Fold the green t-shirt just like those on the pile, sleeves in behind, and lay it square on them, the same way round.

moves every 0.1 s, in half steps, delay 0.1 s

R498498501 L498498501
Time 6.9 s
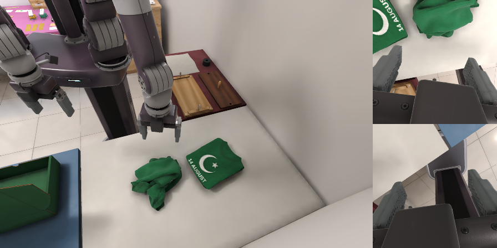C551 R400617347500600500400500507094e369506379 L487626332500600501400500506094e463511364

B500504505
B500513516
B501526532
B501538547
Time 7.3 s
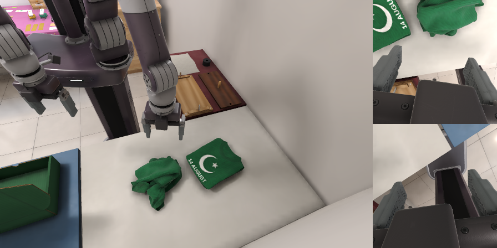C551 R407617347501600500400501502094e376506377 L495625336500600501400500501094e471511367

B500548559
R510500503 B499554567
B499557570
B499556569
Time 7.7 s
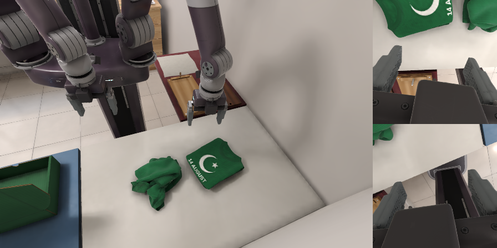C551 R445617351500600500401500483094e407506375 L533626357499600501402499482094e501511383

B499552564
B499545555
B500534543
B501522528
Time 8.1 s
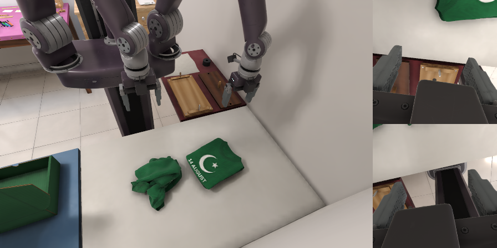C551 R475617361500600500406499467094e433506378 L561626382499600500406499466094e525510402

B501509512
hold
hold
hold
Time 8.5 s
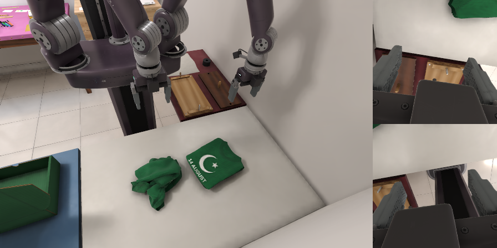C551 R476617362500600500406500465094e436506378 L562625384500600501407500464094e527510404

hold
hold
hold
hold
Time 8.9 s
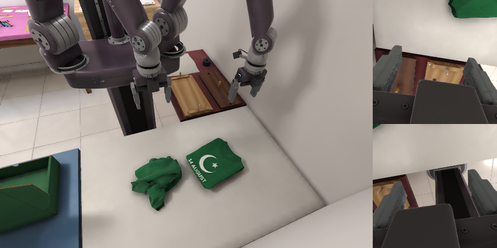C551 R478617363500600500406500465094e436506378 L563626385499600501407499464094e528511404

L493496500
hold
R499500498 L498498501
R499502481
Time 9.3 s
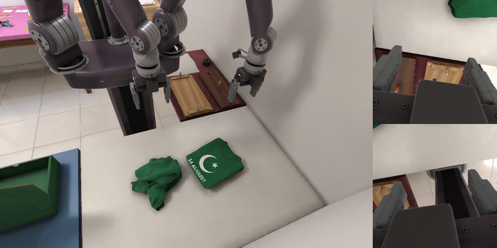C551 R477617362500600500406500465094e436506378 L563626385499600501407500464094e528511404

R496508459
R492514440
R493520427
R493524424
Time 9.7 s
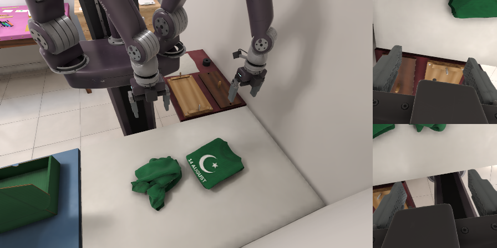C551 R476621348500600501406500465094e438509371 L563626385499600501407500464094e528511404

R494528426
R495530427
R497532429
R497534433
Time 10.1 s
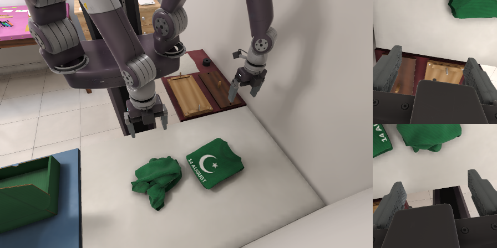C551 R476627334500600501406500465094e441515361 L563626385499600501407500464094e528511404

R497536436497500500494
R498538438
R500542441499500498494
R501548443
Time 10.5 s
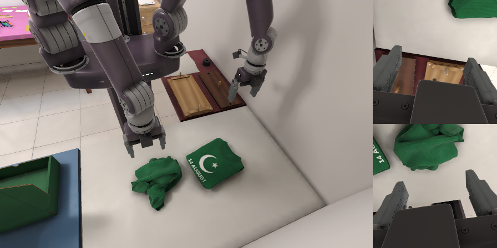C551 R476637319500600501406500465082e444524351 L563626385499600501407500464094e528511404

R500550444497500500493
R501554446
R502558447499498498494
R502564450
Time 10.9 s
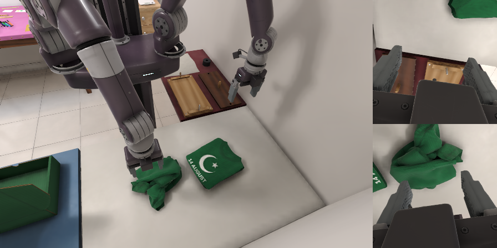C551 R477647309500600501406500465069e447537342 L563626385499600501407500464094e528511404

R501564453497500500497
R502552464
R501534477
R500516490
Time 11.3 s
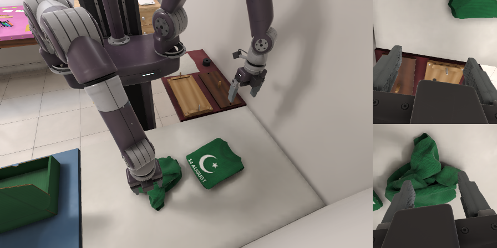C551 R477658301500600500406500465066e448549336 L563626384499600501407500464094e527511404

hold
hold
hold
hold
hold
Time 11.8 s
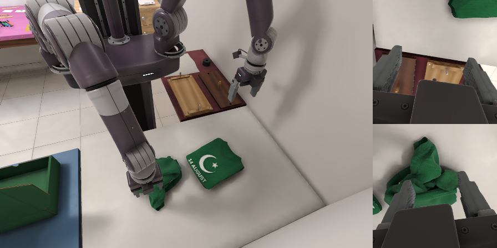C551 R477659301500600500406500465066e448549336 L563626385499600501407500464094e528511404

hold
hold
R496496501
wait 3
R497518502500500500497
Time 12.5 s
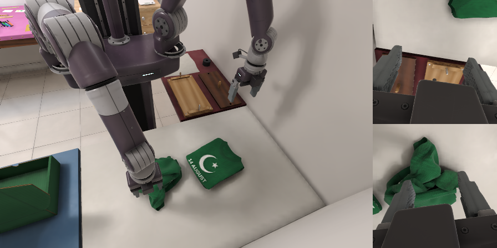C551 R477659301500600500406500465066e448549336 L563626385499600501407500464094e528511404

R494538502
R493554500500500500496
R491564501499500498491
R491570501
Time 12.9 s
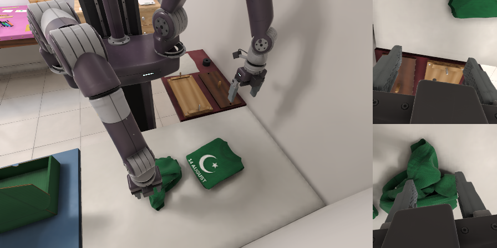C551 R476670301500600500406500465054e449558334 L563626385499600501407500464094e528511404

R491568501
R492554503500500500500
R492536503
R495516503
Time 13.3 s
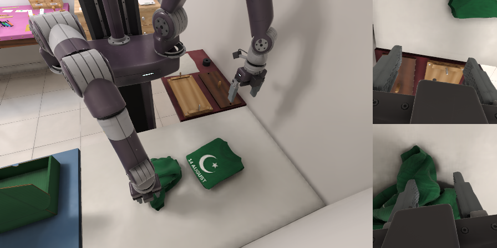C551 R475681301500600500406500465054e449568332 L563626385499600501407500464094e528510404

R498504501499500498497
hold
hold
hold
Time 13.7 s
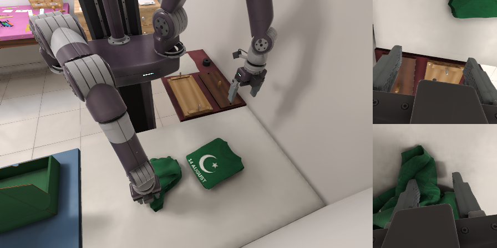C551 R475683301500600500406500465051e449569332 L563626385499600501407500464094e528511404

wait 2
R497502502
R497506502
R497510500
R497510500
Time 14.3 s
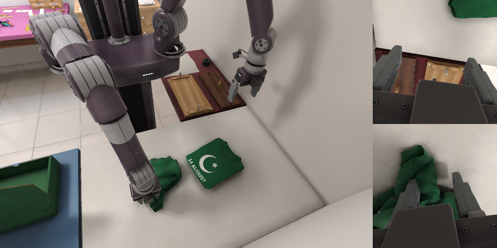C551 R475684301500600500406500465051e449570332 L563626385499600501407500464094e528511404

R498510501
R498510501
R498510501
R498512501
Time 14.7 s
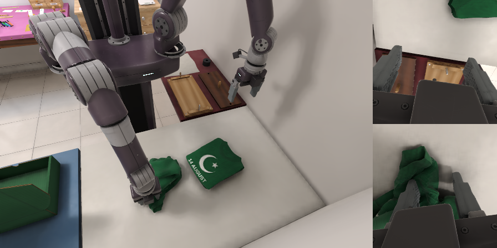C551 R475687301500600500406500465051e449572332 L563626385499600501407500464094e528511404

R497512502
R496496501
hold
R498500501
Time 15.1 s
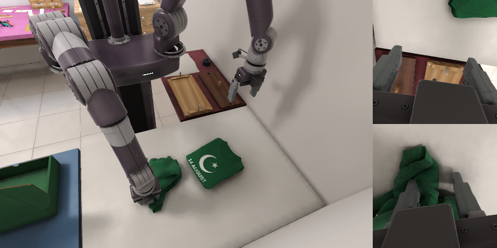C551 R475686301501600500406501465051e449572332 L563626384499600501407500464094e528511404

hold
hold
hold
hold
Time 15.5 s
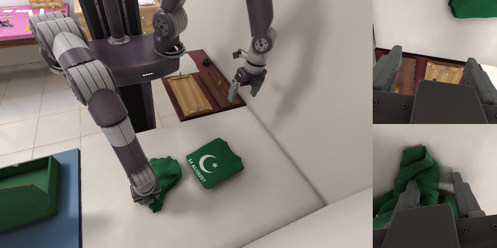C551 R475686301500600500406500465051e449572332 L563626385499600501407500464094e528511404

hold
hold
R496502501
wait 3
R498502501500500500494
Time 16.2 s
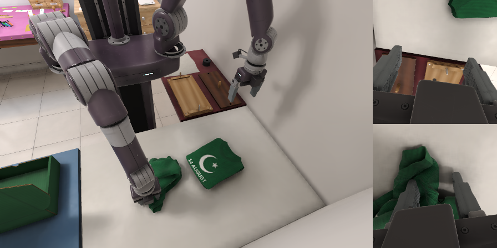C551 R475686301501600500406500465051e449572332 L563626385499600501407500464094e528511404

hold
R497502502498500501494
hold
R496502501501500502493
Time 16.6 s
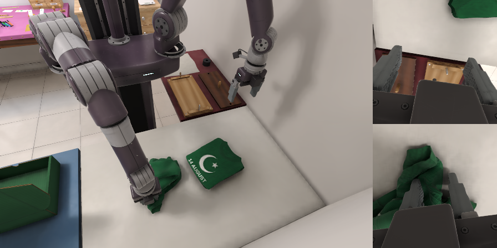C551 R475686301501600500406500465040e450572332 L563626385499600501407500464094e528511404

hold
R496502501500500500493
R496502501498500501500
R497502502498500501490
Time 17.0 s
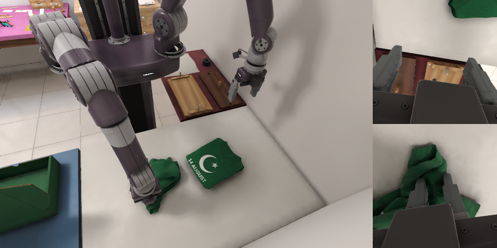C551 R475686301501600500406501465026e449573332 L563626385499600501407500464094e528511404

R497502502498500501490
R496502501500500500496
hold
hold
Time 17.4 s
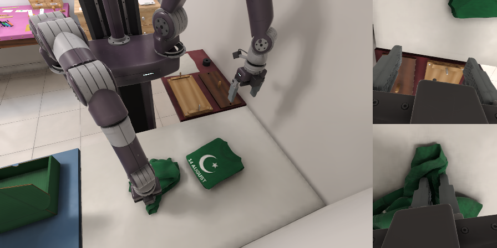C551 R475686301501600500406501465014e449573332 L563626385499600501407500464094e528511404

hold
R495502503498500501493
R495502503498500501493
R497502502501500502494
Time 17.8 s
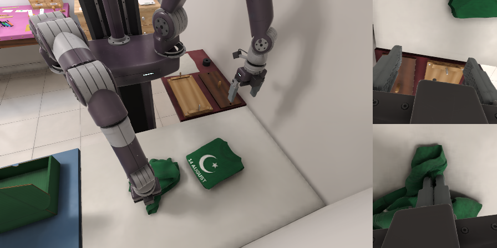C551 R475686301501600500406500465006e449572332 L563626385499600501407500464094e528511404

hold
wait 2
R497504502
hold
hold
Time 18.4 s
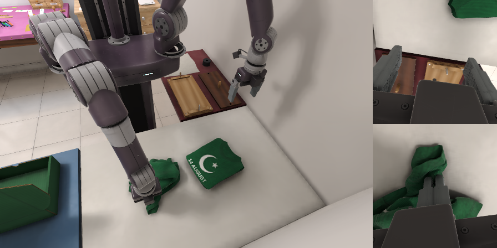C551 R475687301500600500406500465004e450573332 L563626385499600501407500464094e528511404

hold
R492484503500496500500
R489464505500492500500
R485444506500488500500
R483430507500486500500
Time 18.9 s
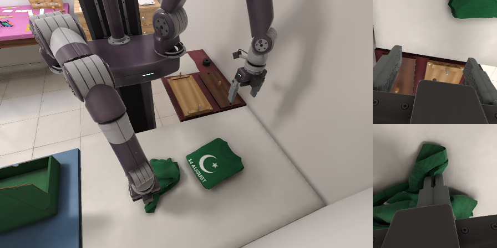C551 R473678301500600500409500459004e449565332 L563626384499600501407500464094e528511404

R484424509500484500500
R486424512500484500500
R491426511500482500500
R494428512499480498500
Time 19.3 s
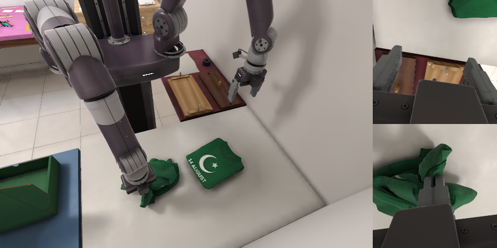C551 R471664303501600499414500449004e446550335 L563626385499600501407500464094e528511404

R495428513497476492500
R495430513496472491500
R496430515495470489500
R497432517495470489500
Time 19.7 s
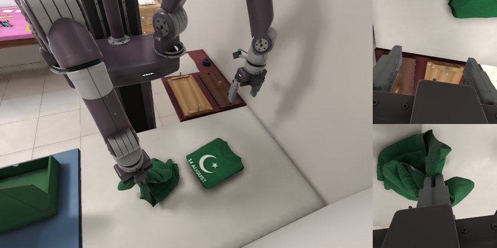C551 R471648307509600496427504431004e441535340 L563626385499600501407500464094e528511404

R495432518495470489500
R496432515495470489500
R497434517495472489500
R495434518495472489500
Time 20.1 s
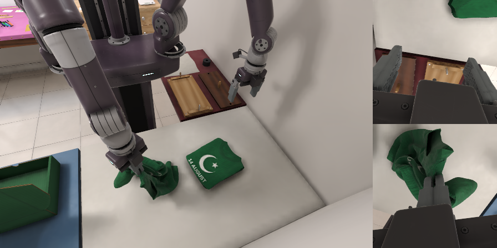C551 R470636310517598494442505419004e435523346 L563626385499600501407500464094e528511404

R495432518495470489500
R498432518495470489500
R498434518495470489500
R499432516495472489500
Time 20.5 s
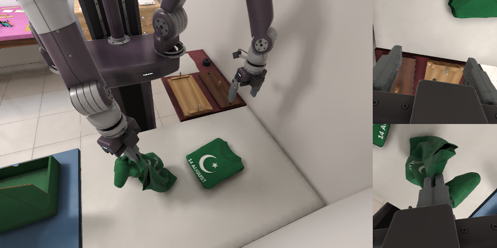C551 R470621314526596494462505408004e428514354 L563626385499600501407500464094e528511404

R499432513491474487500
R499430513486476483500
R499430513483478483500
R499430513483480483500
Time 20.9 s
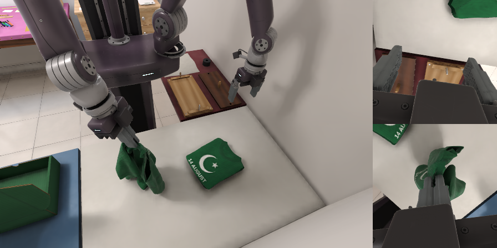C551 R471607316538592490479498402004e420506364 L563626385499600501407500464094e528511404

R500430514484480484500
R502428513486478483500
R502428513485478482500
R502430513483478483500e467482540
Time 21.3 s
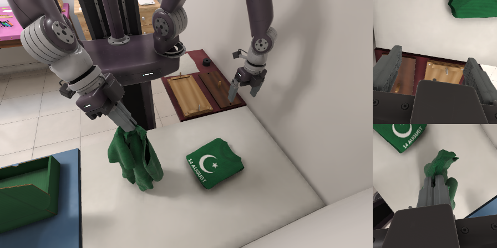C551 R471591319551585486493488401004e412502374 L563626385499600501407500464094e528511404

R502428513483478483500e474476536 Le500498500
R502428513483478483500e476476532 Le498500501
R503428515485480482500
R503428515486480483500
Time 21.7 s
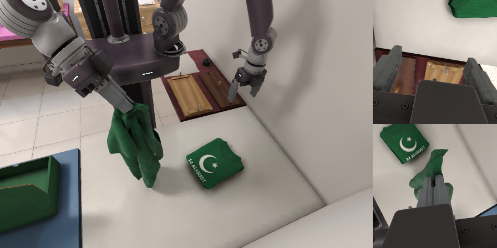C551 R472574322565574485507474404004e406497382 L563626385499600501407500464094e528511404

R503428515484478484500
R504430512483478483500
R502444510487484485500
R500460507490488490500
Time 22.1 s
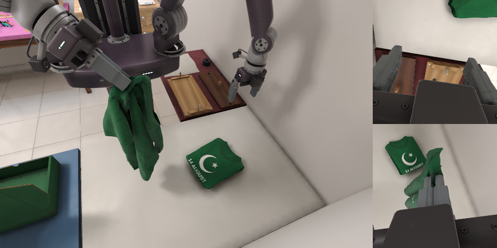C551 R473561325575565487517463409004e402496388 L563626385499600501407500464094e528511404

R501478504
hold
hold
hold
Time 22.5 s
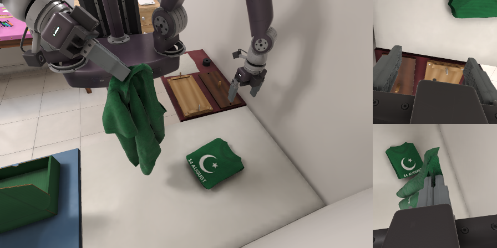C551 R474559325576564488518461410004e402496389 L563626385499600501407500464094e528511404

hold
hold
R496500501
hold
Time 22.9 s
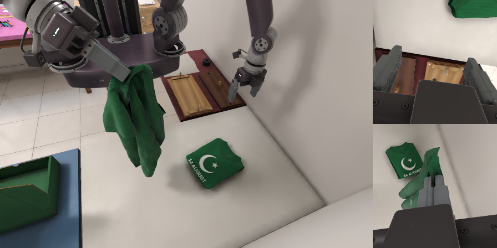C551 R473560325575564488518461410004e402496389 L563626385499600501407500464094e528511404

hold
hold
hold
hold
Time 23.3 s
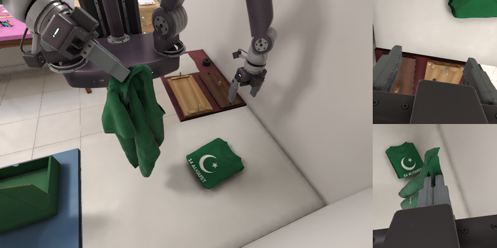C551 R473560325575564488518461410004e402496389 L563626385499600501407500464094e528511404

hold
hold
hold
hold
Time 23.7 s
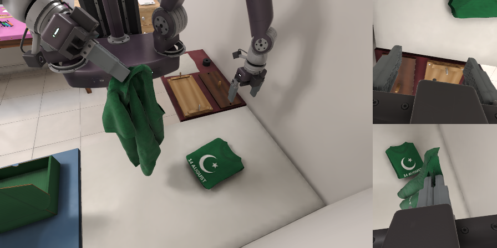C551 R473560325575564488518461410004e402496389 L563626385499600501407500464094e528511404

hold
hold
hold
hold
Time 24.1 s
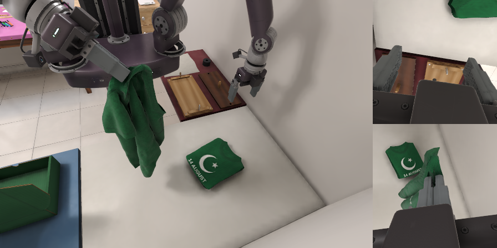C551 R473560325575564488518461410004e402496389 L563626385499600501407500464094e528511404

hold
hold
hold
hold
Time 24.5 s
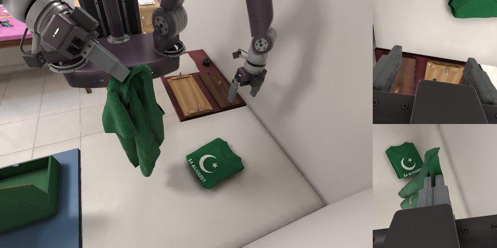C551 R473560325575564488518461410004e402496389 L563626385499600501407500464094e528511404

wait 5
L501498502
L508502504498500494500
L519508506498502487500
L529512506498504480500
Re500502500 L538514502493506473500e510502498
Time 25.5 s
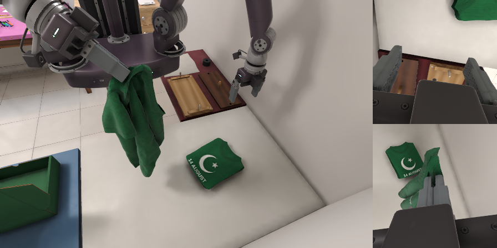C551 R473560325575564488518461410004e402496389 L566627385506600500406505465094e528511404

L544514493488508469500e514504500
L543510482481512467500e514508502
L535506466471516466500
L516498447460520472500
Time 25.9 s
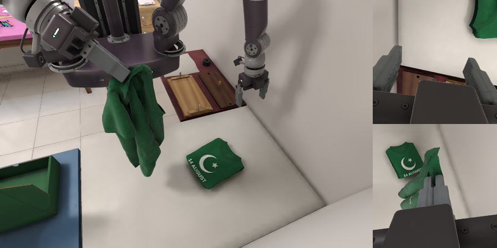C551 R473560325575564488518461410004e402496389 L576630381529594484407524471094e532513404

L492490430451522479500
L468474405442530487500
L447452373439548494500
L425436355443566499500
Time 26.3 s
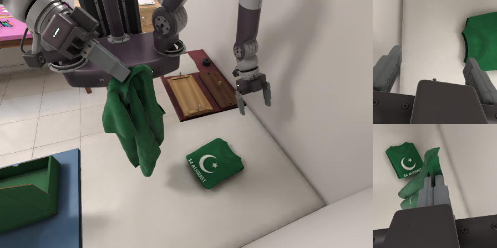C551 R473560325575564488518461410004e402496389 L571625361530577443405525483094e535514403

L396430363447574505500e499508481
L371432393454578515500e496510483
Re500496497 L357436429463578524500e496510483
L357444466472574527500e498508484
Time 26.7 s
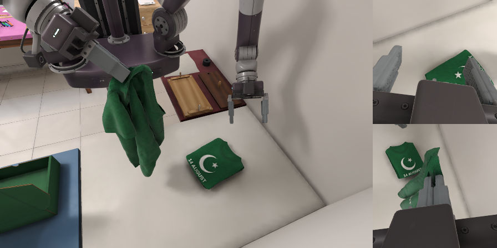C551 R473560325575564488518461410004e402497389 L546612337484554417406517529094e533516399

L367454496482566527500e498508484
Re500500500 L386464515491558526500e496510488
L410472524496550522500e499508488
L434480527500540517500e500506490
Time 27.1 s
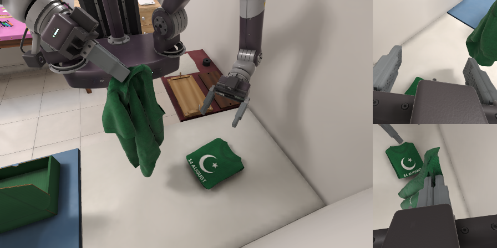C551 R473560325575564488518461410004e402496389 L524604338446542427421506561094e532517396

L457486523501526512500e501504492
L478492513500514507500e502502496
L489496505500506503500e500502497
Le500500500
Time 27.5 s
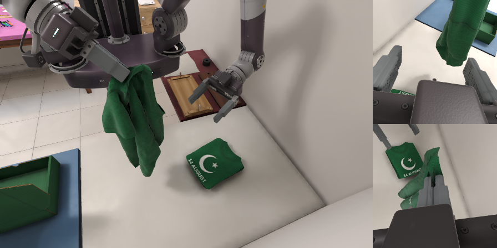C551 R473560325575564488518461410004e402496389 L517602342432537437432500573094e532517395

L498498501
hold
hold
R497498502498498501500 L497498502500502500500
R497498502492494503500 L496498501500504500496
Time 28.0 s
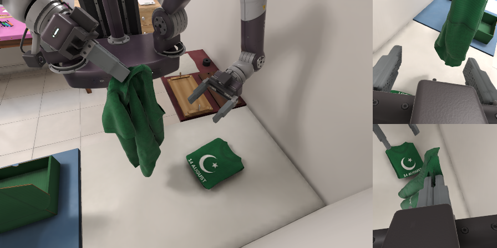C551 R473560325575564488518461410004e402496389 L517602342432537437432500574094e532518395

R498498501487490506500 L494498499500508500500
R498500501484488509500e500494500 L494498499500510500500
R498500501484488509500 L496498498500510500500
R498500504482488510500e502488499 L494498499500510500496e501502494
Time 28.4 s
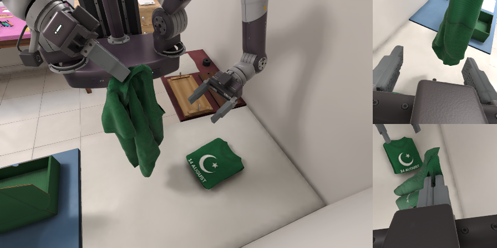C551 R473560325573567487527454415004e402495389 L516602341428537441437499577090e533518393

R497500502482488510500 L494498499498510501500e498510494
R497498502482486510500 L494498499498510501497
R497498502482486510500 L494498499500510500500
R498498501484488509500 L494498499500512500500
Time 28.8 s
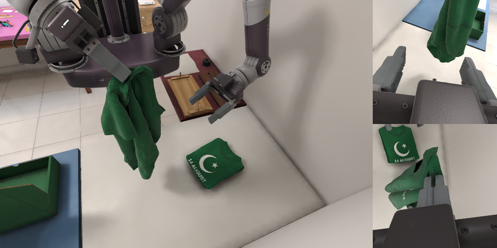C551 R473560325569571485538447425004e402495390 L515602341424537447443500582083e533520392

R498500501484488509500 L494498499500512500500
R498500501482488510500 L494498499500510500496
R497498502482488510500 L493498497498510501500
R497498502482488510500 L492498499498510501497
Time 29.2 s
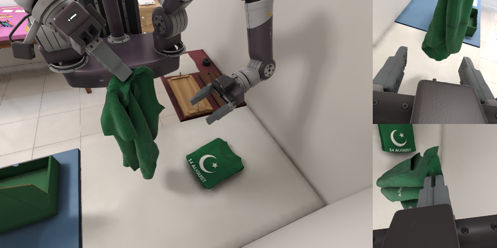C551 R473560324565574482548441435004e401495390 L515602340419536453450499586079e534522389

R497498502484486509500 L494498499500510500500
R497498502484486509500 L496498501500510500500
R497498502482488510500 L494498499500512500500
R498498501482488510500 L494496499500512500496
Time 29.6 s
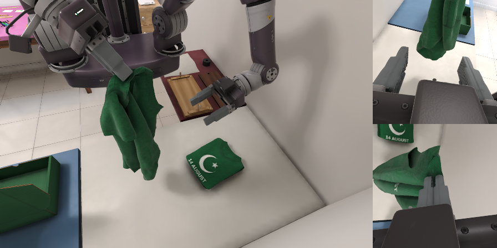C551 R473560324562576479559438448004e401495391 L514602340416536460457499590076e534523387

R498498501482488510500 L494496499498510501500
R497498502482488510500 L494498499498510501497
R497498502482486510500 L494498499500510500500
R498498501484486509500 L494498499500510500500
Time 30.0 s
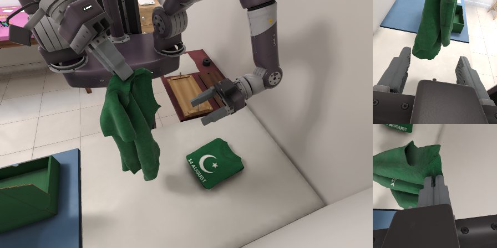C551 R473561324558577474569437464004e400494392 L513602339412535468465499594069e534525385

R498498501484488509500 L493498500500510500500
R497498502482488510500 L494498499500510500495
R497498502482488510500 L496498501498512501500
R498498501484488509500 L496498501498512501500
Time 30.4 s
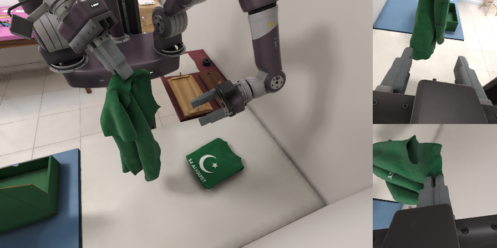C551 R473561324555578470576439478004e400494393 L513602339410535475473500596064e534527383

R498498501484488509500 L494498499500510500500
R498498501482486510500 L494498499500510500496
R498498501481486508500 L494498499500510500500
R498496501481488508500 L494496499500510500500
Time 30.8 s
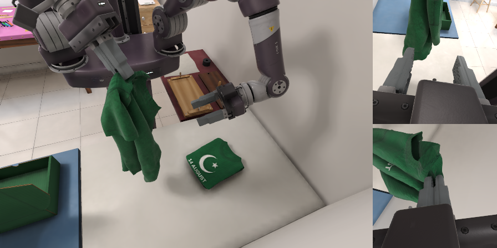C551 R474561324553578466581442492004e399494393 L512602338408535481480499598060e534529380

R497496502484488509500 L494498499498510501500
R498498501484488509500 L494498499498510501496
R498498501486490508500 L496498501500510500500
R498498501489492505500
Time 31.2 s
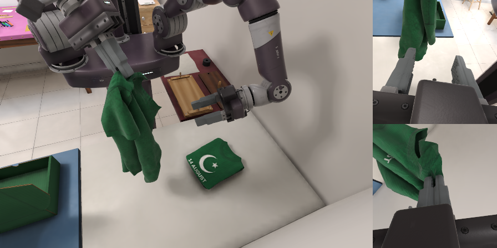C551 R474561324551577461585447506004e399494394 L511602338407534488487500599056e534530378

R497498502493494505500 L496498501500504500500
hold
L498498501
R498498501
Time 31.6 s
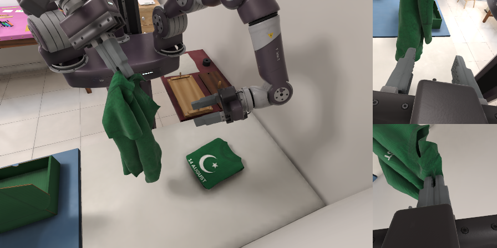C551 R474560324550577460586450510004e399494394 L511602337406534491490500600056e534531377

hold
hold
L497498502
L495496503
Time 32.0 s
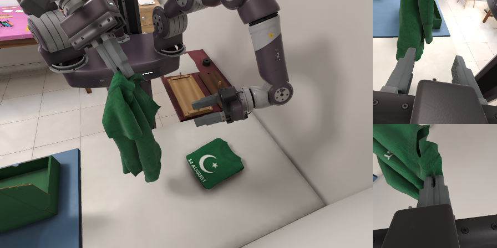C551 R474560324550577460586450510004e399494394 L511602338406534491490500600056e534531377

hold
hold
hold
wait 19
L487500499498498501500
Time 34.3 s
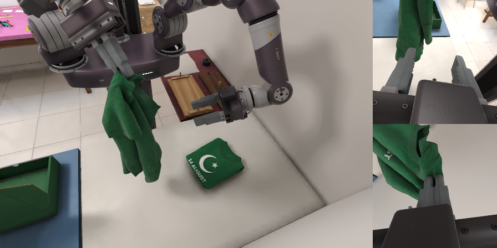C551 R474560324550577460586450510004e399494394 L511602338406534491490500600056e533531377

L475502493498496504497
L464502491500496507500
L459504487499494508500
L456504487499494508500
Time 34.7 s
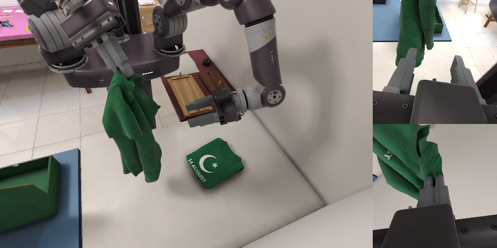C551 R474560324550577460586450510004e399494394 L503603335405529487486500599053e531531376

L456504487499494508497
L456504487499494508500
L458504488497494510500
L467502491499496508500
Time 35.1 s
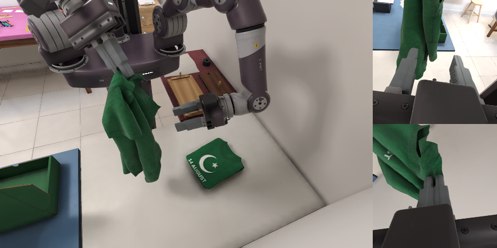C551 R474560324550577460586450510004e399494394 L495604332404523483483500599050e528532373

L477502494499496506500
L488500496
L496498501
hold
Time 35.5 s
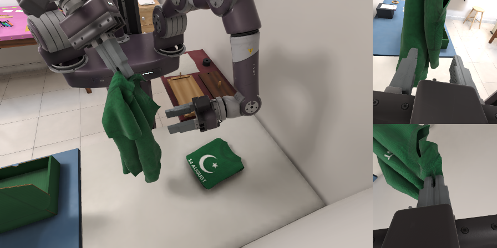C551 R474560324550577460586449510004e399494394 L492604331404521481481500598050e527533372

hold
L490500500
L479502498500500500497
L469504497
L464506498
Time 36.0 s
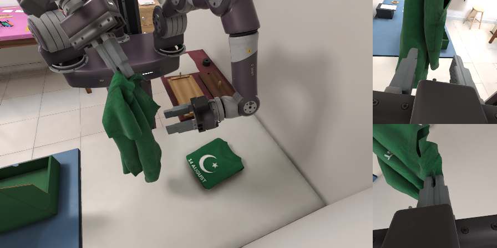C551 R474560324550577460586450510004e399494394 L490605331404521481481500598047e525533371

L462506498
L462506495
L462506495
L463504496
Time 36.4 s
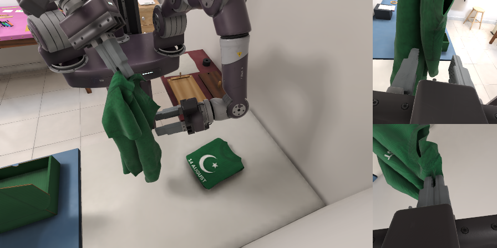C551 R474560324550577460586450510004e399494394 L482606329404521482481500598047e521533368

L472504498
L480502499
L490500500
hold
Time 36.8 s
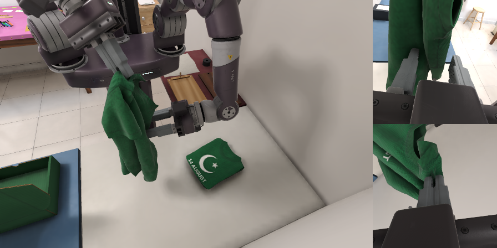C551 R474560324550577460586449510004e399494394 L476607329404521482481500598047e518533367

hold
L500498503500500500481
hold
hold
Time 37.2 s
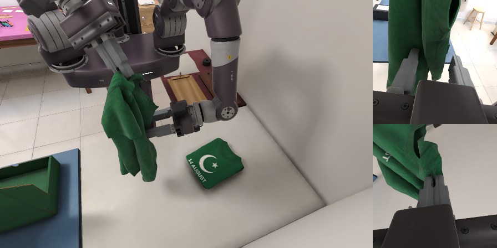C551 R474560324550577460586449510004e399494394 L476607329404521481481500598028e518533367

hold
L498498501500500500490
L498498501500500500490
L500498503500500500491
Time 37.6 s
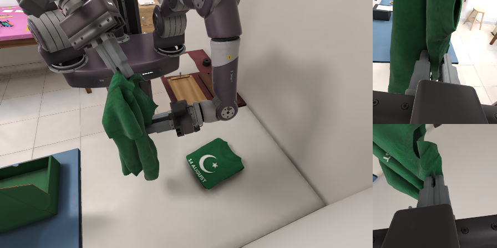C551 R474560324550577460586449510004e399494394 L476607329404521481481500598018e518533367

L500498503500500500491
L498498501500500500496
L497498502500500500503
hold
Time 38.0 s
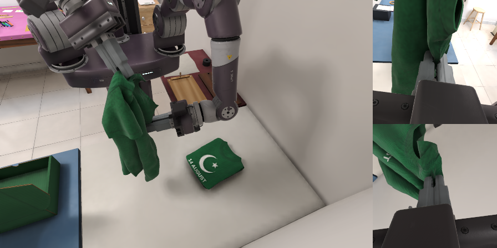C551 R474560324550577460586449510004e399494394 L476607329404521482481500598011e518533367

hold
L500500503499500498494
L500500503499500498494
L498498501
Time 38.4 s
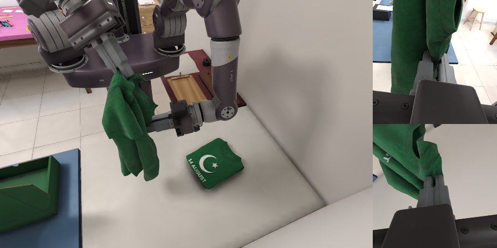C551 R474560324550577460586449510004e399494394 L476607329404521481481500598003e518533367

hold
hold
hold
hold
hold
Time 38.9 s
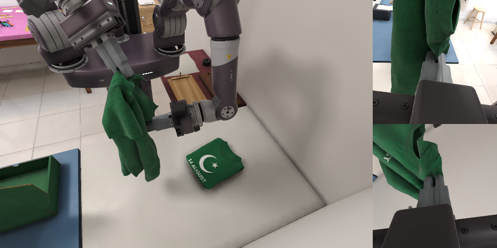C551 R474560324550577460586449510004e399494394 L476607329404521481481500598003e518533367

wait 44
R497500500500504497500 L506498501496496498500
R495502496500506497500 L509498499491490494500
R493504493503508498500 L515496497487484492500
R490506490503510498500 L518494495483480490500
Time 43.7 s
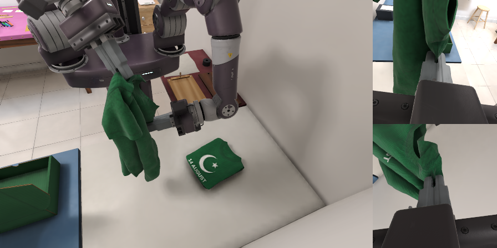C551 R473561323550576459585448506004e399495394 L478607328406523474475507597003e519531369

R490506490502512496500e504496495 L518494495482480488500
R490506490504512495500 L518492495482480488500
R489506488504512495500 L518492495483480490500
R489506488502512496500 L518492495483480490500
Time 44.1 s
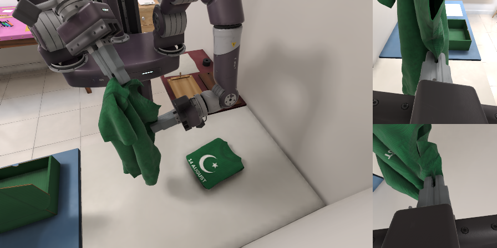C551 R471563320549576457584445498004e400494393 L482606327413526459463520591003e520527374

R489506488502512496500 L518492495482478488500
R489506488504512495500 L518490495482478488500
R489504488504512495500 L517488493483480490500
R491504487505512497500 L516488491483480490500
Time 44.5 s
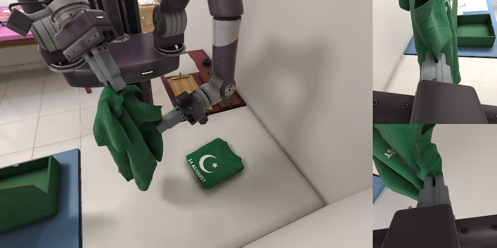C551 R470564317547576455581443489004e401494392 L486604325422526442452534581003e519523378

R491506487505512497500 L514490492483480490500
R491506487502512496500 L517488493482480488500
R489504488502512496500 L517486493482478488500
R489504488504512495500 L514486492484480487500
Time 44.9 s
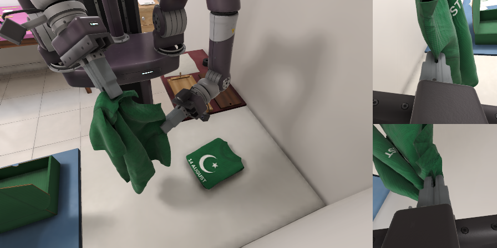C551 R468566314545576453578441481004e402494390 L490602323434523428444548567003e518522381

R488504486504510495500 L513488494488482484500
R490504485502510496500 L513490494495482482500
R490504485503510498500 L513490494498482480500
R490504485505512497500 L513488494500482476500
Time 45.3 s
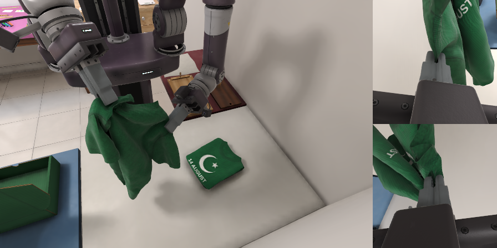C551 R466567310544576452575439473004e403495388 L493600321448525419442560556003e514518384

R488502486504512495500 L514488492500482476500
R488502486502510496500 L514486492498484477500
R490504485502510496500 L513486494498484477500
R490504485502510496500 L514484492500482476500
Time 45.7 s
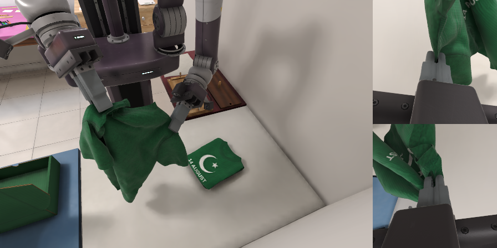C551 R464568307543576451571438466004e404495387 L497598319464533413448570548003e507512389

R488502484502510496500 L514484492501482477500
R488502484504512495500 L514484492499484478500
R490502482504512495500 L514484492498484477500
R491502484503510498500 L513482491500482476500
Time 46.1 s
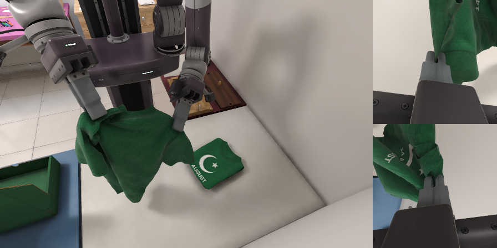C551 R462569303541576449565437457004e405495384 L500595316483538409456580541003e501508393

R491504484503510498500 L513480491500482476500
R490504482502510496500 L513480491498482477500
R490504482502510496500 L513480491498482477500
R491504484504512495500 L512478489501484477500
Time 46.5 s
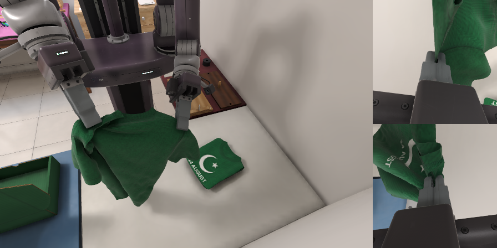C551 R461570299539576448561436452004e406496382 L503591314500539408465586536003e495506396

R493504483504512495500 L510478490503486480500
R493506483504514495500 L510480490510488486500
R493506483504516495500 L508482490518492495500
R495506482505518494500 L506482488524498500500
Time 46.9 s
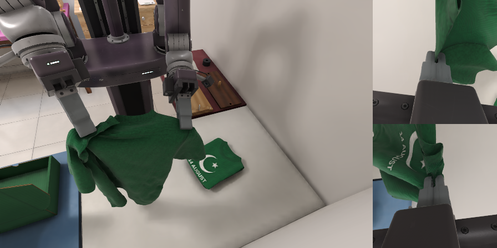C551 R459572295537576447553436445004e408496379 L505587311513543410473588538003e492503400

R496508481507520493500 L506480488527500503500
R495508479507520493500 L506478488530500504500
R493510480505518494500 L505478487530498504500
R493510480505518494500 L505478487530500504500
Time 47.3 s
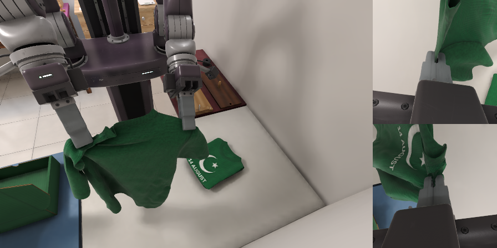C551 R459574290534577446541437435004e410497374 L507583308513560421471578555003e492499403

R495510479505520494500 L502476486528500505500
R496510481505520494500 L505474487528500505500
R497508485504516495500 L508480490524498503500
R496504491503510498500 L505486494516498501500
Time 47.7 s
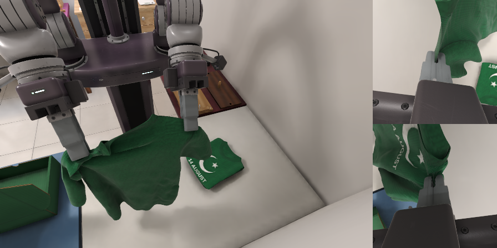C551 R458577286530578446529438427004e412498370 L508579304510576435468564570003e492498400

R495500496 L502492499507500500500
R496498501500502500500
L501498504
hold
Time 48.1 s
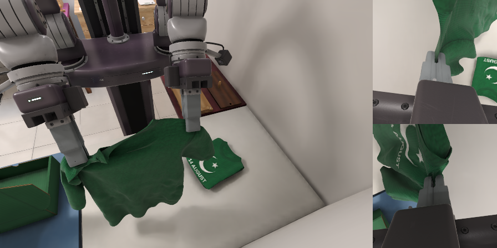C551 R458577284529578445525439425004e412498370 L508577303510579439468560573003e492498400

hold
hold
hold
hold
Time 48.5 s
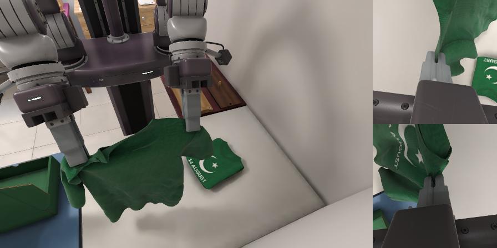C551 R458577284529578445525439425004e412498370 L508577303510579439468560573003e492498399

hold
hold
hold
hold
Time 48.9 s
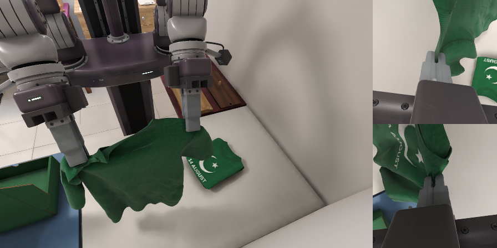C551 R458577284529578445525439425004e412498370 L508577303510579439468560573003e492498400

hold
hold
hold
hold
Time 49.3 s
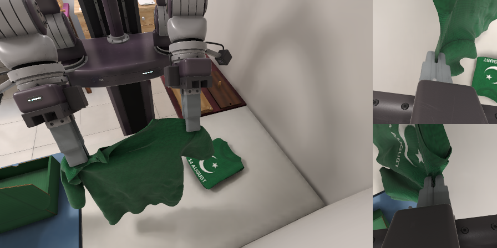C551 R458577284529578445525439425004e412498370 L508577303510579439468560573003e492498399

hold
hold
hold
hold
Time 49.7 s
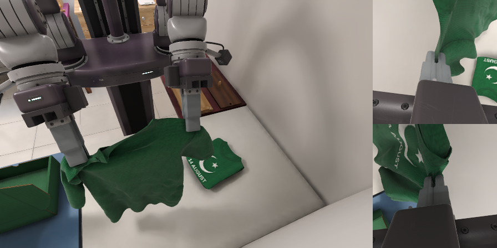C551 R458577284529578445525439425004e412498370 L508577303510579439468560573003e492498399

hold
hold
hold
hold
hold
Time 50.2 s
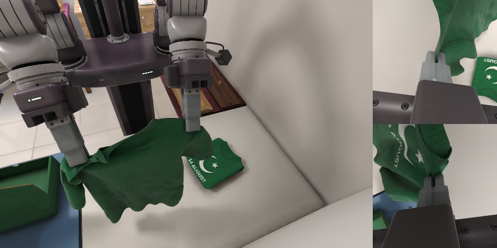C551 R458577284529578445525439425004e412498370 L508577303510579439468560573003e492498399

hold
hold
hold
hold
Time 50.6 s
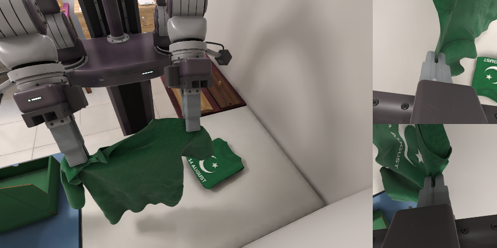C551 R458577284529578445525439425004e412498370 L508577303510579439468560573003e492498399

R501500494496496505500 L503500498499500498500
R504500488493490507500 L506500488498502497500
R506502481491484511500 L511502480498502497500
R509502474489482512500 L513502476497502495500
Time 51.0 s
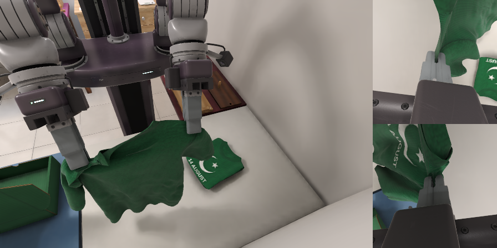C551 R459578282529578444533437430004e414499367 L509578301511578439470561573003e493499397

R510500473488480514500 L512502475495504493500
R509500474486480515500 L512502475495504493500
R509500474486480515500 L512500475495504493500
R509500474487480516500 L512500475495504493500
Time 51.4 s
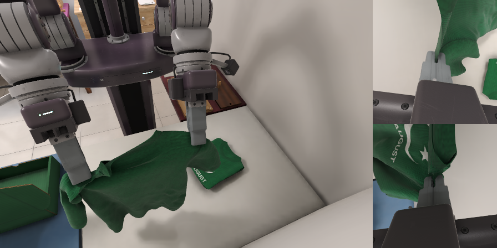C551 R462578276530576442549436441004e416501363 L511578294512576436475564572003e494501393

R509500474487480516500 L513500474497504495500
R510500473486480515500 L513500474497504495500
R510500473488480514500 L513502474495502493500
R509498474488480514500 L513500474495502493500
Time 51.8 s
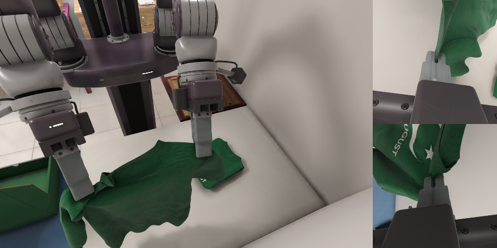C551 R464579269531574440563437454004e418504359 L514579288513574434479567572003e495503388

R509498474486480515500 L512500475495504493500
R509500474486480515500 L512500475495504493500
R512500475486480515500 L512500475495504493500
R510502476488480514500 L512502475495504493500
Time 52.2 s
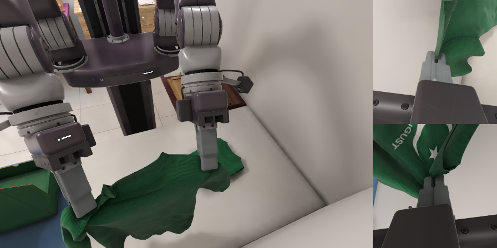C551 R467579264532572438575441470004e420506355 L516579282514572432484569571003e496506383

R508500480489484512500 L511500480
R504498488491488509500 L506500488498502497500
R501496494 L503498498
L501498502
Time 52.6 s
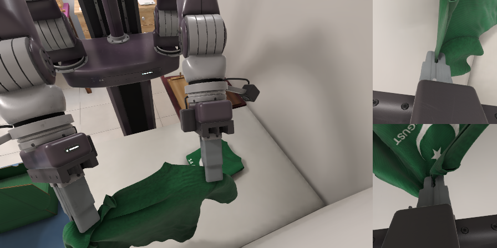C551 R469580260533570437580444479004e421508352 L517580278514571431487570570003e497508381

hold
R497498502
hold
hold
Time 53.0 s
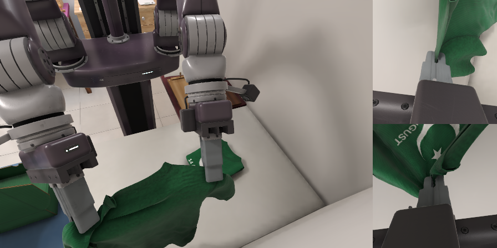C551 R468580260533570437580444479004e421508352 L517580278514571431487570570003e497508381

hold
L502498503
R499496498 L503498500 B498500500
R501496494 L504498495 B496500500
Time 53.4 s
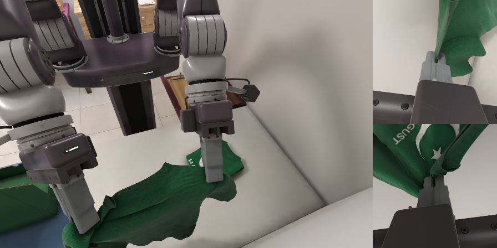C551 R469580260533570437580444479004e421508352 L517580278514571431487570570003e497508381

R501496492 L506498491 B493500500
R504496488 L508496487 B491500500
R505498482 L508496484 B489500500
R507498478 L509498481 B488500500
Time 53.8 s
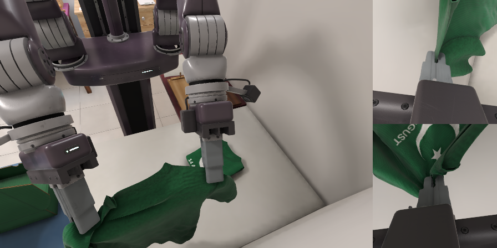C551 R469579260533570437580444479004e421510353 L517579278514571431487570570003e496510382

R507500475 L511500478 B486500500
R508498473 L513498474 B485500500
R509496474 L513498474 B485500500
R509496474 L512498475 B485500500
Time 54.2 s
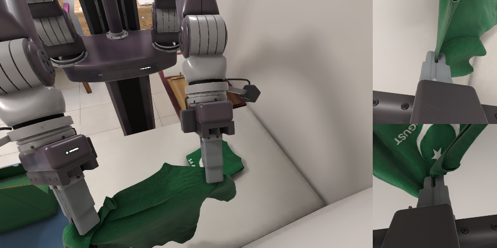C551 R469579260533570437580444479004e420514354 L517579278514571431487570570003e496514383

R509498474 L512498475 B485500500
R507498475 L512498475497500500500 B485500500
R507498478 L511498478 B486500500
R506496481 L510498483 B488500500
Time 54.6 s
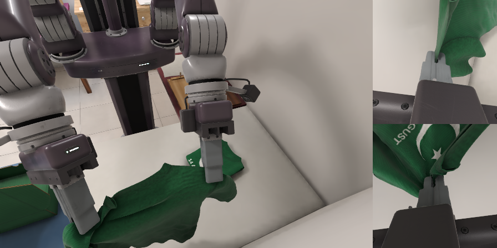C551 R468579260533570437580444479004e420518356 L517580278514571431487570570003e495518384

R506498484 L510498486 B491500500
R504498488 L508500487 B493500500
R503498490 L506502491 B495500500
R499498496
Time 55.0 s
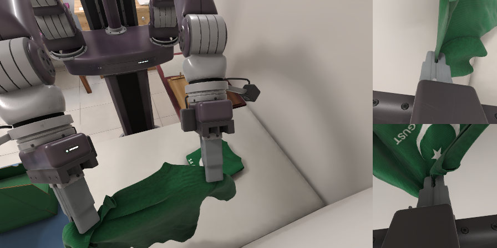C551 R469580260533570437580444479004e420521357 L517580278514571431487570570003e494521385

L501496502
hold
hold
hold
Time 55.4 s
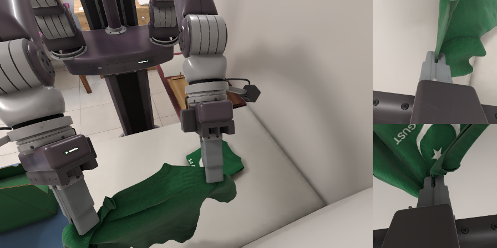C551 R468580260533570437580444479004e420521357 L518579278514571431487571570003e494521385

L498498504
L500498503500500500500
R499500506 L499502506
R496508512 L499510513
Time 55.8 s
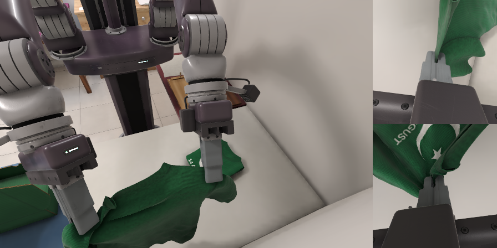C551 R468580260533570437580444479004e420521357 L517580278514571431487570570003e494521385

R494518519 L497520520
R491526529 L495532528499498498500
R489532532 L491536533
R487532534500500503500 L490540534
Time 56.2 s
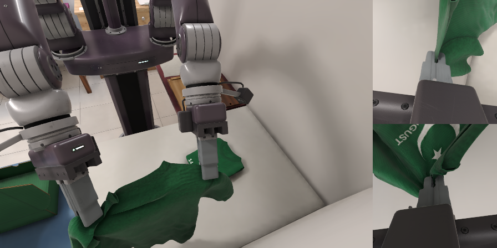C551 R467585264533570437580444480004e419519359 L516586283514571431487571569003e493519387

R487534534 L490538534502500499500
R485536535503500505500 L489538537504500499500
R485536535508500504500 L489540537507500500500
R485534538508500504500 L489540537508500501500
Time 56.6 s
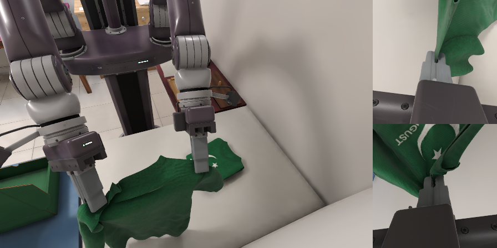C551 R465593271532572439581446478004e419518361 L513594290514573433487569571003e492517389

R485534538508500504500 L488538538507500503500
R483536539508500504500 L488536538507500503500
R483534539506500505500 L488538538510500503500
R485536538506498505500 L486536539510500503500
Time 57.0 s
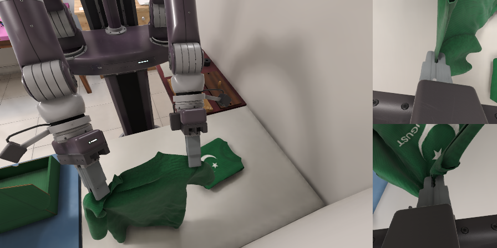C551 R462601279530576442582449475004e418517363 L511602297512577437486564575003e492517390

R485534538508498504500 L487536541508500501500
R483534539508500504500 L487538541508500501500
R483534542509500506500 L486538539508500501500
R483536542509500506500 L486534539508500501500
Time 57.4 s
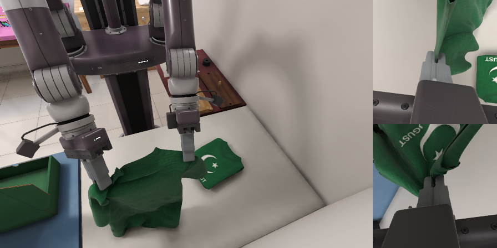C551 R459610287527581448584453472004e418517363 L507611306511581442485559580003e491517391

R483536542508498504500 L486534542510500503500
R483534542508498504500 L486534542510500503500
R483534542508500504500 L486534542508500501500
R481534543508500504500 L487534544508500501500
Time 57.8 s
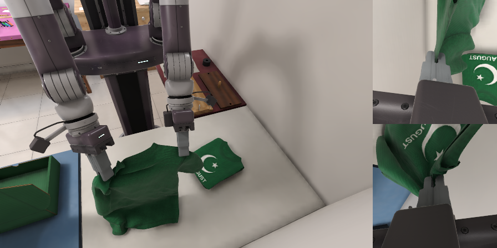C551 R456617295526584452585456470004e419517364 L504618313509584447484554583003e490517391

R482532540506498505500 L487530541507500503500
R485524530505498504500 L489524532506500501500
R488516521504500502500 L493516522
L496508512503498500500
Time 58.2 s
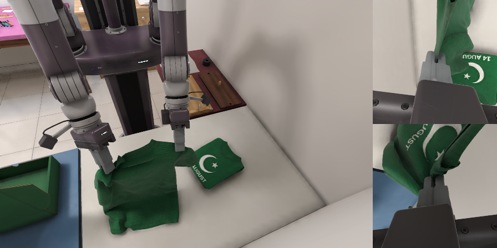C551 R454622301525586455585459468004e419518364 L502623320508586450484551585003e490518392

hold
hold
hold
Re503496493
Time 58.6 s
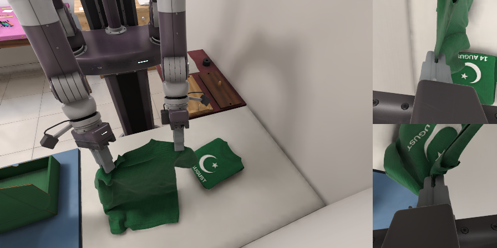C551 R453623301525586456585459468004e419518364 L502624320508587451483550585003e490518392

hold
R496498501
hold
hold
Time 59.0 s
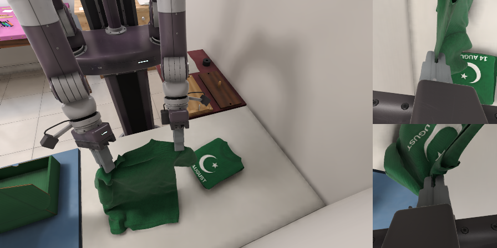C551 R453623301524586456586459468004e419517364 L502624320508587451483550585003e490518392

hold
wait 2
R494506509501500502500 L498508511502500499500
R490516517504500502500 L495518521503500500500
R487524524505502504500 L491526529506500501500
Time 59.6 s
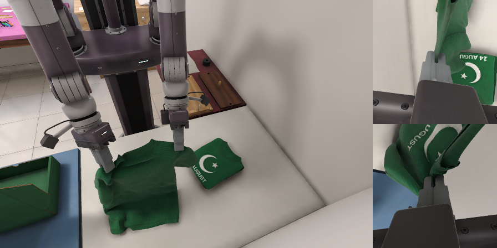C551 R453624303524587457586460468004e419518364 L502625321508587452483549586003e490519392

R485528528508502504500e508506490 L488532535508500501500
R485530530509502506500e509506489 L488534538508498501500
R484532533509502506500 L488536538508498501500
R483534534508502504500 L488536538508498501500
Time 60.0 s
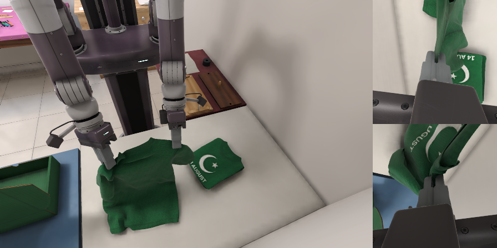C551 R450631309521590462586465463004e421520362 L499633329507590457482543588003e489522392

R484532533508502504500 L488534538508498501500
R484532533508502504500 L486534539508500501500
R484532533508502504500 L486534539508500501500
R483532534508502504500 L488536538510498500500
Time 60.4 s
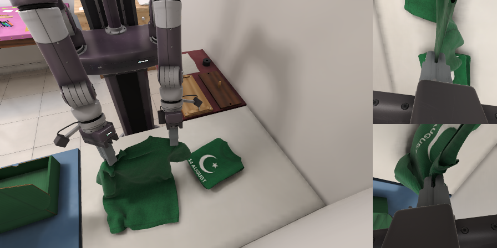C551 R448638316518593467586469460004e422522361 L496640337505593463481537591003e488526393

R483532534508502504500 L488536538511498502500
R484532536508502504500 L486534539510500503500
R484534536509502506500 L486534539508500501500
R483534534509502506500 L487534541508498501500
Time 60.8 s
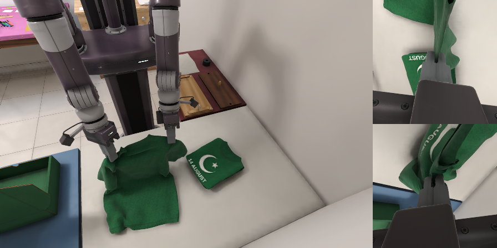C551 R446645322516595472586473457004e424526359 L494647343504595469480531593003e487530393

R484532536508502504500 L487532541508498501500
R485532538508502504500 L486532539510500503500
R485532535510502503500 L486532539510500503500
R484532533510502503500 L487534541508498501500
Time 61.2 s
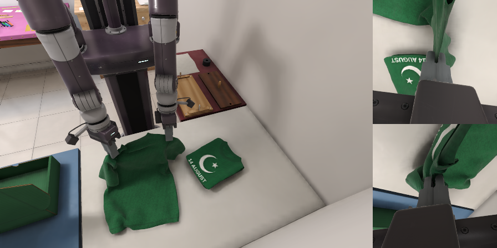C551 R443652329513597478586478454004e426530358 L491654351503597475479525594003e486534392

R484532536508504504500 L487534541508498501500
R483530539508508504500 L486532542508498501500
R484532536507512503500 L486532542508498501500
R485532535507514503500 L487532541506496501500
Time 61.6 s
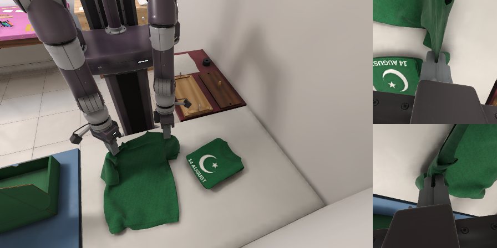C551 R440660337510598484584483448004e428535356 L488662360502598481477518596003e485539394

R484532536507516503500 L487532541507496500500
R484532536507516503500 L486532542508496501500
R484532536505516504500 L486532542507496503500
R485534538507514503500 L487532541507496503500
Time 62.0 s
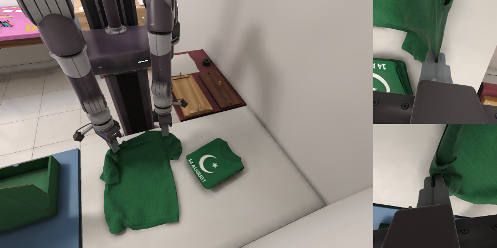C551 R437666344507599487578486439004e430541356 L485668367501599486474514596003e483545396

R485532538507514503500 L487530541507496500500
R483532539507516503500 L486530542507496500500
R483530539507516503500 L485530545508496501500
R485530538507514503500 L487530544507494503500
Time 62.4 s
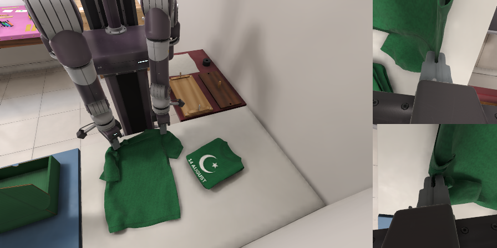C551 R434674352505600492570491429004e433548355 L482676376501600492471508595003e481550398

R485530538507516503500 L486530542506496501500
R484530540507516503500 L484528543507496500500
R484528540505516504500 L485526545507496500500
R484528540505518504500 L485526545506496501500
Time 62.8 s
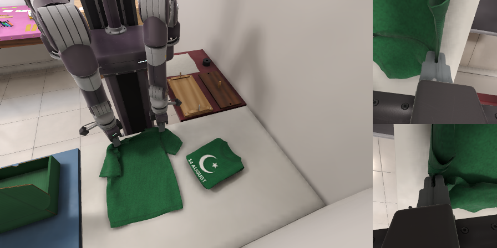C551 R431681360502600497561496421004e435554355 L479682384500600496468504595003e479555400

R484526540505520504500 L487524544506494501500
R486520532502516503500 L488518538
R489512522502512503500 L491512529504498499500
R495506513 L497506517
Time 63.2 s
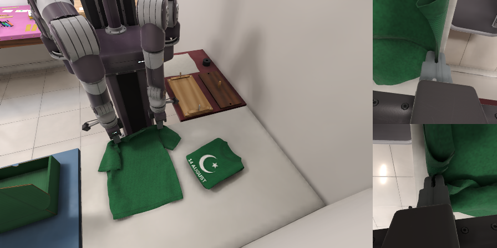C551 R429685366500600499552499414004e437560357 L476686391500600500465500594003e477559400

L499502508
hold
R497500502
hold
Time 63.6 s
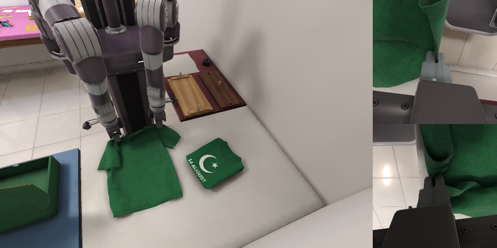C551 R429686367500600500551500414004e437560357 L476686392500600500465500594003e477559399

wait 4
R498498504500500500510
R496494505500500500515
R496488505
R496482505500500500509
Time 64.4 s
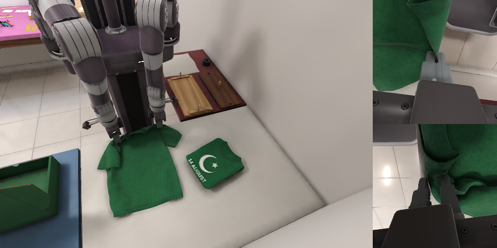C551 R428685368500600500551500414019e437559357 L476686392500600501465499594003e477559399

R495472503
R493462500500500500510
R491454494
R490452490500500500505
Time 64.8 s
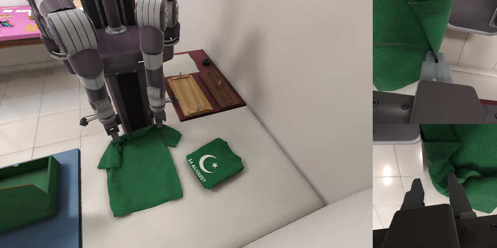C551 R427677367500600500551499414038e435551357 L476686392500600501465499594003e477559399

R491456487
R491466487
R494480492
hold
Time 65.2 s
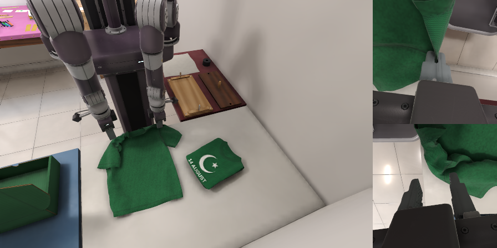C551 R425670364501600500551499414043e430544357 L476686392500600501465499594003e477559399

hold
hold
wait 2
R502498503
hold
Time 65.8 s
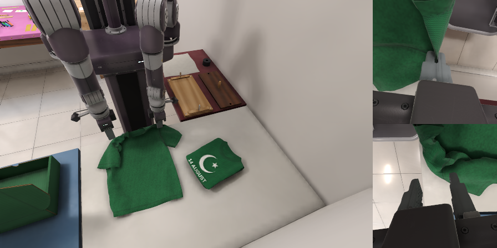C551 R426670364500600500551500414043e431544357 L476686392500600501465499594003e477559399

hold
hold
R502506499500508500497
R507514495500516500500
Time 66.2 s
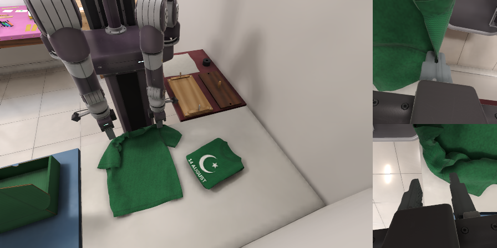C551 R426670364500600500550500414043e431544357 L476686392500600501465499594003e477559399

R509522491500522500496
R509528491500526500495
R507536493500522500500
R504538495500516500500
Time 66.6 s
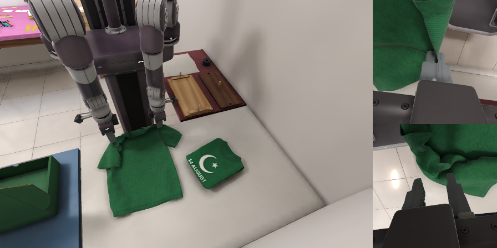C551 R428675362500600500535500406035e433550355 L476686392500600500465499594003e477559399

R500532497498510501500
R500522500498506501500
R501512502
hold
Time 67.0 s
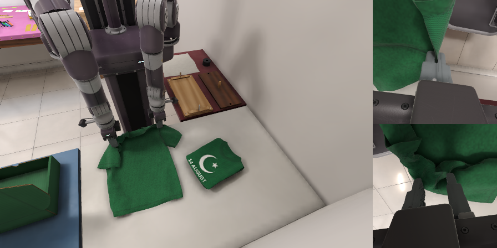C551 R428682362499600500529500404035e434556354 L476686392500600500465499594003e477559399

R498498501499500498500
R498498501
hold
hold
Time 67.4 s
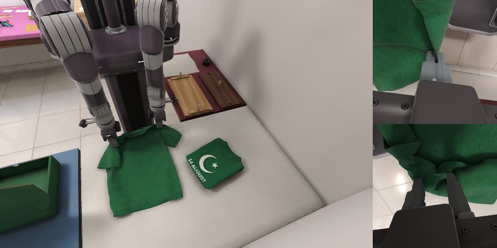C551 R428682362500600500528500404035e434556354 L476686392500600501465499594003e477559399

R501500502
R501504502
R498508501
R498510501
R498510501
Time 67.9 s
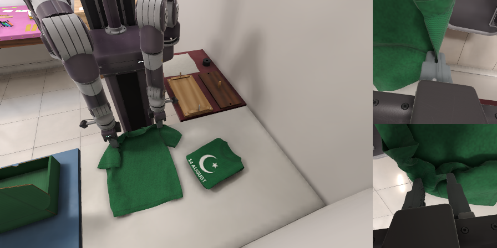C551 R428684362500600500529500404035e434558354 L476686392500600500465499594003e477559399

R501510502
R501510502
R498510501
R498510501
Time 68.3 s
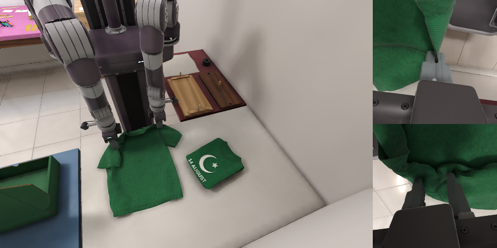C551 R428686362500600500529500404035e434560354 L476686392500600500465499594003e477559399

R498510501
R501510502
R498498501 L500498503500500500500
R498496501
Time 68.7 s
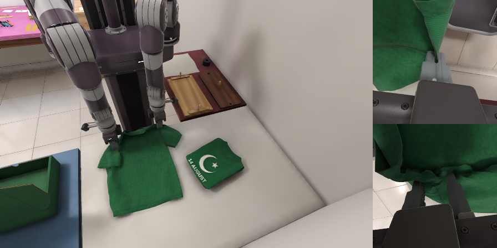C551 R428688361500600499529499404035e434561354 L476686392500600500465499594003e477559399

L500500500
hold
hold
R500500503
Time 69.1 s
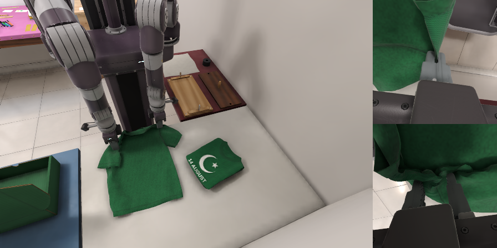C551 R428688361500600499529499404035e434561354 L476686392500600501465499594003e477559399

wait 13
R501500502500500500492
hold
hold
R498500501
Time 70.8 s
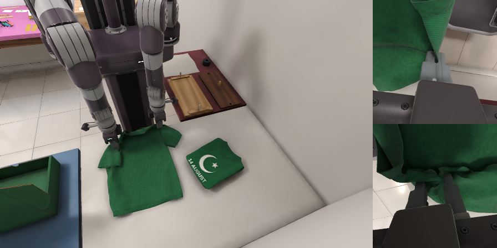C551 R428688362500600499529499404027e434562354 L476686392500600501465499594003e477559399

R498500501500500500495
hold
R500500503500500500493
hold
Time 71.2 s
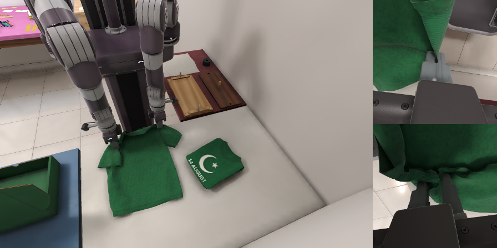C551 R428688362500600500529500404016e434562354 L476686392500600501465499594003e477559399

R500500500500500500494
hold
R498502501500500500496
hold
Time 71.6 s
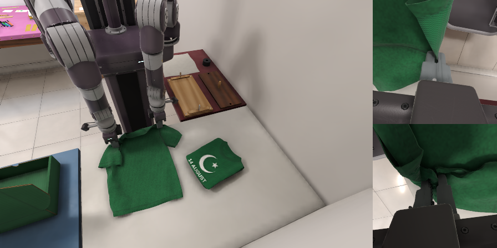C551 R428688361500600500529500404008e434562354 L476686392500600501465499594003e477559399

R500500503
hold
hold
hold
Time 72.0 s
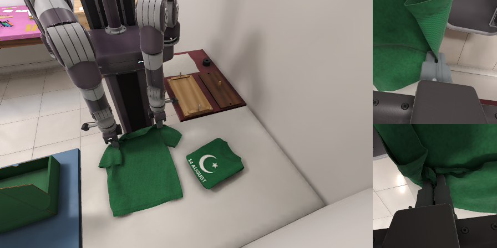C551 R428688361500600500529500404007e434562354 L476686392500600501465499594003e477559399

hold
R498500501
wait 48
R498490497 L503490493
R496478491 L506482484
R497468485 L508474477
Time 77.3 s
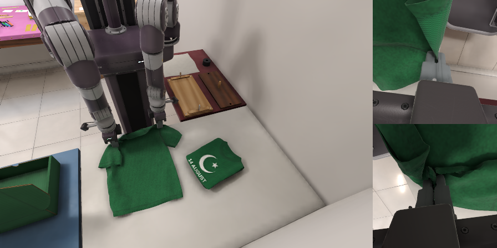C551 R428685360500600500529500404006e433559353 L477685390500600500465500594003e477557397

R497464482500500500495 L510470473
R498462480 L513468469
R501462477497498500500 L513468469497500500500
R501464477 L513468469494500499500
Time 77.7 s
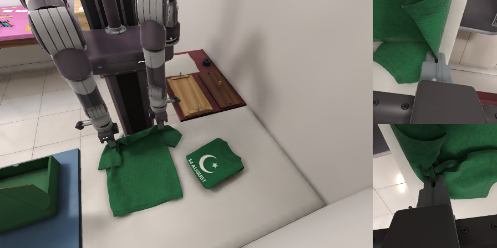C551 R428677355501600499529499404004e430551353 L480677383500600499465501594003e480551392

R502464479496498498500 L511468468494500499500
R502464479495500496500 L511468468494500499500
R503466476493500497500 L513468469494500499500
R504466475494498499500 L514466468494500499500
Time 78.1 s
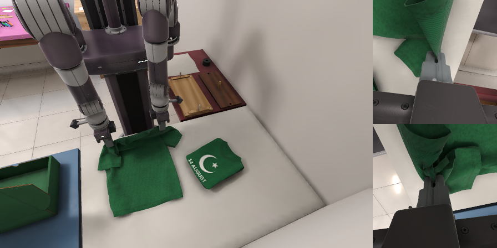C551 R428669350503600495530495405004e427543353 L482671375500600495465505594003e482545392

R504466475494498499500 L513466466494500499500
R504466475495498496500 L511466468494500499500
R504468475495500496500 L511466468494500499500
R506468474493500497500 L513466469494500499500
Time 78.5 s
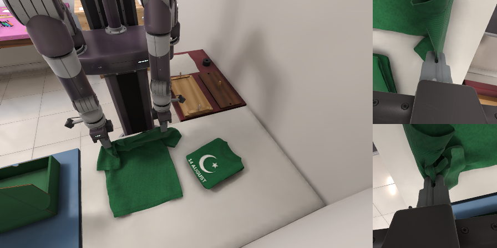C551 R429662344505600491530490405004e424537355 L485663368501600491465509593003e483539390

R506468474494498499500 L513468469494500499500
R506468474494498499500 L513468469494500499500
R506470474493498497500 L513466469493500500500
R509470471 L513464469493500500500
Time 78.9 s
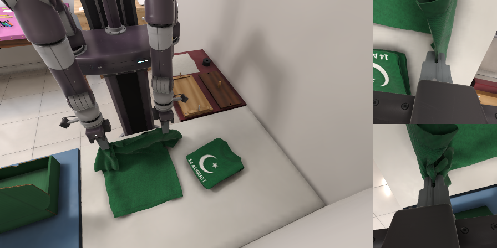C551 R431656338507599487531486406004e422531356 L488657361501599486465513593003e485533389

R509472474496500498500 L512466472494500499500
R508478480496500498500 L511472478494500499500
R505484487496500498500 L508480484
R503492493
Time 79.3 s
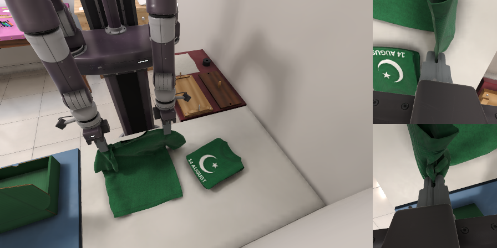C551 R433652334508599485531483406004e421528358 L489652356502599483465516592003e486528388

Re497500500 L502496499e502496486
hold
hold
hold
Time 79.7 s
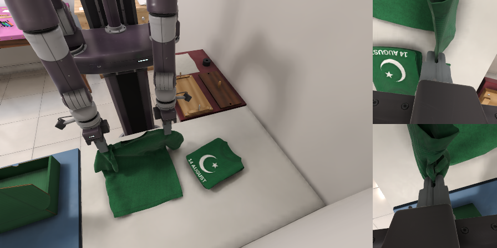C551 R433652334508599485531483406004e420528358 L490652356501599483465516592003e486528386

hold
L500498503
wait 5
R496506508 L497506510
R492514516501502502500 L494516516503500500500
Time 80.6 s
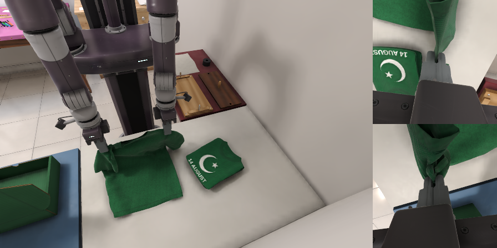C551 R433652334508599485531483406004e421528358 L489652357501599483465516592003e486528387

R487522524504504502500e504508495 L492524523506500501500e496522505
R488528528504504502500e508522487 L491526526506500501500
R486532529504506502500 L489528530506500501500
R486530529505506504500 L489530530504500499500
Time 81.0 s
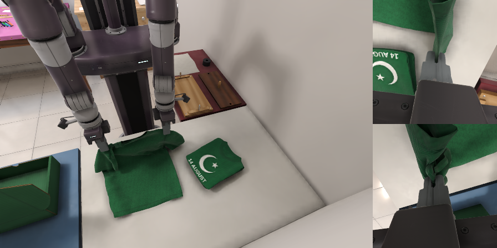C551 R430658339506599488528486405004e422533355 L487658362501599487465512593003e485532386

R487530531507506503500 L490532531504500499500
R487528531506506501500 L489528532504500499500
R487528531504506502500 L489528532506500501500
R486528532505504504500 L489528532507500500500
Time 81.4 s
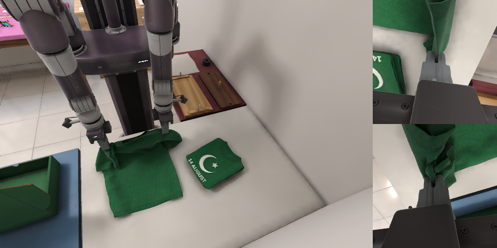C551 R428664345505600491524491403004e424538354 L485664367501600490465509593003e484538384

R487526531504504502500 L490528531506500501500
R486528532504506502500 L489528530506500501500
R487528531504506502500 L489528532506500501500
R487526531507506503500 L489526532504500499500
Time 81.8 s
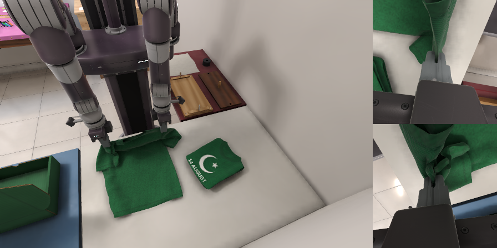C551 R425671351502600495521494402004e425545352 L483671374500600495465504594003e482544382

R486526532507506503500 L489526532504500499500
R485526530504506502500 L489526532506500501500
R486526529504506502500 L489526532506500501500
R487526531504506502500 L489526532
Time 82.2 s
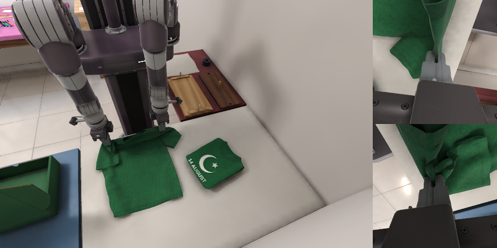C551 R423677357501600499516499401004e426551351 L480676380500600499465501594003e480549381

R487526531501504502500 L489526532503500500500
R487524531500504500500 L489526532
R487524531500506500500 L487526534
R487522531 L489522532
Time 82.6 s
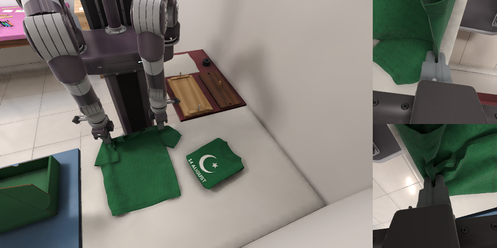C551 R420683364500600500512500401004e427558351 L477683388500600501465499594003e477556381

R488518525500504500500 L492518527
R493512517 L494512519
R495506511 L497506510
hold
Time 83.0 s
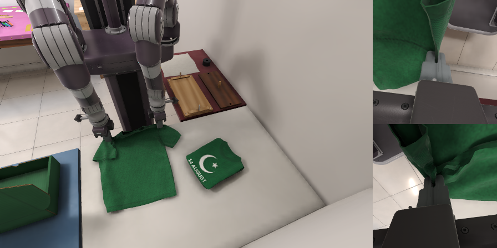C551 R418686368500600500511500401004e428562352 L476686392500600501465499594003e475559381

Le503494557
Le503492557
L500498503
hold
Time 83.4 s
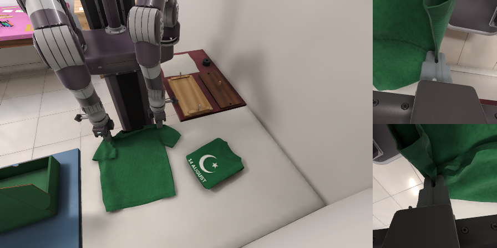C551 R418686368501600500511500401004e428562352 L476686392499600501465499594003e475559381

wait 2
R500498503498500501510
R498496504498500501517
R497490507
R497484507500502500507
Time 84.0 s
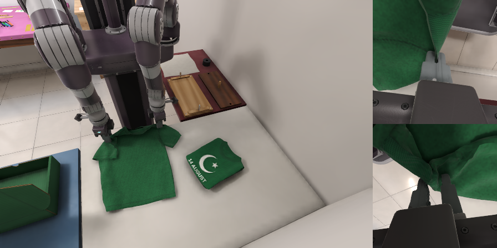C551 R418685369500600500510500401028e428562352 L476686392499600501465499594003e475559381

R497474507
R500462503500500500505
R503448493
R507438483501502502505
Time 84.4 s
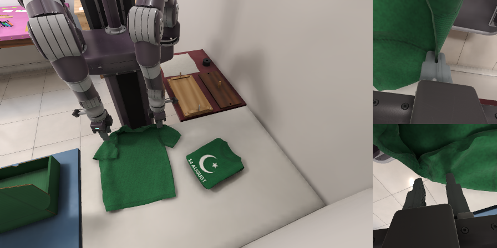C551 R418676368500600500510500400038e427553353 L476686392500600501465499594003e475559381

R513436466501512502500
R518442453500524500500
R523452442500530500500
R523462439500530500500
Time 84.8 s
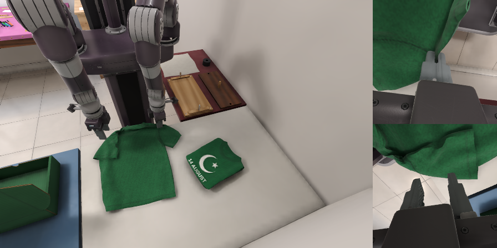C551 R422664357500600500493500400038e424539355 L476686392500600501465499594003e475559381

R520476449500522500500
R515486465500512500500
R507494483500506500500
hold
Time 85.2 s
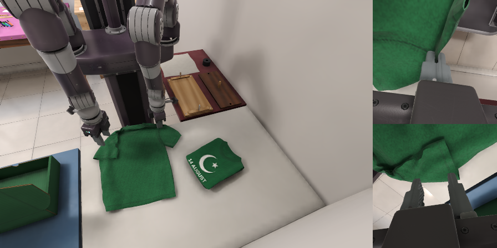C551 R425662351500600500484500401038e423535355 L476686392500600501465499594003e475559381

hold
hold
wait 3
R503498500500508500500
R504500499500520500500
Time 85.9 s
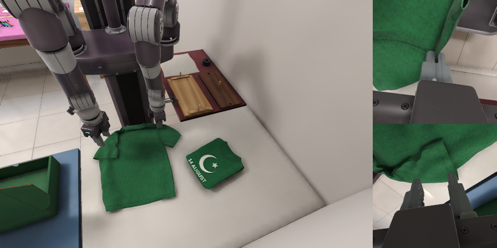C551 R425662351500600500483500401038e423535355 L476686392500600501465499594003e475559381

R504502499500528500500
R503504498500534500497
R505506497500536500500
R506508498500538500500
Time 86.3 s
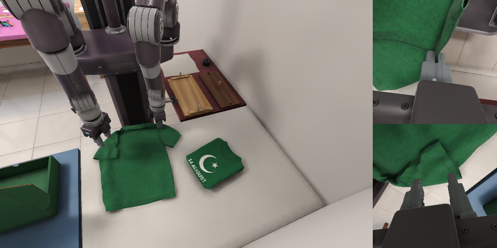C551 R426663350500600500459500409038e424536355 L476686392500600501465499594003e475559381

R506512498500538500500
R505514497500536500500
R505514497499536498500
R506516498499536498500
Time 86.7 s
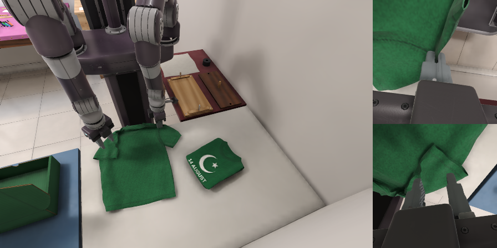C551 R427666349500600500438500422035e425539354 L476686392500600501465499594003e475559381

R504520499500536500500
R505520497500538500500
R506522498500538500500
R506522498498536501497
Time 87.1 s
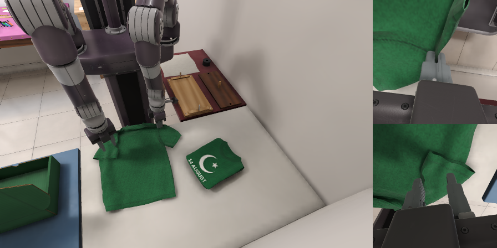C551 R428670348500600500419500442035e426544352 L476686392500600501465499594003e475559381

R505524497498536501500
R503526498500536500500
R503534498499534498500
R503540498499530498500
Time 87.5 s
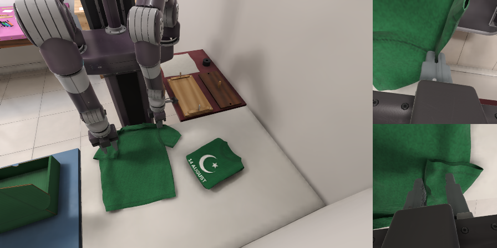C551 R430678347500600500405500469032e428551351 L476686392500600501465499594003e475559381

R503536498500522500500
R504526499500516500500
R503512500
hold
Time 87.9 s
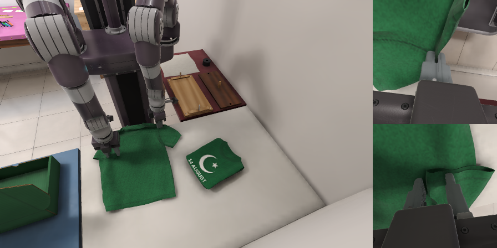C551 R430684347500600501402500481032e429557350 L476686392500600501465499594003e475559381

hold
hold
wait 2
R500502500
R498508501
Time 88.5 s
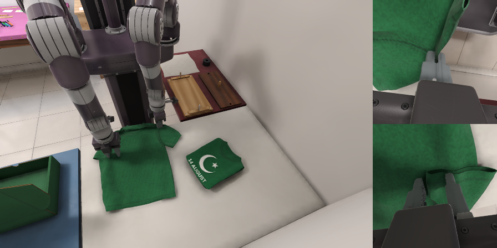C551 R430684346500600500402500481032e429557350 L476686392500600501465499594003e475559381

R500510503
R500510503
R501510502
R501510502
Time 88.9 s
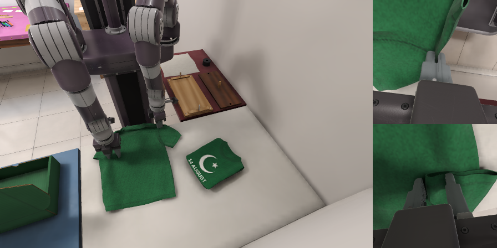C551 R430687346500600500402500481032e429560349 L476686392500600501465499594003e475559381

R500510503
R498510501
R500498503
R500498503
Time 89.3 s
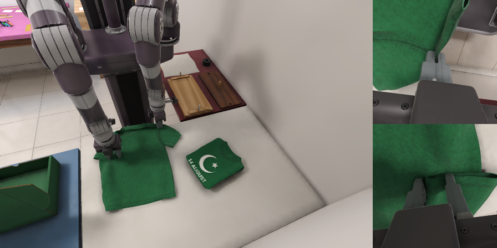C551 R430687347500600500402500481032e429561349 L476686392500600501465499594003e475559381

hold
hold
hold
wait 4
R498498501500500500493
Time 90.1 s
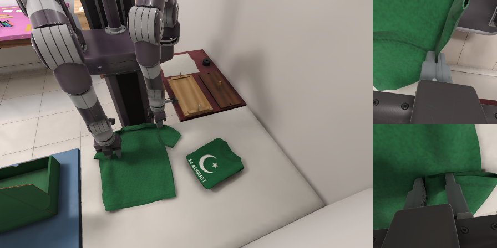C551 R430688347500600500402500481032e429561349 L476686392500600501465499594003e475559381

hold
R496500501500500500490
R496500501500500500495
R496500501500500500497
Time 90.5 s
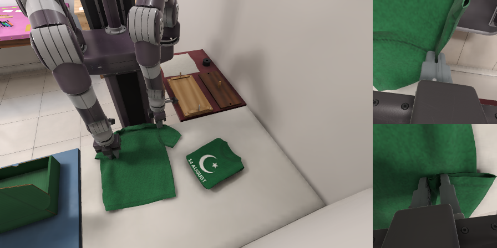C551 R430688346500600500402500481020e428561349 L476686392500600501465499594003e475559381

R494500502
R493500500500500500494
hold
R496500501499500498497
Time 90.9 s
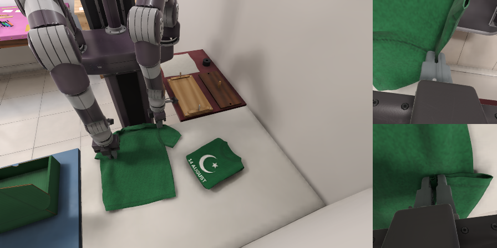C551 R429688346500600500402500481010e428561348 L476686392500600501465499594003e475559381

R494500502
R494500502
R494500502
R496500501
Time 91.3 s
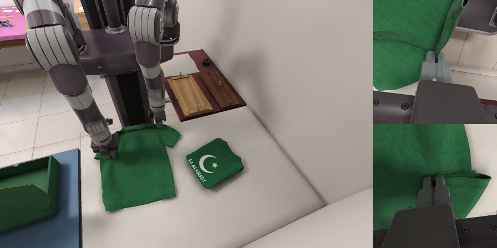C551 R428688346500600500402500481005e426561348 L476686392500600501465499594003e475559381

R496500501
hold
hold
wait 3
R497490502501502502500
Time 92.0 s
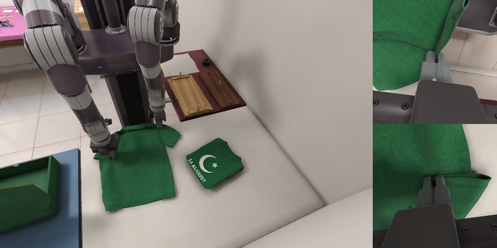C551 R427688346500600500402500481005e426561348 L476686392500600501465499594003e475559381

R493478505
R489470505500504500495
R485464506500506500500
R482464503499506498500
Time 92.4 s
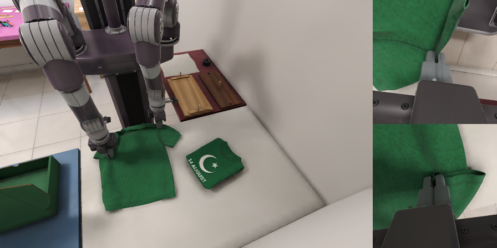C551 R425683347500600500401500483004e424555348 L476686392500600501465499594003e475559381

R481468504499508496500
R477472506498510494500
R473472507500512493500
R469474507499512491500
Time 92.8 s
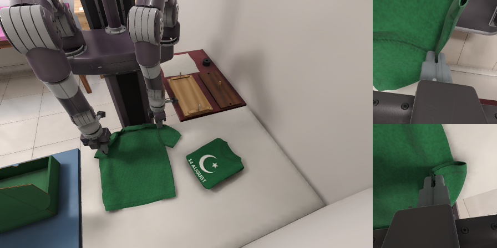C551 R421676347503600499401503490004e418549347 L476686392499600501465499594003e475559381

R467476509499512491500
R465480510499512491500
R465484510499512491500
R466490511499514488500
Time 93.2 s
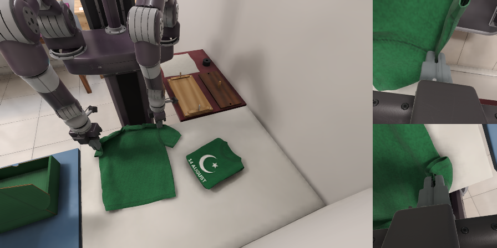C551 R412671349511599498401511499004e407545345 L476686392499600501465499594003e475559381

R467496509499514488500
R465502510499514488500
R465506513500516490500
R465508513499516488500
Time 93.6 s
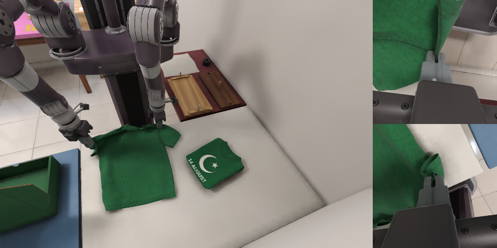C551 R405672351519598496403520510004e393547343 L476686392499600501465499594003e475559381

R466510511501516487500
R468512510501516487500
R469514507499516488500
R469516507500516490500
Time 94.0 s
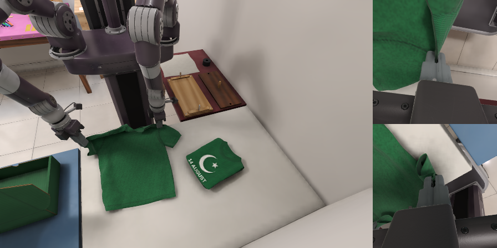C551 R398674353527596493406528520004e378552343 L476686392500600501465499594003e475559381

R471518508503514490500
R475522506503514490500
R476526504501514492500
R482522503501512494500
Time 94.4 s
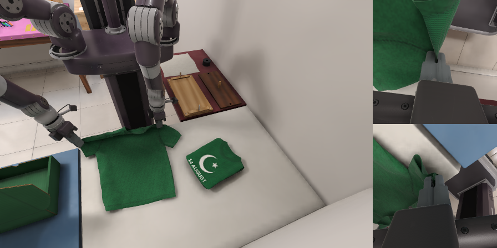C551 R392679354534594492411535530004e365559344 L476686392500600501465499594003e475559381

R490514502502508496500
R495506503
hold
hold
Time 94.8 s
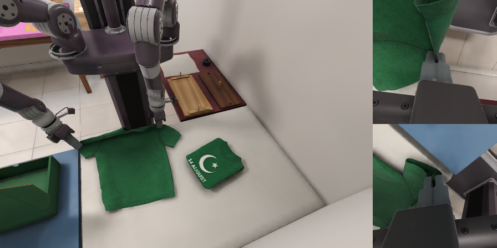C551 R390682354536593491414537535004e362561345 L476686392500600501465499594003e475559381

R501498502
hold
hold
hold
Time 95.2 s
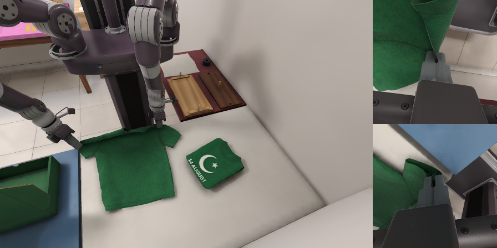C551 R390682354536593491414536535004e362561345 L476686392500600501465499594003e475559381

hold
hold
hold
hold
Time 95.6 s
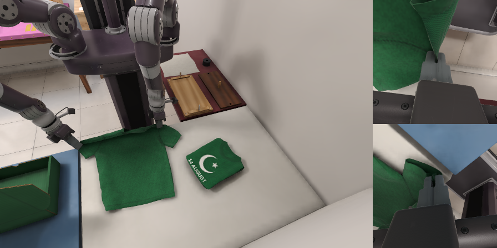C551 R390682354536593491414536535004e362561345 L476686392500600501465499594003e475559381

hold
hold
hold
hold
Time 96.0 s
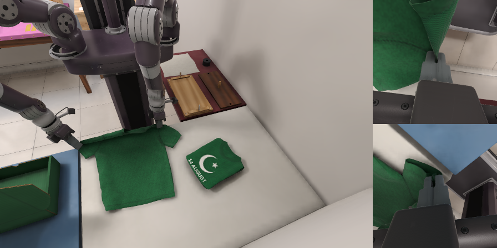C551 R390682354536593491414536535004e362561345 L476686392500600501465499594003e475559381

hold
hold
hold
hold
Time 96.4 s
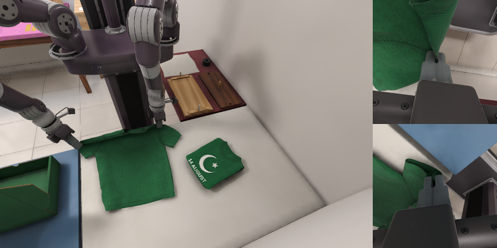C551 R390682354536593491414536535004e362561345 L476686392500600501465499594003e475559381

hold
hold
hold
L501498502500500500516
hold
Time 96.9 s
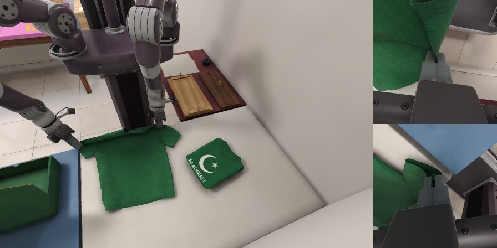C551 R390682354536593491414536535004e362561345 L476686392500600501465499594014e475559381

hold
hold
L500500507
R501500504497502500500 L495498521500498500500
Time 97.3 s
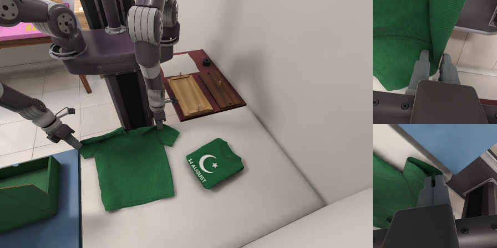C551 R390682354536593491414536535004e362561345 L476686392500600501465499594019e475559381

R499504506496502498500 L489496532500496500506
R497504507494504499500 L485494535500494500500
R497504507494504499500 L485486528500488500508
R499504508494504499500 L488468514498478501500
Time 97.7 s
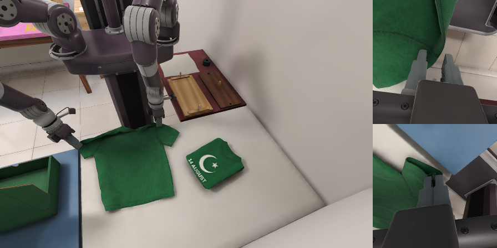C551 R389683355536592488415538536004e360563347 L473685398500600501461499592033e470559383

R500504507 L490456502498470501507
R501502504496502501500 L489456498500468500500
R501502504 L487464495501466502509
R500500503497502500500 L485472489501464502500
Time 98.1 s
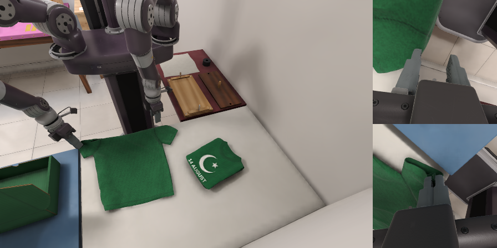C551 R389685356536592484415540536004e358565348 L470676398500600500440500580049e467549385

R500500503 L484480484500466500508
R501500504 L482486478500466500500
R501500504498502501500 L483488475501464502507
R501500504497502500500 L482488471501464502500
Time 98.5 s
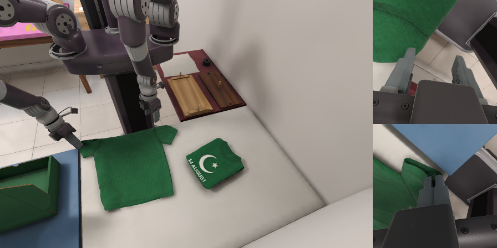C551 R389685356536592483416540536004e358566349 L467673394500600501423499564064e465545386

R500500503 L481488467500464500508
R500500503 L480490465500464500500
L480492465500466500508
R502500503498502501500 L480494465500466500500
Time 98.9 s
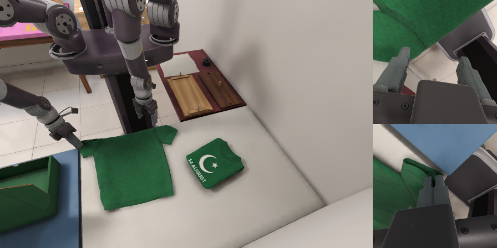C551 R389685356537591482416541536004e357567349 L462671385500600501408500538080e462543386

R502500503497502500500 L481496469500464500506
L480498472498464501500
R500498503 L482498474498466501500
L480502475500466500500
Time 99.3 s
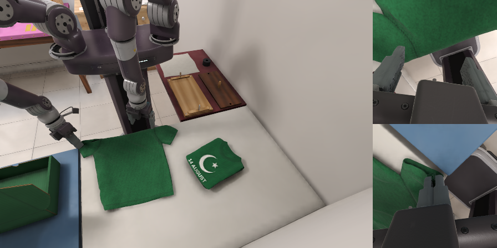C551 R389686356537591481417541536004e356567350 L458670379500600501401500515086e460543384

R501500504 L479506478501464502505
R501500504500502500500 L479508478501464502500
L479510478498466501500
R502498503497500500500 L481512479498466501500
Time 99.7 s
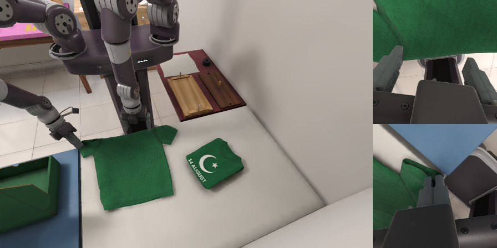C551 R388686357536591480417541537004e356568350 L454672373500600501401500489091e457545383

L481514479498466501503
L484510484500474500500
Re502500499 L489506491500482500500e473502451
R500498503 Le477498457
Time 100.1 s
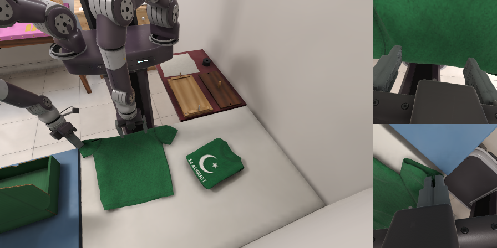C551 R389686357537591480417542536004e356568350 L450675369500600501405500467094e453548378

L500502503e491502480
Le497500492
hold
hold
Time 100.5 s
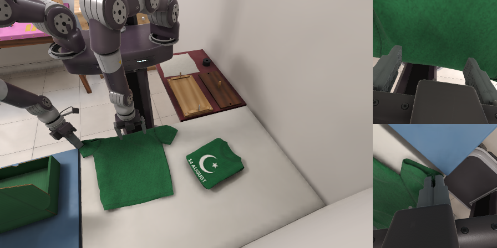C551 R388686357537591480417542536004e355568350 L449675369501600501406501465094e452548376

hold
L503498500
Le501500494
Le500500493
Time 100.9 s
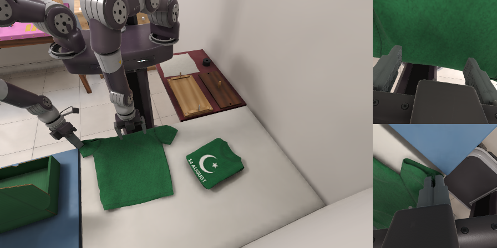C551 R388686357537591480417542536004e355568350 L449675369500600501406501465094e452548376

Le499500491
Le499500491
L501498502500500500500
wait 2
R504498499501500502500
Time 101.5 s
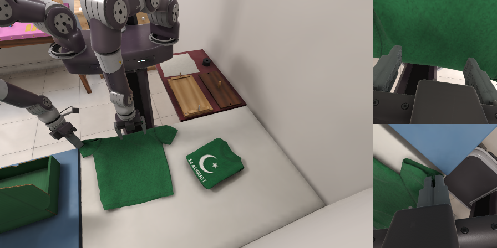C551 R388686357537591480417542536004e355568350 L450675369500600501406501465094e452547376

R508500497502498506500
R510500493501496509500
R510500493501496509500
R510498493502496506500
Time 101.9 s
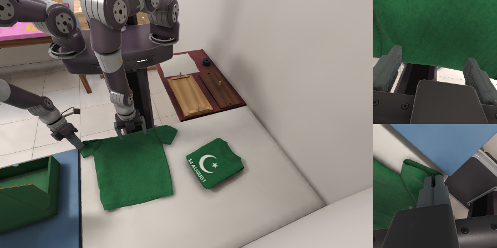C551 R390686355533593481414538535004e362567347 L450675369500600501406501465094e452548376

R510498493502496506517
R507498495502496506500
R504500499
hold
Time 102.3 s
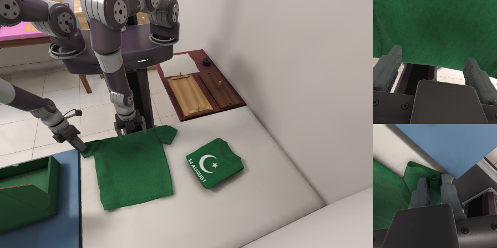C551 R392686354529594484412533533021e367566345 L450675369500600501406501465094e452547376

hold
hold
hold
R490482502500500500504 L506492498500500500489
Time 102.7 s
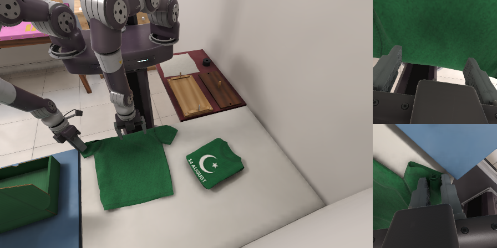C551 R392686354530594484412533533021e367566345 L449675369500600501406501465094e452547376

R480466502500500500510 L514486495499500498476
R483456500501494504500 L524480493
R493456500502488510503 L535478490499502498492
R509458499504482517500 L546476485
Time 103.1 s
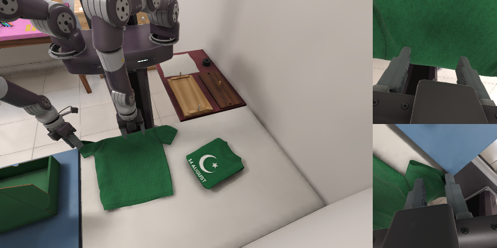C551 R388679354528595485410531531034e366556347 L453672367500600501406501466062e457544375

R521464495504480519500 L550478487
R518478497502486513500 L534486493
Le506494488
L497496500
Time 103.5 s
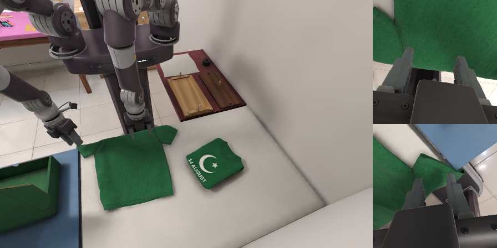C551 R391673353519598490405521521034e376549345 L461669365500600501406500466062e463541374

Le492498486
Le494498485
Le495498482
Le495498482
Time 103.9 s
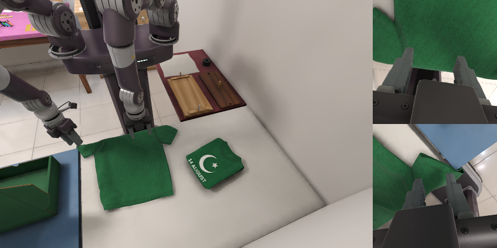C551 R391674353519598490405521521034e376550345 L460668364501600501406501466062e463541374

Le493498483
Le493498483
R503496500501498502503 L504496499499500498491
R509492499501494504500 L513494498
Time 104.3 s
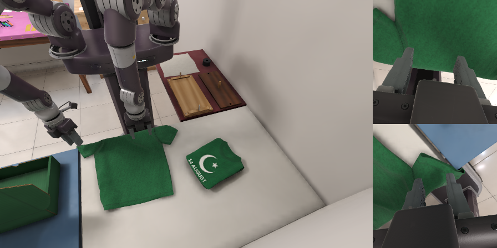C551 R391674353519598490405521521035e377549345 L461668364501600501406501466060e463541375

R513488498500492507500 L522492497
R513488498501492509500 L524492496
R513488498503492508500 L524492496
R517488496503488508500 L524492493498500501497
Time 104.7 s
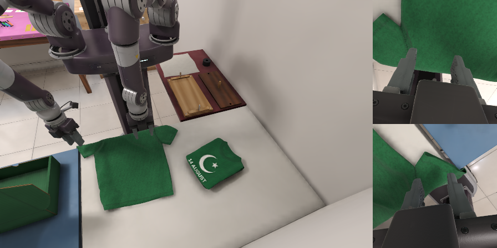C551 R393672352514599492403516516037e384546345 L465667363501600500406501466053e467540375

R523484494501484509500 L529490489
R529482492500480507503 L535488487500500500500
R536482489502476506500 L540488487
R541482486503472508500 L536490489
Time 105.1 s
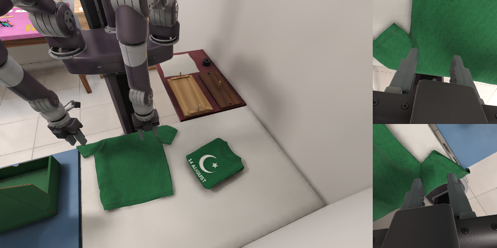C551 R398669350510599495401510504040e394542346 L471665360501600500406501466050e473538373

R532486490502478506500 L521492492
R515492497 L508496497499500498497
Le502498489
Le501498487
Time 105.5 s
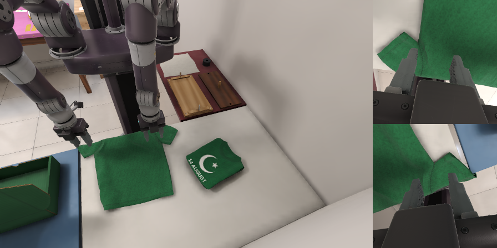C551 R404666348507600497401507492040e400540347 L475664359501600500406501466047e475538373

Le502498486
Le502498486
Le502498486
Le502498486
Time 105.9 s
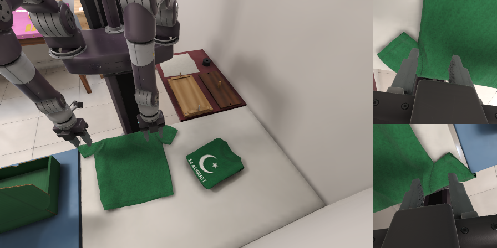C551 R404666348507600497401507492040e400540347 L475664359501600500406501466047e475538374

Le502498486
Le502498486
Le502498486
L501500504
L502500506
Le504498488
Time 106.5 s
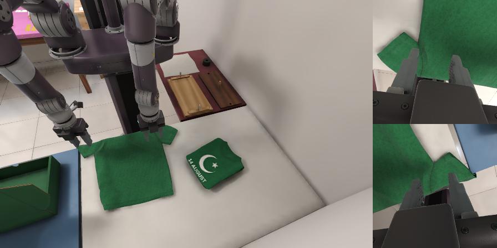C551 R404666348507600497401507492040e400540347 L475664359501600499406501466047e475538374

Le504498485
Le502498486
Le504498488
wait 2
B502499500
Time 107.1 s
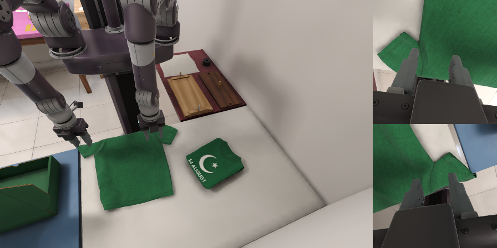C551 R404666348507600497401507492040e400540347 L475664359501600499406501466047e475538373

B509492500
B519482500
B527475500
B526477500
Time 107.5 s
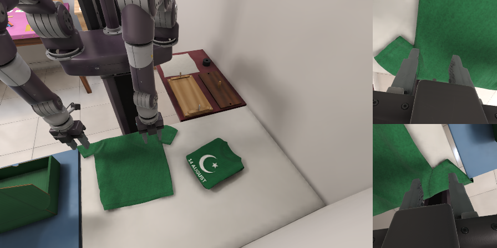C551 R401666340507600497401507492040e397540338 L472664351501600499406501466047e472538364

B517485500
hold
hold
hold
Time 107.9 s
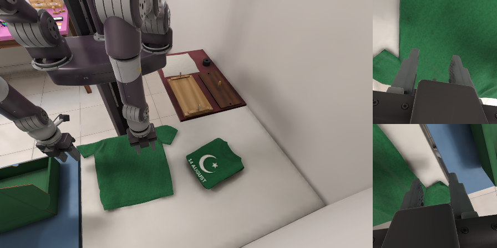C551 R399666334507600497401507492040e395539333 L470664346501600499406501466047e470537359

hold
hold
hold
hold
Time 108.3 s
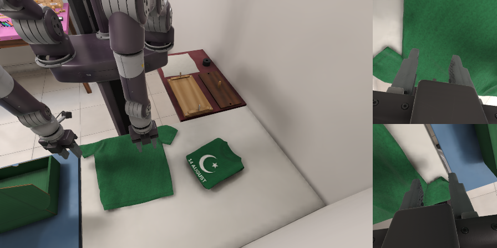C551 R398667333507600497401507492040e395540333 L470664345501600500406501466047e470538359

hold
hold
hold
Re499500508 Le499502498
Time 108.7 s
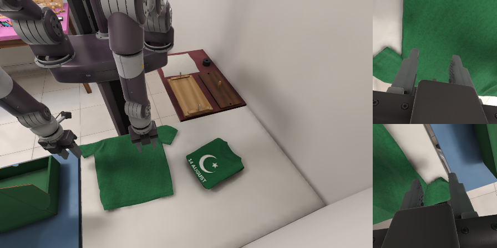C551 R398666334507600497401507492040e395540333 L470664345501600499406501466047e470537359

Re497500524 Le498502497
Re495500535 Le499500496
Re495500535 Le499500496
Re497502527
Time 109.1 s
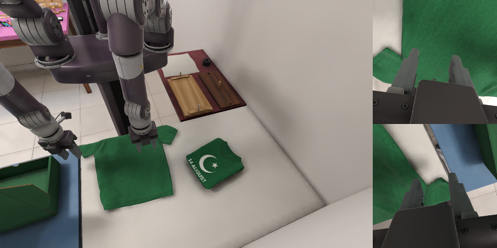C551 R398666334507600497401507492040e394540339 L470664345501600500406501466047e470537359

Re497502524 Le499502498
Re498502518
R501498502e499502516 Le499500498
Re499502516
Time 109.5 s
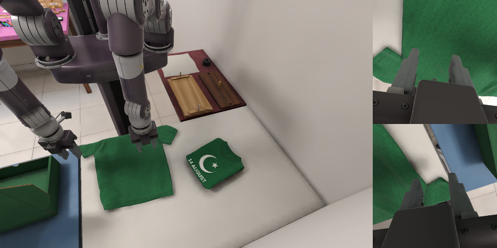C551 R398666334507600497401507492040e393540343 L470664345501600500406501466047e470537358

Re498502514
R502498503502500499500e498502514 Le499500498
Re499504516
Re499504516
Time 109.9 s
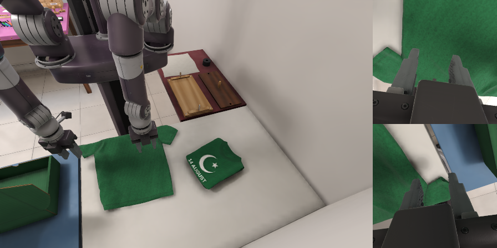C551 R398666334507600497401507492040e393540345 L470664345501600500406501466047e470537358

Re498504514
Re499504516
Re498504521
R501498502500500500503e499506523 L503498500500500500496
R513498491501498502500e509506513 L509500491
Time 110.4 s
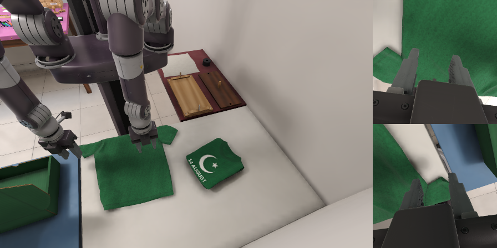C551 R398666334507600497401507492043e393540346 L470664345501600499406501466043e470537358

R527500479501494502500e522506497 L517500483e508504494
R539498465502492503500 L528502470
R548498457502490503500 L534502461
R553498453500490503500 L536502457
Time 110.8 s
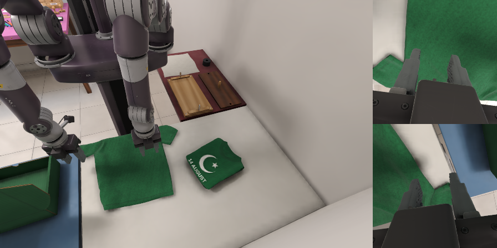C551 R406666327505600498401505486043e401540339 L475665339501600500406501466043e474539357

R551498454500490503500 L533500460498498501500
R544498462500490500500 L530500469
R537498466500492500500 L525498473
R533496467498494501500 L522498475500500500500
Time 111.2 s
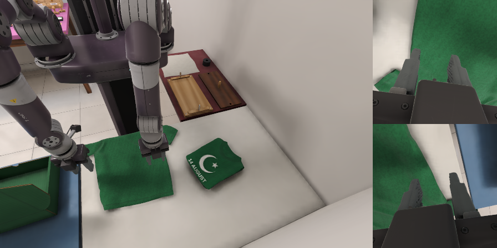C551 R416667317503600500402503479043e410540329 L482665330501600500406500465043e479541356

R533498470498494501500 L520500476
R533498470498494501500 L521500478
R523496474e512506504 L521502478e514518502
R511498485501498502500e502508510 L516502484e510520508
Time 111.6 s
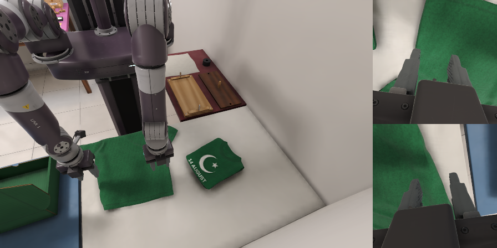C551 R422667313504600498403503476043e415541326 L486666325500600500406500465043e483544354

R504496495e500506510 L508498494
hold
hold
L498500501
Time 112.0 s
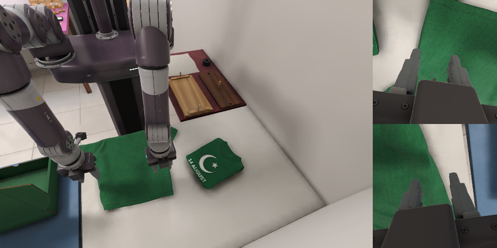C551 R422666312503600499403503475043e415541327 L487666324500600500406500465043e483545355

hold
hold
L497500500
hold
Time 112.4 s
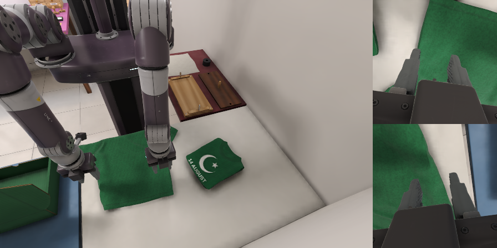C551 R422667312503600499403503475043e415541327 L487666324501600500406500465043e483545355

hold
hold
R501498502
R503498498497498500500
R506500491496498498500
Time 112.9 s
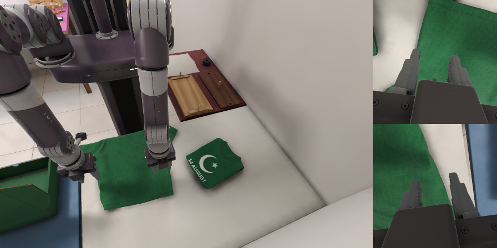C551 R423666311503600499403503475043e415541327 L486666324501600500406500465043e483545355

R511500485493500497500
R514498478490500497500
R515498472488498496500
R516498464485498496500
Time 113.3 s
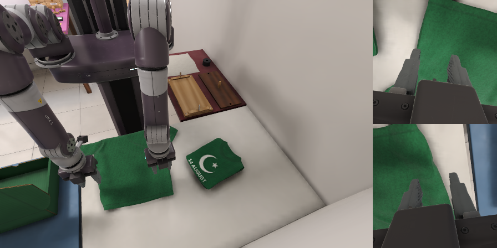C551 R426667305505599491404503474043e416542327 L486666324501600500406500465043e483545355

R516498460483498497500
R512496458483498500500
R509494454482498503500
R503494456485500506500
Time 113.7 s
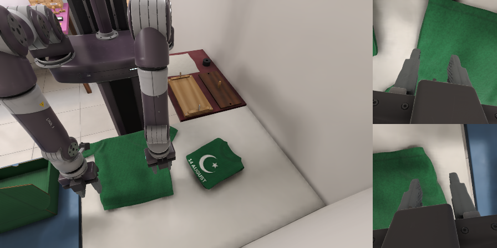C551 R428666297506598480404500472043e417543327 L486666324501600500406500465043e483545355

R498494460485500510500e507512503
R495496465489500512500e510514503
R492498474493502515500e506516508 Le498504501
R492494481498502514500e510508503
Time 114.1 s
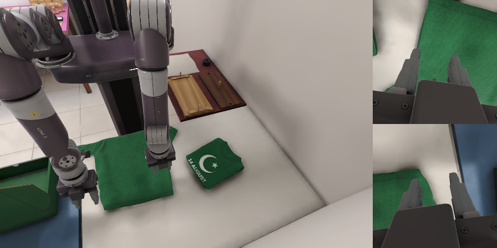C551 R427665288496596473404488474043e418545328 L486666324501600500406500465043e483545355

R490502497502500513500e510512500
R495500503505500511500e510510500
R500506514511500509500e506516508 Le499504498
R507504520513498505500
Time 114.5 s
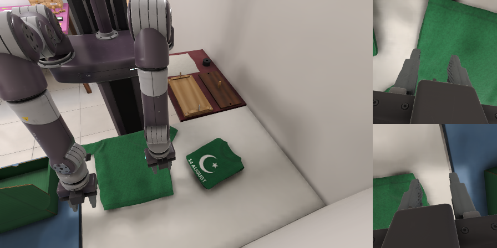C551 R426666289489597477405483473043e420547328 L486666324501600500406500465043e483545355

R514504527516498501500
R520504528518496497500e510506498
R525504529518496495500e508508497
R528504526516496491500e507508500
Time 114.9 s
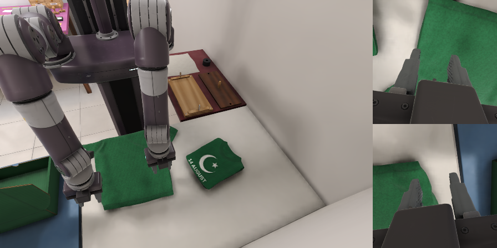C551 R430667294490599489406487469043e422548328 L487666324501600500406500465043e483545354

R530504525513496491500e506508501
R529500521512496489500
R524498517510496490500e502504499
R519498513507496493500e502504499
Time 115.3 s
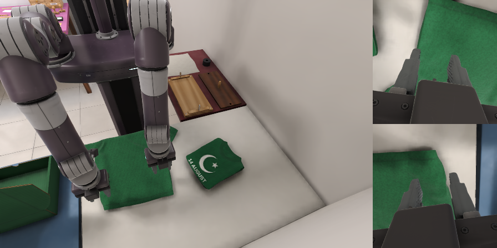C551 R436668298497600498406497465043e423549328 L487666324501600500406500465043e483545354

R513498508504498495500
R506498505e500504500
Re500504500
Re499502498
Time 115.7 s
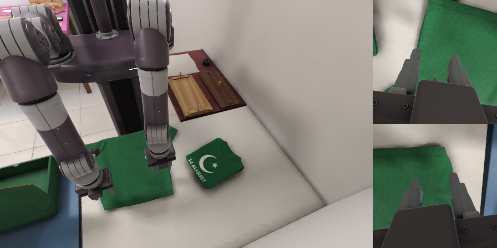C551 R438668299500600500407500464043e423549329 L487666324501600500406500465043e483545355

Re499502498
Re499504498
hold
hold
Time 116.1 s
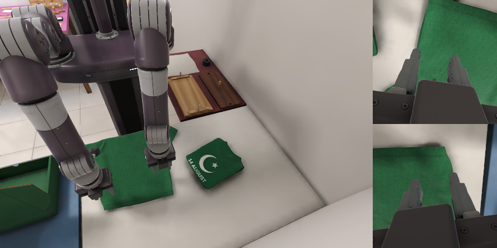C551 R438668299500600500407500464043e423549329 L486666324501600500406500465043e483545355

R504498502500492500500 L502498499
R510498500502482499500 L505498494
R514500500502472499500 L509498491500500503500
R517500500502468499497 L509500489498502504497
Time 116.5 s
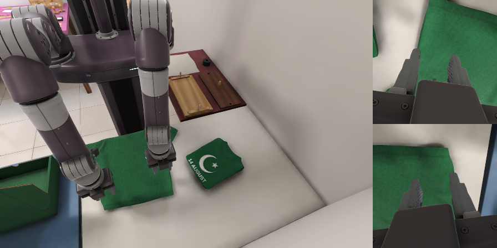C551 R440668299500600501413501451043e424550329 L488666322499600500406499466041e484545354

R516500501502466499500 L511502488
R516500501503464498500 L509502489500502503500
R516502501503464498500 L509502489500502503500
R514504500502466499500 L509504491500502503500
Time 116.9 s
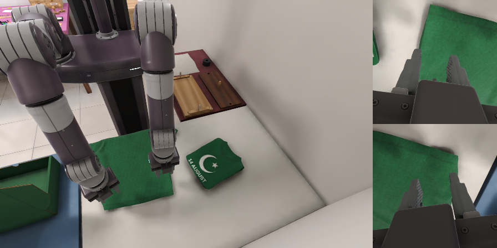C551 R444669299501600503427503432040e425552329 L490667320497600499406497467040e486547354

R513506501502466499500 L510504490498502501500
R513504501502464499500 L508506490498502501497
R512504499503464498500 L508508490500502503500
R510506500503464498497 L507508493500502503500
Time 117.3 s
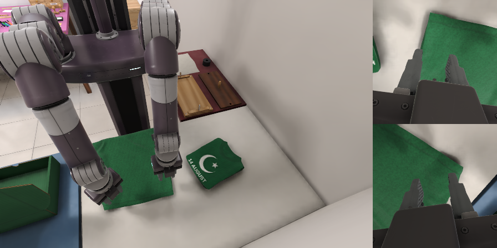C551 R447670298501600506450505413037e427555329 L492669317495600499405495469037e488550353

R510508500502466499500 L506508491497502502500
R510508500500466497500 L506510491
R508508501502466499500 L507510493500502503500
R507508500502466499500 L505510494500502503500
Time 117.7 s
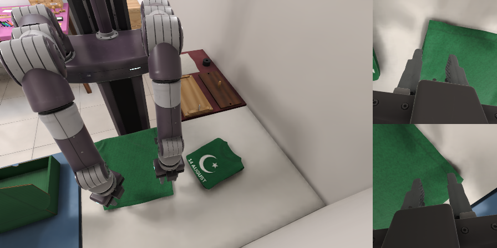C551 R449672298500600507474507404037e428558329 L493671315494600498405493470037e490554353

R508510497502464499500 L505512494500502503500
R506510498503464498497 L504512492498502501497
R504510499503466498500 L503514493498502501500
R504512499500466497500 L503514493498502504500
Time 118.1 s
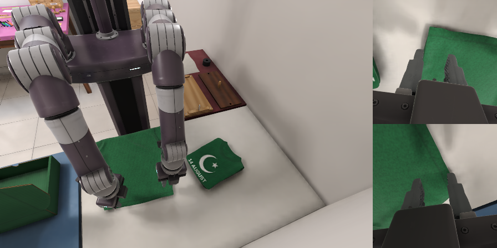C551 R450675297499600509497509400037e429562329 L494674313492600498405492471034e491558352

R504514499502466499500 L503514493
R504514499502466499500 L503516493498502501500
R502516499502470499500 L503518493498502501500
R500520497502478499500 L502522496
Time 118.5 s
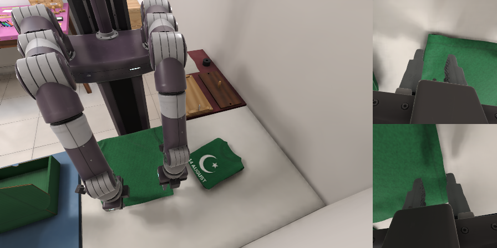C551 R451678297498599510522510403034e429567329 L495678311490600497404490473034e492563352

R499528498500488500500 L502530496
R500538500 L502538496
R500536500499500498500 L500534497
R500524500 L499524498
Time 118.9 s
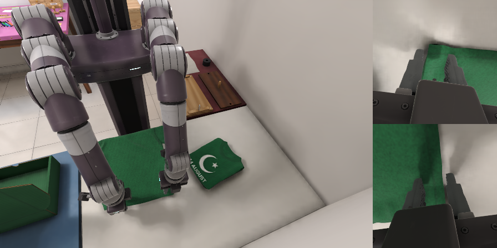C551 R451686296497599510527511404034e429576329 L495686310490599497404490472034e492571352

R500510500 L500510500
L500502503
hold
hold
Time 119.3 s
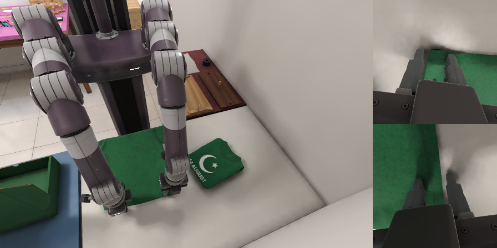C551 R452687296498599510527510404034e429577329 L495687310490599497404490473034e492573352

hold
hold
R498498501
L501496502
hold
R498496501
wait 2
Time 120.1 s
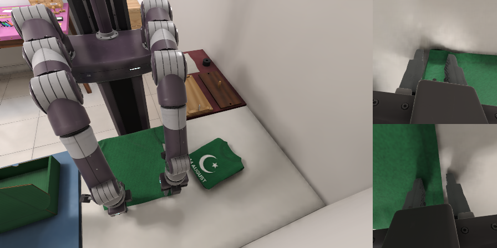C551 R451687296498599510527510404034e429577329 L496687310490599497404490473034e492572352

hold
R500500503
R500502503 L498500501
R500504503 L498502501
L498502501
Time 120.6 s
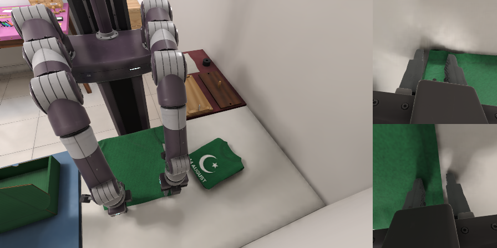C551 R451688296498599510527510404034e429578329 L495687310490599497404490473034e492573352

R498502504 L500502503
R498504504 L500502503
L500502503
L498502501
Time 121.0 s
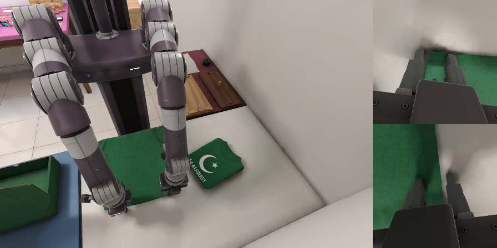C551 R451688296498600509527510404034e429578329 L495688310490599497404490473034e492574352

R498502504 L498504501
R498502504501500502494 L498502501500500500494
L498500501
R497502507502500499489 L496498501500500500493
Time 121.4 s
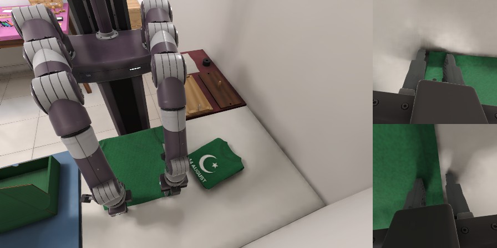C551 R451688296497600509527510404028e429578329 L495689310490599497404490473028e492575352

R497502510 L493498500
R497500510500500500493 L494500499500500500493
R495502511 L496502501
R497500510501500502495 L496502501498500501495
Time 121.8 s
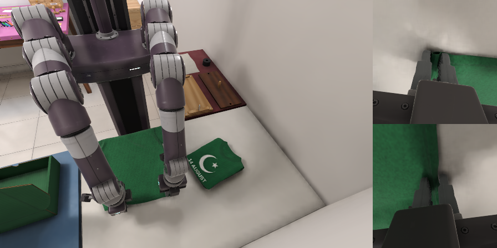C551 R451688296498600509527509404016e429577329 L494690309490599498404490473015e491575352

R497500510 L494502502
R497502507502500499497 L494502502500500500497
R497502507 L494500502
R496502508 L494500502500500500495
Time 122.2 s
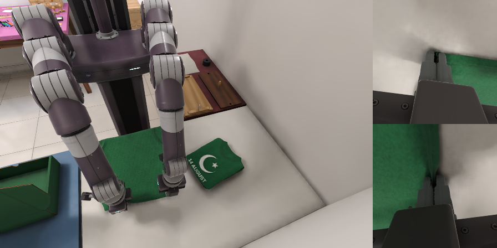C551 R451688298498599510527510404006e429577329 L493690309490599497404489473004e491576352

L493502500
R497502507
R497502507
hold
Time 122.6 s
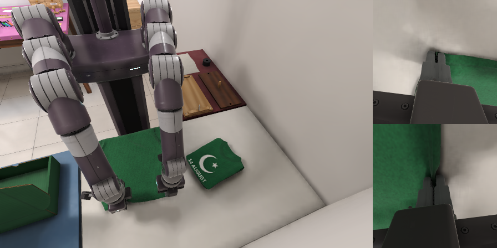C551 R451688298498599510527510404006e430576329 L493690309490599497404489473003e490576352

hold
R497494502 L495492503
R495484503 L493482505
R496474501498500501495 L495472506
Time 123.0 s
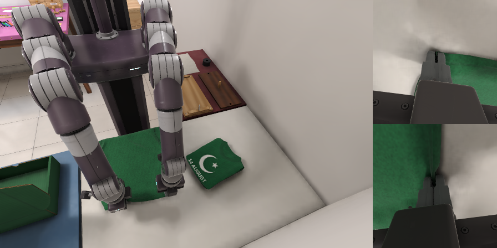C551 R450687299498599510527511404005e430574329 L492689309490599497404489473003e490574351

R497466502 L496466508
R497464502497498500500 L495464506502500496500
R496464501494498499500 L495464506503498493500
R496464501493496497500 L496466505501496492500
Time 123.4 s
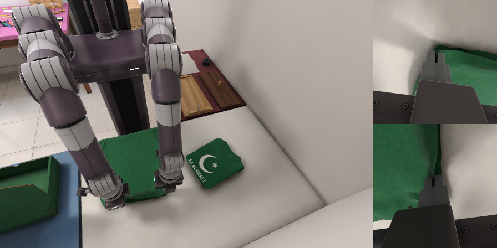C551 R449679298498600507528507404003e430566329 L491681310493600498404493471003e489566351

R497464502493496497500 L496466505503496493500
R497464502492496499500 L495466506504496492500
R497464502492496499500 L495468506504496492500
R497472502494496499500 L496476505503496493500
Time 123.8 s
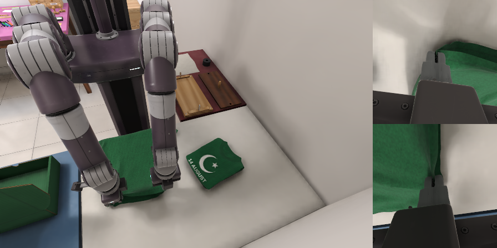C551 R449672299499600502531502405003e429557330 L490675311498600500405498469003e486559351

R497480502496498498500 L498482504
L497490502500500497500
R500496503
R500498503
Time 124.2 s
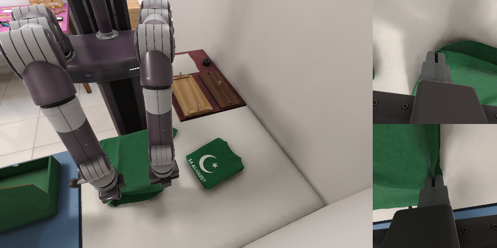C551 R449670299500600500532500405003e429554330 L490673311500600500405500468003e485557352

hold
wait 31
R504502499 L507500500500498500500
R512506496500498500500 L514506500
R518510495 L520510498500498500500
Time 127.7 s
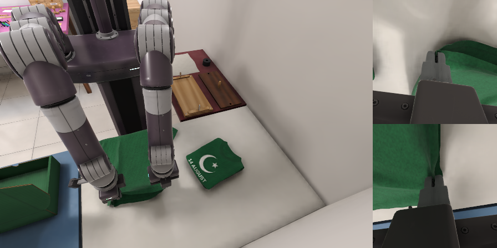C551 R450671298500600500532500405003e430555330 L491673311500600500405500467003e486558352

R521512492498498501500 L523512498
R523512491497498500500 L525514497499496498500
R523514494499496498500 L523514498
R521514495 L522514497
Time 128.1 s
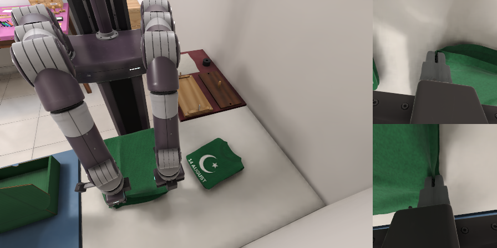C551 R454674296500600500534500406003e432560331 L496676310500600500406500466003e489562351

R520516493 L520514498500498500500
R521516492 L519514496
R520518493 L518516495
R518518495 L518516495
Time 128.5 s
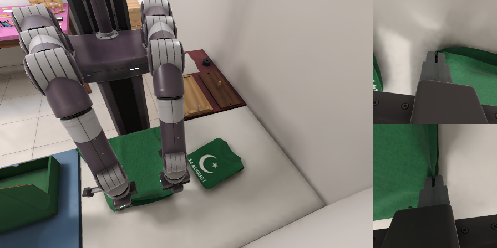C551 R459677295500600500535500406003e434567331 L500680309500600500406500465003e492568352

R518518495 L518516497
R518520495 L516516498
R517522496 L515518497
R512522496 L514520495
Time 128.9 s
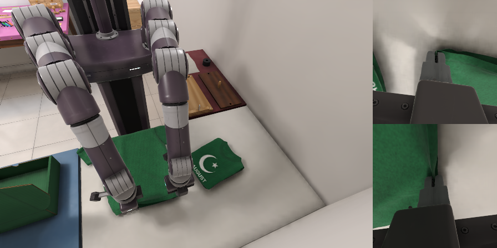C551 R463682293500600500535500406003e435575332 L504684308500600500406500465003e494573352

R510520498 L512518496
R509518499 L508516497
R504512499 L504512499
hold
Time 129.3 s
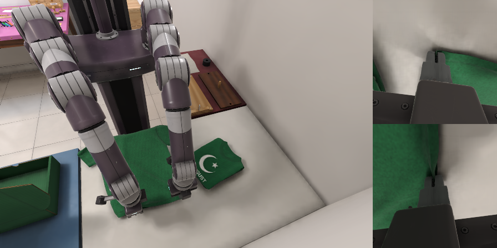C551 R465687292500600500535500406003e435582333 L507688307500600500406500465003e495579353

R498500501
hold
hold
R500498503
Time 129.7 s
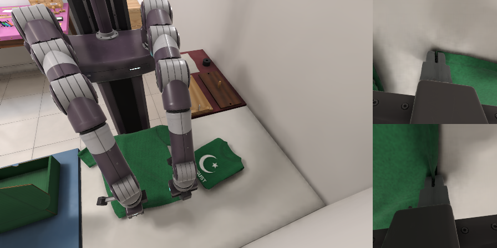C551 R465687292500600500535500406003e435582333 L507689307500600500406500465003e495579353

hold
hold
R498498501500498500521
hold
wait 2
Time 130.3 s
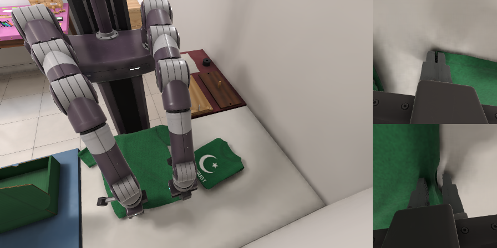C551 R465687292500600500536500407024e435583333 L507689307500600500406500465003e495579353

R498496504500500500503
R498488501
R499476498500500500503
R500470497500494500500
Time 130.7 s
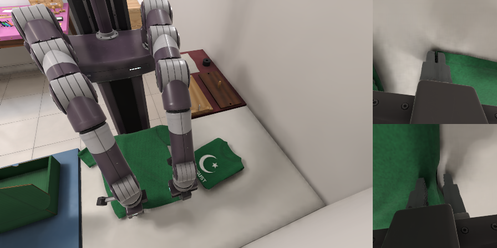C551 R465685292500600500536500407030e435580333 L507689307500600500406500465003e495579353

R499470496500484500500
R495474493500474500500
R490476492500468500504
R487480492500464500500
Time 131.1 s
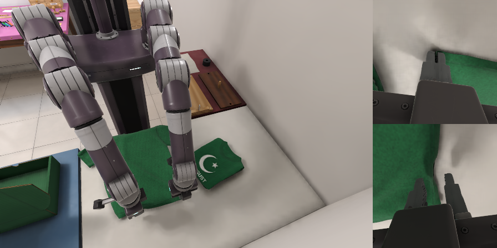C551 R465680290500600500551500414034e435576332 L507689307500600500406500465003e495579353

R483482490500464500500
R480484489500464500500
R480486492500464500504
R480490492500464500500
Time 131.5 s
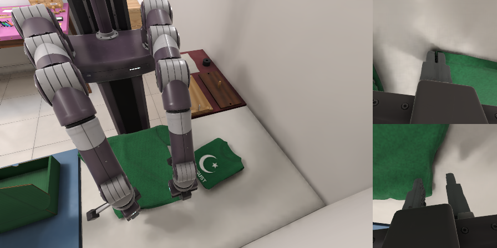C551 R461676287500600500575500434038e432572330 L507689307500600500406500465003e495579353

R480492492500466500500
R481494494500466500500
R482494495500464500500
R482496495500464500500
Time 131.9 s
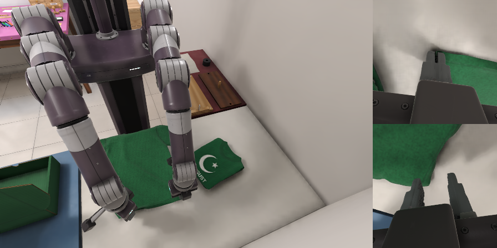C551 R457676286500600500590500456038e430571329 L507689307500600500406500465003e495579353

R480496497498466501503
R480496499498466501500
R482496498500464500500
R482496498500464500500
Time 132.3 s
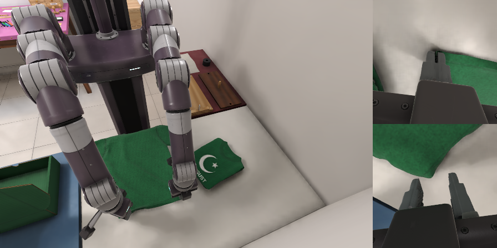C551 R454675285500600500597500477041e428569328 L507689307500600500406500465003e495579353

R480498499500464500500
R480498499500464500500
R480498499500466500500
R483496500500470500500
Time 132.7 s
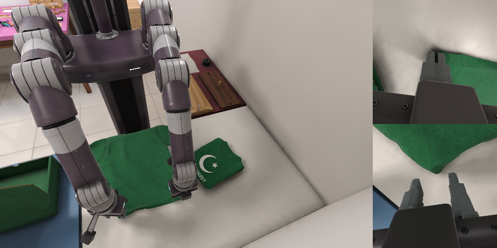C551 R449675284500600500600500507041e426567327 L507689307500600500406500465003e495579353

R486496500500478500500
R490498502500488500500
hold
hold
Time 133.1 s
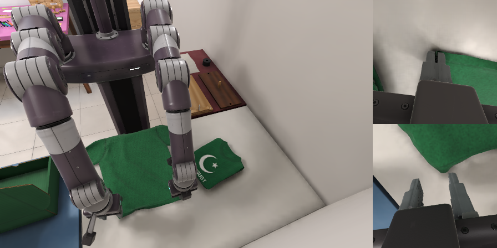C551 R447675284500600500599500515041e425567326 L507689307500600500406500465003e495579353

hold
R500498503500508500500
R500498503500518500500
R501500504500528500500
R501500504500534500500
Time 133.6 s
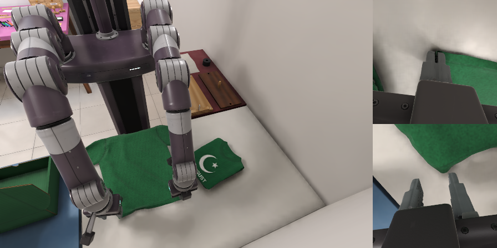C551 R448675284500600500600500503041e425567326 L507689307500600500406500465003e495579353

R501500504500538500500
R500498503500538500500
R500500503500536500500
R501500504500536500500
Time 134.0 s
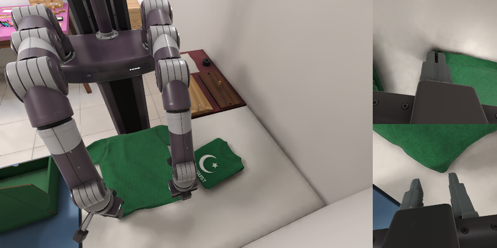C551 R448676285500600500598500478041e426567326 L507689307500600500406500465003e495579353

R499500506500538500500
R499500506498538501500
R500500503498536501500
R500500503500536500500
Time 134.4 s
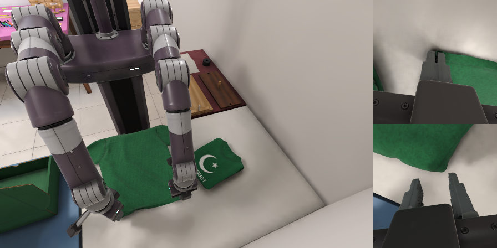C551 R448676285499600500588500452041e426567326 L507689307500600500406500465003e495579353

R498500504500536500500
R499500506500536500497
R501500504499536498497
R500500503499538498500
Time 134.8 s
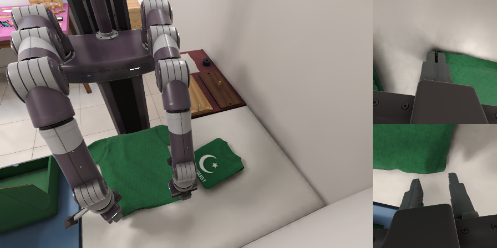C551 R448677286500600500572500430038e426567326 L507689307500600500406500465003e495579353

R500500503500538500500
R500502503500536500500
R499502506500536500500
R499500506500536500500
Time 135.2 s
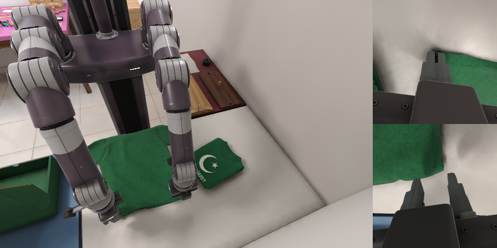C551 R448677286500600500550500413038e426567326 L507689307500600500406500465003e495579353

R501500504500536500500
R501502504502536499500
R499502506504536499500
R498500504504536499500
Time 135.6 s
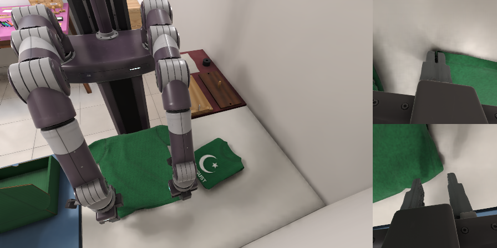C551 R448678287500600501521501402038e426568326 L507689307500600500406500465003e495579353

R500500503502536499500
R499500506502538499500
R499500506503538498500
R501498504503536498500
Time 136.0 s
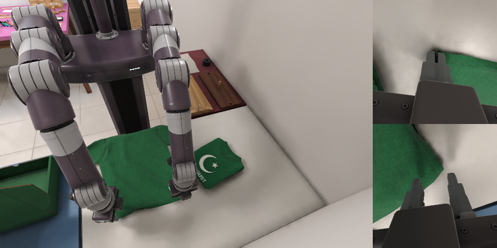C551 R448679287502600503493503400038e425569326 L507689307500600500406500465003e495579353

R501500504504536499500
R501500504504536499500
R499500506502536499500
R501500504502536499500
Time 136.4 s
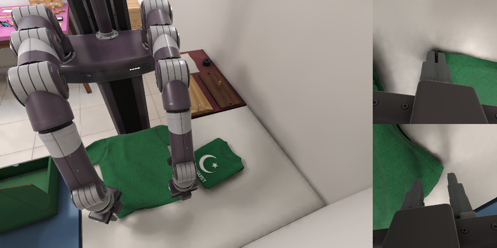C551 R448679288504600505466506406038e425569326 L507689307500600500406500465003e495579353

R501502504503536498500
R498502504503536498497
R498502504504536499500
R500502503504536499500
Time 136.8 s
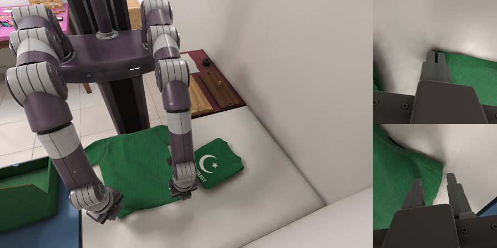C551 R449680288506600506445508417035e424570325 L507689307500600500406500465003e495579353

R500504503502538499500
R501504504502538499500
R500504503503536498500
R501506502503534498500
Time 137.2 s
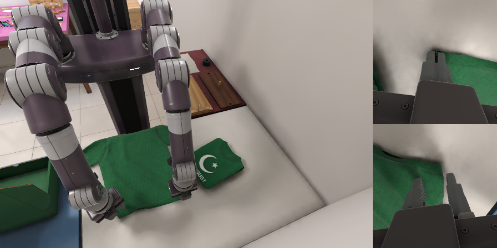C551 R449681288509599506424511436035e423571325 L507689307500600500406500465003e495579353

R501514502502526499500
R500522503500514500500
R498522504500506500500
R500518503
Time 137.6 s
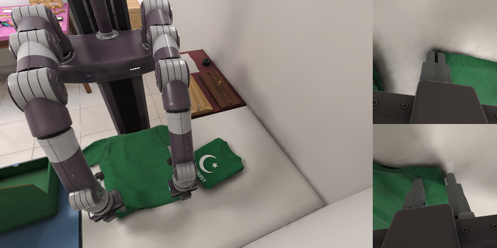C551 R449685288510599506415512449035e423575325 L507689307500600500406500465003e495579353

R500512503
hold
hold
hold
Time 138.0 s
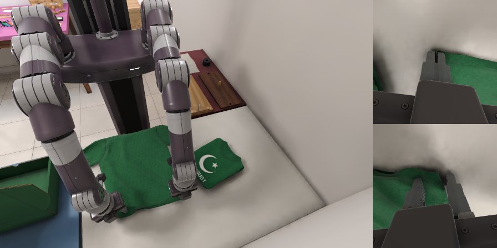C551 R449687288510599506415512449035e423576325 L507689307500600500406500465003e495579353

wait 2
R498500501
hold
R500502503
hold
R500502503
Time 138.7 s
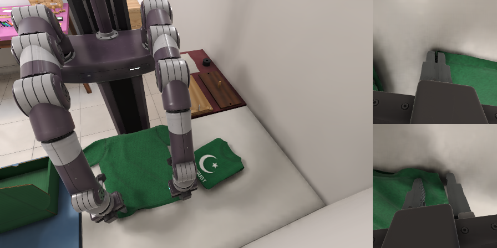C551 R449688288510599506415512449035e423577325 L507689307500600500406500465003e495579353

hold
R500502503500500500494
hold
R503500505500500500492
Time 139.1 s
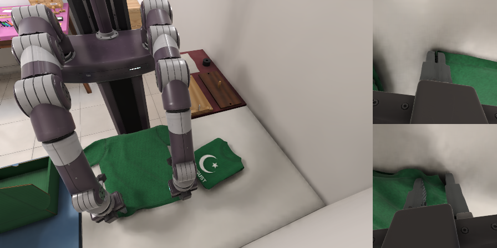C551 R449688288510599506415512449024e423578325 L506689307500600500406500465003e495579353

R503500505
R503500505500500500492
R503500505
R503502505500500500494
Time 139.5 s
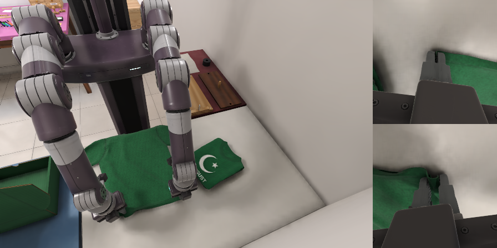C551 R450688289510599506415512449016e424577326 L507689307500600500406500465003e495579353

R503500505
R503500505500500500496
R503502505
R503502505
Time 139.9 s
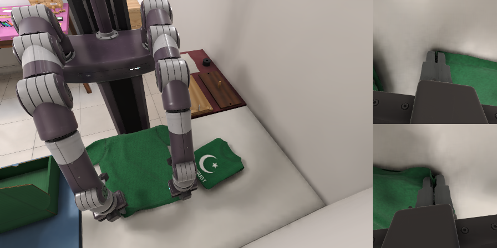C551 R451688289511599506415512449007e424577326 L507689307500600500406500465003e495579353

R505500507
R505500507
hold
hold
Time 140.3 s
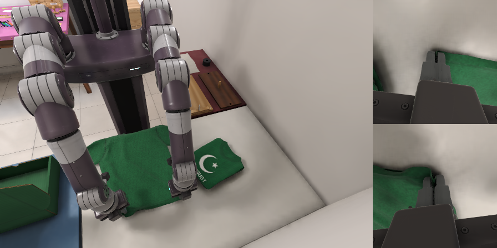C551 R452687290511599506415512449007e425577326 L506689307500600500406500465003e495579353

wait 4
R501492504498500501500
R503484505498500504500
R506476505498500504500
R508470504496500505500
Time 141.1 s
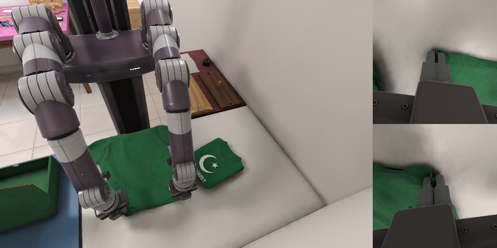C551 R453685290509600505414510449006e426574327 L507689307500600500406500465003e495579353

R509470506497500507500
R512470506497500507500
R515472507
R515472507498500504500
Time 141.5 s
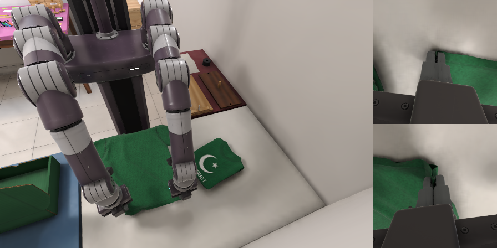C551 R455679291505600503414505449006e429568328 L507689307500600500406500465003e495579353

R516474508498500504500
R517474510498500504500
R518476512498500504500
R521478512498498504500
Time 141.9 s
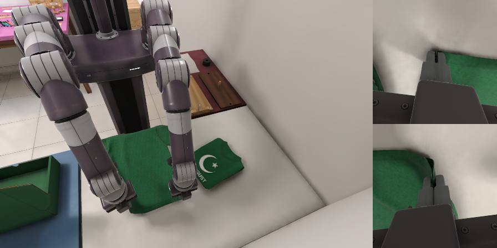C551 R459674293502600501414502449006e432564331 L507689307500600500406500465003e495579353

R517482510
R512486506498500501500
R505492504
hold
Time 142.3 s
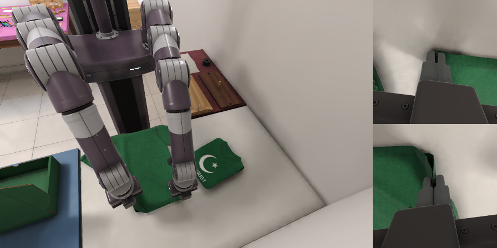C551 R462671294500600500414500449006e434562332 L507689307500600500406500465003e495579353

hold
hold
hold
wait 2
R490500500
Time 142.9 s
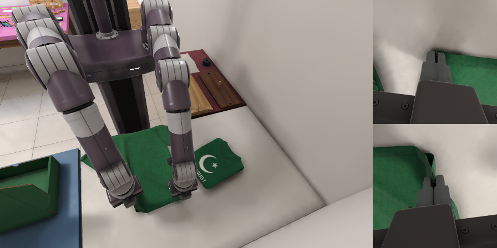C551 R462671294500600500414500449006e434562332 L507689307500600500406500465003e495579353

R479500495
R474500494
R475500496
R482504498
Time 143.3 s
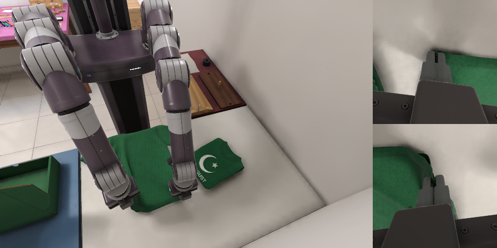C551 R458672293500600500414500449006e432561331 L507689307500600500406500465003e495579353

R492506499
R502514503
R509520506
R512524506
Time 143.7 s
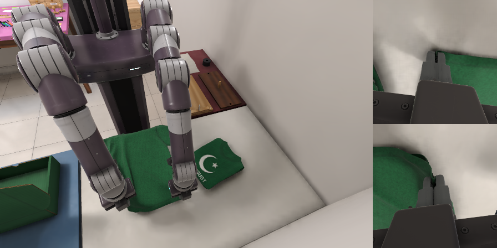C551 R457675293500600500414500449006e432564331 L507689307500600500406500465003e495579353

R513522505
R513520508
R514518510
R517516510
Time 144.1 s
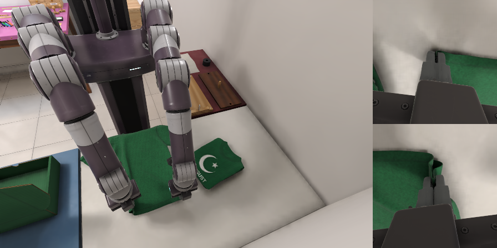C551 R461680294500600500414500449006e434570332 L507689307500600500406500465003e495579353

R518516512
R520514511
R520512511
R520510511
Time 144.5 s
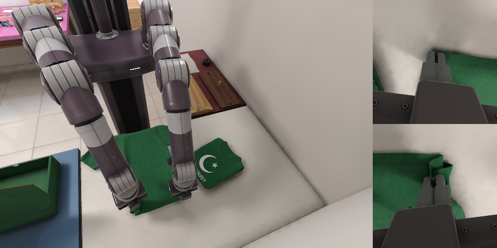C551 R464683296500600500414500449006e436574333 L507689307500600500406500465003e495579353

R518510512
R514508510
R512504506
hold
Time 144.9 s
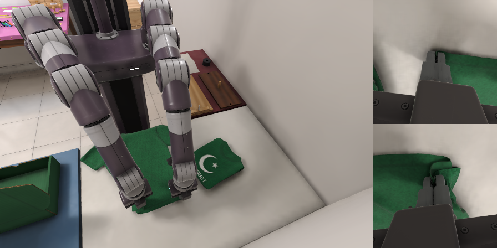C551 R469685298500600500414500449006e438578335 L507689307500600500406500465003e495579353

hold
hold
hold
R498498501500500500513
hold
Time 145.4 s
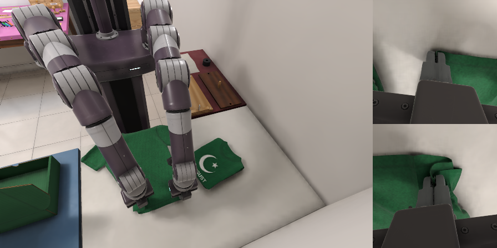C551 R469685298500600500414500449008e438578335 L507689307500600500406500465003e495579353

hold
hold
R500496503
R500486503
R501476502500500500504
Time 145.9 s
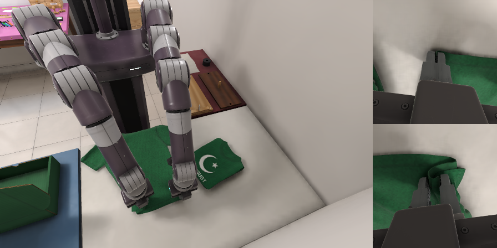C551 R469684298500600500414500449019e438577335 L507689307500600500406500465003e495579353

R500468503
R497466502500500500505
R488468501
R479470498500500500505
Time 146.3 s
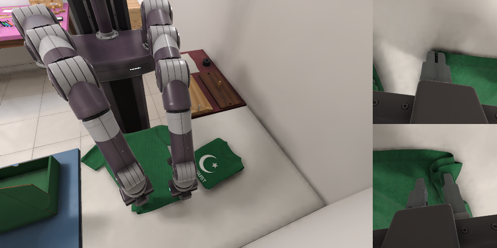C551 R468678298500600500414500449028e438570335 L507689307500600500406500465003e495579353

R468474493
R464478491
R465484493
R472490495
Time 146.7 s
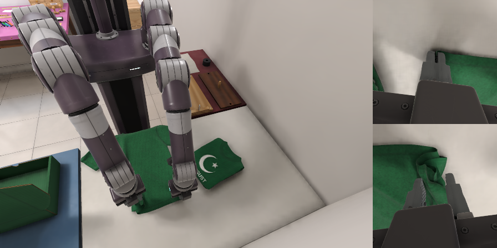C551 R461673296500600500414500449033e435563332 L507689307500600500406500465003e495579353

hold
R496496501500500500503
hold
hold
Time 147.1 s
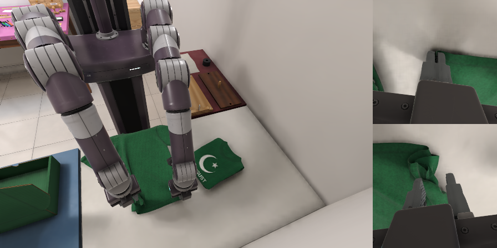C551 R460673295500600500414500449036e434562332 L507689307500600500406500465003e495579353

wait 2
R498504501500502500500
R500510500500504497500
R500514500504506495503
R500516500503508493500
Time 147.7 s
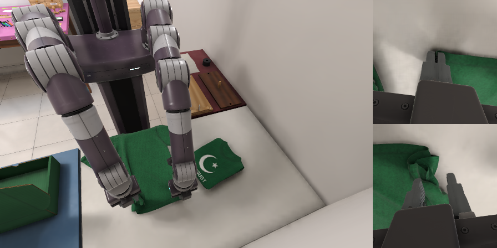C551 R460675295501600501413502450036e433564331 L507689307500600500406500465003e495579353

R502518499503508493500
R502518499503508493500
R500514500503506493500
R498508501502504496500
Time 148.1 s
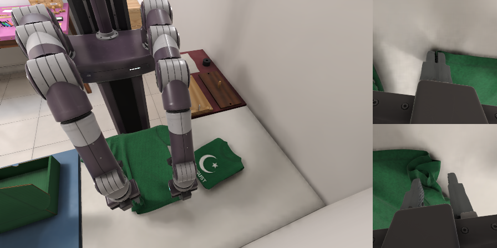C551 R460679295506600503411507456039e432568330 L507689307500600500406500465003e495579353

R498504501
hold
hold
hold
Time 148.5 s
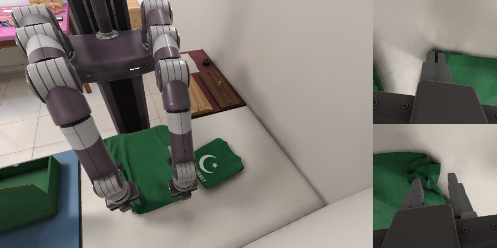C551 R460680294507600504410508457039e432569330 L507689307500600500406500465003e495579353

R498502501
R498508501499500498494
R498512501
R497514500500500500496
R497516500
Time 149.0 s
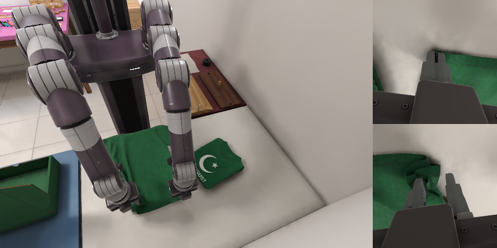C551 R460683294508600504410509457029e431572330 L507689307500600500406500465003e495579353

R498516501
R500512500
R498508501
R498504501
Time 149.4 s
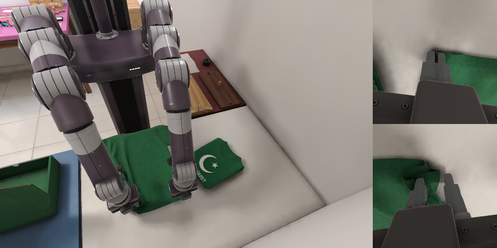C551 R460686294508600504410509457029e431576330 L507689307500600500406500465003e495579353

R498500501500500500497
hold
hold
hold
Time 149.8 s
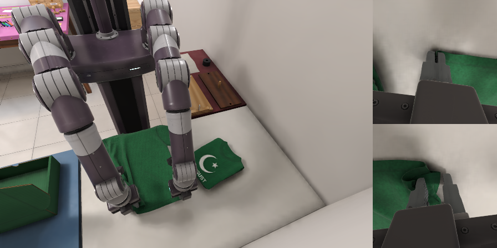C551 R460686294508600504410509457026e431576330 L507689307500600500406500465003e495579353

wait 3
R500500503
hold
R498502501
hold
hold
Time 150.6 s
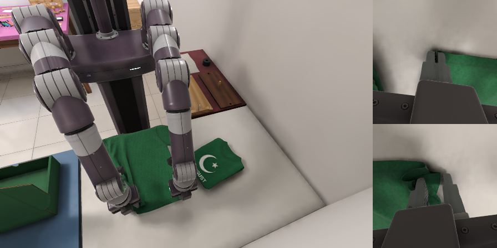C551 R460687294508600504410509457026e431577330 L507689307500600500406500465003e495579353

hold
R500500503
R500500503500500500496
hold
R500500503500500500492
hold
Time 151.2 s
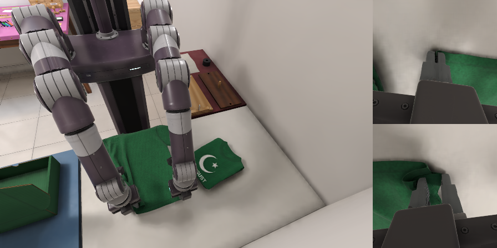C551 R460687294508600504410509457018e431577330 L507689307500600500406500465003e495579353

R501498502499500498494
R501500502
R500500503498500501494
R502500503498500501494
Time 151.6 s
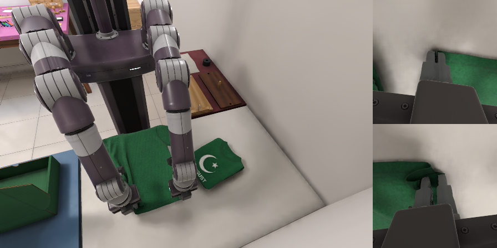C551 R461687294508600504410509457003e431577330 L507689307500600500406500465003e495579353

R503500505500500500495
hold
hold
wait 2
R494500499
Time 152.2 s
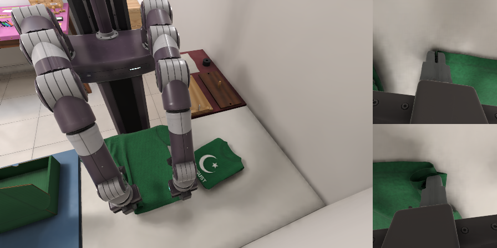C551 R461687294508600504410509457000e432577330 L507689307500600500406500465003e495579353

R487500495
R481500491
R480500489
R479502491
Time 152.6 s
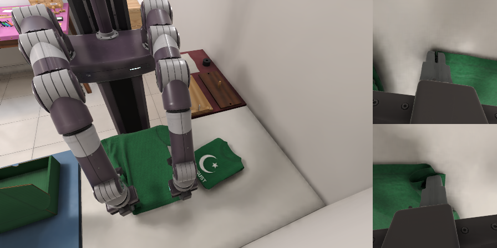C551 R458687292508600504410509457000e430577329 L507689307500600500406500465003e495579353

R480500492
R481498491
R481500491
R481500491
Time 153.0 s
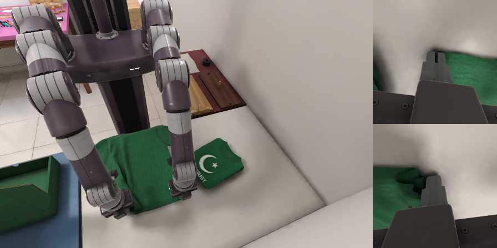C551 R454688290508600504410509457000e427577328 L507689307500600500406500465003e495579353

R481500491
R481500491
R483500493
R483500493
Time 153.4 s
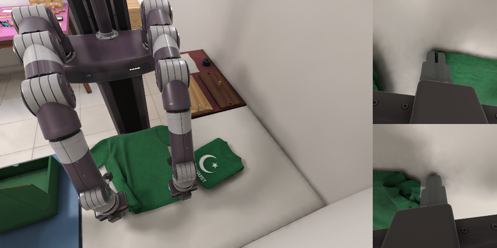C551 R451688288508600504410509457000e425578326 L507689307500600500406500465003e495579353

R483500493
R487500495
hold
hold
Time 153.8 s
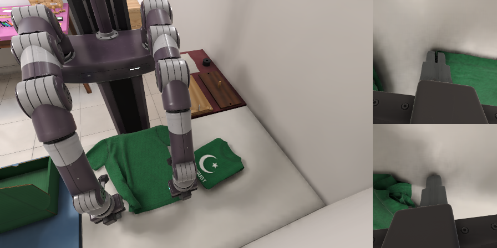C551 R448688287508600504410509457000e423578325 L506689307500600500406500465003e495579353

hold
R503488505500502497510
R505478507501504494517
R509472509504506492500
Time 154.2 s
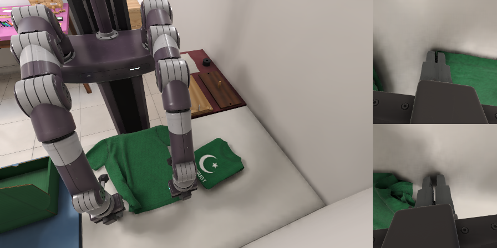C551 R449686287511599504410512459017e423576325 L507689307500600500406500465003e495579353

R512474511505508489507
R520480515505510487500
R525490519505510487507
R529494524506508488500
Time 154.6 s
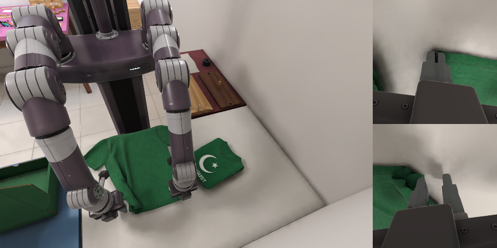C551 R453683290519598507409520465031e423572325 L506689307500600500406500465003e495579353

R531496523505508487503
R522502517505508489500
R511508509504506492500
R503512505
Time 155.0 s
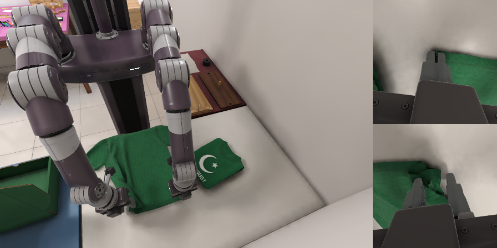C551 R458683293527596509409528471034e423573325 L507689307500600500406500465003e495579353

R500512503
R498508501
R498502501
hold
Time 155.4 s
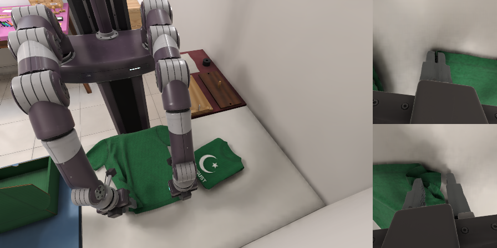C551 R458685293527596509409529471034e423575325 L507689307500600500406500465003e495579353

R500498503
hold
R500502503
R498504501
R498504501
R500506503
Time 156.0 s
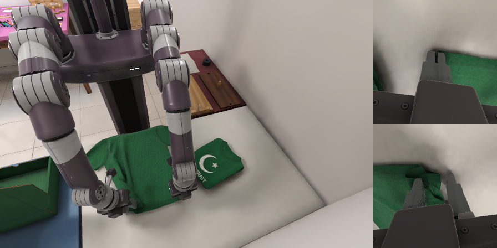C551 R458686293527596509409529471034e423576325 L507689307500600500406500465003e495579353

R500506503
R500498503
hold
hold
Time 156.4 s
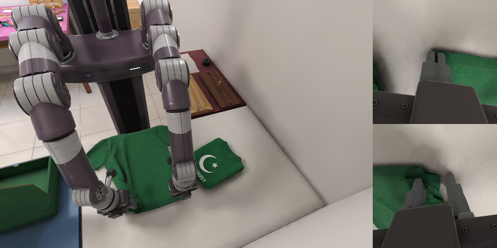C551 R458686293527596509409529471034e423576325 L506689307500600500406500465003e495579353

hold
hold
hold
R498492501499500498500
R498486501499500498497
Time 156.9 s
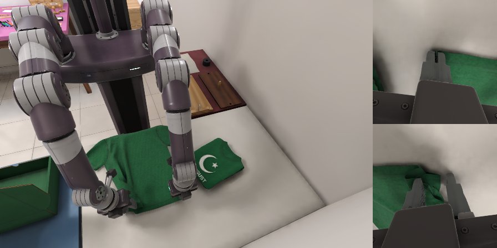C551 R458686293527596509409529471034e423576325 L507689307500600500406500465003e495579353

R499484498
R499486496499500498494
R498492490
R495498486
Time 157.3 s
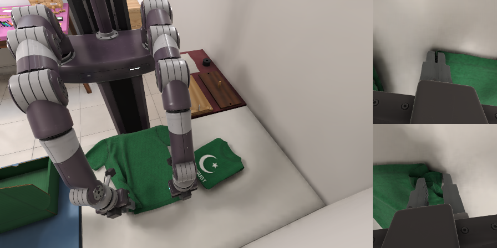C551 R458684292529595509409530471025e422574325 L507689307500600500406500465003e495579353

R496504491
R499508498
R502508503
R503508505
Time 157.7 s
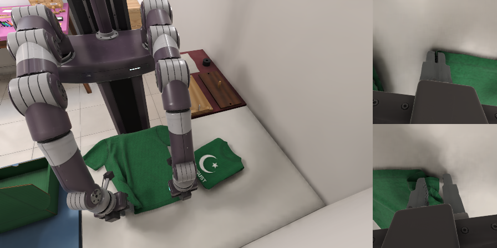C551 R458686290529595509409530471025e422577325 L507689307500600500406500465003e495579353

hold
hold
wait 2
R500500503
R501502502
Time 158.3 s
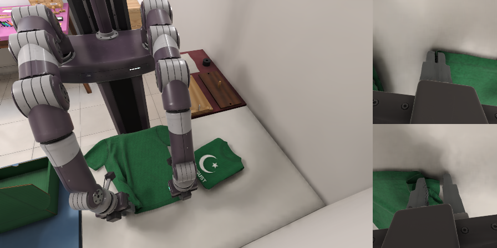C551 R458686290529595509409530471025e422578325 L507689307500600500406500465003e495579353

R500504500
R498504501
R500498503
hold
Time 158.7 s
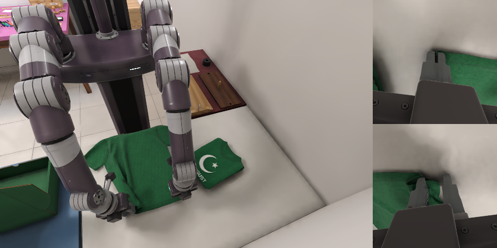C551 R458687290529595509409530471025e422579325 L507688307500600500406500465003e495579353

hold
hold
hold
hold
R497500502499500508500
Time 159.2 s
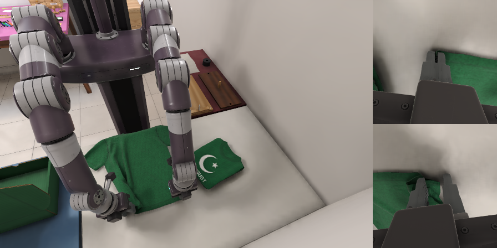C551 R458687290529595509409530471025e422578325 L507689307500600500406500465003e495579353

R497502502494502516495
R501504504495502518500
R502502503496500515496
R503502505496500512500
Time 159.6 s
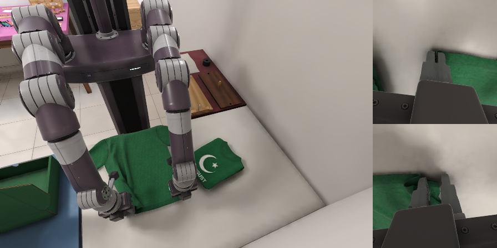C551 R458688290518598506406519471017e426579327 L507689307500600500406500465003e495579353

R502502503496500508495
R503502505497500507500
R503504505497500507494
R501504504499500506494
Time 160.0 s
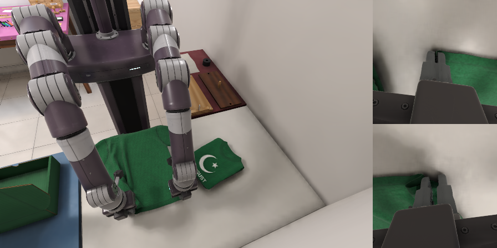C551 R459687291512599504405513471003e429579329 L506689307500600500406500465003e495579353

R498506504498500504500
R497508502498498504495
hold
R496506505500500500500
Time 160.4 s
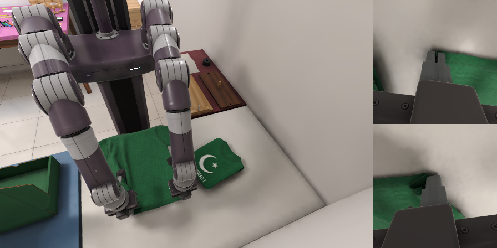C551 R460687291510599503405510470000e429579329 L507688307500600500406500465003e495579353

hold
hold
R490506500
R483508497
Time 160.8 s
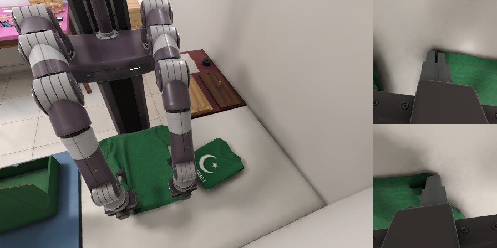C551 R459687291510599503405511470000e429579329 L507689307500600500406500465003e495579353

R482508495
R480508497
R479508495
R479508495
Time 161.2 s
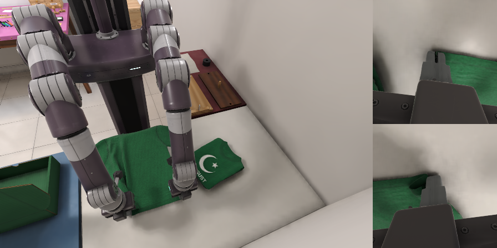C551 R457687289510599503405511470000e427579328 L507689307500600500406500465003e495579353

R480508497
R482506495
R481506494
R481504494
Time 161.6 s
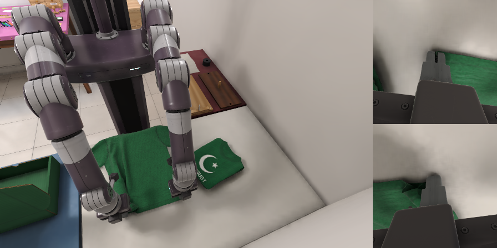C551 R453688287510599503405511470000e425580327 L507688307500600500406500465003e495579353

R481504494
R482504495
R482504495
R481504494
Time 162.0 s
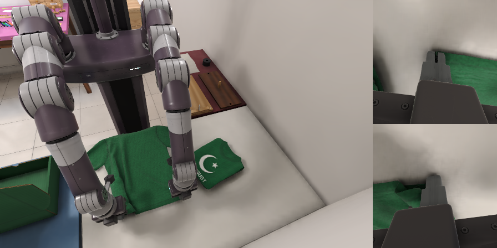C551 R450688286510599503405511470000e423580326 L506689307500600500406500465003e495579353

R481504494
R484502494
R488502496
hold
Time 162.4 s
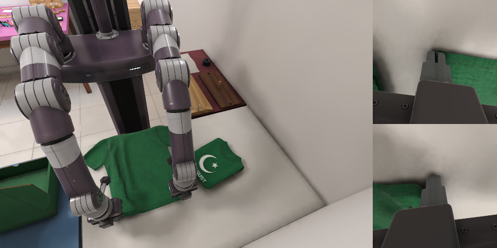C551 R447688284510599503405511470000e421580325 L507689307500600500406500465003e495579353

hold
hold
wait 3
R493494500500500500510
R492488499500500500514
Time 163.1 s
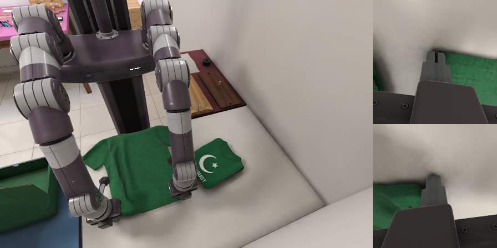C551 R446688284510599503405511470011e421579325 L507689307500600500406500465003e495579353

R494480499
R498476504498498501509
R503478508498490504500
R508480511499480506509
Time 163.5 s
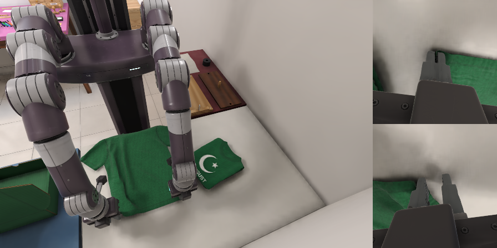C551 R447684284508600503407509465032e422575325 L506688307500600500406500465003e495579353

R513484515499474506500
R515486518499476506504
R517494520498482504500
R514502517500488503500
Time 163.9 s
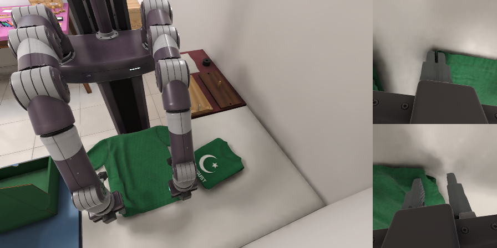C551 R450682288504600503413505451036e425572326 L507689307500600500406500465003e495579353

R511512512500494500500
R506518505500498500500
R502516503
R500510503
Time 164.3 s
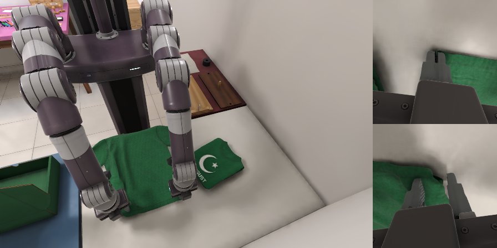C551 R451685289504600503414505449036e427575327 L507689307500600500406500465003e495579353

R500506503
hold
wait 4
R500500503
R500502503
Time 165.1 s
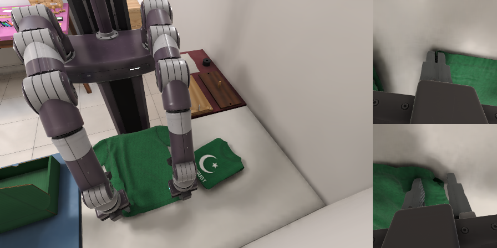C551 R451686289504600503414505449036e427577327 L507689307500600500406500465003e495579353

R498502501
R498502501
hold
R500500503
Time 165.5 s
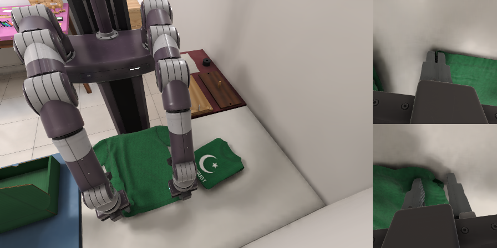C551 R451687289504600503414505449036e427577327 L507689307500600500406500465003e495579353

R500502503500500500495
R501502504
R502500503500500500495
R502500503
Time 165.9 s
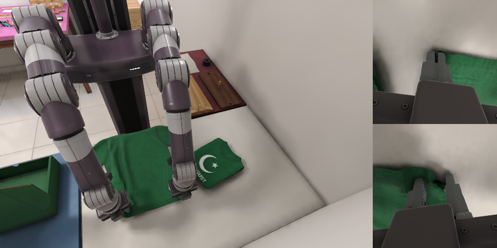C551 R452688289504600503414505449027e427578328 L507689307500600500406500465003e495579353

R502500503500500500494
R503500505
R502500506500500500496
R501500504
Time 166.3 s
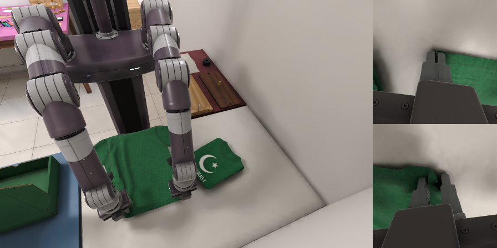C551 R453688289504600503414505449017e427578328 L507689307500600500406500465003e495579353

R501502504500500500495
R502500503
R503500505498500501494
R505500507497500500494
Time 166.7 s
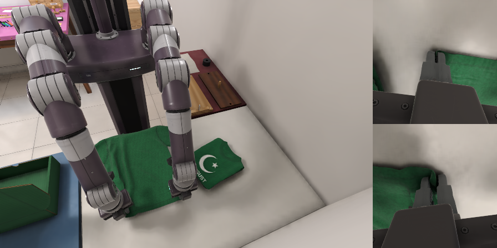C551 R453688290504600503414505449006e428578328 L507689307500600500406500465003e495579353

R505502507
R502500503500500500500
R500500503
R500500503500500500490
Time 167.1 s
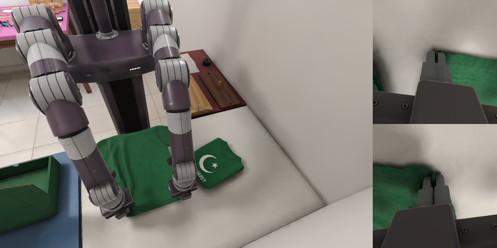C551 R454688290504600502414505449006e428578328 L507689307500600500406500465003e495579353

hold
hold
R501492504
R502484506500500503500
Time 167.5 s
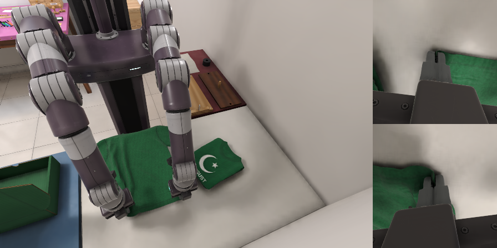C551 R454688290504600502414505449005e429577328 L507689307500600500406500465003e495579353

R505476507496500505500
R509472509496498505500
R511470509498498504500
R512472511500500503500
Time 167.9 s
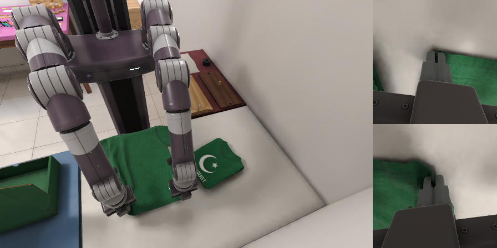C551 R456683292501600501414501449005e431572330 L507689307500600500406500465003e495579353

R515474511
R518476515
R520476515
R520480515
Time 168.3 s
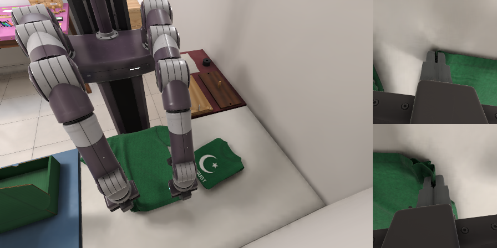C551 R459678294500600500414500449005e434567332 L507689307500600500406500465003e495579353

R518484512
R511488509
R506494505
hold
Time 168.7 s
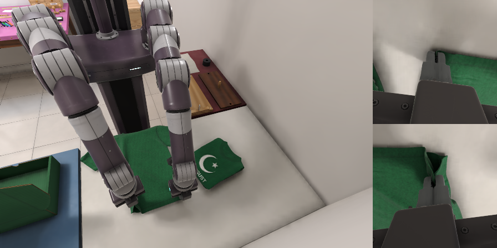C551 R463675296500600500414500449005e435566333 L507689307500600500406500465003e495579353

R500498503
hold
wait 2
R493500497500502500500
R485502493 L497496502
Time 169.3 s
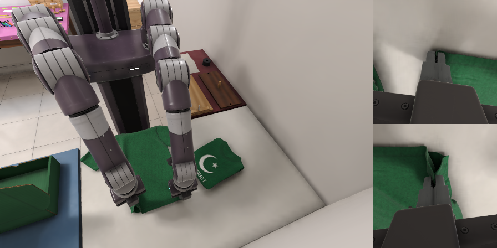C551 R463675296500600501414500449005e435566333 L507689307500600500406500465003e495579353

R480504489500504500500 L496496501
R476506487498506501500 L494496499
R476508487498508501500 L493496500
R479508488500506500500 L494496502
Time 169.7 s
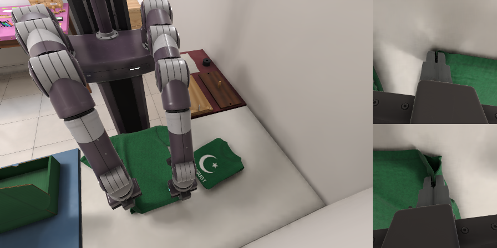C551 R458677293500600500412500453005e433567331 L506688306500600500406500465003e494579353

R481510487500506500500 L494498502
R482510488500506500500 L493498500
R483512490497506500500 L493498500
R483514490497508500500 L493498500
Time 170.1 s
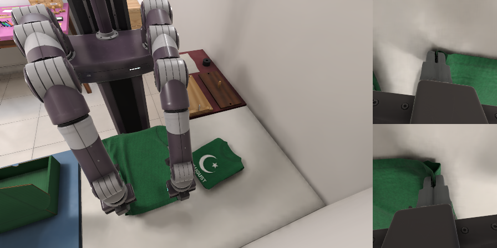C551 R455679290500600501410500456005e430570329 L505688306500600500406500465003e493579352

R485516489500508500500 L492498499
R486518488500506500500 L492498499
R488520489500506500500 L492498499
R489520491500508500500 L492498499
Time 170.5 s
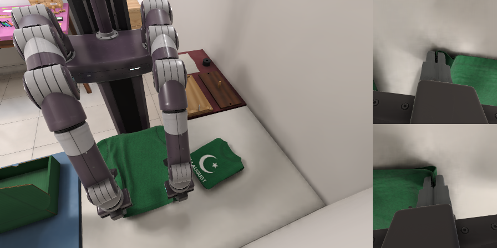C551 R452684287500600501408500461005e428575328 L503688305500600500406500465003e492579352

R493516493 L493498497
R495512496497504500500 L494498499
hold
R498500501
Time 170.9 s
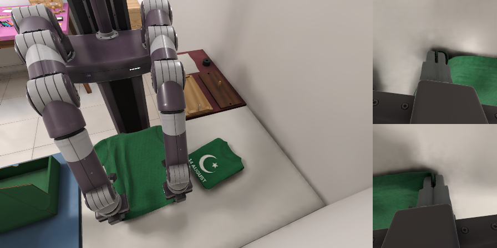C551 R451687286500600500407500464005e427579328 L502688305500600500406500465003e492580352

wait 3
R498498501
R496498501
R492498499
R489496498
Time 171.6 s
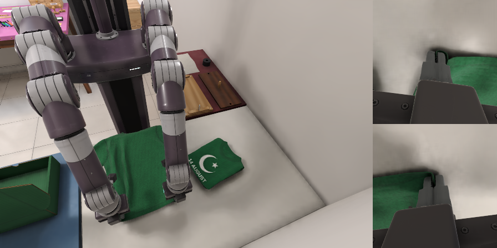C551 R450687286500600500407500464005e427579327 L502688305500600500406500465003e492580352

R489498498
R489498498
R487498499
R487498499
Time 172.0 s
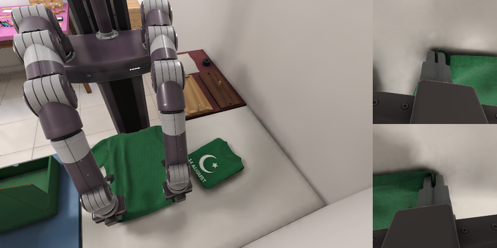C551 R448687285500600500407500464005e425578327 L502688305500600500406500465003e492580352

R489498498
R489496498
R489496498
R489498498
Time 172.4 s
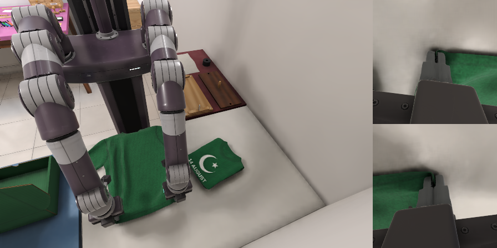C551 R446687284500600500407500464005e424578326 L502688305500600500406500465003e492580352

R490498497
R490498497500500500500
R489498498
R489498498
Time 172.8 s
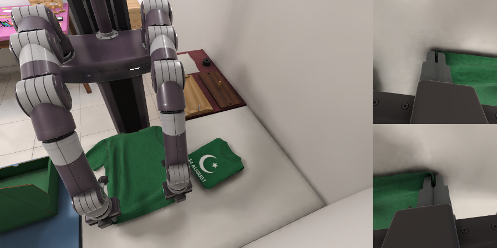C551 R444687283500600500407500464005e423578325 L502688305500600500406500465003e492580352

R489496498
R489496498
R489498498
R489498498
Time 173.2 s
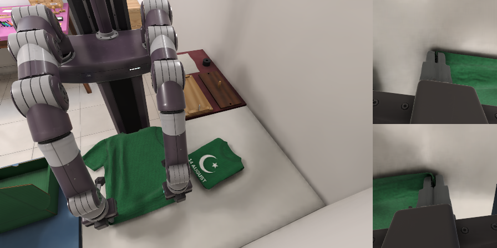C551 R441687282500600500407500464005e421578325 L502688305500600500406500465003e492580352

R489498498
R492498499
hold
R502498503
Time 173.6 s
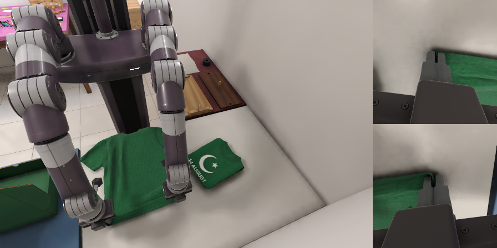C551 R440687282500600500407500464005e420578324 L502688305500600500406500465003e492580352

hold
hold
hold
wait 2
R502494503
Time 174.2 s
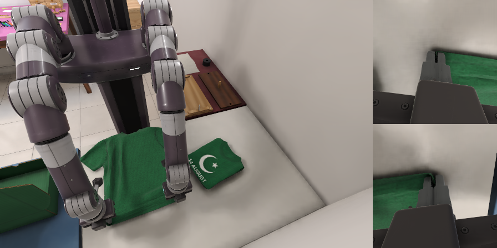C551 R440687282500600500407500464005e421578324 L502688305500600500406500465003e492580352

R509490506
R514488510
R516486513501498502500
R518482515501496502500
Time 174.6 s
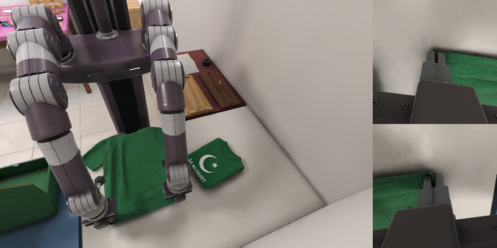C551 R443685283500600500407500464005e423576325 L502688305500600500406500465003e492580352

R518480515500494500500
R515478514500492500500
R515478514500492500500
R516482516500492500500
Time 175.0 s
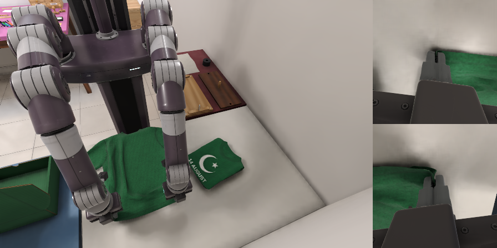C551 R447680286500600500409500458005e425571326 L502688305500600500406500465003e492580352

R516486516500492500500
R515490514500494503500
R515494514498492504500
R518500515498490504500
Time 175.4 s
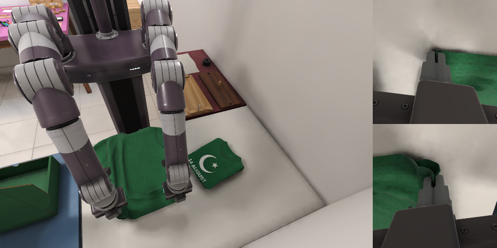C551 R451679289498600499412498453005e428568328 L502688305500600500406500465003e492580352

R518506515496492505500
R516510516496492505500
R516510516496490505500
R516512516497490507500
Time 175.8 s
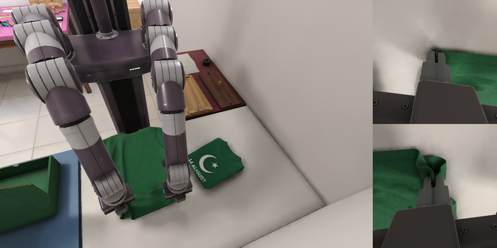C551 R455681292494600496415493447005e432570331 L502688305500600500406500465003e492580352

R515512514496492508500
R515514511495492506500
R512514511495492506500
R510512510495494503500
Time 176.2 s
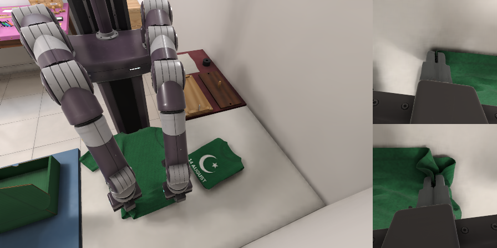C551 R457684294489599493419488443005e436574334 L502688305500600500406500465003e492580352

R507506507497496502500
hold
hold
hold
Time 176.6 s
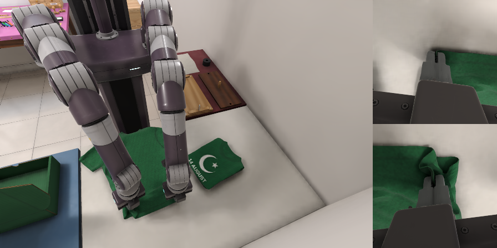C551 R458685294488599492420486442005e437575335 L502688305500600500406500465003e492580352

hold
R505498507500500500514
R512496511500500500529
R514496512
R512492511
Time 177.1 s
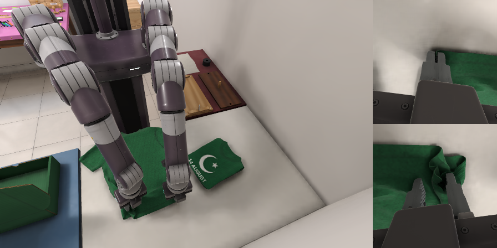C551 R461685296488599492420486442034e439575336 L502688305500600500406500465003e492580352

R506480508
R500468507502502499500
R492454506504512495500
R482446510505522489500
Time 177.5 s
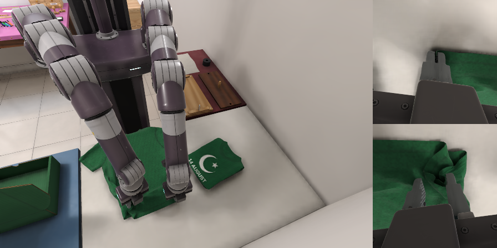C551 R461678297491599494416489447034e439569336 L502688305500600500406500465003e492580352

R467444519506528488500
R452446526508528487500
R443456530508522490500
R445470529505516494500
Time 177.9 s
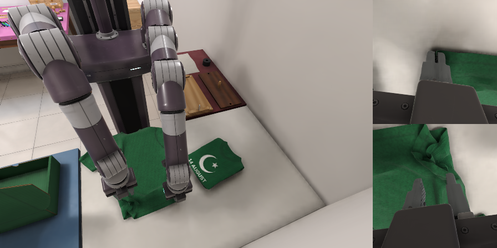C551 R452668302498600499408498461034e432552334 L502688305500600500406500465003e492580352

R464484518
R486494508502504499500
hold
hold
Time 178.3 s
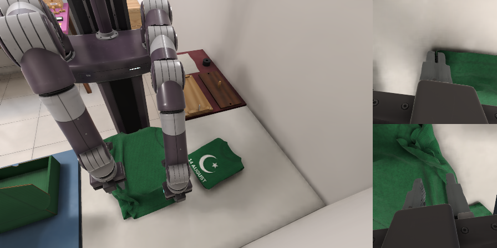C551 R448667304500600500406500465034e429549333 L502688305500600500406500465003e492580352

hold
hold
R489494512 L497494502
R476492524 L496490501
R464492535 L491486501
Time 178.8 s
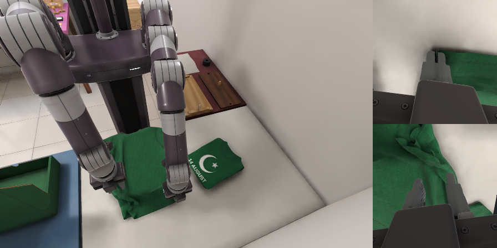C551 R446666306500600500406500465034e428547334 L502688305500600500406500465003e491579352

R457492540 L488484504500504497500
R454494542 L482478503501506494500
R451496542 L477472499503508493500
R451498542 L470472499503508493500
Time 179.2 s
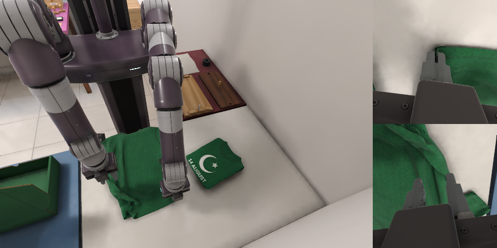C551 R436665315500600500406500465034e425542334 L498683305503600501405504468003e488574351

R450498540 L469474497501510492500
R450498540500496500500 L468482500503510490500
R450498540500494500500 L470490499502510489500
R448500541500490500500 L474500501502510486500
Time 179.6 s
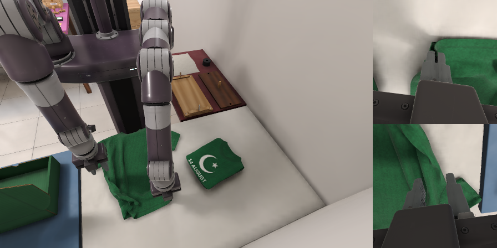C551 R427665322500600500407500463034e420539334 L492680304509600502404509475003e482571350

R446502541501486502500 L477506502505510482500
R447502540501482502500 L477512502505510482500
R450502537500482500500 L478514501505510482500
R457504533500478500500 L481514501503508480500
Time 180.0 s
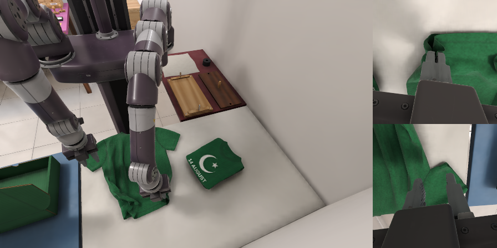C551 R415666330500600500412500453034e414539333 L487682304522598504404522482003e474576350

R464506528500474500500 L483514500502506482500
R471508525500470503500e486512488 L483516500502506482500
R476508522500470503500e491514484 L486516500503506483500
R484508516500476500500 L490512502502504486500
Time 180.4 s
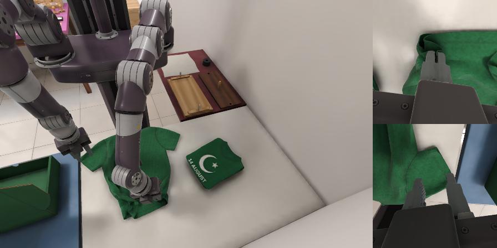C551 R407668336500600500425500434034e410541330 L483686303536593505408537488003e467586352

R491506511500482500500 L494506502500502490500
L498502501
hold
L501498504
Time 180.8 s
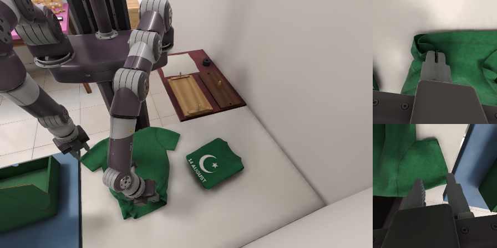C551 R406669338500600500430500428034e409543329 L482687303541591505409541489003e465590353

hold
hold
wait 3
L502498503
hold
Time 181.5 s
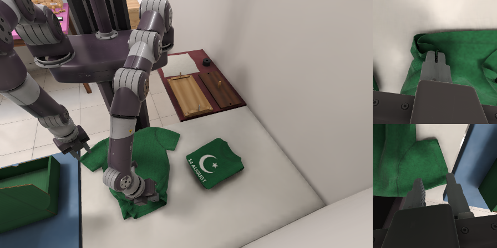C551 R406669338500600500430500429034e409543329 L482687303540591505409541489003e465589353

hold
hold
L501494504500500500516
L500490503500500500520
L493480500
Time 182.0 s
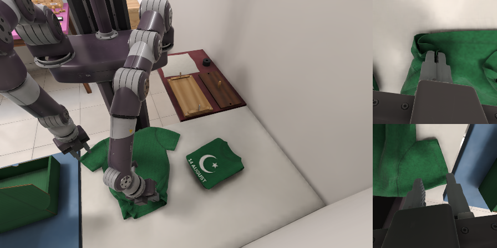C551 R406669338500600500430500429034e409543329 L482686303540591505409541489023e465588353

L487468502500500503506
L487452509500500510500
L492446520498500518505
L499448533497500527500
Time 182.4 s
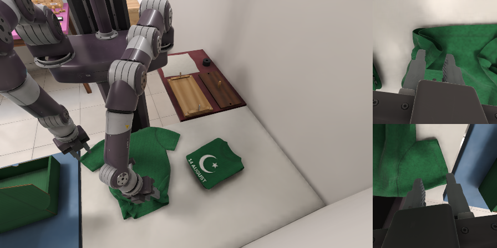C551 R406669337500600500430500429034e409543329 L480678304534594504407534489034e466573351

R502498503 L504454541496500530500
L512466548499504523500
L518474553500506517500
L524480559499506513500
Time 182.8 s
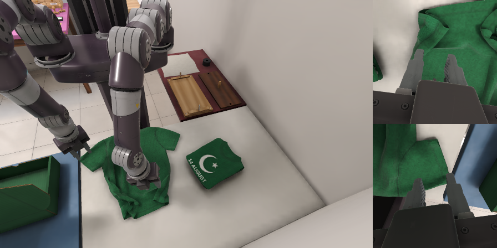C551 R406669338500600500430500429034e409543329 L481671312519598502402519491034e472555352

L532482563501506512500
L537484567501508512500
L538486571501508512503
L537490574500508510500
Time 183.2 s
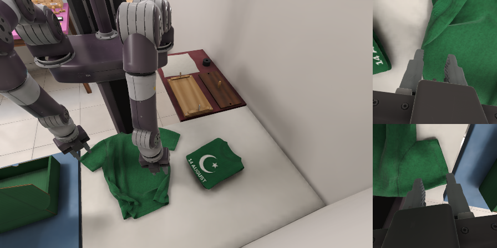C551 R406669338500600500430500429034e409543329 L487667325510600500401510496034e481544355

L537492574500506510500
L532494573502506510500
L527496574501508509500
L523500572501510504500
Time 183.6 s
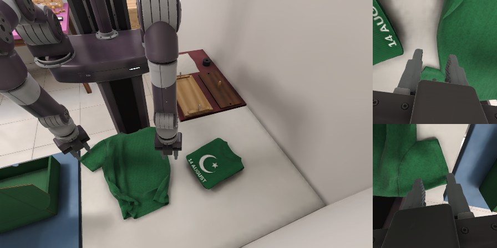C551 R406669338500600500430500429034e409543329 L495666341502600500400502501037e491539358

L520502569501510502500
L515504570501510502500
L513506571500510500500
L511510575500510497500
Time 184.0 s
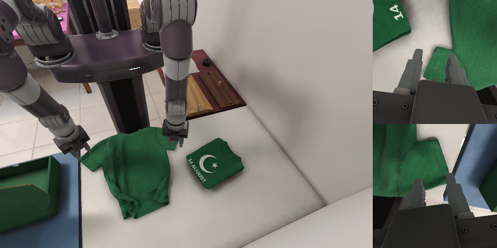C551 R406669338500600500430500429034e409543329 L499667358499600500400499509037e498539361

L509512572502510499500
L504510558502510499500
L503508542
L501504522
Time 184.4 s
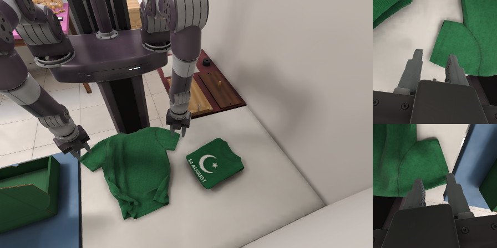C551 R406669338500600500430500429034e409543329 L500669369500600500401500516037e503542363

hold
hold
hold
hold
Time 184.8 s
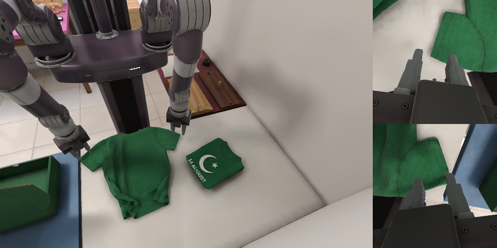C551 R406669338500600500430500429034e409543329 L500669371500600500401500516037e503542363

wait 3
R498500504500508500500 L500500503500492500500
R496502505500518500500 L499502506500482500500
R495504506500528500500 L497504507500472500500
R495504506500534500500 L497506510498464501500
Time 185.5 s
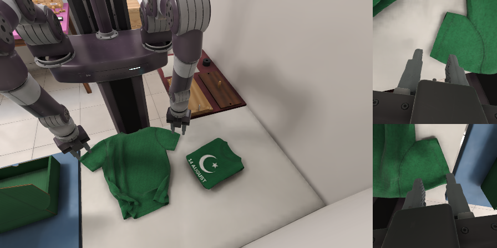C551 R406669338500600500424500435034e409543329 L500670371500600501400500507037e503543362

R495504506500536500500 L497506510498462501500
R494504509500536500500 L498504511500462500500
R494504509498536501500 L498504511500464500500
R494504509498536501500 L497506510500464500500
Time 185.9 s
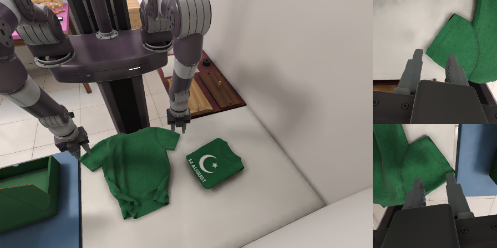C551 R405671339500600501409500458034e408545328 L500671373500600500402500479037e504545362

R493504507499536498500 L497506510500462500500
R493504507499536498500 L497504510500462500500
R493504507500534500500 L498504511500464500500
R494504509500534500500 L498506511500464500500
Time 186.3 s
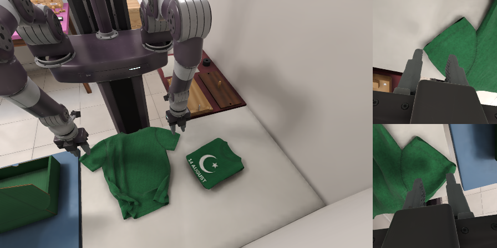C551 R403672341500600500401500487034e407546328 L499673375500600500414500450037e504546362

R496504508500536500500 L498506511500462500500
R495504506500536500500 L497504510498462501500
R493504507500536500500 L497504510498464501500
R493504507500536500500 L497506510500464500500
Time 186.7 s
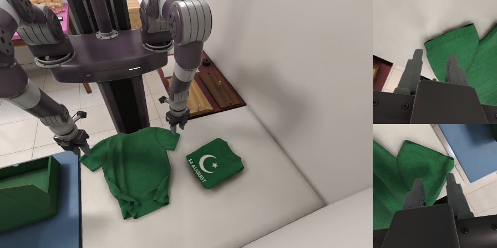C551 R402673342500600500401500510034e406548327 L499674377500600500429500430037e505548362

R495504506500536500500 L497506510500462500500
R495504506500536500500 L497504510500462500500
R494504509500536500500 L498504511500464500500
R494504509500534500500 L500506510499466498500
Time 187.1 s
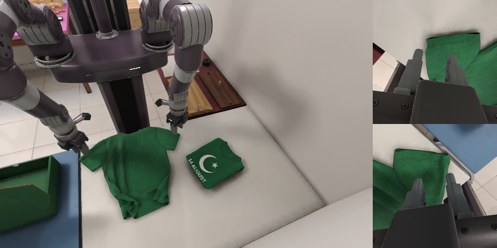C551 R401674343500600500407500537034e405550327 L498675379500600500451500413037e505550362

R495502506498526501500 L499504508499472498500
R496500505498518501500 L497502507500480500500
R498500504500510500500 L498500504500490500500
hold
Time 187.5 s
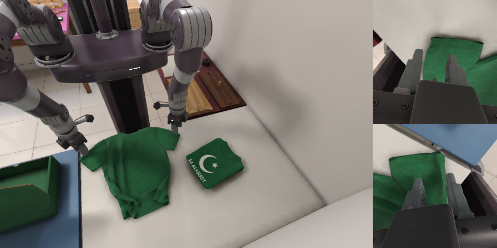C551 R400675344499600500415499553034e405551327 L498676380500600500468500405037e505551362

hold
hold
R500504503499500498500 L500506500498500501500
R498512504 L498514501497502502500
R496520505499500498500 L500520503
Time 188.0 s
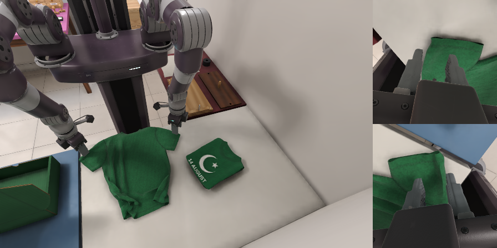C551 R400676344500600500416500554034e404552326 L498678380500600500468500405037e506553362

R497524507498500497500 L500524503496502501500
R496524508498500497500 L500526503496502501500
R495524506498500497500 L498526504496502501500
R495526506498500497500 L497526502494502502500
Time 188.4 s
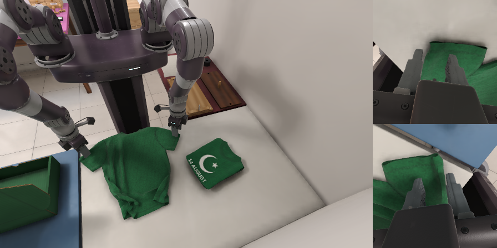C551 R399681346502600499416502553034e402559325 L498683380499600497467497406037e508560362

R495524506498500497500 L497524502494502502500
R496518505 L500520503
R498512504499500498500 L500514503498502501500
hold
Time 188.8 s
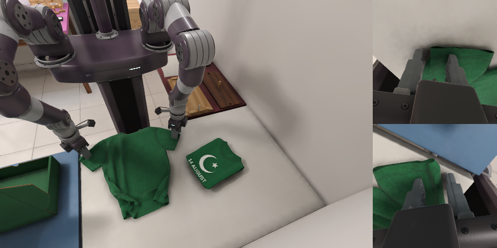C551 R398686346504600498416504553034e400564324 L497688380498600494466494406037e510565362

hold
hold
R500500503
L501500502
R498502501 L500502500
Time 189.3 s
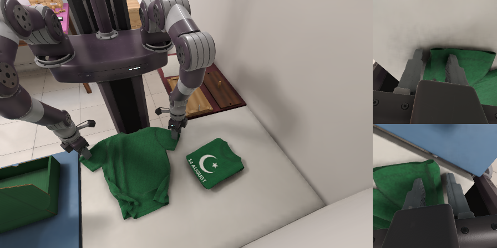C551 R398687346504600497416505553034e400564324 L497689380497600494465493406037e510565362

hold
R501502502 L498500501
L500502503
R500500503
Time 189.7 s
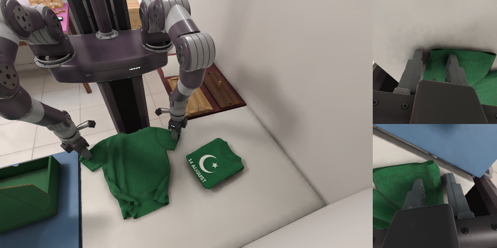C551 R399687346504600497416505553034e400565324 L497689380497600494465493406037e510566362

R498502501 L500502503
hold
R500502500
R501500502500500500497 L500502500500500500496
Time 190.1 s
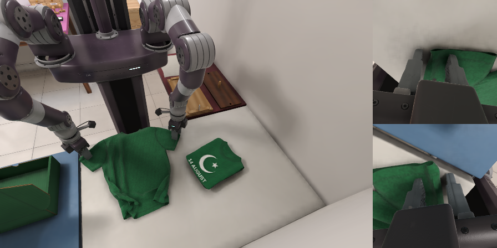C551 R398688346504600498416505553034e400566324 L497689380498600494465494406036e510566362

R501500502
R501502502500500500496 L499500498497500500494
R502502499 L498500497
R502502499500500500495 L498500497500500500494
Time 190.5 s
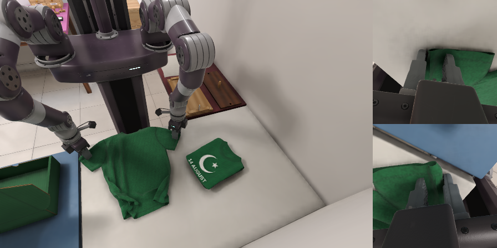C551 R399689346504600498416505553027e400566324 L497689380498600493465493406027e509566362

R502500499 L498502497
R502500499498500501495 L499502498500500500496
R502502499 L499500498
R503502500500500500496 L499500498500500500495
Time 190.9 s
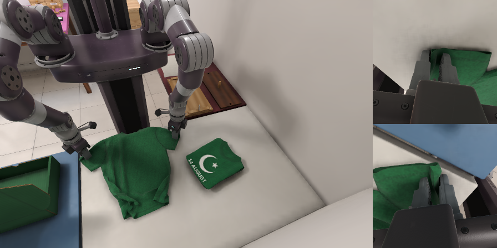C551 R399689346504600497415505553017e401566324 L497689379498600494465493407017e509566361

L498502497
R500500500500500500494 L498502497500500500494
R502500499500500500494 L497500495500500500494
R505502497 L497500495
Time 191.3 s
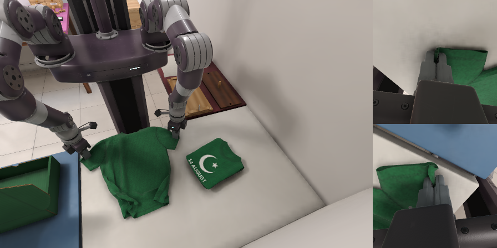C551 R400689346504600497415505553005e402566324 L497689378498600494465493407005e508566361

L498502494
hold
hold
L500500500
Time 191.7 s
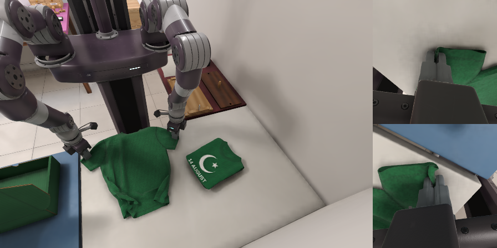C551 R400689345504600497415505553005e402566325 L496689378497600494465494407004e507565360

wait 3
R501500502
R501496502501500502500 L500496500502498499500
R498492501502500503500 L500492500505498497500
R496490501503500505500 L500492503508500497500
R496492501503502505500 L498492504508500497500
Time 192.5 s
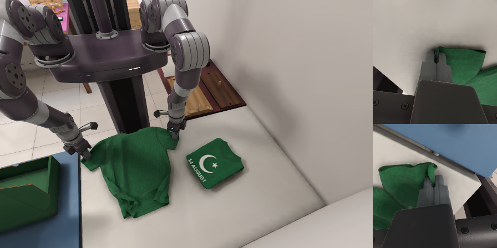C551 R400688345502600499415503553004e404564325 L496688377499600496466496406004e505564360

R494494502 L499494506506498498500
R492496503501504502500 L499498506
R488496504 L499498508500498500500
R485498503500504500500 L500498510
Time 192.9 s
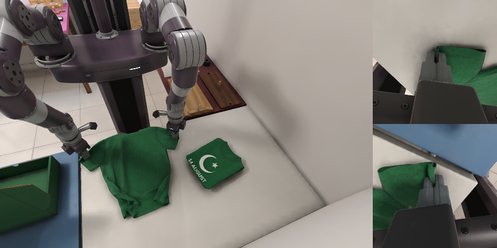C551 R399687345500600500417500555004e402563325 L496688378500600500467500406004e504563359

R482498505 L498498511500496500500
R480498507500504500500 L498500511
R482498505 L498500511
R486498505 L500498510
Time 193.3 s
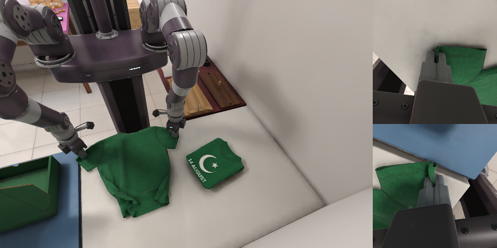C551 R395686346501600500418500557004e397563324 L496688380500600500468500405004e504564360

hold
hold
hold
hold
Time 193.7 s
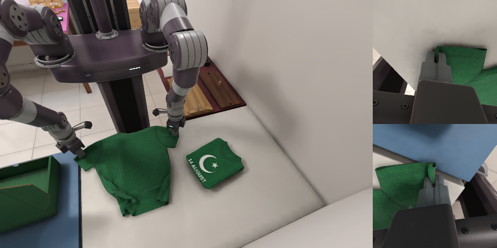C551 R394686346500600500418500557004e396563324 L496688381500600500468500405004e505564360

hold
L492492499500506500500
L482484495500514500500
R498500501 L475478493500522500500
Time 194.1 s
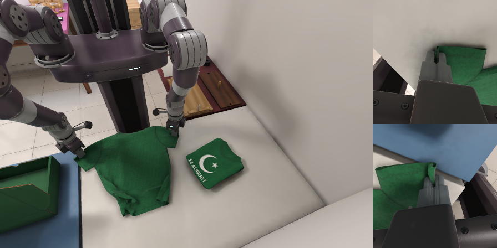C551 R394686346500600500418500557004e396563324 L495687380500600500466500406004e502562359

L470474492500526500500
L469470490500526500500
L469470490500526500500
L469470490498526501500
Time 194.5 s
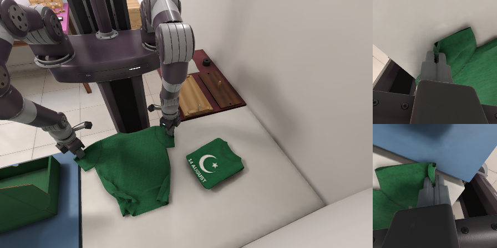C551 R394687346500600500418500557004e396564324 L488680378500600500447500415004e492556357

L469470490498526501500
L469470490500526500500
L470470492500526500500
L469470490500526500500
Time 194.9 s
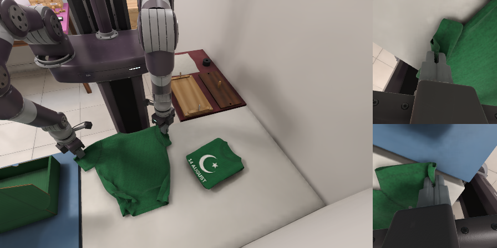C551 R394687346500600500418500557004e396564324 L481674375500600499431500427004e483549357

L469470490501528502500
L467470491501528502500
L466468490500528500500
L468470489500528500500
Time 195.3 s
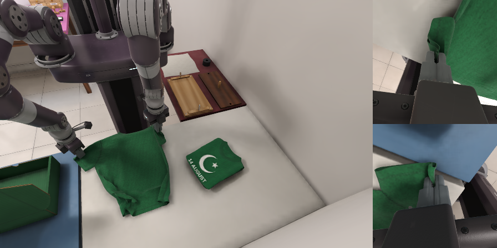C551 R394687346500600500418500557004e396564324 L475668373500600500419500441004e473541359

L466472490500528500500
L466478490500528500500
L468484489500528500500
L468496489501528502500
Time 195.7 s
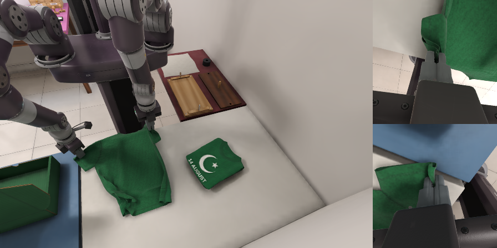C551 R394687346500600500418500557004e396564324 L468663370501600500409501460004e465535362

L466506490500528503500
L466516490498528501500
L466522487500528500500
L466526487500528500500
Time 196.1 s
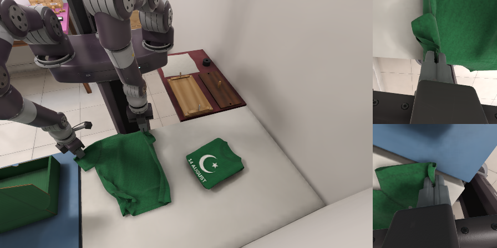C551 R394687346500600500418500557004e396564324 L461665368500600500402500480004e458538362

L468530489500528500500
L469530490498528501500
L469526490498528501500
L469524490500528500500
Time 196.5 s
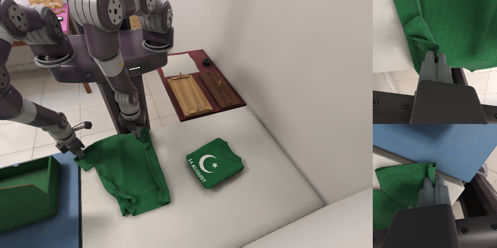C551 R394687346500600500418500557004e396563324 L454672365500600500400500501004e451545361

L469526490500528500500
L469526490500528500500
L470526489498528501500
L470526489498528501500
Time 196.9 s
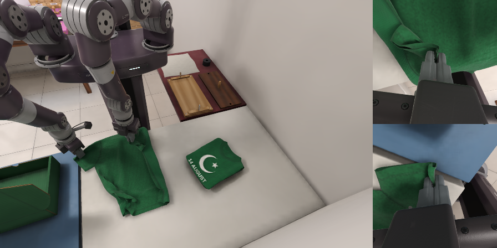C551 R393687346500600500418500557004e396564324 L446678362501600500403501524004e445550362

L470526489500528500500
L469526490500528500500
L470524492500526503500
L477518492498522501500
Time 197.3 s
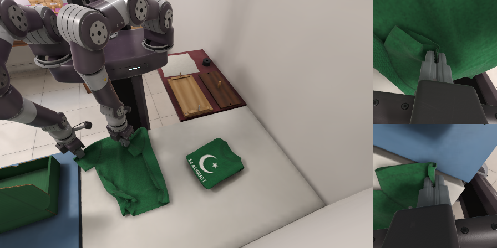C551 R393687346500600500418500557004e396564324 L439684359500600500410500544004e440556362

L485512496500516500500
L492506499
hold
hold
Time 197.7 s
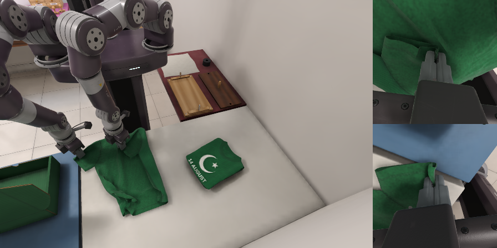C551 R394687346500600500418500557004e396564324 L437686358500600500413500550004e439559363

hold
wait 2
L502498503
hold
hold
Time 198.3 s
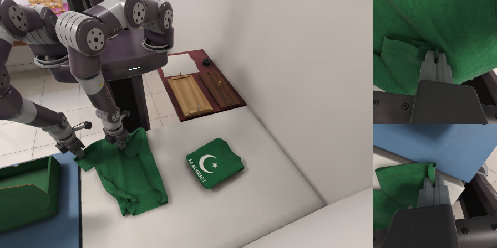C551 R394687346500600500418500557004e396564324 L437686359500600500413500550004e439558363

hold
L495496506500500500518
L490490510500500500520
L491480509
L496470505498500501504
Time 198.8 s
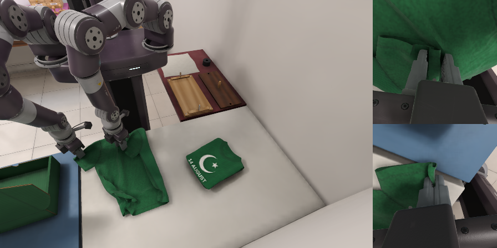C551 R393687346500600500418500557004e396564324 L436684360500600500413500550024e437556364

L508456501498494501500
L524448500500488500504
L546450499500482500500
L564456497500480500500
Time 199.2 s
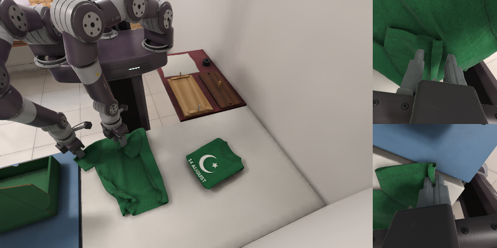C551 R393687346500600500418500557004e396564324 L439676359500600499411500545032e442547364

L570468495502480499500
L569478493502480499503
L569482493500480500500
L573484493500480500500
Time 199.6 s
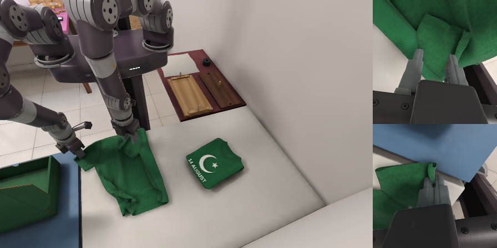C551 R394687346500600500418500557004e396564324 L455669357500600500404500529035e456541361

L576488493499480498500
L576490490499480498500
L577490488500480500500
L576492486500480500503
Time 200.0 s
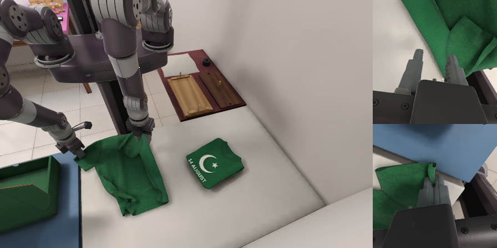C551 R394687346500600500418500557004e396564324 L469667355500600500401500516035e471539360

L572494484500480500500
L568494482500478497500
L560496477499476498500
L555498474500474500500
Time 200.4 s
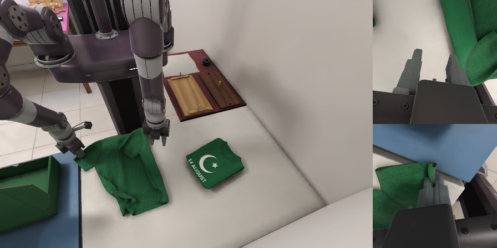C551 R394687346500600500418500557004e396564324 L483665351500600500400500500038e484538360

L552498473500472500500
L549498473500470500503
L547498469500470500500
L544498469500472500500
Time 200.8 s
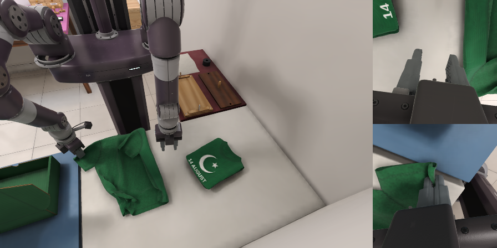C551 R394687346500600500418500557004e396564324 L494665345500600500402500479041e492539360

L532498475500476500500
L520498483499484498500
R500498503 L510498493499492498500
L503498498
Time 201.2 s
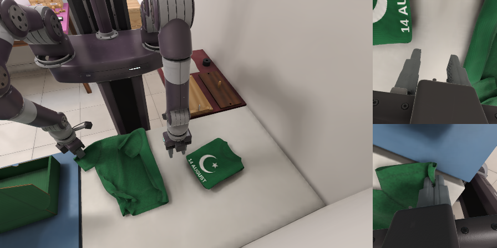C551 R394687346500600500418500557004e396564324 L500666340500600500406500465041e495540360

hold
hold
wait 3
L498498501
hold
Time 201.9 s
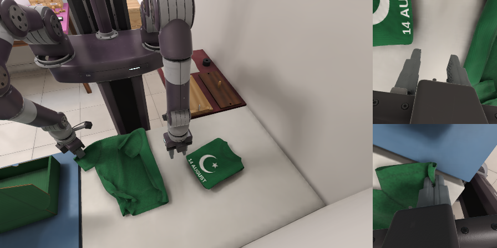C551 R394687346500600500418500557004e396563324 L500665340500600500407500464041e495540360

hold
L500500503
hold
R504494502500498500500
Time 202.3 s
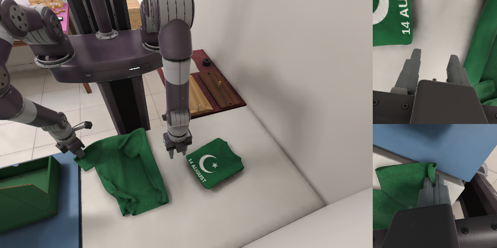C551 R394687346500600500418500557004e396563324 L500666340500600500407500465041e494541360

R511488505500490500500
R519482509500480500500
R524476513500474500500
R526472513500470500500
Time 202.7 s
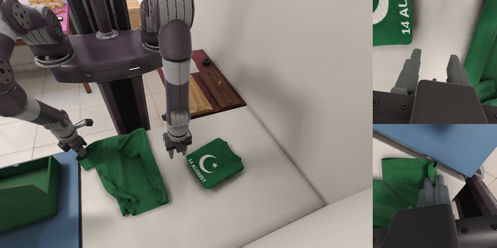C551 R397683347500600500411500546004e401560325 L500666340500600500407500464041e494541360

R528470512500470500500
R529470514500470500500
R531468513500470500500
R531468513499470498500
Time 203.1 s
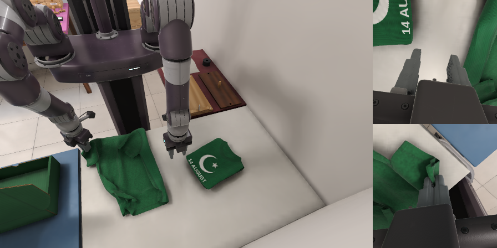C551 R404677350500600500403500525004e411554329 L500666340500600500407500465041e494541360

R529470514499470498500
R529472514500470500500
R531472513500470500500
R531472513502470499500
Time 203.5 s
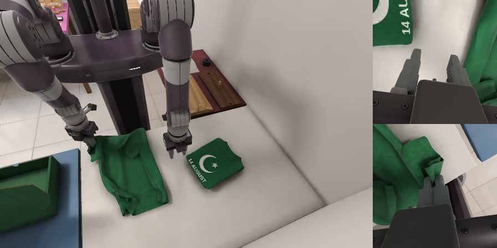C551 R410670352500600499400500503004e420547335 L500666340500600500407500465041e494541360

R528470512502470499500
R526472513500470500500
R528474512500470500500
R528478512500470500500
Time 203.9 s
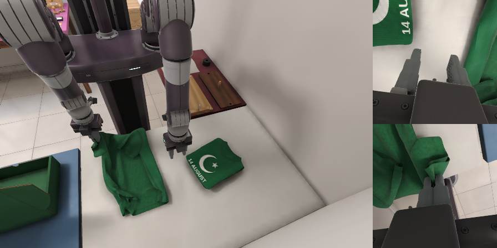C551 R417665355500600500402500480004e427540341 L500666340500600500407500465041e494541360

R528484512502470499500
R528492512502470499500
R528502512500470500500
R528510512500470500500
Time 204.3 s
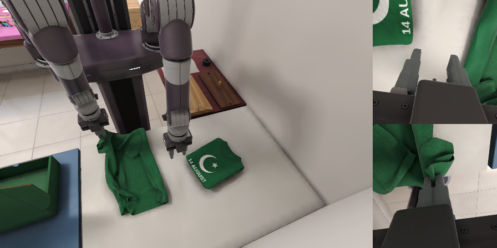C551 R424663357500600500410500456004e433537347 L500666340500600500407500465041e494541360

R529516514500470500500
R529520514499470498500
R528522512500470497500
R526524513502470499500
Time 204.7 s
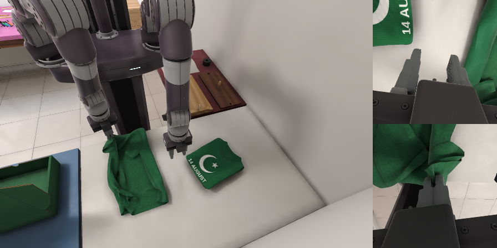C551 R430668360500600500422500437004e439542351 L500666340500600500407500465041e494541360

R526524513500470500500
R528524512499470498500
R527524510500470500500
R525524512500470500500
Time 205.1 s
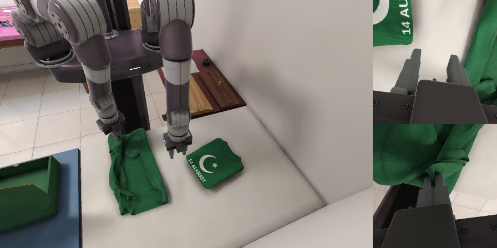C551 R436673362500600500436500423004e445547355 L500666340500600500407500465041e494541360

R527524510502470499500
R528526512500470497500
R526526513499470498500
R526524513500470500500
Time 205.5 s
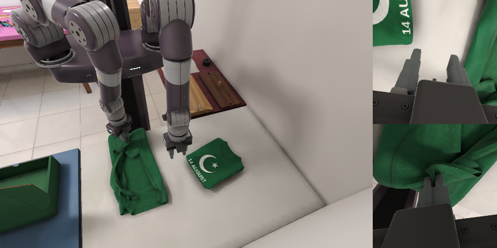C551 R443680365500600500458500409004e450553360 L500666340500600500407500465041e494541360

R526524513500470500500
R524520510500474500500
R517514507500480500500
R511508505500488497500
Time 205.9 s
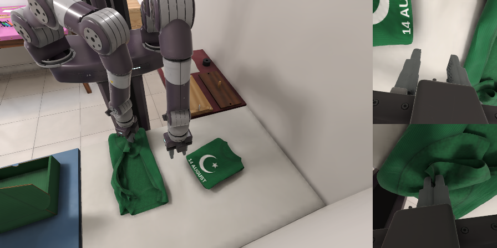C551 R447683366499600500473500404004e454557363 L500666340500600500407500465041e494541360

hold
hold
R498498501500500500500
hold
hold
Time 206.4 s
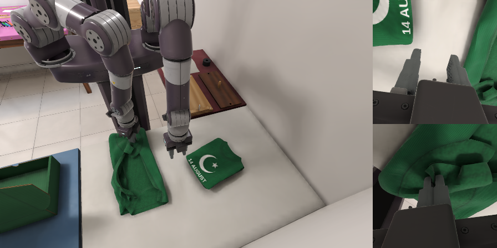C551 R448684367500600500475500403004e454557364 L500666340500600500407500465041e494541360

hold
hold
R497500500
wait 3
R499496508500500500518
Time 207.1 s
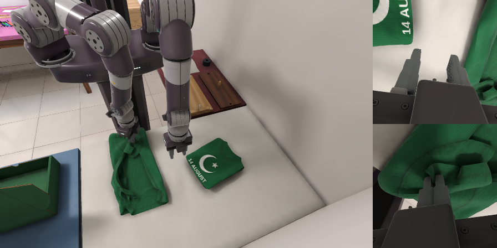C551 R448684366500600500475500403004e454558363 L500666340500600500407500465041e494541360

R500490514500500500520
R502480513
R500470507500498500505
R497458495500492500500
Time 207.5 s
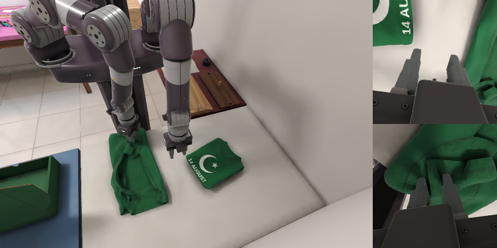C551 R448680368500600500476500403029e454554366 L500666340500600500407500465041e494541360

R491448484500486500507
R483448465500482500500
R475454451500478500505
R471470445500478500500
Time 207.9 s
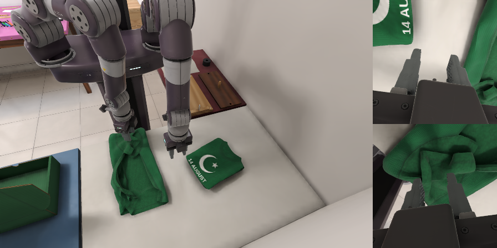C551 R444669360501600500491500400041e447543360 L500666340500600500407500465041e495541360

R470484443498476501505
R467492443498476501500
R466494441500476500504
R466496438500476500500
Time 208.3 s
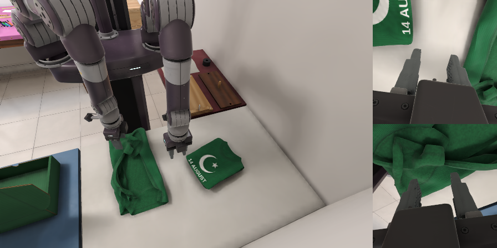C551 R438667349501600501506501400050e438540349 L500666340500600500407500465041e495541360

R465498437498476501505
R468498437498476501500
R472500436498478501500
R478502437498480501500
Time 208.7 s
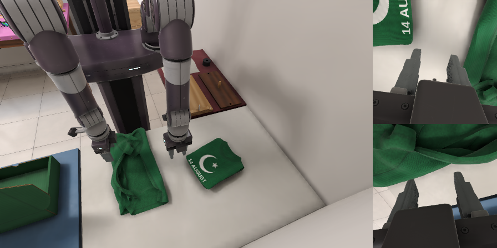C551 R431667333500600500525500403055e428540340 L500666340500600500407500465041e494541360

R482506437498484501503
R488514435500488500500
R492520437500490500500
R496518449499492498500
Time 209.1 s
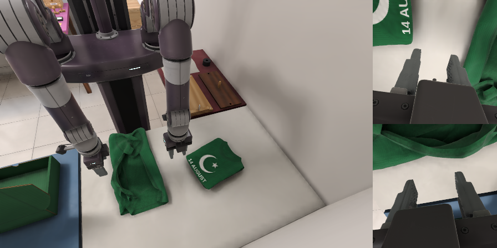C551 R429670321500600501533501406058e422544333 L500666340500600500407500464041e494541360

R496514466499494498500
R497506485
hold
hold
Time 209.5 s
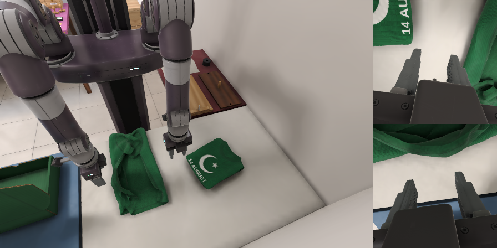C551 R428672317501600500536500407058e421547331 L500666340500600500407500465041e494540360

hold
hold
R500508500
R502520499500500500496
R502526499
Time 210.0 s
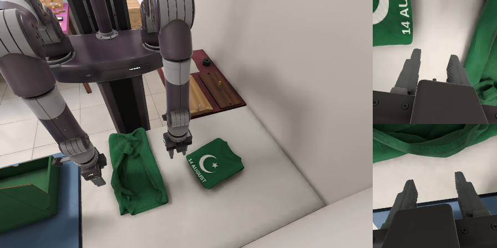C551 R429673316501600500535500407058e421549331 L500666340500600500407500465041e494541360

R502528496
R502528499
R503526500
R508524504
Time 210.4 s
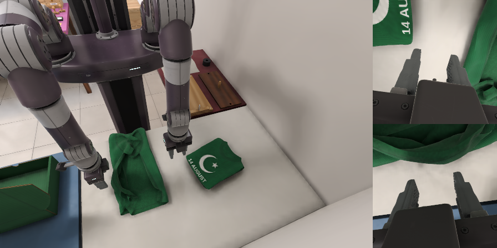C551 R429680316500600500536500407054e422555330 L500666340500600500407500465041e494541360

R512522506498500501497
R521516509
R528510512
R529504514
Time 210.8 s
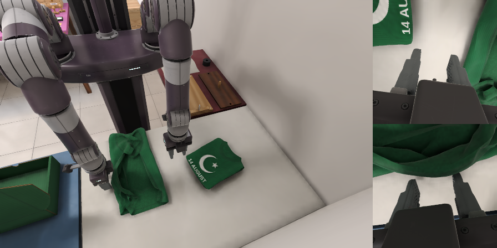C551 R434684317500600500535500407051e426559331 L500666340500600500407500465041e494541360

R528502512
R528500512
R529498514
R529498514
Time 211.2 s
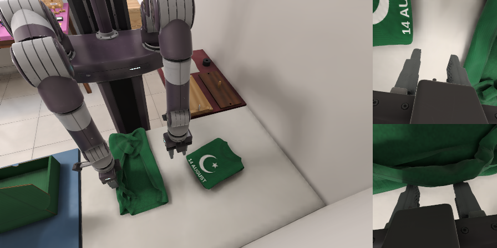C551 R439685319500600500535500406051e431560334 L500666340500600500407500465041e494541360

R529500514
R531502513
R530504511
R519502509
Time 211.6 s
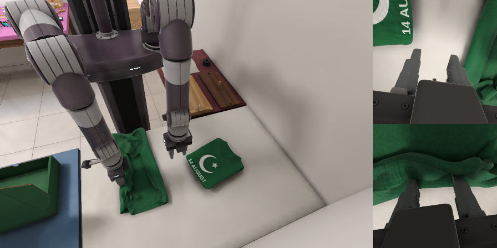C551 R446685322500600500536500407051e435561337 L500666340500600500407500465041e494541360

R506496505
R500480500
R498468497502502499500
R497464495500512500500
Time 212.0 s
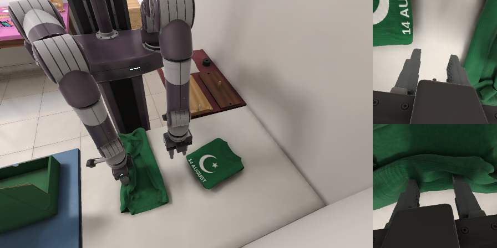C551 R448682322500600500535500406051e435558337 L500666340500600500407500465041e494541360

R495468493500522500500
R494472492500528500500
R494474487500532500500
R490474482500532500500
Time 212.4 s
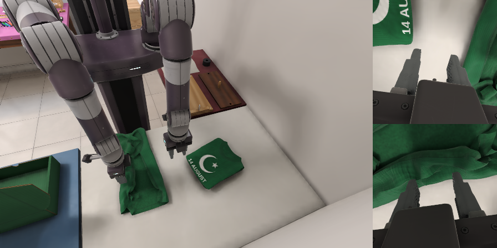C551 R447676320500600500516500401051e434552337 L500666340500600500407500465041e494541360

R489476481500532500500
R488478479500532500500
R488478476500532500500
R489482478500526500500
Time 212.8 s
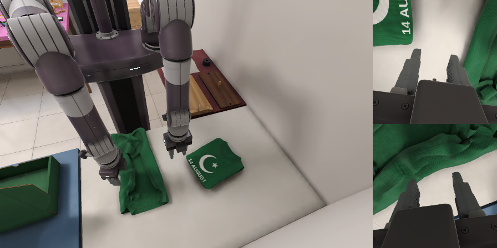C551 R444671315500600500492500400051e430549336 L500666340500600500407500465041e494541360

R492488486500516500500
R494494495500508500500
hold
hold
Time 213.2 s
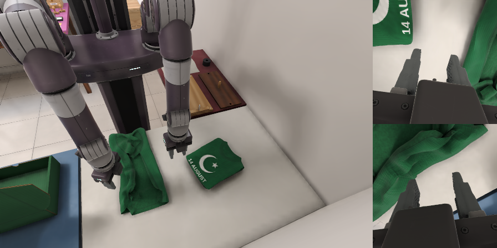C551 R443670313501600500484500401051e429548335 L500666340500600500407500465041e494541360

hold
hold
R503498498500508500500 L498498494498500501500
R505498494502516499500 L498498487
R508500487502524499500 L497498478500500503500
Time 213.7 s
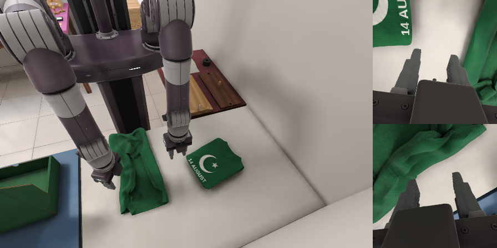C551 R444670312501600501478501402051e429548335 L500666338500600499407499465041e494541360

R508500484502528499503 L493500473
R510500483502530499500 L494502470500500503500
R510500483500532497500 L493502469
R510500483500532497500 L491502467497500502500
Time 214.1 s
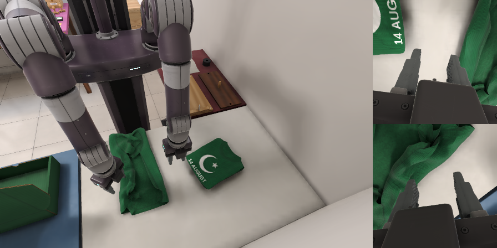C551 R446670308502600502457502410054e428550333 L499666332498600500407498464041e494543358

R510500483500530497500 L491502467497500502500
R510502483503530498500 L492504464498500504500
R511502480503530498500 L492506464500500503497
R511504480500530497500 L491508463500500503500
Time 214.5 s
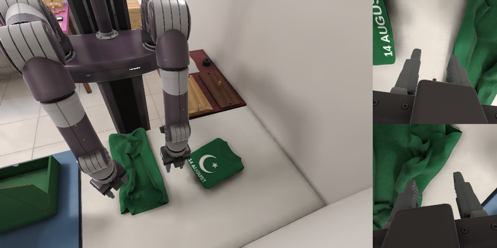C551 R449671303504600503436505424054e428553332 L497668323496600499407495464038e492547356

R511504480500530497503 L488508462497500502500
R511504480502532499500 L489508464497500502500
R511504480500530497500 L488508462
R511510480502530496500 L488514459498500504500
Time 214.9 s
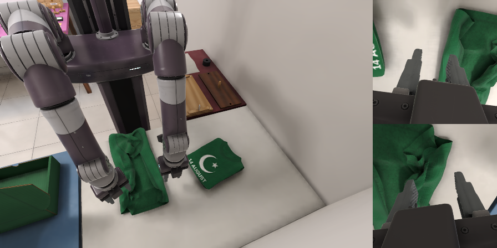C551 R451672299506600503422506438057e428557331 L495670315494600498407494464038e491553354

R512516479503530498500 L487524458497500507500
R512526479503530498500 L486534456497500507500
R509532479502530496500 L486542456496500505500
R507528483502524496500 L486538463495500503500
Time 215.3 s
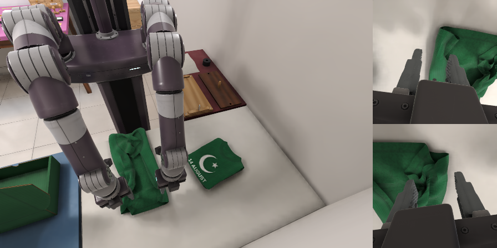C551 R454678294509600504410510458057e427565329 L493677306490599497407489464038e490566352

R505520489502516499500 L490526475497500502500
R502508496500508500500 L495512489
L499502498498500501500
L500498503
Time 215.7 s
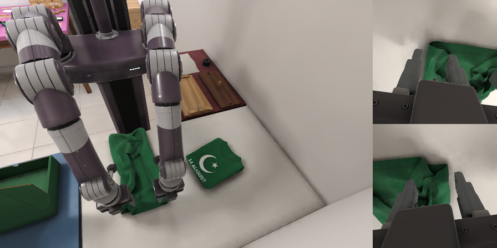C551 R454681293510599504407510465057e427569328 L491681302489599496407488465038e489572352

hold
R500500503 L500500503
R498506501 L498508501
R498514501 L498516501
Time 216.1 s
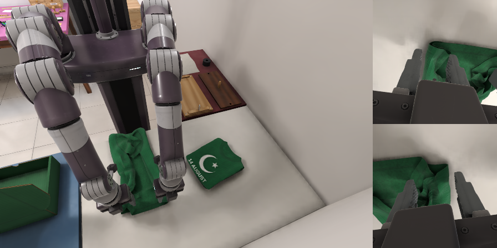C551 R454681293510599504407510465057e427570328 L491682302489599495407488465038e489573352

R498518501 L500520503
R500516503 L500518503
R500516503 L500518503
R500514503 L500518503
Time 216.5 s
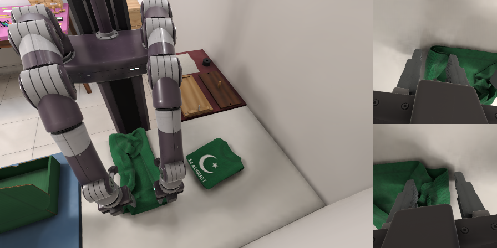C551 R454685293510599504407510465057e427574328 L491686302489599495407488465038e489577352

R498508501 L500512503
hold
hold
R500498503
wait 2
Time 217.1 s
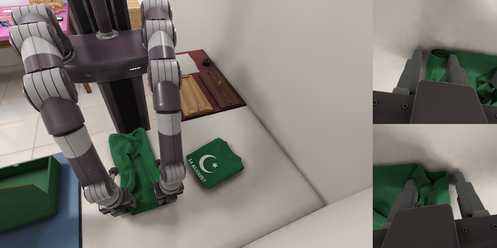C551 R454687293510599504407510465057e427575328 L491688302489599495407488465038e489579352

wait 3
R500498503
R500500503 L498500501
R501502502 L498502501
R501502502
L500500503
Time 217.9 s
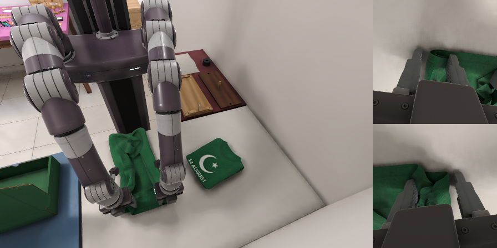C551 R455687293510599504407510465057e427576328 L491689302489599495407488465038e489580352

R500502503 L500502503
L500502503
R500502503 L498502501
R501502504500500500493 L498502501500500500496
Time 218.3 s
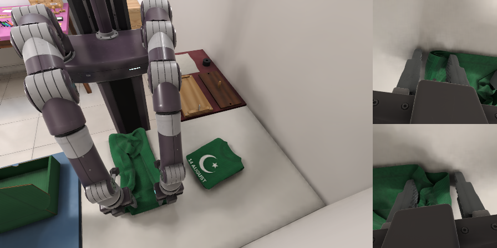C551 R455688293509599503407510465057e427576328 L491690302489599495407488465038e489581352

R503502505 L497502502
R503502505502500499492 L496502501500500500495
R505502504 L496502501
R505502504500500497492 L496502501500500500496
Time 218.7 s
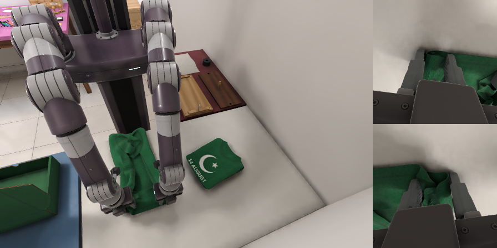C551 R455688293509599504407510465045e428577329 L491690302489599496407488465031e489582352

R508502504499500498490 L494500499
R508500504500500500493 L496500501498500501495
R508500504 L496500501
R506500505502500499494 L497502502500500500497
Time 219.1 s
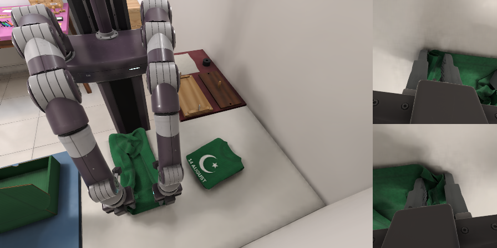C551 R457688294509599504407510465030e429577329 L490690302488599495407487465023e488582352

R506500505 L496502501
R505500504499500498494 L496500501500500500495
R507500503
R505500504500500500493 L497502502500500500496
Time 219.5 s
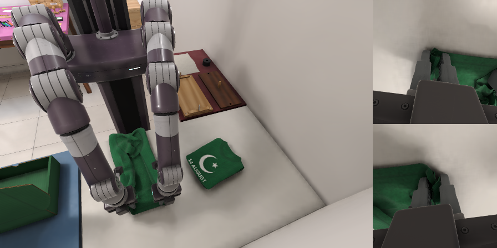C551 R458688294510599504407511465012e429577330 L489690301488599495407487465013e488582352

R505500504 L496502501
R506500505500500500494 L494502502500500500494
R509500506500500500494 L490500500499500498494
R508502504 L490500500
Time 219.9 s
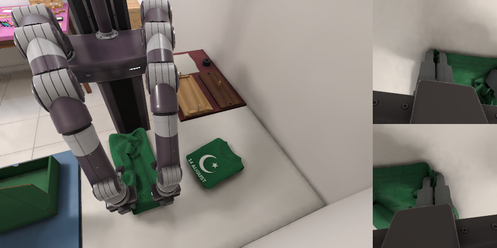C551 R460688295510599504407511465007e430577330 L488690301488599495407487464006e487582352

hold
R500500503
L500502503500500500490
hold
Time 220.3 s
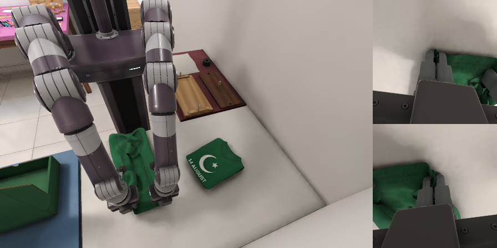C551 R460688295510599504407511465007e430577330 L487690301489599495407488465005e487582352

hold
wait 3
R497490507499498498500 L497490510498500501500
R496480512495498496500 L495478513496500501500
R494470519491500494500 L492468520492500499500
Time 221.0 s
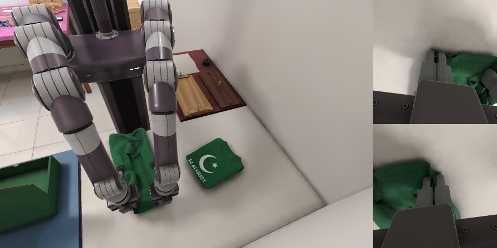C551 R460686296512599502407512464007e430574330 L487688302488599493407487465004e487577352

R491464526490500492500 L490462527489502498500
R489462530489498491500 L486460532486502498500
R487464531489498491500 L484462533486500498500
R485466530487500492500 L484464533486500498500
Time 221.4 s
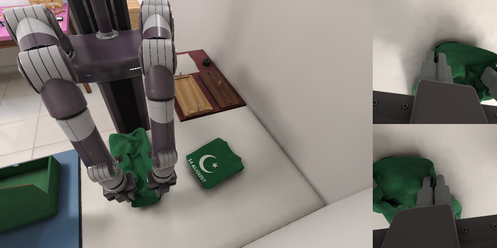C551 R458678302519598493409515462007e430561332 L484679308490598482407484467004e485562352

R485466530487500492500 L487464534485500496500
R485466530485500493500 L488464535484500494500
R484468533485500493500 L488464535484500494500
R484470536485500493500 L486466539485500496500
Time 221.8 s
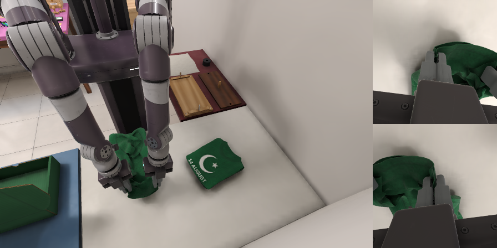C551 R455671308525595482409516461007e424554343 L481671314494595470406484469004e482554361

R483472534488498494500 L486470539485502496500
R486480529489498495500 L489476532489502498500
R491488521492500496500 L492486523493500497500
R495494511 L496494512
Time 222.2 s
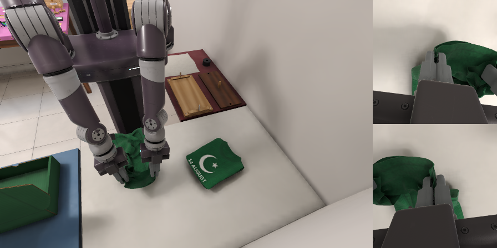C551 R453667313528593475410516459007e416554356 L479667320496593463406484471004e479552376

hold
hold
hold
hold
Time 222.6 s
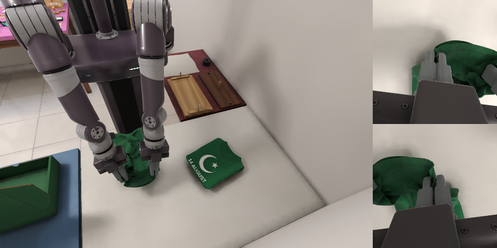C551 R453667313528593475410516459007e416554357 L479667320496593463406484470004e479552376

hold
L500498503
L500498503
hold
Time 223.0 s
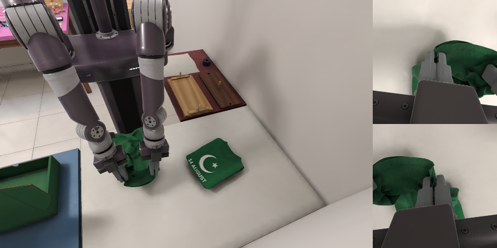C551 R453667313528593475410516459007e416554356 L479666320496593463406484470004e479552377

hold
R497492510498502504500 L495490511500500497500
R494484516496502508500 L491482519501498492500
R492476520492504510500 L488474525502496489500
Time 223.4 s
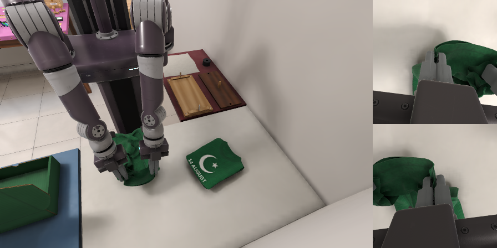C551 R452665315524593473409512460007e417551357 L478664322500593464406488469004e478550377

R489474522491504511500 L486470529502494486500
R487474526490504507500 L487470531498496487500
R487474526490502502500 L489472532493498490500
R487474526486500498500e482484540 L489472532488500494500
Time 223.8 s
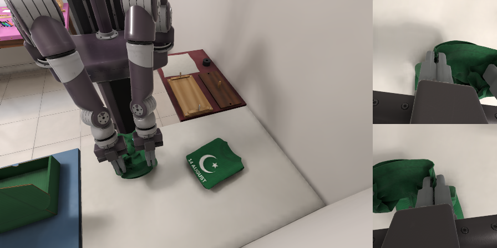C551 R450660319520592466408506461007e417546364 L476658328508592462406494467004e473543383

R487476526485500493500e485482528 L490472531485500496500e495494562
R492478527486498490500 L492476530485500496500e494484541
R493478525486498490500e489494515 L490478527483502497500e492478523
R492482523486498490500e500480510 L488480525483504497500e491480519
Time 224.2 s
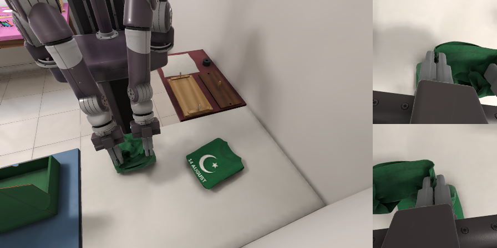C551 R448655325525586457409507460007e413542370 L474653334510586451405493469004e471540393

R493480522485498489500 L489478522482504498500
R491484521485496489500 L489482522482502498500
R491484521486496490500 L489482522482502498500
R492484520486496490500 L492484520483504497500
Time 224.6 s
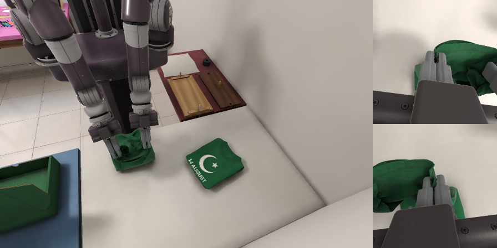C551 R446652329533579448410509457007e414539372 L471649338510579439404490472004e470537396

R493486517485498489500 L494486519483504497500
R494490512489498491500 L494488516486502498500
R496494508491498494500 L496492512489500498500
R498496504
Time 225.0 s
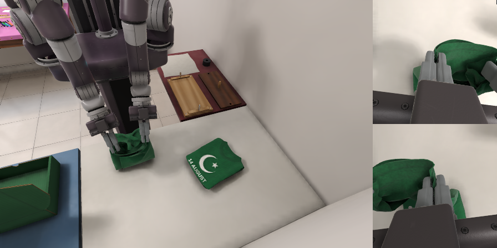C551 R445650332539572442412511455007e415540372 L470646342510572431404489475004e468537397

hold
L500498500500502500500
hold
hold
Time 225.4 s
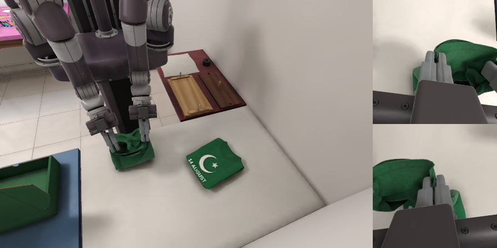C551 R445650332539571442412511455007e415540372 L470646342509572431404489475004e468537397

hold
hold
hold
R500500500 L500500500
hold
L500500500
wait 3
R500498500 L500498500
R500498497 L500498497 B498500500
R502498496 L502498496 B497500500
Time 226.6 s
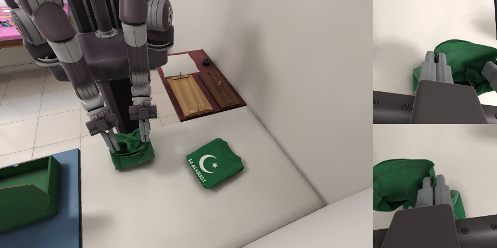C551 R445650331539571442412511455007e415540372 L470647341509572431404489475004e468537397

R502498496 L502498496 B496500500
R504498495 L504498495 B495499500
R504500492 L506498491 B494499500
R505500489 L505498489 B494499500
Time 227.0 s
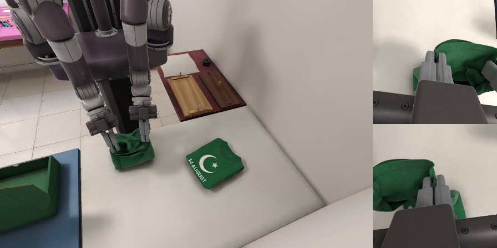C551 R445650332539571442412511455007e414540373 L470646341509572431404489475004e468537398

R506498488 L505498487 B493500500
R508498484 L507498485 B492499500
R508498484 L510498486 B490499500
R508498484 L508498484 B490499500
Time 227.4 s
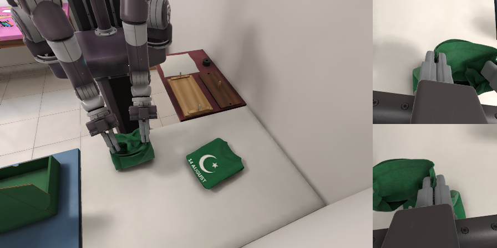C551 R445650331539571442412511455007e413541375 L471647341509572431404489475004e468538400

R508498484 L507498483 B489499500
R509498481 L509498481 B488499500
R509498479 L509498479 B487499500
R511496478 L512498479 B487499500
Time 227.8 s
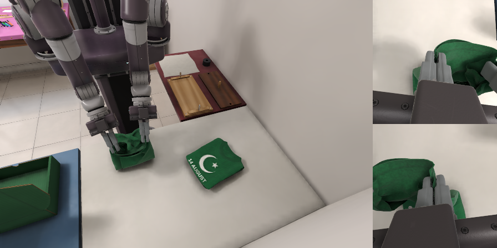C551 R445650331539571442412511455007e411541377 L470647341509572431404489475004e467539402

R512498479 L512498479 B487499500
R513498476 L513498476 B486499500
R512498475 L513498474 B485499500
R512498475 L512496475 B484498500
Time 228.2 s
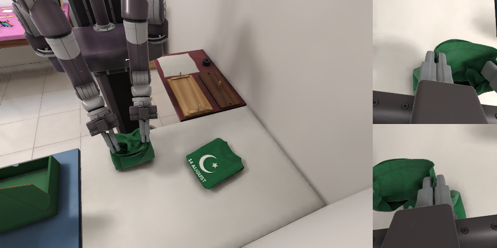C551 R445650331539571442412511455007e409542380 L471647341509572431404489475004e466540406

R513498474 L512496475 B484498500
R513498474 L513498474 B484498500
R513498474 L515498472 B484499500
R515498472 L515496470 B483499500
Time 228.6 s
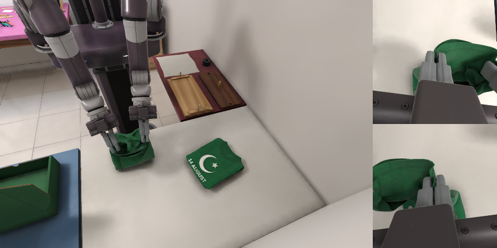C551 R445650331539571442412511454007e407544384 L470647341509572431404489475004e465541409

R515498472 L515498472 B483499500
R515496472 L515498472 B483498500
R514498471 L515496472 B483498500
R513498469 L513496469 B482498500
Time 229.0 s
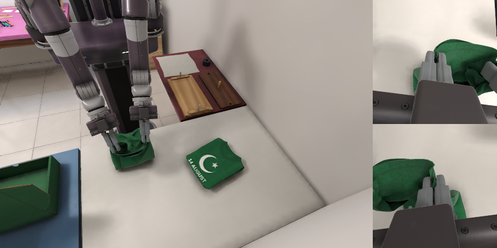C551 R445650331539571442412511454007e405545387 L471647341509572431404489475004e464543413

R514498471 L514498471 B482499500
R516496471 L515498472 B483499500
R515498472 L515498472 B483498500
R514498471 L515498470 B483498500
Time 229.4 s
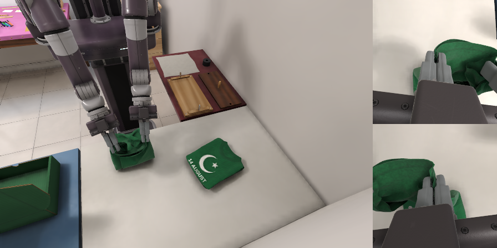C551 R445650331539571442412511454007e403547391 L471647341509572431404488475004e462545416

R514498471 L514498471 B483498500
R513498474 L512496472499500498500 B483499499
R513498474 L513496474 B483499499
R513498474 L514496475 B484499500
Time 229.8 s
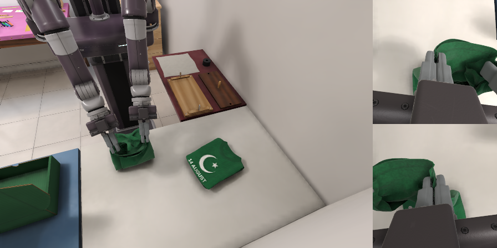C551 R445650331539571442412511455007e400550395 L470647341509572431404489475004e461547420

R513496474 L513498476 B485498501
R512498475 L513496474 B485498500
R512498475 L512498475 B486499500
R511498478 L509498479 B486499500
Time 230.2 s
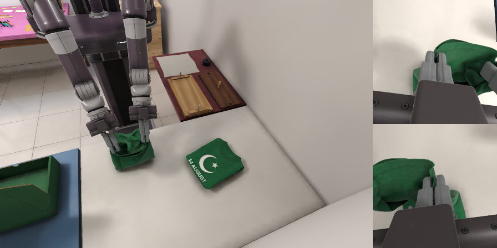C551 R445650331539571442412511455007e399552398 L470647341510572431404489475004e459549423

R511498480 L511496480 B487499500
R511496480 L511496480 B487499500
R509498481 L509498481 B488499500
R509498481 L509498481 B489499500
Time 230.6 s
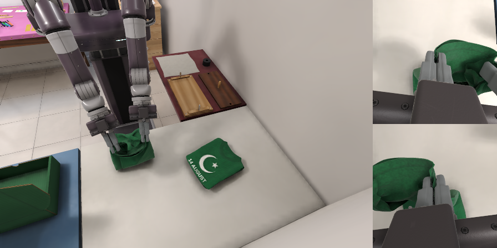C551 R445650332539571442412511455007e397554400 L470647341509572431404489475004e458551426

R507498485 L507496483 B490499500
R507498485 L507498485 B491499500
R507498485 L508498487 B491499500
R506496488 L506498488 B492499500
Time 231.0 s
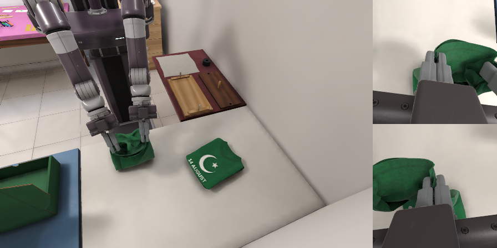C551 R445650331539571442412511455007e396556402 L470647341510572431404489475004e457553427

R506496491 L504496492 B493499500
R504498492 L503496493 B495499500
R503500493 L503498493 B495500500
R503498493 L503498493 B496500500
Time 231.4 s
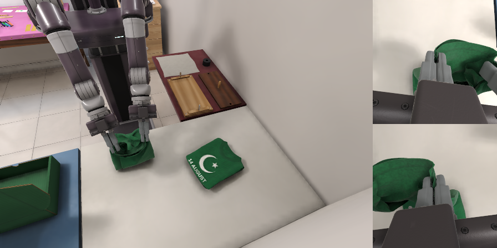C551 R445650332539571442412511455007e396557404 L470647341510572431404489475004e457554429

L502498496 B497500500
R500496500
R500498500
hold
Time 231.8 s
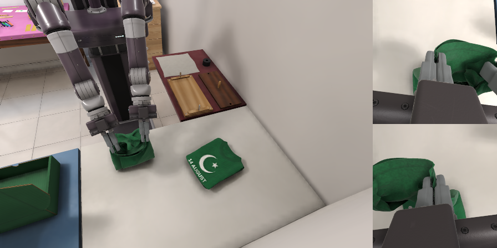C551 R445650332539571442412511455007e395557404 L470647341510571431404489475004e457554429

hold
hold
hold
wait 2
R493502507496500498500 L495502511494500499500
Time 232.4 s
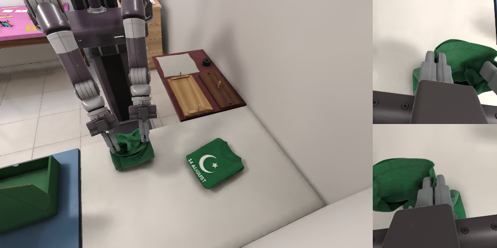C551 R445650331539571442412511455007e395557404 L470647341510571431404489475004e457554429

R487506516491498494500 L492506520489502498500
R482510527484498492500 L489512530485502496500
R482514530483498490500 L488514535481502494500
R480518531483496490500 L488518538479502495500
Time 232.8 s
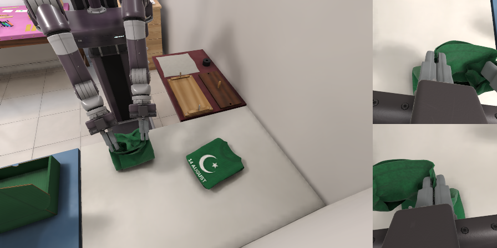C551 R442652335542565437412511453007e394559407 L469649346510565425403489477004e456556432

R481518528481496491500 L485520535479504495500
R482520530481498491500 L485522535482504495500
R484522529484498492500 L487524534484502494500
R485524530485498493500 L489526532484502494500
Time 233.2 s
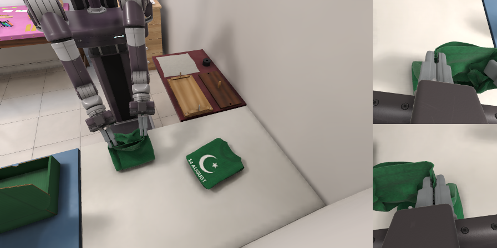C551 R438656341548553430414511450007e392565409 L466653353510554416402489481004e455562435

R485524528485498493500 L487528531485502496500
R485524528485498493500 L487528531485502496500
R484524529485498493500 L487528531484504494500
R485524530485496493500 L486528532484504494500
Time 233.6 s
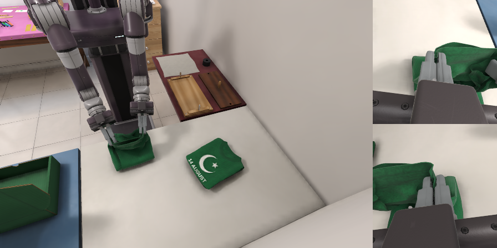C551 R435662347551543426416509447007e391574411 L463659360511544411402491483004e454571436

R486524529485496493500e497526502 L486526532485502496500e496544498
R486522529487498492500 L486526532485502496500
R486524529487498492500 L487528531485504496500
R486524529485498493500 L487528534487504495500
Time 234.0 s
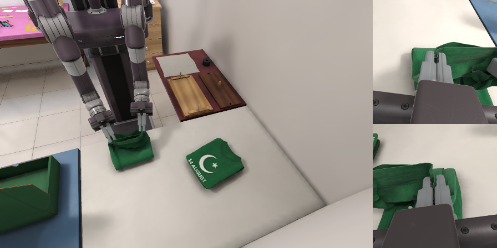C551 R433667353555533423417508445007e391583412 L460666366510533406401492486004e453580437

R486524529487496495500 L487526534488502496500
R489518522489498495500 L488520525489502498500
R492512516493498497500 L492514516492502499500
Re489516515 L494506509496502498500
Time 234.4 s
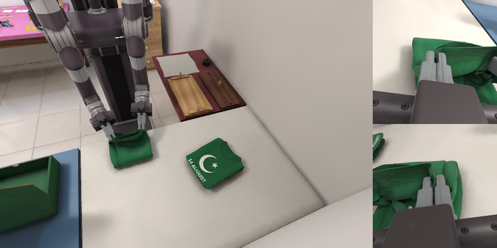C551 R430672358557524422419506442007e389591414 L458671372509524403401493489004e451589439

R498500504499500498500 L498500504
hold
hold
hold
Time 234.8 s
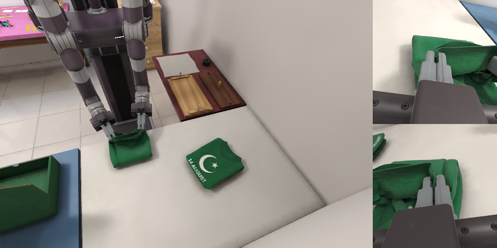C551 R430673359558523422419507442007e388592416 L458671373509523403401494490004e451589439

hold
hold
R497502507497500500500 L496504508496500498500
R495506513493500497500 L495508513493500497500
R491510519490500497500 L491512519490500497500
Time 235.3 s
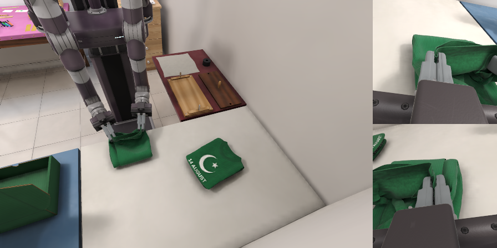C551 R429674360558520421419506442007e388594416 L457673374509520402401494490004e451592440

R487514524488500496500 L489516520489500495500
R486514525487500495500 L489516522487500495500
R487514524487498495500 L488516525487502495500
R488514525487498495500 L488516525487502495500
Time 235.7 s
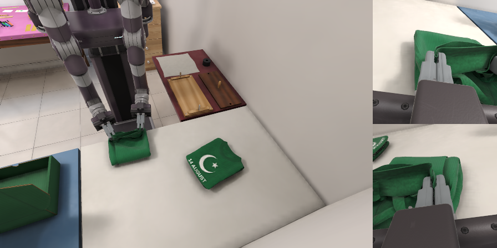C551 R427677364559512420419503441007e387602419 L455676378509512401401497490004e449601443

R488512525487498495500 L490516524487502495500
R491510521489498495500 L493512517489502495500
R492506516493498497500 L495508513493502497500
hold
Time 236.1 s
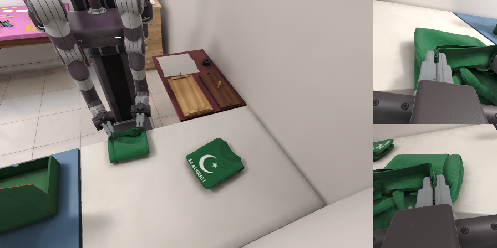C551 R425679368560504420420501440007e385609422 L454679382508504400400499492004e448608446

R498500504497500500500 L498500504499500498500
hold
R500498500500500500500
R500498500
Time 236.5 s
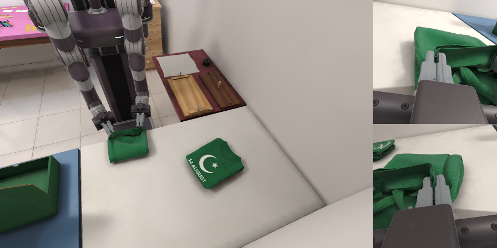C551 R425679369560503420420501440007e385610422 L453679382508503400400499492004e448609446

hold
hold
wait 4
R500500503493496505500 L498498501498504494500
R498500504488492511500 L500500503497508485500
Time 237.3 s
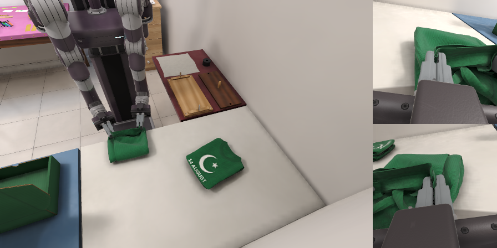C551 R425679369561503421421499439007e384610422 L453679382508503400400501492004e448609446

R498500504483488514500 L500500503497512478500
R498500504480486517500 L501500504496514473500
R499500506478486518500 L499500506496514471500
R499498506478486518500 L499500506496516471500
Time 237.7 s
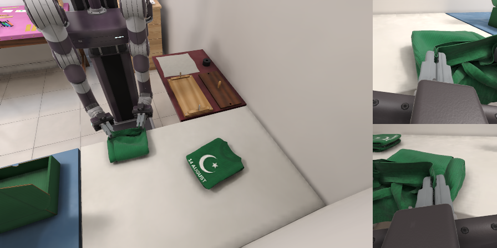C551 R425680369568500426428481434007e380612420 L453680383498500400402519502004e453611447

R497500507478484518500 L499500506496516471500
R499500506478484518500 L499500506496516471500
R498500504478484518500 L498500504496514471500
R498500504477484519500 L498500504496514471500
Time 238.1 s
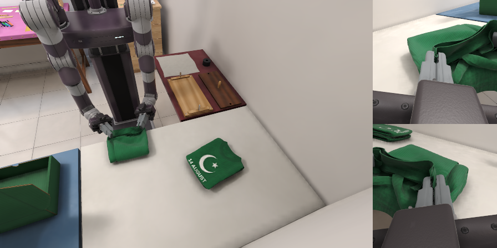C551 R424680370576498435440460431007e375614418 L453680383487499401409540512004e458612449

R499498506477486519500 L499500506496516471500
R499498506479486519500e490498497 L499498506495516472500e527500496
R499498506479484519500 L499498506495516472500
R498500504478484518500 L501500504496514471500
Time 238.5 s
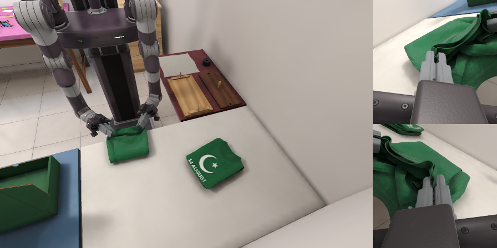C551 R424680371583500444454441433007e371613417 L452680384475499403421559520004e464612449

R498498504478484518500 L500500503496514471500
R498500504477486519500 L498500504496516471500
R498500504477486519500 L499500506496516471500
R498498504478484518500 L499500506496514471500
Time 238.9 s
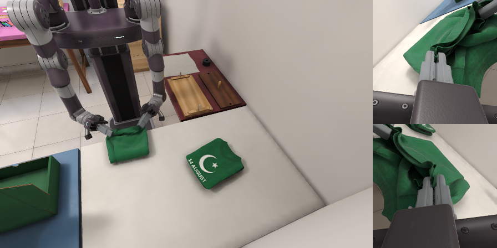C551 R424680371588503453471425441007e368612415 L452680385465503407439575526004e468611450

R499498506478484518500 L498500504496514471500
R499500506478486518500 L498500504496516471500
R499500506478486518500 L499502506496516471500
R499500506478484518500 L498500504495514472500
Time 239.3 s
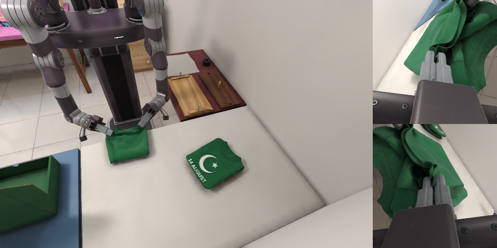C551 R424681372592508462488414451007e366610413 L452681386456509411459587529004e471608450

R498500504478484521500e498476460 L498500504495514472500
R498500504478486521500 L498500504496516471500
R498498504478486518500 L498500504496516471500
R499500506478484518500 L499500506496514471500
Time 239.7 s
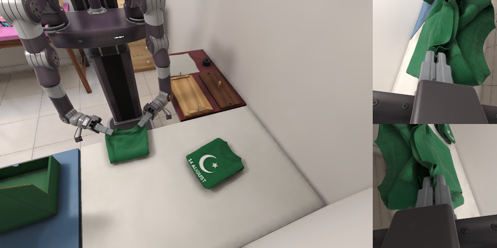C551 R423681373594517472507406468007e366606408 L451682386448517416485594529004e473605450

R499500506478484518500 L499500506496514471500
R499498506478484518500 L498498504496516471500
R498498504477484519500 L498498504498516472500
R498500504479486519500 L498500504496514473500
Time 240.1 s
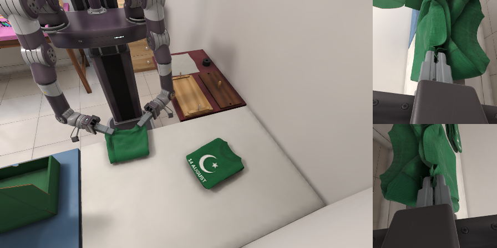C551 R423681374594525478522404484007e365601407 L451682387444526421506596527004e474600449

R498500504483488514500 L498500504497512478500
R499498506488492511500 L500498503498508484500
R500498503493496505500 L498498504499504491500
hold
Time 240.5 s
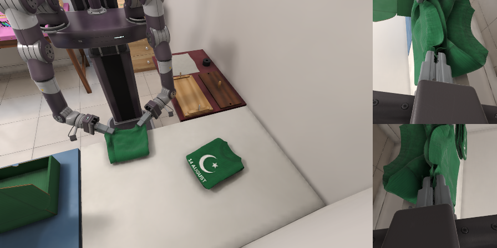C551 R423681374593531481530405494007e365598406 L451682387442531424519595525004e474598449

hold
hold
hold
R500494503500500500507 L500496503500500500510
R500492503500500500511 L500494503500500500514
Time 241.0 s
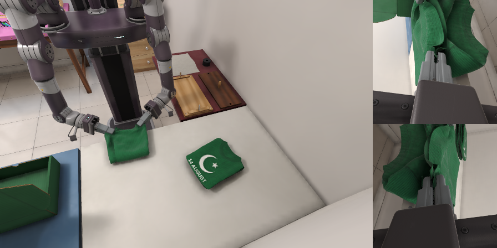C551 R423681374593531482530405494018e365598406 L451681388442531424519595525018e474597449

R498494504 L500494503
R498496504 L499494506
R492496503 L503496508
R485494503 L509496513
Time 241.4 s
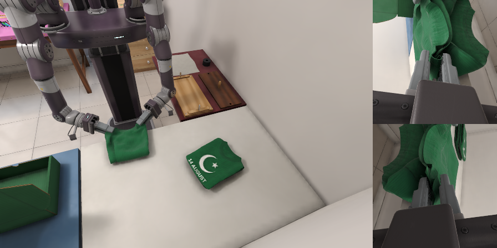C551 R422680375593531482530405494018e365597406 L451681388443531424519595525018e474596449

R476492507 L512492521
R471488511499502498505 L515488528498498501504
R465488510499506496500 L520488532497494502500
R464490508497510492509 L523490533493490505509
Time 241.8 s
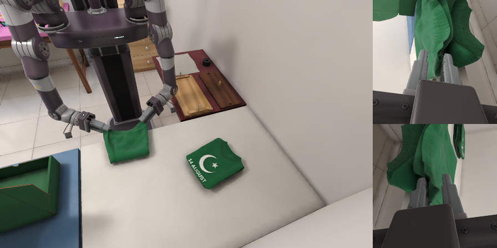C551 R416679376593529479529404494023e361596407 L455679394444530423518595524022e477595452

R469492505495514489500 L521492522490486507500
R478492501495516486514 L516494513487484506514
R484494499494518485500 L511496509485482506500
R488494496493520483514 L509494506480480507514
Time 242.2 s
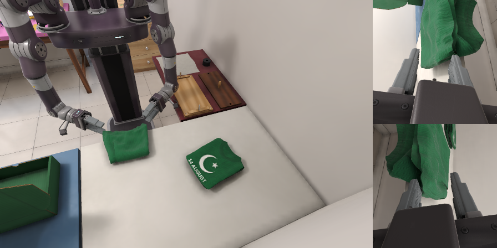C551 R411677376593520468519402495046e357599410 L459678397452520415511598517045e478598457

R489494498490520482500 L508494504480480507500
R489494498490520482514 L508494504481480508514
R490494497492522481500 L508494504481480508500
R493492497492522481514 L505494504481480508514
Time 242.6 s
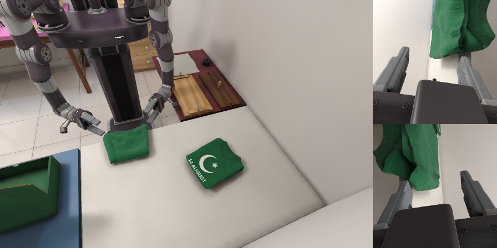C551 R409676375588505454505400499074e357606413 L460677398465505407503600504073e475606459

R493492497490520482500 L506494501481480508500
R493494497491520484506 L507496503483480507506
R494496499494516487500 L504496502486484505500
R496496501496512491500 L501496502490488502500
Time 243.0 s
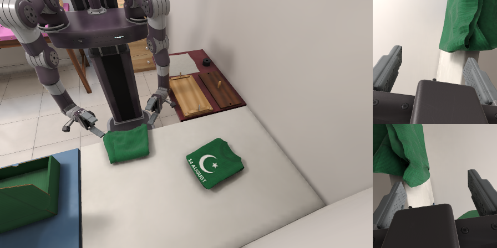C551 R408675375581491441493400506094e360612417 L462676398479491403499600492094e471612460

L501498502494494502500
R500498503499502498500
hold
hold
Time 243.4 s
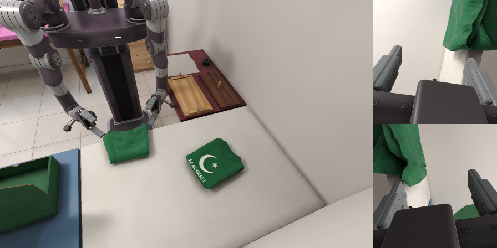C551 R408675375579490440492401506094e361613418 L462676398480490402498599490094e470614460

R499498498500506500500e508498490 L500498500501492502500
R498498497501514502500 L502498499503486500500e496492473
R498500494502522503500 L503500500503480500500
R500498503500500500500 L501498502500500500500
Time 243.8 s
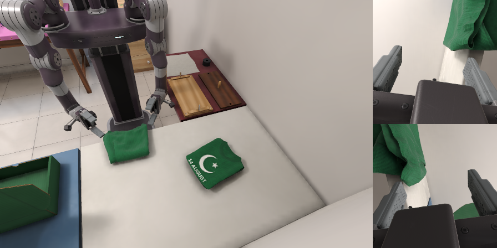C551 R408675375578490439492401507094e361613417 L462676397483490402498599490094e469613460

hold
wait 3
R498502501 L498502501
R498514501e500516500 L498512501e499516498
R498530501e500532500 L498530501e500532500
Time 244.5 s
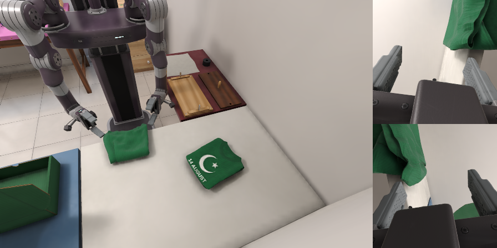C551 R407677375578490439492401507094e361614417 L462678397483490402498599490094e469615459

R498498501e500500497 L498498501e502500499
Re500482500 Le500482500
L501486502
hold
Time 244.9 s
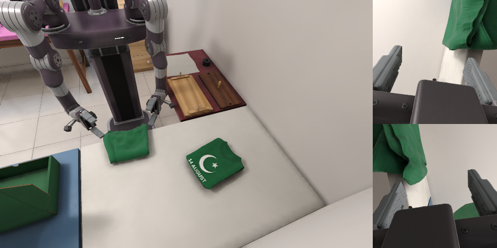C551 R407676375578490438492401506094e361614417 L462677397483490402498599490094e469615459

hold
hold
R502498499 L500498500
R502498496 L500498497 B498500500
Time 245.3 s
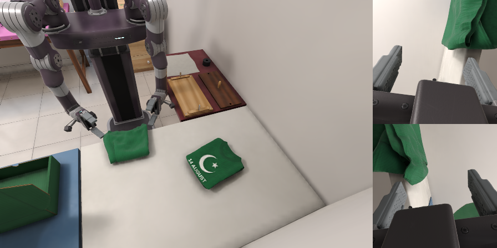C551 R407676374578490438492401506094e361614417 L463677397483490402498599490094e469615460

R504498492 L503498490 B495500500
R505498489 L504498488 B492500500
R505498487 L505498487 B490500500
R506498481 L507498483 B488500500
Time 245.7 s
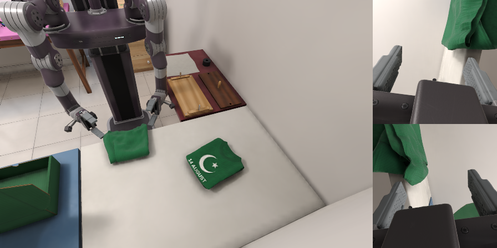C551 R408676374578490438492401507094e361615419 L462677397483490402498599490094e468615461

R508498477 L510498476 B487500500
R510498476 L509498474 B486500500
R510500473 L510496473 B485500500
R510500473 L510496473 B484500500
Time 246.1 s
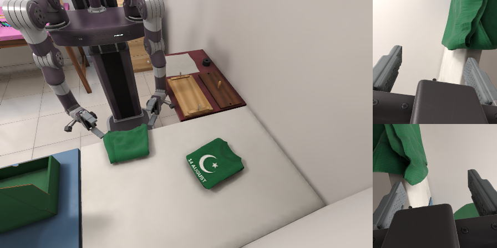C551 R408676374578490439492401507094e360615423 L462677397483490402498599490094e466615464

R510498473 L510498473 B485500500
R509498474 L510498476 B485500500
R508498477 L510498476 B486500500
R508498480 L508498477 B487500500
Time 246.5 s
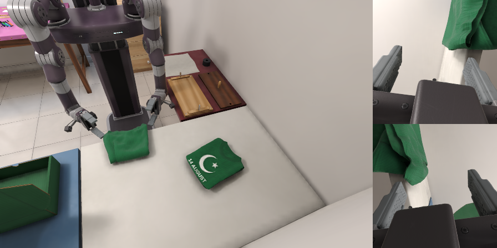C551 R407676375578490439492401507094e359616427 L463677397483490402498599490094e464616468

R508498480 L506498481 B489500500
R506498484 L506498484 B491500500
R504498488 L505498489 B493500500
R503500493 L503498493 B495500500
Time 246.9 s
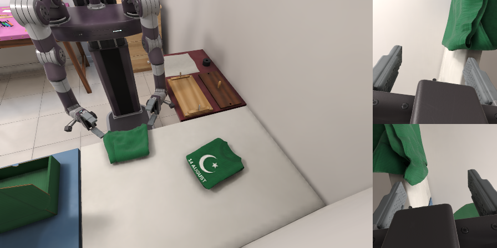C551 R407676374578490439492401507094e359617430 L462677397483490402498599490094e463617470

L502498499
hold
hold
hold
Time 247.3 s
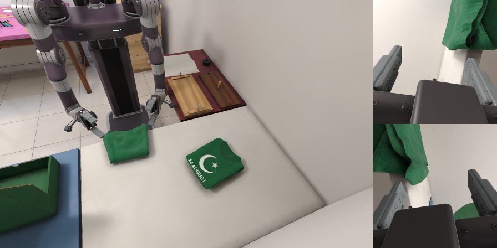C551 R408676375578490438492401506094e359617430 L462677397483490402498600490094e463617471

hold
R499496498501506502500 L501498502500494500500
R498496497501512502500e515488494 L502498499503488500500e492488486
R497496495502518503500 L503496498504482499500
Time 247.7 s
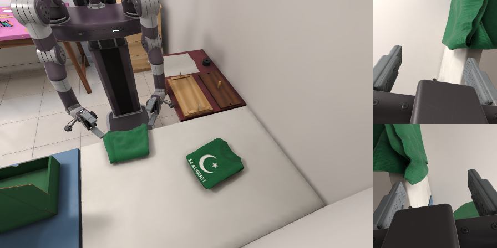C551 R407676374575491435493400506094e360616430 L463677397487491401499600491094e462616470

R497496492503524505500 L505496497504478499500
R497496492505526504500 L506498498506476501500
R495496493505524504500 L504498499506476501500
R497498495502518503500 L503498500504480499500
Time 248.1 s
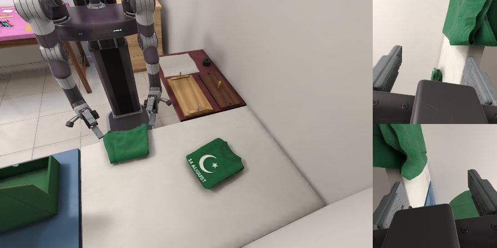C551 R407675372562496422497400503094e366611430 L464677396505496400500600496094e457612467

R499498498501512502500 L501498502503486500500
R499496498500508500500 L501498502
L501498502500498500500
hold
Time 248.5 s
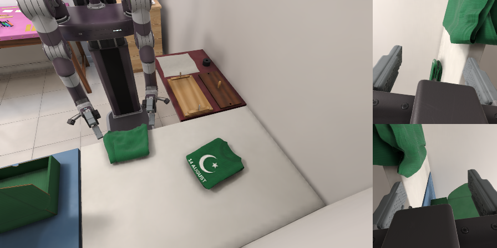C551 R406675371558496419498400503094e368611431 L465677396510497401500600497094e455611466

L498498501
R500500503
R500508503e503508493 L498506501e503508493
R500522503e501522492 L500522503e503524493
R500538500e500538497 L500538503e500540497
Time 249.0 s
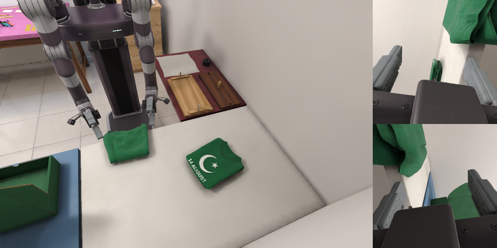C551 R406678372558496419498400503094e368613430 L465679396510497401500600497094e455613465

R500550500e498550501 L500550500e500552500
R498556501e498556501 L500556500e500560503
R500550503e498552501 L498550501e498554501
R500542503e500544500 L500542503e500544500
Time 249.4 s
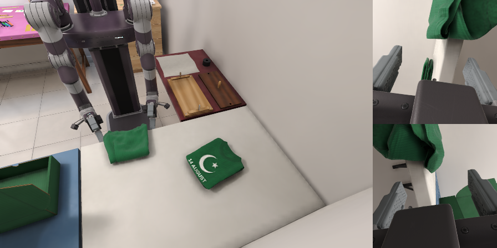C551 R406688372558496419498400503094e368625431 L465690396510497401500600497094e455625466

R500538503e500538500 L501536502e502540499
R500530500e500530497 L500530503e502532496
R500516500e501516494 L498514501e501518494
Re500502497 Le499504498
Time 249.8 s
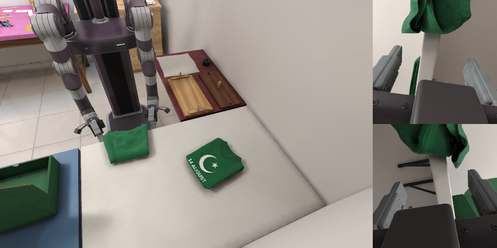C551 R407696372558496419498400503094e368631430 L465697396510496401500600496094e455631465

R500498503
hold
hold
R501500494500502500500 L502500496500498500500
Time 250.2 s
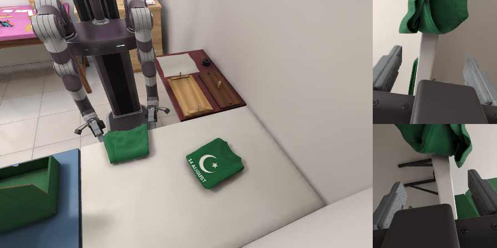C551 R407696372558496419498400503094e368631430 L465697396510496401500600496094e455631465

R504500488501504502500 L505500489500496500500
R506500481501506502500 L506500481500494500500
R507500478500508500500 L507500478500492500500
R506500477500508500500 L507500478500492500500
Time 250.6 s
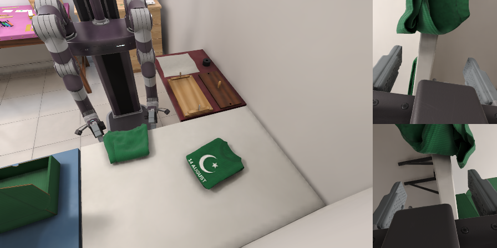C551 R408696368556497417498400503094e370631430 L466697393513497401500600497094e453632464

R507500478500508500500 L506498477500492500500
R508500477500508500500 L504500475500492500500
R508500477500508500500 L504500475500492500500
R509500479500508500500e506504501 L502500474500492500500e489506481
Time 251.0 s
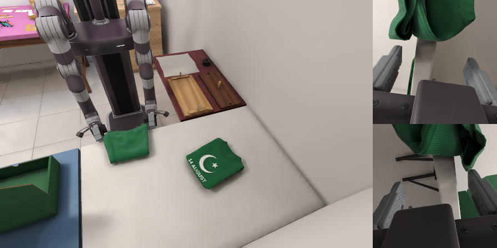C551 R409697363551496414498400503094e373633430 L467698387519496402501600496094e451634462

R510500483500508500500 L496500476500492500500
R510498490500506500500 L490500482500494500500
R513498498 L485498489500496500500
R518498505500502500500 L479498491500496500500
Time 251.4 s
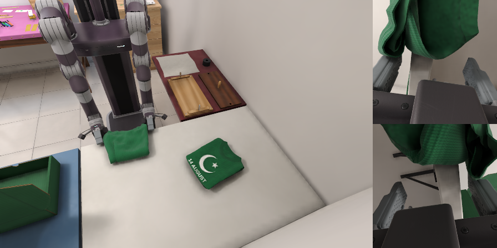C551 R412697360547497412498400503094e375634430 L466698383524496403501600496094e448634459

R523498508500502500500 L477498492
R520498508500502500500 L479498495
R517498507 L485498496
L492498499
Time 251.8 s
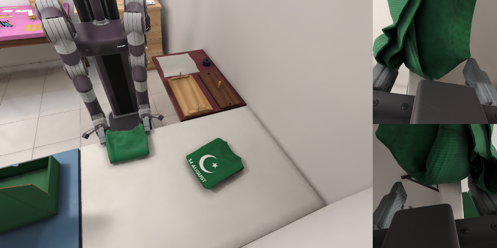C551 R416697361545497411498400503094e378634432 L462698381525496403501600496094e445635458

hold
hold
hold
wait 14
R500492503496500498500 L500492503494500499500
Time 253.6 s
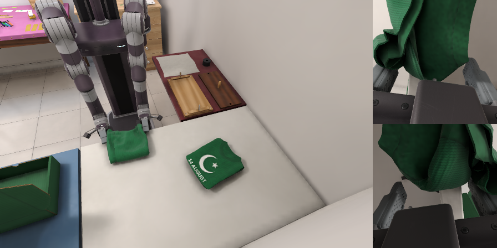C551 R417697361545497411498400503094e379634432 L461698381525496403501600496094e444635458

R496484505489498495500 L501486504489500498500
R496478505484498492500 L502480506482502495500
R496478505480498489500 L500476507478504493500
R498478504479496488500 L500478507478504493500
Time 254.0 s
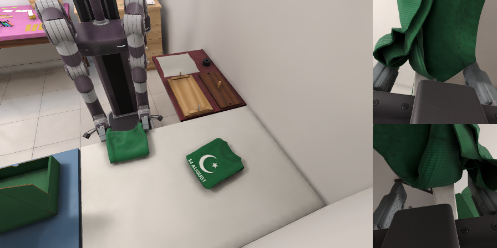C551 R416693362546483413492401515094e377638433 L461694382523482404505598483094e445639460

R499480506480496489500 L498480504479504495500
R509484509485494493500 L489484498483506497500
R520488511492494496500 L479488495492506499500
R525492512496494498500 L474492494497506500500
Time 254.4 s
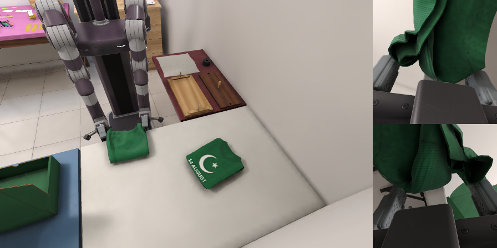C551 R418690363548473416487404523094e376643435 L459691381519473406506596474094e445644462

R526496513499494498500 L474496494497506500500
R520498511500496500500 L479498495
R515498507 L486498498500502500500
R508498504 L492498499
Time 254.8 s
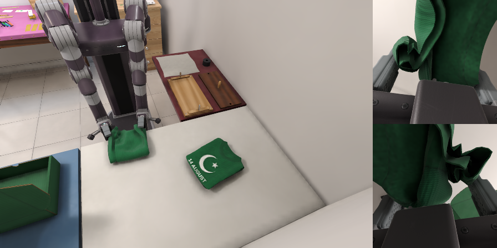C551 R423690365550473418486404523094e378643436 L455691380517472405505596472094e443644462

hold
hold
hold
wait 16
R500494503504498502500 L500494503506500501500
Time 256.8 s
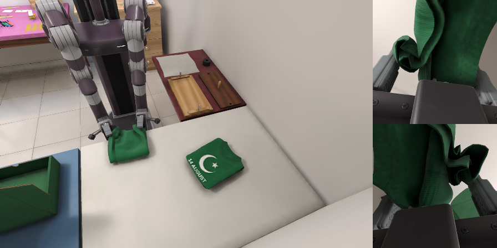C551 R423690365550473418486404523094e378643436 L455691379516472405505596473094e443644462

R499490506508498504500 L498490504510502500500
R497486507513498508500 L496488505514502502500
R499486508514498510500 L496488508517502503500
R497488510515498511500 L495488511518502502500
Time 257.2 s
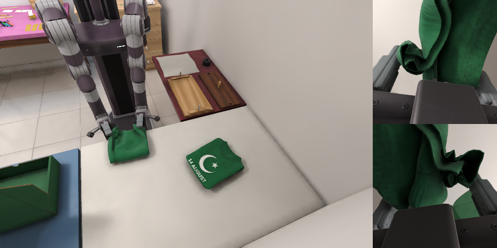C551 R423688366553483417491401514094e379633433 L454689380516482403503598483094e443634459

R498490511515498511500e519442475 L495490511518502502500e500440466
R498492514516500508500 L494492512518500505500
R496494515515500507500 L492492513517500503500
R494494519513500508500 L493492517514500502500
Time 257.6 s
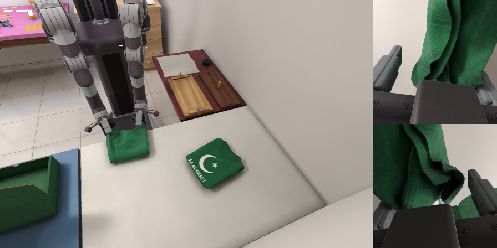C551 R422687369554497416498400503094e382622430 L453688383515496401501600496094e443622454

R494490519510500508500 L491490519511500502500
R497488517506500505500 L493490517508500501500
R496486512505500504494 L495488513508500501495
R499482508505500504500 L496482508506500501500
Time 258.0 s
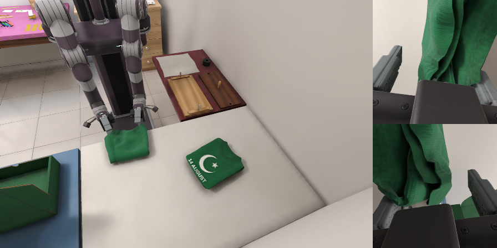C551 R421685372554504416502400496088e384615430 L451686386515504401499600504089e442615453

R499480506505500504492 L498478504506500501491
R500480500 L500480500
R501480494500500500496 L502480496500500500496
R503484493 L503486493
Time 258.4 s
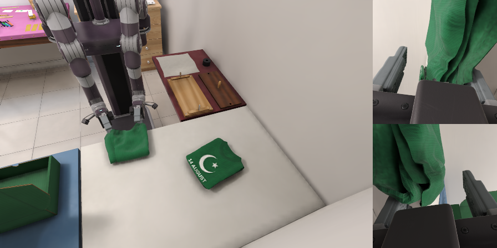C551 R421680372554507416504400494076e384609429 L451682386515507401499600507076e442610452

R503490493 L503490493
R502494496 L502494496
hold
hold
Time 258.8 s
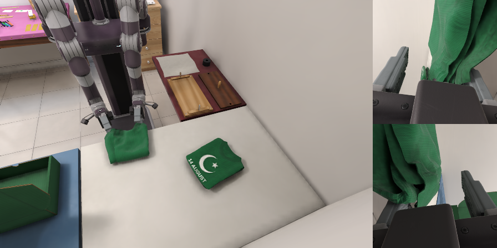C551 R422680371554507416504400494076e384608429 L452681385515507401499600507076e442609452

hold
R497498500506502491500 L503496500499498508500
R496498498510504483500 L506496501497496520500
R493498497514506478500 L508498501495494528500
R492498496516506474497 L510498503495494531497
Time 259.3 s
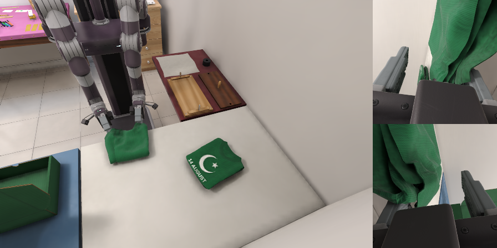C551 R421680370552507415493401487076e384608429 L453681385517507402486599504076e442609452

R492500496518506473500 L510500503495494531500
R492502496518506473500 L510502503493494532500
R492502496516506471497 L510502503493494532500e503506508
R492502496515506472491 L510502503495496531491
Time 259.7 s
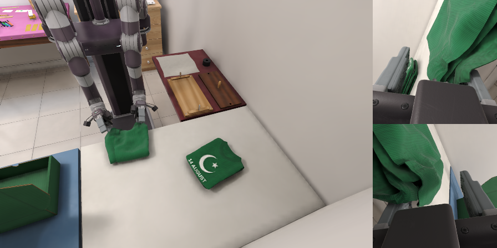C551 R419680369550507414472407476070e384608429 L455681385520507402463593499073e443609453

R494504499513504476500 L507504503495496528500
R497506500512502479491 L502508503494498523491
R498508501510502486500 L498508501496498515500
R501508502506500491491 L496508501498500511490
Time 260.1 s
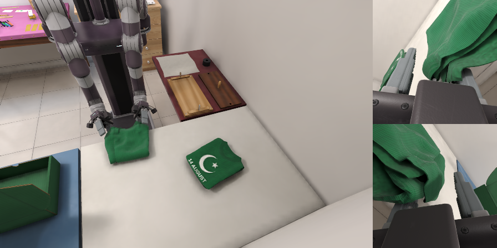C551 R418681369550507413458415469055e383610429 L456683386520507402449586495055e443611453

R503508505 L494508499499500506500
R505508504500500497491 L494508502498500501491
R505508504 L494508502500500500500
R505506504498500501490 L494508502500500500490
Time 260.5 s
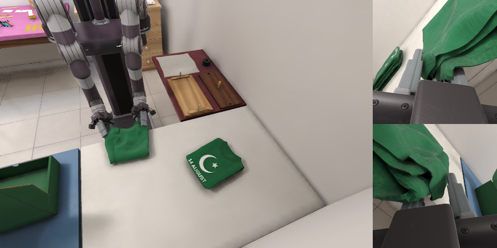C551 R419684369550507414455417467036e384612429 L455685385520506402446584494036e442613453

R505508504 L493508500
R505508504500500500492 L493506500500500500490
R503508505500500500490 L494506502500500500490
R505506504500500500495 L494506502500500500496
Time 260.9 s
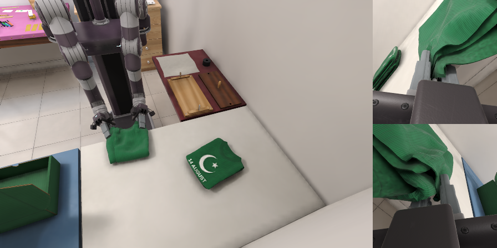C551 R420686370550507413456417468016e385614430 L453687385520507402446584494016e441615453

R505504504 L496506501
R502504503500500500494 L496504501500500500494
R502504503500500500494 L496504501500500500494
L497504502500500500495
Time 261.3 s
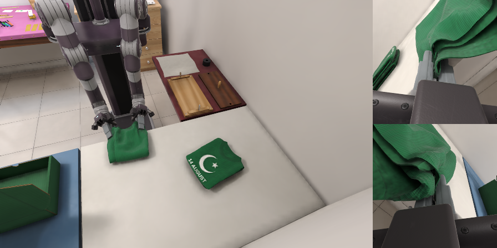C551 R421687371550507413455416468009e385616431 L453688385521506402446584494010e440617454

R501502502 L498504501501500502495
L498504501503500500495
hold
hold
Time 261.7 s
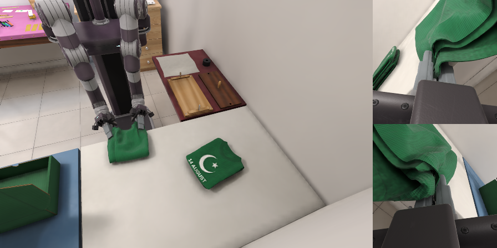C551 R421687371549507413455416468009e385616431 L452688385521506402446584493010e440617454

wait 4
R498494501 L498498501
R498482501e497480502 L498484501e501482502
R500466503e498466504 L498466501e501466502
R500450503e498452501 L500450503e502454499
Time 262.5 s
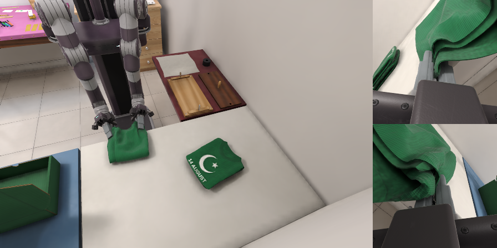C551 R421685371550507413456417467009e385612431 L452686385521507402446584494010e440613454

R500440503e500444500 L501442504e502446499
R498440501e500444497 L500442503e502446499
R500450500e500452497 L500450500e502454499
R500456500e500458500 L500456500e502460499
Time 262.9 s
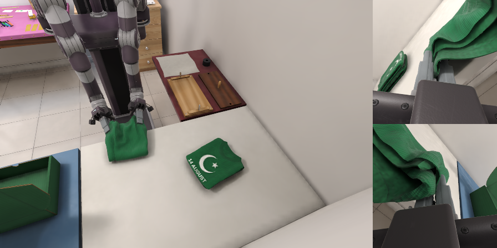C551 R421672371550507413456417467009e385600431 L452673385521507402446584495010e440601454

R501458502e500460500 L500456500e500460500
R500456503e500458500 L498456501e500460500
R500462503e498464501 L500462503e500466500
R498476501e498478501 L500476503e501480502
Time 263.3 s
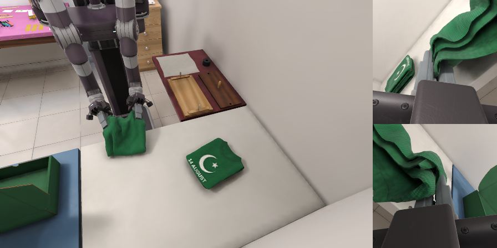C551 R421664371550507413456417467009e385592431 L452665385521507402446584495010e440592454

hold
hold
hold
hold
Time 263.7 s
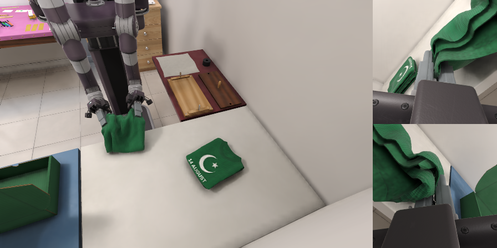C551 R421663371550507413456417467009e385591431 L452664385521507402446584495010e440592454

hold
hold
R502492499503498508500 L500492500505504497500
R503484498506494515500 L502484496513506494500
R505478497508492521500 L504478495520508491500
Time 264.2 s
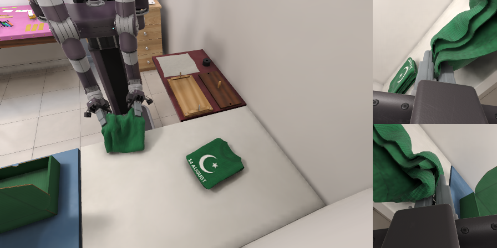C551 R421661370551512415461415465009e385587430 L453663384519511402448585499010e441588453

R505476497510490525500 L504474492525508490500
R505474497511490526500 L505472494526510489500
R505472494511490526500 L505470494528510488500
R505472494511490526500 L504470495528510488500
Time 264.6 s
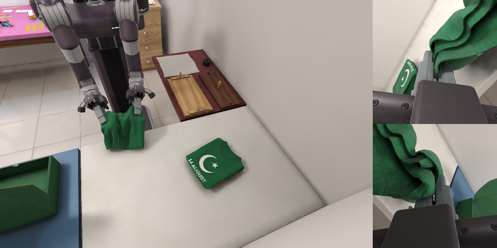C551 R423656369553528420480412456009e384572427 L454657383514528405456587520009e444573452

R504470495511490526500 L504470492526510489500
R505470497512490528500 L504470492526510489500
R507470495514492527500 L505470494529510489500
R507468495516492526500 L505468494529508489500
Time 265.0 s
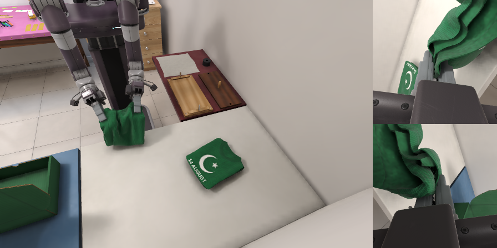C551 R424650368550546427501415447009e383558427 L455651381510546412465585540009e446558452

R505466497516492526500 L504466495528508490500
R503468498516492526500 L502466496529508492500
R502468499517494525500 L502468499530506494500
R500466500521496522500 L501468502530504498500
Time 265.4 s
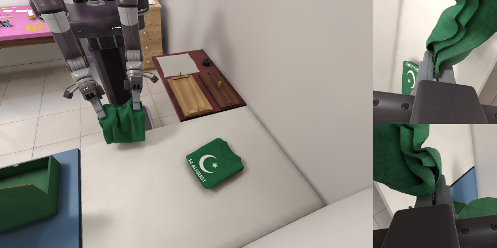C551 R424644367544563436519424438008e383544428 L456645380509563423473576559009e447544453

R500468503523498518500 L500468503530502501500
R501474504519500513500 L498474504524500503500
R498482504514500510500 L498482504517500503500
R500490503509500506500 L498490504510500500500
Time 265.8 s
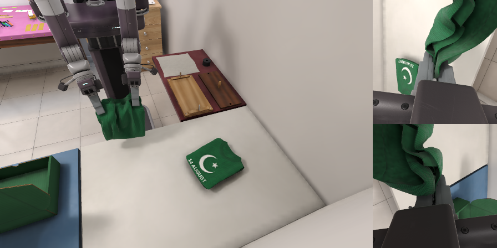C551 R424638368537576446527436428008e383536429 L456639380508575435473564571009e447536454

L498496501
hold
R498498501
L500498503
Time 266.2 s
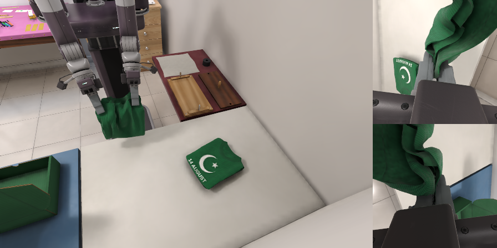C551 R424638367536577447528437427008e383535429 L456639380508577436473563573009e446535454

hold
hold
R500498503 L500498503
R498496504
hold
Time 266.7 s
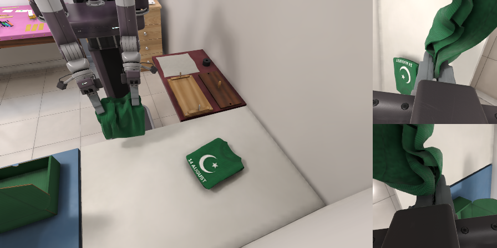C551 R424638368536577447528437427008e383535429 L456639380508577436473563573009e446535454

R500498503
hold
hold
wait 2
L500496503
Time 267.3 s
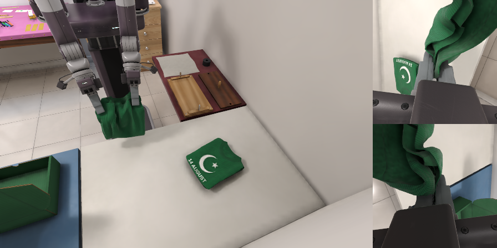C551 R424638368536577447528437427008e383535429 L456639380508577436473563572009e446535454

hold
R498490504506502505500 L498492504510500503500
R497480507518502512500 L496480508522498507500
R496474512528502515500 L495472511529496506500
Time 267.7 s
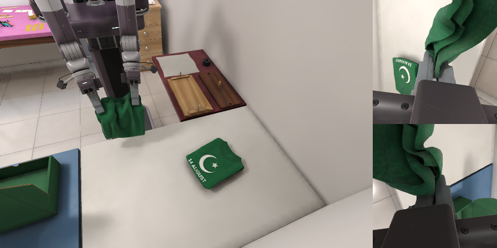C551 R424637368534580450529441425008e383533429 L456638381507580440472559575009e447533454

R495474513529504516500 L495472513533496506500
R494476516529504516500e510474490 L493474515533498506500e500488493
R492478520530502518500 L491478519533498506500
R491480526528502519500 L489482522533498506500
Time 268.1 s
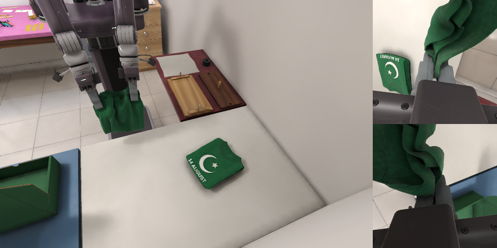C551 R423631371521593470534464413008e384527428 L455632384504593463467536587009e446528454

R491482529528502519500 L490484527533498506500
R492488523522502514500 L491486521525498504500
R495494513
L499498506
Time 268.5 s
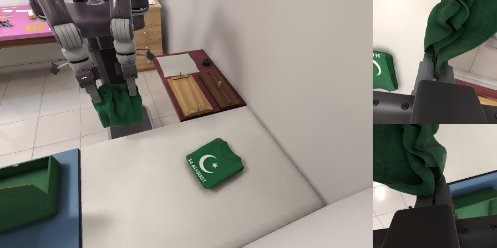C551 R421629375511598484535481408008e385526427 L453630387502598479465520592009e446527452

L500498503
hold
hold
hold
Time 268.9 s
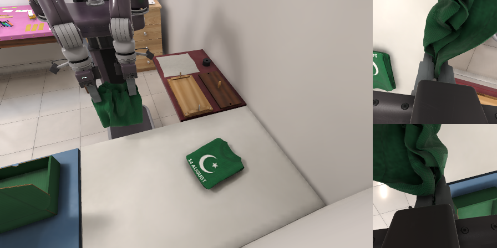C551 R421629376511598484535481408008e385526427 L453630388502598480465520592009e446527452

hold
hold
hold
hold
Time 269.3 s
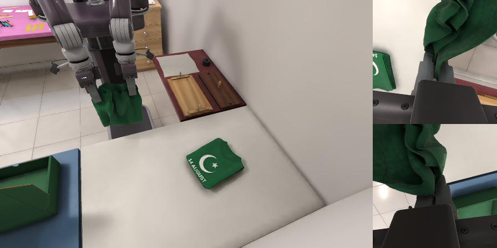C551 R421629375511598484535481408008e385526427 L453630387502598480465520592009e446527452

hold
hold
hold
hold
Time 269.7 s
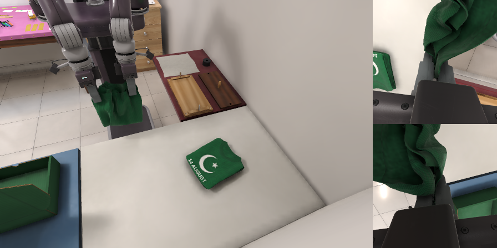C551 R421629375511598484535481408008e385526427 L453630387502598480465520592009e446527452

hold
hold
hold
hold
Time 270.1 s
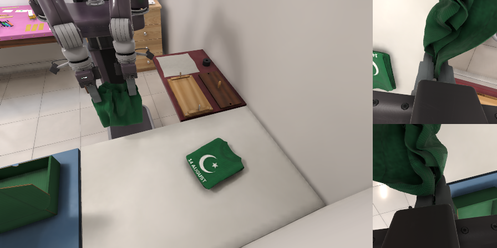C551 R421629375511598484535481408008e385526427 L453630387502598480465520592009e446527452

hold
hold
hold
hold
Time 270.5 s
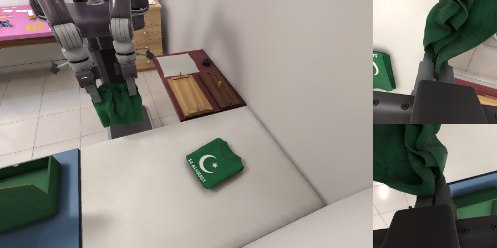C551 R421629375511598484535481408008e385526427 L453630387502598480465520592009e446527452

hold
hold
hold
hold
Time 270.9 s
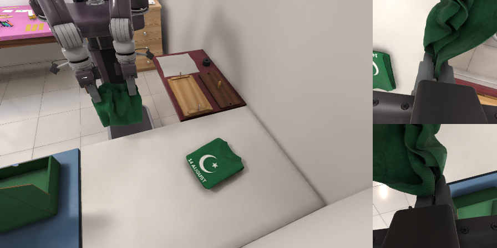C551 R421629375511598484535481408008e385526427 L453630387502598480465520592009e446527452

hold
R484498502501496502500 L483498507503498500500
R470498502504494502500 L465498510505494504500
R454498501507490503500 L448498512506490505500
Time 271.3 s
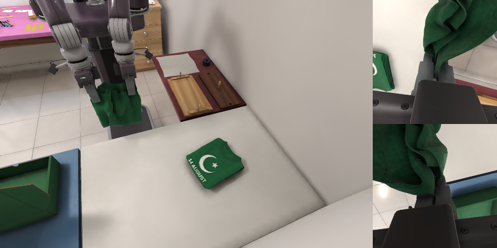C551 R419629375511598485537482409008e384525427 L450630388501598481463518591009e444527452

R442498501508488504500 L437498518506488505500
R439498504508488504500 L432498518508488504500
R440498505508488504500 L433498520508488504500
R443498506508488504500 L435498519507488507500
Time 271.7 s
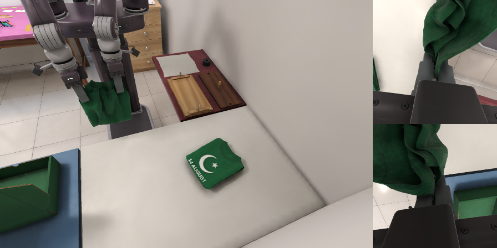C551 R404629376509599493547489412008e378524425 L434630392500599487453512588009e438526452

R444498508508486504500 L436498520507488507500
R445498509508486504500 L437498522507488507500
R444498510508488504500 L437498522507488507500
R444498510508488504500 L437498525507488507500
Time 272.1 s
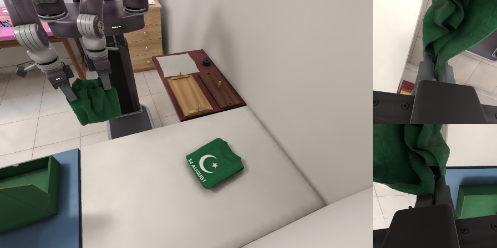C551 R394629377508600498554494416008e372522424 L422630396497600491446506584009e432526453

R445498512508488504500 L438500527508488504500
R448498512508488504500 L440498525506488505500
R449496514505488504500 L440498525506488505500
R449496514503490505500 L441498527505490507500
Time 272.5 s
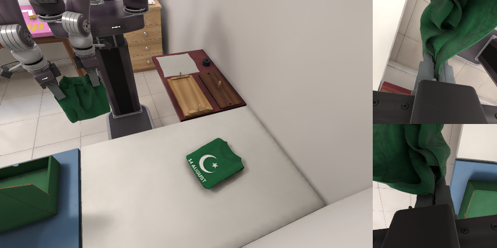C551 R382629379505600504562500421008e366521423 L409630401495600496438500579009e425525454

R448498517503490505500 L441498527503490505500
R449500518503490505500 L441498527503490505500
R449500518503490505500 L440498530503492505500
R449498518503492505500 L440500530503492505500
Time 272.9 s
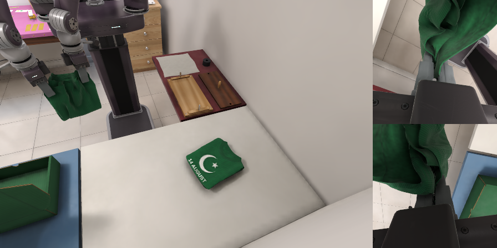C551 R371629382502600507567504426008e361520424 L396630406492600497433497574009e419525456

R451498520503492505500 L442500529503490505500
R450498523503490505500 L443498530503490505500
R450500523503490505500 L443498533503492505500
R450500526503490505500 L443500533503492505500
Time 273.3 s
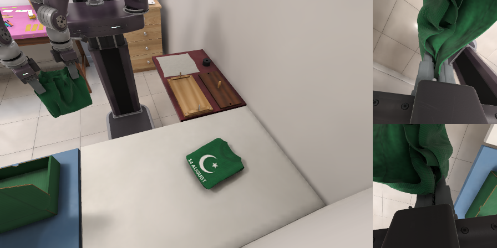C551 R358629387498600510573508432008e357518425 L382630413489599499428493569009e413525458

R451500527503490505500 L443500533503490505500
R451498527502490503500 L444500535505490504500
R451498527502492503500 L443500538505490504500
R452500529503492505500 L443500538503492505500
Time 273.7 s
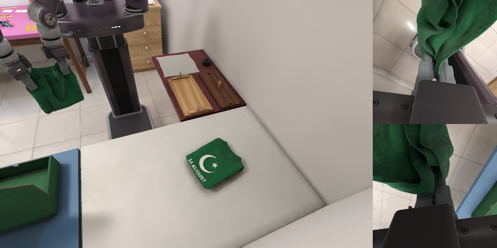C551 R349629392496599511576510436008e352517427 L371631419488599501423490564009e407526461

R453500531503490505500 L445500536503492505500
R454500532503490505500 L446500538503490505500
R455500534505492504500 L448500537503490505500
R464498525503494505500 L457500530503494505500
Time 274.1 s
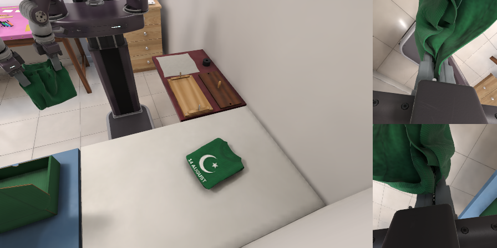C551 R337630399492599514580514442008e347516429 L357631427485599502419486558009e402527464

R477498519502494503500 L472500522502496503500
R490498510 L486498512
hold
hold
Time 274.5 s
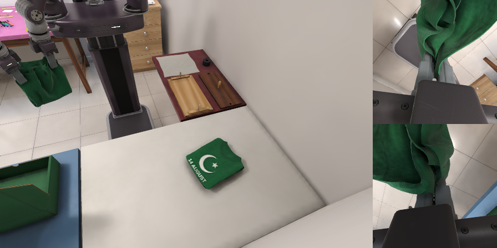C551 R335630400491599514581516444008e346516430 L354631429484599503419485556009e400527465

R502498503 L502500503
hold
hold
hold
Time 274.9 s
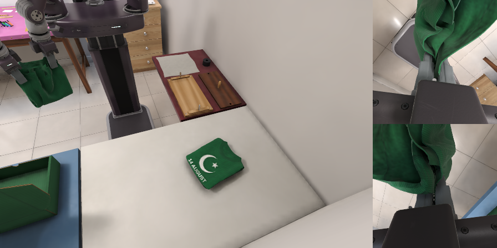C551 R335630400491599515581516444008e346516430 L354632429484599503419485557009e400528465

B501500501
R501498502 B504498506
B510496515
B517494524
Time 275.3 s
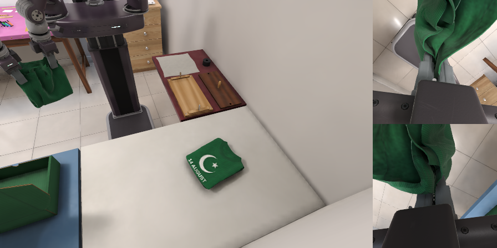C551 R338630397491599514583515446008e347516427 L357631426484599502417485554009e400527464

B524492532
L504500495501498502500 B530490540
B535488549
B540487556
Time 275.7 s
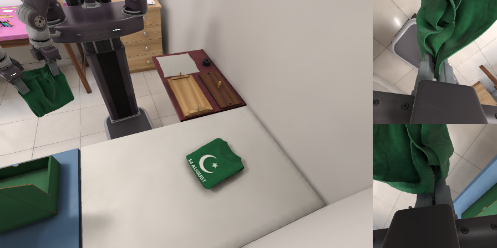C551 R351630379489599513588516456008e357516410 L366632410483599500412485544009e406527452

B544486562
B549485567
B553484572
B556483577
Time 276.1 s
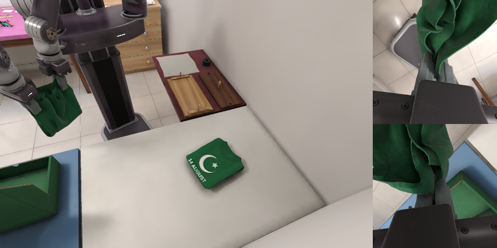C551 R378630352487599511595516474008e379516383 L387631386483599497405485526009e418527435

B558483580
B559483582
B560483583
B560482583
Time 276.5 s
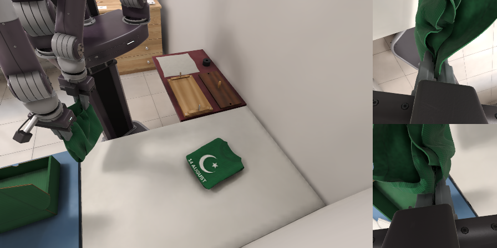C551 R419630327484599507599516498008e412515358 L420632362484599493401484502009e438527418

B560482583
B559483581
B557483578
B554483574
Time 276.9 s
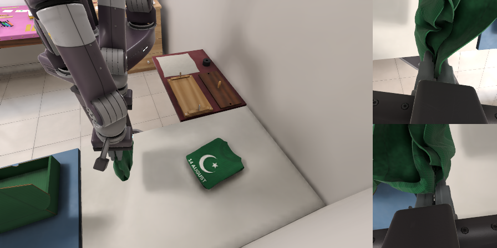C551 R465630313483598503596516522008e450516342 L457632347486599490404484478009e461527405

B551484570
B547486565
B542487559
B537488552
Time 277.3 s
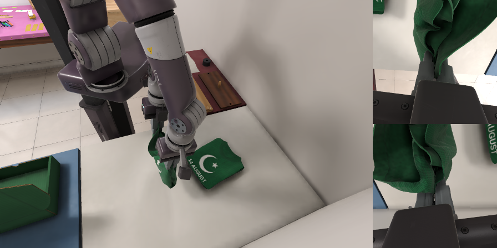C551 R503630310483598500590516540008e483515335 L489632342488598487410484460009e481527400

B532489545
B526491537
B520493529
B514495520
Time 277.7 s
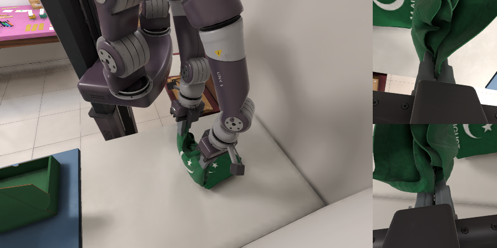C551 R527630312483598498585516551008e503515335 L509632342490598486416484449009e493527399

B508497511
hold
hold
hold
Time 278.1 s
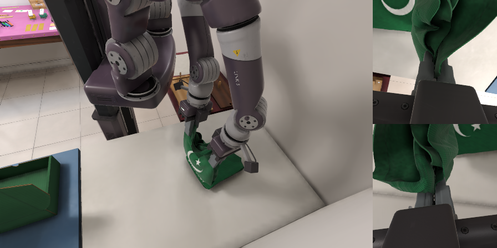C551 R529630313483599497584516552008e506515335 L510631342491599486416484448009e495527398

hold
hold
hold
hold
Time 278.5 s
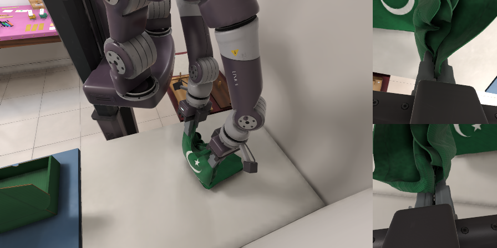C551 R529630313483599498584516552008e506516335 L511632342490599486416484448009e496527398

hold
hold
hold
hold
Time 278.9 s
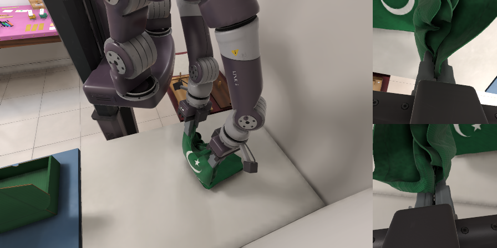C551 R529630313483599498584516552008e506516335 L510632342491599486416484448009e496527398

hold
hold
hold
R498508501 L498504501
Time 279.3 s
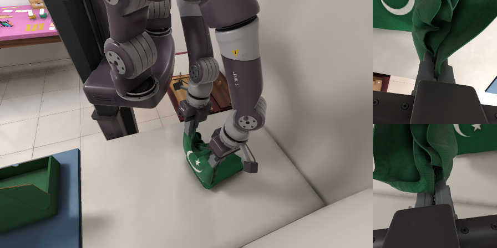C551 R529630313483599498584516552008e506516335 L511632342490599486416484448009e496527398

R498518501498500501500 L499512498498500501500
R497528500 L499522498
R500534500498500504500 L503526500498500504500
R500536500 L503526500
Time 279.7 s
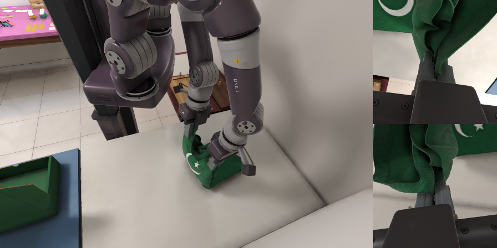C551 R529636312481598497584518552008e510520333 L511636342489598485416483448009e497531397

R501534502497500502500 L504528502498500504500
R502532506497500502500 L506530505497500502500
R507532510498500504500 L509532509495500503500
R512530511498500504500 L512530511496500505500
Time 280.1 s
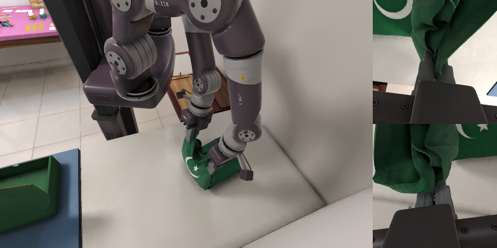C551 R530644313478598495583521551008e515526332 L512643342486598483417479449009e499536396

R516526513498500504500 L516526513498500504500
R519520513497500502500 L520522515498500504500
R520516515495502503500 L522520517496500505500
R520514518496502505500 L523516518
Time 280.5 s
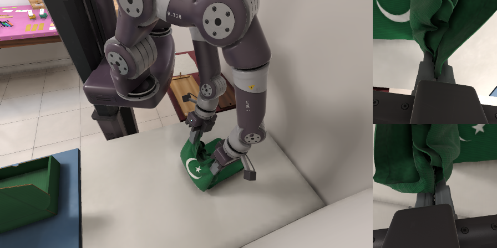C551 R535649315475597493583525550008e520532333 L517648345482597481417475450009e504540396

R523514518 L524514520497502502500
R527512520498500504500 L528512519497502502500
R528508519497502502500 L531510520498502504500
R522502517497502502500 L525504519498500504500
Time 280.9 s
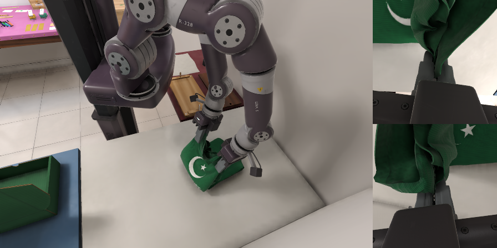C551 R541652319472596492583528549008e525536336 L523651349479596480417472451009e509543398

R515500514 L516502516
R509498509 L507498510
hold
L498498501
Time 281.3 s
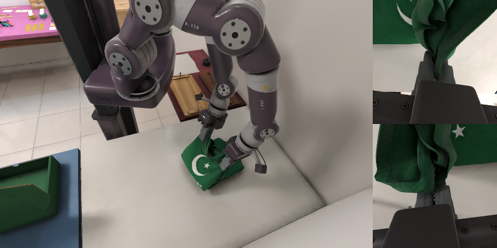C551 R543652321471595491583529548008e527537338 L526652351479595479418471451009e511543400

hold
hold
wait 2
L498498504
R498498504
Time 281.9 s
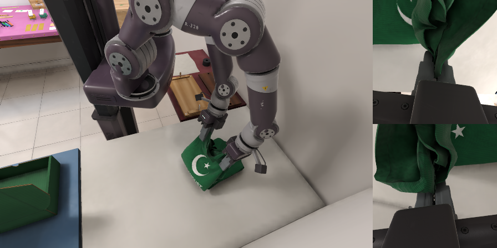C551 R543652321472595491583529548008e527537338 L526652351479595479418471451009e511543400

L500498503
hold
hold
R503500505500500503500 L505502507498502501500
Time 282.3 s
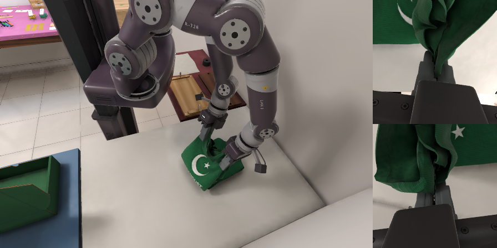C551 R543652321472595491583529548008e527537338 L526652351479595479418471451009e511543400

R511504509 L511506509498502504500
R519508513498500504500 L518510515
R522512517 L522512517498500504500
R522514517497500502500 L524516517
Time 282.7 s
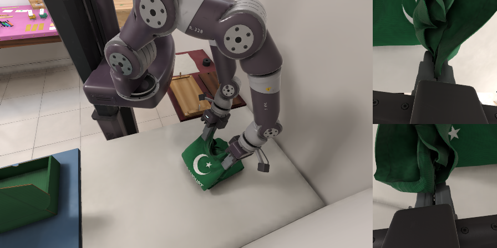C551 R547654323469595490582532548008e530541340 L529654353476595478418468452009e514546401

R520514515497502502500 L523516516497500502500
R519514516498502504500 L522516517497500502500
R519514516 L520516515
R518516515498500501500 L520520515500500503500
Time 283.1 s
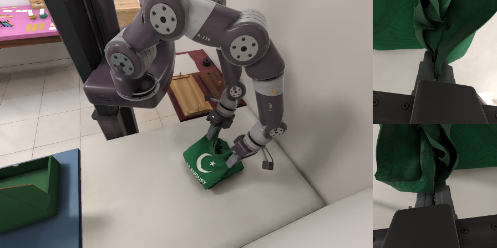C551 R552658327466593489581535546008e533547342 L535659356474594477419466453009e519551403

R519518513497500502500 L520520515498502504500
R519518513498500504500 L519520516
R518520515498500504500 L518520515497500502500
R515520514498500504500 L516522513498500504500
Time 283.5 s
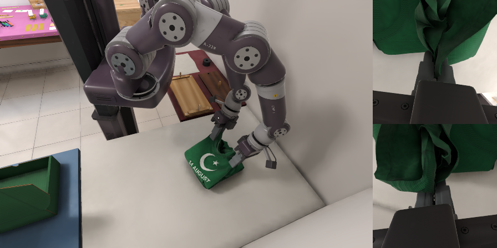C551 R556662329464592488580538546008e537553344 L539663359471593476419463454009e523556405

R515522511 L516524513498500504500
R515522511497502502500e521530505 L516524513497500502500
R514522512497502502500e526526506 L515524511497500502500
R512522514498500504500e523530508 L515524511496500505500e508518504
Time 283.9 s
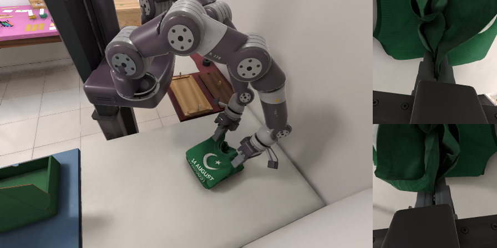C551 R560668331461591486580541544008e541560346 L543669362468591474420459455009e526563406

R511522512498500504500 L514524512496500505500
R509518509498500504500 L509520509498500504500
R506512505e518518505 L505514507498500504500e505528507
R502506503498500501500e516504498 L501506504498500501500e500520507
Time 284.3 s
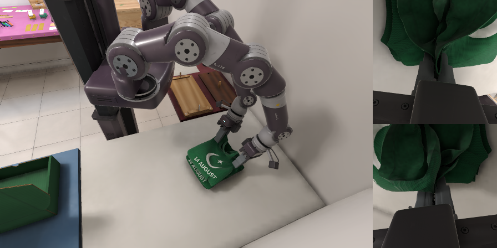C551 R562672333458590485578544544008e544565347 L545673363465590473422456456009e529569407

L500500503
hold
hold
hold
hold
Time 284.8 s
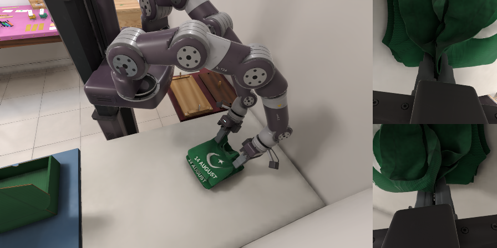C551 R562672333458590485578544544008e545565348 L545673363465590473421456456009e529569408

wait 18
R501500504500500500508 L501500504500500500510
R503500505500500500520 L505502507500500500519
R507500507500500497500 L507502507
R511500509501500494514 L510500508502500496514
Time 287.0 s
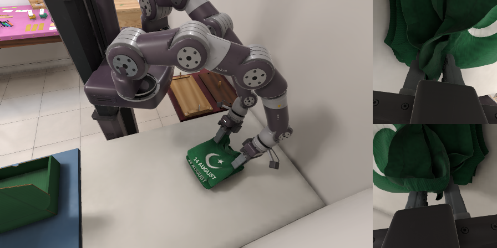C551 R563673333458590485579544544028e545566348 L546674364465590473422456456028e529570408

R515500511504500492500 L515498511504500492500
R519498513506500488512 L519498513506500488512
R524496517507500485500 L524498517507500485500
R528494519508500484508 L527496520508500484508
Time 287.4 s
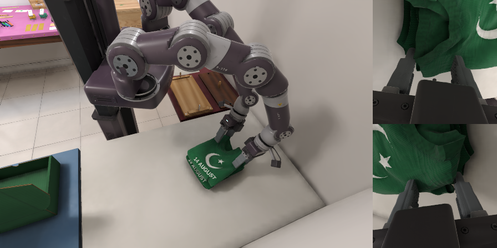C551 R568673337467594489582534546062e545564348 L552674367473594477418466454062e530569408

R532492521508500484500 L532492524510500483500
R534492525510500483504 L536490523510500483504
R536490526510500483500 L537490525510500483500
R536486526508500484500 L537488525508500484500
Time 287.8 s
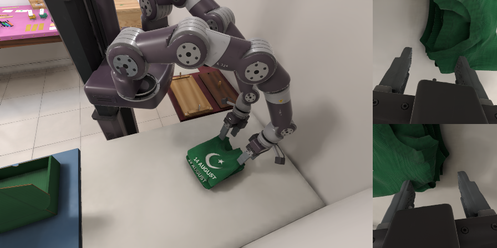C551 R576671341478598496585521548066e545562349 L560672371485598484414479453066e530565409

R534482525508500484500 L534482525508500484500
R532476521507500485500 L532476524507500485500
R528466519508500487500 L527466520507500485500
R524456517506500488503 L523456518508500487503
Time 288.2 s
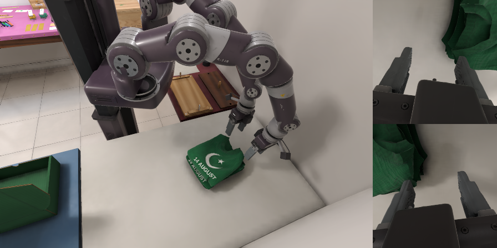C551 R583667345487599501587511549066e545557350 L566668375494599488413489452066e530560410

R516448513506502491500 L515448514508500490500
R511444509506500491500 L510444510506500491500
R505450507506500491500 L506450508504500492500
R502460506504500492500 L503460505504500492500
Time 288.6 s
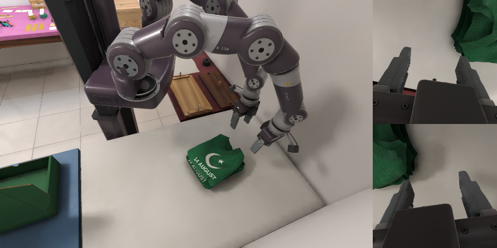C551 R586656347495600505587502549069e542547350 L569657378502600492413498452069e528550411

R502476503 L500478503
hold
hold
hold
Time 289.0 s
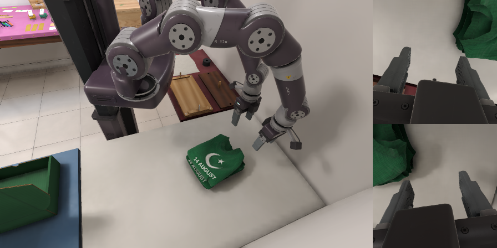C551 R586653347496600506587500549069e542545350 L569655378503600494413500452069e527548411

R486500500500500500493 L487500495500498500493
R472502498499498498483 L473504490500498500483
R459506494 L461510483501498502500
R454510493500496500490 L455514481501498502490
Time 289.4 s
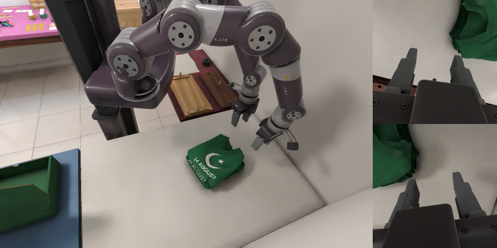C551 R581654347497600506587500549052e540542349 L565656375503600494413500451052e525548409

R455514495500496500500 L455518481501496502500
R458516496497496500491 L459520480500496500491
R461518496 L462524480500496500500
R462520495500498500495 L465526481500496500495
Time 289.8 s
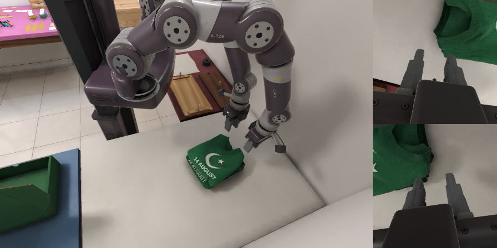C551 R573658345497600505586500552033e539541348 L556661371503600495415500448033e521550405

R465522495500498500500 L467528481
R466526497 L467530481
R469530497 L470534482
R474534498 L475540486
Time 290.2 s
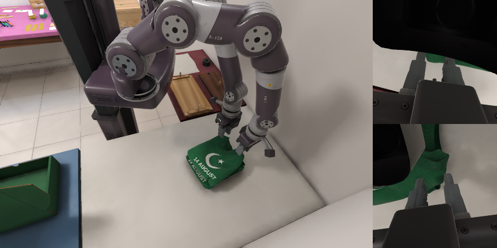C551 R565665344497600505585500552028e539544346 L549669366503600496415500447028e519555401

R484538499 L486540490500500500500
R493542500 L492538496
R497536500 L496530501
R500526500499500498497 L497520502498500501497
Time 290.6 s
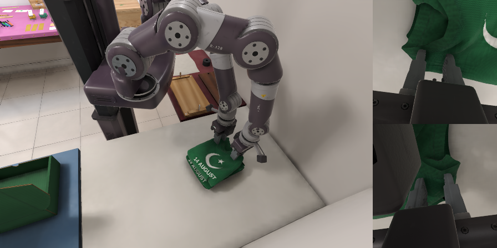C551 R564673343497600505585500552028e540551345 L548676365503600496415500447028e518562399

R501514494 L498508501
R501506492500500500496 L498504501
R504502488500500500500
R507502485499500498503
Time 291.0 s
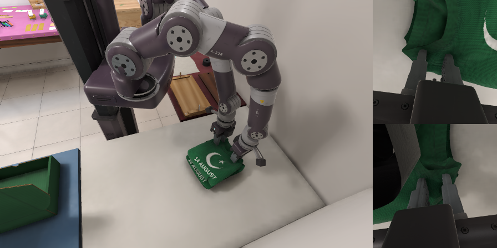C551 R565675341497600505585500552023e541554344 L548677365502600495415499447025e519564399

R508500484
R507500485
R504502488500498500500
R501500492
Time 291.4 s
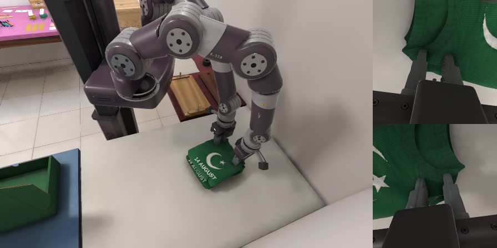C551 R566676338497600505585500553026e541555342 L548677365502600495415499447025e519564399

R501500494
hold
hold
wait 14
R498484501 L497486502502500499503
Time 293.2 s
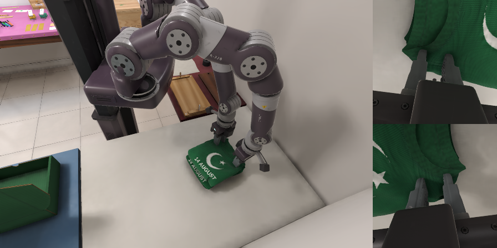C551 R566676338497600505585500553026e540555341 L548677365502600495415499447025e519564399

R498468501500500500504 L497470502502500499505
R497458502 L497460502
R491456501 L496456501
R486460498 L488462496
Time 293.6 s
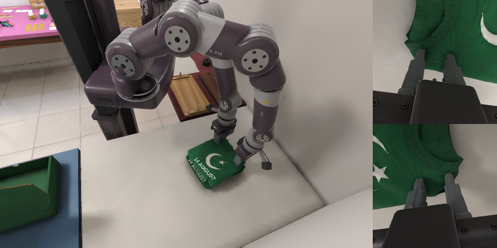C551 R566669337497600505585500553030e539548342 L547671365503600496415500447030e518557399

R480468492500500500504 L480470489500500500504
R467474484 L469476480
R455478478e488468479 L460480474e485492493
R451484476 L455484471
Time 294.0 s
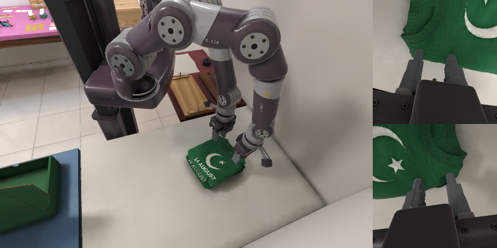C551 R561663335497600505585500553034e536541339 L543665361503600496415500447034e513552398

R451490476500500500504 L454490469498500501504
R448496475 L452498470
R447500476498500501500 L454500469
R449504477 L453506472
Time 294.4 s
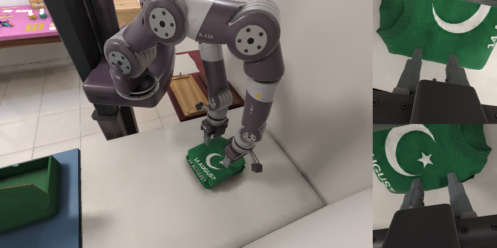C551 R550661329498600505585499553038e532538333 L533664354502600496415500447038e507552394

R456506479 L456508472
R464510484 L465512478
R475516488500500500503 L475516486500500500503
R482530495 L484530494
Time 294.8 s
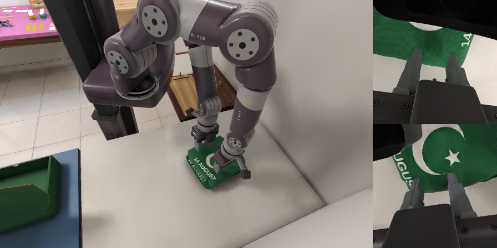C551 R542664324497600505585500553038e529539328 L525666349503600496415500447039e503555391

R488542496 L489538495
R492540499 L494536499
R496530501 L497526500497500500497
R498514501499500498497 L497514502
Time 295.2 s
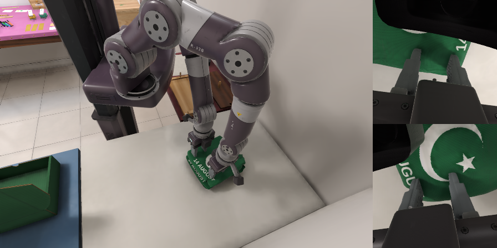C551 R540672323497600505585500553041e530547327 L523674348502600496415500447041e503562389

R500502503
hold
hold
hold
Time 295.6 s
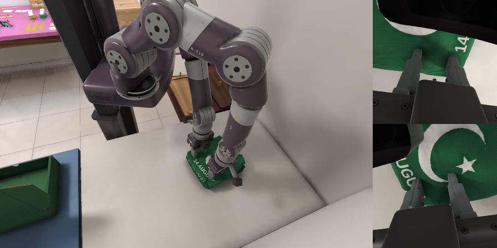C551 R540673323498600505585500553038e530547327 L523675348503600495415500447038e503562389

L498498501500500500503
R498498501500500500503
L500498503500500500497
hold
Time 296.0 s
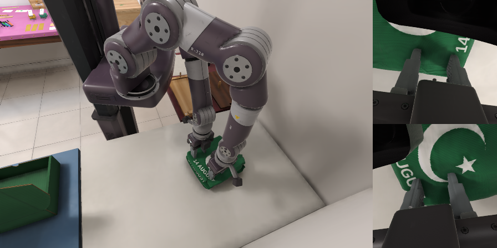C551 R540673323497600505585500553041e530547327 L523675348502600495415500447038e503562389

R498500501500500500497
hold
hold
R497504502498500501496 L497504500
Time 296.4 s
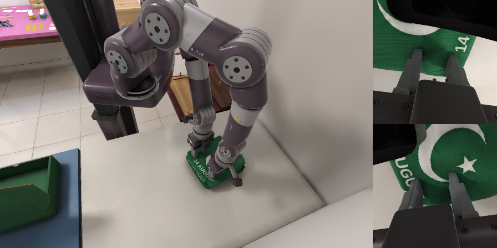C551 R540673323497600505585500553041e530548327 L523675348502600495415500447038e503562389

R497508502498500501509 L497510500500500500503
R498506501500500500500
R498498501500500500504e490500502 L497498502
R500476503 L499476506
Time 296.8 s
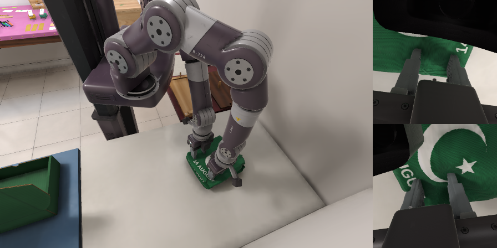C551 R540675323497600505585500553038e530549327 L523676347502600495415500447041e503563389

R503452505 L502454506
R509438506 L507438510
R511438509500500500509 L509436513500500500509
R520440511 L515440518
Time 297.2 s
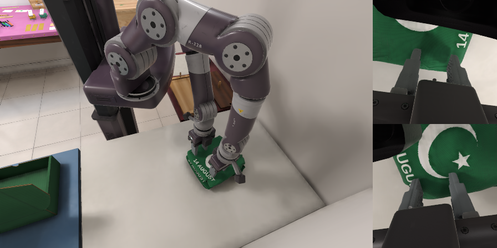C551 R541665324497600504585500553050e528538330 L524667349502600495415499447045e503553391

R529444514500500500507 L522444524502500499507
R538450520 L534448530
R546452524500500500507 L540452536500500500507
R551456528 L545456539
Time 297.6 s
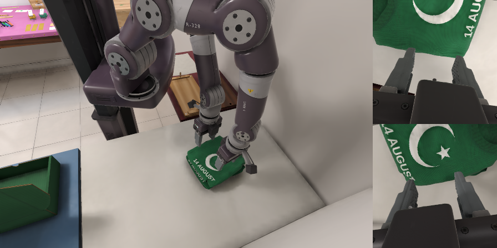C551 R548653327497600504585501553064e527530335 L530655354503600495415500447064e506543397

R557458529502500499507 L548458540500500500507
R556462527 L548460540
R553466526502500499507 L546464541502500499507
R550468526502500496500 L544466542
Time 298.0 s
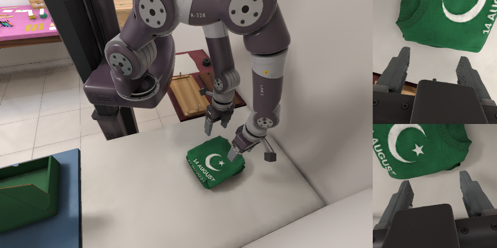C551 R562644333497600504585500553078e529527341 L542646363502600495415499447078e511537404

R552470525504500495506 L544468542502500499506
R553472526504500492500 L543470543
R553474526504500492507 L546472544500500500507
R553474526504500492500 L547474545
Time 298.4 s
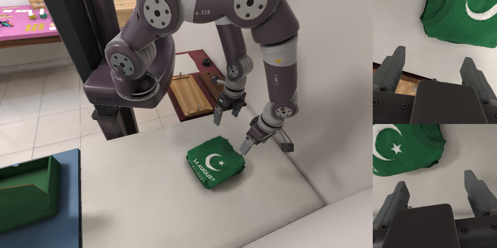C551 R572639338501600507585495553091e530526344 L550640371502600495415500447091e515532410

R553478526505500494503 L546478544502500499503
R542484522504500495500 L537482535
R529488514502500496500 L526488526
R513494508 L510494515
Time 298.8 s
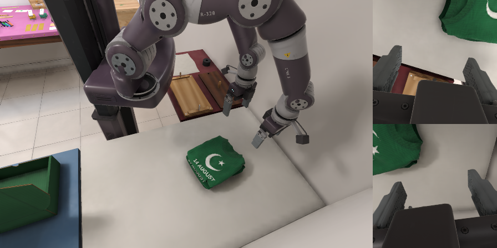C551 R583635343505599510585491553094e532528346 L560636379502600495415500448094e519531414

L502498506
hold
hold
hold
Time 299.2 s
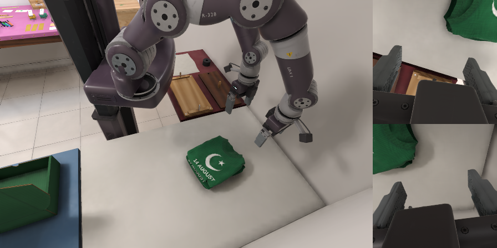C551 R583635343505599510585490553094e532528346 L561636380503600496415500447094e519531415

hold
hold
hold
hold
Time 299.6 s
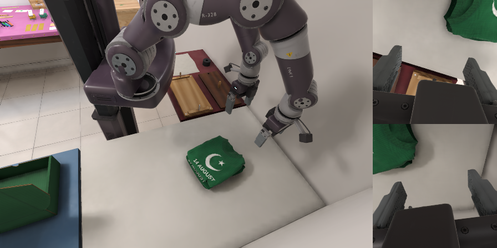C551 R583635343505599510585490552094e532528346 L561636380503600496415500447094e519531415

hold
hold
hold
hold
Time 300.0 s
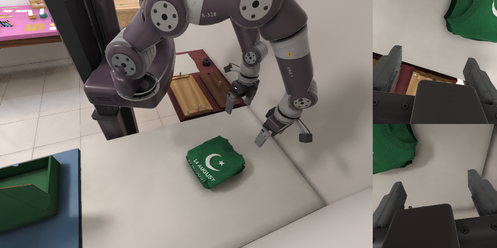C551 R583635343505599510585490552094e532528346 L561636380503600496415500447094e519531415

done
